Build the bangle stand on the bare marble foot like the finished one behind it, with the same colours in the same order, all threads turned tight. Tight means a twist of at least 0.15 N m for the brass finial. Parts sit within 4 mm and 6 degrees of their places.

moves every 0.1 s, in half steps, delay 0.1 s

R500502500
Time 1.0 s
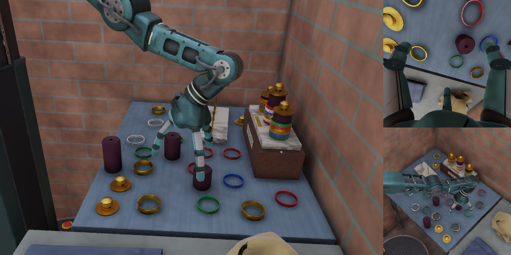C528 R501605415500600500598500481148t500416653i573542653m427542653e463523437

R508502498498498496500t500506500i495497500m505497500
R520502494494496488500t500512500i490494500m510494500
R530500491490494482500i490494500m510494500
R534498493488492478500t500509500i491495500m509495500
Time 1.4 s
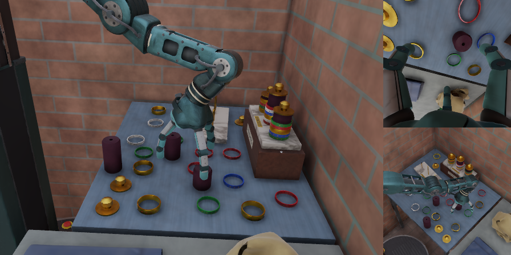C528 R505605413507600496598492484131t500426653i564537653m436537653e460527439

R540496493487490474500t500506500i491495500m509495500
R546494491483488470500t500505500i491495500m509495500
R560492489483484472500t500505500i491495500m509495500
R572490490486480478500t500507500i491495500m509495500
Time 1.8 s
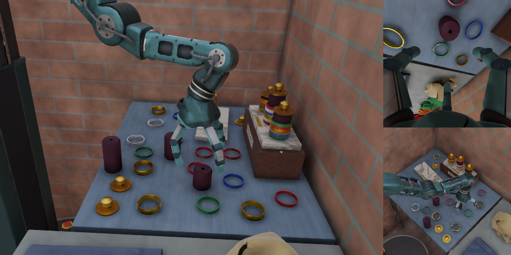C528 R515603411527595487596472495111t500433653i554531653m446531653e456533443

R582484494484474484500t500508500i491495500m509495500
R584480502484470488500t500508500i490494500m510494500
R576476510484468490500t500508500i490494500m510494500
R566474521484466492500t500508500i490494500m510494500
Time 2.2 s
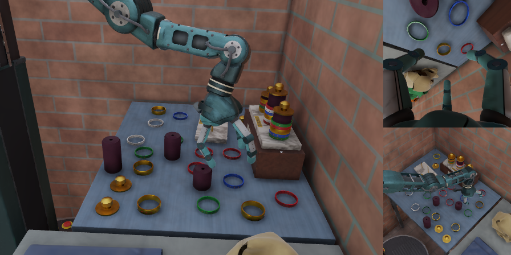C528 R533598411540590484591463519088t500443653i543525653m457525653e466523444

R551476529484466496500t500508500i496497500m504497500
R537476535486464502500t500508500i495497500m505497500
R521480542490464508500t500511500
R511480544492466512500t500504499i493496498m507496498
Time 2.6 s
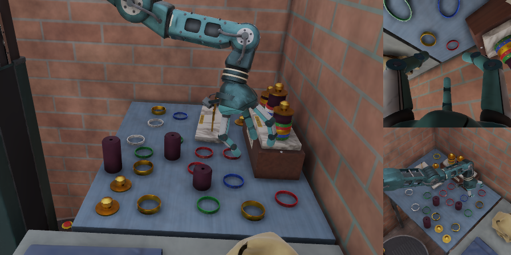C528 R542593419543589486583467546071t500453653i536521653m464521653e469520450

R499486544492468518500t500516497i478487493m522487493
R491490544494468520500t500504500i500500499m500500499
R483492542496470522500t500511498i492496498m508496498
R475496541499470524500t500496501i511507503m489506503
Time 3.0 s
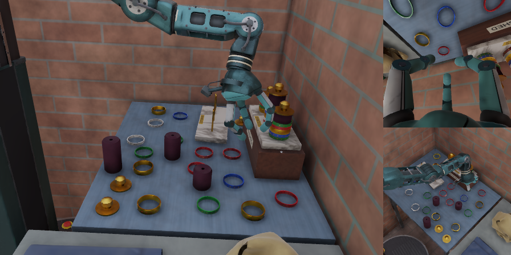C528 R540590428532594491573481565050t500463652i527516650m473516650e470521455

R471498541501470524500
R469500541501470524500
R467504539501470526500
R463506537501472526500
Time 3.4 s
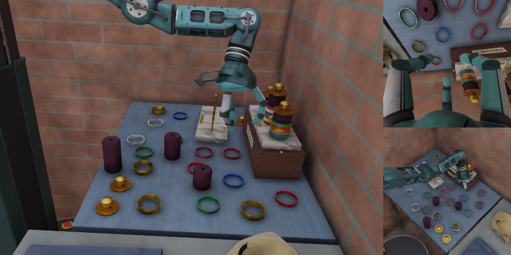C528 R533589437516599497559493581063t500460652i534520652m466520652e469523459

R457508537503470524500
R453512539502468520500
R447514539502466514500
R441518539500464508500
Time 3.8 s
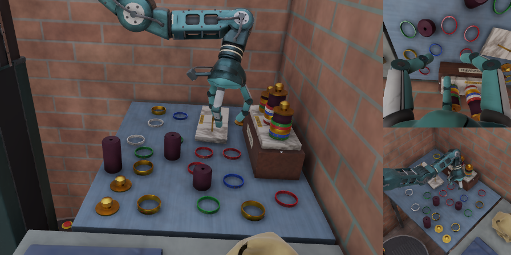C528 R522591445501600500539500592063t500460652i535520652m466520652e462532464

R437520537500462502500
R435522535500462500500
R437524531500462500500
R439524529500462500500
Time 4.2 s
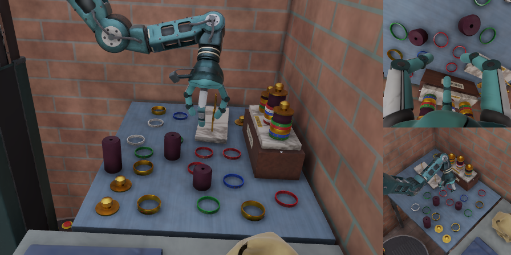C528 R508595453500600500512500599063t500460652i535520652m466520652e445546468

R441524525500462500500
R445526523500462502500
R450524519500460502500
R454524517500460500500
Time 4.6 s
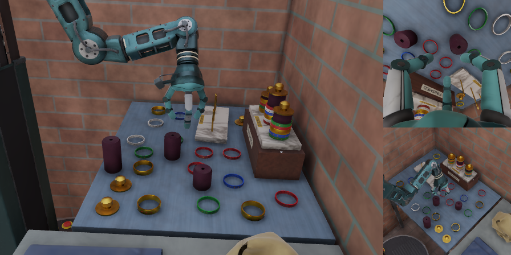C528 R495601458500600499479500598063t500460652i535520652m466520652e429554469

R462520513502462500500
R468516509502464500500
R478512506500470500500
R488510504500476500500
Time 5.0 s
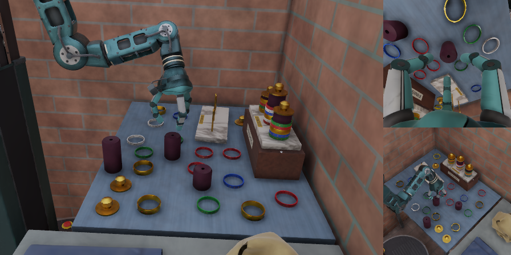C528 R489603460500600500457500590063t500460652i535520652m466520652e417558469

R496506502500486500500
hold
hold
R500502500500500500500
hold
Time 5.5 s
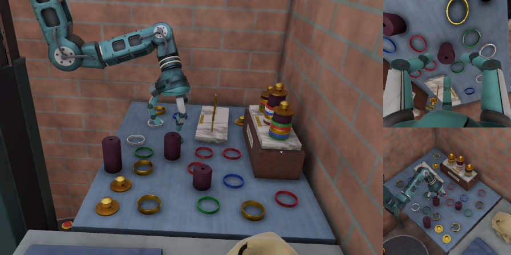C528 R489604460500600500452500588063t500460652i535520652m466520652e416558468

R502514500
R504530500
R504546500
R504554500
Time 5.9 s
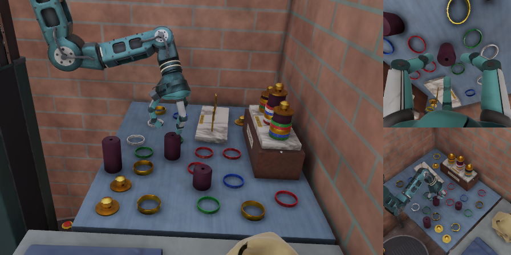C528 R489609460500600500452500587063t500460652i535520652m466520652e416558468

R502556500
R500554500
R500546500t500504500i496498500m504498500
R500532502
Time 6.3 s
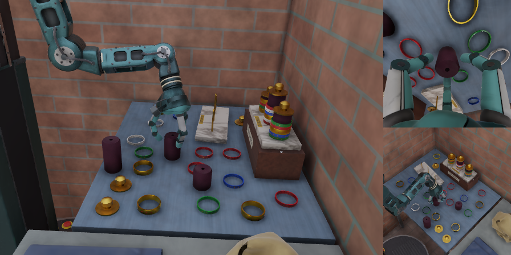C528 R490620460500600500452500588062t500460652i534520652m466520652e416558468

R500518502t500504500i496498500m504498500
R500508500t500504500i496498500m504498500
Rt500504500i496498500m504498500
Rt500504500i496498500m504498500
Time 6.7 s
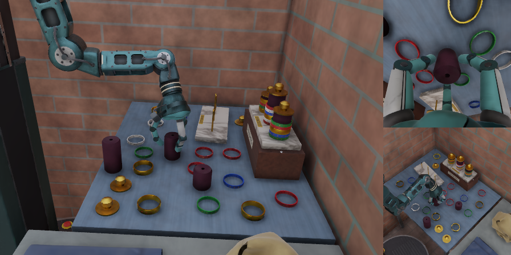C528 R490622461500600500452500587050t500467652i529517652m472516652e416558468

Rt500504500i496498500m504498500
Rt500501500i501500500m499500500
Rt500504499i494497498m506496498
Rt500509497i488493495m513493495
Rt500513495i483490493m518490493
R500504500
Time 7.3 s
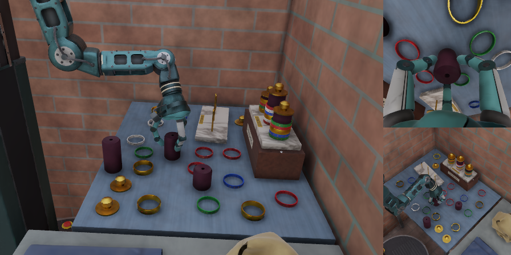C528 R490622461500600500452500588046t500469652i527516652m473515652e416558468

Rt500512496
hold
hold
R502486500
R502464502
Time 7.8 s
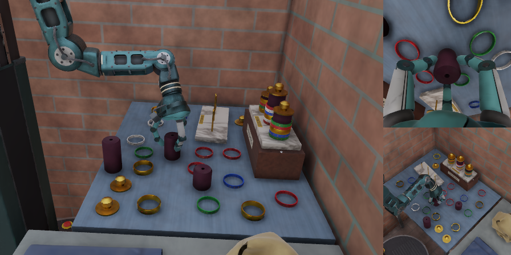C528 R489622461500600500452500588045t500469652i527515652m474515652e416558468

R508434508500498500500
R516412518500496500500
R531406533500492500500
R545416547500490500500
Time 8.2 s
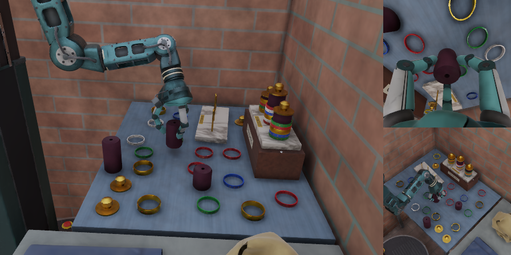C528 R492606463500600500450500587045t500469652i527515652m474515652e420557470

R559434563500488500500
R570452572500488502500
R574470576500488502500
R576480578502490500500
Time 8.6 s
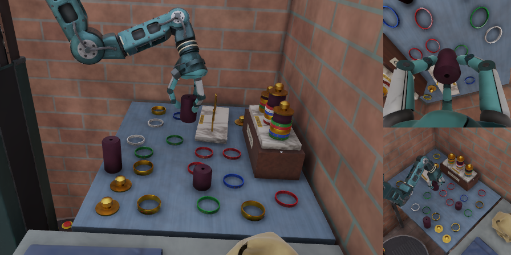C528 R505593477500600499442500582045t500469652i527515652m474515652e435551476

R574492578502492498500
R568500572500492498500
R549506555
R531508533
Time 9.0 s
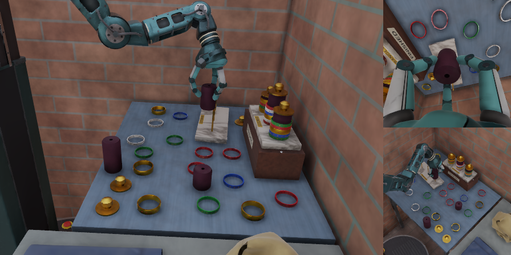C528 R520592493500600499437500578045t500469652i527515652m473515652e449541485

R514506514
R504502504
R498502500502498500500
hold
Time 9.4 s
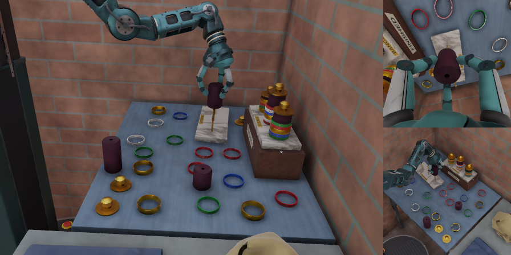C528 R523593496500600500437500578045t500469652i527515652m474515652e450540486

R500502498500500500500
R500504498
R500510498
R500520498
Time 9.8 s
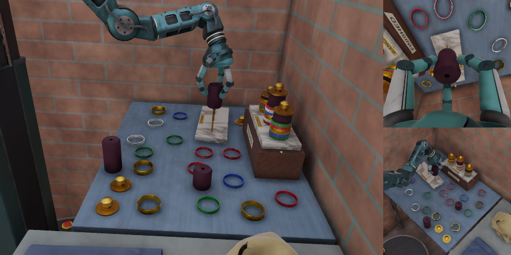C528 R523593496500600500437500578045t500469652i527515652m474515652e450540486

R500530498
R500538498
R500554500
R500568500
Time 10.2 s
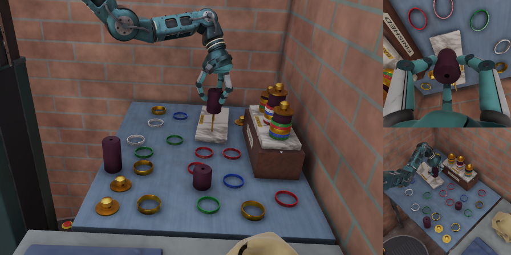C528 R523600496500600500437500578045t500469652i527515652m473515652e450540486

R500572500
R500568500t500509497i489493496m512493495
R500550500t500503499i496498499m504497499
R500532500t500499500i501500500m499500500
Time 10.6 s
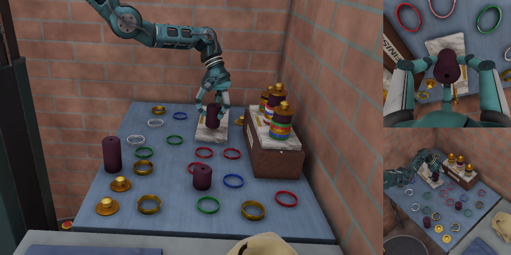C528 R523614496500600500437500578045t500469652i527515652m473515652e453537487

R502514500t500499500i501501500
Rt500498500i501501500m499501500
Rt500498500i502501500m498501500
Rt500496500i503502500m497502500
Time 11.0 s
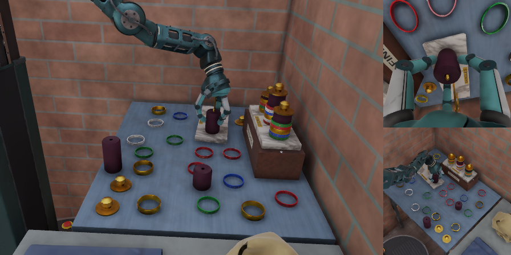C528 R523617496500600500437500578050t500467652i529517652m472516652e454536487

Rt500498500
Rt500498500m497502500
R500488500t500499500
R498468500i501501500
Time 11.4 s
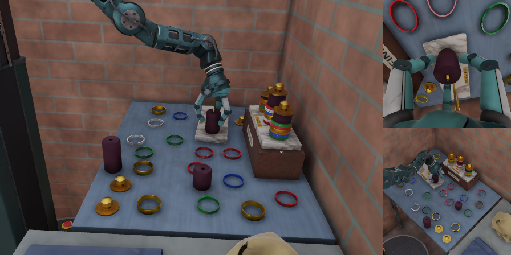C528 R523616496500600500437500578057t500463652i532518652m468518652e454537487

R498448500t500499500
R498436498t500497500i503502500m498501500
R486450496500494500500t500494500i505503500m495503500
R470474491500486500500
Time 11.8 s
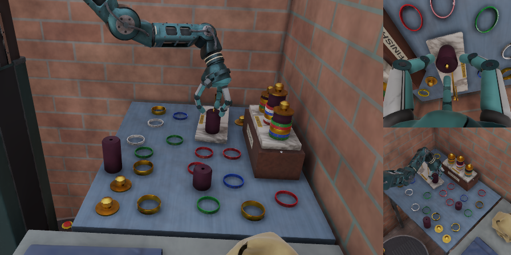C528 R522604495500600500436500577062t500460652i534520652m466520652e449541485

R446504483500476502500
R425526476500468502500
R413546472500462500500
R411556470500462500500
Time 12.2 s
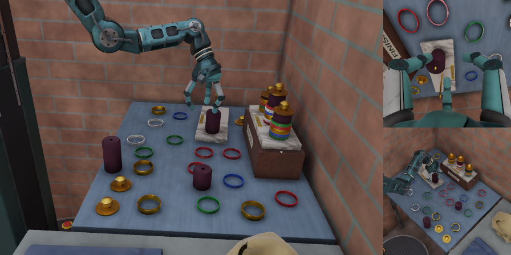C528 R507608491500600500420500560069t500457652i537521652m463521652e431552478

R417560474500464500500
R427562478500468500500
R450552483500478500500
R472540491500488500500
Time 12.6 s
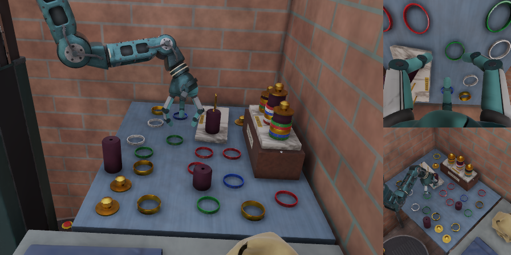C528 R493619486500600500409500542069t500457652i537521652m463521652e414558472

R488522496
R496510500
hold
hold
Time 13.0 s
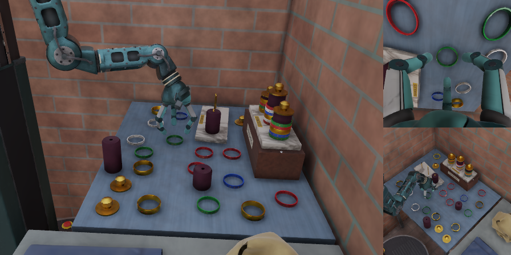C528 R491622485500600500408500539069t500457652i537521652m463521652e412559471

R500514500
R500530500
R500540500
R502544500t500502500i498499500m502499500
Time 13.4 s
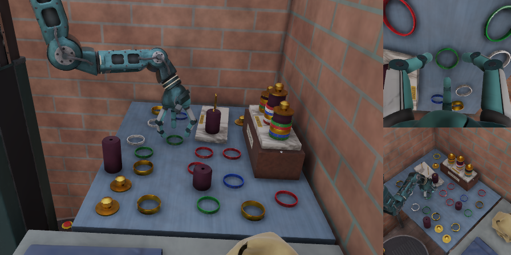C528 R490627485500600500408500539069t500457652i537521652m463521652e413558471

R500534500t500504500i496498500m504498500
R500522500
Rt500504500i496498500m504498500
Rt500504500i496498500m504498500
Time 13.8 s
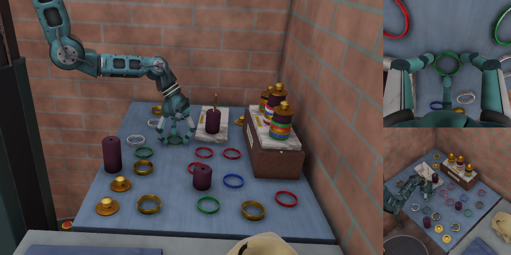C528 R491632486500600500408500539061t500462652i533519652m466520652e414558472

Rt500504500i496498500m504498500
Rt500504500i496498500m504498500
Rt500499500i501500500m504498500
Rt500503499i496497499m505497499
R500502498t500507498i490494497m510494497
R500488498t500512497i485491495m514492495
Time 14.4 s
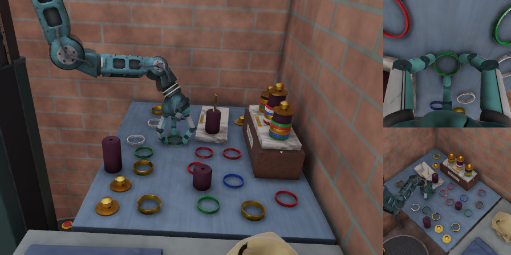C528 R491632485500600500408500539055t500464652i531518652m469518652e414558472

R502466500
R514436506i487492496
R530416511
R550410517
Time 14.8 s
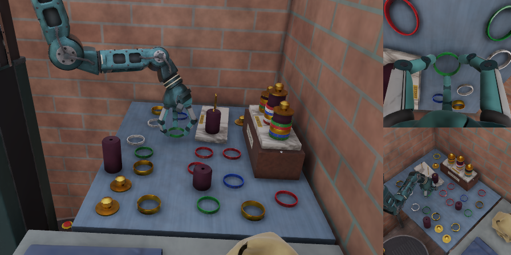C528 R494619486500600500408501539054t500465652i530517652m469518652e415558472

R566418521
R583430524
R591442528
R591462528
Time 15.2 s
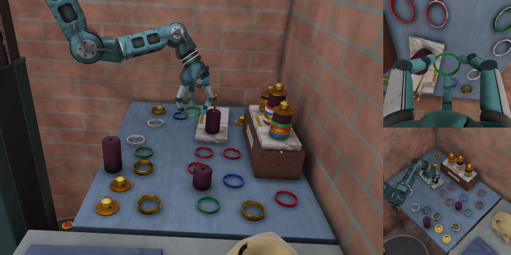C528 R513602492500600500408500539054t500465652i530517652m469518652e432552477

R583480526
R558502517
R530518509
R510518502
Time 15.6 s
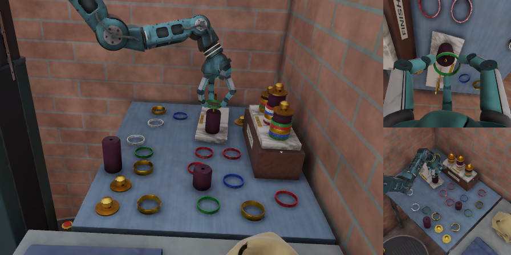C528 R523603495499600500408500539054t500465652i530517652m469518652e444545482

R502506500
hold
hold
hold
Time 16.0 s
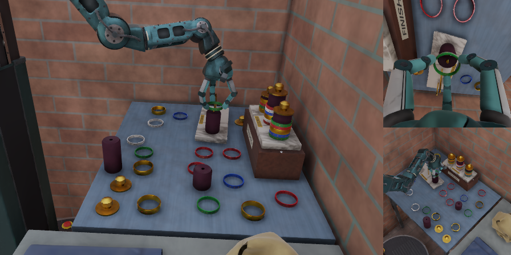C528 R523603495500600500408500539054t500465652i530517652m469518652e444545482

Re500506500
R500500500e500516500
Re500524500
R500502500e500522500
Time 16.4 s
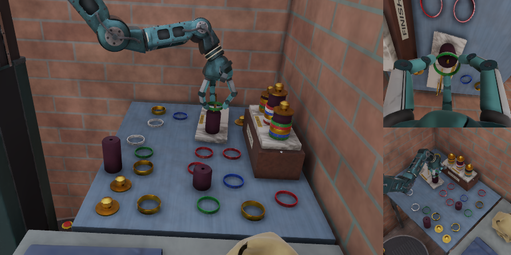C528 R523603495500600500408500539054t500465652i530517652m469518652e444548482

Re502516500
hold
hold
hold
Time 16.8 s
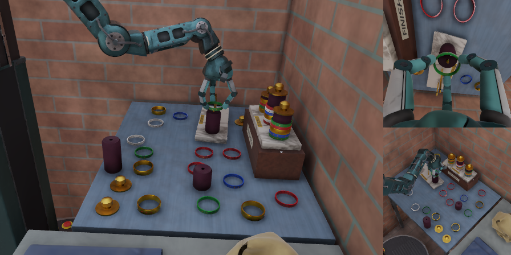C528 R523603496500600500408500539054t500465652i530517652m469518652e445550482

hold
R498512500
R496520500
R498524500
R500524500
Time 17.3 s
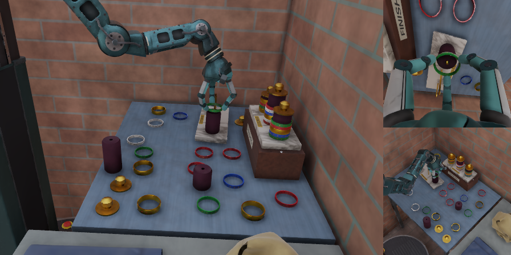C528 R523605496500600500408500539054t500465652i530517652m469518652e444550482

R500530500
R500540500
R500554500
R500562500
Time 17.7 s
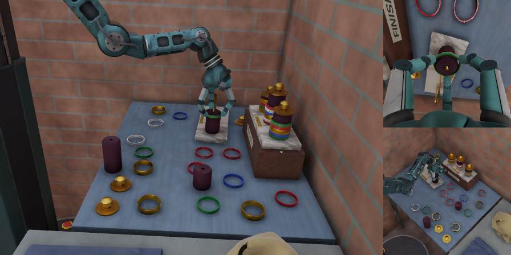C528 R523613496500600500408500539054t500465652i530517652m469518652e445550482

R500562500
R500554500t500508498i491494497m509494497
R500540500t500503499i497498499m503498499
R500524500t500499500i501500500m499500500
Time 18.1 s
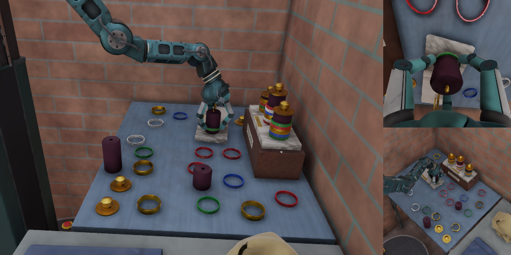C528 R523625496500600500408500539054t500465652i530517652m469518652e447548483

Rt500499500i501501500m499501500
Rt500498500i501501500m499501500
Rt500498500i502501500m498501500
Rt500497500i502501500m498501500
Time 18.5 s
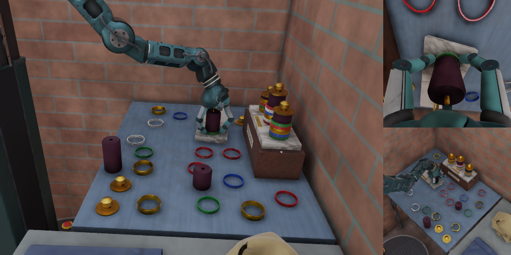C528 R523626496500600500408500539059t500462652i532519652m467519652e447548483

R500500500i502501500
R500486500i502501500
R500466500t500499500m499501500
R500438500
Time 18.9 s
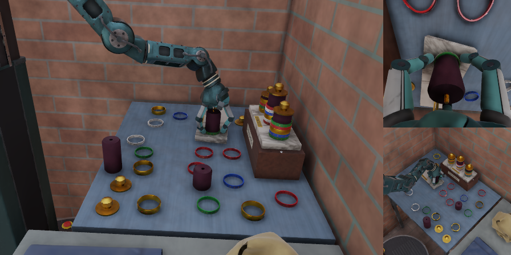C528 R523624496500600500408500539063t500460652i534520652m466520652e446549482

R500416500
R500416500
R496428504t500497500i503502500m497501500
R483450524
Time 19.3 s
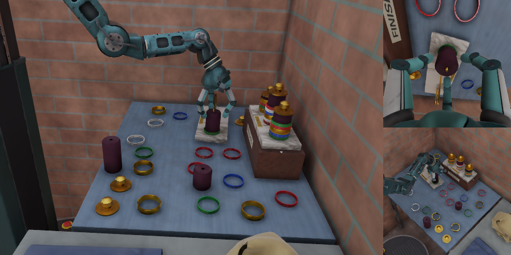C528 R523605496501600500408501539065t500459652i535520652m465520652e444551482

R467470547
R450488569
R438502581
R436518585
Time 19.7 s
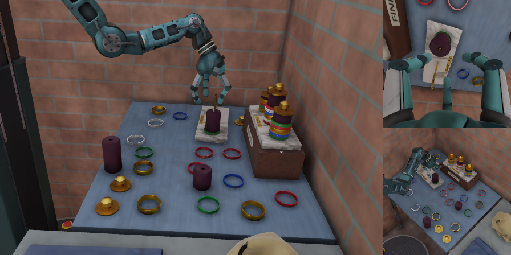C528 R513601509500600500408501539070t500457652i537522652m463522652e438553486

R436530585
R440542581
R444552577
R451564565
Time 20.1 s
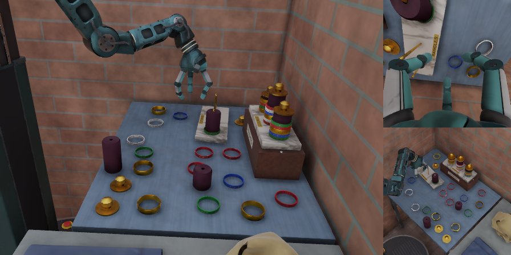C528 R500609527500600499408500539070t500457652i537522652m463522652e432554493

R463572551
R477562531
R490542512
R498522502
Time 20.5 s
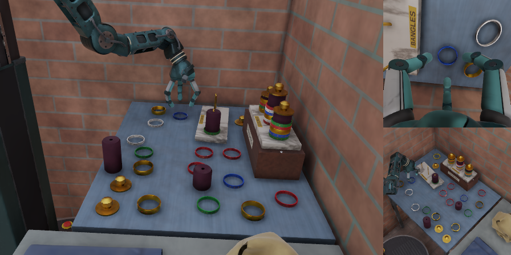C528 R494621534500600499408500539070t500457652i537522652m463522652e431553497

hold
hold
R500502500
hold
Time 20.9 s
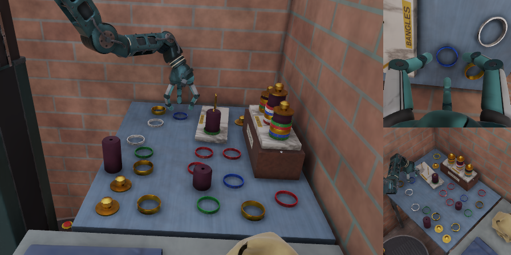C528 R494622534500600500408500539070t500457652i537522652m463522652e431553497

R500504500
R502516500
R502530498
R500540500
R500544500t500502500i498499500m502499500
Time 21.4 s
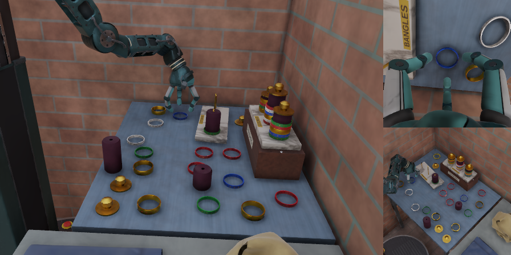C528 R494628534500600499408500539070t500457652i537522652m463522652e432552498

R500534500t500504500i496498500m504498500
R500522500t500504500
Rt500504500i496498500m504498500
Rt500504500i496498500m503498500
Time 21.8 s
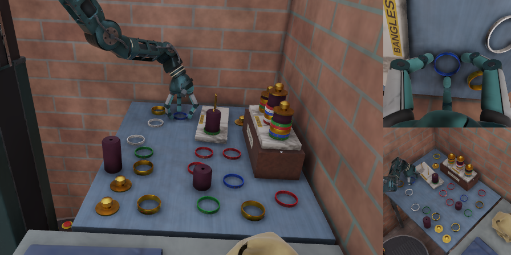C528 R494632534500600500408500539063t500461652i535520652m466520652e433550499

Rt500504500m503498500
Rt500504500i496498500m503498500
Rt500504500m503498500
Rt500499500i496498500m499500500
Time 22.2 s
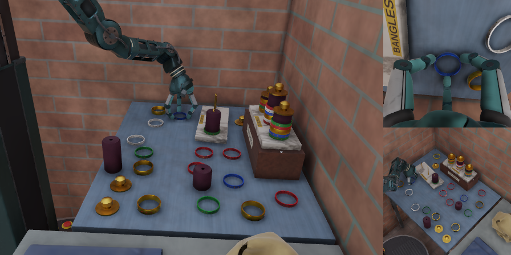C528 R494632534500600500408500539057t500465652i533519652m468519652e433550499

Rt500503499i496497499m504498499
R500492500t500507498i490494498m510495498
R502472500t500512497i486492496m514492496
R506446496
R508426488
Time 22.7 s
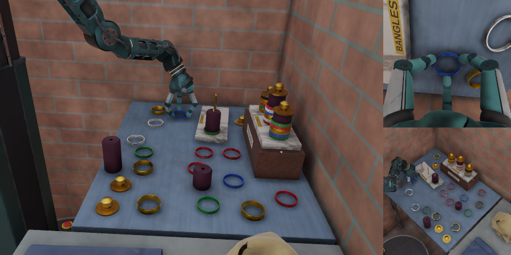C528 R495626534500600500408500539054t500466652i531518652m469518652e432552497

R517416476
R527418461
R539428449
R547442439
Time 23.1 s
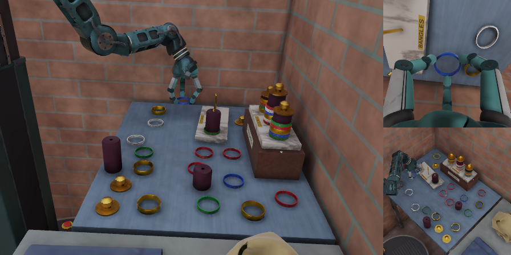C528 R499610528500600500408500539054t500466652i531518652m469518652e432554492

R554458431
R558470425500502500500
R560480423
R558490423500500500500
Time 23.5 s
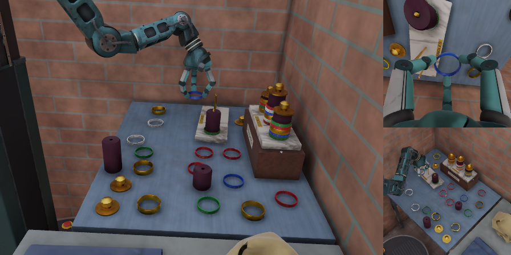C528 R511601513500600500408500540054t500466652i531518652m469518652e438552487

R554504427
R551512435
R535516455500498498500
R519518474
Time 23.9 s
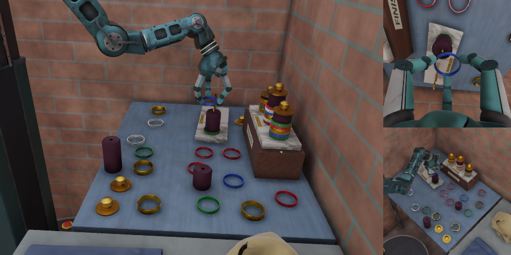C528 R522602497500600500408500539054t500466652i531518652m469518652e444550482

hold
R502504498
hold
hold
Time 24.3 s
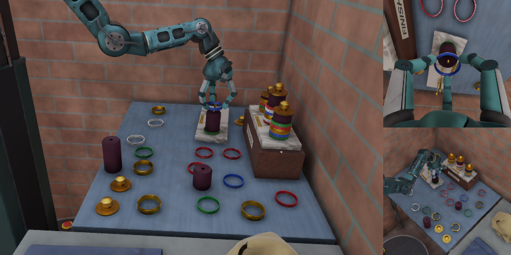C528 R523603496500600500408500539054t500466652i531518652m469518652e444550482

R500510500
R500518498
R498522498
R500522500
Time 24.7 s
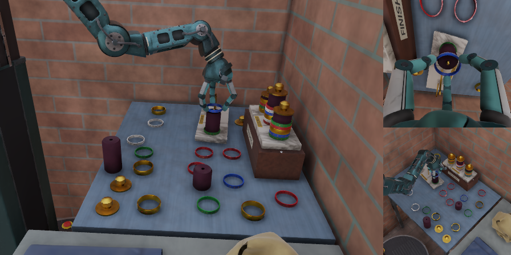C528 R523606495500600500408500539054t500466652i531518652m469518652e444550481

R500528500
R500534500
R500548500
R500558500
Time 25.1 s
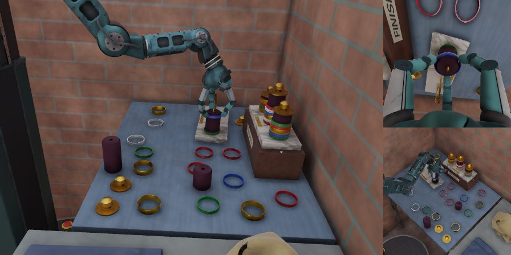C528 R523615495500600500408500539054t500466652i531518652m469518652e444550481

R500556500
R500550500500500500500t500508498i491494497m509494497
R500536500t500503499i497498499m503498499
R500520500t500499500i501500500m499500500
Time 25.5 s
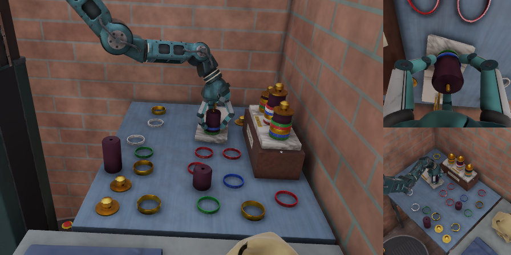C528 R523624495500600500408500539055t500465652i532518652m469518652e447549482

R500508500t500499500i501501500m499501500
R500504500t500498500i501501500m498501500
Rt500498500i502501500m498501500
Rt500497500i503502500m497502500
R500500500t500497500i502501500m498501500
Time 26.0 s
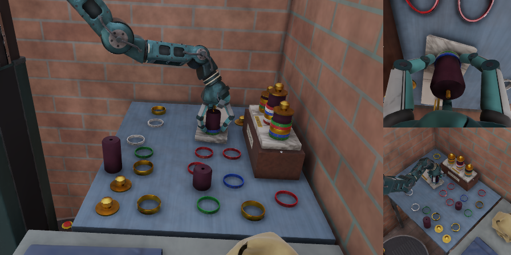C528 R523624496500600500408500539060t500463652i533519652m466519652e447548482

R500486500t500497500
R500468500
R500440500
R500422500
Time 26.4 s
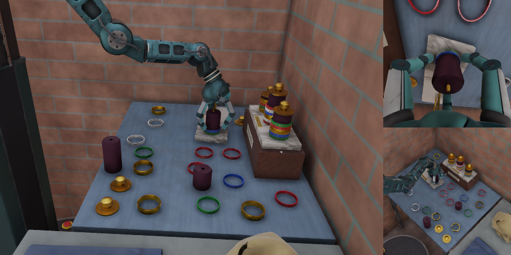C528 R523617496500600500408500539064t500459652i535520652m465520652e445550482

R498426498
R496440492t500497500i503501500m497501500
R487454470500502502500
R475466447500504502500
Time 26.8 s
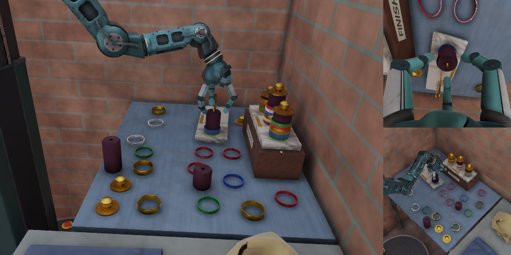C528 R523604494501600500408500539067t500458652i536521652m464521652e443551480

R462476423500506500500
R456480409500506500500
R454486405498508502500
R454490405498510502500
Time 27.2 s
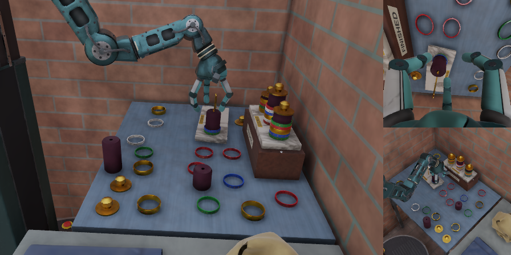C528 R514598477500600500410500543070t500457652i537522652m463522652e434557472

R454496405500512500500
R454500405500512500500
R454502403500512502500
R454504403500514502500
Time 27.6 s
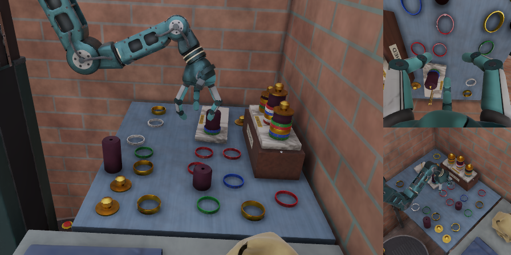C528 R504597457500600500414500550070t500457652i537522652m463522652e426561465

R452508405498516500500
R454512405498516500500
R454516405498516500500
R454520405498516500500
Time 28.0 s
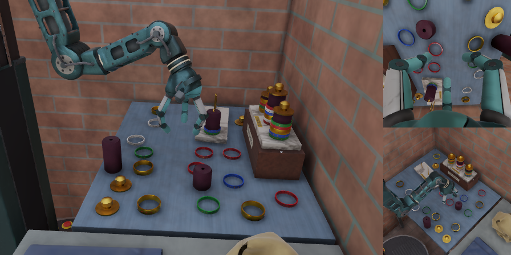C528 R493599433500600500421500561070t500457652i537522652m463522652e419562461

R456526407500516500500
R456534407500518500500
R456544413498516502500
R460552419498514502500
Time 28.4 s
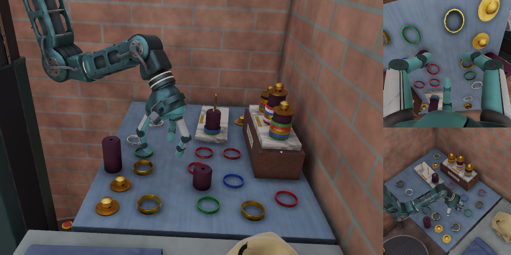C528 R483605414500600501429499570070t500457652i537522652m463522652e415563457

R468566433498512500500
R477576449498510498500
R485566470
R494546488
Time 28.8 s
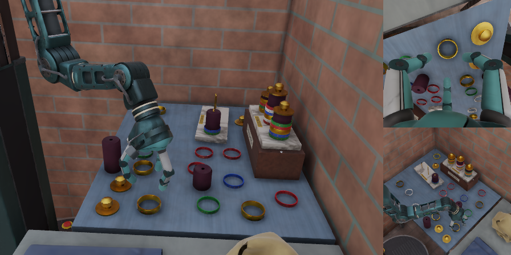C528 R478618403500600501434500575070t500457652i537522652m463522652e414563455

R498524498
R500510500
hold
hold
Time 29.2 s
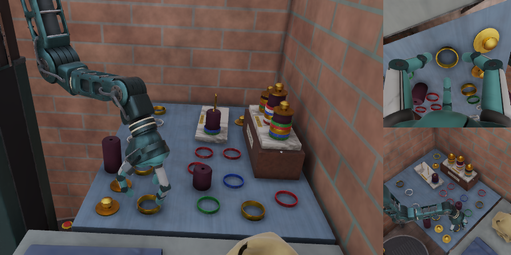C528 R478622402500600500434500575070t500457652i537522652m463522652e413563455

R502516500
R502530502
R500540502
R500542500t500503500i498499500m502499500
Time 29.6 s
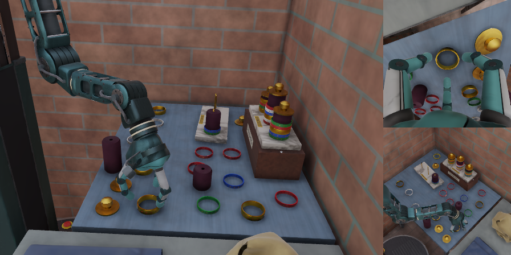C528 R478626402500600500434500575070t500457652i537522652m463522652e414563455

R500534500t500505500i496498500m504498500
R500522500
Rt500505500i496498500m504498500
Rt500505500i496498500m504498500
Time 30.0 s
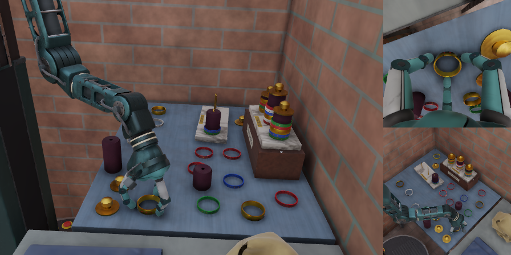C528 R478632402500600500434500575063t500461652i535520652m466520652e414562455

Rt500505500
R500504500t500505500i496498500m504498500
Rt500501500i499500500m500500501
Rt500504499i494497499m505497499
R500502500t500508497i489494497m510494497
R500488500t500512496i485491495m514492495
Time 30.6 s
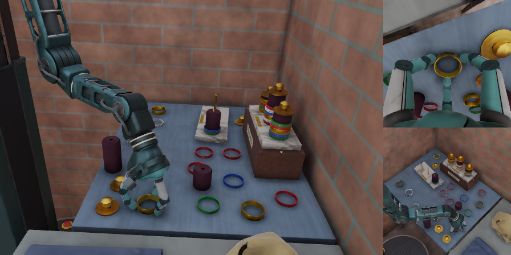C528 R478632402500600500434500575056t500465653i533519652m469518652e414563455

R502468502
R504438510
R510416520500498500500
R519412540500494502500
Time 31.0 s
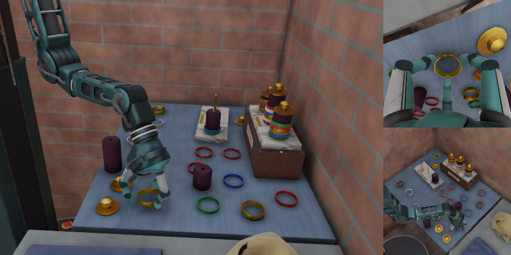C528 R479620404501600500434501575054t500466652i532518652m470518652e413563456

R527420557500490502500
R536432573502488500500
R542446583502486500500
R544458589500484500500
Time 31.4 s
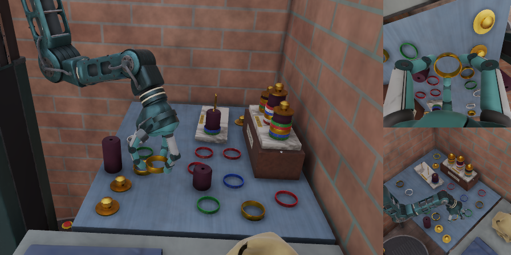C528 R485605417500600500429501570054t500466652i532518652m470518652e415563459

R546468593500484500500
R546478595502484500500
R548484597502484502500
R548488597502484500500
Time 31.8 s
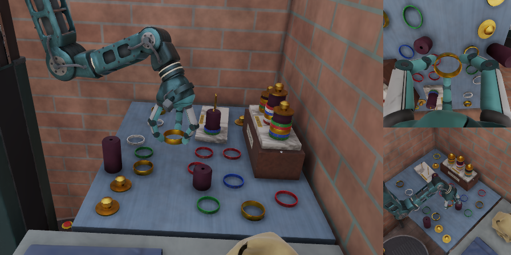C528 R494599437500600499421501561054t500466652i532518652m470518652e420562462

R548492597502486500500
R546498597502486500500
R548502599500486500500
R548504599500488500500
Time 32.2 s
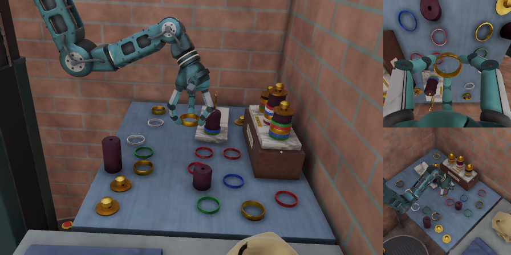C528 R506597460500600499414500551054t500466652i532518652m470518652e428560467

R548506599502490500500
R548510597502492500500
R546514595500492498500
R544518593500492498500
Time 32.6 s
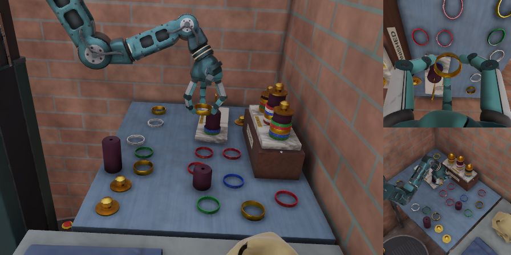C528 R515598479499600500411500546054t500466652i532518652m470518652e438555475

R540520585
R529518561502498500500
R519518536502498500500
R508512514
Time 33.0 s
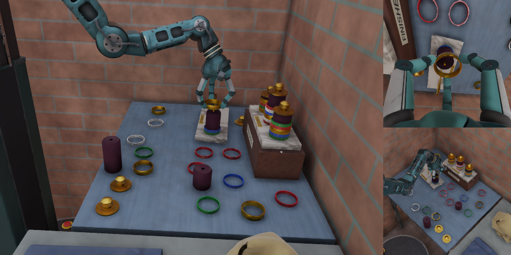C528 R523602495499600500410500543054t500466652i532518652m470518652e445550482

hold
hold
hold
R500502500
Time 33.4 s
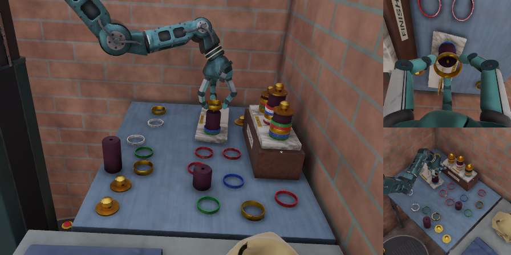C528 R523603496500600500409500542054t500466652i532518652m470518652e445550482

R500506500
R500516500
R500522498
R500524498
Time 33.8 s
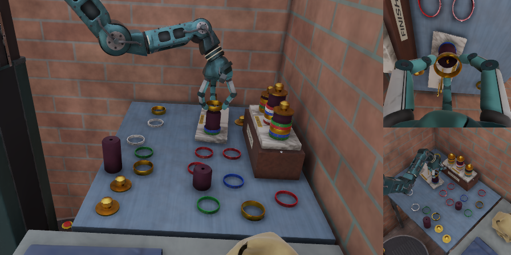C528 R523605496500600500409500542054t500466652i532518652m470518652e445550482

R500530500
R500544500
R500554500
R500560500
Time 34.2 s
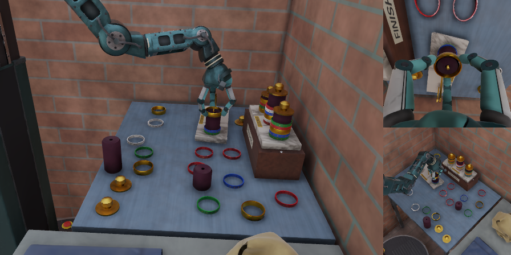C528 R523612496499600500409500542054t500466652i532518652m470518652e445549482

R500552500t500505498i493496498m507496498
R502534500t500501500i499500500m501500500
R502516500t500499500i501500500m499500500
R500508500t500499500i501501500m499501500
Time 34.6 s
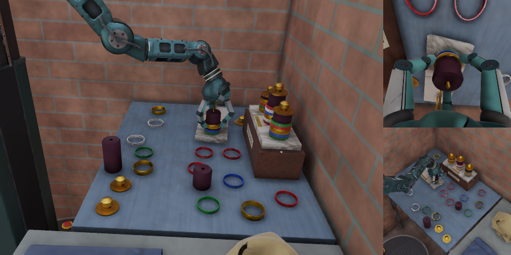C528 R524621496500600500409500542056t500465652i533519652m469518652e447548483

R498504500t500498500i502501500m498501500
Rt500497500i502501500m498501500
Rt500497500i502501500m498501500
Rt500497500m498501500
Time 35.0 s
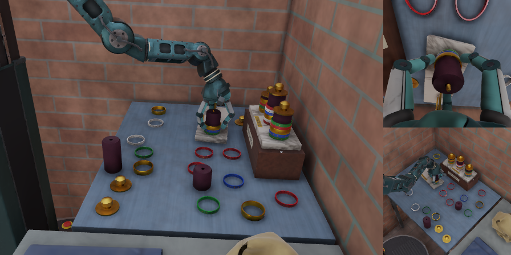C528 R523622496500600500409500542061t500462652i535520652m467519652e447548483

R500494500t500498500
R500478500
R500454500t500499500
R500428500
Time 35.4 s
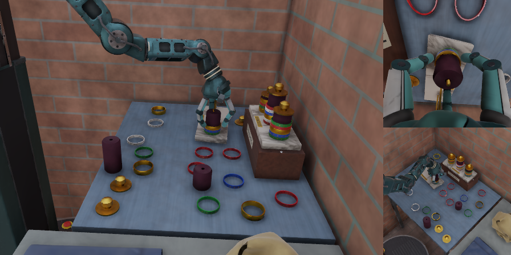C528 R523614496500600500409500542064t500460652i535520652m465520652e446549482

R500422496t500497500i502501500m497502500
R498432490
R491456472500498500500
R487482446
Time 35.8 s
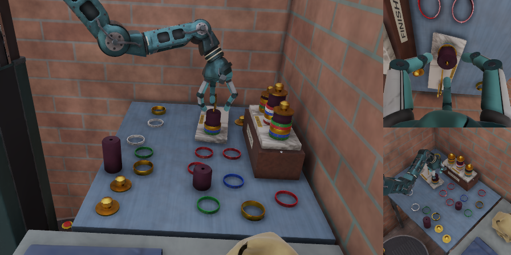C528 R523602493500600500409500542069t500457652i537521652m463521652e444551480

R480506422
R476522409
R472534405
R474542405500498500500
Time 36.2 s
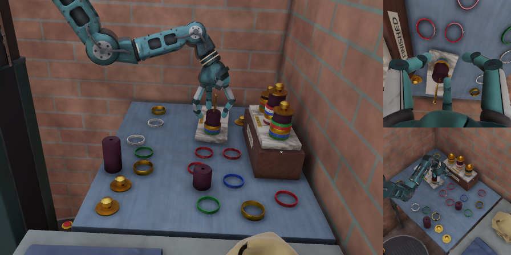C528 R518605475500600500409500541069t500457652i537521652m463522652e437556472

R474548405
R476550407
R476550413498502500500
R476550417
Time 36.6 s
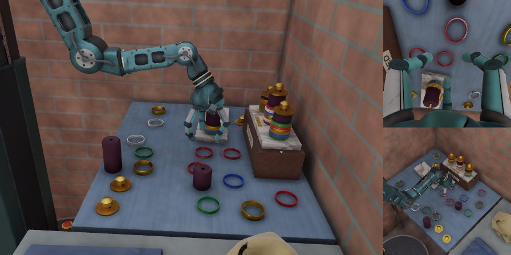C528 R512615455500600500409500541069t500457652i537521652m463522652e430559465

R480544432500502500500
R487532454
R493518476
R498508492
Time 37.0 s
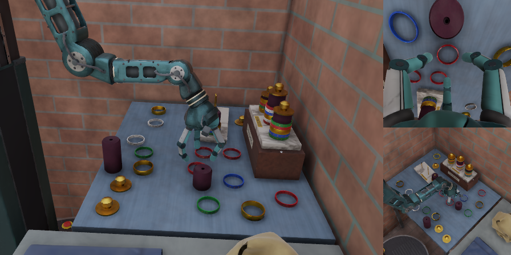C528 R509622444500600501409500542069t500457652i537521652m463522652e428559462

hold
hold
R500516500
R500532500
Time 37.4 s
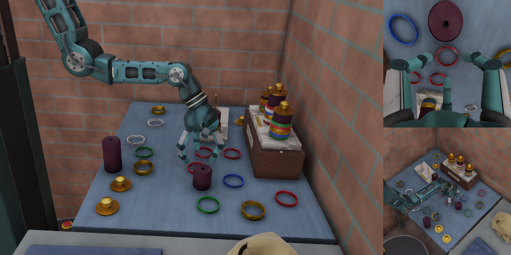C528 R509623444500600500409500542069t500457652i537521652m463522652e428559462

R500542500
R500544500t500503500i498499500m502499500
R500534500t500505500i496498500m504498500
R502522500
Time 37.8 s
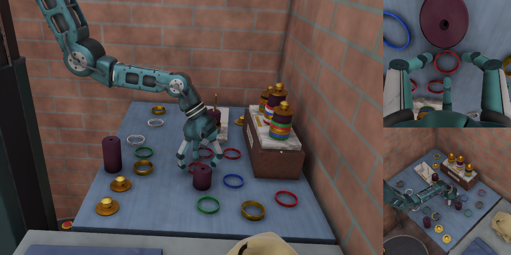C528 R509631444500600500409500542066t500459652i536521652m464521652e430559461

Rt500505500i496498500m504498500
Rt500505500i496498500m504498500
Rt500505500m504498500
Rt500505500i496498500m504498500
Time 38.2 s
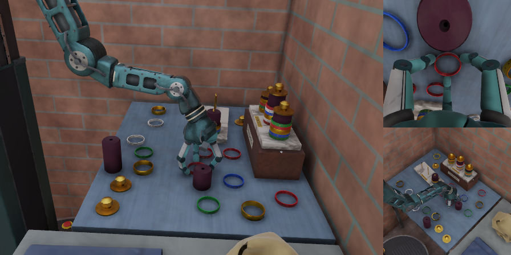C528 R509632444500600500409500542056t500465653i533519652m468518652e430559461

Rt500501500i499499500m501500500
Rt500504499i494496499m506497499
Rt500509497i488493496m511493496
R498492500t500511496i485492495m514492495
R500474504
R504450516
R509436534
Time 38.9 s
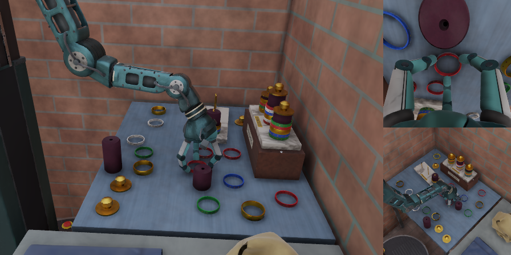C528 R509628445500600500409500542054t500467652i531518652m469518652e429559462

R515432554
R520438572500498500500
R524446581
R526452583
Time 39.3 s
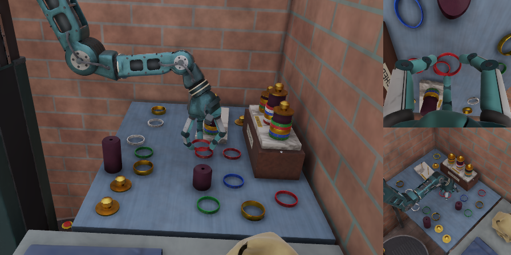C528 R513614457501600500409501541053t500467652i531518652m469518652e431559466

R526456585
R524460587
R524466591
R526474591
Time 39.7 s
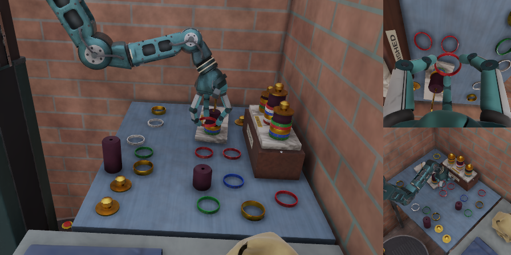C528 R518604476501600500409501541053t500467652i531518652m469518652e438555474

R526484587
R522494580500502502500
R515508554
R509516528
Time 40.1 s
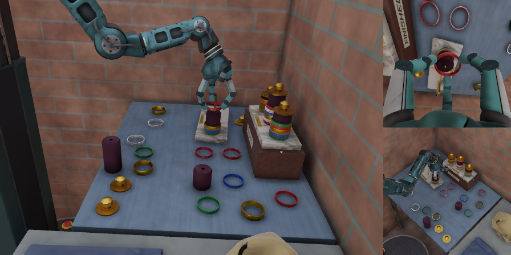C528 R523601494500600500409500542053t500467652i531518652m469518652e445550481

R502514510
R500506500502500498500
R500502498
hold
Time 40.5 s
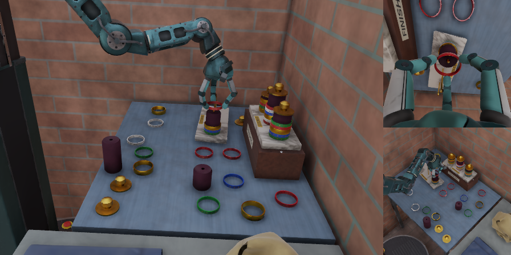C528 R524603496500600500409500542053t500467652i531518652m469518652e445550482

R500504500
R500512500
R498518498
R498522498
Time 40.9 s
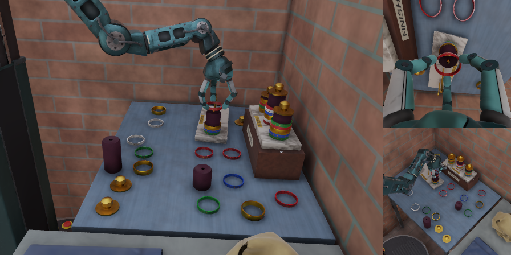C528 R524604496500600500409500542053t500467652i531518652m469518652e445550482

R500524498
R500528500
R500534500
R500544500
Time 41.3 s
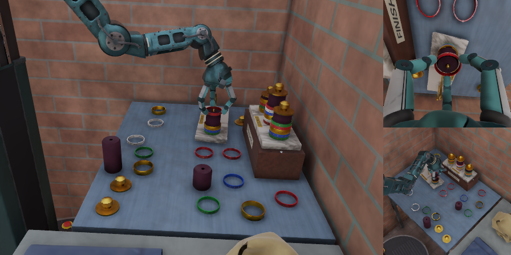C528 R523609495500600500409500542053t500467652i531518652m469518652e445550482

R500546500t500507498i490495497m510495497
R500536500t500502499i496498499m504498499
R500522500t500499500i501500500m499500500
R500510500t500499500i501501500m499501500
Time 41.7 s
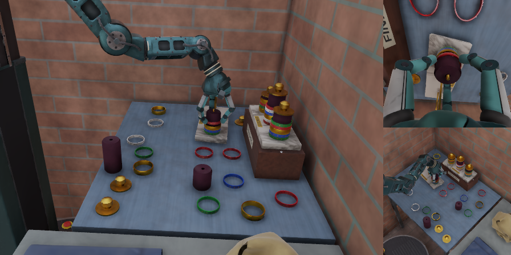C528 R523617495500600500409500542055t500466652i532518652m469518652e446549482

Rt500498500i502501500m498501500
R500502500t500498500i502501500m498501500
Rt500497500i503501500m497501500
Rt500496500i502501500m498501500
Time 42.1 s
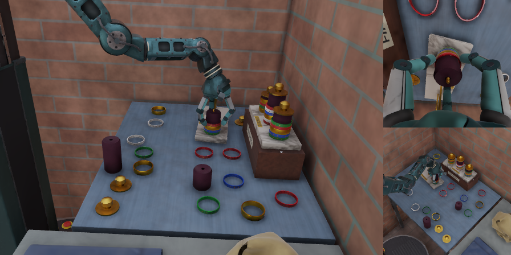C528 R523618495500600500409500542060t500464652i534520652m466519652e446549482

R500500500i501500500
R500484500
R500466500t500499500
R500446500
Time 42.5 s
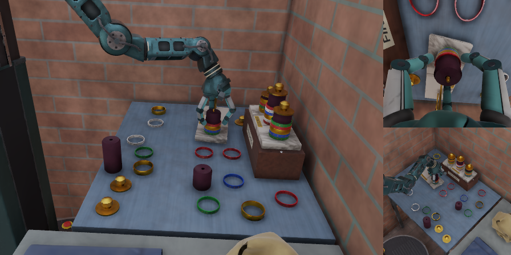C528 R523615495500600500409500542064t500460652i535520652m465520652e445550482

R498436498t500497500i502501500m497501500
R488448488500502500500
R473470475498504502500
R451492453498508502500
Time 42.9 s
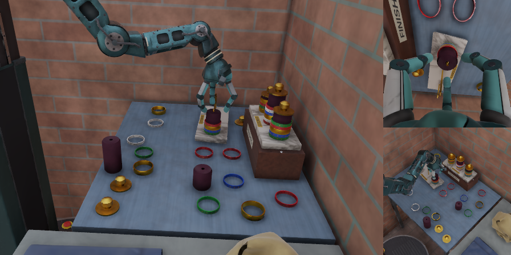C528 R521603493500600500410500543069t500457652i537521652m463521652e442552480

R433504436500510500500
R420516428500512500500
R418520426500514500500
R420526426500518502500
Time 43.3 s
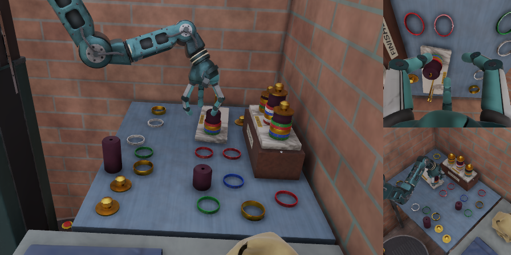C528 R505605478501600500414501551069t500457652i537521652m463522652e426560473

R422528426500518502500
R420530428500520502500
R420530428498522500500
R422530428498524500500
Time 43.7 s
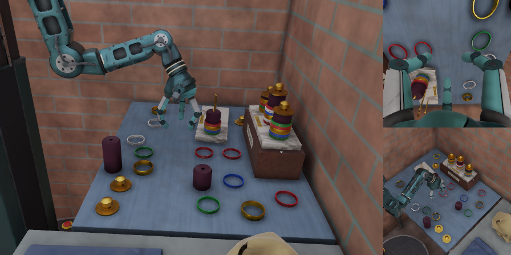C528 R490610464500600501421500562069t500457652i537521652m463522652e409564467

R426530430500524500500
R443524445500520500500
R459518463498514502500
R480512482498508502500
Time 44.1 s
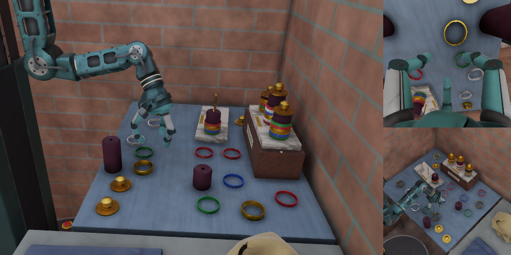C528 R475615451500600501433500574069t500457652i537521652m463522652e397565466

hold
hold
hold
B500500501
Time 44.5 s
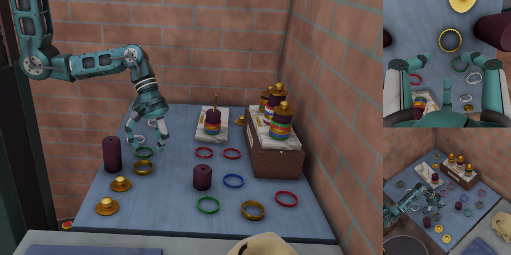C528 R474616450500600500434500575069t500457652i537521652m463522652e397565466

B500500510
B500500526
B500500544
B500500557
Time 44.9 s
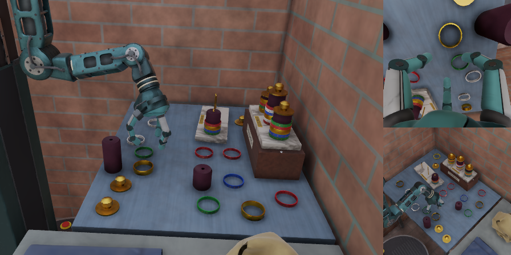C528 R475616456500600500429500570069t500457652i537521652m463522652e397565468

R500502502 B500500564
R500502502 B500500564
B500500558
B500500547
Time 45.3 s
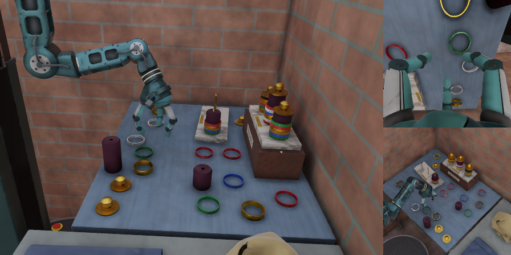C528 R476616476500600500416500554069t500457652i537521652m463522652e397565471

B500500532
R501502498 B500500514
hold
R501502498
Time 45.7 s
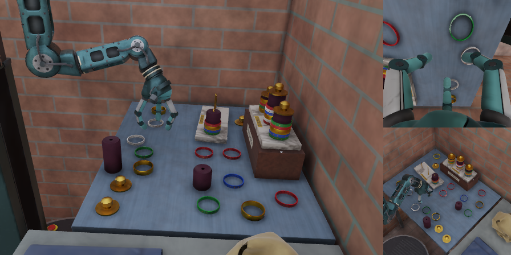C528 R476616480500600500414500551069t500457652i537521652m463522652e397565472

hold
hold
hold
R491508483500506500500
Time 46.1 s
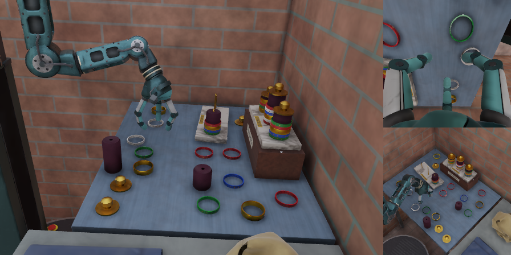C528 R476616480500600500414500551069t500457652i537521652m463522652e397565472

R480514463500514500500
R467522442500522500500
R460528430500526500500
R465526442500522500500
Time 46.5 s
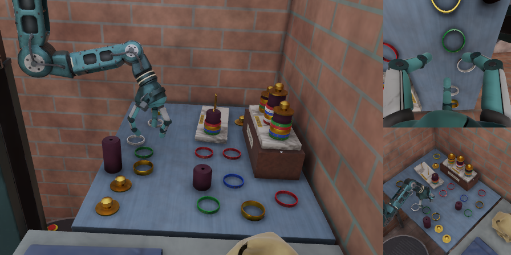C528 R470620469500600501422500563069t500457652i537521652m463522652e391564471

R478518462498516499500
R491510483
hold
R500502500
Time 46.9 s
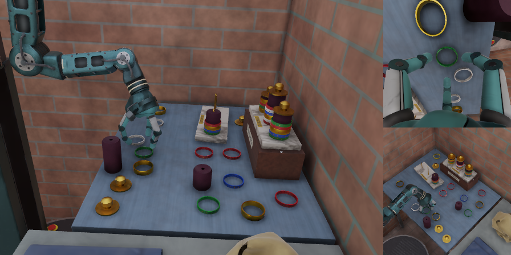C528 R467622464500600500427500568069t500457652i537521652m463522652e388564472

hold
R500504500
R500516500
R502528501
R502540501
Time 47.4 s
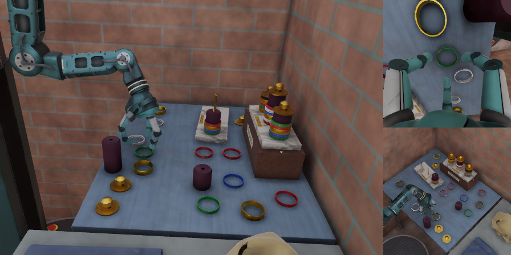C528 R467624464500600500427500568069t500457652i537521652m463522652e388564472

R502544501t500502501i498499501m502499501
R500534500t500504501i496498501m504498501
R500522500t500504500i496498500
Rt500505500i495497500m505497500
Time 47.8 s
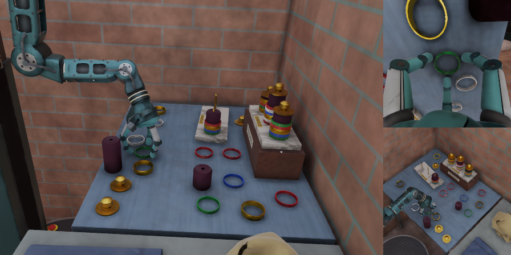C528 R467631464500600500427500568064t500460653i535520653m465520653e389564472

Rt500506500i495497500m505497500
R498506499
Rt500505500i495497500m505497500
Rt500503499i496498499m504498499
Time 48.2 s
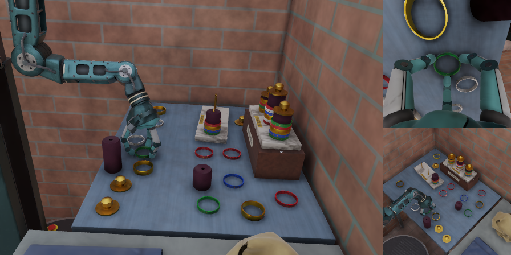C528 R467632464500600500427500568056t500465653i531518653m468519653e389564472

Rt500507498i490494497m510494497
R498504499t500511496i485492495m515492495
R500490500t500512496i485491495m515491495
R504472501
R521454513
R543444525t500510497
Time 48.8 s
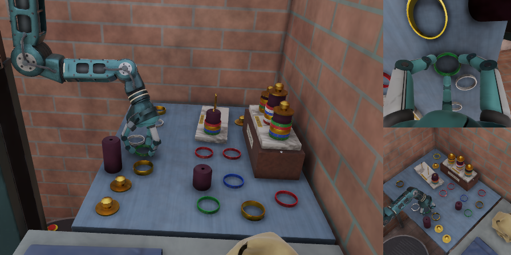C528 R467628464500600500427500568054t500466652i530518652m469518652e390564472

R566442536500502500500
R581444543
R588450547501506502500
R590454550501508502500
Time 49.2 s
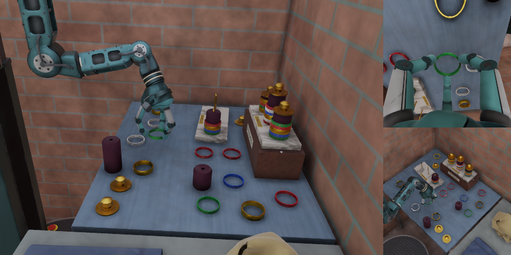C528 R482615472500600500428500569054t500466652i530518652m469518652e408564474

R589456552500510500500
R591458552501510498500
R593464553501512498500
R593470553500514500500
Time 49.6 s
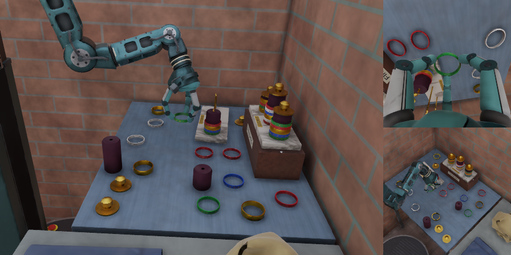C528 R504605485500600500434500575054t500466652i530518652m469518652e430559481

R591478550500514500500
R586486547500514500500
R561502533500510500500
R534514519501506498500
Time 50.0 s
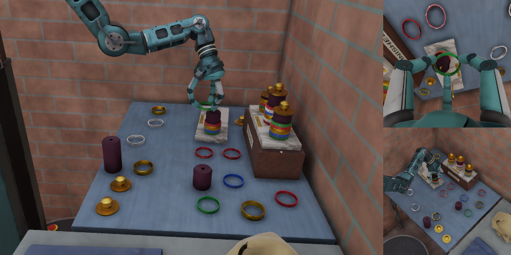C528 R521601494499600500441500581054t500466652i530518652m469518652e449547489

R510514507
hold
hold
hold
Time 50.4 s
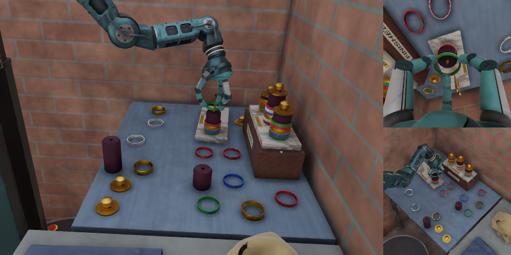C528 R523603495500600500443500582054t500466652i530518652m469518652e450546489

R500512500
R500522500
R500526500
R500528500
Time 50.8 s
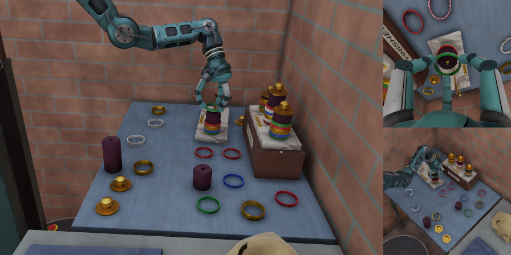C528 R523606495500600500443500582054t500466652i530518652m469518652e450546489

R500538500
R500546500t500508498i489494497m511494497
R500540500t500503499i496498499m504498499
R502526501t500499500i501500500m499500500
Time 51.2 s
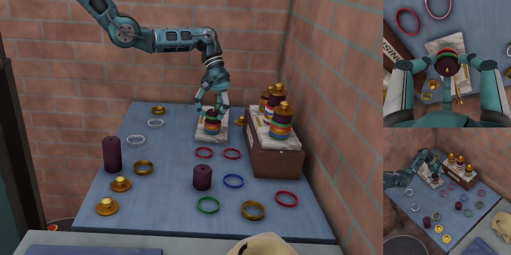C528 R523614495500600500443500582054t500466652i531518652m469518652e451545490

R502512501t500499500i501501500m499501500
Rt500498500i502501500m498501500
R498502499t500498500i502501500m498501500
Rt500496500i503502500m497502500
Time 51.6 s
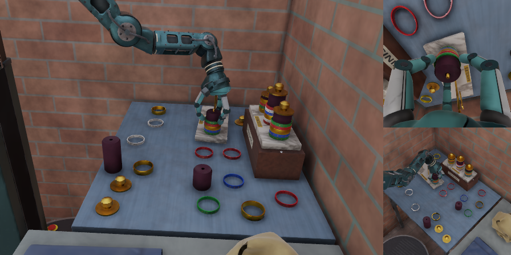C528 R523616495500600500443500582059t500463652i533519653m466519653e451545490

Rt500496500m498501500
R500498500
R500482500
R500464500
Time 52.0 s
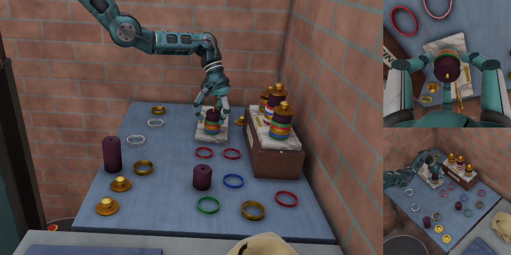C528 R523615495500600500443500582065t500460653i535520653m465520653e451545489

R500450500
R493446494
R474456482
R452470465499502502500
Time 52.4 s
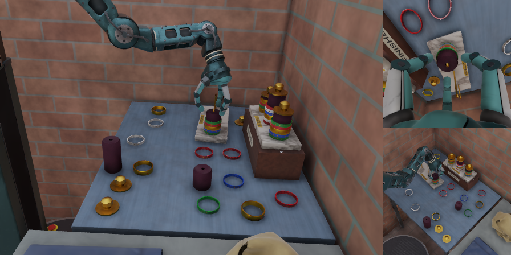C528 R521603494501600500443500582065t500459653i535520653m465520653e447548488

R427482449499504502500
R414490439500506500500
R409498435500506500500
R409502435499508502500
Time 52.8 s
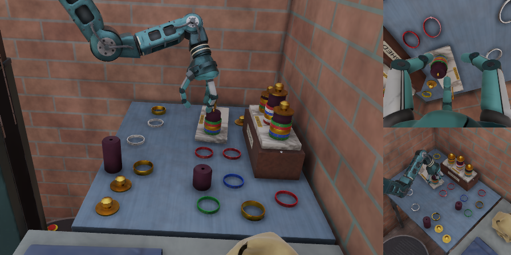C528 R504600482501600500446500584065t500459653i535520653m465520653e431558481

R409504435499510502500
R411504436499512502500
R411506436500514500500
R411508436500516500500
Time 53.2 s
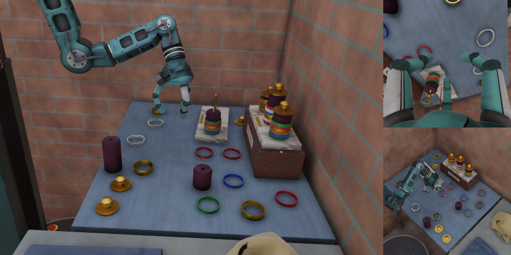C528 R487600469500600500452500588065t500459653i535520653m465520653e413564475

R409508435499518502500
R408508437499522502500
R409510435499526502500
R413512436498528501500
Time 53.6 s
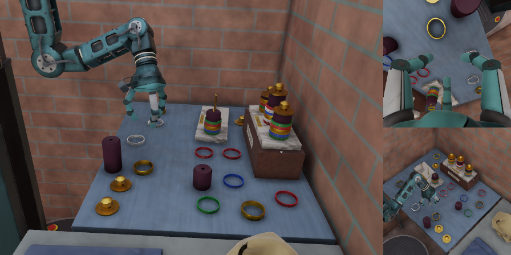C528 R467601456500600501466499594065t500459653i535520653m465520653e396565473

R416512439498532501500
R426512449500530500500
R448512464500522500500
R471510479498514501500
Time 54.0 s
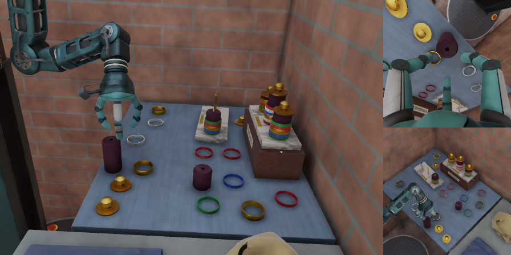C528 R450603443501600501487499599065t500459653i535520653m465520653e385563476

R488506490
R497504497499502502500
R500502500
hold
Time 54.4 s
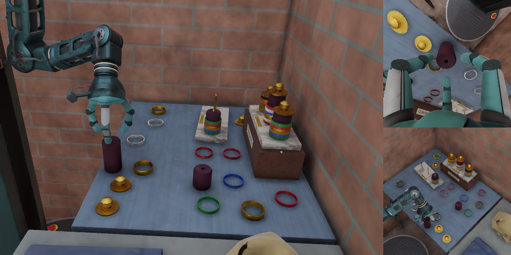C528 R447604442500600500491500600065t500459653i535520653m465520653e384563477

R500506500
R502520499
R503536497
R501548498
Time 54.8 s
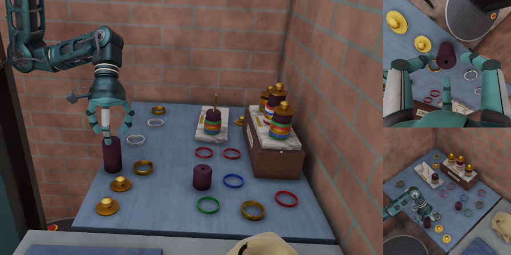C528 R447607441500600500491500600065t500459653i535520653m465520653e384563477

R500554500
R500554500
R500550500t500504500i496498500m504498500
R500538500t500505500i495497500
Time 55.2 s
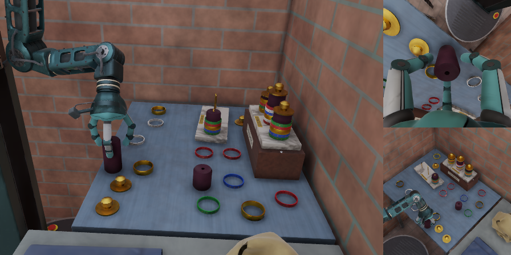C528 R447618441499600500491500600065t500459653i535520653m465520653e383563477

R500526500t500505500m505497500
Rt500505500i495497500m505497500
R500504500t500505500i495497500m504497500
Rt500505500i495497500m504497500
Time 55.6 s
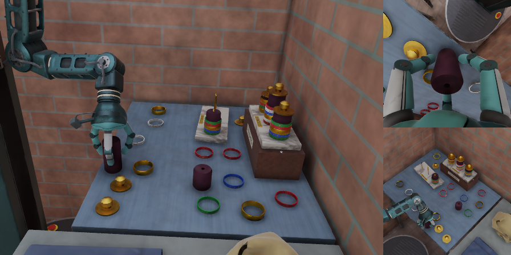C528 R447622441500600500491500600050t500467653i529517653m471517653e383563477

Rt500505500i495497500m504497500
Rt500501500i498499500m501499500
Rt500506498i492495497m507496497
R500498500t500511496i486492494m514492495
R500482500t500515495i482489492m517490493
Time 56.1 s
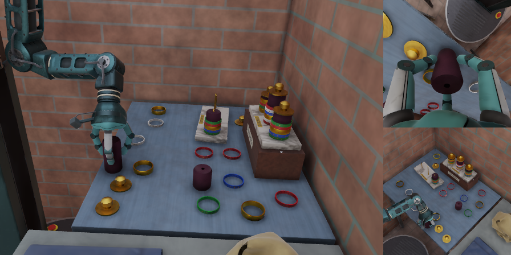C528 R447621441500600500491500600046t500469652i527516653m473515652e383563477

R503458503500498500500t500514495
R512428510500494500500
R525410522500486500500
R539412537500476500500
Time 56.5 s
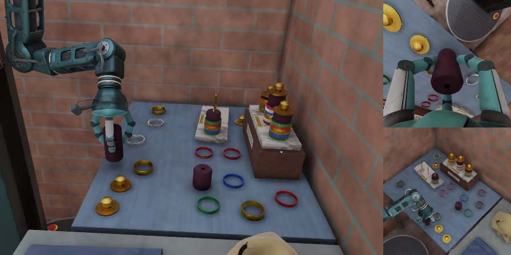C528 R450607443500600500486500599045t500469652i527515653m473515652e385563476

R552424551500468500500
R563436563500464500500
R571448569502464501500
R576460573502464501500
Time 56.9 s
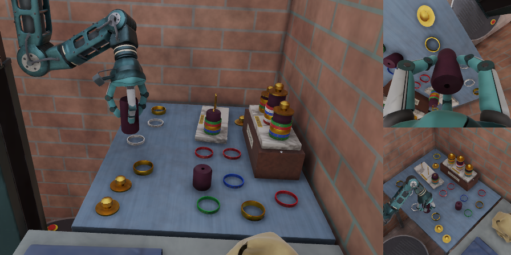C528 R463593456500600500462500592045t500469652i527515653m473515652e397565473

R578468575502466501500
R578476575502470501500
R580480576500472500500
R579484578501474498500
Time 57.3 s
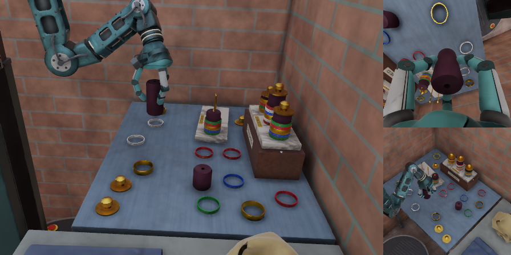C528 R482586474499600499439500580045t500469652i527515653m473515652e414563476

R579488578502478499500
R579494578502480501500
R581496578500482500500
R581498578501484498500
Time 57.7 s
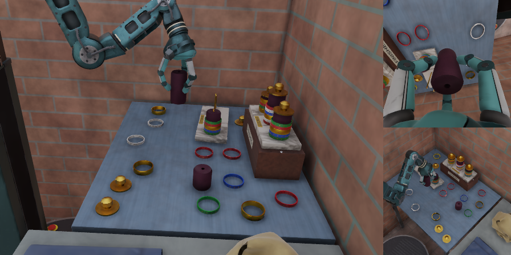C528 R499585491499600499429500570045t500469652i527515653m473515652e430558483

R582500576502486499500
R580502576502488499500
R579504578501490498500
R578508575501490498500
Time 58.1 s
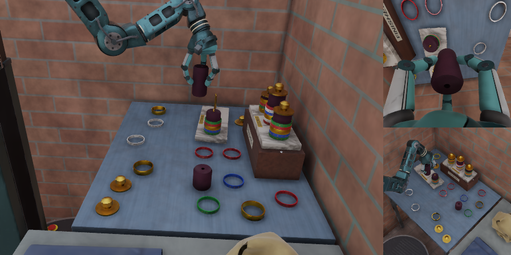C528 R516585508499600499422499563045t500469652i527515653m473515652e444549492

R570510567501492498500
R551510546
R531506528501498498500
R514504510
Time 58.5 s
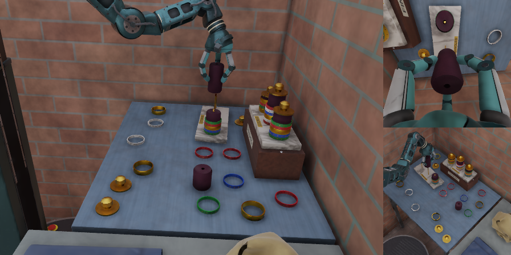C528 R526587517499600499420500561045t500469652i527515653m473515652e454540499

hold
hold
R500502500501500498500
R500504500
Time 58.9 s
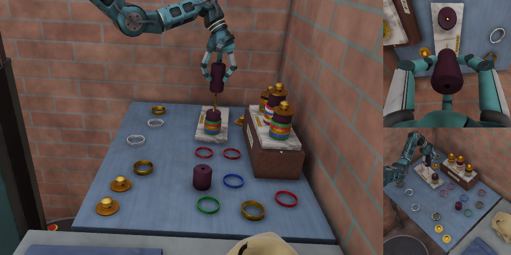C528 R526587517500600500420500561045t500469652i527515653m473515652e454539499

R498512499
R499520498
R499528498
R500536500
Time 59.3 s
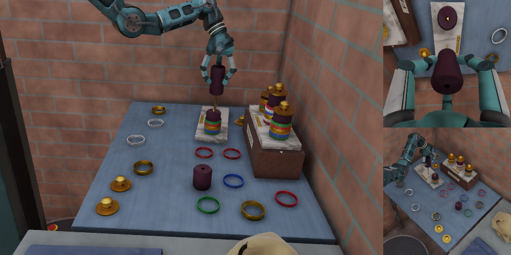C528 R526590517500600500420500560045t500469652i527515653m473515652e453540499

R500552500
R500564500
R500572500
R500570500
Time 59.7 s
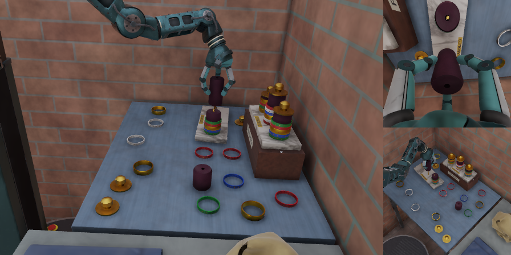C528 R526603517500600500420500561045t500469652i527515653m473515652e453540499

R500566500
R500558500t500508497i488493496m511494496
R500542500t500502499i497498499m503499499
R500524500t500499500i501500500m499500500
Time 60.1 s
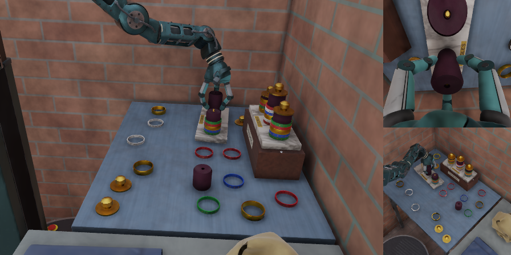C528 R526616517500600500420500560047t500468652i527516653m473516652e456537500

Rt500499500i501501500m499501500
Rt500498500i502501500m498501500
R500502500t500498500i502501500m498501500
Rt500495500i504503500m496502500
Rt500496500
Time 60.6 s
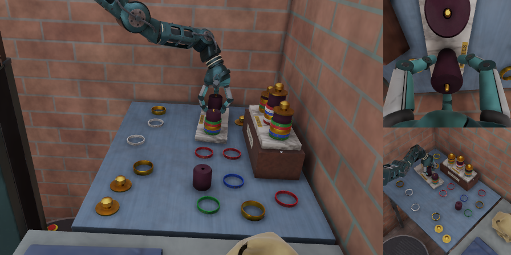C528 R526616517500600500420500560052t500466653i530517653m471517653e456537501

hold
R500496500
R500480500
R500460500
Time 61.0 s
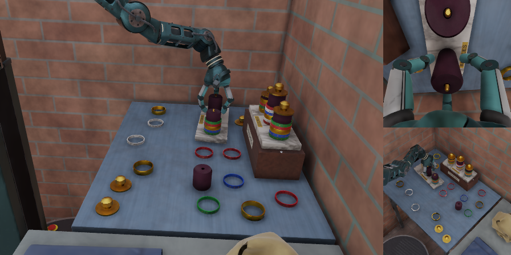C528 R526614517500600500420500561059t500462653i533519653m468519653e455538500

R500434500
R499420498t500497500i503502500m497502500
R497430489t500494500i505503500m495503500
R494452471499498502500t500495500
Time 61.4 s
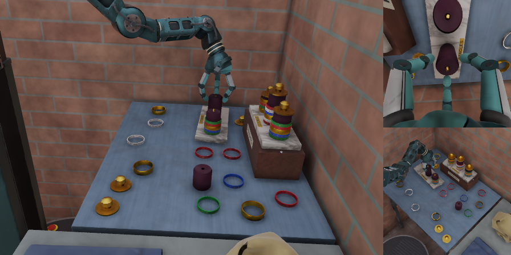C528 R526601517501600500420501560062t500461653i534520653m466519653e452541498

R487472440499496502500
R483486411500494500500
R477504395502494501500
R476518391500494500500
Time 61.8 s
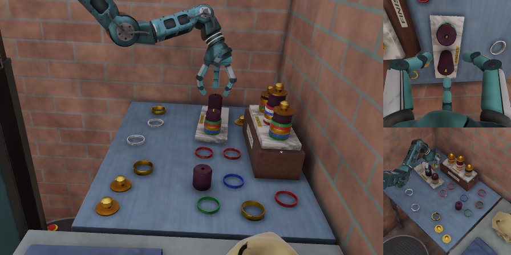C528 R522595500500600500418500557070t500457653i538522653m463521653e446549489

R478530393
R478542398500496500500
R480556406
R481570415
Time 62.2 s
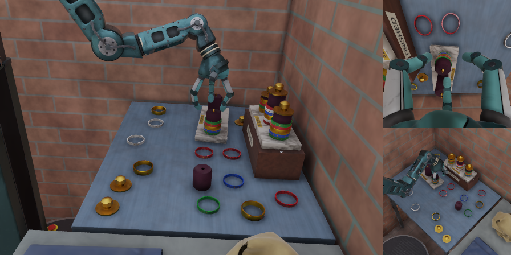C528 R518602480500600501416500555070t500457653i538522653m463521653e438555478

R485582433
R491584453
R495568475
R498544491
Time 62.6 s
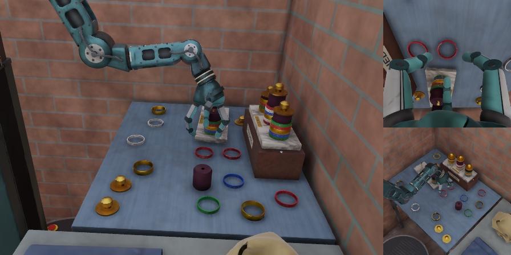C528 R515620467500600501416499555070t500457653i538522653m463521653e435557474

hold
R500506500
hold
hold
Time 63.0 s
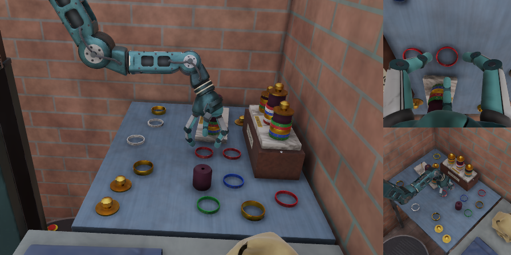C528 R515622467500600500416500555070t500457653i538522653m463521653e435557474

R500516500
R499530502
R500540500
R502544501t500503500i497498500m503499500
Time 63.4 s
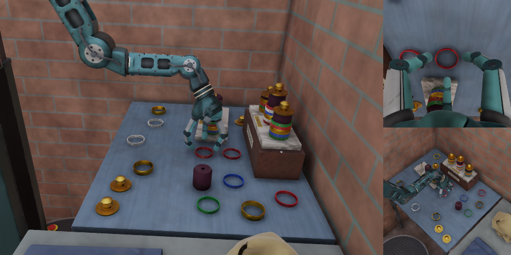C528 R515628467500600500416500555070t500457653i538522653m463521653e435557474

R500536500t500505500i495497500m504497500
R500522500t500505500
R500510500t500505500i495497500m505497500
Rt500505500i495497500m505497500
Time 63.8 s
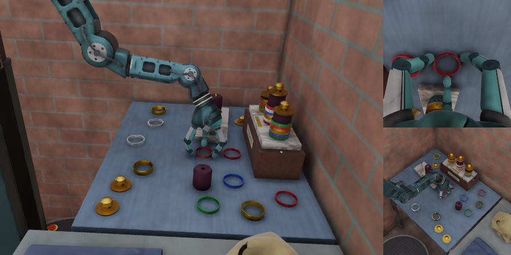C528 R515632467500600500416500555059t500463653i534519653m468519653e437556474

R500506500500498500500t500505500
R502506501t500500499i495497500m500500499
R502506501500500500500t500502499i497498499m503498499
Rt500507498i492495497m509495497
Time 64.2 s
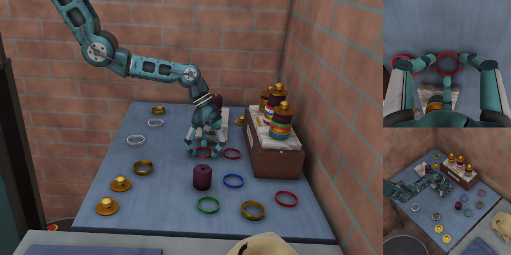C528 R515632467500600500416500554057t500463652i532518653m468518652e437556474

Rt500512497i487492495m514492496
R500502500t500513497i485492495m516491495
R500488500
R499468502
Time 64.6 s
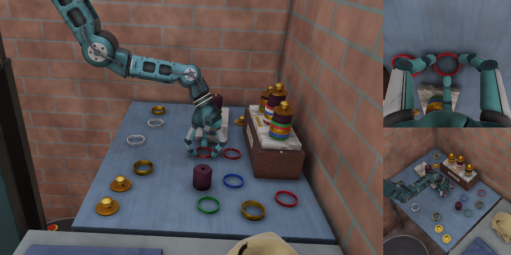C528 R515631467500600500416500555054t500465652i530517652m469518652e437556474

R502438509500498500500
R503416518500496500500
R507408533500494500500
R510412551500492500500
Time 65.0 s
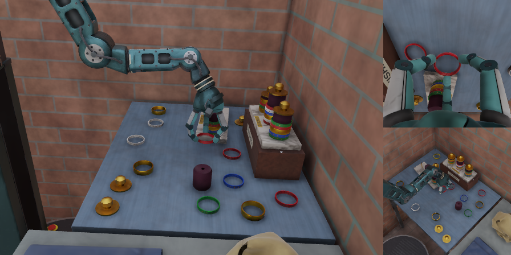C528 R516614471500600500415500552054t500465652i530517652m469518652e435557475

R515420567499488502500
R520430579499486502500
R520444587501484502500
R522456594502484501500
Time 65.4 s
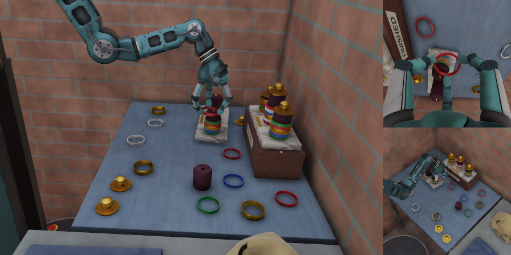C528 R519599487500600500410500544054t500465652i530517652m469518652e440554481

R522468601500484500500
R522478601500486500500
R523494599502486501500
R521508592502488501500
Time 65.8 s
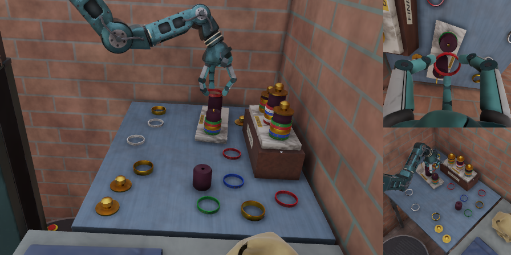C528 R524594508500600500406500533054t500465652i530517652m469518652e447548491

R515520563500492500500
R507524531501496498500
R503518511
hold
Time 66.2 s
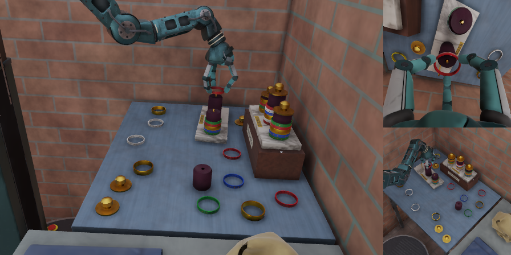C528 R526597517500600500405500530054t500465652i530517652m469518652e449545495

Rm514491495
Rt500512496m514490495
Rm514490495
R498512499m514490495
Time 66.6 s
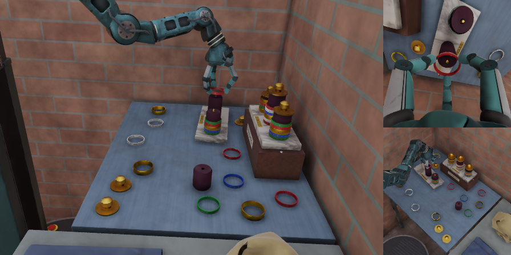C528 R526598517500600500405500530053t500465652i530517652m469518652e449545495

R498520499m514490496
R499526498m514490496
R500528500m514490496
R500540500m514490495
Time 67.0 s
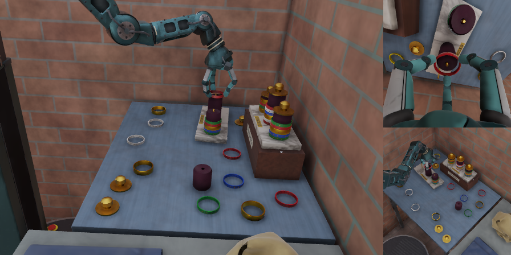C528 R526602517500600500405500530053t500465652i530517652m469518653e449545495

R502554501m514490495
R500566500m514490495
R500572500m514490495
R500572500m514490495
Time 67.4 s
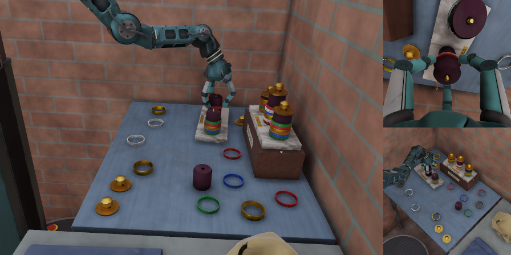C528 R526615517500600500405500530053t500465652i530517652m469518653e451544496

R502564501t500509497i490494497m511492496
R500548500t500503499i497498499m504497499
R500528500t500499500i501500500m499500500
R500514500t500499500i501501500m499501500
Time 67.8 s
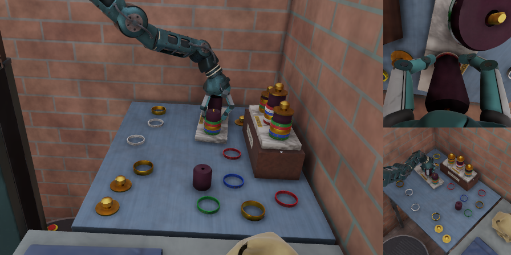C528 R526626517500600500405500530056t500464652i531518652m468518653e455539498

Rt500498500i501501500m498501500
Rt500498500i502501500m498501500
Rt500496500i503502500m497502500
Rt500497500
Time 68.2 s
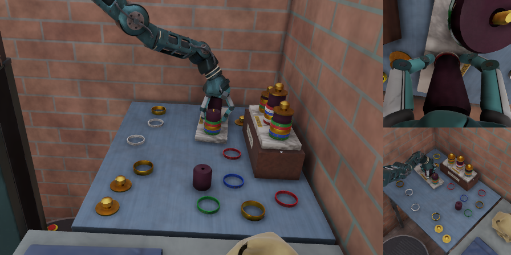C528 R526626517500600500405500530062t500461652i534519652m466520653e455538498

R500498500
R502486501
R502466501
R500438500
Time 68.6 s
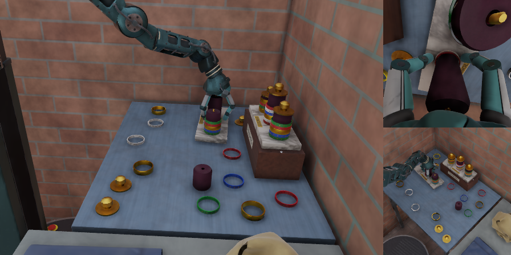C528 R526622517500600500405500530065t500459652i535520652m465520653e453541497

R498418499
R498408499
R498412499t500497500i503501500m498501500
R494434498
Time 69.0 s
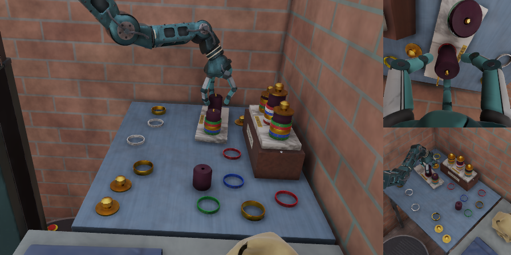C528 R526603517500600500405500530065t500459652i535520652m464521653e449545495

R486462492499502502500
R458486479499508502500
R433504465500512500500
R416518458500516500500
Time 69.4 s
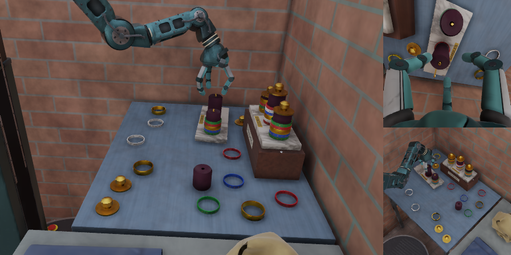C528 R518598513500600500406500534070t500457652i537522652m463521653e441551492

R411526455500518500500
R409530456499518502500
R409534456499518502500
R411538455499518502500
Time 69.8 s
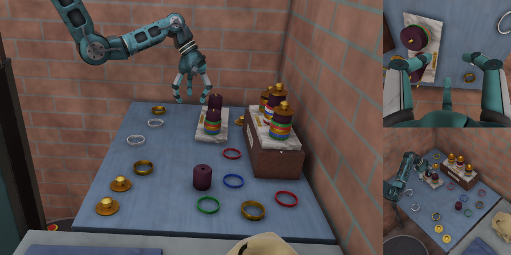C528 R496605502500600500412500548070t500457652i537522652m463521653e424560484

R413540455499518502500
R413538455499520502500
R411538457500520500500
R413540457500520500500
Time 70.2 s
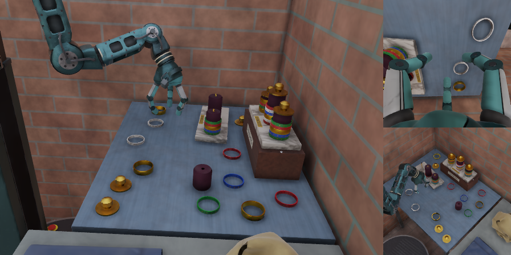C528 R477613493500600501420500560070t500457652i537522652m463521653e406564476

R414542458499520502500
R420542460499520502500
R429538464500520500500
R447528474498514499500
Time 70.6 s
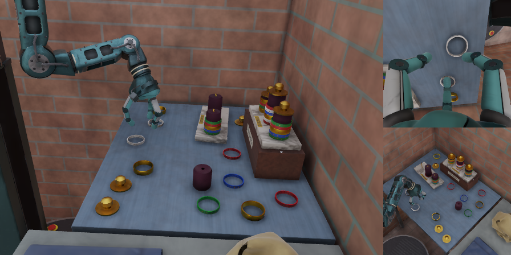C528 R462620485500600501429500570070t500457652i537522652m463521653e390564468

R469518485498508501500
R487510494499504502500
hold
hold
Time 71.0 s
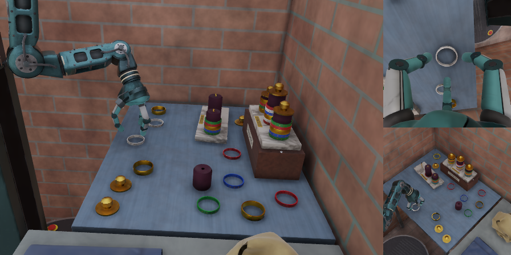C528 R457622483500600500432500573070t500457652i537522652m463521653e387564466

hold
R500516500
R501532498
R502542499
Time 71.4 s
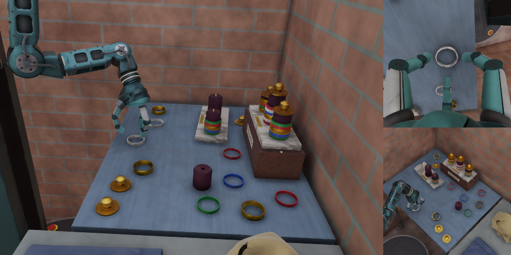C528 R457625483500600500432500573070t500457652i537522652m463521653e387564466

R502544501t500503500i498499500m503498500
R500536500t500505500i496498500m505497500
R498522499
R500510500t500505500i496498500m505497500
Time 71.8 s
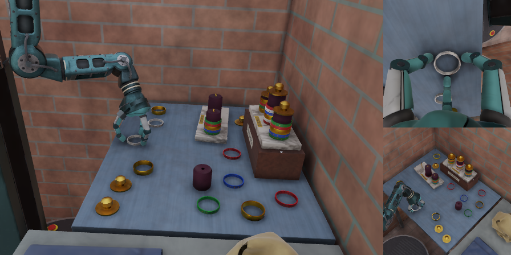C528 R458632483500600500432500573062t500461652i535520652m466519653e388564467

Rt500505500i496498500m505497500
R499506498t500505500i496498500
Rt500502500i499500500m505497500
Ri499499500m502499500
Rt500505499i493496499m507496498
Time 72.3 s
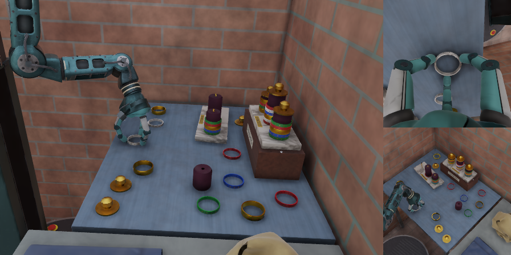C528 R458632483500600501432500573057t500464653i533519652m469518653e388564467

R499502498t500510497i488493497m512493496
R499488498t500512496i485491495m515491494
R504468501m514492495
R521448513500494500500
R545436524500486500500
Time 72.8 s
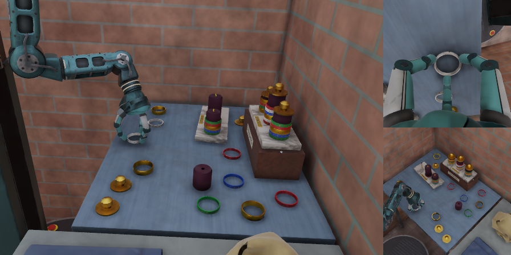C528 R460625484500600500431500572054t500465652i532518652m470517652e388564467

R567434535500480500500
R582440541500478500500
R591446544500478500500
R593452546500480500500
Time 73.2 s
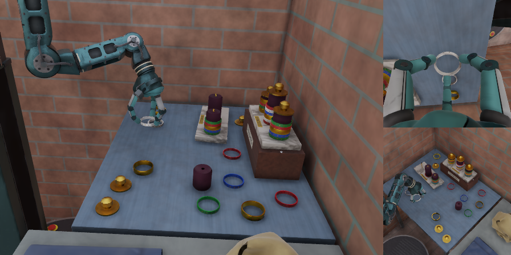C528 R473613491500600500422500562054t500465652i532518652m470517652e403565474

R593454546500480500500
R593458546500480500500
R595462547500480500500
R596464549501480498500
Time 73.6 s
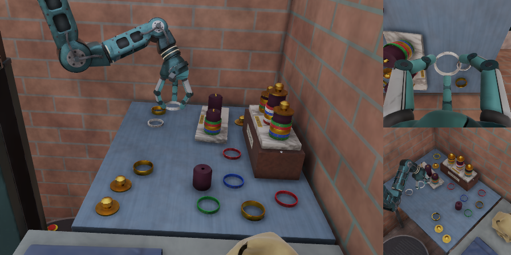C528 R493603501499600500413500550054t500465652i532518652m470517652e423561484

R598468550501480498500
R596474549501482498500
R595482547501482498500
R587490545500484500500
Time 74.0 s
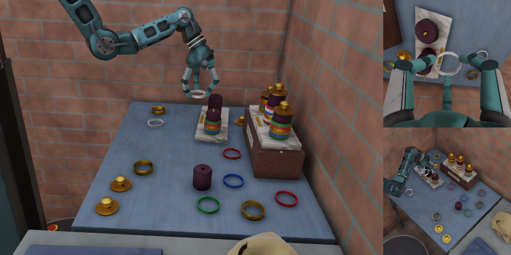C528 R514597512500600500407500537054t500465652i532518652m470517652e442551492

R564504531500488500500
R537514517502494499500
R513514506
hold
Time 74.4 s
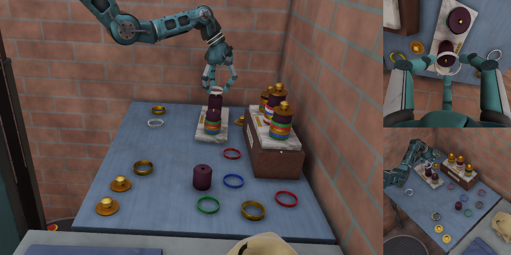C528 R526597518499600500404499530054t500465652i532518652m470517652e450544496

hold
hold
hold
R500512500
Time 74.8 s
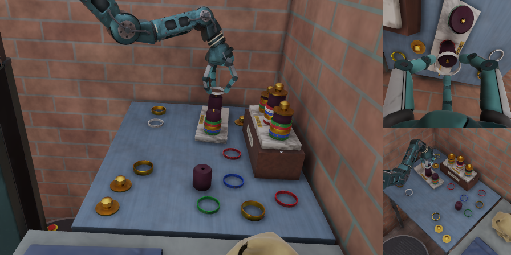C528 R526597517500600500405500530054t500465652i532518652m470517652e449545495

R499522502
R500526500
R500526500
R500536500
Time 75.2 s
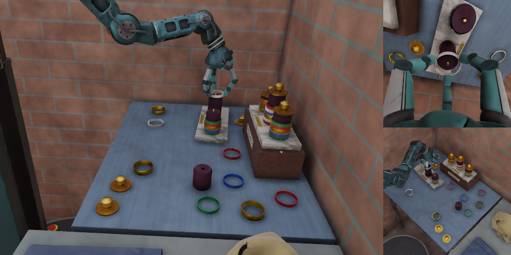C528 R526601518500600500405500530054t500465652i532518652m470517652e449545495

R500550500i487491495m513493496
R500562500i487491495
R500568500i487491495
R500568500i487491495
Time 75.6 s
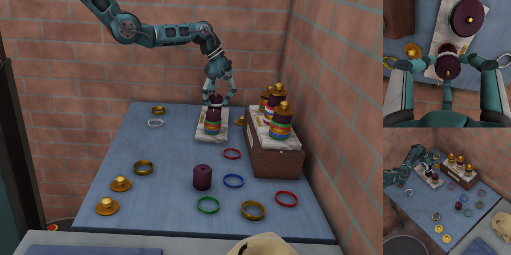C528 R526612518499600500405499530054t500465652i531518652m470517652e451543496

R502560501t500508498i490493497m510494497
R500544500t500503499i497498499m503498499
R500526500t500499500i501500500m499500500
Rt500499500i501501500m499501500
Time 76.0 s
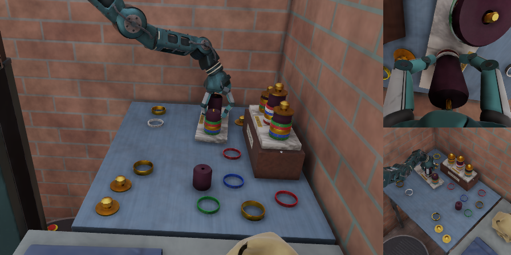C528 R526624518500600500405500530056t500464652i532519652m469518652e455540498

R500504500t500498500i501501500m499501500
Rt500498500i502501500m498501500
Rt500497500i503502500m497502500
R500500500i502501500
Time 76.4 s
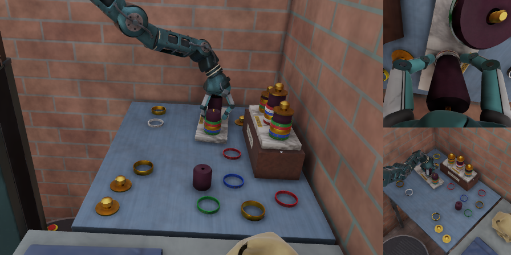C528 R526624518500600500405500530061t500462652i534520652m467519652e455539498

R500486500t500498500
R502468501
R502440501t500499500
R498416499
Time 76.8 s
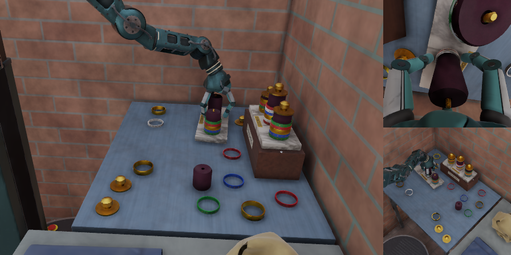C528 R526619518500600500405500530064t500460652i535520652m466520652e451543496

R498408499m499500500
R499418498t500497500i502501500m497502500
R493444489
R482470476499498502500
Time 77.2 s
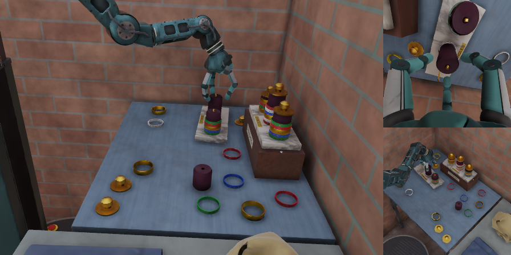C528 R525599517500600500404500530068t500458652i536521652m464521652e448546495

R463492449
R446506428
R437516417500500500500
R438522415
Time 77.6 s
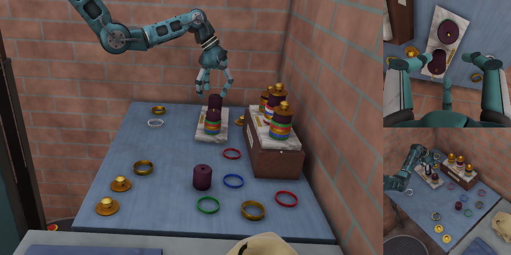C528 R517599506500600500404500529069t500457652i537521652m463522652e437555486

R438528415500502500500
R437530417
R437530417498504501500
R439530417498508501500
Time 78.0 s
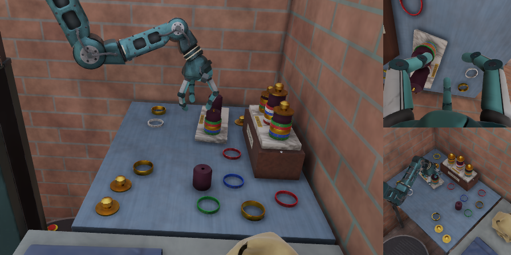C528 R503604487500600501405500530069t500457652i537521652m463522652e422562477

R439532417500510500500
R437534417500510500500
R437534417499510502500
R439534417499512502500
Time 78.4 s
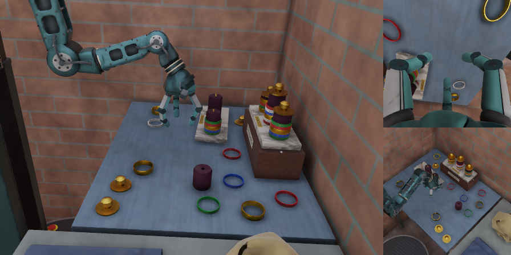C528 R490610469500600500407500537069t500457652i537521652m463522652e407564473

R439536417498516499500
R439536419498518499500
R441534424498518499500
R448532430500516500500
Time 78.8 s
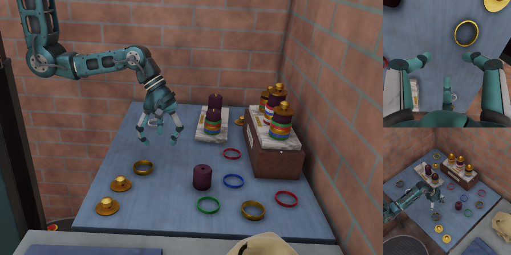C528 R477617452500600501412500547069t500457652i537521652m463522652e396565473

R461528449499512502500
R474520467498508501500
R490510485498504499500
hold
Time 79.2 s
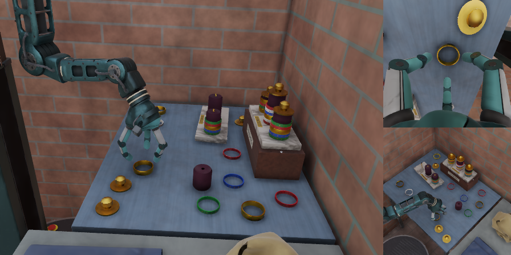C528 R469622442500600500416500554069t500457652i537521652m463522652e393564475

hold
R500516500
R500530500
R500540500
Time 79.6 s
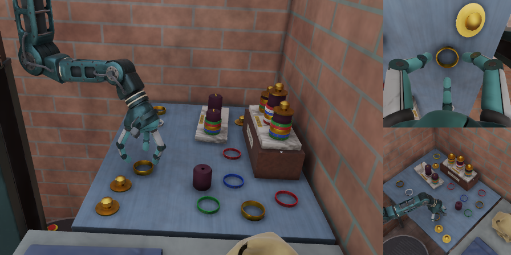C528 R469624442500600500416500554069t500457652i537521652m463522652e393564475

R500542500t500502500i498499500m502499500
R500534500t500505500i496498500m504498500
R501522498
R500512500t500505500i496498500m504498500
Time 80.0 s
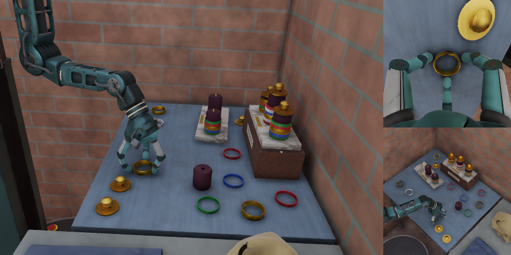C528 R469631442500600500416500554064t500460652i535520652m465520652e394565475

Rt500505500i496498500m504498500
R500504500t500505500m504498500
Rt500505500i496498500m504498500
Rt500499500i501500500m501500500
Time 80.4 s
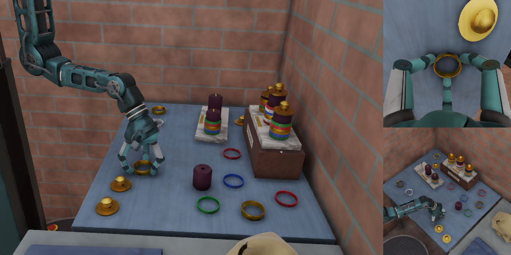C528 R469632441500600500416500554057t500464653i533519652m468518652e394565475

Rt500504499i495497499m505497499
R500502500t500508497i489494497m510494497
R500490500t500512496i485491495m514492495
R503474503
R513462519500496500500i486492496
R527456537500492500500m513493496
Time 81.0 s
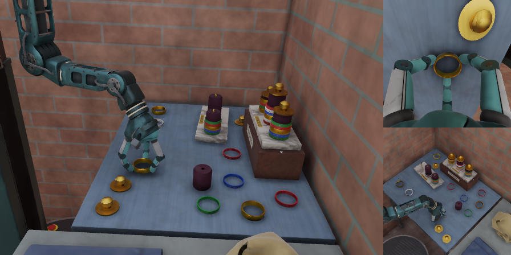C528 R470628442500600500416500554054t500466652i531518652m470518652e393565475

R542452556500488500500
R554452570500484500500
R559456576499484502500
R560458578502486501500
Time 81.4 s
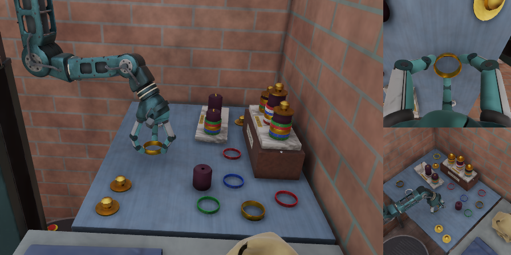C528 R481616457500600499410500544054t500466652i531518652m470518652e400565473

R560460580502488501500
R561462581500490500500
R561466581502492501500
R561468581502492501500
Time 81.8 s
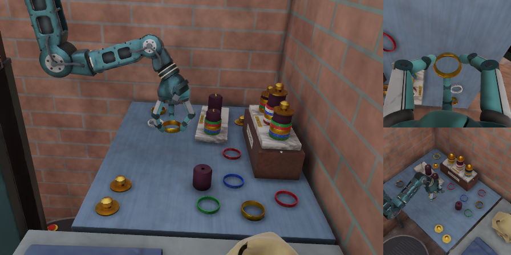C528 R492609472500600499408500538054t500466652i531518652m470518652e413564474

R561468581
R561470581500496500500
R563472583
R563472583502498499500
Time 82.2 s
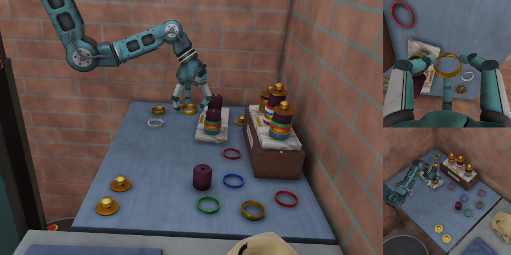C528 R505602490499600499406500534054t500466652i531518652m470518652e429559481

R563474583
R561480583
R560486580500502500500
R555492573500504500500
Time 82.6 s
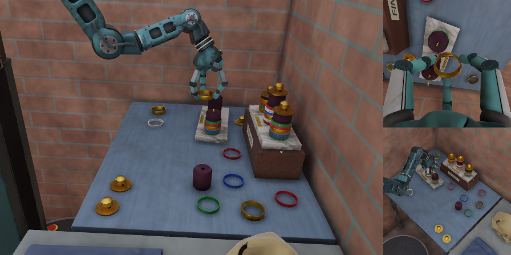C528 R520596510499600500406499534054t500466652i531518652m470518652e444550491

R539504551
R522512530501502498500
R509512511
hold
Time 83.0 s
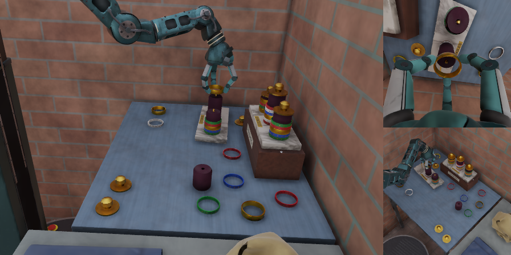C528 R526597518500600500407500536054t500466652i531518652m470518652e450544496

hold
hold
R498510499
R498520499
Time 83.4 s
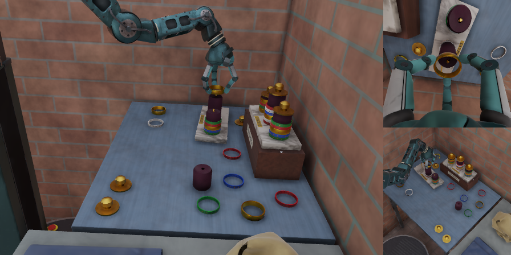C528 R526598517500600500407500536054t500466652i531518652m470518652e450544496

R498524499
R501524498
R501532498
R500542500
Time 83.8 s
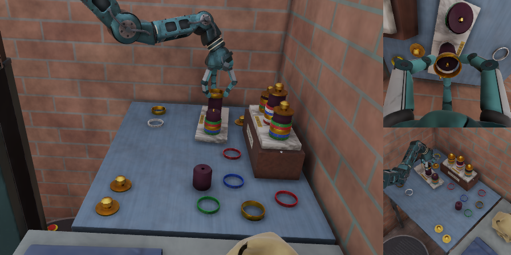C528 R526602517500600500407500536054t500466652i531518652m470518652e450544496

R500556500
R500564500
R500564500
R500558500t500508498i490493497m509495497
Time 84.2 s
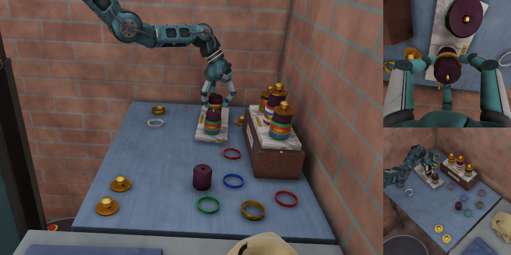C528 R526616517500600500407500536054t500466652i531518652m470518652e452542497

R500540500t500503499i496498499m503498499
R499522502t500499500i501500500m499500500
R500512500t500499500i501501500
Rt500498500i502501500m499501500
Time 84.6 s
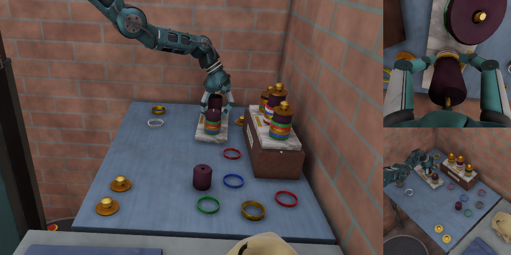C528 R526622517500600500407500536057t500465652i533519652m468518652e454540498

Rt500498500i502501500m498501500
Rt500497500i502501500m497502500
R500502500t500497500m498501500
R500492500
R500476500t500498500m499501500
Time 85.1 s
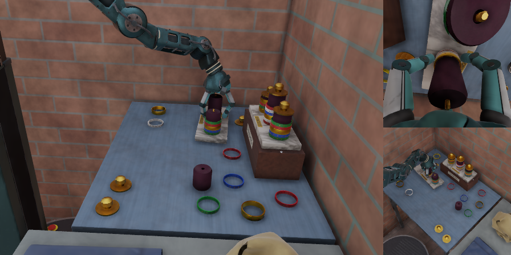C528 R526622517500600500407500536063t500461652i535520652m466520652e454540498

R502450501
R500420500
R498408499
R499416498
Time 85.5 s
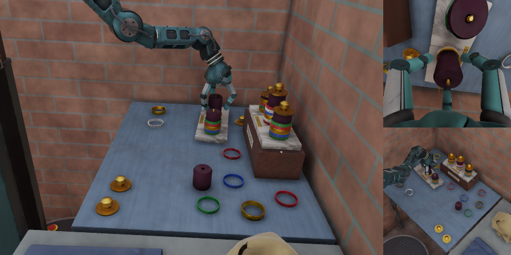C528 R526606517500600500407500536064t500460652i535520652m465520652e450544496

R497436482
R495458455499502502500
R489482426499504502500
R485496402500504500500
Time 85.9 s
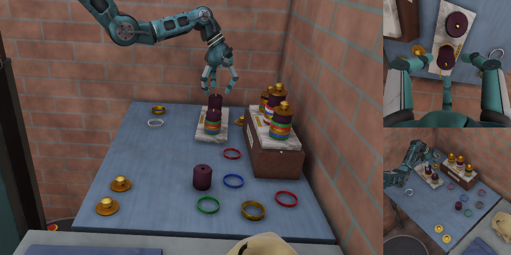C528 R525595511500600500407500537065t500459652i535520652m465520652e447547491

R483510390500506500500
R484516387500508500500
R483520389500508500500
R483524390500508500500
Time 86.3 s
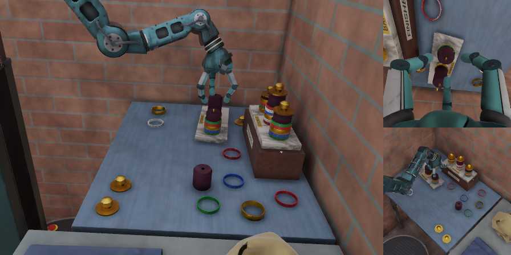C528 R522597487500600500409500541065t500459652i535520652m465520652e441553480

R483528390498508501500
R483528390498510501500
R484528391500510500500
R484530391500510500500
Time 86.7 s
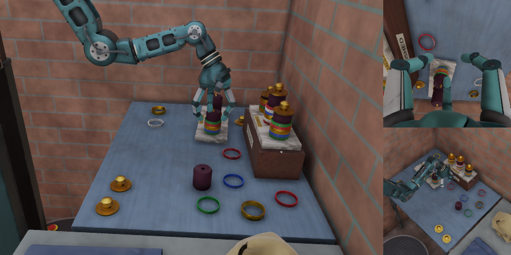C528 R518602464500600500412500547065t500459652i535520652m465520652e437556471

R484532393500510500500
R481534394498510499500
R483534395498510499500
R484534399498508499500
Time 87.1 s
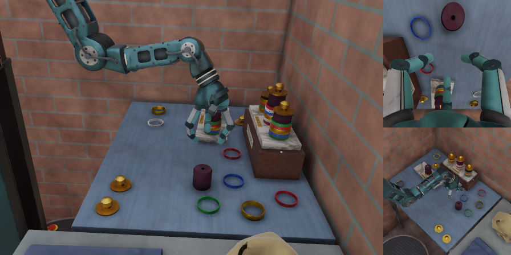C528 R514609441500600500416499554065t500459652i535520652m465520652e435556464

R487528417498506499500
R492522443500504500500
R496514470
R499506489
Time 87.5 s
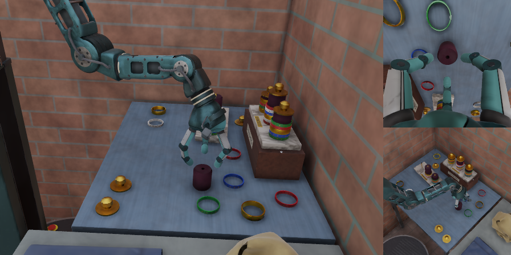C528 R512614425499600501418499557065t500459652i535520652m465520652e436555458

R498502499498502499500
hold
hold
R500516500
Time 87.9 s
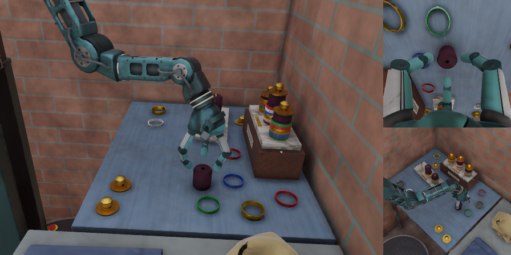C528 R512614424500600500418500558065t500459652i535520652m465520652e436555458

R499530502
R499540502
R501542502t500502500i498499500m502499500
R500534500t500504500i496498500m503498500
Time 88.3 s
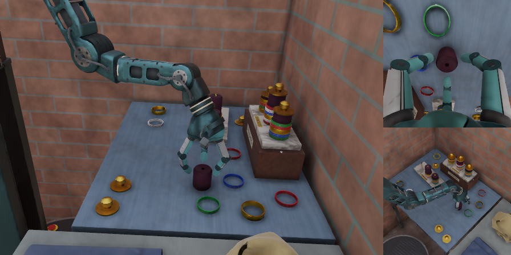C528 R511621425500600500418500558065t500459652i535520652m465520652e436555458

R500522500t500504500
R500512500t500504500i496498500m503498500
Rt500504500i496498500m503498500
Rt500504500i496498500m503498500
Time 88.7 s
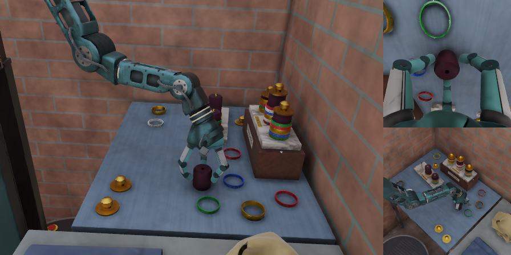C528 R511625425500600500418500558056t500464652i531518652m468518652e437555458

Rt500504500i496498500m503498500
Rt500504500i496498500m503498500
Rt500499500i501500500
Rm503498501
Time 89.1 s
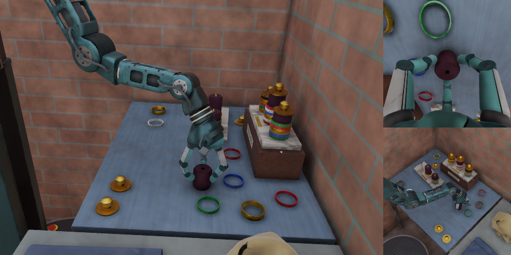C528 R512624425500600500418500558050t500466652i529517652m472516652e437555458

Rt500501500i498499500m500500501
Rt500507498i491495497m506496498
Rt500513497i485491495m512493495
Rt500514495i483490493m516491493
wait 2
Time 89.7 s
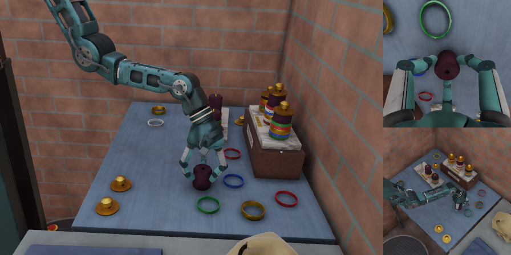C528 R511625425500600500418500558045t500469652i527515652m474515652e437555458

R500486500
R499466502
R500438506
R499418516
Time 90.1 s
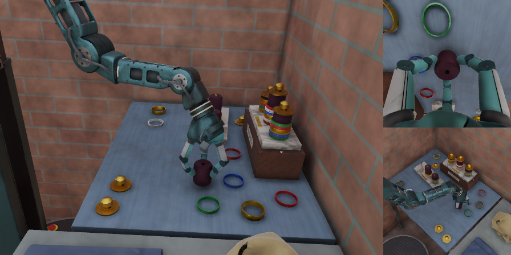C528 R511617425500600500418500558045t500469652i527515652m474515652e435556459

R499408533
R498410549
R499420566
R499434581
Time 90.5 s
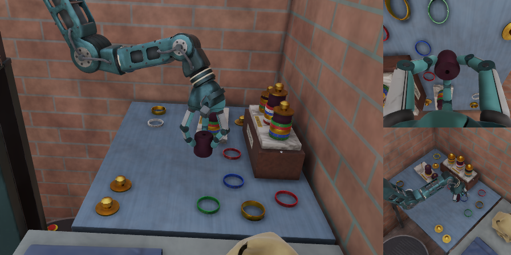C528 R511596437500600500418501558045t500469652i527515652m474515652e435556463

R497450593
R497460599
R496472603
R496480605
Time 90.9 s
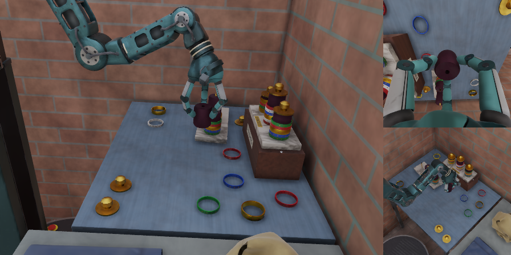C528 R510588456500600499418500558045t500469652i527515652m474515652e435557470

R498488606
R497492608502498501500
R497498608
R497502608500498500500
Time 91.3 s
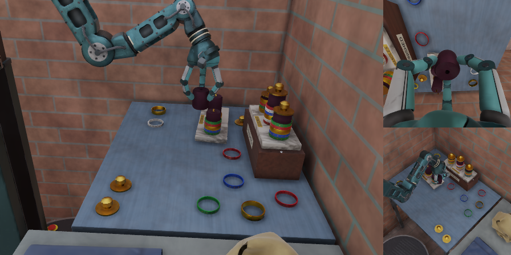C528 R510586482500600500418500557045t500469652i527515652m474515652e436556479

R496506605500498500500
R495508607
R498512606502498501500
R498516606
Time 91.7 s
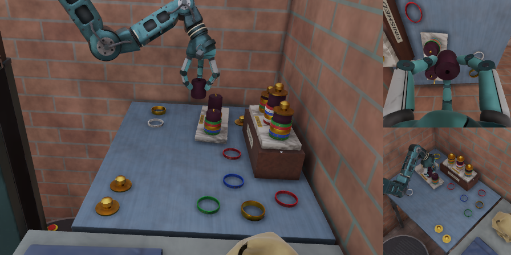C528 R509588502500600500417500556045t500469652i527515652m474515652e437554488

R496518605
R496518605i483491493m514492495
R496522603500502500500
R496522597
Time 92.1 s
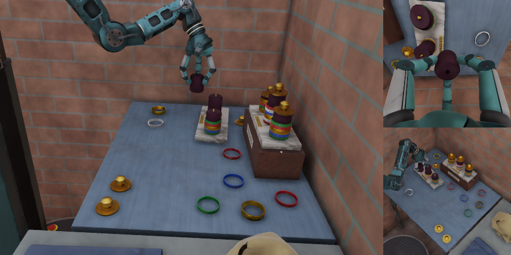C528 R508592525500600499417500556045t500469652i527515652m474515652e440549499

R498520577
R499516552502502499500
R499510525t500513496i483492493
Ri483492493
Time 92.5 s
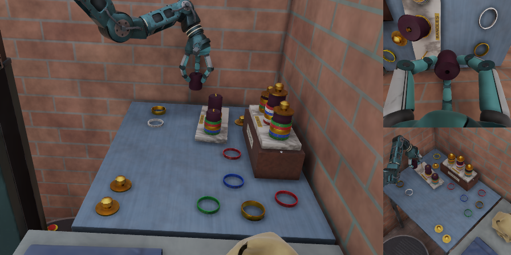C528 R508595537500600500418500557045t500469652i527515652m474515652e442545506

R500500500i483492493
Ri483492493
Ri483492493 B501500500
Ri483492493 B510500500
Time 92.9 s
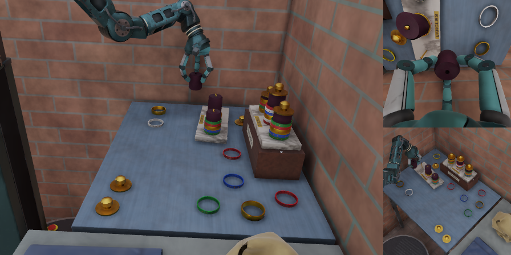C528 R508595537500600500418500557045t500469652i527515652m474515652e442545506

Ri483492493 B525500500
Ri483492493 B539500500
Ri483492493 B544500500
Ri483492493 B541500500
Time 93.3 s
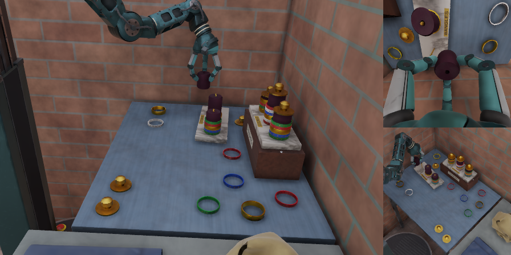C528 R524595539500600500418500557045t500469652i527515652m474515652e456546508

R502504499499500502500i483492493 B528500500
Ri483492493
Ri483492493
R482490499i483492493
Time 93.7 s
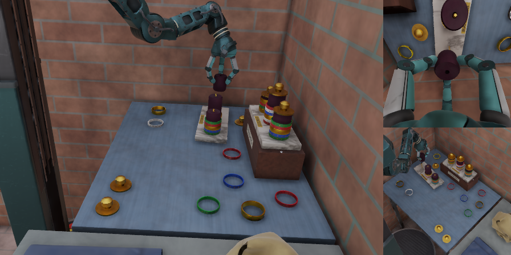C528 R529595539499600500418500557045t500469652i527515652m474515652e463545509

Ri483492493
Ri482492493
Ri482492493m514493495
Ri482492493
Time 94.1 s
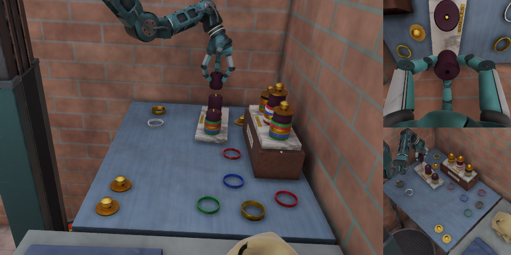C528 R529595540499600500418500557045t500469652i527515652m474515652e463545509

Ri482492493
Ri482492493
Ri482492493
R502508501t500514495i482492493
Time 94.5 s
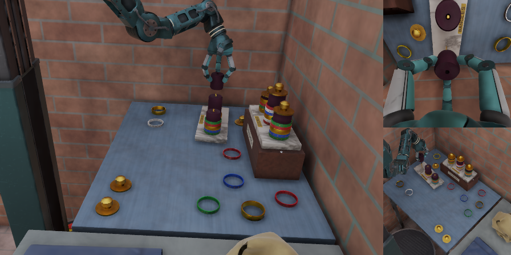C528 R528594539500600500418500557045t500469652i527515652m474515652e463545509

R504524499i482492493
R504534499i482492493
R501532498i482493493
R498526499i482493493
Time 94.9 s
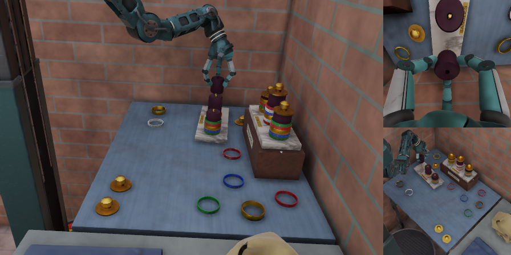C528 R529601539499600500418500557045t500469652i527515652m474515652e463545509

R498524499i482493493
R500530500i482493493
R502544501i482493493
R500558500i482493493
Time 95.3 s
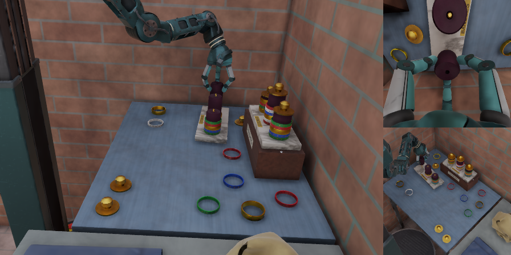C528 R529607539499600500418500557045t500469652i527515652m474515652e463545509

R500562500i482493493
R500556500t500509497i488495496m509495497
R500540500t500502499i497499499m502499499
R500522500t500499500i501500500m499500500
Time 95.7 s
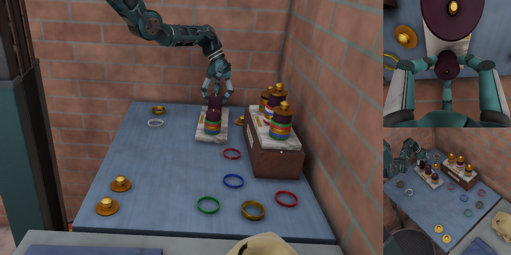C528 R529619539499600500418500557047t500468652i527516652m473516652e465543510

R500510500t500499500i501501500m499501500
Rt500498500i501501500m499501500
Rt500498500i502501500m498501500
Rt500496500i503502500m497502500
Rt500497500
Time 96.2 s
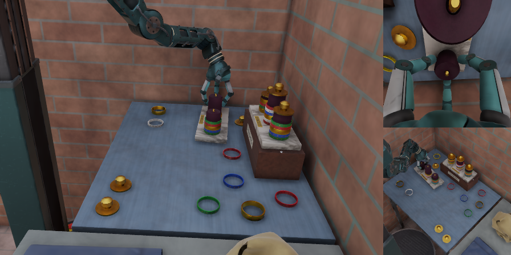C528 R529619539500600500418500557052t500465652i530517652m471517652e465543510

Rm497502500
R500492500t500499500i502501500
R500476500
R501452498
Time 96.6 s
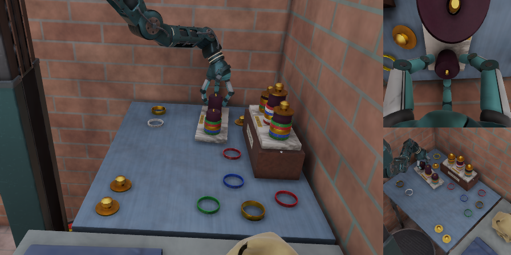C528 R529617539500600500418500557058t500463652i532519652m468519652e464544510

R500426494t500499500
R501420475t500494500i505503500m495503500
R502428451500498500500
R503446426
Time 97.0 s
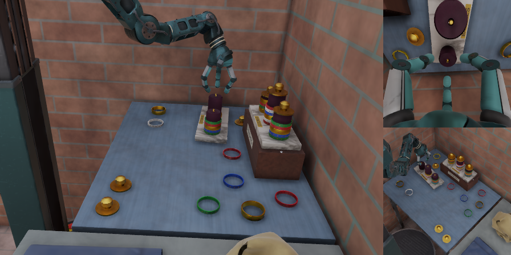C528 R529599532500600501418500557067t500458652i536521652m464521652e461548505

R505466407499498502500
R506484395
R505496391
R505504391
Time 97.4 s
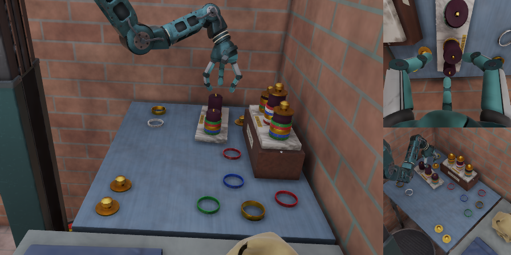C528 R530595513499600501417499556069t500457652i537522652m463521652e458553494

R505510393
R507516393
R507520393
R506524395498502499500
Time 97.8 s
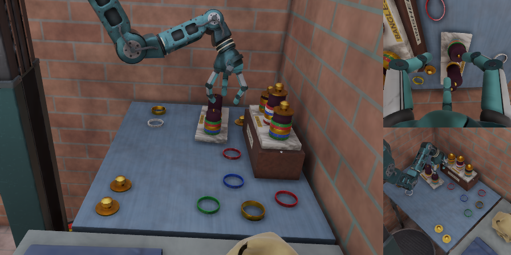C528 R531598490499600500417499556069t500457652i537522652m463521652e455557484

R504528397
R504530397500502500500
R504532395500502500500
R506534397
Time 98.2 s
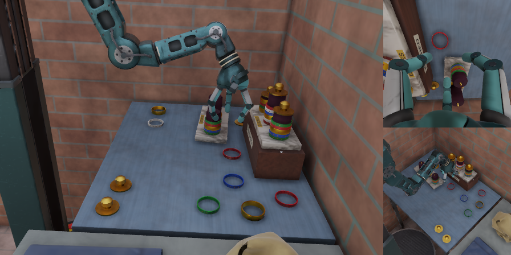C528 R532605464499600501418499558070t500457652i537522652m463521652e454558476

R505536399
R507540400
R507542400
R505546406
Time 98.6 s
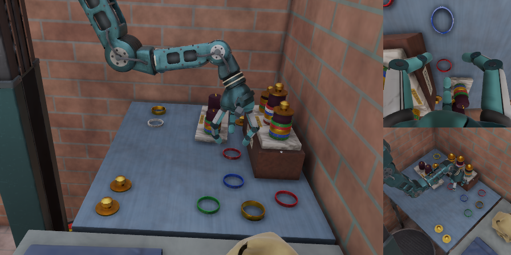C528 R534612445499600501418499557070t500457652i537522652m463521652e455557468

R503548411
R503544434
R501536461
R501524482
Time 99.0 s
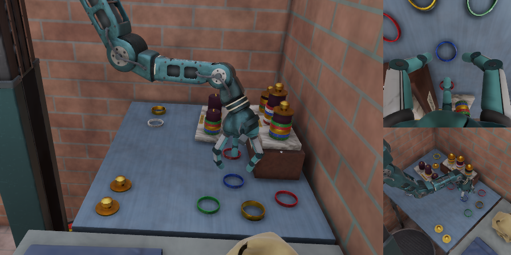C528 R534621431499600501418499558070t500457652i537522652m463521652e458555462

hold
R500502500
hold
hold
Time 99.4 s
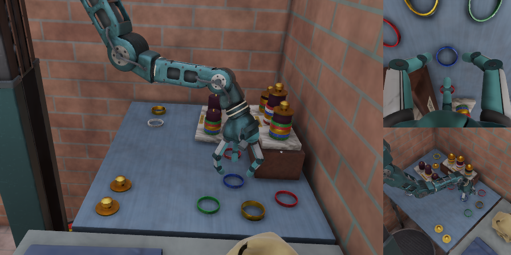C528 R534622430499600500418499558070t500457652i537522652m463521652e459554462

R500512500
R500524500
R500536500
R500544500
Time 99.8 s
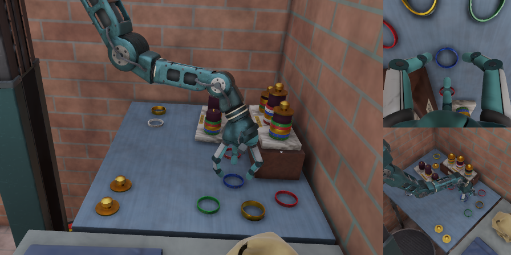C528 R534626430499600500418499558070t500457652i537522652m463521652e460554461

R500540500t500505500i496498500m504498500
R500528500
R500514500i496498500m504498500
Rt500505500i496498500m504498500
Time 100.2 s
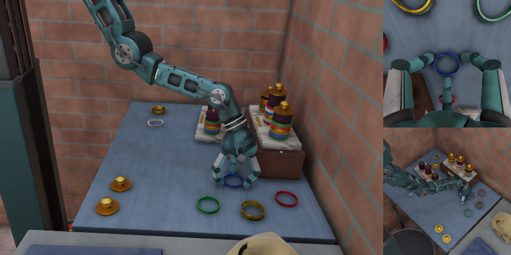C528 R534632430499600500418499558062t500461652i534520652m466520652e461553461

Ri496498500m504498500
Rt500504500i496498500m504498500
Rt500501500i496498500m504498500
Rt500503499i496498499m504498499
Rt500507498i491495497m509495497
R500494500t500512496i486492495m514492495
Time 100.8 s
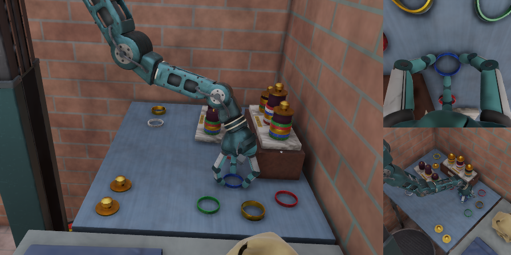C528 R534632430499600500418499558055t500465652i531518652m469518652e461553461

R500476500t500511497
R500452515500498500500
R497434539500496500500
R493430565500492500500
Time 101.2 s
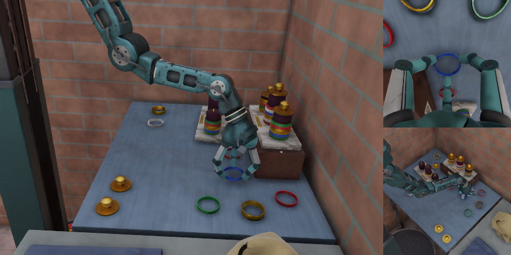C528 R534620436500600500417500556054t500466652i531518652m469518652e457555463

R492436583500490500500
R492446596500488500500
R491452600500488500500
R491458602502488501500
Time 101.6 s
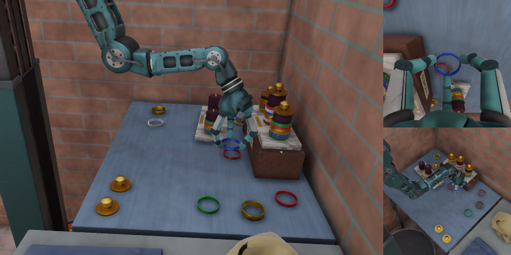C528 R532610453500600499413501549054t500466652i531518652m469518652e451559471

R490462603501486502500
R491466606501484502500
R491470606500484500500
R491472606500484500500
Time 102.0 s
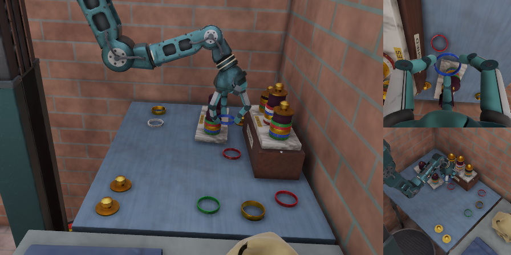C528 R530601479500600499408500538054t500466652i531518652m469518652e450559478

R491474608502484501500
R491478608502484501500
R490482610502484501500
R491488608502484501500
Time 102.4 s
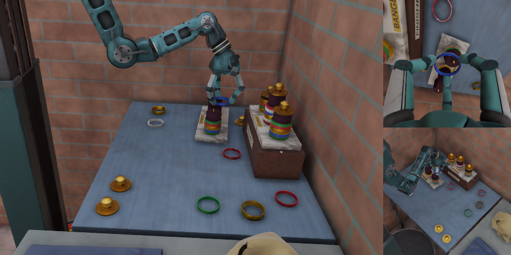C528 R528596499500600500404500528054t500466652i531518652m469518652e451559485

R490496603501484502500
R492506581500488500500
R495514553500492500500
R497516524
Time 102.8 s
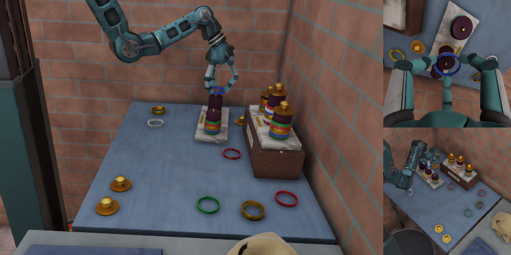C528 R526597517499600499402500519054t500466652i531518652m469518652e452557491

R500508508
hold
R501502498
hold
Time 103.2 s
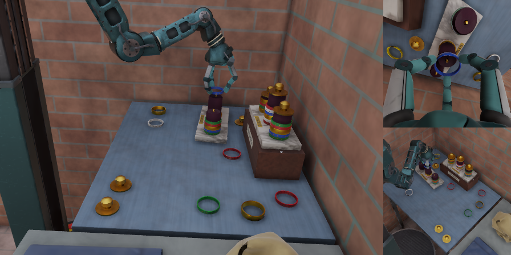C528 R526598518499600500402500519054t500466652i531518652m469518652e452557492

hold
R501512498
R501520496
R503526497
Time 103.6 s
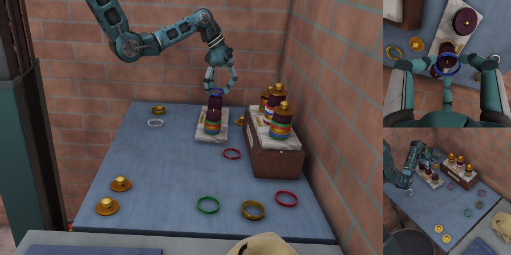C528 R526600517499600500402499519054t500466652i531518652m469518652e452557491

R502528499
R500540500
R499554502
R498564501
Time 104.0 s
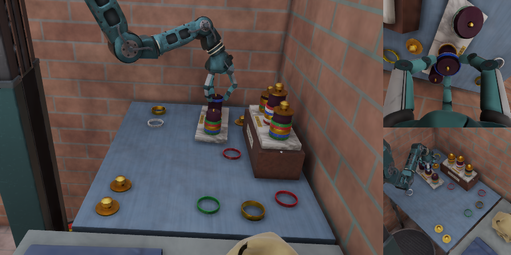C528 R526609517499600500402499519054t500466652i531518652m469518652e451557491

R498564499t500507498i490494497m510495497
R500548500t500502499i496498499m503498499
R500528500t500499500i501500500m499500500
R500512500t500499500i501501500m499501500
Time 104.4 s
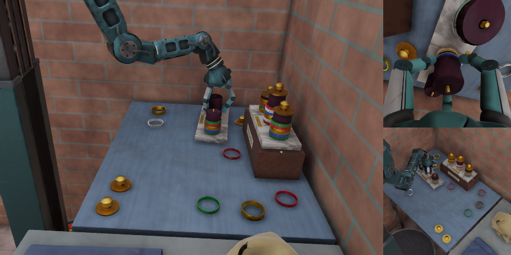C528 R526618517499600500402499519056t500465652i532518652m468518652e451558491

R500506500t500498500i502501500m499501500
Rt500498500i502501500m498501500
Rt500497500i502501500m498501500
R500498500t500497500
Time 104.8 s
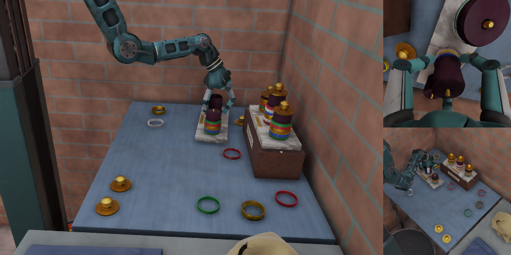C528 R526618517500600500402500519060t500462652i534520652m466519652e450558491

R500486500
R500470500t500498500
R500444500
R500424500m499501500
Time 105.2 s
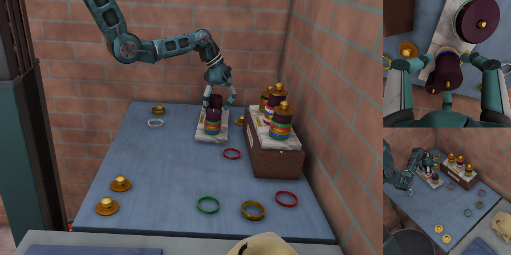C528 R526611517500600500402500519063t500460652i534520652m466520652e450558491

R498422499i501500500
R492432500500502500500t500497500i503502500m497502500
R473454500500508500500
R450476500499512502500
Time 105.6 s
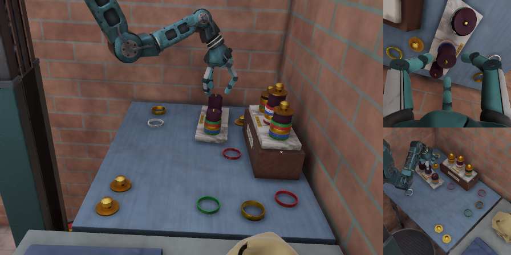C528 R524596517500600500402500522068t500458652i536521652m463521652e450558491

R423500498499518502500m499501501
R409518498500520500500
R402532498500520500500
R404538499499520502500
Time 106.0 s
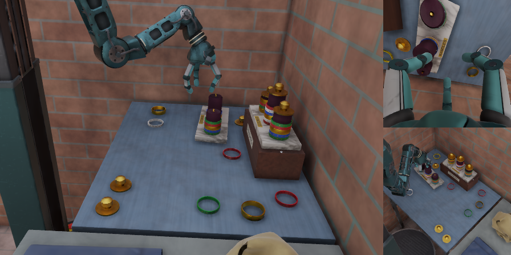C528 R505598517500600500406500535070t500457652i537522652m462522653e437562487

R407546497499520502500
R411550498499516502500
R411554498499514502500
R413556499500512500500
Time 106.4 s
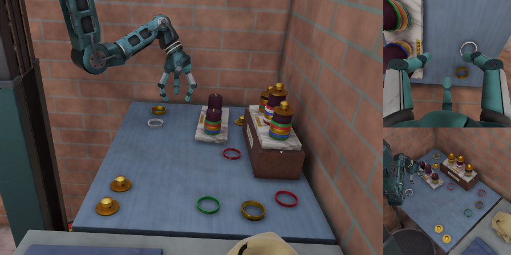C528 R486608517500600500411500547070t500457652i537522652m462522653e424565479

R423560498500510500500
R436560498501508502500
R458548500501504502500
R479534500
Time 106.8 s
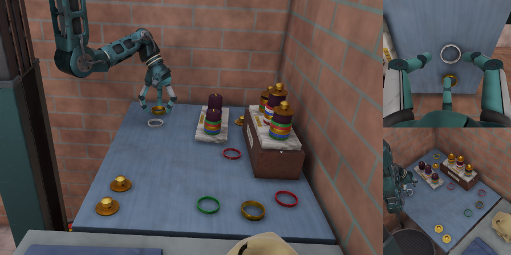C528 R472620516500600500414500552070t500457652i537522652m462522653e418565472

R496520501
hold
R500502500
hold
R500504500
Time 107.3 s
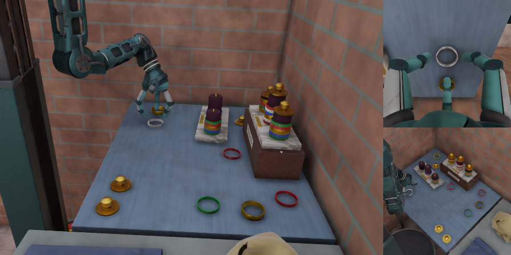C528 R471622516500600500414500551070t500457652i537522652m462522653e418565472

R500516500
R500528500
R500538500
R499542502t500502501i498499501m503498500
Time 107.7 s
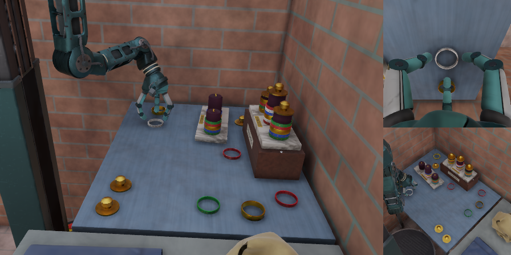C528 R471627516499600500414500551070t500457652i537522652m462522653e418565472

R501536502t500504501i496498501m505497500
R502522501t500504500i496498500
R500510500t500505500i495497500m505497500
Rt500506500i495497500m505497500
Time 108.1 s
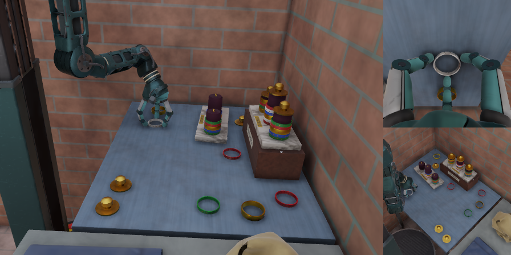C528 R471632517500600500414500551061t500461652i534519653m467519653e418565472

Rm505497500
R501504498t500501500i499500500m505497500
Rt500503499i497498499m503498499
Rt500507498i491495497m508495497
R501502498t500512496i486492495m513493495
R501488498t500513496i484491495m514492495
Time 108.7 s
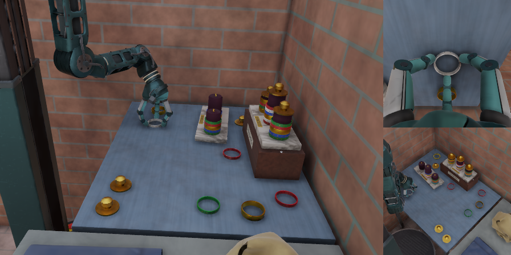C528 R471632516500600500414499551055t500464653i532518652m470517652e418565472

R504470499500502500500i485491495
R520452502500508500500
R541438502500516500500
R564430502500522500500
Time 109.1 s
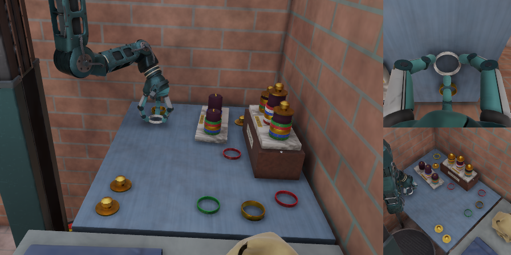C528 R476622516500600500417499556053t500465652i531518652m471517652e420565475

R579430503500526500500
R585434502498526499500
R589438503498526499500
R591442502500526500500
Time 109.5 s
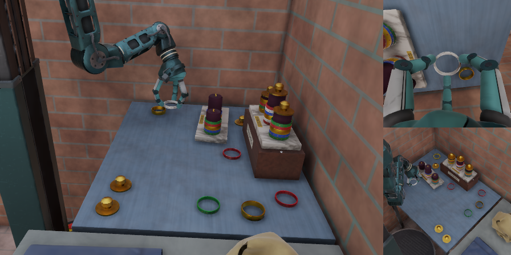C528 R491609517500600500428499569053t500465652i531518652m471517652e433563486

R594446501500524500500
R596450501498524499500
R598458502498524499500
R591474502500520500500
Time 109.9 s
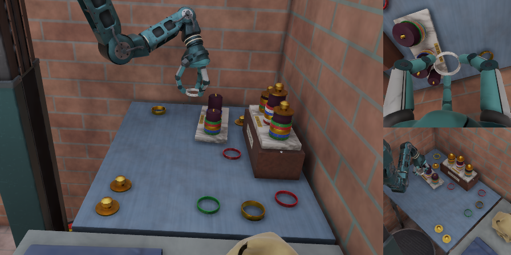C528 R511597517500600500442499582053t500465652i531518652m471517652e451556496

R579490503500516500500
R552508501501512498500
R525522501
R506518500
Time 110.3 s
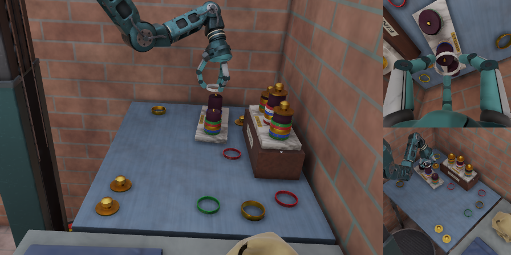C528 R526597517499600500452499587053t500465652i531518652m471517652e461550500

hold
hold
R500512500
R502522501
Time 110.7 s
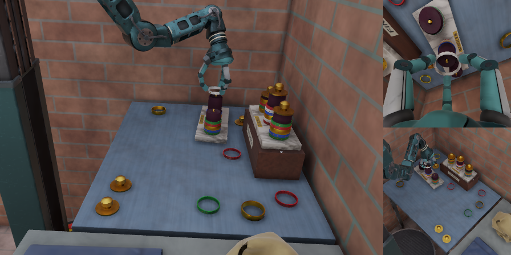C528 R526597518500600501451499587053t500465652i531518652m471517652e461550499

R502524501
R500524500i486490496
R500536500i486490496
R500548500i486490496
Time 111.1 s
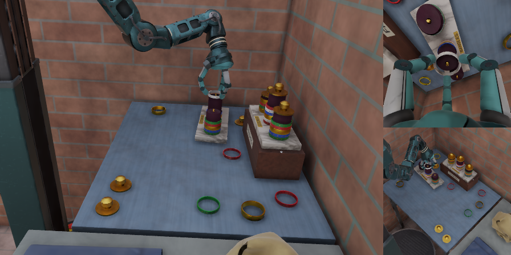C528 R526604518500600501451499587053t500465652i531518652m471517652e461550499

R500556500i486490495
R500556500t500509498i489492497m510494497
R500542500t500503499i496497499m504498499
R500524500t500499500i501500500m499500500
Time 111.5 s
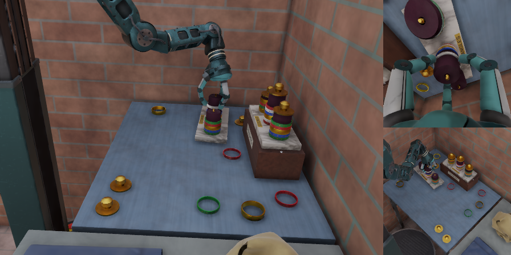C528 R526614518500600500451499587054t500465652i531518653m470517652e461550499

R500512500t500499500i501501500m499501500
Rt500498500i502501500m498501500
Rt500498500i502501500m498501500
Rt500496500i503502500m497502500
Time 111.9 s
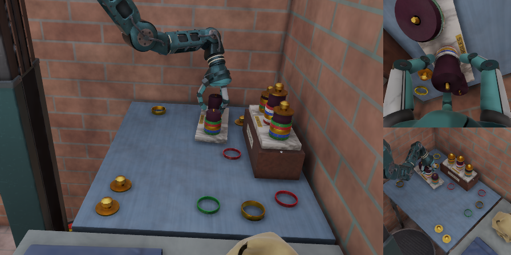C528 R526616518500600501451499587058t500462652i533519653m469518652e461550499

Rt500498500m497502500
R500500500t500498500i501501500
R500484500
R500466500
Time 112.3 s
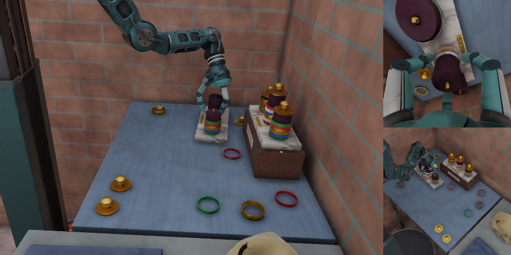C528 R526614518500600501451499587064t500459652i536521653m465520652e461550499

R500442500
R501424498t500497500i502501500m497502500
R502432492
R504452480t500498500
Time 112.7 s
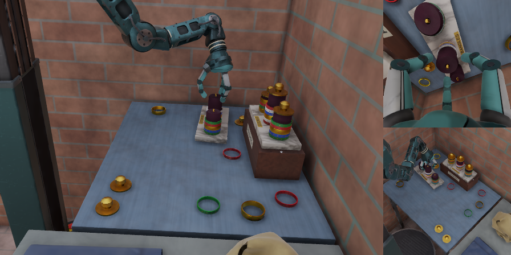C528 R526600517500600501451499587068t500457652i537521653m464521652e461551499

R510478453
R517498424
R522516404
R522526398
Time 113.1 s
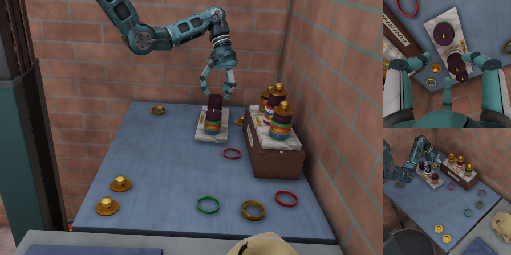C528 R530598503500600501451499587070t500457652i537521653m463522652e461552492

R522536398498502499500
R521544400
R522550404
R521556408500500500500
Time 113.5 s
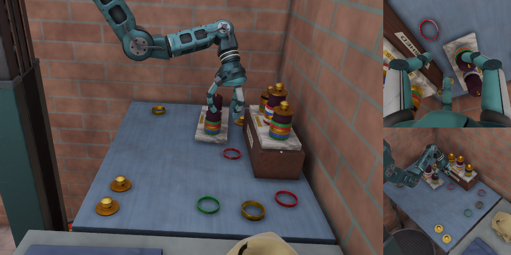C528 R534607481500600500452500588070t500457652i537521653m463522652e461554483

R518564420
R514566431
R510556459
R505540483
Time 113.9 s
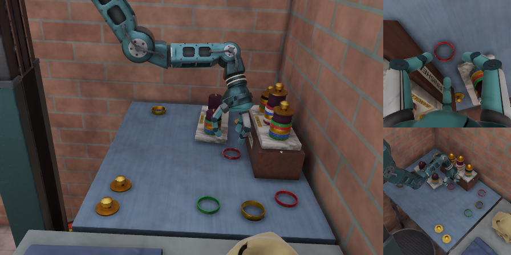C528 R537619467499600501452499588070t500457652i537521653m463522652e464553478

R501522496
hold
hold
hold
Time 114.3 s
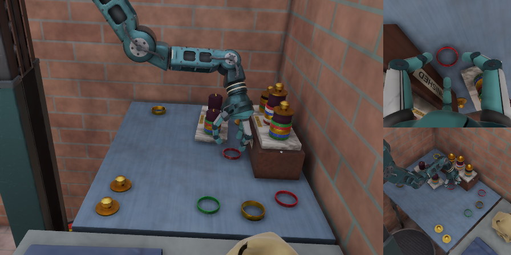C528 R538622466500600500452499588070t500457652i537521653m463522652e465552478

R500516500500498500500
R499532502
R499542502
R499542502t500503500i497498500m502499500
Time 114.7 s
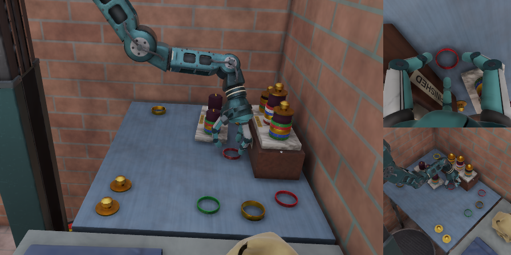C528 R537627466499600500451499587070t500457652i537521653m463522652e466552478

R500534500t500505500i495497500m504498500
R500522500
R500512500t500505500i495497500m504498500
Rt500505500i495497500m504498500
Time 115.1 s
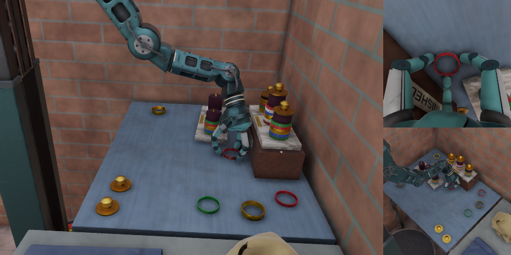C528 R537632466499600500451499587061t500462652i534519653m466520652e468550478

Rt500505500m504498500
Rt500505500i495497500m504498500
Rt500502499i496498498m503498499
Rt500506498i490494497m508495498
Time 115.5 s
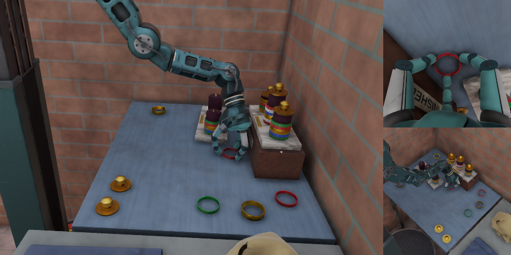C528 R537632466499600500451499587056t500465653i532519653m468519653e468550478

R502502499t500510497i485491495m514492496
R501488498t500511496m514492495
R499470502
R497442511t500511497
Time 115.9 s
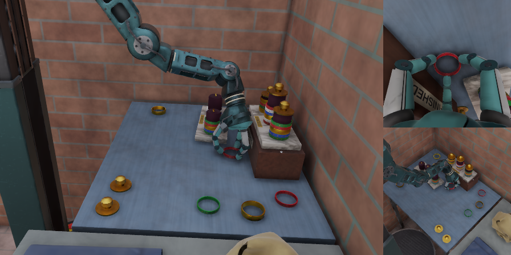C528 R538629466500600500451499587054t500466652i531518652m469518652e466551478

R495422524i486492495
R492414539500496500500
R487418557499494502500
R483428572499494502500
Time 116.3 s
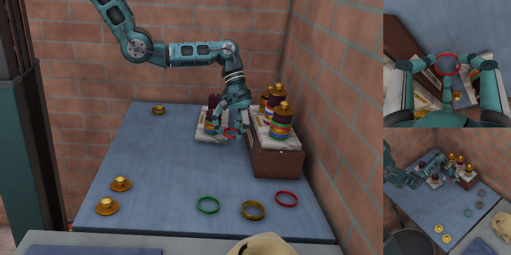C528 R536611474500600500449500586054t500466652i531518652m469518652e461554481

R482438582500492500500
R480448588500490500500
R481454592501490502500
R480464596501490502500
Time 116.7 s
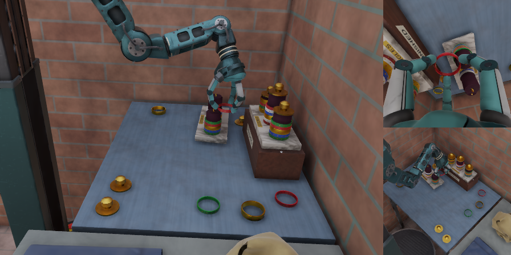C528 R531597496500600500443500582054t500466652i531518652m469518652e460554488

R480474596500490500500
R480488594500492500500
R483498587502492501500
R486512561502494501500
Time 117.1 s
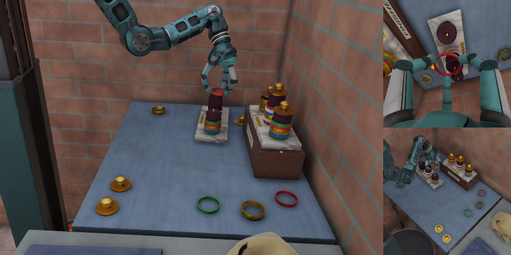C528 R527595513500600500438500579054t500466652i531518652m469518652e460552496

R493520531
R497516510
hold
R501504498
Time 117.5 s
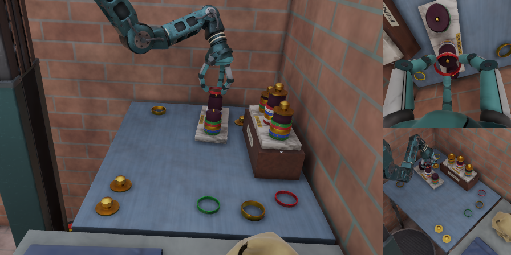C528 R526597517500600500438500578054t500466652i531518652m469518652e459552498

hold
R500504500
R500510500500498500500
R498518499
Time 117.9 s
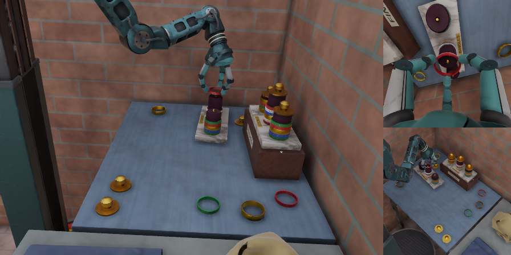C528 R526598517500600500437500578054t500466652i531518652m469518652e459552498

R499522498
R500524500
R500532500
R500540500
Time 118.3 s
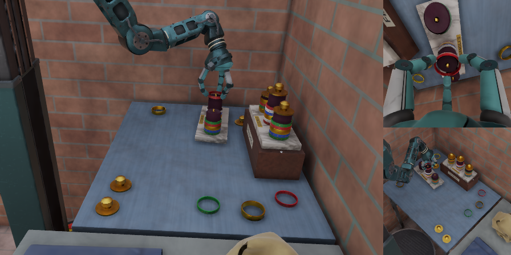C528 R526603517500600500437500578054t500466652i531518652m469518652e458552497

R500548500
R500548500t500508498i490493497m510494497
R500538500t500503499i496498499m503498499
R500522500500500500500t500499500i501500500m499500500
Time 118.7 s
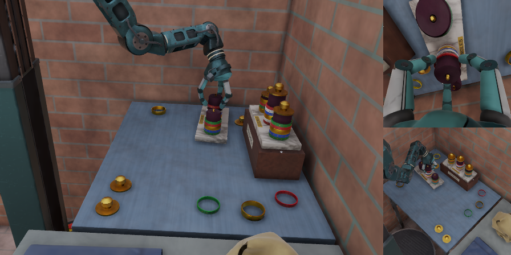C528 R526612517500600500437500578054t500465652i531518652m469518652e458553497

R500510500t500499500i501501500m499501500
Rt500498500i501501500m499501500
Rt500498500i502501500m498501500
Rt500496500i503502500m497502500
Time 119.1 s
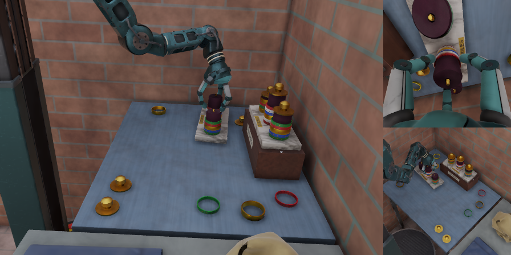C528 R526613517500600500437500578059t500463652i533519652m467519652e458553497

Ri502501500m498501500
R500500500
R500486500t500499500
R500466500
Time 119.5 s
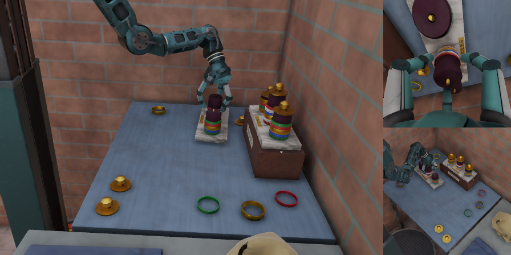C528 R526612517500600500437500578064t500460652i535520652m465520652e458553497

R500440500
R498424501t500497500i503502500m497501500
R486436506500498500500
R468460516499494502500
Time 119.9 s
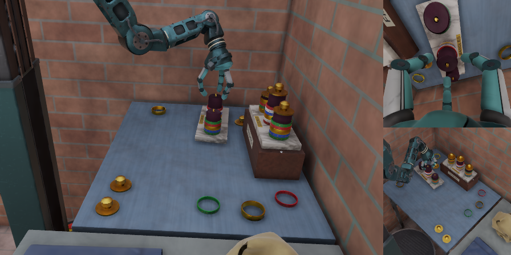C528 R525598518500600501437500577068t500458652i536521652m464521652e458553498

R439490530499486502500
R417512542500482500500
R405530545500478500500
R405538545500476500500
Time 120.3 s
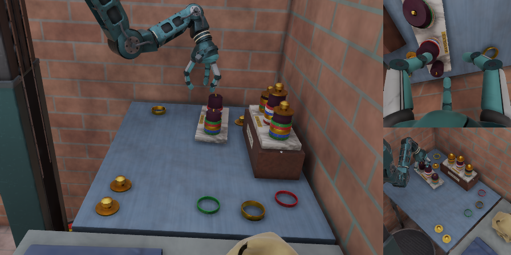C528 R506600527500600500426500567070t500457652i538522652m463521652e447558497

R405546545500474500500
R407550545499474502500
R412554545501474502500
R414556543502474501500
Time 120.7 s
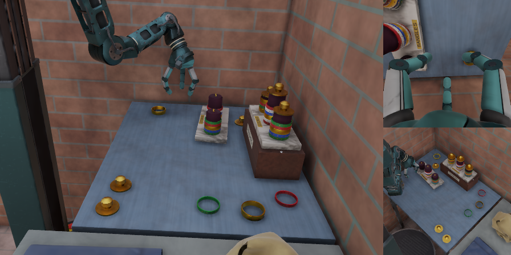C528 R489609535500600500415500553070t500457652i538522652m463521652e434562493

R417558540500474500500
R425558536499474502500
R446546526501482502500
R470532516502490501500
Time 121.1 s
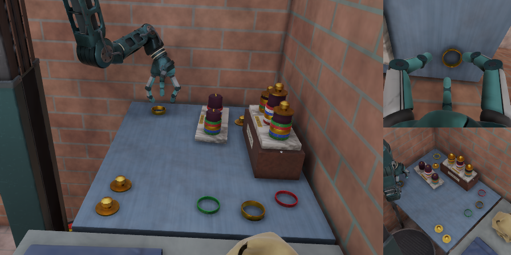C528 R473620543500600499407500538070t500457652i538522652m463521652e428563491

R488518507
hold
hold
hold
R502518499
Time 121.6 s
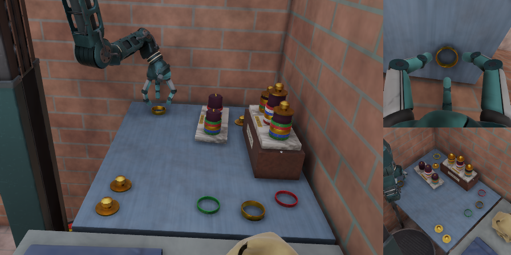C528 R472622543500600500407500536070t500457652i538522652m463521652e427563490

R502532499
R500540500
R500542500t500503500i498499500m502499500
R500534500t500505500i496498500m504498500
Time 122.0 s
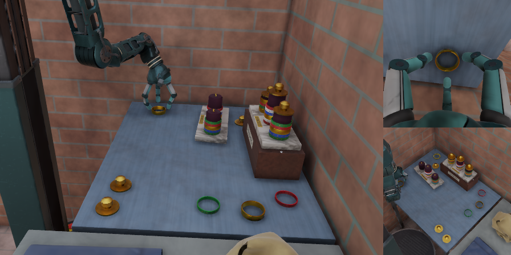C528 R472630543500600500407500536069t500457652i537522652m463521652e428563491

R500522500
Rt500505500i496497500m504498500
R500504500t500505500i496497500m504498500
Rt500505500m504498500
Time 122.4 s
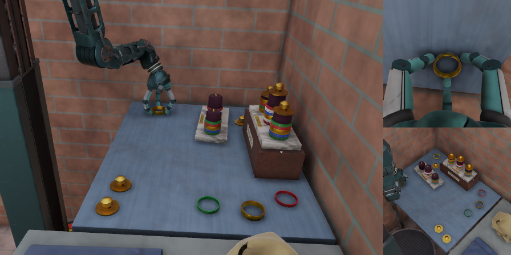C528 R472632543500600500407500536060t500463652i534520652m467519652e428563491

Rt500502500i496498500m504498500
R502504501500498500500t500499500i496498500m499500500
Rt500502500i499499500m501499500
R500504500500500500500t500507498i494496498m506496498
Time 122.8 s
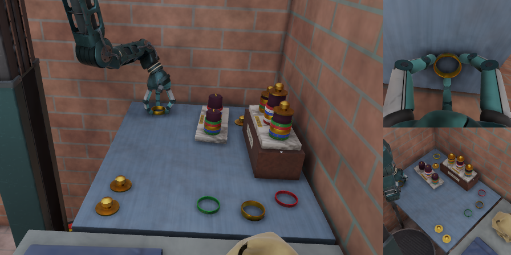C528 R472632543500600500407500536057t500464653i532518653m467519652e428563491

R500502500t500511497i489494497m512493497
R500490500t500512496i486492495m515491495
R504474499
R520460497
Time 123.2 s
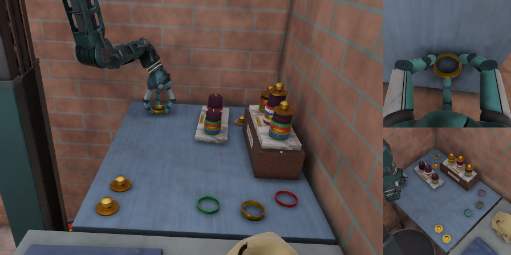C528 R473628543500600500407500536054t500466652i530518652m468518652e428563491

R538452497
R564448496
R583448495
R592454494
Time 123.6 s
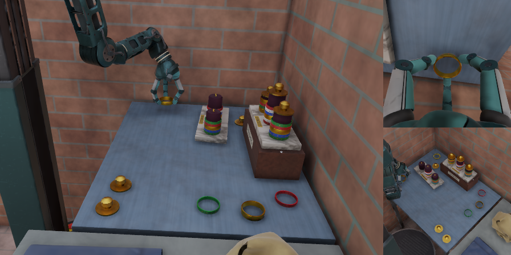C528 R485618542499600500407499536054t500466652i530518652m468518652e432562494

R594458493500498500500
R594464493500496500500
R597466491501494498500
R597470491501494498500
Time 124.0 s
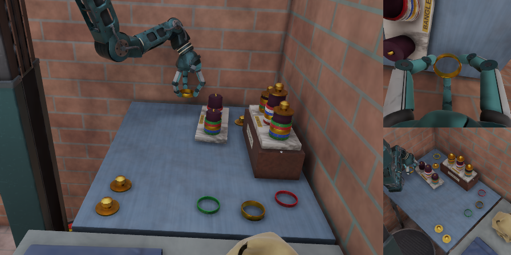C528 R505609541499600500406499533054t500466652i530518652m468518652e443558499

R597476491499492498500
R594486493498492499500
R585496494500492500500
R557508496501494498500
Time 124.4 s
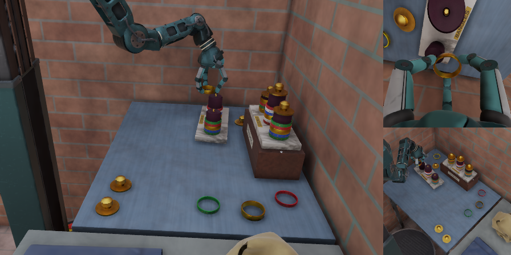C528 R525606539499600499404499528054t500466652i530518652m468518652e457551504

R530516498501496498500
R509514498
hold
Rm514491496
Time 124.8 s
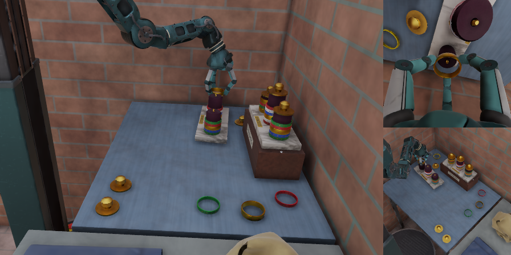C528 R529608539499600500403499526054t500466652i530518652m468518652e459549504

R500502500m514491496
R502504501m514491496
R502512501m513491495
R501520502m513490495
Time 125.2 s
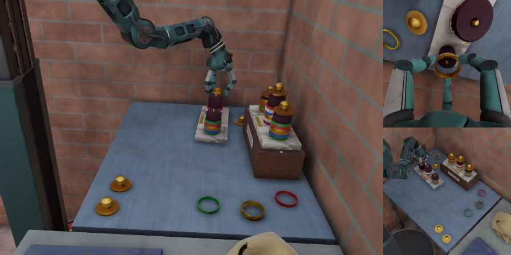C528 R529609539499600500403500526054t500466652i530518652m468518652e459549504

R499522502m513490495
R500524500m513490496
R500536500m513490496
R500548500m513490495
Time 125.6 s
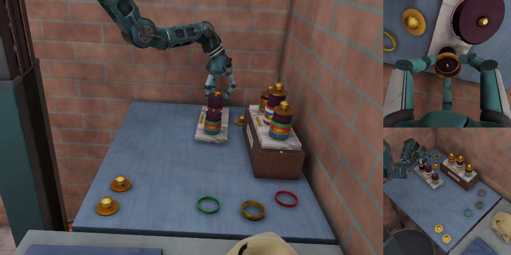C528 R529615539499600500403499526054t500466652i530518652m468518652e460549505

R500554500m513490495
R500556500t500508498i490495497m510493497
R500544500t500503499i497498499m503497499
R500526500t500499500i501500500m499500500
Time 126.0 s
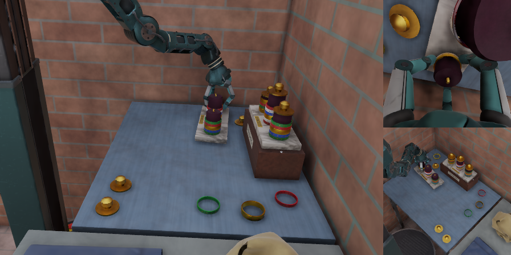C528 R529625539499600500403499526054t500466652i531518652m468518652e462547506

Rt500499500i501501500m499501500
Rt500498500i501501500m499501500
R500502500t500498500i502501500m498501500
Rt500497500i503502500m497502500
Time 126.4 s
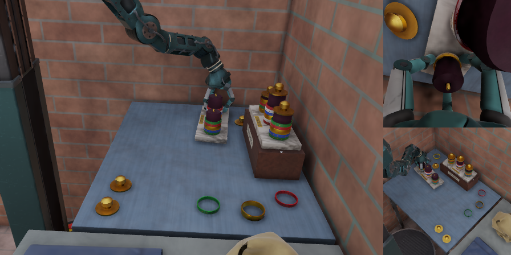C528 R529626539499600500403500526059t500463652i532519652m466519652e463546507

Rt500497500i502501500m498501500
R500500500t500497500i502501500
R500486500
R501466498
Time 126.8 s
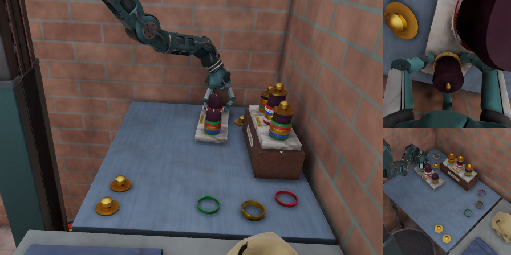C528 R529625539499600500403500526064t500460652i535520652m464521652e462547506

R500440500
R498424499
R494428498
R490440493500498500500t500497500i503501500m498501500
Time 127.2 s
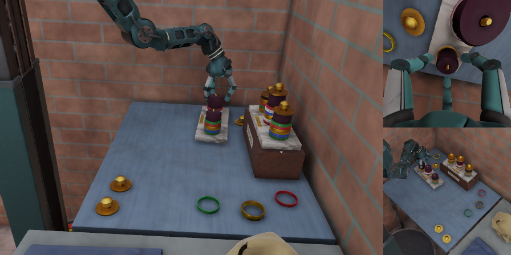C528 R529610539500600500403500526065t500460652i535520652m464521652e459550504

R477444472
R469444449
R467456421499502502500
R468474403499506502500
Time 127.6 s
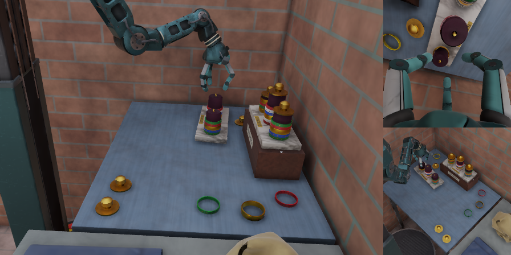C528 R523599529500600500403500526069t500457652i537522652m463521652e453555497

R471488393500508500500
R476498391500510500500
R480506392499512502500
R482512392499514502500
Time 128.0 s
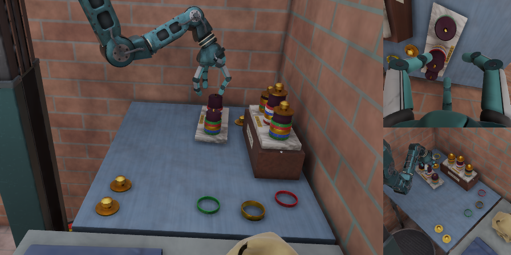C528 R518597506500600501406500533070t500457652i537522652m463521652e444561486

R483516390498516501500
R485520391498516499500
R486522392498518499500
R486522392498518499500
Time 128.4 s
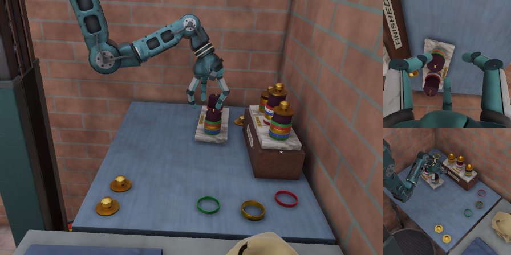C528 R514600482500600501410499544070t500457652i537522652m463521652e437563478

R488524392498518499500
R490526393500520500500
R490528393500520500500
R492530393498518499500
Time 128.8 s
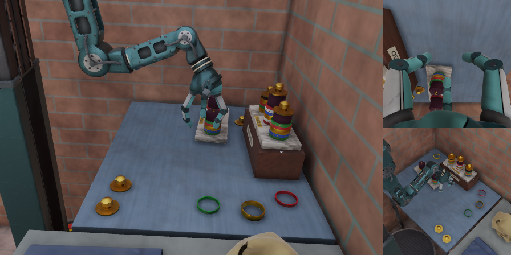C528 R512605459500600501417499556070t500457652i537522652m463521652e433564474

R492530393498518501500
R494530394498518499500
R496532394498516499500
R498532393498514499500
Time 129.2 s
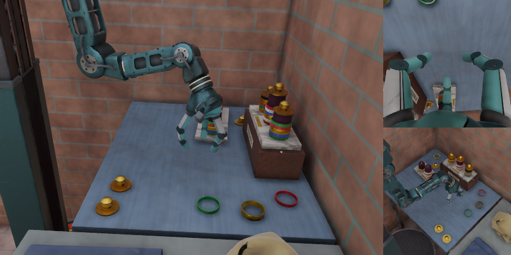C528 R510612436500600501425499567070t500457652i537522652m463521652e436563469

R503534392498512499500
R506534395498512499500
R511534401498510499500
R516532411498506499500
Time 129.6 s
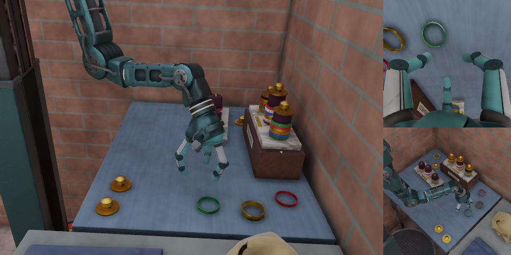C528 R512620411499600501432499573070t500457652i537522652m463521652e444560461

R520522439
R520514466
R513506485
hold
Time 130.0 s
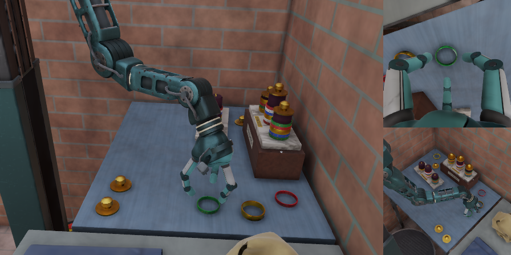C528 R515622404499600501432499573070t500457652i537522652m463521652e450557454

hold
R499502502
R500506500
R502516501
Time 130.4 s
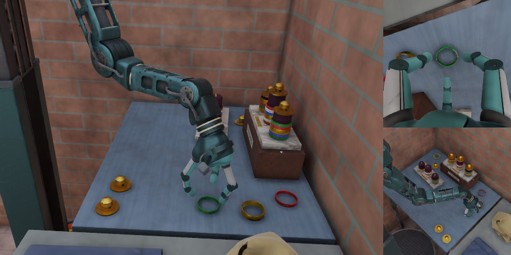C528 R515622404500600500432500573070t500457652i537522652m463521652e450557455

R501528502
R499540502
R499544502t500502500i498499500m502499500
R500536500t500505500i496498500m504498500
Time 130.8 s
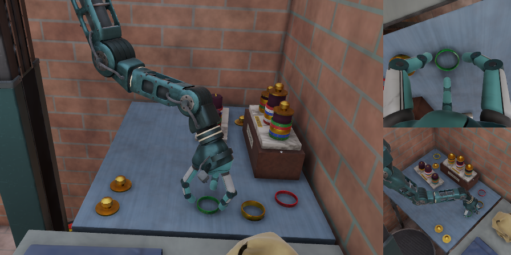C528 R515629404500600500432500573069t500457652i537522652m463521652e451556454

R500524500
Rt500505500i496498500m504498500
Rt500505500i496498500m504498500
Rt500505500
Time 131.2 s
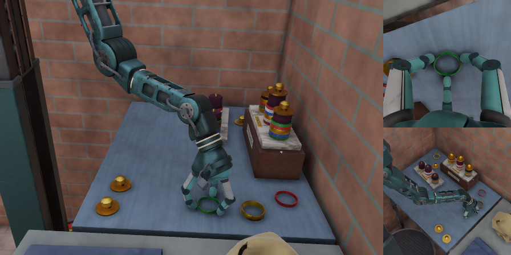C528 R515632404500600500432500573059t500463652i533519652m467519652e451556453

Rt500505500i496498500m504498500
Rt500501500i500500501m500500501
Rt500504499i495497499m505497499
R500502500t500508498i489494497m511494497
R500492500t500512496i485492495m515492495
R501476504
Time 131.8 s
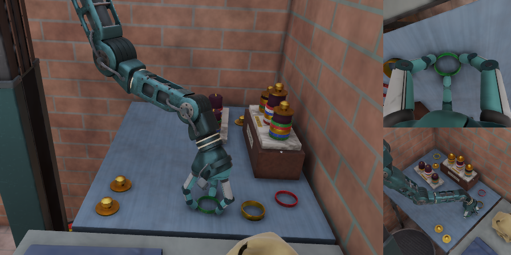C528 R515631404500600500432500573054t500466652i531518652m469518652e451556454

R504464522
R505458547t500510497
R506456571500498500500
R509456588
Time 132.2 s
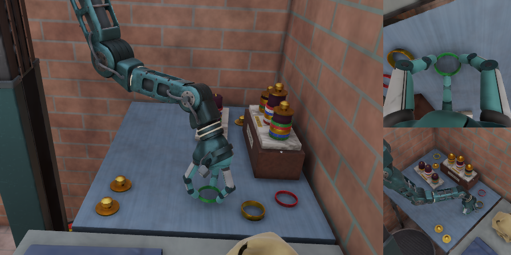C528 R516623411500600500432500573053t500467652i531518652m469518652e447559459

R511458597
R511462597502496501500
R510464599
R510466599502496501500
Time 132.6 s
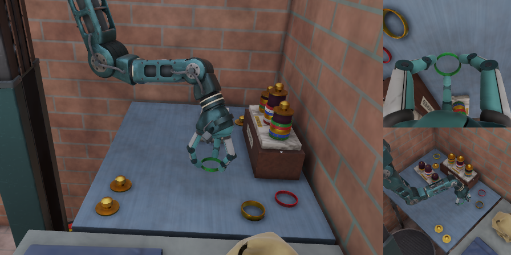C528 R518613434500600500430500572053t500467652i531518652m469518652e443561467

R511468602501494502500
R511470602499492502500
R511470602500492500500
R511472602502494501500
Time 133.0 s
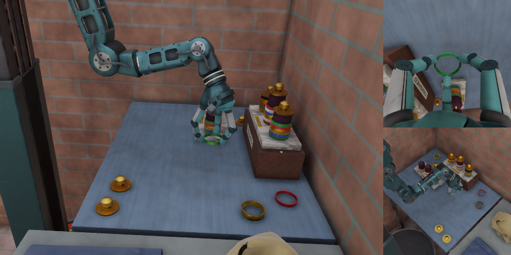C528 R520606456500600499427500568053t500467652i531518652m469518652e443562473

R511474602502494501500
R511476602502492501500
R511478603502492501500
R513480604502494501500
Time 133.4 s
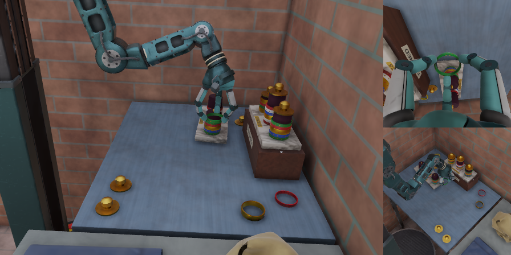C528 R523600478500600500423500564053t500467652i531518652m469518652e447560479

R513482604500494500500
R511484603500494500500
R510486605502494501500
R510490605502496501500
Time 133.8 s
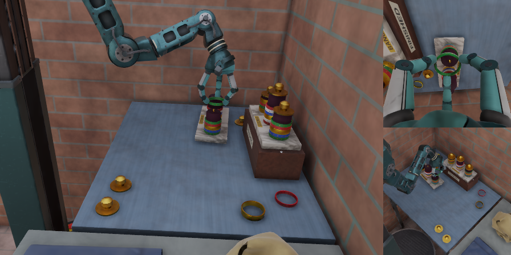C528 R525596498500600499421500561053t500467652i531518652m469518652e452557488

R512496606
R512502606502498501500
R512510606
R511520602
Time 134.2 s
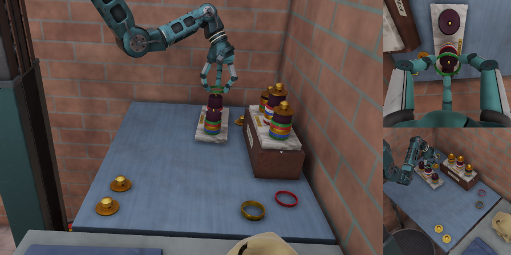C528 R528596524499600500420499560053t500467652i531518652m469518652e459551500

R509538588
R507552569500502500500
R503552540
R501542517
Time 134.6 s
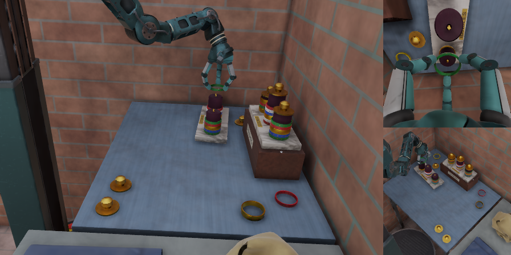C528 R529604538499600499420500560053t500467652i531518652m469518652e464545509

R499524502
hold
R501502498
hold
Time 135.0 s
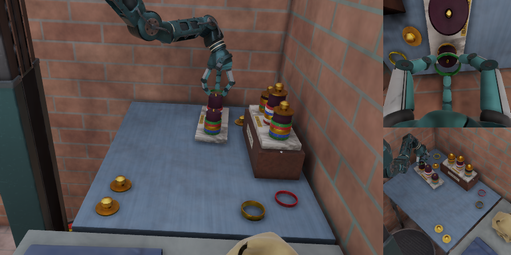C528 R529608539499600500420499560053t500467652i531518652m469518652e464544509

R500504500
R500510500
R501518498
R501522498
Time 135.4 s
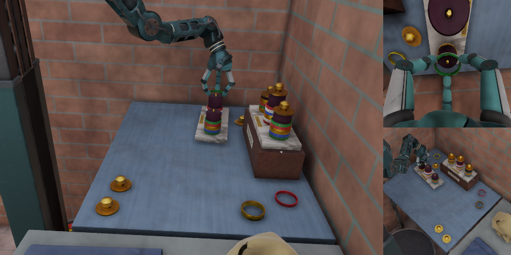C528 R529610539499600500420499560053t500467652i531518652m469518652e464544509

R501524498
R500528500
R500532500t500509497i486493495m514493495
R500540500i486493495m514493495
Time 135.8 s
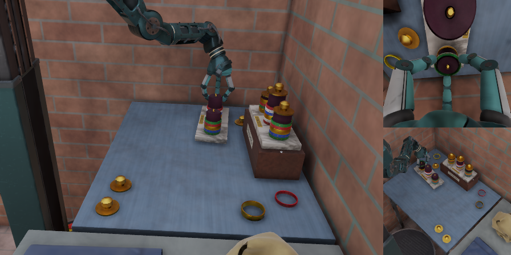C528 R529615539499600500420499560053t500467652i531518652m469518652e465543510

R500546500t500507498i489495497m511495497
R500536500t500503499i496498499m504498499
R502520501t500499500i501500500m499500500
R500510500i501501500m499501500
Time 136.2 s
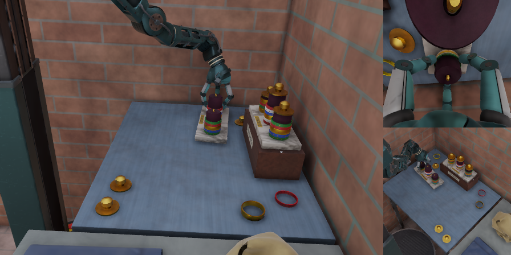C528 R529622539499600500420499560055t500465652i532518652m468518652e467541512

Rt500498500i502501500m498501500
Rt500498500i502501500m498501500
Rt500496500i503502500m497502500
Rt500496500i502501500m498501500
R500500500
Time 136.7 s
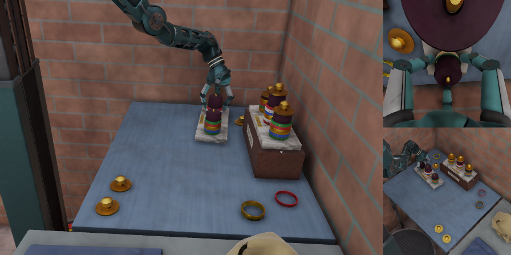C528 R529623539499600500420499560062t500462652i535520652m466520652e467541512

R500486500
R500468500t500499500
R500442500
R501420496t500497500i502501500m497501500
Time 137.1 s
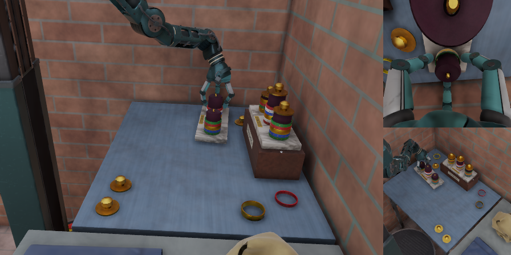C528 R529617539499600500420500560064t500460652i535520652m465520652e465544510

R499418481
R497430460500500500500i502501500
R497448432
R498464410500502500500
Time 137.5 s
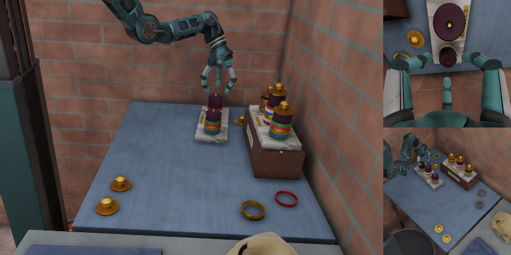C528 R529601533500600500420500560069t500457652i537521652m463521652e461549504

R497482397499504502500
R497494393499504502500
R495504392500504500500
R494510394498506499500
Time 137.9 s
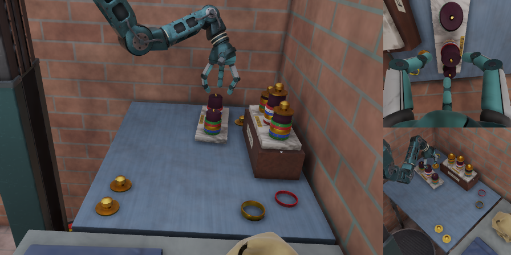C528 R528597511499600501422499562069t500457652i537521652m463522652e456555492

R496514394498506499500
R498516395498506499500
R496518394500508500500
R496522394500510500500
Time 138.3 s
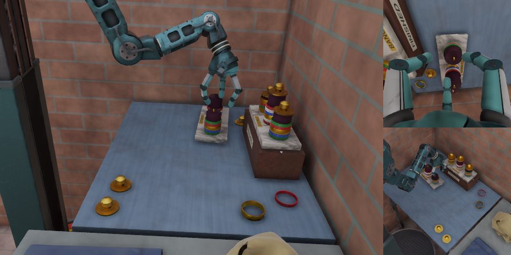C528 R527599488500600500425500566069t500457652i537521652m463522652e452558482

R496524394498508499500
R495524396498508499500
R495526396498508499500
R495528396500508500500
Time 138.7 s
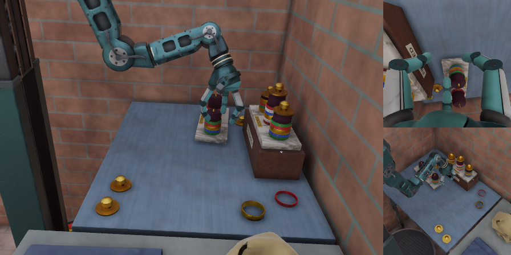C528 R526604466500600501429499570069t500457652i537521652m463522652e449560475

R497530397500508500500
R497530397498508499500
R497530399498508499500
R495530398498506499500
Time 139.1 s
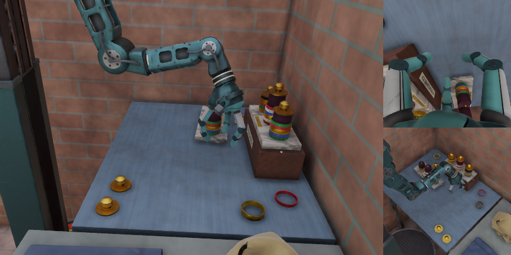C528 R525610443499600501433499575069t500457652i537521652m463522652e450559468

R497532399498506499500
R497534399
R496536401500504500500
R494534407
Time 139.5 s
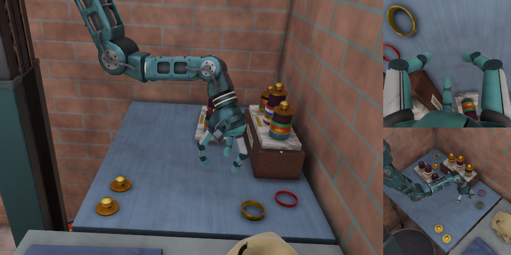C528 R525617422499600501436499577069t500457652i537521652m463522652e454556460

R497528426
R498520451
R499510477
R500504494
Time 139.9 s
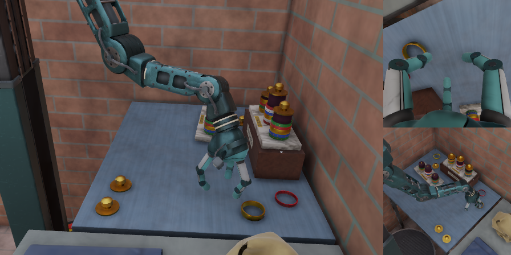C528 R524622407499600501437499577069t500457652i537521652m463522652e457553453

hold
hold
hold
B501500500
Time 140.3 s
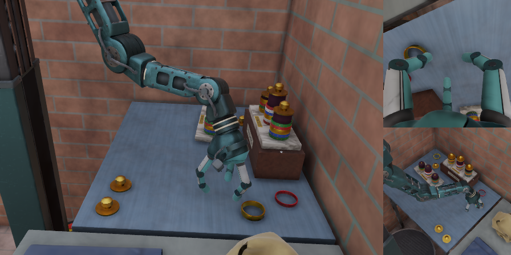C528 R524622407499600501437499577069t500457652i537521652m463522652e457553453

B508500500
B522500500
B537500500
B549500500
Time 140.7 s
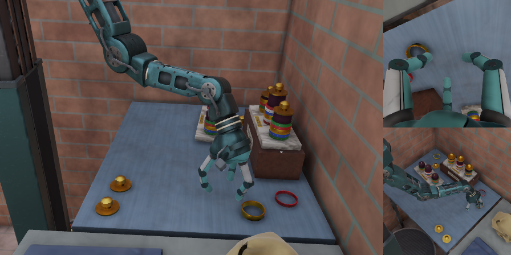C528 R531621408500600501437500577069t500457652i537521652m463522652e465553455

B556500500
B559500500
B556500500
B549500500
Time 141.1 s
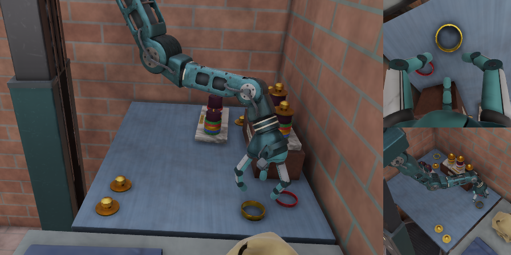C528 R554622411499600500437499577069t500457652i537521652m463522652e490553458

B537500500
B523500500
hold
hold
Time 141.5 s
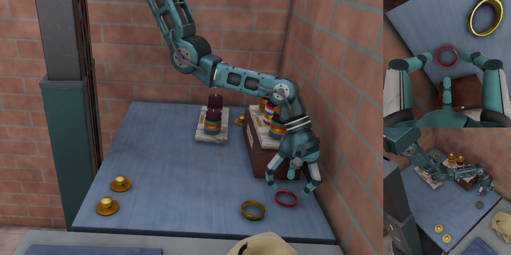C528 R569623413499600500437499577069t500457652i537521652m463522652e501553459

hold
hold
hold
hold
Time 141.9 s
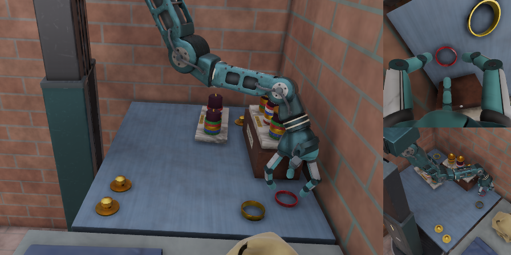C528 R567622413500600501437499577069t500457652i537521652m463522652e500553459

hold
R498502499
hold
hold
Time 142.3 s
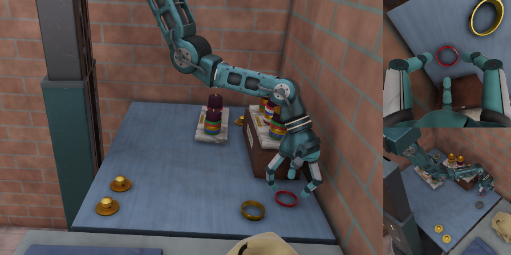C528 R567622413499600501437499577069t500457652i537521652m463522652e500553459

R502516501
R502532499
R502542499
R500544500t500502500i498499500m502499500
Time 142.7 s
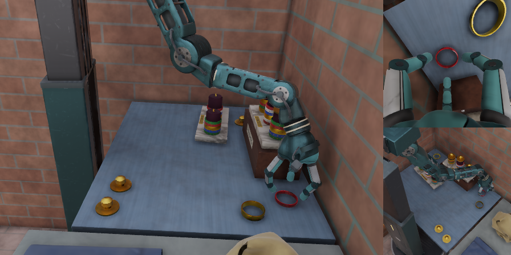C528 R567627412499600501437499577069t500457652i537521652m463522652e502552458

R498534501t500505500i496498500m504498500
R500520500
R500510500t500505500i496498500m504498500
R500506500t500505500i496498500m504498500
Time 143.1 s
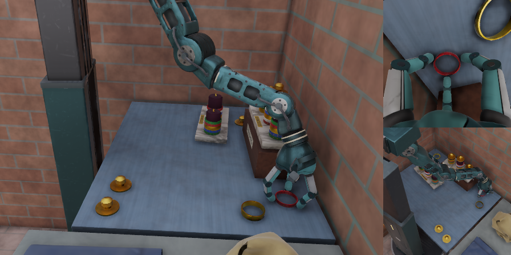C528 R567632412499600501437499577062t500461652i534520652m466520652e503551457

Ri496498500m504498500
Rt500504500i496498500m504498500
Rt500501500i499500500m500500501
Rt500504499i494497499m505497499
R500504500t500509498i489494497m511494497
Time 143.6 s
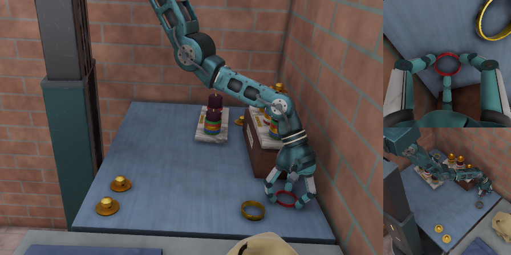C528 R567632412500600500437499577057t500464653i532519653m468518653e503551457

R498492499t500512496i485491495m515492495
R494476500500502500500i486492495
R472462496500506500500
R447452495500510500500
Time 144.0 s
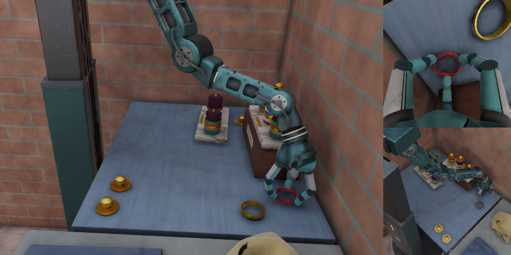C528 R565627412499600500438499579054t500466652i531518652m469518652e499554459

R427444505500514500500
R417440519500518500500
R416442536499518502500
R421444547501518502500
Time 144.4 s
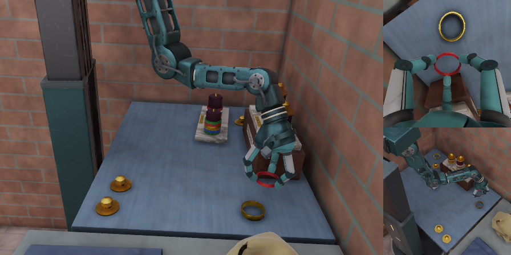C528 R546613417500600500449500586054t500466652i531518652m469518652e484561467

R428448560501518502500
R431454569501516502500
R435458577499514502500
R440462582500512500500
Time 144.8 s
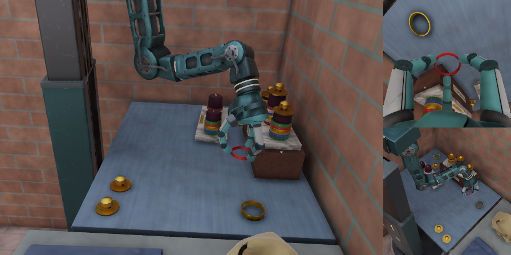C528 R533603430500600500459500591054t500466652i531518652m469518652e470564477

R447466588502508501500
R450470591
R454474597501500502500
R458478598501496502500
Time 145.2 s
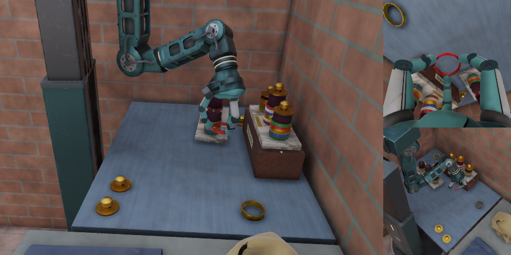C528 R521595452500600500461500592054t500466652i531518652m469518652e457564482

R461480601502488501500
R465482604502482501500
R470486606502476501500
R474490607502470501500
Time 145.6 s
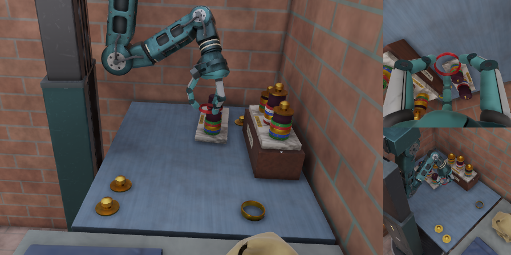C528 R514591471500600500451500587054t500466652i531518652m469518652e447563478

R481494607501466502500
R485498606501464502500
R491502608502462501500
R496506611502462501500
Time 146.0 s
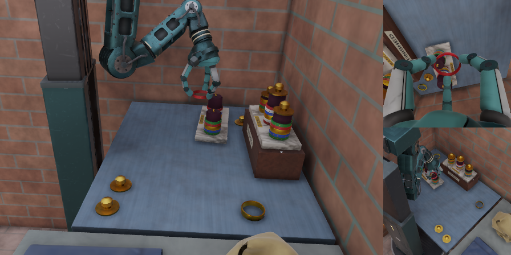C528 R510590496500600499428500569054t500466652i531518652m469518652e451563472

R500512613502468501500
R508516613502474501500
R519524612502482501500
R527532606502488501500
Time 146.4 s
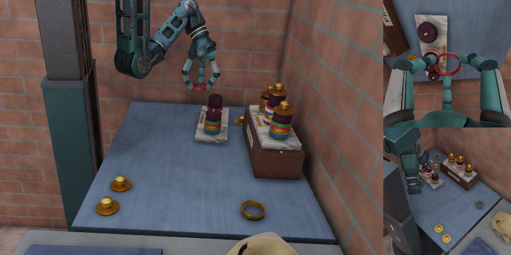C528 R512593517500600499418500557054t500466652i531518652m469518652e463565479

R538540597502496501500
R550546586502502501500
R559550568502506501500
R560552549502508499500
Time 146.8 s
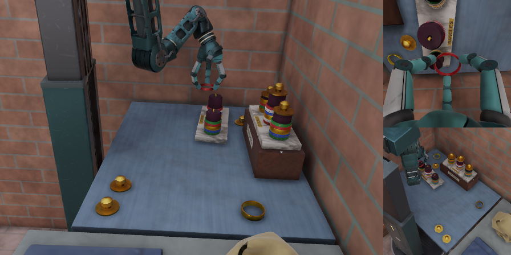C528 R522602535499600500418499557054t500466652i531518652m469518652e472563493

R546540528502508499500
R530526513
R513512504
R504504501
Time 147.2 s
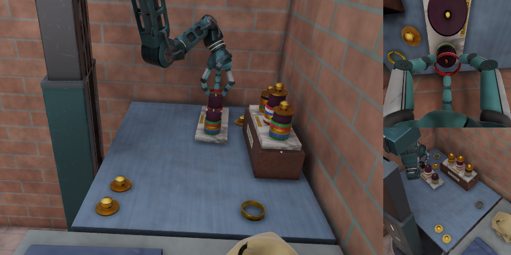C528 R529608539499600500420499560054t500466652i531518652m469518652e476562498

hold
hold
R501512498
R501522498
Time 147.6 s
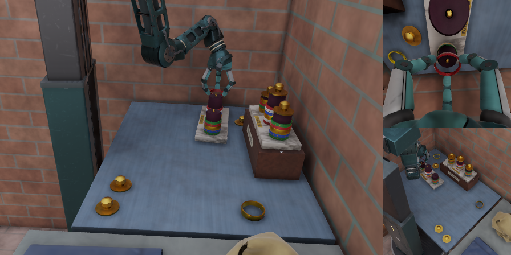C528 R529609539499600501420499560054t500466652i531518652m469518652e476562497

R501526498
R501526498
R500536500
R500544500t500508498i490494497m510494497
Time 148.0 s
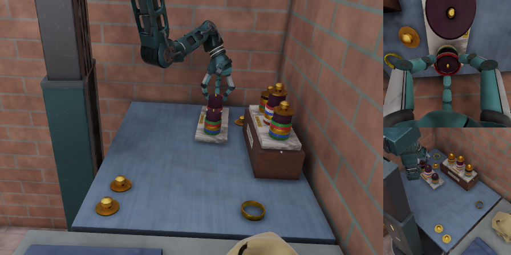C528 R529616539499600501420499560054t500466652i531518652m469518652e476562497

R500538500t500503499i497498499m503498499
R500524500t500499500i501500500m499500500
R498514499t500499500i501501500m499501500
Rt500498500i501501500m498501500
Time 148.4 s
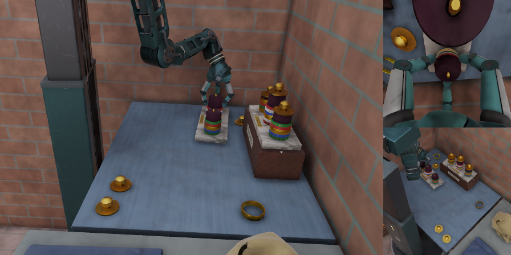C528 R529620539499600501420499560057t500464652i532519652m468519652e475562496

R500502500t500498500i502501500m498501500
Rt500497500i503502500m497502500
R500498500t500497500i502501500m498501500
R500484500
R500464500
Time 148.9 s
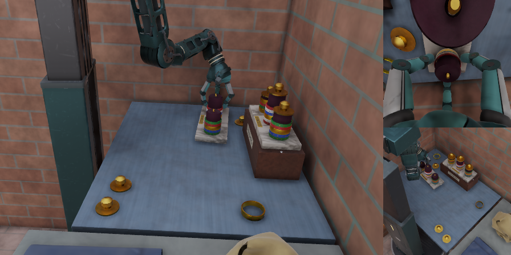C528 R529620539499600501420499560063t500461652i535520652m465520652e475562496

R501438496t500499500
R502418488t500497500i503501500m497502500
R505420464500502500500
R506432437498504499500
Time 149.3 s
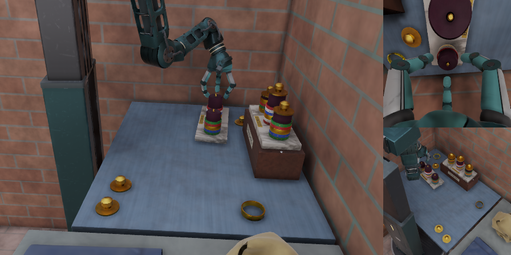C528 R530603536500600501420499560068t500458652i536521652m463521652e476562496

R508450411498506501500
R511466395499508502500
R510482388500510500500
R510492388498512499500
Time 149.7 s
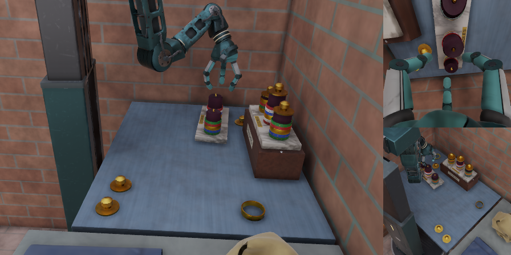C528 R532594514499600501424499564070t500457652i537522652m462522652e472564487

R511500386498516499500
R511504386498516499500
R510510388498518499500
R512512389498518499500
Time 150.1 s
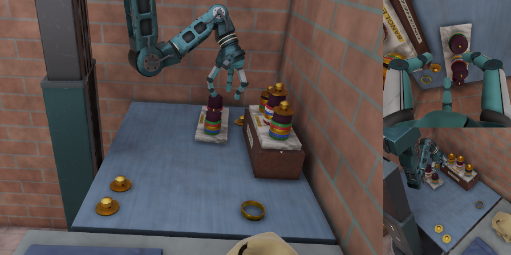C528 R533594493499600501430499572070t500457652i537522652m462522652e466565481

R513516387498518499500
R513518387498518499500
R511520386498516499500
R512522389498514499500
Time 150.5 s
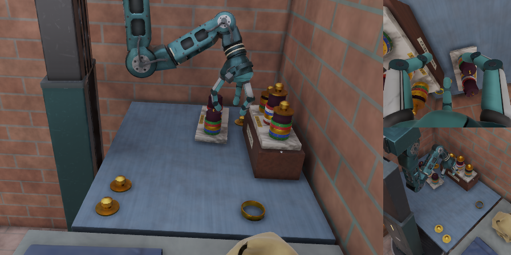C528 R536597469499600501441498580070t500457652i537522652m462522652e465565480

R512524389498512499500
R512528389498510499500
R514530389498508499500
R514530389
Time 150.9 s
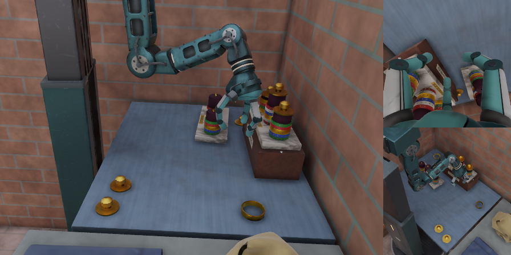C528 R538602445499600501448498585070t500457652i537522652m462522652e470564478

R512534391
R512536391
R514540391
R514544396498496499500
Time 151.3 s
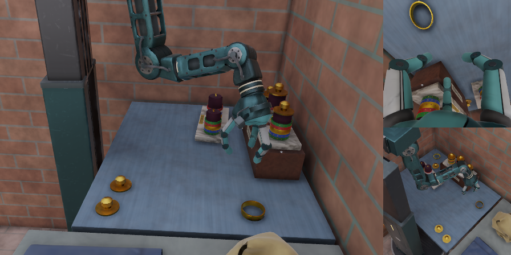C528 R540609422499600501449498586070t500457652i537522652m462522652e478563470

R513550402
R512552412499494498500
R508546440
R505536470498498499500
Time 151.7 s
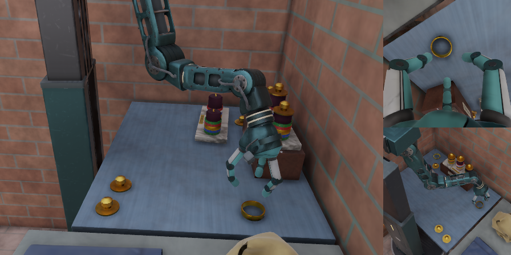C528 R542618402499600501446499584070t500457652i537522652m462522652e485560460

R503522490
hold
hold
hold
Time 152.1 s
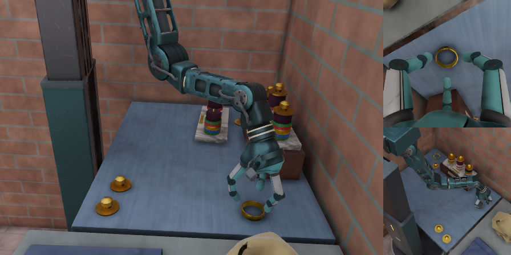C528 R542622399499600501445499584070t500457652i537522652m462522652e486559459

hold
hold
R502516501
R502532501
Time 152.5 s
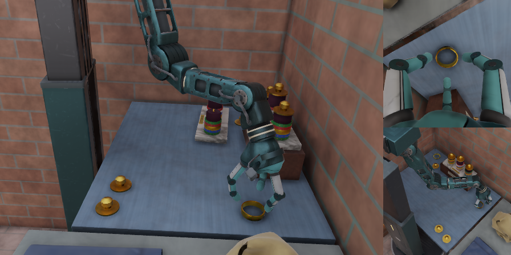C528 R542622399499600500445499584070t500457652i537522652m462522652e486559459

R502542499
R501542498t500502500i498499500m502499500
R500534500t500505500i496498500m504498500
R500522500
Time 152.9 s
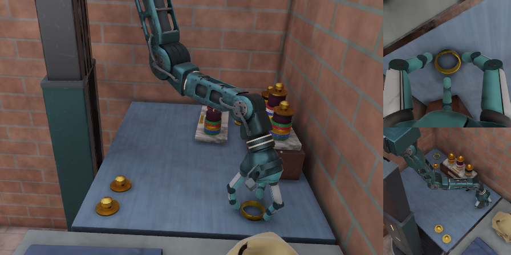C528 R543630399499600501445499584068t500458652i537521652m463521652e487558458

R500512500t500504500i496498500m504498500
Rt500504500i496498500m504498500
Rt500504500i496498500m504498500
Rt500504500i496498500m504498500
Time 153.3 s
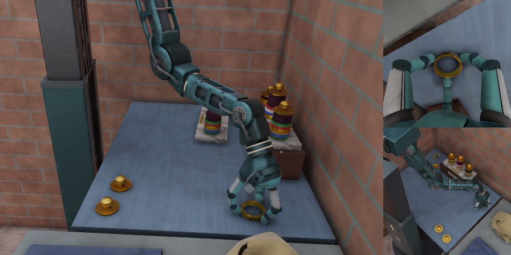C528 R543632399499600500445499584057t500464652i532519652m467519652e487558458

Rt500499500i500500501m504498500
Rt500502499i497498499m503498499
R499502502t500506499i491495498m508495498
R499488502t500512497i486492495m512493496
R501470504t500512497i486492495m513492496
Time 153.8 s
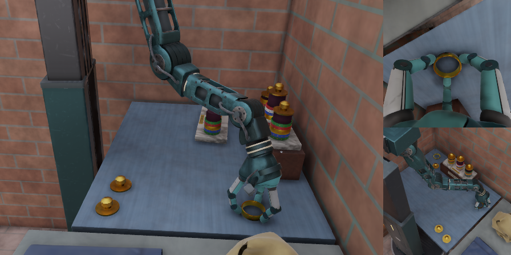C528 R543631399499600500445499584055t500465652i531518652m469518652e487558458

R497450524
R493438550500504500500
R492438575
R492446589502504501500
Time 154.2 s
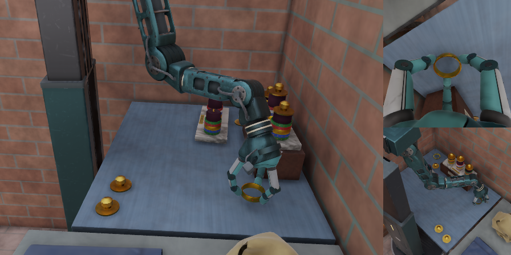C528 R542619409500600500447500585054t500465652i531518652m469518652e481561466

R492452598502504501500
R491458600502504501500
R491462602
R490466603
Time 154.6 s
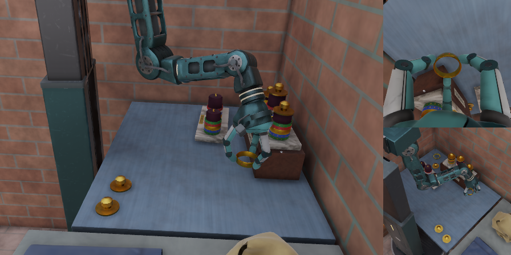C528 R540609430500600500449500586054t500465652i531518652m469518652e473564475

R489468605502498501500
R491470608502494501500
R491474608502492501500
R491476608501490502500
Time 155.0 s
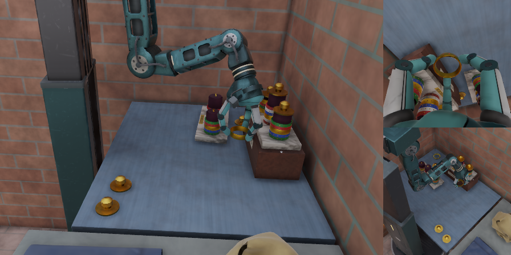C528 R537601453500600500446500584054t500465652i531518652m469518652e466565480

R491478608501488502500
R491480608502486501500
R491482608502486501500
R490484610502484501500
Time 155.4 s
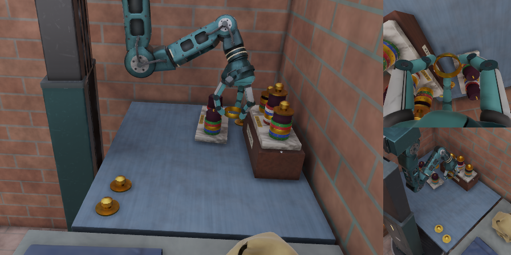C528 R535596478499600500437500578054t500465652i531518652m469518652e464565481

R492488610502482501500
R492490612502482501500
R492492612502482501500
R492496612502484501500
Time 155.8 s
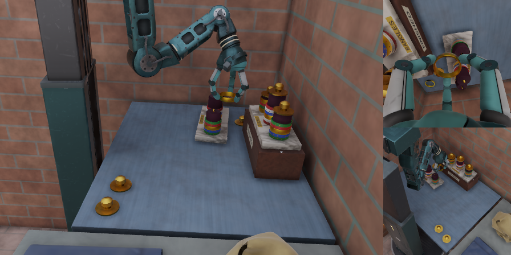C528 R533594499500600500429500570054t500465652i531518652m469518652e468565483

R492502612502484501500
R490508612502486501500
R490516610502490501500
R491526606502492501500
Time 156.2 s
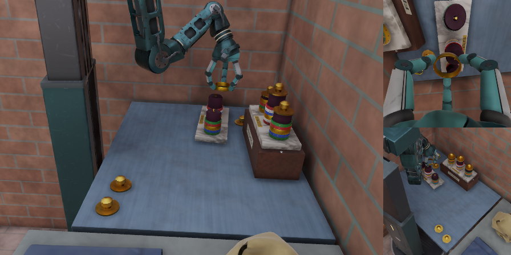C528 R531595522500600500422500563054t500465652i531518652m469518652e474563491

R492544591501494502500
R493558573502496501500i488492496m512491496
R497556545i488492496m512491496
R498544520502498501500i488491496m512491496
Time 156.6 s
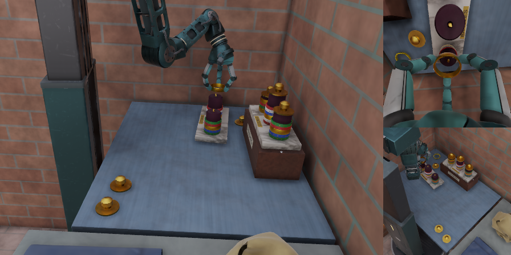C528 R529605538500600500420500560054t500465652i531518652m469518652e476562498

R499524504i488491496m512491496
Ri488491496m512491496
R501502498i488491496m512491496
Ri488491496m512491496
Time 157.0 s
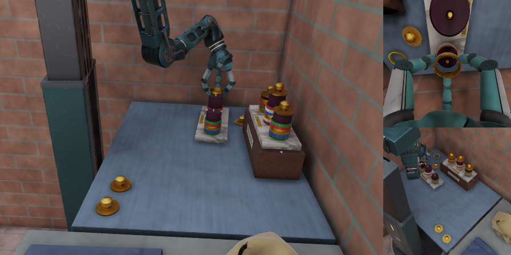C528 R529608539499600500420499560054t500465652i531518652m469518652e476562497

R500504500i488491496m512491496
R500510500i488491496m512491496
R500518500i488491496m512491496
R500524500i488491496m512491496
R500526500i488491496m512491496
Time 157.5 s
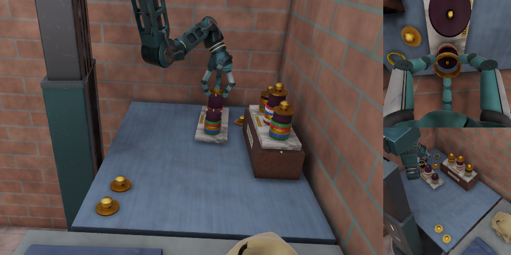C528 R529610539499600500420499560054t500465652i531518652m469518652e476562497

R500528500i488491496m512491496
R500532500t500508497i491493497m509493497
R500530500t500503499i497498499m503498499
R500520500t500499500i501500500m499500500
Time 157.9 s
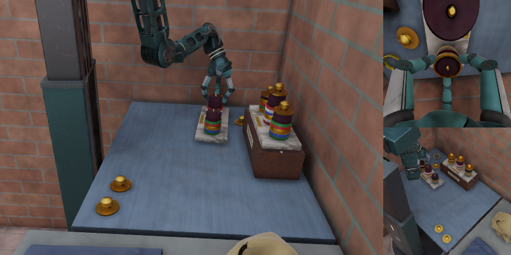C528 R529616539499600500420499560054t500465652i531518652m469518652e476562497

R500510500t500499500i501501500m499501500
Rt500498500i501501500m498501500
Rt500498500i502501500m498501500
Rt500497500i503502500m497502500
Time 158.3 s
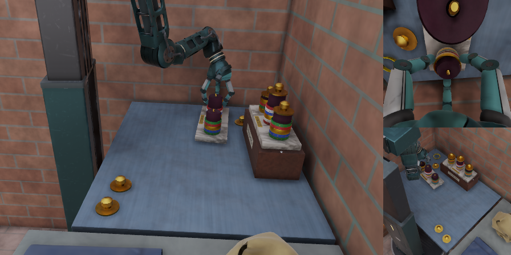C528 R529618539499600501420499560059t500463652i533519652m467519652e476562497

R500500500t500497500i502501500m498501500
R500486500
R500468500
R504452499t500499500
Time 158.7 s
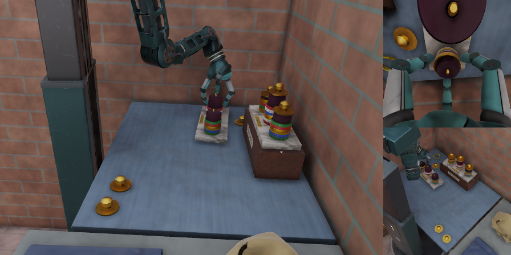C528 R529616539499600500420499560064t500460652i535520652m465520652e476562497

R512446495500502500500t500503500i498499500m502499500
R537456482500506500500t500508500i493496500m507496500
R564474469500510500500t500502500i499499500m501499500
R583502458500510500500t500504499i494497499m506497499
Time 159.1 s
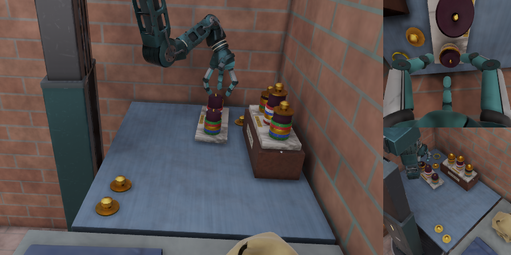C528 R536605535499600501422499563054t500465652i531518652m469518652e480561498

R590526456498510499500t500502500i499499500m501499500
R581550459498508499500t500504500i496498500m504498500
R564564469501506498500t500504501i497498501m503498501
R537560482501504498500t500504500
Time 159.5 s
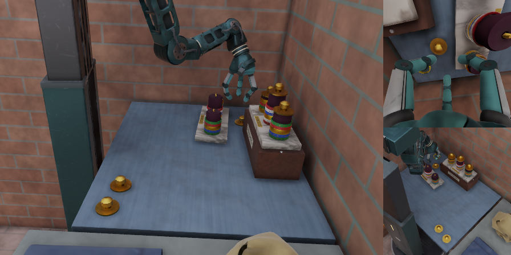C528 R552612528498600500426499567050t500467652i529517652m471517652e488559499

R514544494t500502500i498499500m502499500
R502524499t500507498i492495497m508495497
Rt500501499i498499499m502499499
Rt500505499i494496498m506496498
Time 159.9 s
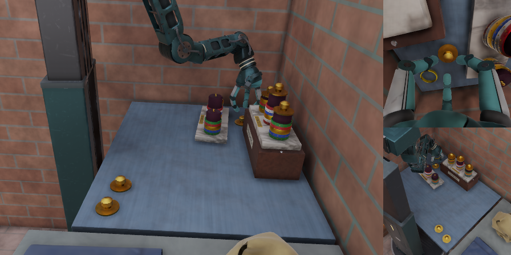C528 R556619526499600501427499568038t500473652i524514651m476514651e490558499

Rt500497501i503502501m498501501
R498504499t500498501
R496512499500496500500m497502502
R494524498500492500500i502501501m498501501
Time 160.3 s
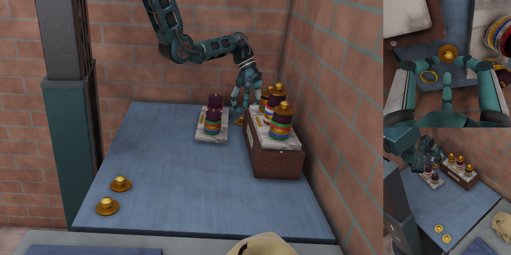C528 R555620526499600501426499568040t500471652i524514652m476514652e489559499

R494540498
R498548499t500502500i499499500m502499500
R502542501t500504500i496498500m504498500
R502530501t500504500
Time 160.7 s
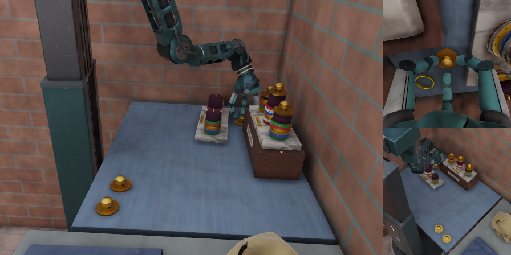C528 R554628526499600500424499565040t500472652i525515652m476514652e489559499

R500516500t500504500i496498500m504498500
Rt500504500i496498500m504497500
R500502500t500504500i496498500m504497500
Rt500504500i496498500m504497500
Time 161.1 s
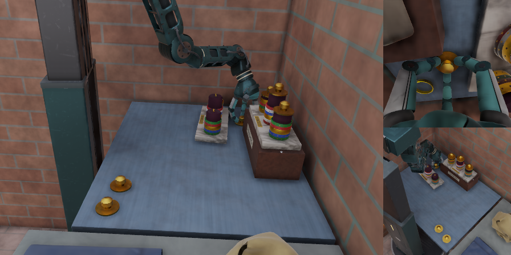C528 R555631526499600501424499565030t500477652i521512652m480511653e489558499

Rt500504500i496498500m504497500
Rt500499500i496498500m501500500
R500500500t500503499i496498498m504498498
R498484499t500507497i491495495m509495495
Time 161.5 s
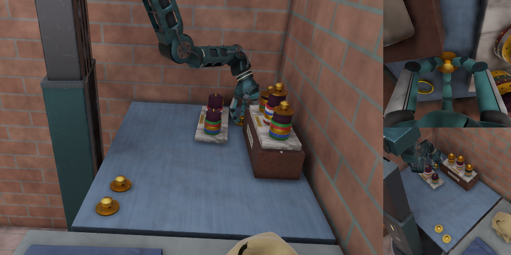C528 R555630526499600501424499565026t500478653i518510653m482510653e489559499

R498464501500498500500t500510496i489494494m513493493
R490446505500488500500
R479434508500476500500
R470438510500468500500t500510496i488493494m513492494
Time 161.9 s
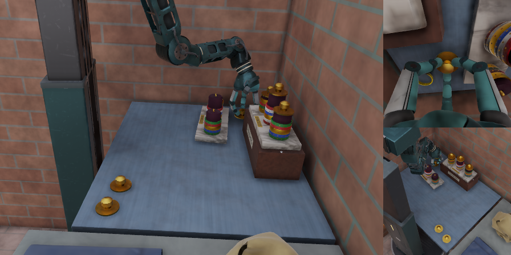C528 R552619527499600500419499558023t500480652i517510652m483510652e485560497

R467448513500464500500m513492493
R464460514499462502500
R464468514499460502500t500510495
R466474515500460500500
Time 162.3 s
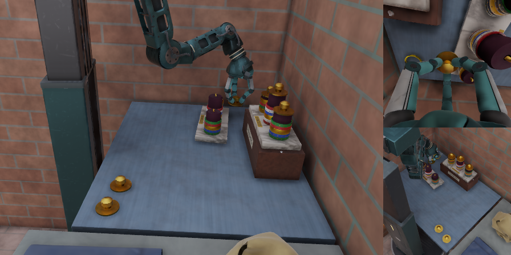C528 R544609530499600500405499530023t500480652i517510652m484510652e479562493

R466476515500462500500
R464478514500462500500
R467480513500460500500
R467484513500460500500
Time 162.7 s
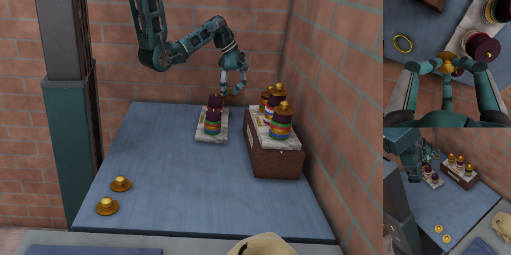C528 R538604533500600499400500505023t500480652i517510652m484510652e474564490

R467486513502462501500
R467488513501462502500
R467488513499462502500
R466490515500462500500
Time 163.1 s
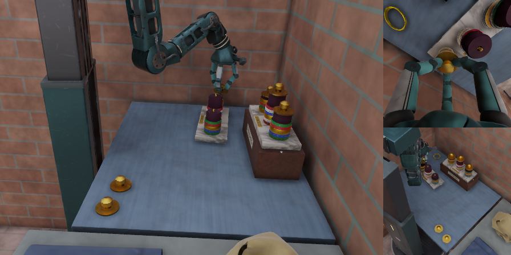C528 R529601536499600499404499472023t500480652i517510652m484510652e470564487

R467492513500462500500
R469496512500462500500
R471500512502466501500
R479506508502476501500
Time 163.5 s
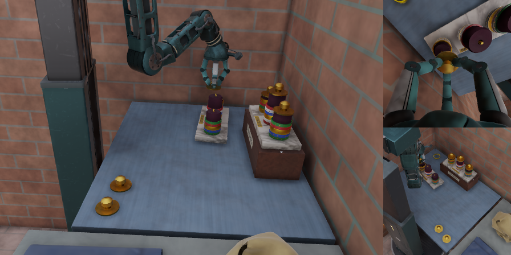C528 R523600539500600499414500448023t500480652i517510652m484510652e466565484

R488510505500484500500
R493508502499492502500
R498504501
hold
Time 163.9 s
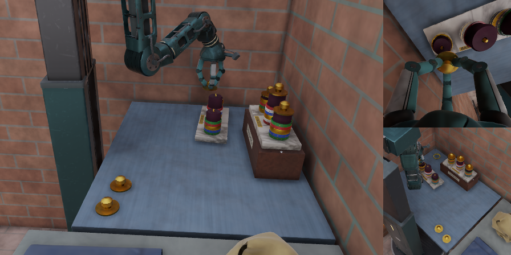C528 R522601539499600499417499444023t500480652i517510652m484510652e466565483

hold
R513508500
R525514501
R531520501
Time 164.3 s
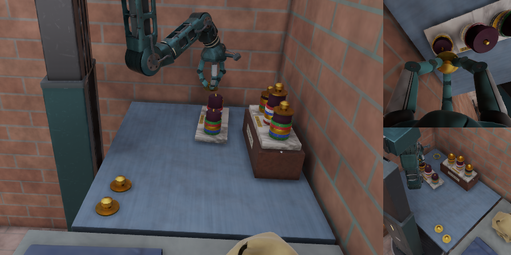C528 R525603539499600499417499444023t500480652i517510652m484510652e467565484

R529526500
R520526502
R508522500
R502518499
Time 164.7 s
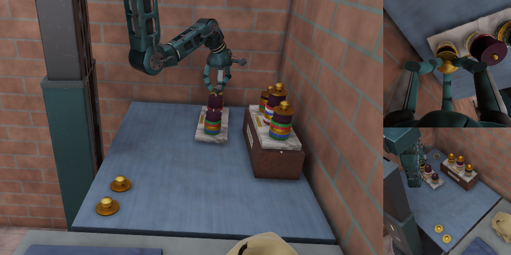C528 R529607539499600499417499444023t500480652i517510652m484510652e468564485

R500516500
R500514500
R500512500
R500508500t500510496i488492494m512491494
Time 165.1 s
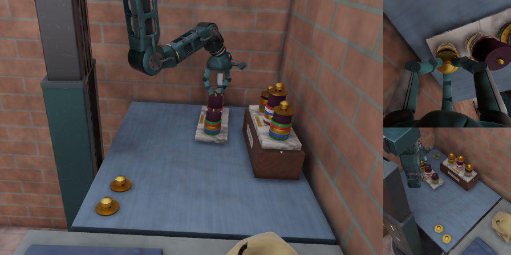C528 R529610539499600499417499444023t500480652i517510652m484510652e468565485

Rm512491493
Rm512491493
Rm512491493
R500504500500508500500t500509496i489493494m511492494
R500504500500546500500t500508497i490493495m510493495
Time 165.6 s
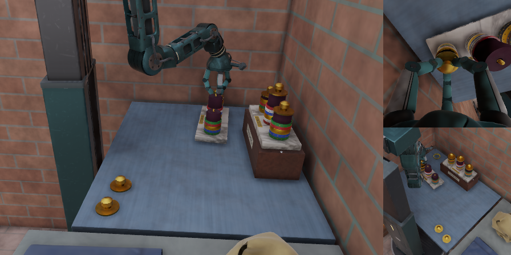C528 R529610539499600499416499446023t500480652i517510652m484510652e468565485

R500504500500588500500t500507498i491494496m509493496
R500504500500608500500i492495496m508494496
R500504500500612500500t500506497i493495496m508494496
R500504500499614502500t500505498i494496497m506494497
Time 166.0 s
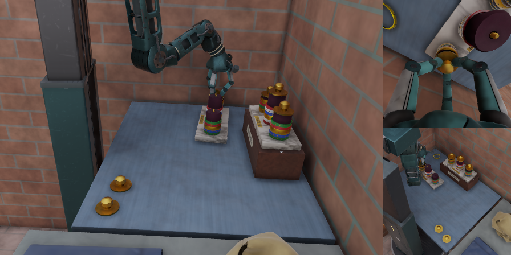C528 R529610539499600501403499525023t500480652i517510652m483510652e471564490

R500504500498610501500t500504499i496497498m504496498
R500504500498594501500t500501500i499499500m502499500
R500504500498564499500t500499500i501500500m499500500
R500502500500494500500t500499500
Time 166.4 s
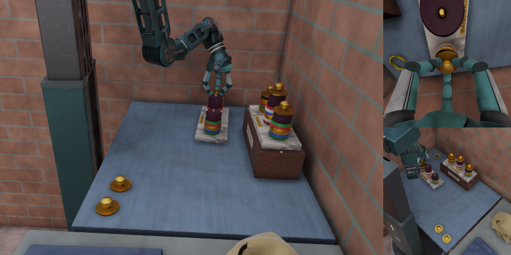C528 R529610539500600500431500573025t500479652i518510652m482510653e478561499

R500502500499426502500t500498500i501501500m499501500
R500502500499394502500t500498500i502501500m498501500
R501500498500388500500t500498500
R500500500502386501500m498501500
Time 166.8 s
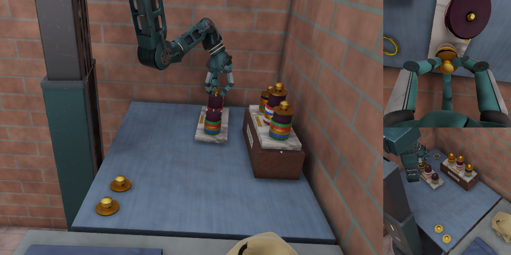C528 R529610539498600499401499516029t500476652i520512652m481511653e472564491

R500502500502390499500t500503500i498499500m501499500
R500502500502406499500t500503499i497498499m504498498
R502502501502436499500t500506498i493496497m509495496
R502502501500506500500t500501500i500500501m501499500
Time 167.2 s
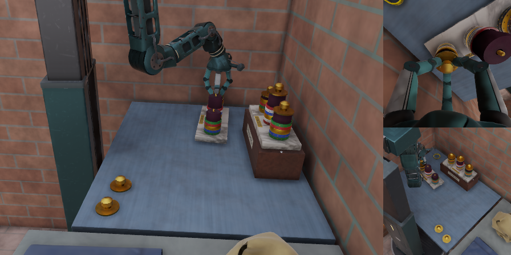C528 R529610539499600499413499451025t500478652i519511652m483510652e468564485

R501502498500574500500t500504499i495497499m504498499
R500502500500606500500t500507497i492495496m508495496
R500502500500614500500t500509496i490494495m511494495
R500502500498614499500
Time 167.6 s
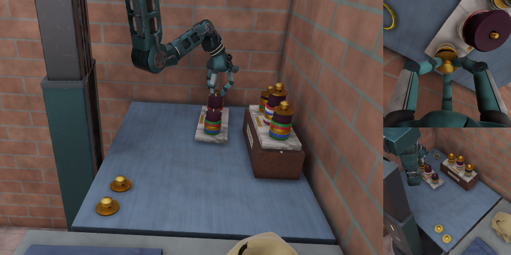C528 R529610539499600500401498515023t500479652i517510651m483510652e471564491

R502500501498610499500t500507498i493496497m508495497
R502500501500594500500t500502499i498499499m503498499
R501500498500564500500t500499500i501500500m499500500
R501502498500494500500t500498500i501501500m499501500
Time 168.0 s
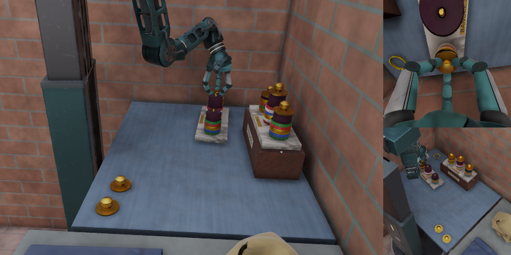C528 R529610539500600501432499573025t500478652i518510652m482510652e478561499

R500502500500426500500t500498500i502501500m498501500
R498502499500394500500t500498500
R499502498500388500500
R501502498500386500500i501501500m498501500
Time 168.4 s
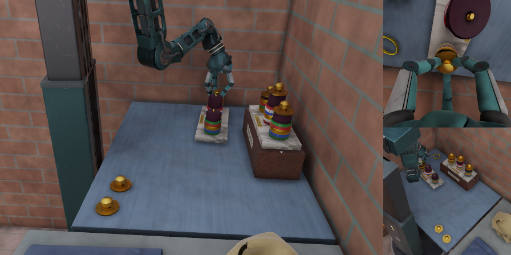C528 R529610539498600500401499516029t500476652i519511652m481511652e472564491

R502502501500390500500t500502500i499499500m502499500
R502502501501406498500i498499499m503498499
R502502501502436499500t500505498i493496497m508496497
R501502498502506501500t500500501i501500500m499500500
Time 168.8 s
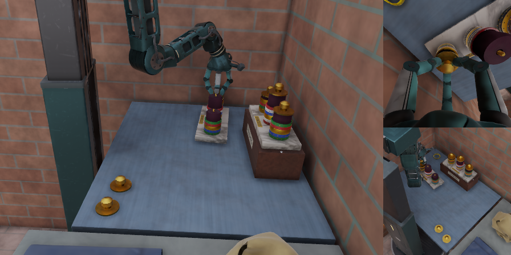C528 R529610539499600499413499451026t500478652i519511652m482510652e468564485

R499502498500574500500t500503499i496498499m504498498
R500502500498606499500t500507498i492495497m509495496
R502502501498614499500t500510495i489494495m512493494
R502502501500614500500t500510495i489494495m512493494
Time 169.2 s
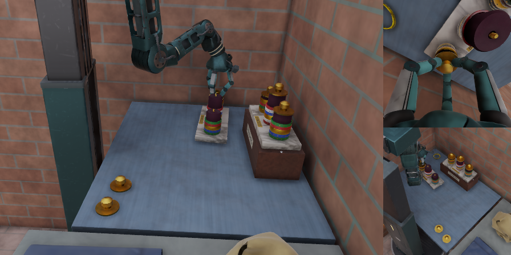C528 R529610539499600500403499525023t500479652i516510651m483510651e472564491

R502502501500610500500t500507497i492496496m509495496
R502500501498594499500t500502500i498499499m503498499
R502500501498564499500t500499500i501500500m499500500
R501502498500494500500t500498500i501501500m499501500
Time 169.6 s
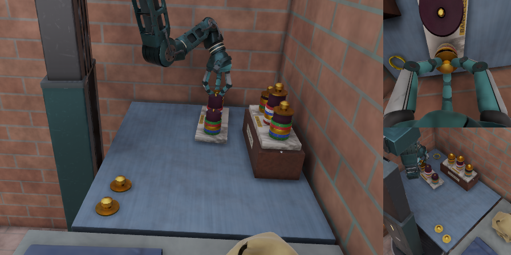C528 R529610539500600500432500573025t500478652i517510651m483510652e478561500

R501502498500426500500t500498500i501501500m498501500
R499502498500394500500
R498502499500386500500
R500502500502386501500
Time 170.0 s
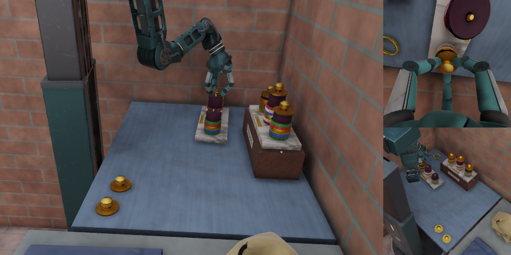C528 R529610539499600499401499516028t500477652i519511651m481511652e472564491

R502502501502390501500t500502500i500500501m501499501
R502502501501406498500i499500500m501499500
R502502501501436498500t500505498i495497498m506496497
R500502500502506501500t500509496i489493495m512493494
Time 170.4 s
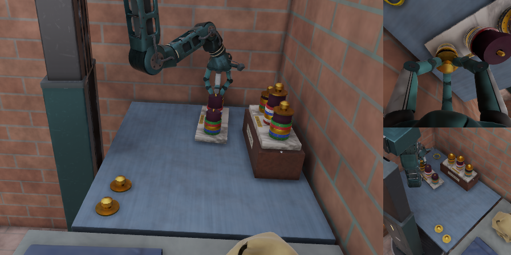C528 R529610539499600499413499451025t500479652i518510651m482510651e468564485

R498502499502574501500m511494495
R500502500500606500500
R500502500498612499500t500509497i489494495m510494495
R500500500498614499500m511493495
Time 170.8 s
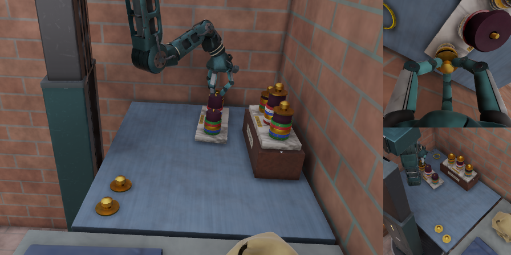C528 R529610539499600500401499514023t500480651i517510651m483510651e471564491

R500500500500612500500t500507497i492495496m509495496
R500500500500594500500t500502499i497498499m503498499
R500500500500572500500t500499500i501500500m499500500
R500500500498540499500t500498500i501501500m499501500
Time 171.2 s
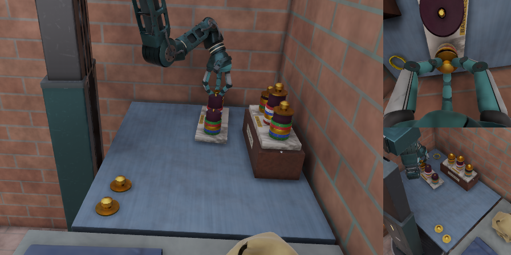C528 R529610539500600501433499574025t500479652i518510652m482510652e478561499

hold
R500502500499502502500
hold
Rt500501500
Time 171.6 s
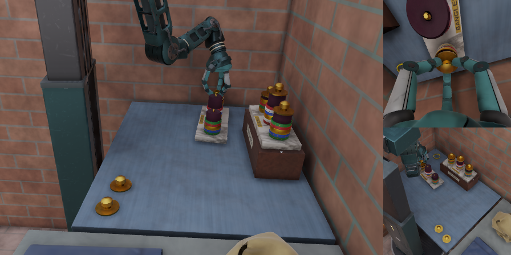C528 R529610539499600500438499579027t500477652i518511652m481511652e479561501

R500502500500492500500m500500499
R500502500500454500500
R500502500502412501500
R499502498502390501500
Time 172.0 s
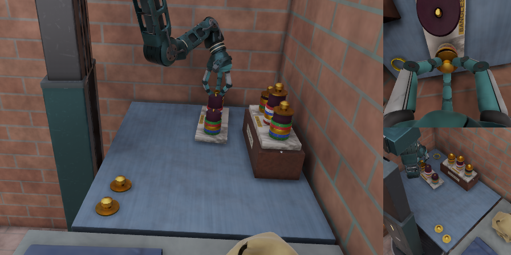C528 R529610539498600500416498554027t500478652i519511652m481511651e476562497

R501502498501388498500t500500499
R500502500501388498500
R500504500500390500500t500499501i499500501m500500502
R500502500501406498500t500500501i499500500m500500501
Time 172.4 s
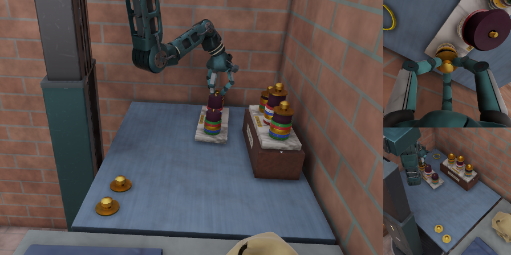C528 R529610539499600499406498466028t500477652i519511652m481511652e469564487

R502502501502436499500t500504499i494497498m505497498
R501502498500506500500t500509496i489493494m511494494
R501502498500574500500i489494495m509495495
R500502500500608500500t500505498i493496497m506496497
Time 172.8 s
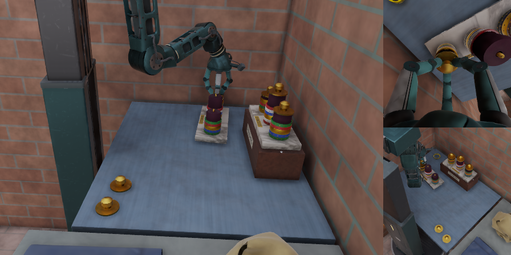C528 R529610539499600500401499484023t500479651i517510651m483510651e469564487

R500502500500614500500t500506498i492496497m507496497
R500502500500612500500t500507497i491495495m509495496
R500500500498610499500t500506498i493496497m507496497
R502500501498594499500t500502499i498499499m502499499
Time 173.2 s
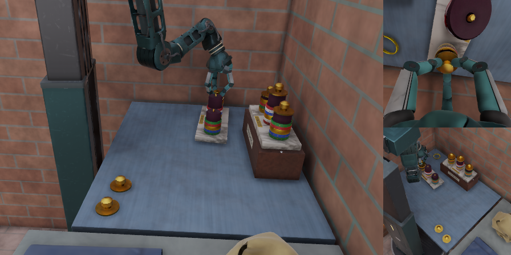C528 R529610539499600501415499553023t500479651i517510651m483510651e475563496

R502500501500564500500t500499500i501500500m499500500
R500502500500494500500t500498500i501501500
R500502500500426500500t500499500
R498502499500392500500
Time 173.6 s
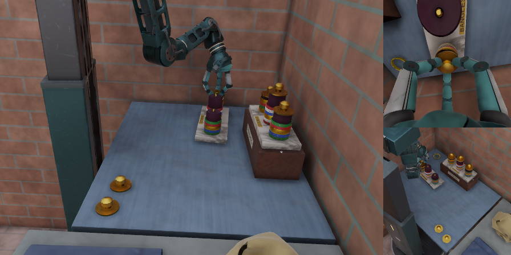C528 R529610539499600500416499554027t500478651i519511652m482511651e475562496

R501502498500386500500
R501502498500386500500
R500502500500390500500t500498501i499500501m498501501
R500502500502408499500t500501500i498499499m501499500
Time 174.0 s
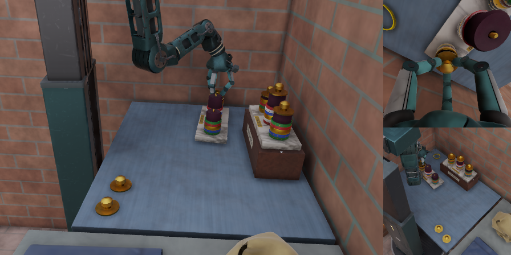C528 R529610539499600499403498475027t500477652i519511652m481511651e469564487

R502502501502436499500t500505498i493496497m507496497
R500502500500506500500t500510496i488493493m512493494
R500502500500574500500t500507497i490494495m509495496
R500502500500606500500t500504498i493496497m506496497
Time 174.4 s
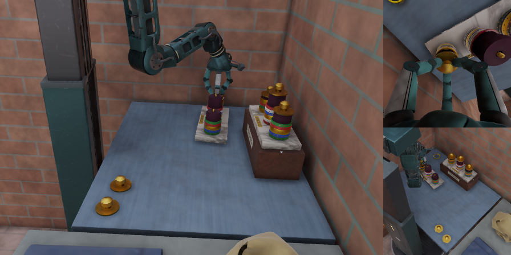C528 R529610539499600500401499484023t500479651i517510651m483510651e469564487

R500500500500612500500t500505498i492496497m507496497
R500500500500614500500t500506498i491495496m509495496
R500502500500610500500t500505498i493496497m507496497
R502500501498594499500t500502499i498499499m503499499
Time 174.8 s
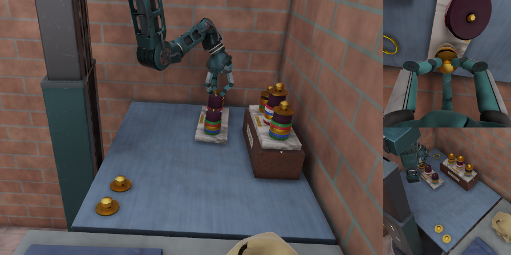C528 R529610539499600501420499560024t500479651i517510651m483510651e475563496

R502500501498564499500t500499500i501500500m499500500
R500502500500494500500
R500502500500426500500
R498502499500394500500
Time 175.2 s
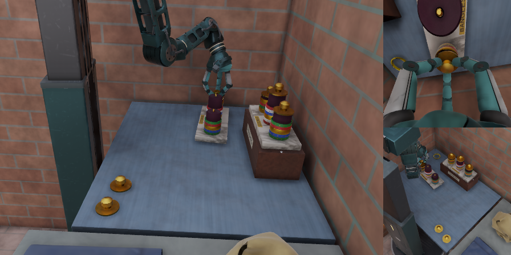C528 R529610539499600500416499554026t500478651i519511652m482510651e475562496

R501502498500388500500
R501502498500388500500
R500502500500390500500t500497501i499500501m498501501
R500502500502406501500t500501500i497498499m502499499
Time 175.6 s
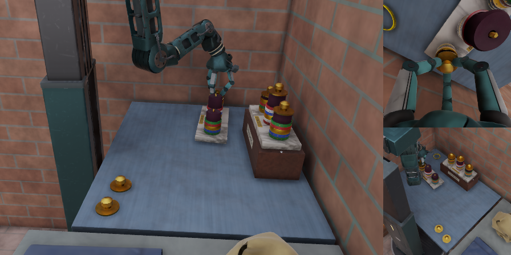C528 R529610539499600499403498475027t500477651i518511652m481511651e469564487

R502502499502436499500t500505498i492495496m507496497
R502502499501506498500t500510496i487493493m512493494
R500502500500574500500t500507497i490494495m509495496
R500502500500606500500t500504499i493496497m507496497
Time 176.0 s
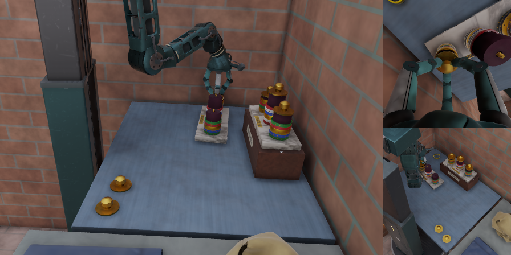C528 R529610539499600500404499474023t500479651i517510651m483510651e469564487

R500502500500612500500t500505498i492495496m508495496
R500500500500614500500t500506498i490495496m510494496
R502502501500610500500t500505498i492496496m508495496
R502502501498594499500t500502499i497499499m503498499
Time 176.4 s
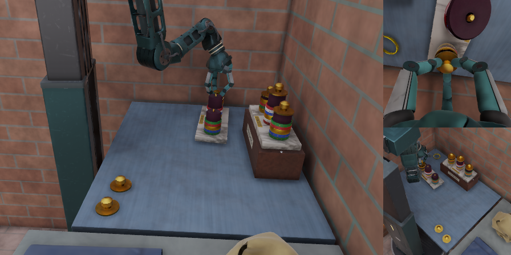C528 R529610539499600501415499553023t500479651i517510651m483510651e475563496

R500500500498564499500t500499500i501500500m499500500
R500502500499494502500
R500502500499426502500
R501502498500394500500
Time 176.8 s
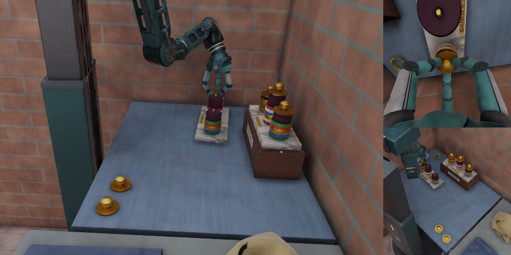C528 R529610539499600500416499554026t500478651i518511652m482510651e475562497

R501502498500386500500
R500502500502386501500
R500502500502390501500t500497501i499500501m498501501
R500502500502406499500t500501500i497498499m502499499
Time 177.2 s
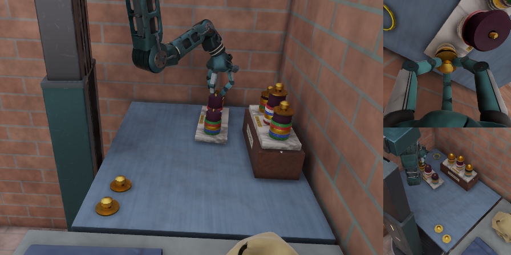C528 R529610539498600499403498475027t500477651i518510652m481511651e469564487

R502502501502428499500t500505498i492495496m507496497
R502502501501460498500t500510496i488493493m512493494
R502500501501486498500t500506497i490494495m509495496
Rt500506498i490494495m510495496
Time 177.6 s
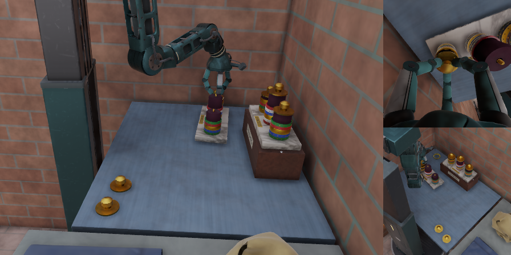C528 R529610539500600499417499444023t500479651i517510651m483510650e468565485

Rt500505499i491495496m508496497
R502500501500508500500t500507498i489494495m510494496
R500502500500548500500
R500502500499588502500m510494495
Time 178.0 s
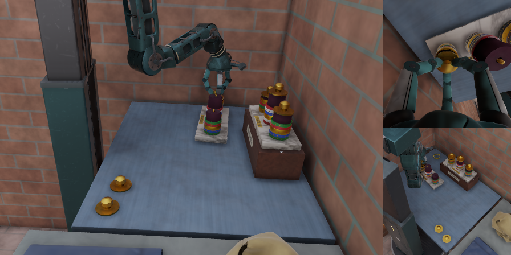C528 R529610539499600500410499456023t500479651i517510651m483510651e468564485

R500502500500608500500
R500502500498614499500t500507497
R500502500498614499500
R502502501500610500500t500505498i492495496m508496496
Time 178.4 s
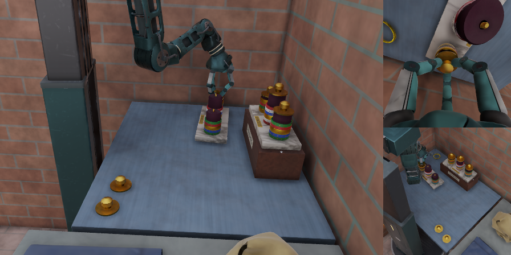C528 R529610539499600500406499535023t500479651i517510651m483510651e473563493

R502500501500594500500t500502499i497498499m503499499
R500500500500564500500t500499500i501500500m499500500
R500502500500494500500t500498500m499501500
R500502500499426502500i501500500
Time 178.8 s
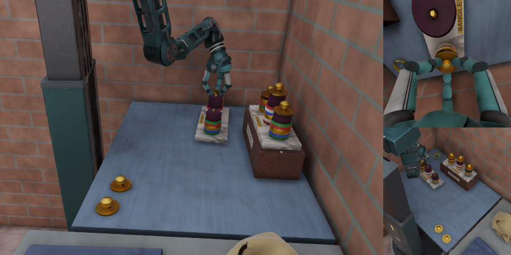C528 R529610539500600501427499569026t500478651i518511652m482510651e477562499

R501502498499392502500
R501502498500386500500i500500499
R500502500501388498500t500501500
R500502500502392499500t500500501i499499500m498501501
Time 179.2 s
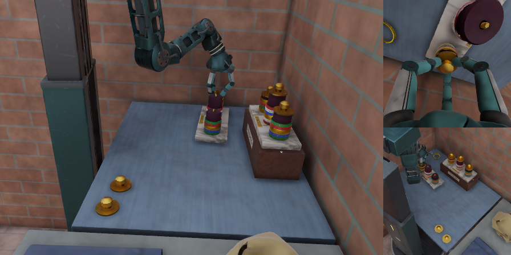C528 R529610539499600499401499484027t500477651i519511651m481511651e470564489

R502502499502406499500m500500501
R502502499501436498500t500503499i494496498m505497498
R500502500500506500500t500508497i489494495m511494495
R498502499500574500500t500509496i488493494m512493494
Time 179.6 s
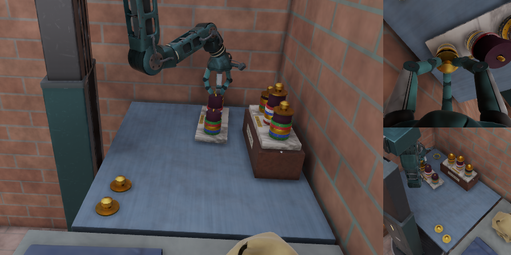C528 R529610539499600499410499456024t500479651i517510651m482510651e468564485

R500502500500608500500t500507497i490494495m510494495
R502502501500614500500t500508497i489494495m511494495
R500500500500614500500m512493495
R500500500500610500500t500506498i491495496m509495496
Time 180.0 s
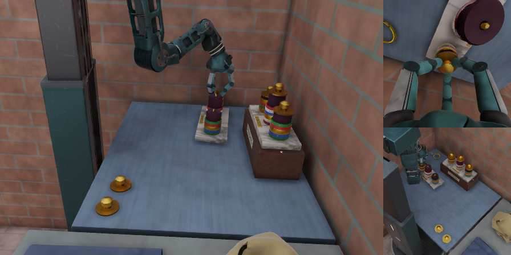C528 R529610539499600501406499535023t500480651i516510651m483510651e473563493

R502502501498594499500t500502499i497498499m503498499
R502500501498564499500t500499500i501500500m499500500
R502500501500494500500t500498500i501501500m499501500
R500502500499426502500
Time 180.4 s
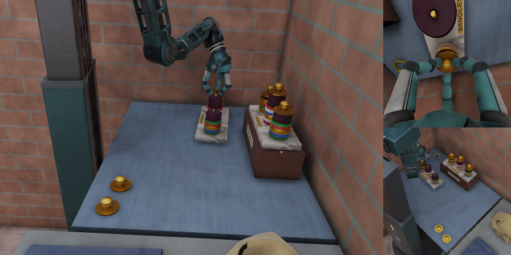C528 R529610539500600501427499569026t500478651i519511652m482510652e477562499

R498502499499392502500
R501502498500388500500
R501502498502388499500
R500502500502390499500t500500501i499499501m499501501
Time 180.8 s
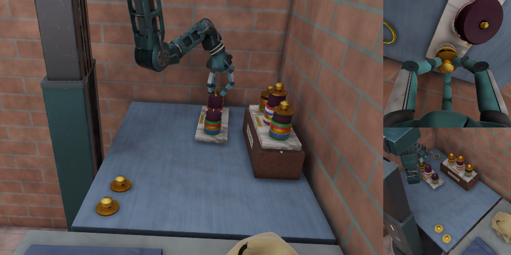C528 R529610539498600500400498495027t500478651i519511652m481511652e470564489

R500502500501406498500i498499500m501499500
R502502501501436498500t500504498i493496497m507496497
R502502501500506500500t500508496i488493494m512493494
R500502500500574500500t500507497i490494495m510494495
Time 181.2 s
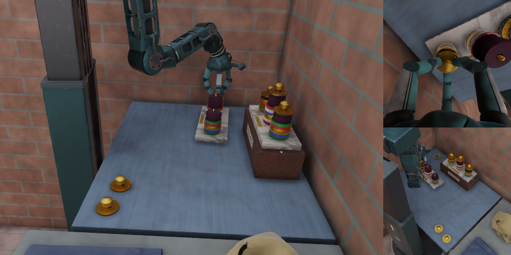C528 R529610539499600499407499464023t500479651i517510652m483510651e468564485

R500502500500606500500t500505498i492496496m508496496
R502502501500612500500t500506498i491495495m509495496
R502502501500614500500t500507497i490494494m510494495
R502500501500612500500t500505498i492495496m508495496
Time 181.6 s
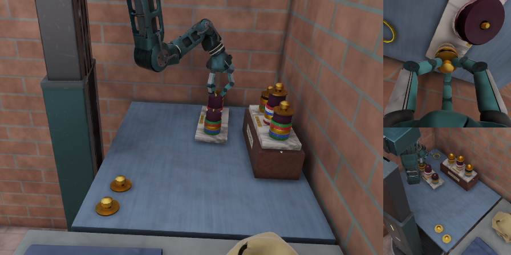C528 R529610539499600501406499535023t500479651i517510651m483510651e473563493

R502500501498594499500t500502499i497498499m503498499
R502500501498564499500t500499500i501500500m499500500
R500502500499494502500t500498500i501501500m499501500
R500502500499426502500
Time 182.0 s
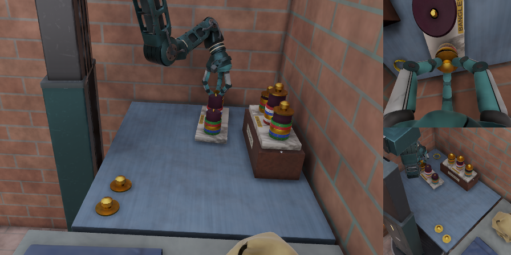C528 R529610540499600501427499568026t500478651i519511652m482510651e477562499

R499502498500394500500
R499502498500388500500
R501502498500386500500t500501500
R500502500502390501500t500499501i499499500m498501501
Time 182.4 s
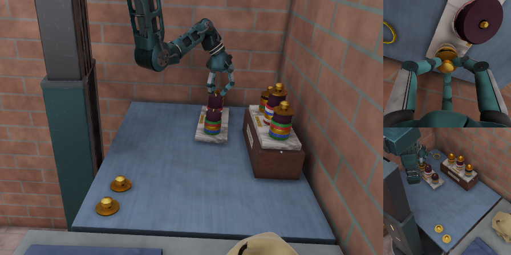C528 R529610539499600499400499494027t500477651i519511652m482511651e470564489

R500502500502408499500t500502501
R502502501502436499500t500498501i501500501
R501502498500506500500t500502499i495497498m505497498
R501504498500574500500t500505497i490494495m510494495
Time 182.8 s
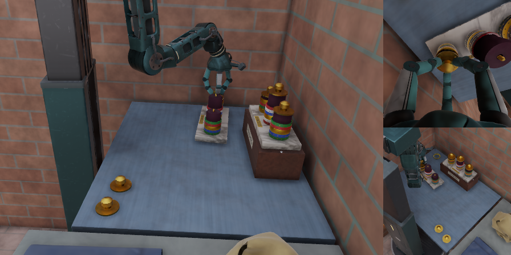C528 R529610539499600499410499457028t500477652i519511652m481511652e468564485

R499504502500606500500t500510496i487492494m513492494
R501502502500612500500
R501500502500614500500
R502500501498610499500t500506498i492495496m509495496
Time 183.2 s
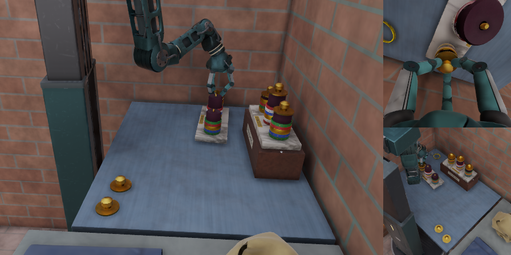C528 R529610539499600501406499534023t500479651i516509651m483510651e473563493

R502502501498596499500t500502499i497498499m503498499
R502502501498574499500t500499500i501500500m500500499
R502500501499542502500t500499500m499500500
R502502501499514502500
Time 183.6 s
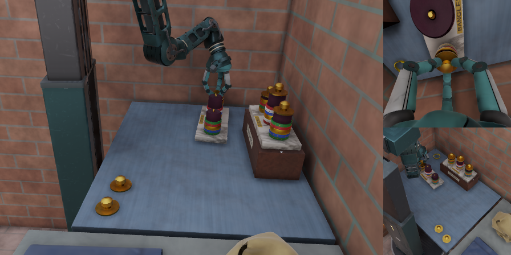C528 R529610539500600501437499578026t500478651i518510652m482511651e478561500

hold
R500502500
R500502500500492500500
R500502500500454500500
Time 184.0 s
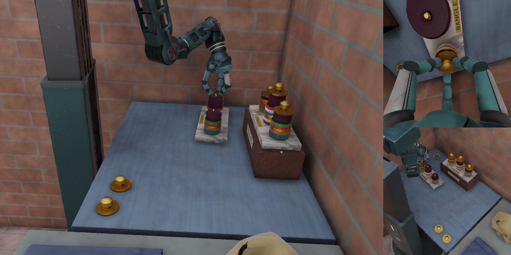C528 R529610539499600501436499577026t500478651i518510652m481511651e478561500

R500502500500412500500i498499499
R501502498500392500500
R501502498500388500500i498499498
R501502498500388500500i498499498
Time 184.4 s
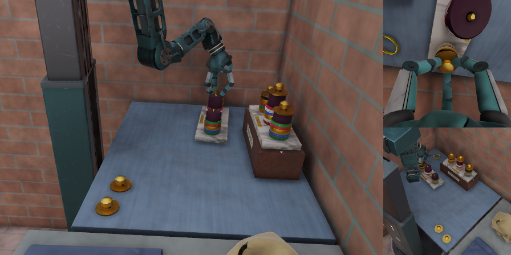C528 R529610539498600500401498515026t500478651i518510651m482511651e472564491

R500502500501390498500t500498501i501500500m499501501
R502502501502408499500t500502500i496498500m504498499
R502502501502436499500t500507498i491495497m509495496
R502502501500506500500t500510496i487493494m512493494
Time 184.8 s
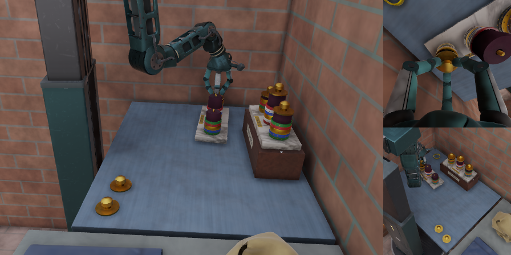C528 R529610539499600499413499451024t500479652i517510651m483510651e468564485

R500502500500574500500t500506497i490494495m509495495
R500502500500606500500t500504498i493496497m507496497
R502502501500612500500t500505498i492495496m508496496
R502502501498614499500t500506498i490494496m509495496
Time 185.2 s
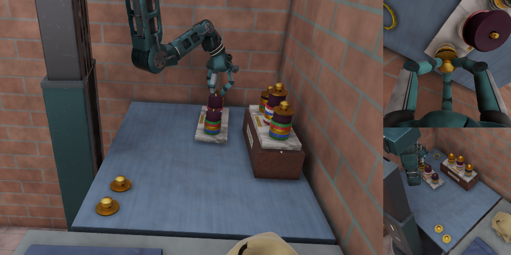C528 R529610539499600500401499515023t500479651i517510651m483510651e472564491

R500502500498610499500t500505498i492495496m507496496
R502502501500594500500t500502499i497498499m503499499
R502502501500564500500t500499500i501500500m499500500
R500502500500494500500t500498500i501501500m499501500
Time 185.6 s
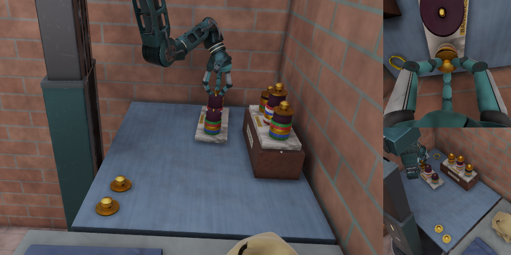C528 R529610539500600501431499573025t500479651i518510652m482510651e478561499

R500502500500426500500
R500502500500394500500
R501502498500388500500
R501502498500386500500t500501500
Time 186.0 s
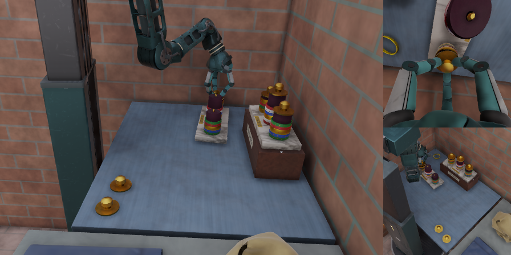C528 R529610539499600500401499516027t500477651i519511652m482511651e472564491

R500502500500390500500t500500501i499499500m500500501
R500502500502406499500t500498501i501500501m498501501
R502502499502436499500t500502500i495497499m504498499
R501502498500506500500t500507497i490494495m509495495
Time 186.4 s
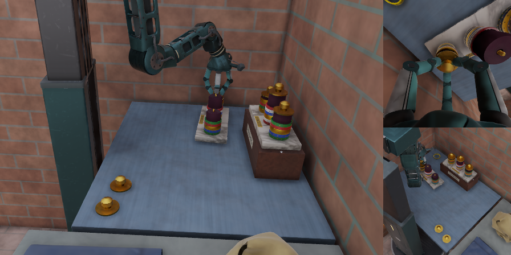C528 R529610539499600500413499451028t500477652i519511652m481511652e468564485

R500502500500574500500t500510496i486492493m513492494
R499502502500608500500
R501502502500612500500i490494495m510494495
R502502501498614499500t500508497i488493495m511493495
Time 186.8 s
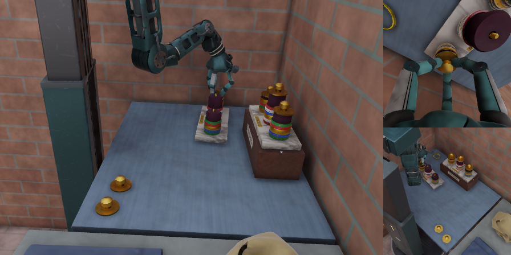C528 R529610539498600501401498514023t500479651i516509651m483510651e471564491

R502500501498612499500t500506498i491495496m509495496
R502500501498596499500t500502499i497498499m503498499
R502500501498566499500t500499500i501500500m499500500
R502502501500496500500t500498500i501501500
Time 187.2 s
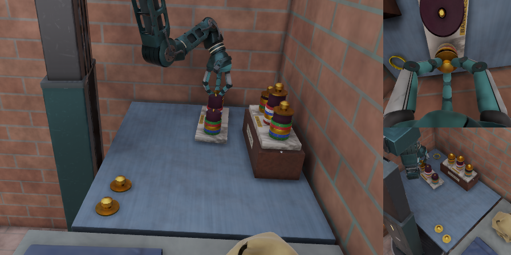C528 R529610539500600501432499573025t500479651i518510652m482510651e478561499

R500502500499426502500
R499502498499392502500
R499502498500388500500i499499499
R501502498501388498500t500501500
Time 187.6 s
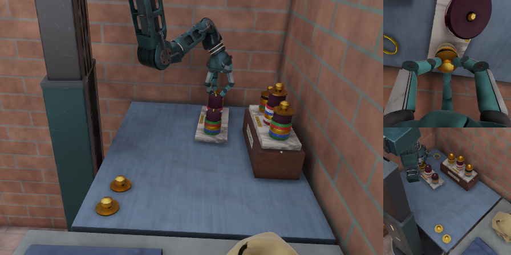C528 R529610539498600500401498515027t500477651i519511652m482511651e472564491

R500502500501390498500t500500501i499499500m498501501
R502502501501406498500m501500500
R502502501501436498500t500503499i494496498m506497498
R501502498500506500500t500508497i489493495m511493495
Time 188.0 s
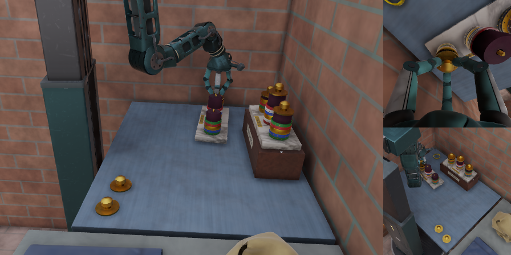C528 R529610539500600499413499451026t500478652i518511652m482510652e468564485

R501502498499574502500t500509496i487493494m512493494
R500502500500606500500t500506497i491495495m509495495
R502502501500612500500t500506497i490494495m510494495
R502502501500614500500t500507497i489494494m511494494
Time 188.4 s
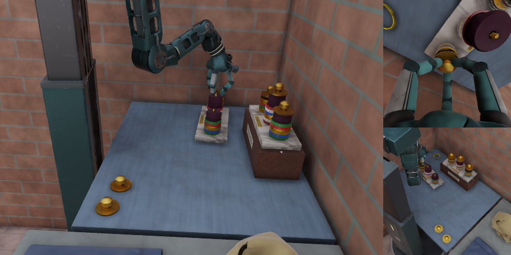C528 R529610539498600500403498525023t500480651i517510651m483510651e472564491

R500502500500610500500t500505498i492495496m508495496
R502500501498594499500t500502500i497498499m503498499
R502500501498564499500t500499500i501500500m499500500
R500502500500494500500t500498500i501501500m499501500
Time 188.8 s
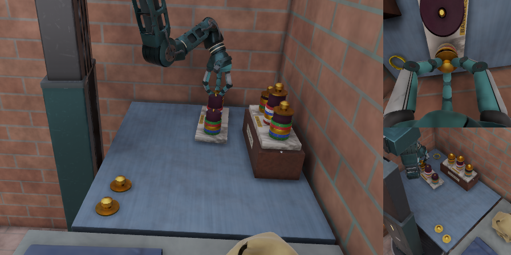C528 R529610539500600500431499573026t500479651i518511652m482510651e478561500

R500502500500426500500
R499502498500394500500
R501502498500386500500
R500502500500388500500t500501500
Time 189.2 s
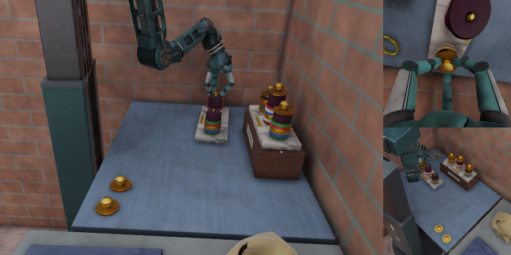C528 R529610539499600499400499505027t500477651i519511652m481511651e472564491

R500502500502390501500t500500501i499500501m498501501
R502502501502406499500t500502501
R502502501502428499500t500501500i496498499m503498499
R500502500501460498500t500506497i491495495m510494496
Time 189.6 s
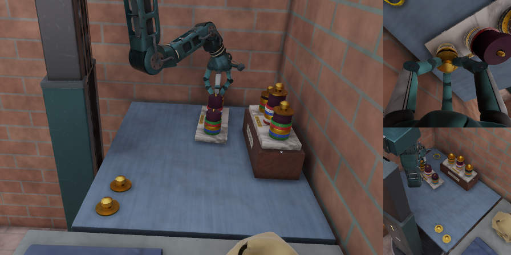C528 R529610539499600499414499449027t500479652i519511653m480511652e468564485

Rt500509496i486492493m514492494
R500502500500498500500t500505498i491495496m508496497
hold
hold
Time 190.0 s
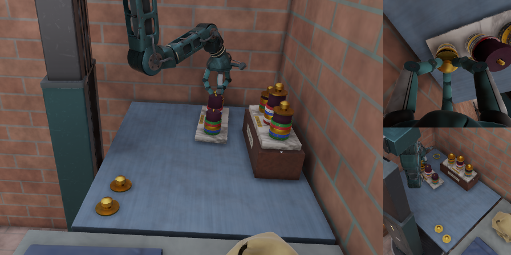C528 R529610539500600499417499444023t500480651i517510652m483510651e468565485

R500502500500546500500
R500502500499592502500
R500502500500612500500
R500502500500614500500t500506497i490494495m509495495
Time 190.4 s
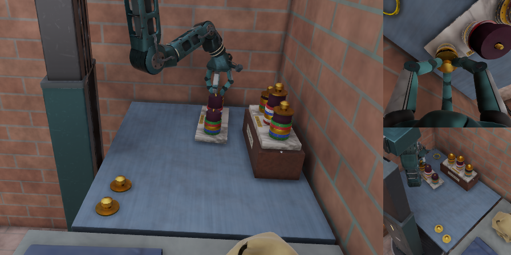C528 R529610539499600500400499494023t500480651i517510652m483510651e470564488

R500502500500614500500t500507497i489494494m511494494
R500502500500610500500t500506498i491495496m509495496
R502500501498594499500t500502500i497498499m503498499
R502500501498564499500t500499500i501500500m499500500
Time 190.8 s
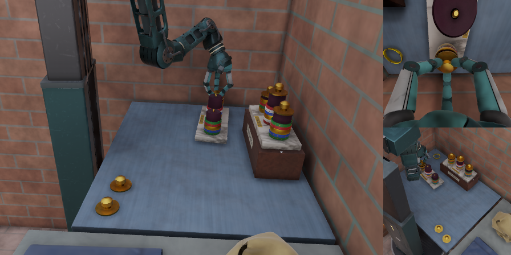C528 R529610539499600501425499566023t500480651i517510652m483510651e477562498

R500502500500494500500t500498500i501501500m499501500
R500502500499426502500t500498500i501501500m499501500
R500502500499392502500
R501502498500388500500
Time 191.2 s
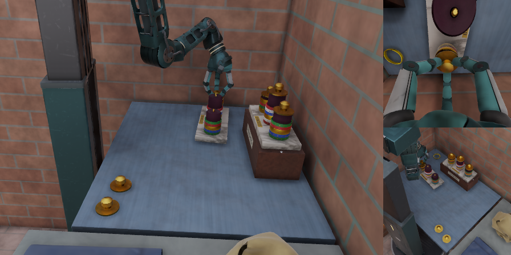C528 R529610539498600499403499526028t500478652i519511652m481511652e474563494

R500502500502386499500t500501500
R500502500502390499500t500501501i498499500m501500501
R500502500502408499500i497498499m501499500
R500502500501436498500t500505498i492495496m507496497
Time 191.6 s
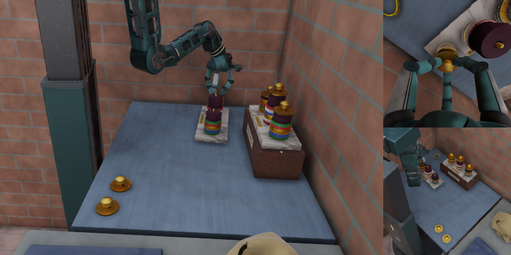C528 R529610539499600499408499460027t500478652i519511652m481511652e468564486

R500502500500506500500t500509496i487493494m512493494
R501502498500574500500t500507496i489493494m510494495
R500502500500606500500t500505498i492495497m507496497
R502500501500610500500t500504499i495497498m505497498
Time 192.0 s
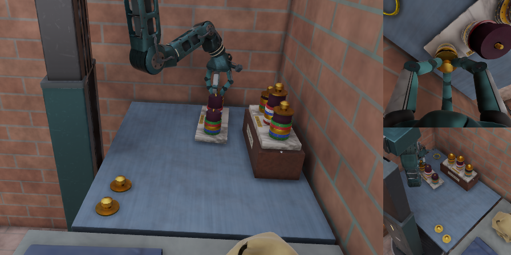C528 R529610539499600500400499494023t500479651i516509651m483510651e470564488

R502500501500594500500t500502499i498499499m502499499
R502502501498566499500t500500499i501500500m499500500
R502502501498496499500t500499500i501501500
R500502500499428502500t500498500i501501500m499501500
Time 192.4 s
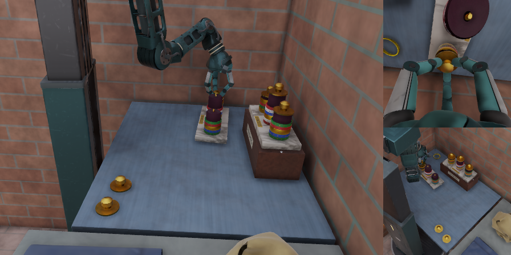C528 R529610539499600500406499533026t500478651i519511652m482510652e473563493

R499502498499394502500
R501502498500390500500t500501501i501500500m501500501
R500502500501406498500t500503501m503498501
R502502501502428499500
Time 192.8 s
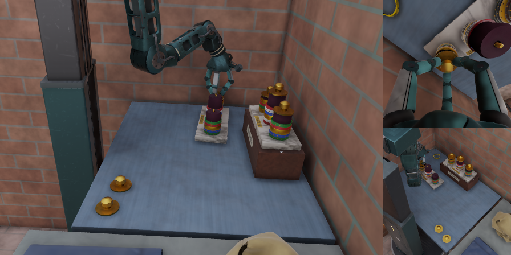C528 R529610539499600499411499454026t500479653i519511652m482510653e469564486

R502502501502460499500t500499500m504497500
R501502498501486498500t500502499i497498499m504498498
Rt500506497i492495496m508495495
Rt500510496i487493494m513493493
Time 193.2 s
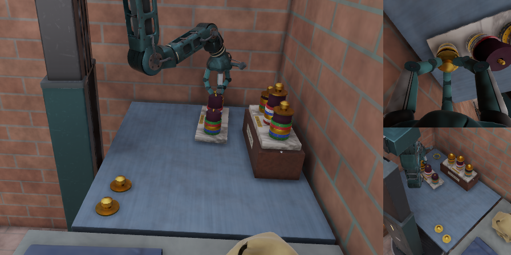C528 R529610540500600500417500444024t500480652i519511652m483510652e468565485

R501504498499506502500t500512495i484491492m517490491
R501502498499538502500t500516492i479488488m523487486
R501502498500574500500t500517492i478487487m523487485
R501502498500592500500m523487485
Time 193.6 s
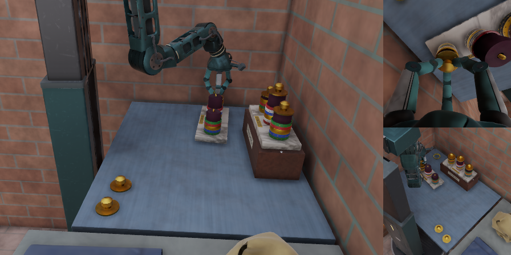C528 R529610539499600500405499468022t500482651i517510651m484509652e469564486

R499502498500594500500t500514494i481489490m520488488
R499502498498596499500t500512495i484491492m517490490
R499502498498594501500t500514493i482490490m520489488
R498502499499586502500t500516492i479489488m522487486
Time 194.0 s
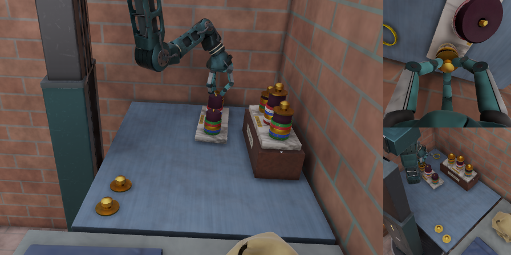C528 R529610539499600500407499536022t500481652i517510651m484509652e473563494

R500502500500572500500t500518491i479488488m523487485
R501502498500544500500
hold
hold
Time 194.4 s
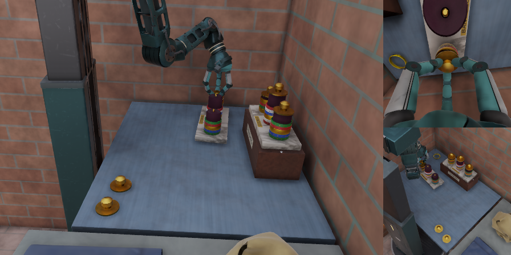C528 R529610539500600501424499565021t500481652i517510651m484509652e477562498

R500502500
R500502500500508500500
R500502500500532500500
R500502500500554500500
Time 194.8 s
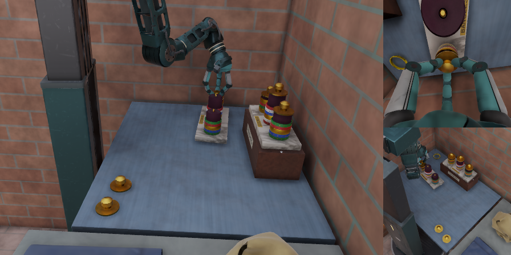C528 R529610539500600501433499575021t500481652i517510651m484509652e477561499

R500502500499542502500
hold
R498502499500504500500
Ri478488487m522487486
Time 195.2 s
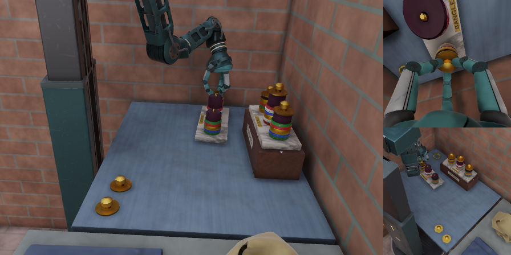C528 R529610539499600501443499582021t500481652i517510651m484509652e479561501

Rt500513494i483491491m517490491
R498500499t500505498i494497497m506496497
Rt500499500i501500500m499500500
Rt500499500i501501500
Rt500498500i501501500m499501500
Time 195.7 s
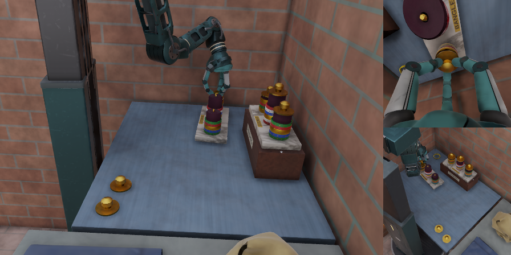C528 R529610539500600501443499582025t500480652i518511652m482510652e479561501

R500502500500500500500t500498500i502501500m499501500
Rt500497499i503502500m498501499
Ri502501500
R500500500t500499500
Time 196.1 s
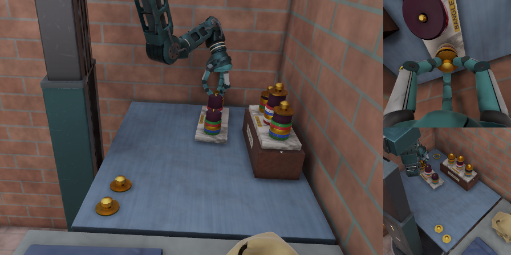C528 R529610539499600501443499582030t500476651i521512652m481511652e479561501

R500494500500496500500t500499500m498501500
R500488500500490500500t500499501i501500501m498501501
R500480500500480500500m498501501
R500470500500476500500t500496501i504502501m496502501
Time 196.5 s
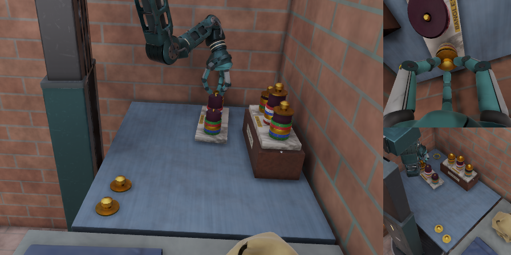C528 R529607539499600500437499578033t500475652i522513653m479512652e479561501

R500464494500480500500t500496500m496502500
R497464482500488500500t500496500i503502500
R492466450500492500500m498501500
R487470419500494500500
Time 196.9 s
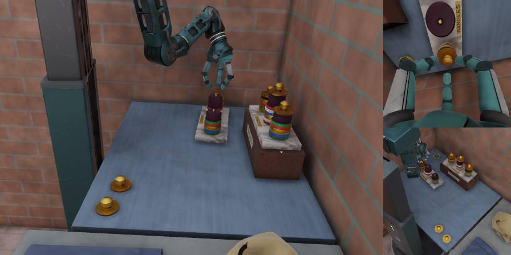C528 R528599534499600501429499570041t500471652i525514653m475514652e477562497

R482478399
R481488388
R481498388500502500500
R483504389498506499500
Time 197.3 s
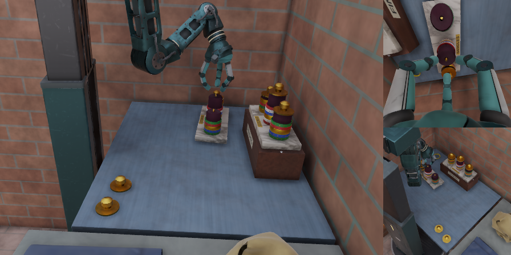C528 R524595511499600501428499570042t500471652i525515653m475515652e467565483

R483508389498512499500
R483510390498514499500
R481512390498518499500
R481514388498522499500
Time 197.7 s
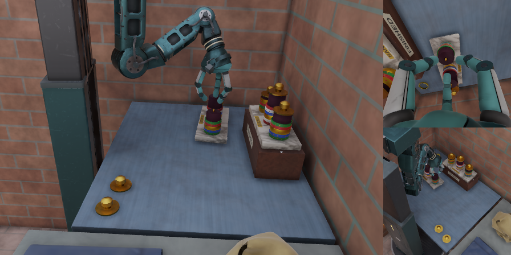C528 R520596487499600501436499576042t500471652i525515653m475515652e453564476

R481516388498524499500
R483518389498526499500
R485520391498526501500
R485522389498524501500
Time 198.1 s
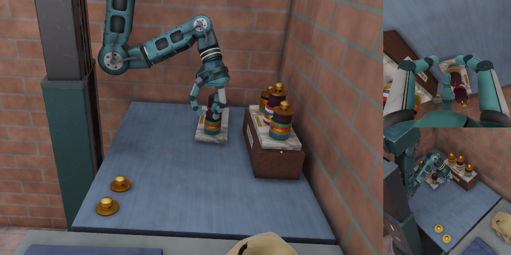C528 R516600461499600501453498588042t500471652i525515653m475515652e446563481

R483524389498520499500
R483526389498518499500
R483528389498514499500
R485528389498510499500
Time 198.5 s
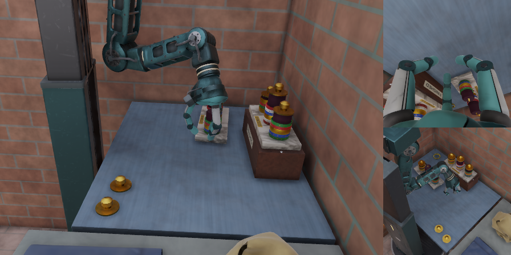C528 R512604440499600502463498593042t500471652i525515653m475515652e451564488

R485532389498508499500
R485536391
R486542394498500501500
R487546402498496501500
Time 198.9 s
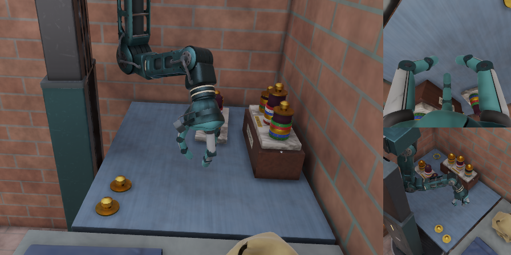C528 R509612417499600502466498594042t500471652i525515653m475515652e461565483

R490546428
R494542457498498499500
R499526481498498499500
R502510494
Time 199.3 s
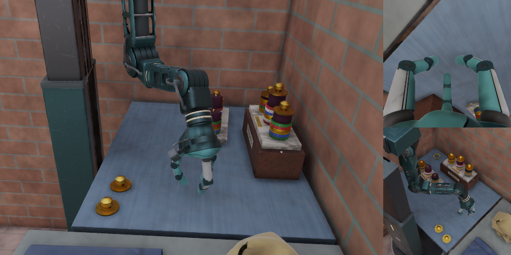C528 R507619406499600501464499593042t500471652i525515653m475515652e465565478

hold
hold
B499500500
B493500500
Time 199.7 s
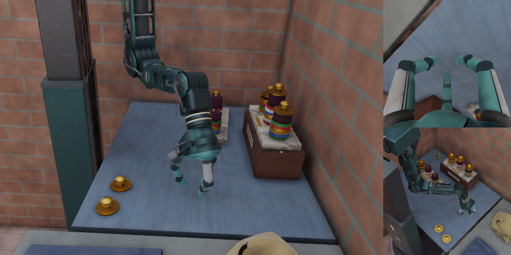C528 R507619406499600501464499593042t500471652i525515653m475515652e465565478

B481500500
B466500500
B454500500
B445500500
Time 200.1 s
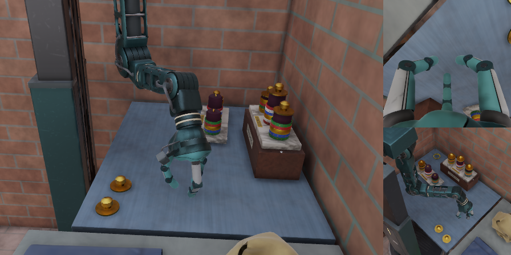C528 R495620405499600500464499593042t500471652i525515653m475515652e452565476

B440500500
B438500500
B440500501
B445500501
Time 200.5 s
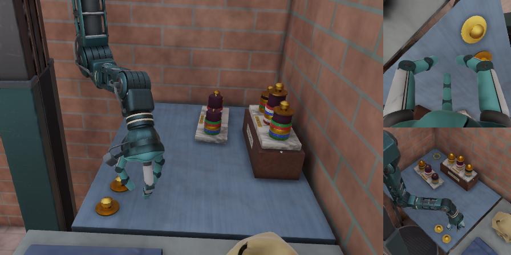C528 R468619401500600501464499593042t500471652i525515653m475515652e427565473

B454500500
B465500500
B478500500
hold
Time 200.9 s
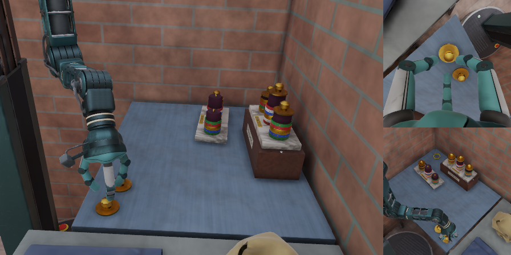C528 R451619399500600501464499593042t500471652i525515653m475515652e411565471

hold
R506506502 B500500500
R504518501
R498532501
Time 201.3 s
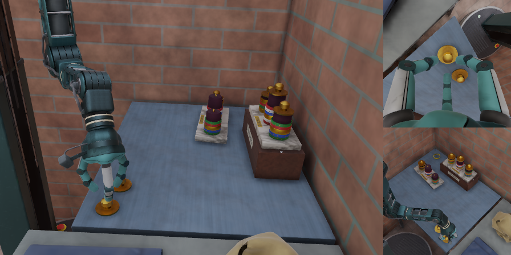C528 R453621400499600501464499593042t500471652i525515653m475515652e410565471

R496540501
R499546502t500503500i497498500m502499500
R504538501t500505500i495497500m504498500
R504526501
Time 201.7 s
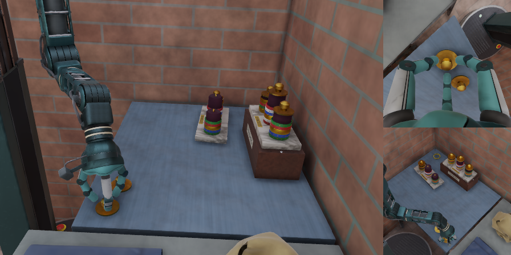C528 R452629400499600501464499593038t500473652i523513653m476514652e410565471

Rt500505500i495497500m504498500
R498506499t500505500i495497500m504498500
R498502499t500505500i495497500m504498500
Rt500505500i495497499m504498500
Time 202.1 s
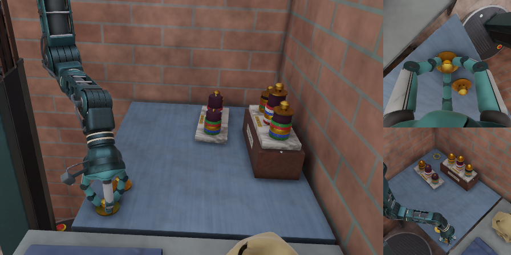C528 R452631400500600501464499593026t500479653i518510653m481511652e410565471

Rt500499500i499500499m504498500
Rt500501500i498499499m501500500
R500500500t500506497i492495496m505497497
R500488500t500511496i487492494m509495495
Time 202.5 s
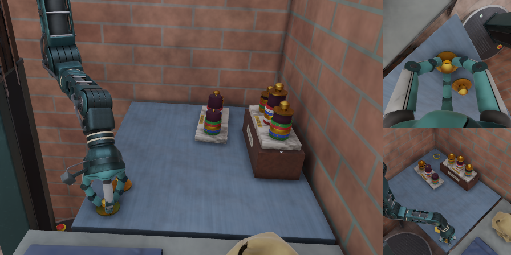C528 R452630400499600501464499593024t500479653i517510653m482510652e410565471

R503472505500498500500t500510496i488493494
R513460520500492500500i489493495m509495496
R525454541500486500500
R540454560500478500500t500510496i487492494m511494495
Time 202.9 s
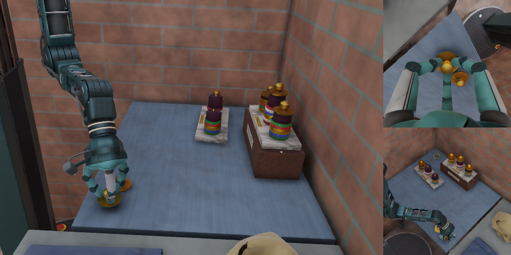C528 R455622404499600500459499591023t500480653i517510653m483510652e409565473

R550458576500470500500t500511495i486491493m512493494
R553464583500466500500t500512495m513493494
R554468585502464499500i485491492
R554472583502464499500
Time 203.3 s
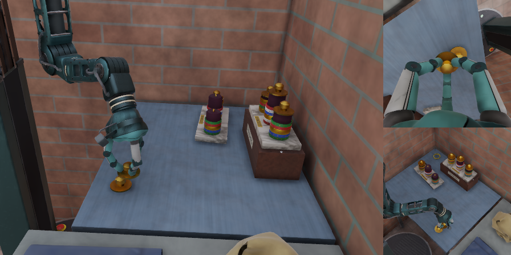C528 R466614421499600500438500579023t500480652i517510653m483510652e405565477

R554476583502464501500
R554478583502464501500
R557478582502464499500
R556478584502462499500
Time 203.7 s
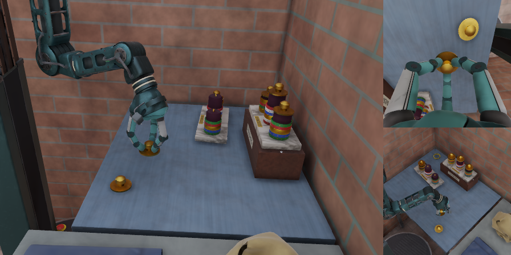C528 R478608439499600500420499560023t500480652i517510653m483510652e405565475

R556480586502462499500
R558480586500464500500
R558482586500466500500
R558482586502468499500
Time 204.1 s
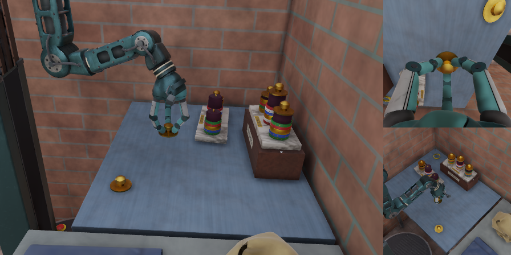C528 R491603460499600499406499533023t500480652i517510653m483510652e411565473

R557482588502470499500
R557482588502472501500
R557484588502472501500
R558484586502474499500
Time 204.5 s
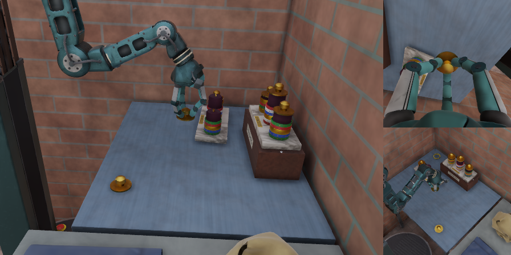C528 R503599479499600500401499512023t500480652i517510653m483510652e423563475

R556484586501476498500
R553486583500478500500
R550488576502482501500
R538492555502486499500
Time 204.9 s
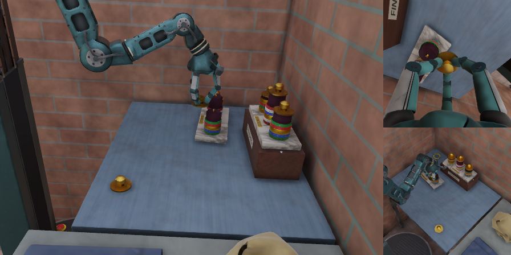C528 R513596494499600499400499499023t500480652i517510653m483510652e436560480

R523498536501492498500
R509500517
Ri486491493
Ri486490493
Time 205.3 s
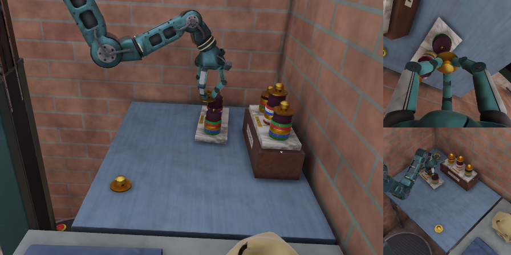C528 R517596499499600499400499495023t500480652i517510653m483510652e439559482

Ri486490493
Ri486490493
Ri486490492
R506506495i486490492
R516510490i486490492
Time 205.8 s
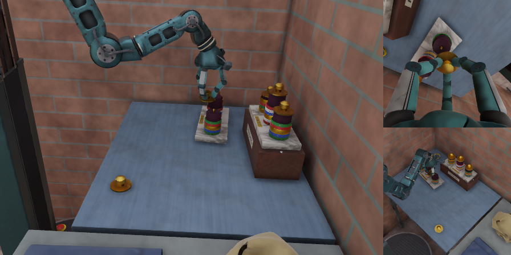C528 R517596499499600500400499495023t500480652i517510653m483510652e439559482

R525516487i486490492
R527524485i486490492
R522528488i486490492
R512524493i486490492
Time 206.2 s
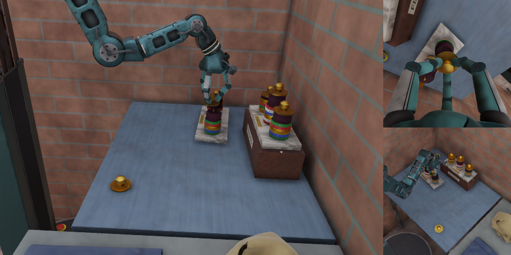C528 R522600496499600500400499495022t500480652i517510653m483510652e442557481

R505520497i486490492
R500516500i486490492
R498514499i486490492
R500514500i486490492
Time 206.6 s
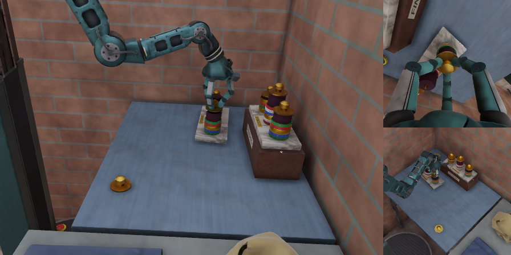C528 R523604495499600500400499495022t500480652i517510653m483510652e442558481

R500512500i486490492
Ri486490492
Ri487490493
Ri487490493
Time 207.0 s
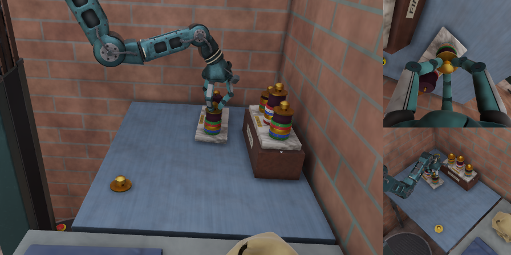C528 R523605495500600500400500495022t500480652i516509653m483510652e442558481

Ri487490493
R500504500500518500500t500506498i493495497m506496497
R498504499500554500500t500499500i499500500m501500500
R498504499502582501500i501500500m499500500
R500506500500590500500
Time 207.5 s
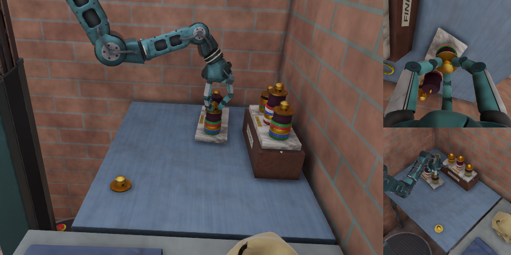C528 R523605495500600501407499537025t500478653i517510653m481511652e443557483

R500504500499590502500
R500504500499590502500
R500504500500592500500
R502504501500590500500t500502500m502499500
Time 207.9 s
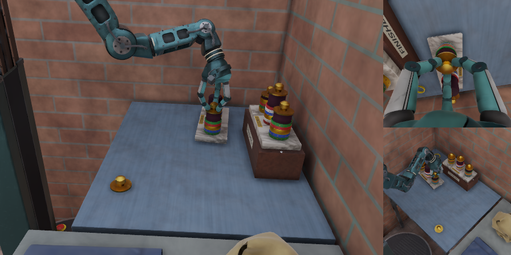C528 R523605495500600501450499587026t500478653i517510653m481511653e450552488

R502504501500590500500
R502504501500590500500m503498499
R501504502499584502500t500496500i503502500m499501499
R502504501499576502500t500495499i504502500m498501499
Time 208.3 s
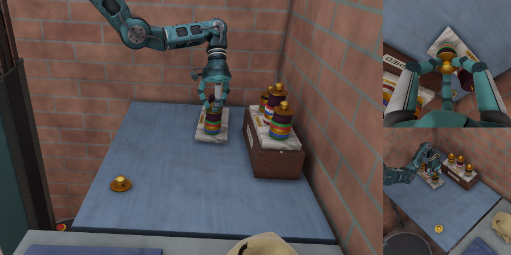C528 R523605496500600501505499600026t500479653i518510653m481511653e461544492

R502502501500528500500t500495499m497501499
R502502501502456501500t500496499i504502500
R500502500502406501500t500499500m499500500
R498500499501388498500t500501500
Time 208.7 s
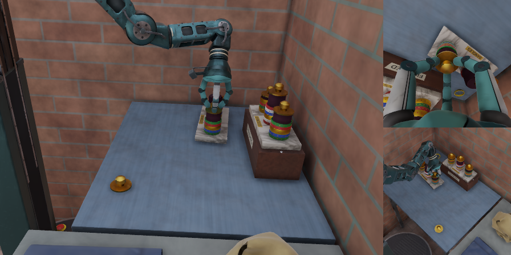C528 R523605496499600501476499597034t500474652i522513652m478512652e459546491

R498500499501386498500t500502501
R500502500500388500500
R501502498500388500500i499500500
R501502498501386498500
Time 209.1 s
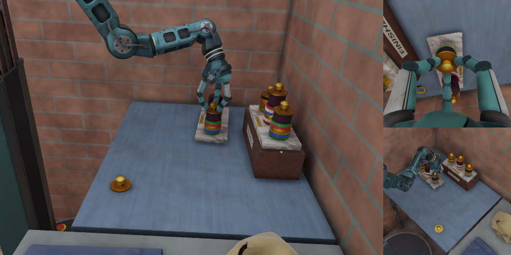C528 R523605496498600501412498547033t500476653i522513652m479512652e447555486

R501502498501396498500t500504500i496497500m503498501
R501502498501416498500
R501502498501470498500i496498500m504498500
R498504499500544500500t500504498i495497498m504497498
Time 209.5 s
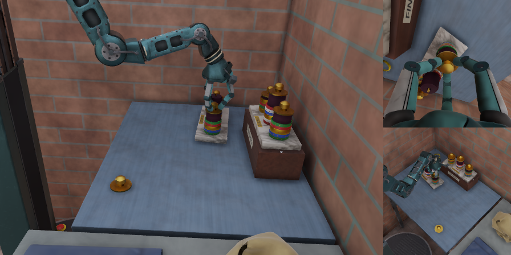C528 R523605495499600500400499504027t500479653i519511653m481511653e442557482

R498504499499594502500t500501500i499499500m502499500
R500502500500612500500
R500502500498614499500t500501500m501499500
R502502501498614499500t500505498i495497498m506497497
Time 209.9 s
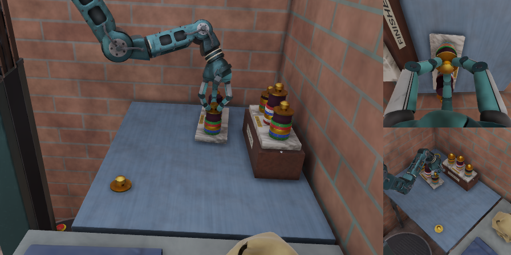C528 R523605495499600501430499572026t500479653i518510653m481511653e448554487

R502502501500612500500t500506497i493496497m508496496
R502502501500612500500t500504498i495497498m505497497
R500500500499604502500t500501499i498499499m502499499
R501500498499586502500t500499500i501500500m499500500
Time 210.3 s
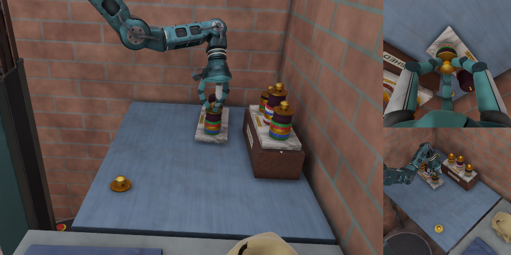C528 R523605496500600501503499600025t500479652i517510652m482510652e461544492

R501500498500532500500t500499500i501501500m499501500
R501500498500456500500t500498500i502501500m498501500
R500502500500404500500t500497501i502501500m498501501
R498502499500388500500t500496501i502501500m497502501
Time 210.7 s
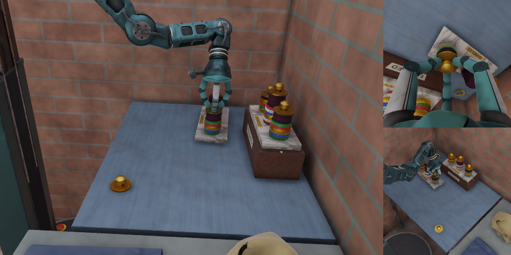C528 R523605495499600501486499599029t500477652i520511653m480512653e458546491

R498502501500386500500i502501500m498501500
R500502500501388498500t500499500
R501504498501388498500
R501504498500388500500
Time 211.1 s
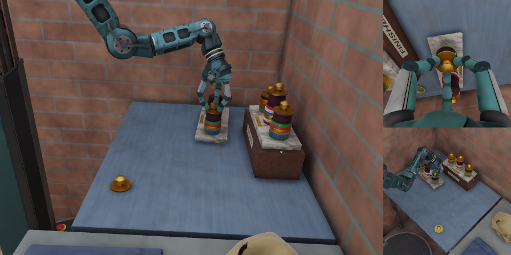C528 R523605496499600500412499547033t500475653i521512653m478513653e446555486

R500502500500398500500t500502499i499499499m501499499
R501502498501416498500t500506498i494497498m506497498
R501502498501468498500t500509497i490494496m510494496
R498502499500542500500t500501501i499500501m501500501
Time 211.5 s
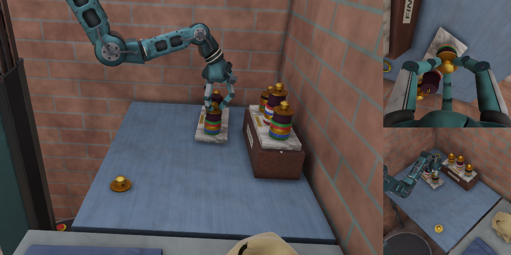C528 R523605495499600500400499509024t500480651i517510651m482510651e442557482

R498502499499594502500t500499500i501500500m501500500
R500504500500612500500t500503498i496498498m505497498
R502502501498614499500t500509496i490494495m510494495
R502502501500614500500t500510496i489493494m512493494
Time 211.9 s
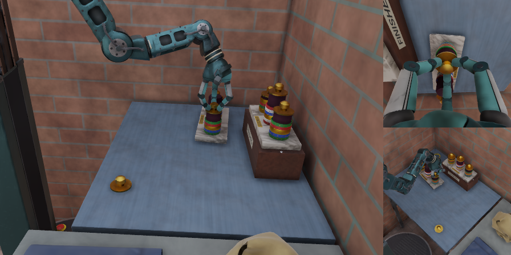C528 R523605495499600501430499572024t500479651i517510651m482510652e448554487

R502500501500614500500m512493494
R502500501500612500500i490494495
R502500501500602500500t500504499i495497498m506497498
R502500499500584500500t500499500i500500501m500500501
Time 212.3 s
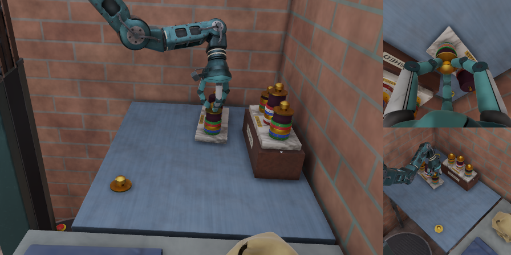C528 R523605496501600501511499599024t500480652i517510651m482510652e460545491

R502500499499558502500i501500500m499501500
R501500498t500499500i501501500
R501502498502506501500i500500499
hold
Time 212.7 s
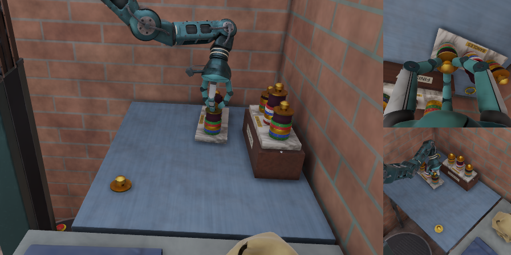C528 R523605495500600500529500596027t500479652i519511652m481511652e465541492

R500502500500500500500
hold
R501502502500474500500i498499499
R501502502502430501500
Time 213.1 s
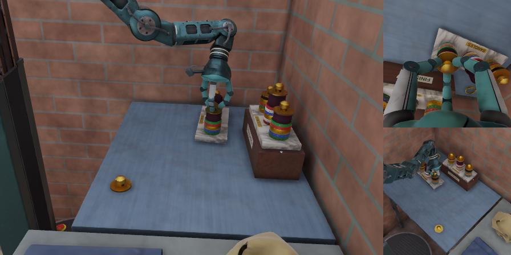C528 R523605495500600500522500598027t500479652i519511651m481511652e464541492

R499502502502400501500
R498502499501390498500i498499499
R498502499499388498500t500500499
R500504500498386499500i498499499
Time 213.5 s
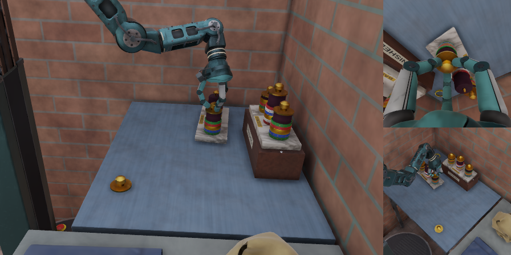C528 R523605496499600501447499585027t500478652i518510651m481511652e452552489

R500504500500386500500
R501502498500388500500
R501502498501398498500t500498501i502501501m499501500
R501502498501416498500t500502500i497499500m504498499
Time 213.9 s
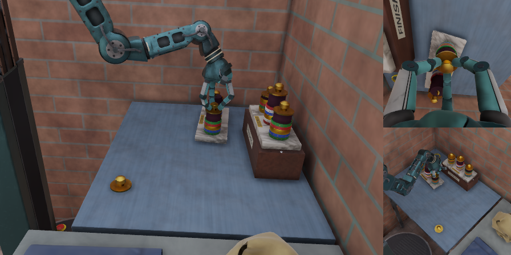C528 R523605496499600500402499520027t500477651i518511651m481511652e443557483

R501502498500468500500t500506498i492495497m509495496
R500504500500544500500t500509496i488493494m513493494
R500504500500596500500t500506498i492495496m509495496
R500502500500612500500t500504499i494497497m507496497
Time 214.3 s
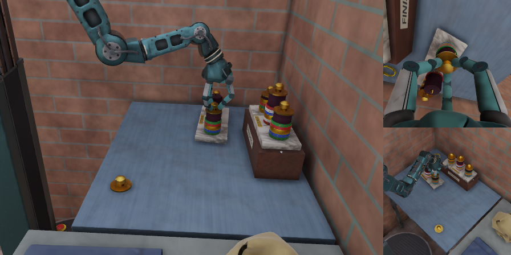C528 R523605496499600501407499537023t500479651i516509650m483510651e444556484

R502502501500614500500t500505498i493496497m509495496
R502502501500614500500t500506497i492495496m510494495
R502502501500612500500t500507497i491495496m511494495
R502502501499612502500
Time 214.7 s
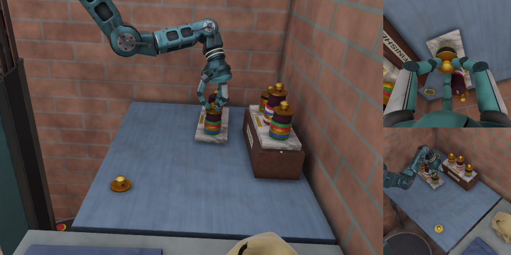C528 R523605496500600501475499597023t500479651i517510651m483510651e454550490

R502502501499602502500t500503499i495497498m505497498
R500502500500586500500t500499500i499500500m499500500
R501502498500532500500i501500500
R501502498500456500500
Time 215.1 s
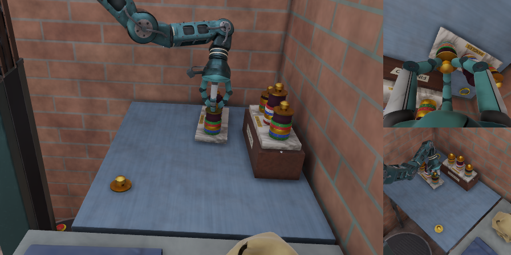C528 R523605496500600501515499599026t500478651i518510651m482511651e464542492

R500502500500406500500
R498502499500388500500
R500502500500386500500
R500502500500388500500
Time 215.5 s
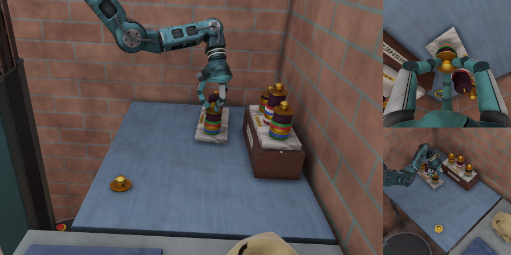C528 R523605496499600501447498585026t500478651i518511651m482511651e452551489

R500502500501388498500i499499499
R500502500501386498500
R501502498499396498500t500497501i502501501m498501501
R501502498499416498500t500501500i497498499m503498499
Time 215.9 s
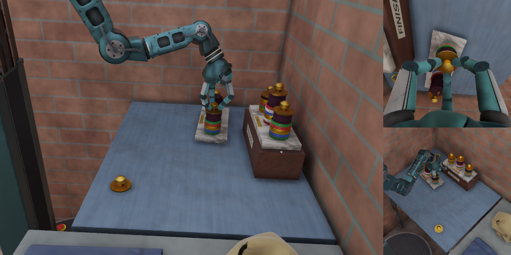C528 R523605496499600500402499520027t500478651i519511651m482511651e443557483

R501502498500470500500t500506499i491495497m508495497
R500504500502544501500t500509497i488493495m512493495
R500504500500594500500t500506498i491495496m509495496
R500502500500612500500t500506498i490495496m510494496
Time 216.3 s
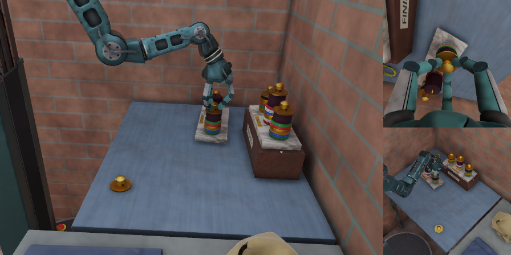C528 R523605496499600501407499537023t500479651i517510651m483510651e444556484

R500502500500614500500t500507497i489494495m511494495
R502502501499614502500
R502502501499612502500
R500502500498614499500
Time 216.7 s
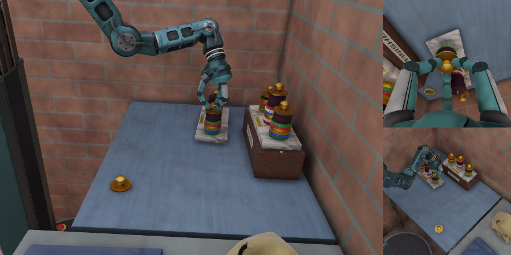C528 R523605496499600501465498594023t500480651i517510651m483510651e455549490

R500502500498604499500t500504499i495497498m506497498
R501502498499584502500t500499500i499500500m501500500
R501502498499530502500i501500500m499500500
R500504500500456500500t500499500i501501500m499501500
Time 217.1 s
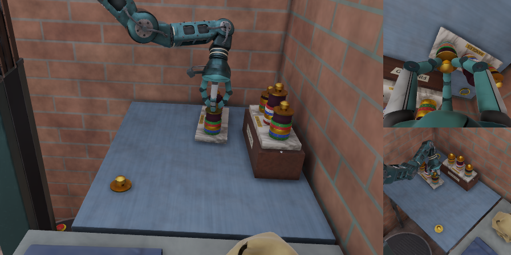C528 R523605496500600500519500598025t500478651i518510652m482510652e464542492

R500504500502406501500
R498502499500388500500
R500500500501386498500
R500502500501388498500
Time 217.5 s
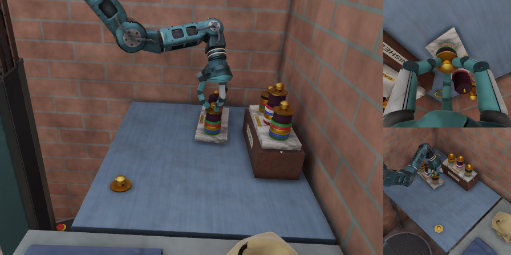C528 R523605496499600501438499579027t500478652i519511651m481511652e452551489

R501502498500388500500
R501502498500388500500
R500502500501398498500t500499500i501500500
R501502498501416498500t500503499i496497498m505497498
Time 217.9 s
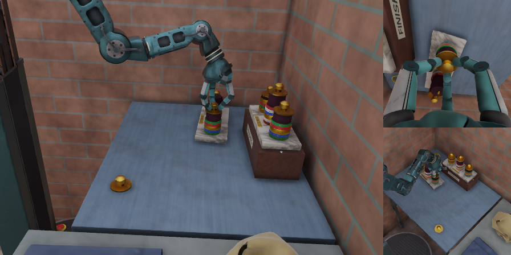C528 R523605496499600500401499513028t500477652i519511651m481511652e443557483

R501502498501468498500t500507498i490494496m510494496
R500504500500542500500t500509496i488493494m512493494
R500504500499594502500t500508497
R500502500500612500500i490494495
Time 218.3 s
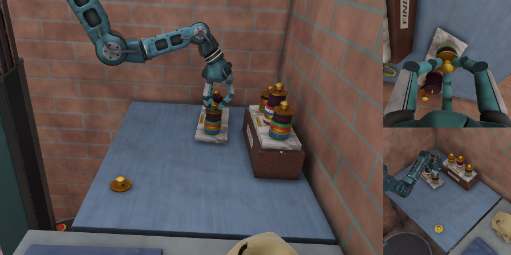C528 R523605496499600501407498537023t500480651i517510651m483510651e444556484

R500502500498614499500
R500502500498614499500
R500502500500614500500
R500502500500614500500
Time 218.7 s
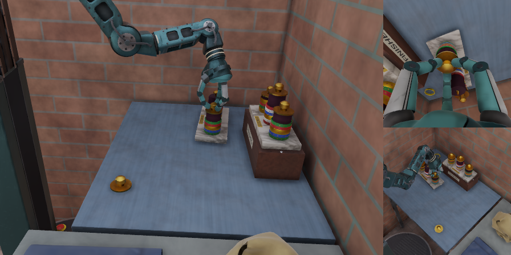C528 R523605496500600501466499594023t500480651i517510651m483510651e454550490

R500502500499602502500t500503499i495497498m506497498
R500502500499584502500t500499500i499500500m501500500
R500502500500556500500i501500500m499500500
R500502500500526500500t500499500
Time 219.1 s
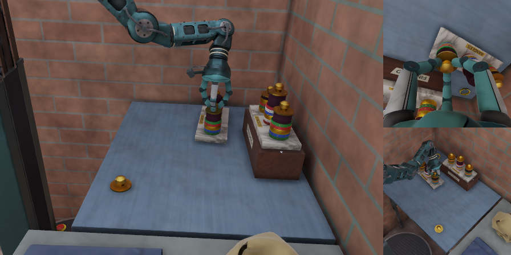C528 R523605496500600501528499596026t500478651i518510651m482511652e465541492

hold
hold
R502502501500452500500
R502502501500406500500
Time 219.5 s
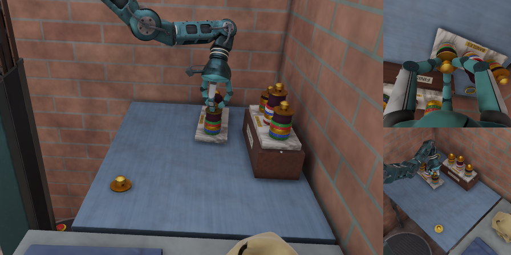C528 R523605496500600501506499600026t500478651i518511651m482511651e463542492

R498502499500388500500
R499502498500388500500
R498502499500388500500
R500502500500388500500
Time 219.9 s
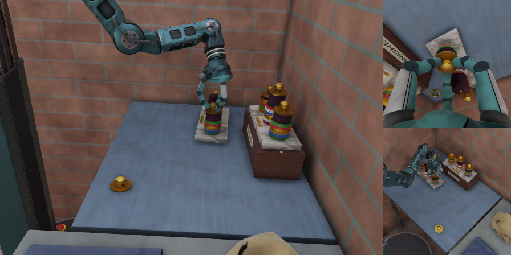C528 R523605496499600500431499572027t500478651i518511651m482511651e450552488

R501504498501386498500
R501504498501390498500t500498501i502501501m500500501
R501502498501406498500t500501500i499499500m501499500
R501500498501436498500t500505498i494496497m507496497
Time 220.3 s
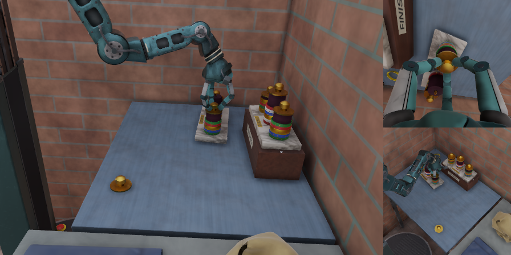C528 R523605496499600500400499507027t500477652i519511651m482511652e443557482

R501502498500506500500t500510496i488493494m512493494
R500504500499574502500i488493495m512493494
R500502500500606500500
R500502500500612500500
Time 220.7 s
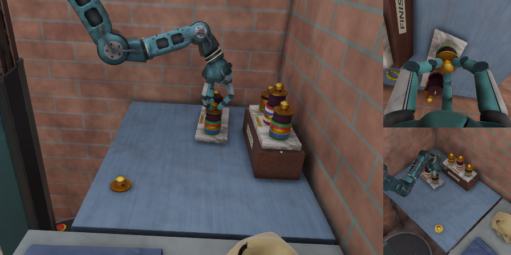C528 R523605496499600501411499546023t500480651i517510651m483510651e445556485

R500502500500614500500
R500502500498614499500
R502502501499612502500
R502502501499610502500t500506498i492496496m508495496
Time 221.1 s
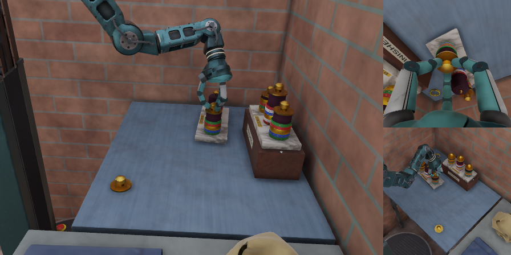C528 R523605496500600501485499599023t500480651i517510651m483510651e456548490

R500502500500594500500t500502499i497498499m503498499
R501502498500564500500t500499500i501500500m499500500
R500502500500494500500t500499500m499501500
R500502500500426500500
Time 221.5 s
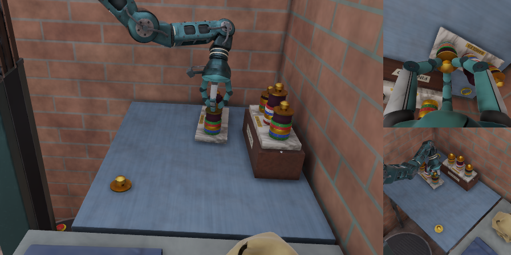C528 R523605496500600501515499599026t500478651i519511651m482510651e463543492

R500502500500392500500
R500502500500388500500
R500502500500388500500
R501502498501386498500
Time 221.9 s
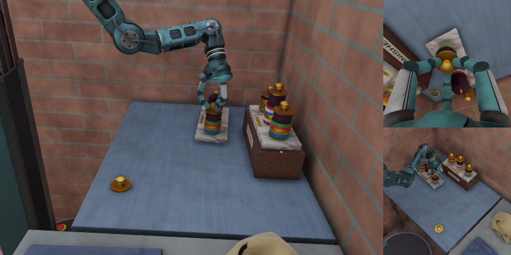C528 R523605496499600501431498572027t500478651i518511651m482511651e451552488

R501502498501386498500
R498502499501390498500t500497501i502501501m500500501
R500502500501408498500t500500501i499499500m501499500
R501502498501438498500t500504498i493496497m506496497
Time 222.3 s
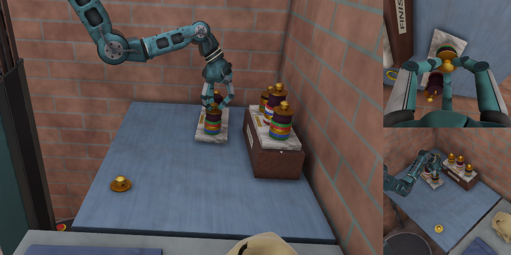C528 R523605496499600500401499513028t500477652i519511652m482511652e443557482

R501504498500506500500t500510496i487493494m512493494
R500504500499574502500t500509496
R500502500499606502500t500506498i491495496m509495496
R500502500498612499500i490494495m510494495
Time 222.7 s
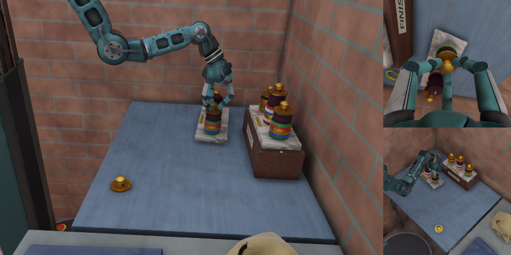C528 R523605496499600501411498546023t500480651i517510651m483510651e445556485

R500502500498614499500t500507498m511494495
R500502500500614500500t500507497
R500502500500614500500
R500502500499610502500t500505498i492495496m508495496
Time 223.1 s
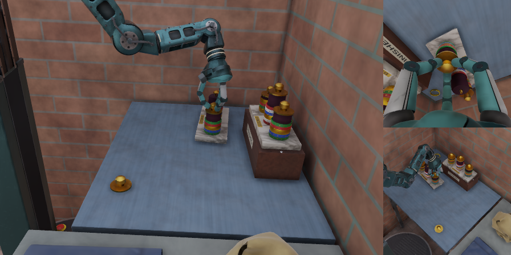C528 R523605496500600501475499597023t500480651i517510651m483510651e456548490

R500502500499594502500t500502500i497498499m503498499
R500502500500562500500t500499500i501500500m499500500
R500502500500494500500t500499500i501501500m499501500
R500502500500426500500
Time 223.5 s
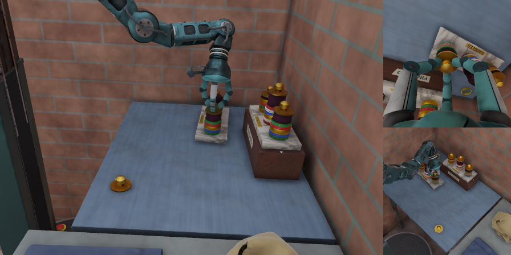C528 R523605496500600501515499599026t500478651i518511651m482510651e463543492

R500502500500392500500
R500502500500386500500
R500502500500388500500
R501502498501388498500
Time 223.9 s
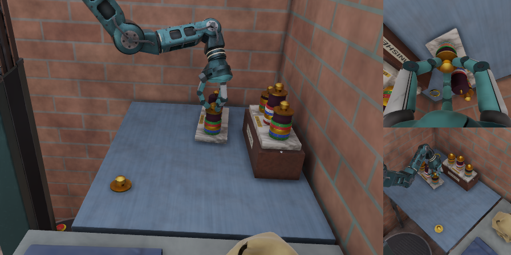C528 R523605496499600501438498579027t500478651i519511651m482511651e451552488

R501502498501388498500
R498502499501390498500t500497501i502501501m500500501
R500502500501406498500t500500501i499499500m501500500
R501502498499436498500t500505499i493496498m506497498
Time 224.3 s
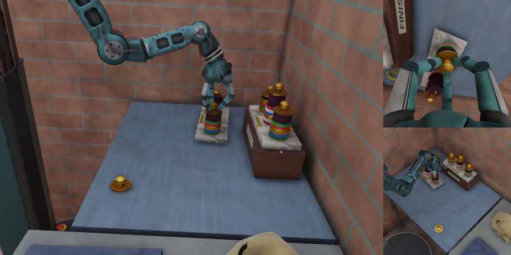C528 R523605496499600500401499513028t500476652i520511652m482511652e442557482

R501502498500506500500t500510496i488493494m511493494
R500504500499574502500t500509496i488493494m512493494
R500502500499606502500t500507497i490494496m510494496
R500502500500612500500t500506498i492495497m508495497
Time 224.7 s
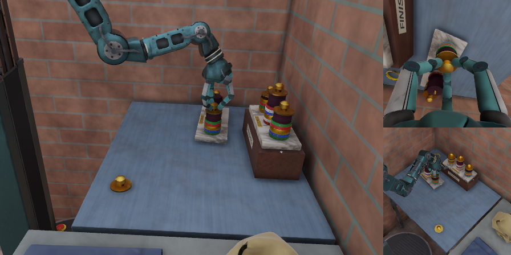C528 R523605496499600501411499546023t500480651i517510651m483510651e445556485

R500502500498614499500t500507498i491495496m509495496
R500502500498614499500t500508497i489494495m511494495
R500502500500614500500t500509496m512493494
R500502500500610500500t500506497i491495496m509495496
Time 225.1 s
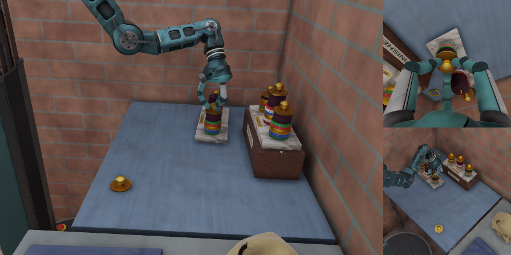C528 R523605496500600501485499599023t500480651i517510651m483510651e456548490

R500502500499594502500t500502499i497498499m503498499
R500502500499572502500t500499500i501500500m499500500
R501502498500540500500t500499500i501501500m499501500
R501502498500514500500t500498500i502501500m499501500
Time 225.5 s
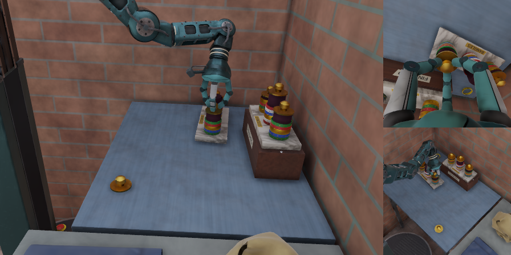C528 R523605496500600501529499596026t500478652i519511652m482511652e465541492

R500502500
Rt500499500
R500502500500492500500
R502502501500454500500
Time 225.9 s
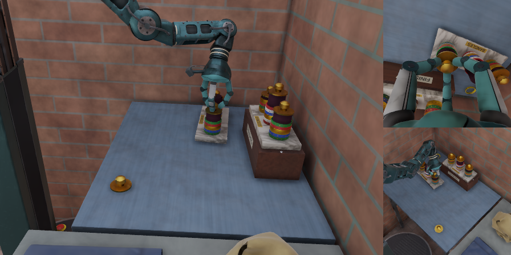C528 R523605496500600501527500596028t500477652i519511652m481511652e465541492

R501502502500412500500
R498502501500390500500
R498502499500386500500
R498502499500388500500
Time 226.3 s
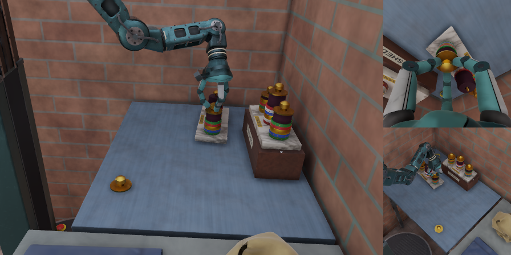C528 R523605496499600501456499590028t500477652i519511652m481511652e454550490

R499502498501388498500
R501504498501386498500
R501502498500390500500t500501501i499499501m501500501
R501502498500408500500t500500501i499499500m501499500
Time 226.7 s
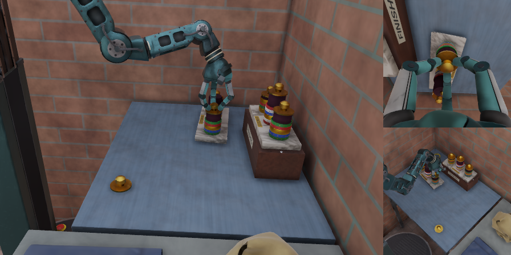C528 R523605496499600500404499528028t500477652i519511652m481511652e444556483

R501502498501436498500t500504499i494497498m506497498
R500502500501506498500t500509496i488493494m512493494
R498504499500574500500t500511495i486492493m514492493
R500502500499606502500t500509496
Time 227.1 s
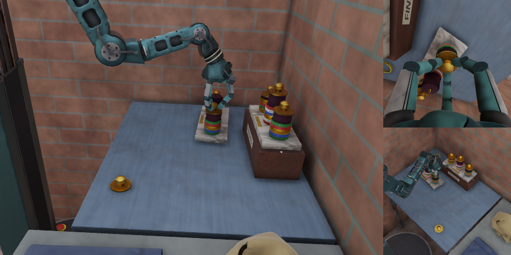C528 R523605496499600500404499527023t500480651i517510651m483510651e443557483

R500502500499614502500i488493494m512493494
R500502500500614500500
R500502500498614499500
R500502500498612499500
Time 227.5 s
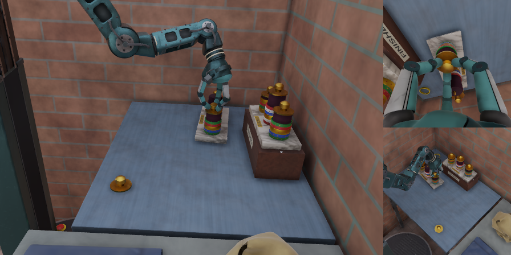C528 R523605496500600501456499590023t500480651i517510651m483510651e453551489

R500502500500610500500t500506498i491495496m509495496
R500500500500594500500t500502499i497498499m503498499
R500500500499564502500t500499500i501500500m499500500
R500502500499494502500t500499500i501501500m499501500
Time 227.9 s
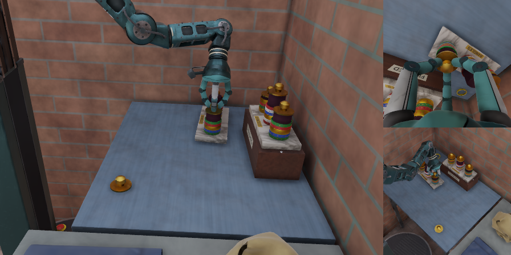C528 R523605496500600500521500598025t500479651i518510652m482510652e464542492

R500502500502426501500t500499500
R500502500500392500500
R500500500501388498500
R500502500501388498500
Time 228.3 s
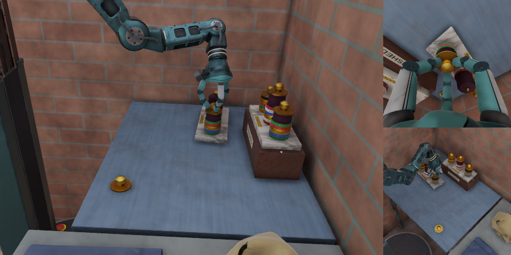C528 R523605496499600501447499585027t500478652i519511652m482511652e454550489

R500502500500386500500
R501502498500388500500
R499502498501390498500t500498501i501501501m501500501
R499502498501406498500t500502500i497498499m503498499
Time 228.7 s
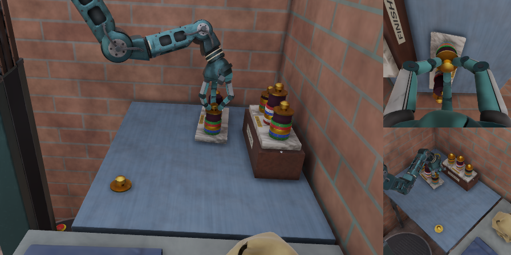C528 R523605496499600500402499520028t500477652i519511652m482511652e444557483

R501502498499436498500t500506498i491495496m508495496
R500504500500506500500t500511496i486492493m513492493
R500504500500574500500t500507497i490494495m510494495
R500502500500608500500
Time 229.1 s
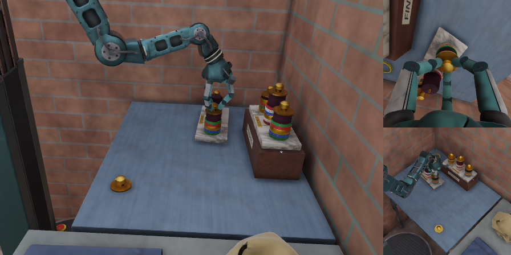C528 R523605496499600500407499537023t500480651i517510651m483510651e443557483

R500502500500614500500t500507497i490494495m510494495
R500502500500614500500t500508497i489494495m512493495
R500502500500612500500
R502502501499612502500
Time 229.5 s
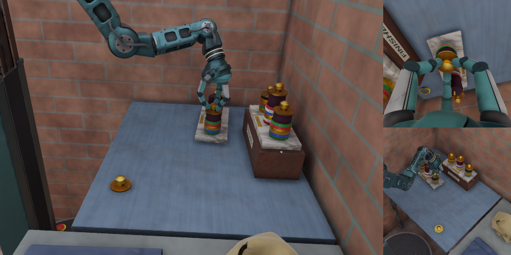C528 R523605496500600501465499594023t500480651i517510651m483510652e453551489

R500502500499610502500t500506497i492495496m509495495
R500502500500594500500t500502499i497498499m503498499
R500502500500564500500t500499500i501500500m499500500
R500502500500494500500t500499500m499501500
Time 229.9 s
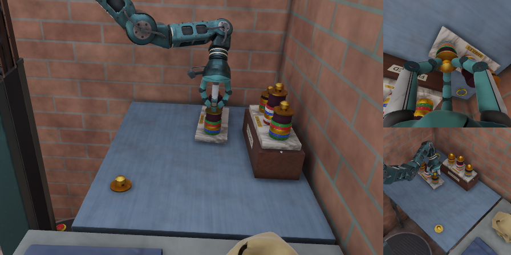C528 R523605496500600501521499598025t500479651i518510652m482510652e464542492

R500502500500426500500t500498500i501501500m499501500
R500502500500394500500t500499500
R500502500500388500500
R500502500500386500500
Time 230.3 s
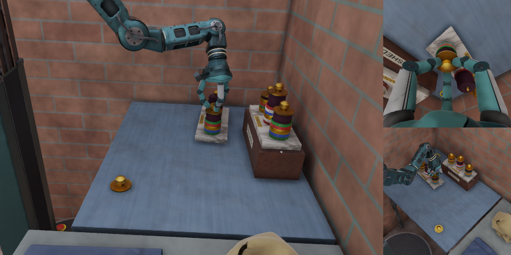C528 R523605496499600501447498585027t500477652i519511652m482511652e454550489

R499502498500386500500t500501500
R499502498501388498500
R501502498501392498500t500501501i499500501m501500501
R501502498499408498500i499499500m502499499
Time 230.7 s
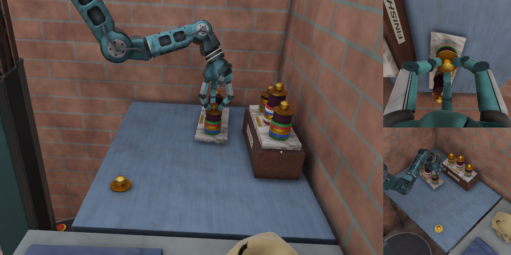C528 R523605496499600500402499520027t500478652i519511652m482511652e444557483

R500502500499436498500t500505498i493496497m508496497
R500502500500504500500t500509496i488493494m512493494
R501504498502574501500i487493494m513493494
R500502500500606500500
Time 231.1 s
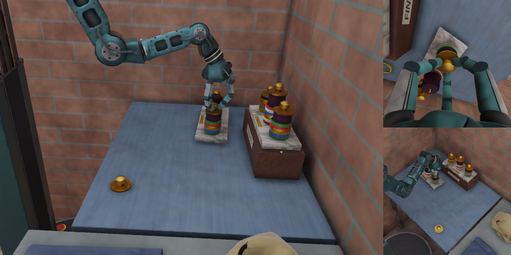C528 R523605496499600501404499527023t500480651i517510651m483510652e443557483

R500502500498612499500
R500502500500614500500
R500502500500610500500t500506498i492495496m509495496
R500502500499594502500t500502499i497498499m503498499
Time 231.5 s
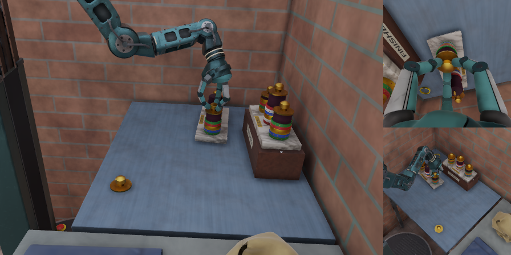C528 R523605496500600501455499589023t500480651i517510651m484509652e453551489

R500500500499572502500t500499500i501500500m499500500
R500502500500540500500t500499500i501501500
R501502498500514500500t500498500i502501500m499501500
hold
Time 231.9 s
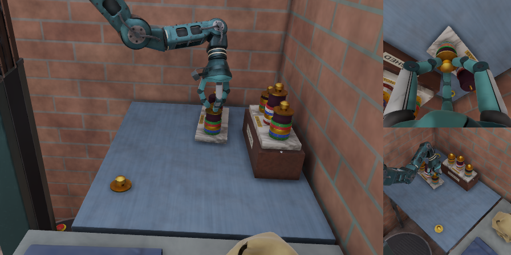C528 R523605496500600501487499599027t500478652i519511652m482511652e458546491

hold
R499502502500454500500t500501500m500500499
R499502502500406500500
R498502499500388500500t500501500
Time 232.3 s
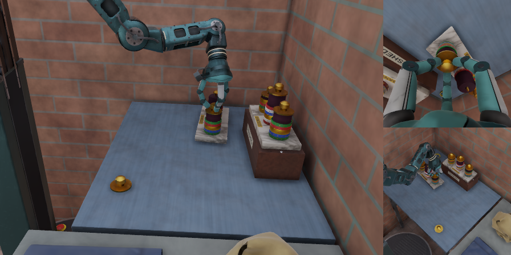C528 R523605496499600501456499590028t500478652i520511652m482511651e453550489

R499502498501388498500m498501500
R500502500501388498500
R500502500500390500500t500498501i499499501m500500501
R501502498500406500500i497498501m502499501
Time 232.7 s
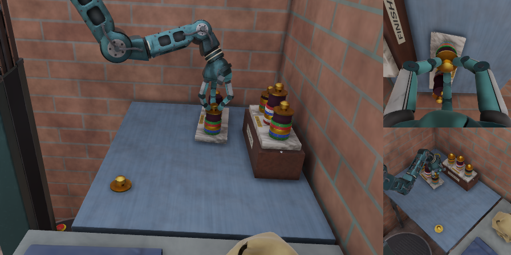C528 R523605496498600500402499520029t500477652i519511652m480511652e444556483

R501502498501428498500
R501502498501460498500i495497500m504498500
Ri500500499m504498500
R500502500500498500500t500502499i497498498m502499499
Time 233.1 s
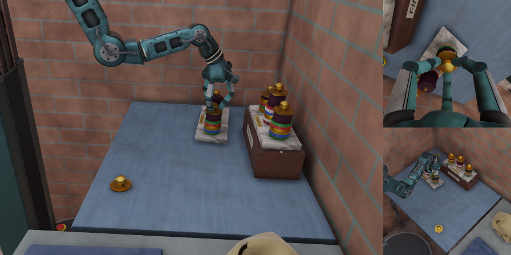C528 R523605496499600500400499495027t500476653i518510653m482510653e442558481

Rt500506498i492496496m506496497
Rt500510496i487492494m511494494
Rt500510496i485491492m513492493
R500502500500518500500t500513494i480488488m519489489
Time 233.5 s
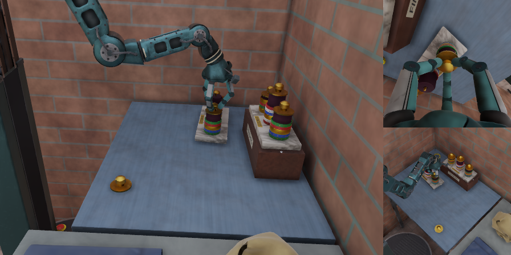C528 R523605496499600500400499495023t500480651i517510652m483510652e442558481

R500502500500554500500t500516492i476486485m523487486
R500502500500584500500
R500502500500594500500
R502502501500596500500
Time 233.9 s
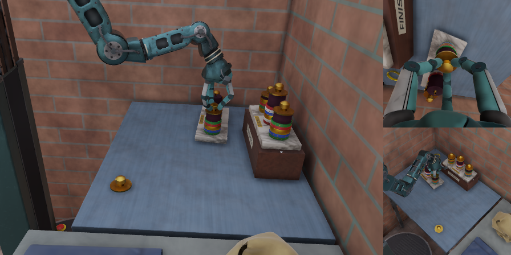C528 R523605496499600501410499544021t500480651i516509652m484509652e444556484

R502502501499598502500t500517492
R502502499499598502500
R502502499500596500500
R502502499498592499500
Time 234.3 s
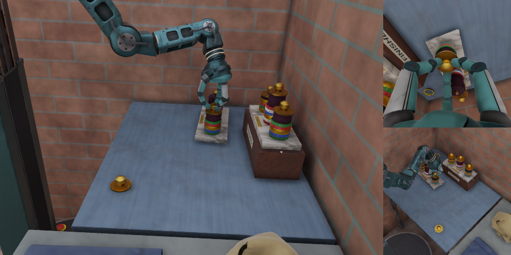C528 R523605496500600501461499592021t500479651i516509652m484509652e454550490

R502502499498582501500
R501500498499562502500
R501500498502534501500
hold
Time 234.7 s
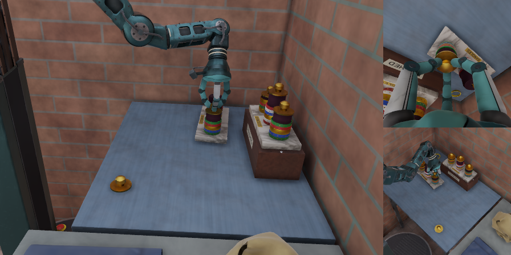C528 R523605496500600500503500600021t500479651i516509652m484509652e461544492

hold
R501502498500532500500
R501502498500556500500
R501502496500542500500
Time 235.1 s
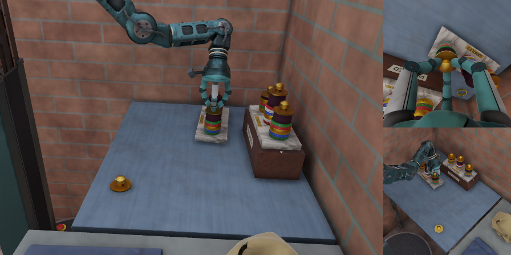C528 R523605496500600500522500597021t500479651i515509652m484509652e464541492

R501502496502518501500
hold
hold
Rt500513494i483490490m517489490
R501500496t500505498i494497497m506496497
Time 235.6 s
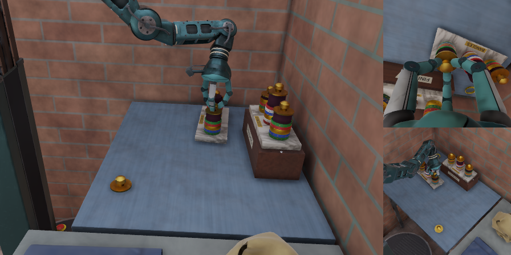C528 R523605496500600500529500596022t500479652i516509652m484509652e466540492

R501500496500500500500t500499500i501500500m499500500
Rt500499500
Rt500498500i501500500m499501500
R500502500t500497500m499501500
Ri501500499m498501499
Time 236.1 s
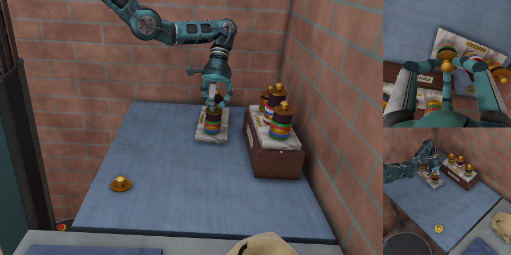C528 R523605496500600500529500596027t500477652i519511653m481511652e466540492

Rt500499500
R500500500502496501500t500501500
R500496500502492501500
R500492500500488500500
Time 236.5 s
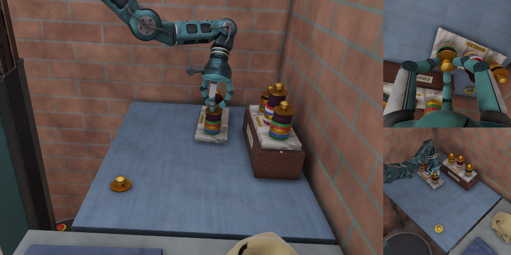C528 R523604495500600501527499596029t500477652i519511652m480512651e465541492

R499488502500484500500
R498484501500476500500
R498480499500470500500t500499500i502501500m499501500
R499476498500474500500t500498501i503502501m498501501
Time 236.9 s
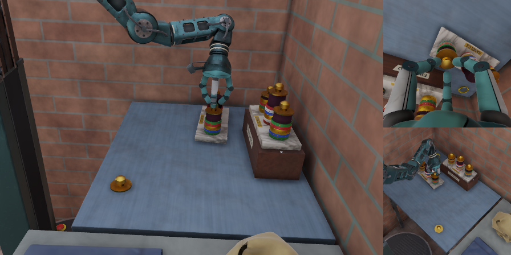C528 R523600496500600501510499599029t500477652i519511652m480512651e462543492

R497478495500480500500t500496501i504502501m497502501
R481480480500484500500t500495501i505503501m496503501
R463484457500486500500
R446494438500484500500
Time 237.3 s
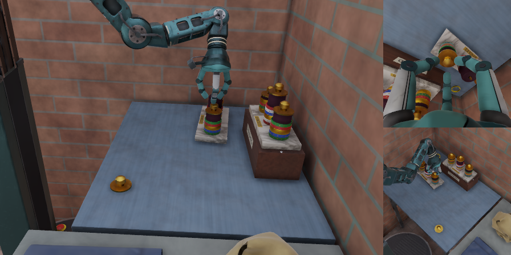C528 R519595491500600501497499600039t500472653i524514653m476514652e456549489

R434506428500482500500t500499500
R427516422500482500500
R430520421500484500500
R429524422498486499500
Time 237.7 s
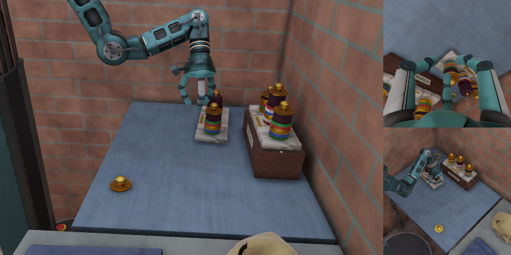C528 R504597475500600502484499599041t500471653i525515653m475514653e439559480

R431528423498488499500
R431530423499490502500
R431530425499492502500
R431532425498494499500
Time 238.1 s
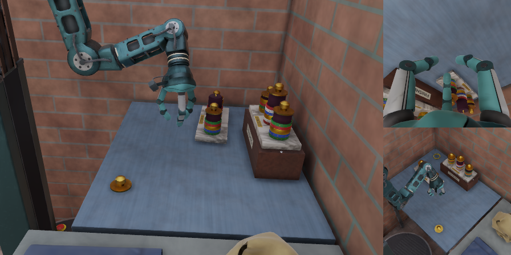C528 R489603458499600501476499597041t500471653i525515653m475514653e422564474

R433534425498496499500
R433534425
R433534425
R433536425
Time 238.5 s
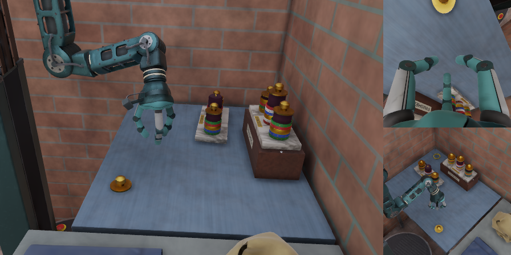C528 R474610442500600501475499597042t500471653i525515653m475514653e407565474

R433536425
R436536429498502499500
R440534434498504499500
R454528451
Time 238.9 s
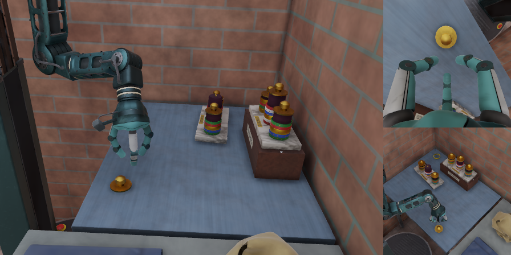C528 R461617427500600501476499597042t500471653i525515653m475514653e401564479

R470520466499502502500
R486512483499502502500
hold
R500502500
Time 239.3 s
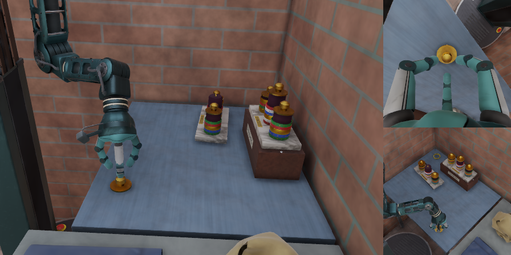C528 R456620422499600501477499597042t500471653i525515653m475514653e401564480

hold
R500504500
R502516501
R502530501
R500542500
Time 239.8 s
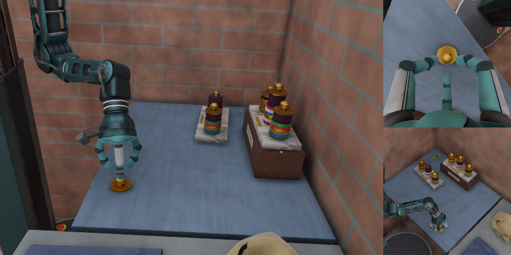C528 R457624422499600501477499597042t500471653i525515653m475514653e401564479

R500546500t500503500i497498500m502499500
R500538500t500506500i495497500m504497500
R500526500
R500514500t500506500i495497500m505497500
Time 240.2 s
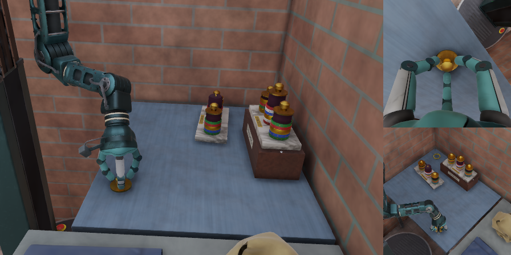C528 R457630422499600501477499597033t500476653i522513653m478513653e401564479

Rt500506500i495497500m505497500
Rt500505500i495497500
Rt500500499i497498500m505497500
Rt500502499i497499499m501499500
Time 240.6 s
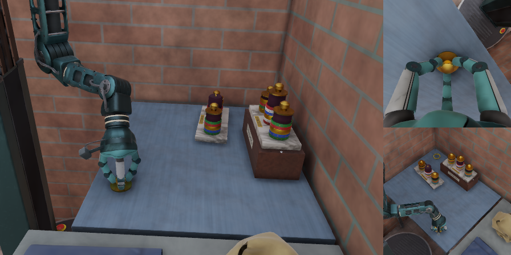C528 R457630422499600501477499597025t500480653i518511653m482510653e401564479

Rt500506497i493496496m506497497
Rt500511496i488493494m510494495
R499490502
R501476502500498500500
R512466516500490500500
R523462534500480500500m510494494
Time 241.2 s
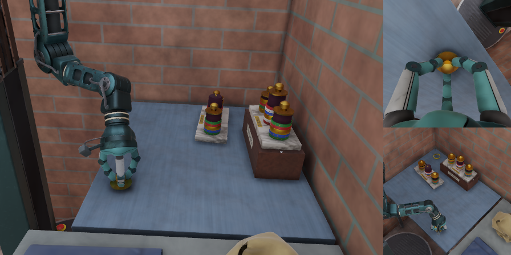C528 R458626424499600501474499597023t500481652i518510653m483510653e400564480

R531462551500472500500t500510496i487492494m512493494
R537466559500466500500t500511496i486491493m513492493
R540470562500462500500t500512495i485491492
R542474563502462499500m513492493
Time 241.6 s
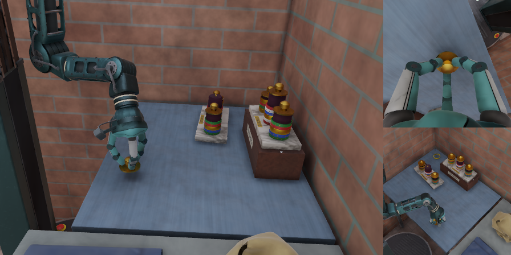C528 R464619434499600500455500589023t500481653i517510653m483510652e397564479

R541476565502462499500
R542476563500462500500
R541476565500464500500
R543476565502464499500
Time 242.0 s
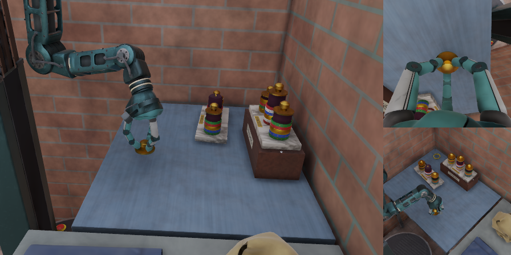C528 R473613448499600499432500573023t500481653i517510653m483510652e398564476

R544478568502462499500
R544476568502462501500
R547476573502462501500
R548476575502464501500
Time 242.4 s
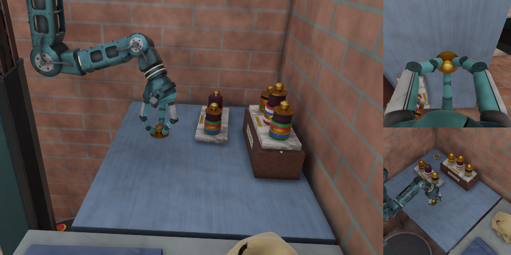C528 R484607464499600500413499548023t500481653i517510653m483510652e405565474

R550476578500464500500
R553474581501462498500
R556474586502464499500
R555474588502466501500
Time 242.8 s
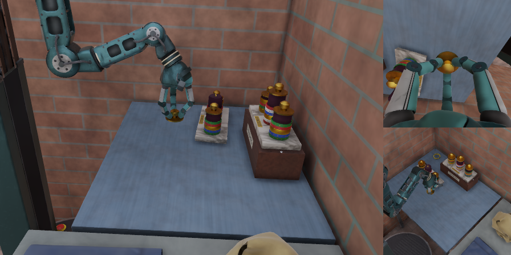C528 R493602479499600499403500526023t500481653i517510653m483510652e416564475

R557474588502466501500
R557474588502468501500
R557474588500470500500
R557476588501472498500
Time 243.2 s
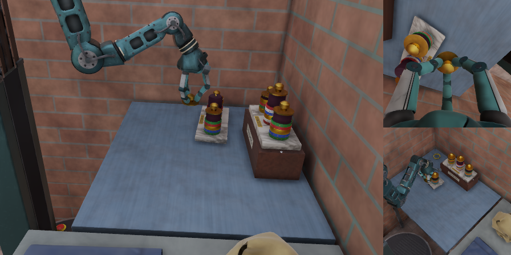C528 R506596498499600499400499502023t500481653i517510653m483510652e432561482

R554476585502474499500
R549478579502478501500
R539486560501484498500
R526492539501490498500
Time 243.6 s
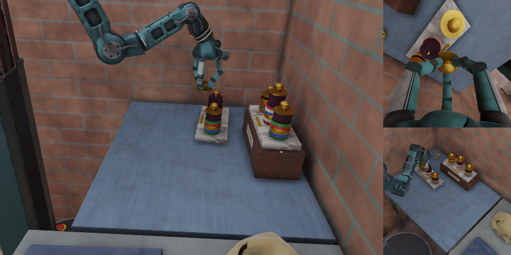C528 R517591516499600499401499484023t500481653i517510653m483510652e444555489

R511498518502494501500
R503500505
hold
hold
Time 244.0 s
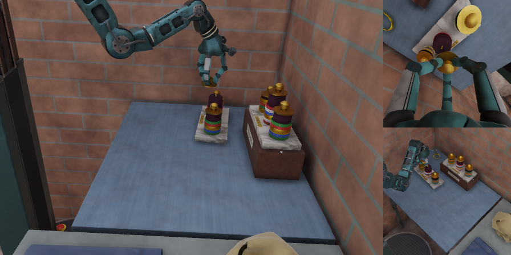C528 R519590520499600500402499480023t500481653i517510653m483510652e446554491

R512506495
R526514491
R531522488
R528526490
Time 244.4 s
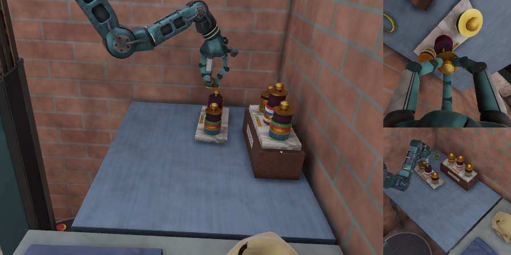C528 R523593518499600500402499480023t500481653i517510653m483510652e448553490

R519524493501500498500
R509522497
R501518498
R500514500
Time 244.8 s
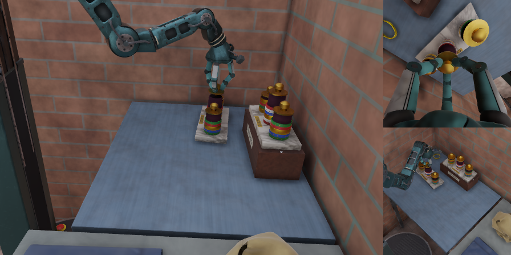C528 R526597517499600500402499480023t500481653i517510653m483510652e449553490

R500514500i486490493m513491493
R500514500i486490493m513491493
Ri486490493m513491493
R500504500i486490493m513491493
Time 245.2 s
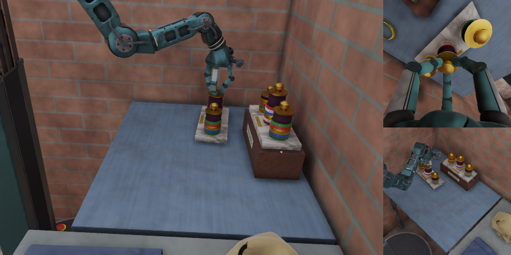C528 R526599517499600500402499480022t500481652i517510653m483510652e449553490

Ri486490492m513491492
Ri486490492m513491493
R500502500500506500500t500509497i489493495m510493495
R500502500500538500500t500503499i496497499m504498499
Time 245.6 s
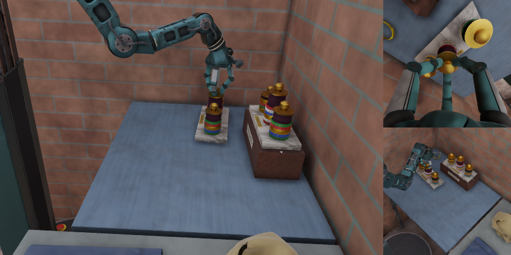C528 R526599517500600500401500485023t500481653i517510653m483510652e448553490

R501504498499570502500t500499500i501500500m499500500
R501504498499586502500
R500504500500590500500
R502502501500590500500
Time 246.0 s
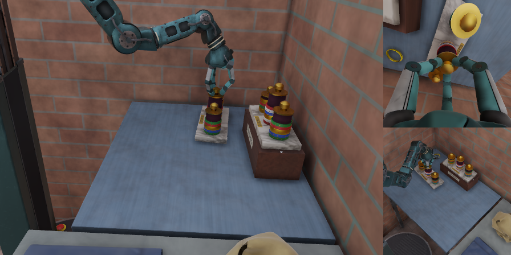C528 R526599517499600501408499538026t500479653i518511653m481511653e451550495

R500502500500590500500
R500502500498590499500
R500502500500590500500
R502502501500590500500t500501499m502499499
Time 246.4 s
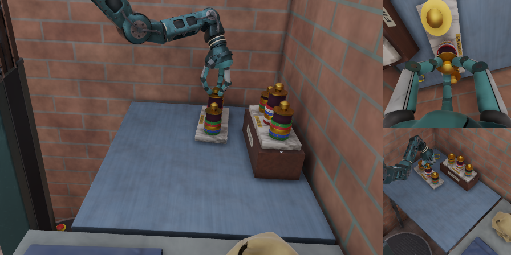C528 R526600517500600501451499587026t500479653i519511653m481511653e459542501

R502502501500590500500t500498499i502501500m500500499
R500502500500582500500t500496499i504502500m498501499
R500502500500558500500t500496500i505503500m497502500
R500502500500492500500i504502500
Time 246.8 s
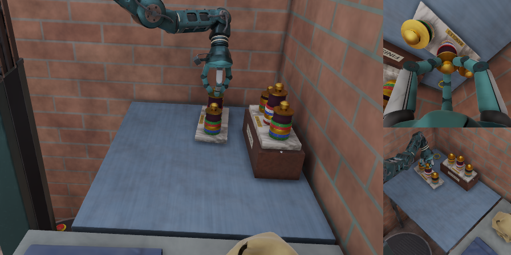C528 R526599517500600501506499600032t500476652i522513653m479512652e469531505

R501500502500426500500i502501500m499501500
R498502501500392500500
R498500499500386500500i499499500
R499502498500388500500
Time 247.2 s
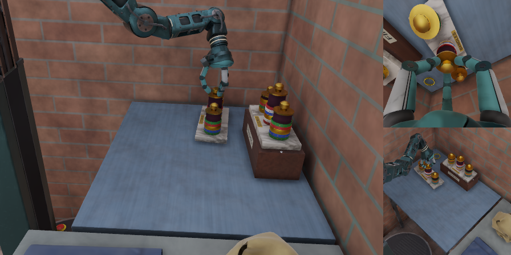C528 R526599518499600501443499582034t500475652i523513653m479512652e458544500

R501502498500388500500
R501504498500388500500
R501502498501390498500t500502500i497498500m501499500
R501502498501406498500t500504500i496498500m503498500
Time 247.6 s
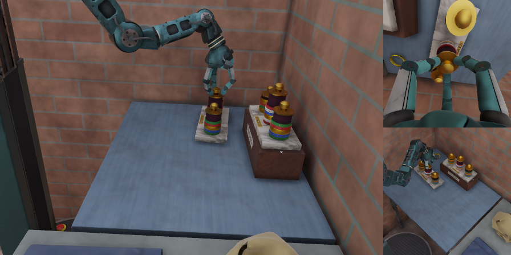C528 R526599517499600500400499505032t500476652i521512653m479512652e450552493

R501502498501436498500t500504500
R500502500500506500500t500501500i498499499m501500500
R498504499499574502500t500504498i493496497m505497498
R499504502500606500500t500508496i489493494m510494495
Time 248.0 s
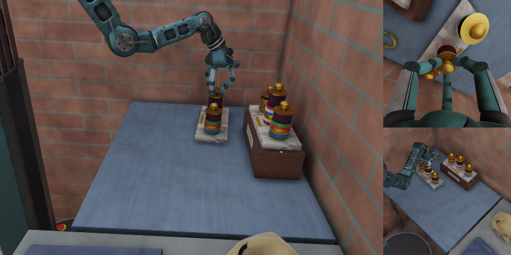C528 R526599517498600500403498523025t500479652i517510652m481511652e450552492

R502502501498614499500t500511496i487492494m513492494
R502500501498614499500t500510496
R502500501500612500500
R502500501500614500500
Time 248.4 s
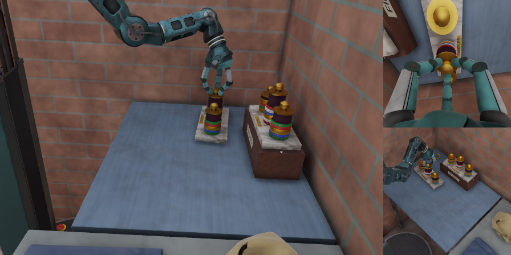C528 R526600517499600501442499582023t500480652i516509651m482510651e458544500

R502500501498610499500t500507497i491495496m509495496
R502500501498594501500t500502499i497498499m503498499
R502500499499564502500t500499500i501500500m499500500
R502500499500496500500t500499500m499501500
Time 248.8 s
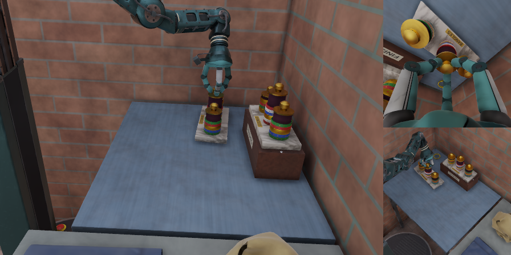C528 R526599517500600501505499600025t500479652i517510652m482510652e469531505

R502502501502428501500t500498500i501501500m498501500
R500502500501392502500i500500499
R499502498500388500500m499500500
R498502499499386498500
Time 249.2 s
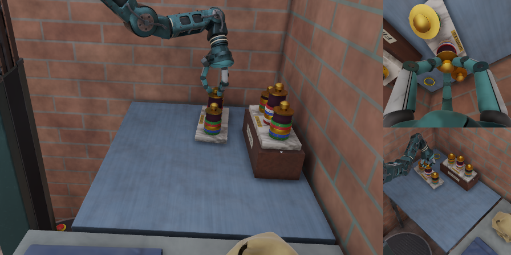C528 R526599518499600501443498582029t500477652i519511652m480511652e458543500

R498504499498386499500
R501504498500388500500
R501502498500392500500t500501501i499500501m501499501
R501502498501406498500t500501500i498499500m502499500
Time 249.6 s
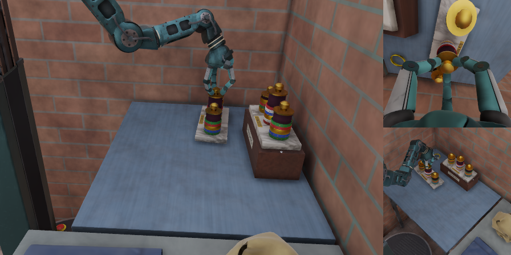C528 R526599517499600500400499505028t500477652i519511652m481511652e450552493

R501502498501436498500t500506498i493496497m507496497
R501502498500506500500t500511496i487492494m513492494
R500502500499574502500t500510496i487492494m513492494
R500502500500606500500t500507497i490494495m511494495
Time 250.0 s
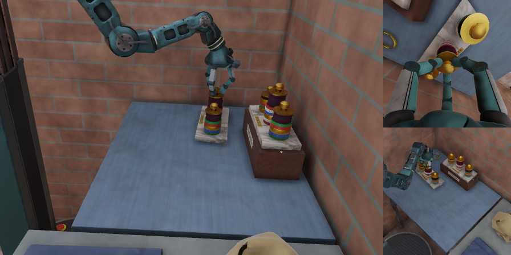C528 R526599517499600500401499513023t500480651i517510651m483510652e450552493

R500502500500612500500t500507497m511494495
R500502500500614500500t500509496i488493494m512493494
R502502501500614500500
R502502501500612500500
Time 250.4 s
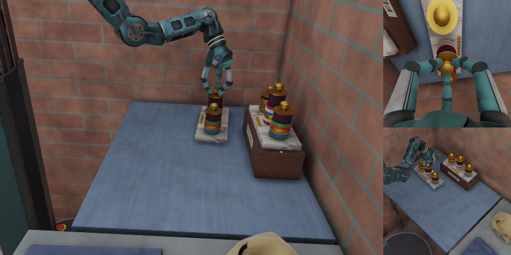C528 R526599517500600501452499588023t500480651i517510651m483510652e458544500

R502502501498610499500t500506498i491495496m509495496
R502502501498594501500t500502499i497498499m503498499
R500500500499572502500t500499500i501500500m499500500
R501500498502540501500t500499500m499501500
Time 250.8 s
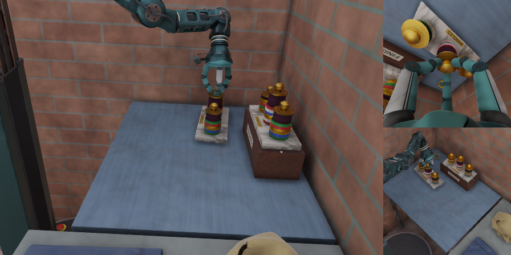C528 R526599517500600500508500600025t500479652i517510652m482510652e469530505

R501502498t500498500i501501500m498501500
R500502500500502500500
Rt500499500
hold
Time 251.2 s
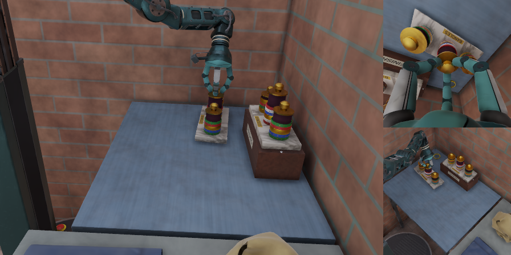C528 R526599517500600500514500599028t500477652i519511652m480511652e471529505

hold
hold
R502504501502454501500
R501504502502408501500
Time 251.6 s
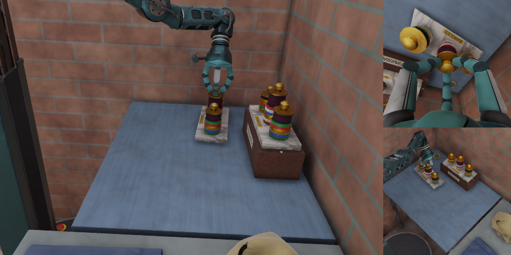C528 R526599518500600501502499600029t500477652i519511652m480512652e469532505

R498502499500388500500i500500499
R498500499499386498500
R498502499501386498500
R499504498500388500500
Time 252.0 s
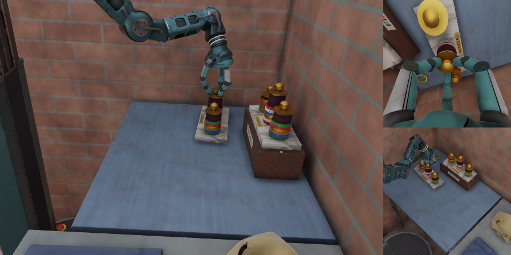C528 R526599518499600501427499568029t500477652i519511651m480512652e455546499

R501502498500388500500
R501502498500390500500i500500501m502499500
R501502498501406498500m502499499
R501502498501436498500t500505498i494497498m507496497
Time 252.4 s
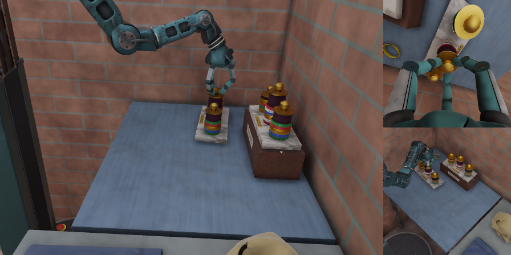C528 R526599517499600500400499492028t500478652i519511652m481511652e449552491

R500502500500506500500t500509497i489494495m512493495
R500504500500574500500t500509496i488493494m512493494
R500504500500608500500t500505499i494496497m507496497
R500502500500614500500t500505498i492496496m508495496
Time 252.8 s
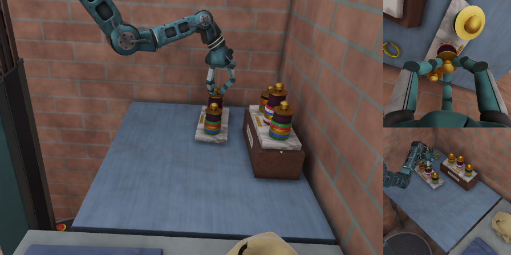C528 R526599517499600501406499533023t500480651i517510651m483510651e451551494

R500502500500612500500t500506498i491495496m510494496
R500502500498614501500t500508497i490494495m511494495
R500502500499614502500
R500502500500610500500t500506498i492496497m508495496
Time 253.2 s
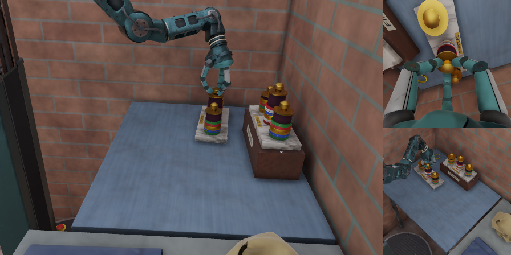C528 R526599517499600501461499592023t500480651i517510651m483510651e461540502

R500502500500594500500t500502499i497498499m503498499
R500502500498564499500t500499500i501500500m499500500
R500502500500494500500t500498500i501501500m499501500
R502502501502426501500
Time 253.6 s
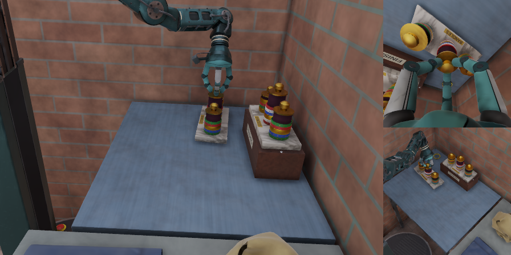C528 R526599517500600501500499600026t500479651i519511652m482510652e468533504

R500502500500392500500
R498502499498386499500
R498502499500388500500
R500502500500388500500
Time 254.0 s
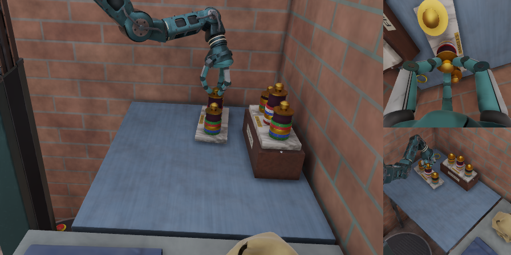C528 R526599518499600501421499561027t500478651i519511651m482511651e456546499

R501504498500388500500
R501504498501390498500t500498501i500500501m500500501
R501502498501406498500t500501500i498499500m502499500
R501502498501436498500t500505498i493496497m507496497
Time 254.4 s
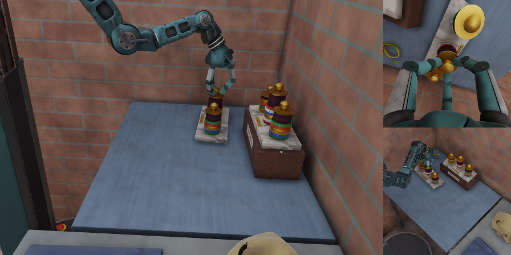C528 R526599518499600500400499498028t500477652i519511652m482511652e449552491

R501502498500506500500t500510496i487493494m513493494
R500502500499574502500
R500502500500606500500t500508497m512493494
R500502500500612500500
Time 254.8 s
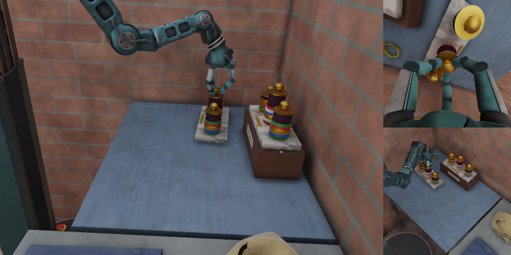C528 R526599517499600501406499533023t500480651i517510651m483510651e451551494

R500502500498614499500
R500502500498614499500
R500502500500612500500
R502502501500610500500t500506498i492495496m509495496
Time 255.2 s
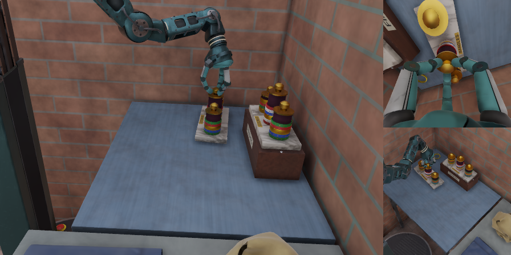C528 R526599517500600501461499592023t500480651i517510651m483510651e461541502

R500500500500594500500t500502499i497498499m503498499
R500500500500564500500t500499500i501500500m499500500
R502502501499494502500t500499500i501501500m499501500
R500502500499426502500t500499500
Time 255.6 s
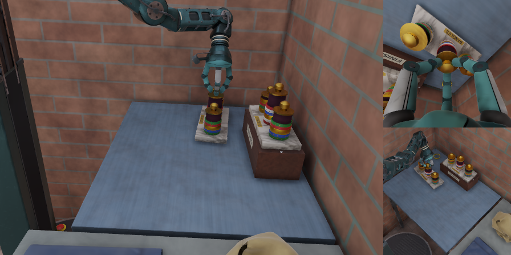C528 R526599518499600501491499600026t500478651i519511652m482510652e468532505

R498502499500392500500
R498502499501388498500
R500502500501388498500
R501502498500386500500
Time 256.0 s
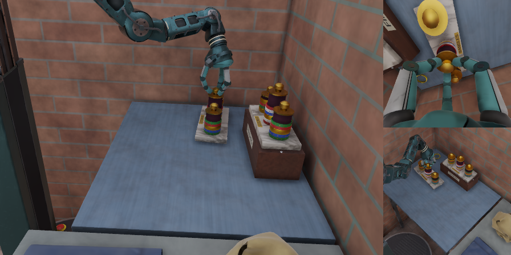C528 R526599518499600501428499569027t500478651i519511651m482511652e455546499

R501502498500386500500
R501504498500390500500t500497501i502501501m501500501
R501502498501408498500t500501500i497498499m503498499
R501502498501436498500t500506498i492495496m508495496
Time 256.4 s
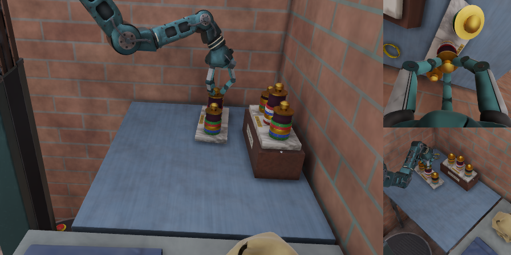C528 R526599518499600500400499498028t500477652i519511652m482511652e449552491

R501502498500506500500t500510496i487492494m513493493
R500504500499574502500
R500502500500606500500
R500502500500614500500
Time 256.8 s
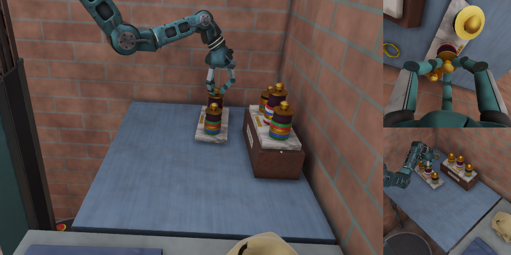C528 R526599517499600501405499532023t500480651i517510651m483510651e451551494

R500502500500614500500
R500502500498614499500
R500502500498612499500
R502502501500610500500t500505498i492496496m509495496
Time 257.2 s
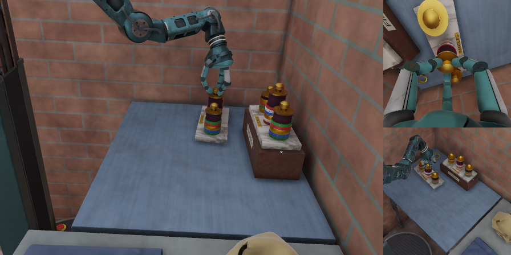C528 R526599517500600501471499596023t500480651i517510651m483510651e461541502

R502502501500594500500t500502500i497498499m503498499
R500500500499572502500t500499500i501500500m499500500
R500500500499540502500
R500502500500514500500
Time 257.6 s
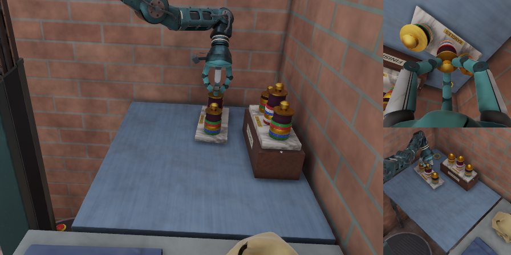C528 R526599517500600500514500599026t500479651i519511651m482511652e471529505

hold
hold
R502502501500452500500
R502504501502406501500
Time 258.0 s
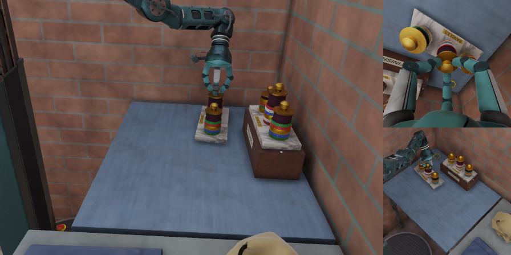C528 R526599518500600501502499600026t500478651i519511651m482511651e469532505

R498504499500388500500
R498502499501388498500
R498502499500386500500
R501502498500386500500
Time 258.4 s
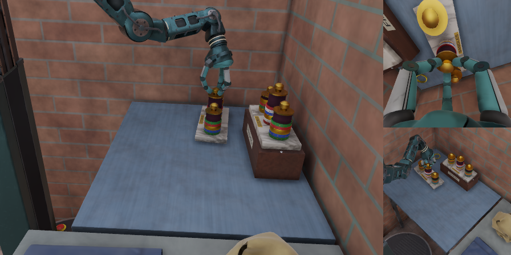C528 R526599518499600501420498560026t500478651i519511651m482510651e456546499

R501502498501388498500
R500502500501392498500t500497501i502501501m498501501
R500502500499406498500t500501500i497498499m503498499
R501502498501436498500t500505498i491495496m509495496
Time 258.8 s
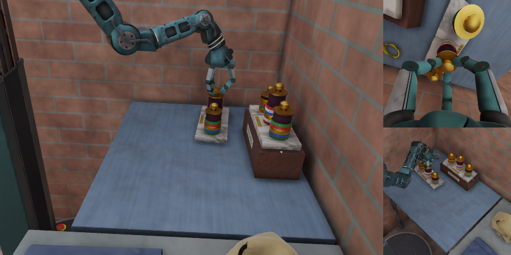C528 R526599518499600500400499498028t500477651i519511652m481511652e449552491

R501504498500506500500t500509497i487493494m513493494
R501504498499574502500
R500502500499606502500t500505498i492495496m509495496
R500502500500612500500t500506498i491495496
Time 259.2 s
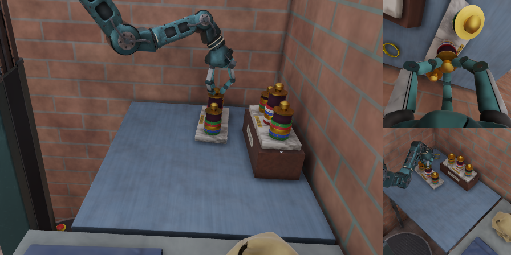C528 R526599518499600501405499533023t500480651i517510651m484510651e451550494

R500502500498614499500i490494495m510494495
R500502500498614499500
R500502500500612500500t500507497
R500502500500608500500t500505498i493496497m508495496
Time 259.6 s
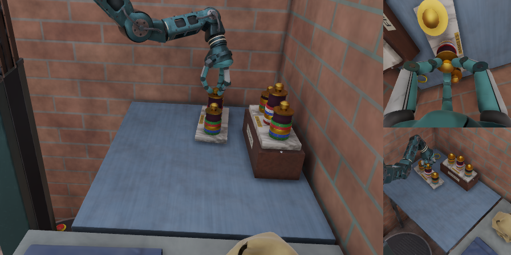C528 R526599518500600501461499592023t500480651i517510651m483510651e461541502

R501502498499594502500t500502499i497499499m503498499
R501502498499564502500t500499500i501500500m499500500
R500502500500494500500
R500502500500426500500t500499500
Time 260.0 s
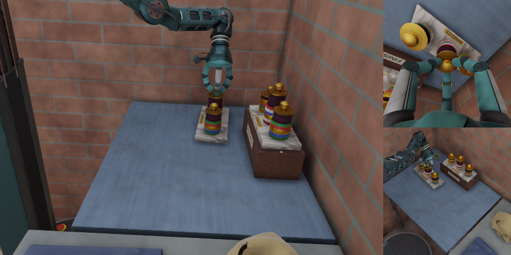C528 R526599518500600501499499600026t500478651i519511651m483510651e468532505

R498502499500394500500
R498502499500386500500
R500502500501386498500
R501504498501388498500
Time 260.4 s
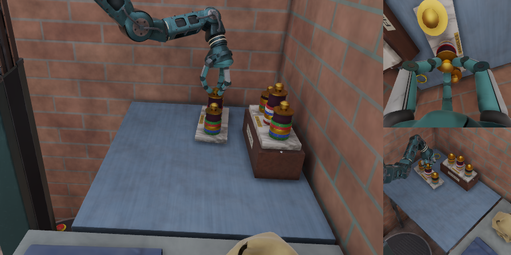C528 R526599518499600501427499568026t500478651i519511651m482510651e455546499

R501504498500388500500
R501502498500390500500t500497501i502501501m500500501
R501502498501408498500t500500501i499499500m501499500
R501502498501436498500t500504499i493496498m507496498
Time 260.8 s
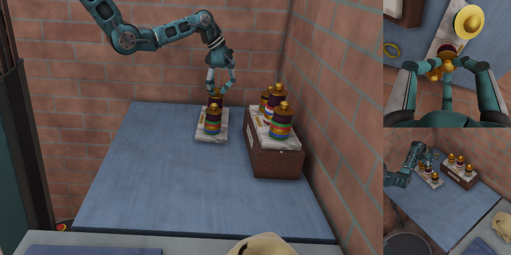C528 R526599518500600500400500492028t500477652i519511652m482510652e449552491

R501502498500506500500t500510496i488493494m512493494
R500504500499574502500i488493494
R500502500500606500500t500508497i488493495m513493494
R500502500500612500500
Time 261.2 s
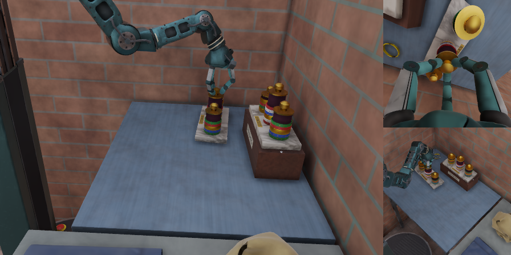C528 R526599517499600501405499533023t500480651i517510651m483510651e451551494

R500502500498614499500
R500502500498614499500
R502502501500614500500
R502502501500608500500t500506498i492495496m510494495
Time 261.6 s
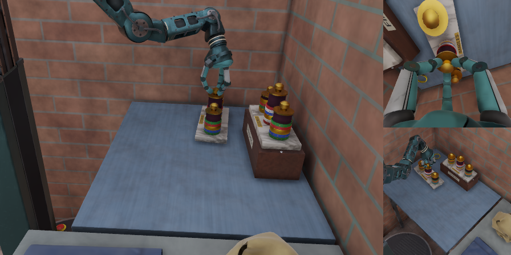C528 R526599517500600501461499592023t500480651i517510651m483510652e461541502

R502502501499592502500t500502500i497498499m503498499
R500502500499564502500t500499500i501500500m499500500
R500502500500496500500t500499500m499501500
R500502500500428500500t500498500i501501500m499501500
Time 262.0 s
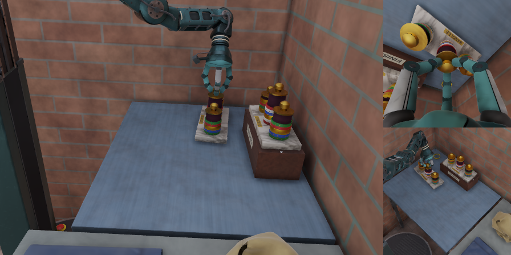C528 R526599517500600501500499600026t500478652i518511652m482510652e468532505

R500502500500392500500
R500502500500386500500
R498502499501386498500t500500499
R501504498501386498500t500501499
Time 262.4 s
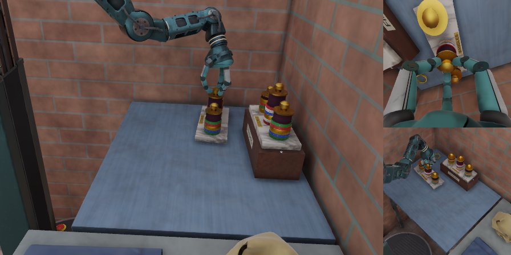C528 R526599518499600501427499569028t500477652i519511652m481511652e456546499

R501504498500388500500
R501502498500392500500t500500501i499499500m501499500
R501502498501406498500t500501502i501500501
R501502498501436498500
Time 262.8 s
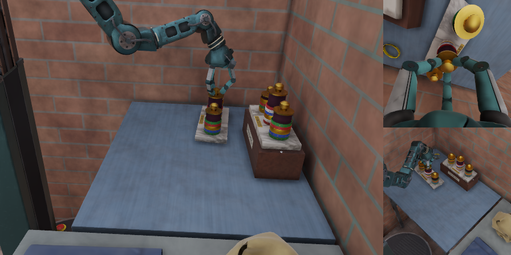C528 R526599518499600500400499498027t500478652i519511652m482511652e449552491

R501502498500506500500t500500499i497498499m503498499
R498504499499574502500t500504497i491495495m508495496
R500504500500606500500t500507496i487492493m513493494
R502502501498612499500t500508497m512493494
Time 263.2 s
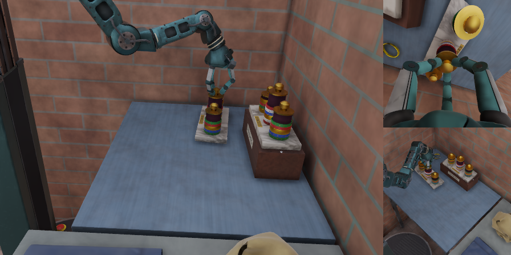C528 R526600517499600501409499542023t500479651i517510651m483510651e451551494

R502500501498614499500t500508497m512493494
R502500501500614500500
R502500499500614500500t500508497
R502500499498610499500t500506498i492495497m509495496
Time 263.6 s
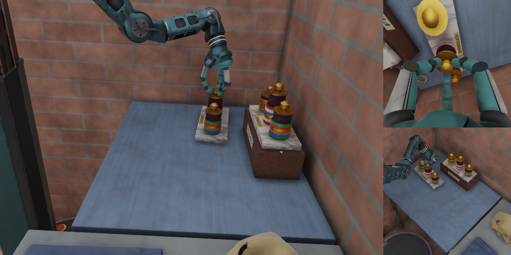C528 R526600518500600501461499592023t500479651i517510651m484510651e461541502

R502500499498594499500t500502499i497498499m503498499
R501500498500572500500t500499500i501500500m499500500
R501500498501542502500t500498500m499501500
hold
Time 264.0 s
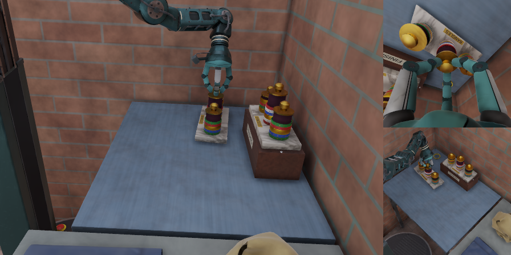C528 R526599518500600500513500599026t500478651i518511652m482510652e470529505

R501502498500502500500
Rt500501499
Rt500501500
R500502500500492500500t500501500
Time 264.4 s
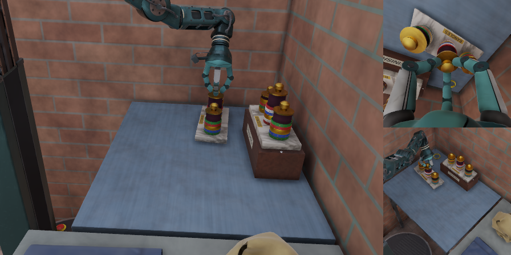C528 R526599517500600500514500599027t500478651i519511652m482511652e471529505

R499504502502454501500i498499499
R499504502502412501500m501499499
R498502499500390500500
R498500499500388500500t500501500i498499499
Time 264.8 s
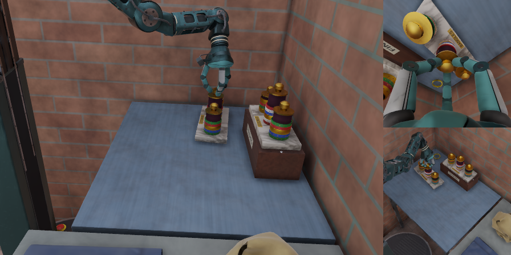C528 R526599518499600501462499592026t500478651i518511651m482510651e461540502

R498502499500386500500
R501502498501388498500
R501502498501388498500
R501502498500390500500t500500501i500500501m500500501
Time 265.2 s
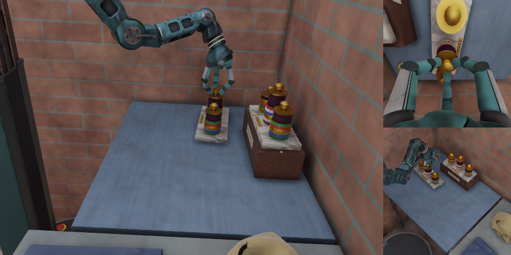C528 R526599518499600501406499534026t500478652i518510651m482510651e451550495

R501502498501406498500t500504498i495497498m505497498
R502502501501436498500t500508497i490494496m510494496
R500504500500506500500t500509496i488493494m512493494
R500504500500574500500t500504499i493496497m507496497
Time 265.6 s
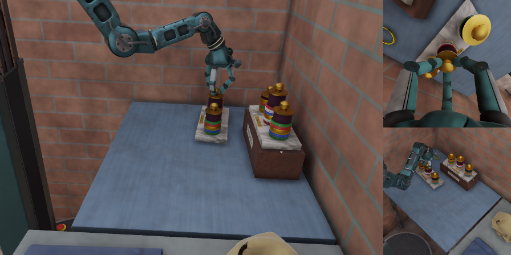C528 R526599517499600500400499494023t500480651i517510651m483510651e449553491

R500504500500606500500
R500502500498612499500i493496497
R500502500498614501500t500506498i491495496m509495496
R500504500499614502500t500507497i490494495m510494495
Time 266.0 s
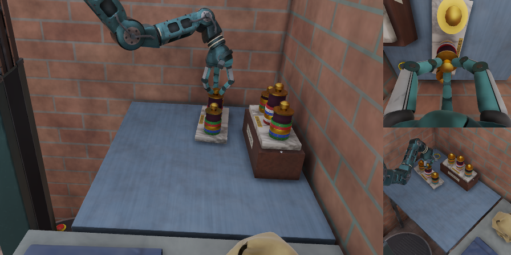C528 R526599518499600500427499568023t500479652i517510651m483510651e455546498

R500504500500614500500t500508497
R500502500500610500500t500506497i492495496m508495496
R500502500500594500500t500502499i497498499m503498499
R500502500500564500500t500499500i501500500m499500500
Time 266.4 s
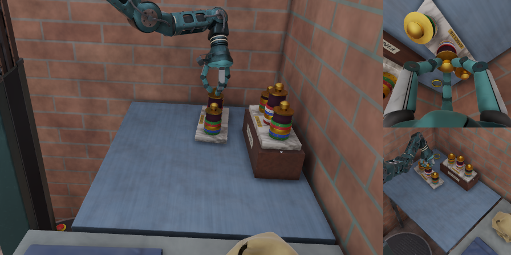C528 R526599518500600501496499600023t500479651i517510651m483510651e467534504

R500502500500494500500t500498500i501501500m499501500
R500502500500426500500i501501500m499501500
R498502499500394500500
R498502499500388500500
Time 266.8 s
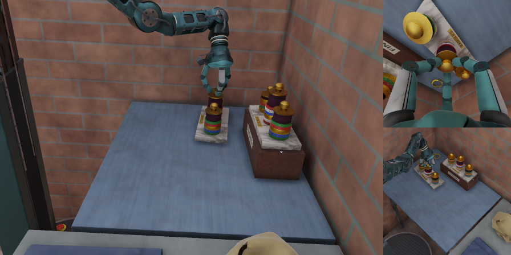C528 R526599518499600501453499588027t500477651i519511651m482511652e461540502

R500502500500386500500
R501502498500386500500
R501502498501388498500
R501504498501390498500t500500501i500500501m501500501
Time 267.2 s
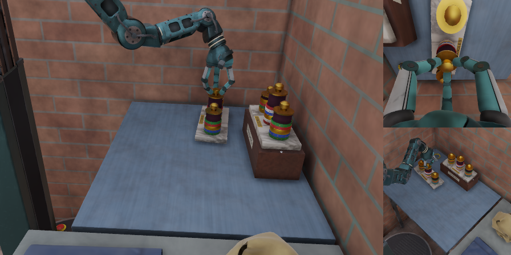C528 R526599518499600501406498533027t500477651i519511651m482511652e451550495

R501502498501406498500t500502501i499499501
R501502498501436498500t500498500i501500500m499500500
R501502498500506500500t500504498i494496497m506497497
R500504500499574502500t500508497i489494495m511493495
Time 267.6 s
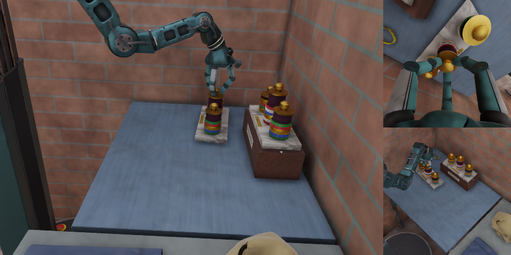C528 R526599517499600500400499494027t500477651i518511652m482511652e449553491

R499502502500608500500t500510497i487492494m514492494
R501502502498614499500t500509497
R502502501498614499500m512493494
R502502501498614499500
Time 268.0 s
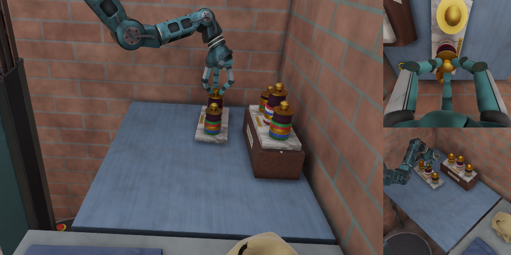C528 R526599518500600501434499575023t500479651i516509651m483510652e455547498

R502502501499614502500
R502502501499610502500t500506497i492495496m509495495
R501502498498594501500t500502499i497498499m503498499
R501502498498566501500t500499500i501500500m499500500
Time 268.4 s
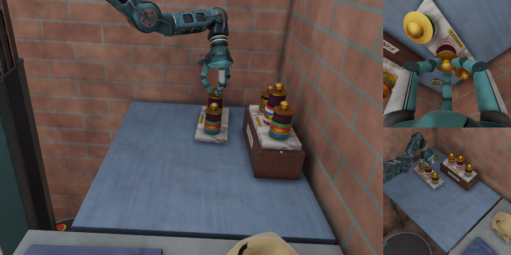C528 R526599518500600501495499600023t500479651i517510651m483510652e467534504

R501502498499496502500t500499500i501501500m499501500
R500502500502428501500t500498500i501501500m499501500
R498502499500394500500t500499500
R498502499498388499500
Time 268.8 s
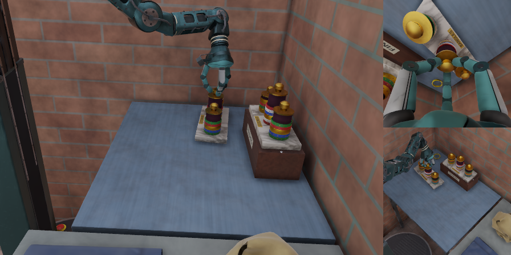C528 R526599518499600501452499588028t500477652i519511652m482511652e461540502

R498502499500386500500
R498502499500386500500t500501500
R501502498500388500500
R501504498500392500500t500501501i499500501m501500501
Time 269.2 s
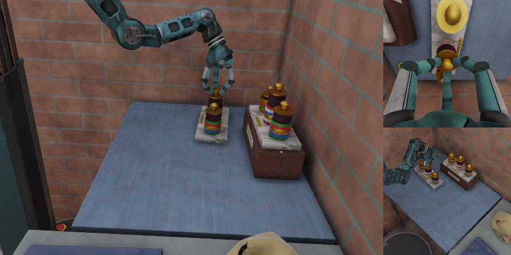C528 R526599518499600500406499533027t500477652i519511652m482511652e451550495

R501502498501406498500i499499500m502499499
R501502498501436498500t500504498i494496497m507496497
R501502498500506500500t500509496i487493494m513493494
R500504500500574500500t500510495i486492493m513492493
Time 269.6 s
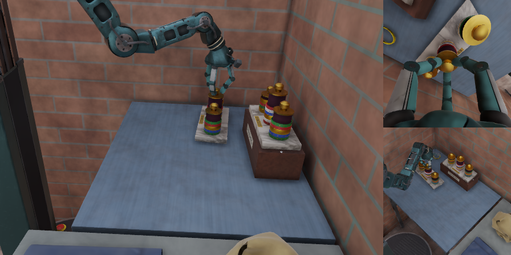C528 R526599518499600500400499503023t500479651i517510651m484509651e449553491

R500502500500606500500t500509497
R500502500500614500500t500508497i488493495m512493494
R500502500500614500500
R500502500498610499500t500506498i491495496m509495496
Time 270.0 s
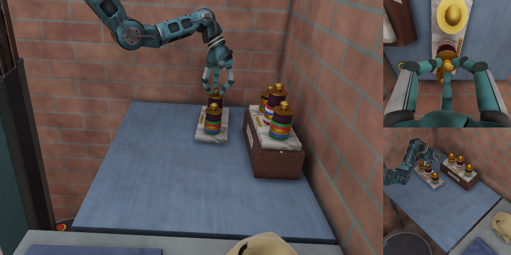C528 R526599518499600501427499568023t500480651i517510651m484509651e455547498

R500502500498594501500t500502499i497498498m503498498
R501502498500572500500t500499500i501500500m499500500
R501502498500540500500t500499500i501501500
Rt500498500i501501500m499500500
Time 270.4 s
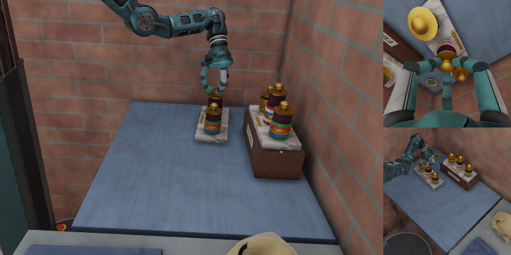C528 R526599517500600500472500596026t500478652i518511652m482510652e463539503

Rt500499500
hold
R502502501500492500500t500501500
R501502502502454501500
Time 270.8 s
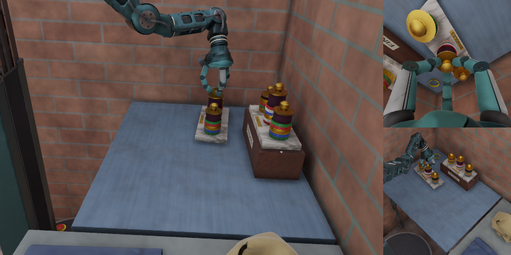C528 R526599517500600500471500596027t500477652i519511652m481511652e463538503

R499502502502412501500
R498502499500392500500
R499502498501388498500
R499502498501386498500
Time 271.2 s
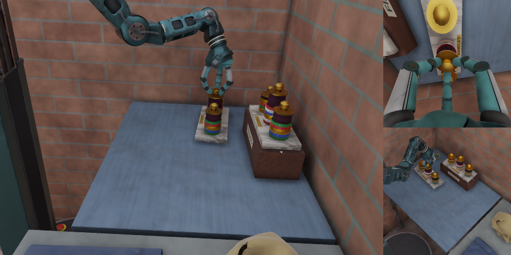C528 R526599518499600501415499552027t500478652i519511652m482511652e453548497

R501502498500390500500t500498501i499499501m501499501
R501502498498406499500i497498501m503498501
R501502498501428498500
R501502498501460498500t500501499i499499499m501499499
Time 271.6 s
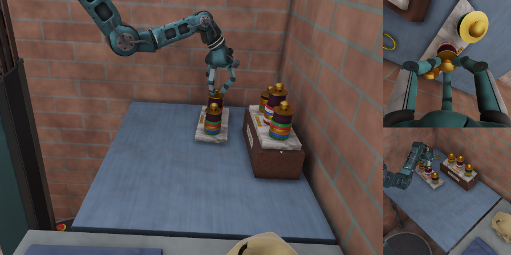C528 R526599518499600500401499486027t500476653i519511653m482510653e449553490

Rt500506498i494496496m506497496
R502504501500498500500t500510497i489494494m511494494
Rt500510496i487492493m514492493
hold
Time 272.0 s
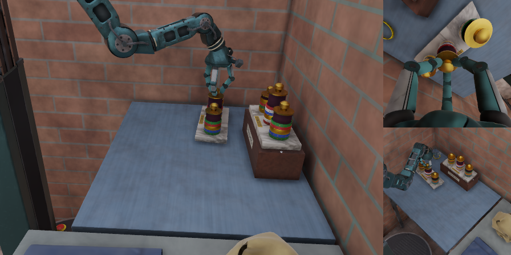C528 R526599518500600500402500480023t500480651i517510652m483510652e448553490

R500502500500508500500t500510496i484491492m516491492
R500502500500540500500t500515493i478487487m522488487
R500502500499574502500t500516492i477487486m522487486
R500502500500590500500m523487486
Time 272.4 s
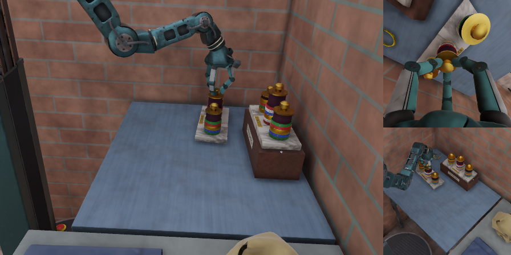C528 R526599517499600500400499507022t500480651i517510651m484509652e449552492

R500502500500596500500
R502502501500598500500m522488486
R502502499500598500500
R501502498500598500500
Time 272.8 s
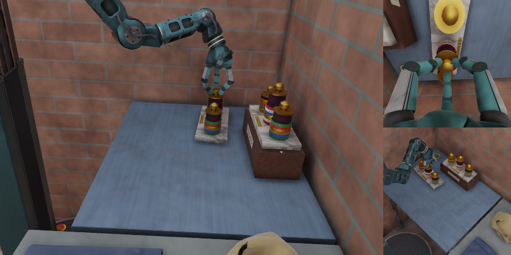C528 R526599518500600501434499575021t500480651i516509651m484509651e455546499

R501502498500596500500
R501502498499588502500
R502502499499574502500
R501502498499544502500
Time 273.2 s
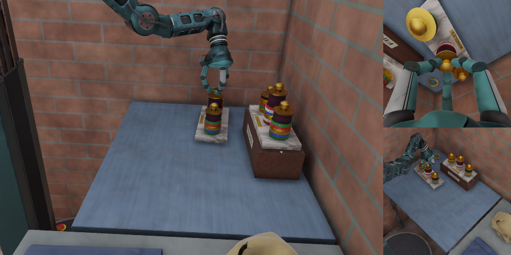C528 R526599518500600501482499598021t500480651i516509651m484509651e465536504

R501502498500518500500
R501502498500504500500
hold
R501502498502504501500
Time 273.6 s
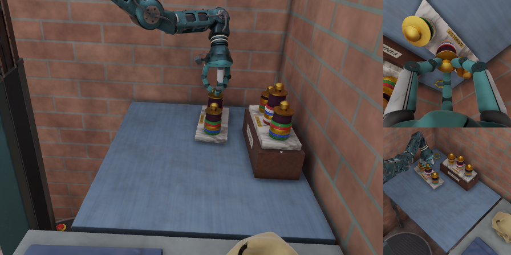C528 R526599518500600500489500599021t500480651i516509651m484509651e466535504

R501502498502530501500
R501502498502552501500
R501502498500540500500t500517491i479488487
hold
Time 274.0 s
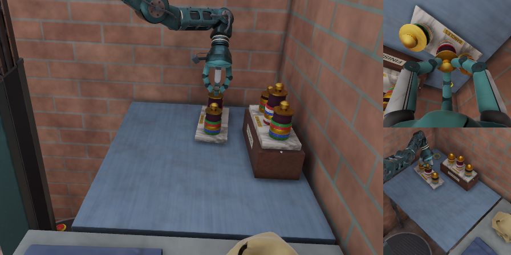C528 R526599518500600500514500599021t500480651i516509651m484509651e471529506

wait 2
Rt500509496i489494494m511494494
Rt500500501i499500500m501500500
Rt500499500i501500500m499500500
R499502498t500498500i501501500m499501500
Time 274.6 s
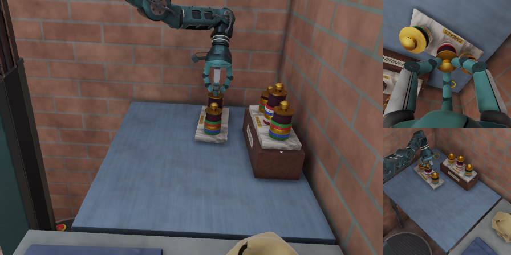C528 R526599518500600500515500599025t500479652i518510652m483510652e471528506

Rt500498499i501501499
Rm500500499
Rt500501500
Rt500501500
R500502500502480501500
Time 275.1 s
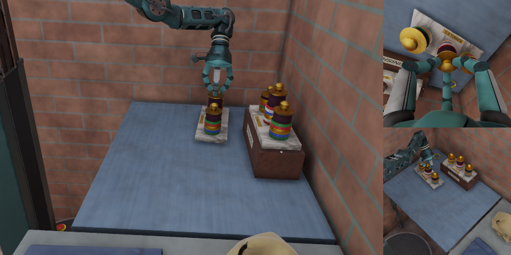C528 R526599517500600500515500599028t500477651i519511651m481511652e471529505

R502502501502442501500
R499502502500414500500
R498502499498406499500i499500500
R498502499500406500500
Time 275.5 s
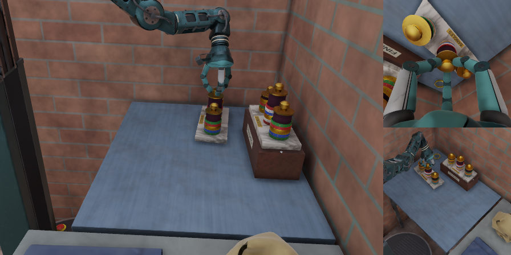C528 R526599517499600501462499593027t500478651i519511651m481511651e462540502

R500502500500406500500
R500504500501406498500
R500504500501406498500
R499502498500404500500
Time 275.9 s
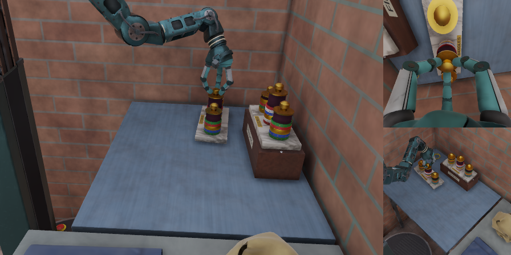C528 R526599518499600500416499554027t500478651i519511651m482511651e452549496

R501502498500406500500
R501502498500416500500t500503501i502501501m502499501
R501502498500436500500
R500502500500480500500t500503501m503499501
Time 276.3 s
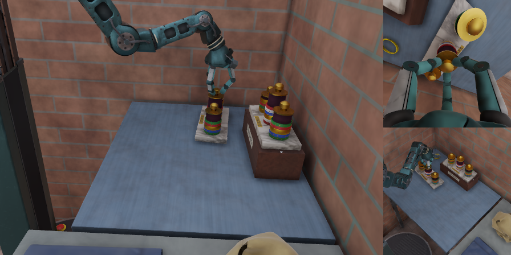C528 R526599517499600500400499493027t500479652i519511652m482511652e449553491

R498504499500540500500t500500499m501500500
R498504499500580500500t500505497i493496497m508495496
R500504500500594500500t500511494i486492493m514492492
R501502498500596500500t500517492i480488489m520489488
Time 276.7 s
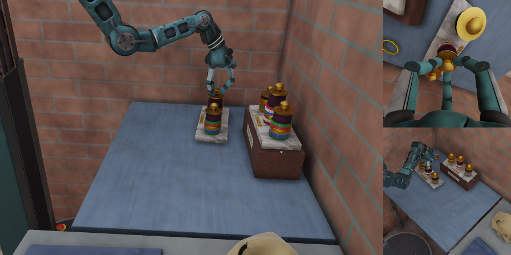C528 R526599518499600501406499533023t500480652i518510651m484509652e451551494

R501502498500596500500t500514494i485492493m514492492
R501500498498596499500t500515493i485491492m516490490
R500500500499596502500t500516492i482489490m519489488
R500502500499592502500t500518491i480488488m521487486
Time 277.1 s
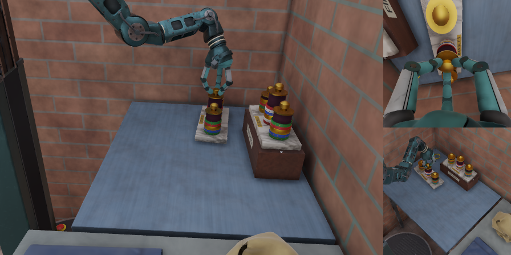C528 R526599518500600501441499581022t500481651i517510651m484509651e459543501

R500502500500582500500
R498500499500560500500m521487487
R498500499500530500500i480488488m521487487
hold
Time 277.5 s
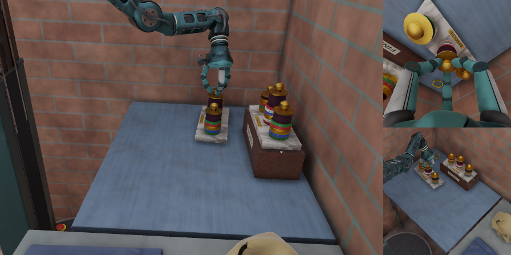C528 R526599518500600501488499599022t500481651i517510651m484509651e466535504

hold
R498502499500530500500
R498502499500556500500
R498502499499544502500
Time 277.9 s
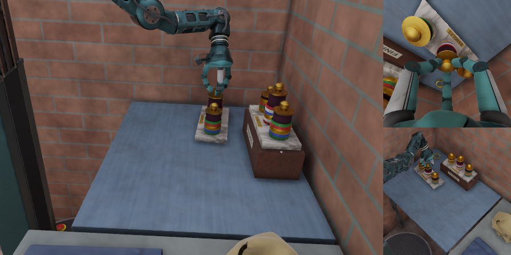C528 R526599517500600501508499600021t500481651i517510651m484509651e469530505

hold
hold
Ri481488488m521487487
Rt500514494i485490492m516490491
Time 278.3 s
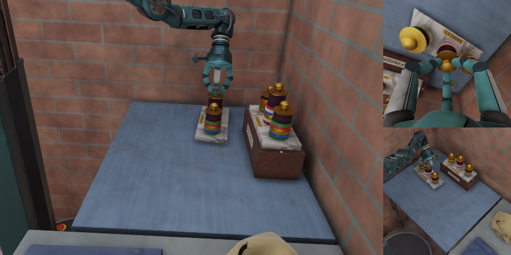C528 R526599517500600500514500599022t500481651i517510651m484509651e471528505

R500500500t500505498i495497497m506496497
Rt500499500i501500500m499500500
R500500500t500499500
R500500500501500498500t500498500i501501500m499501500
Rt500498500i502501500m499501500
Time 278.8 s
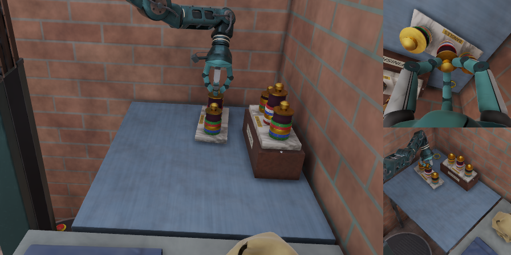C528 R526599517500600501515499599026t500478652i519511651m482510652e471529505

R500502500500500500500
hold
Ri499500500
Rt500499500i501500501m498501500
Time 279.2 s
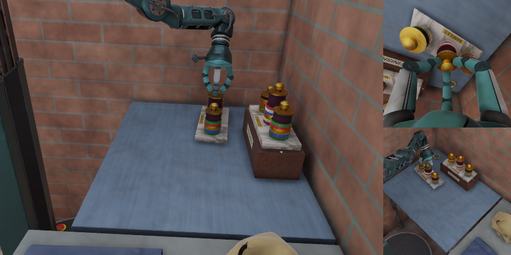C528 R526599517500600501515499599029t500477652i520511651m481511652e471528505

Rt500498500i501501501m497502500
R500496500500496500500i502501501
R500490500500490500500
R500480500500482500500m499501501
R501474498500478500500t500496500i504502500m497502500
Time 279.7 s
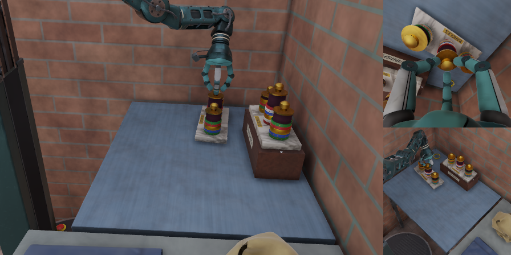C528 R526595517500600501505499600034t500475652i521512652m478513652e469531505

R506474493500482500500t500491500i508505500m492505500
R513480485500490500500t500486500i513507500m488507500
R518484455500498500500t500483500i515509500m485509500
R514486425500502500500t500485500i514508500m486508500
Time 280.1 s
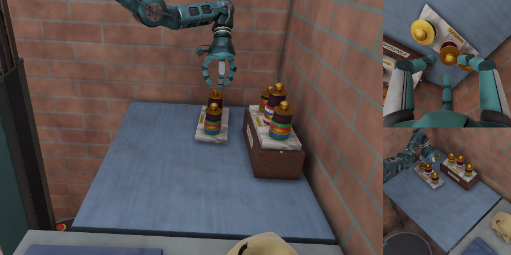C528 R529591511500600501499499600065t500459652i535520652m465520652e468533502

R504490403500504500500
R492492395500504500500
R481494396500504500500
R477496397500504500500
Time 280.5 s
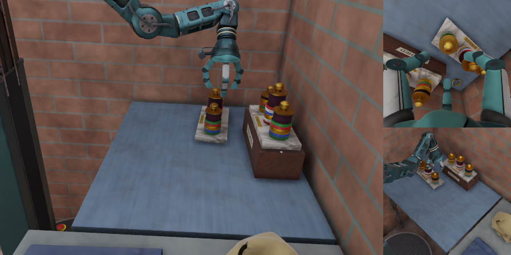C528 R527589492500600501502499600079t500452652i541524652m458524652e465541490

R474498398500504500500
R472498398498504499500
R468500398498504501500
R465502402499506502500
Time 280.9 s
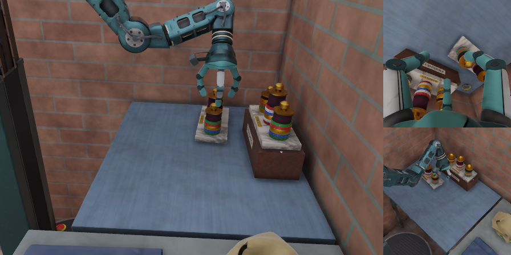C528 R521588470500600501505499600079t500452652i541524652m458524652e459548479

R458502402500506500500
R453502405498506499500
R448502416498508499500
R446504430
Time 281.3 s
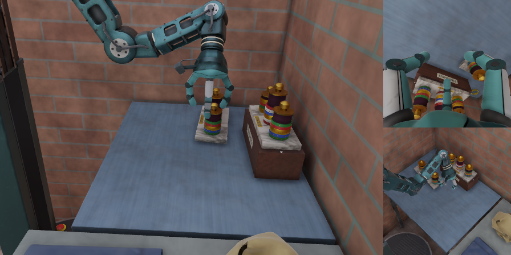C528 R510588448501600501510499599079t500452652i541524652m458524652e451553471

R455506455499504502500
R466506481
R482504497
hold
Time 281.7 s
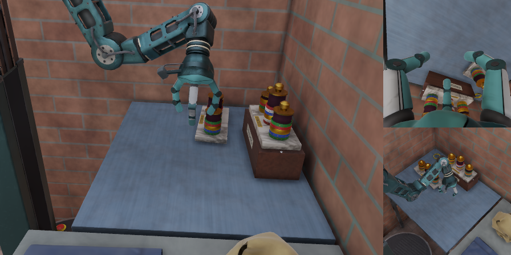C528 R504588443500600501512499599080t500452652i541524652m458524652e445556469

hold
R500502500
hold
hold
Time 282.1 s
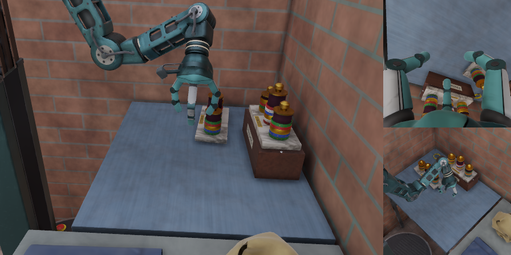C528 R504588443500600501511499599080t500452652i541524652m458524652e445556469

hold
hold
hold
hold
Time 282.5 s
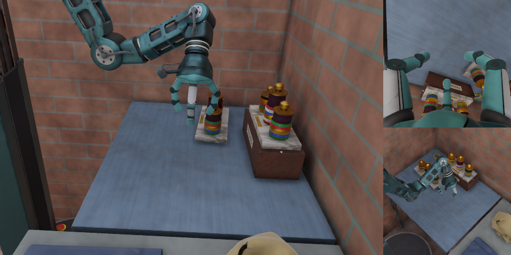C528 R504588443500600501511499599080t500452652i541524652m458524652e445556469

hold
hold
hold
hold
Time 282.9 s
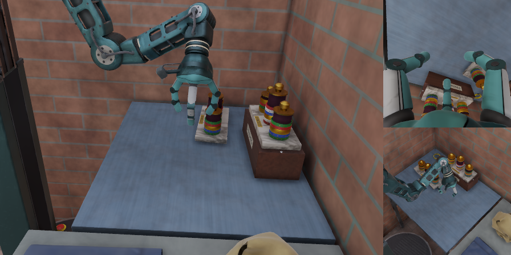C528 R504588443500600501511499599080t500452652i541524652m458524652e445556469

done
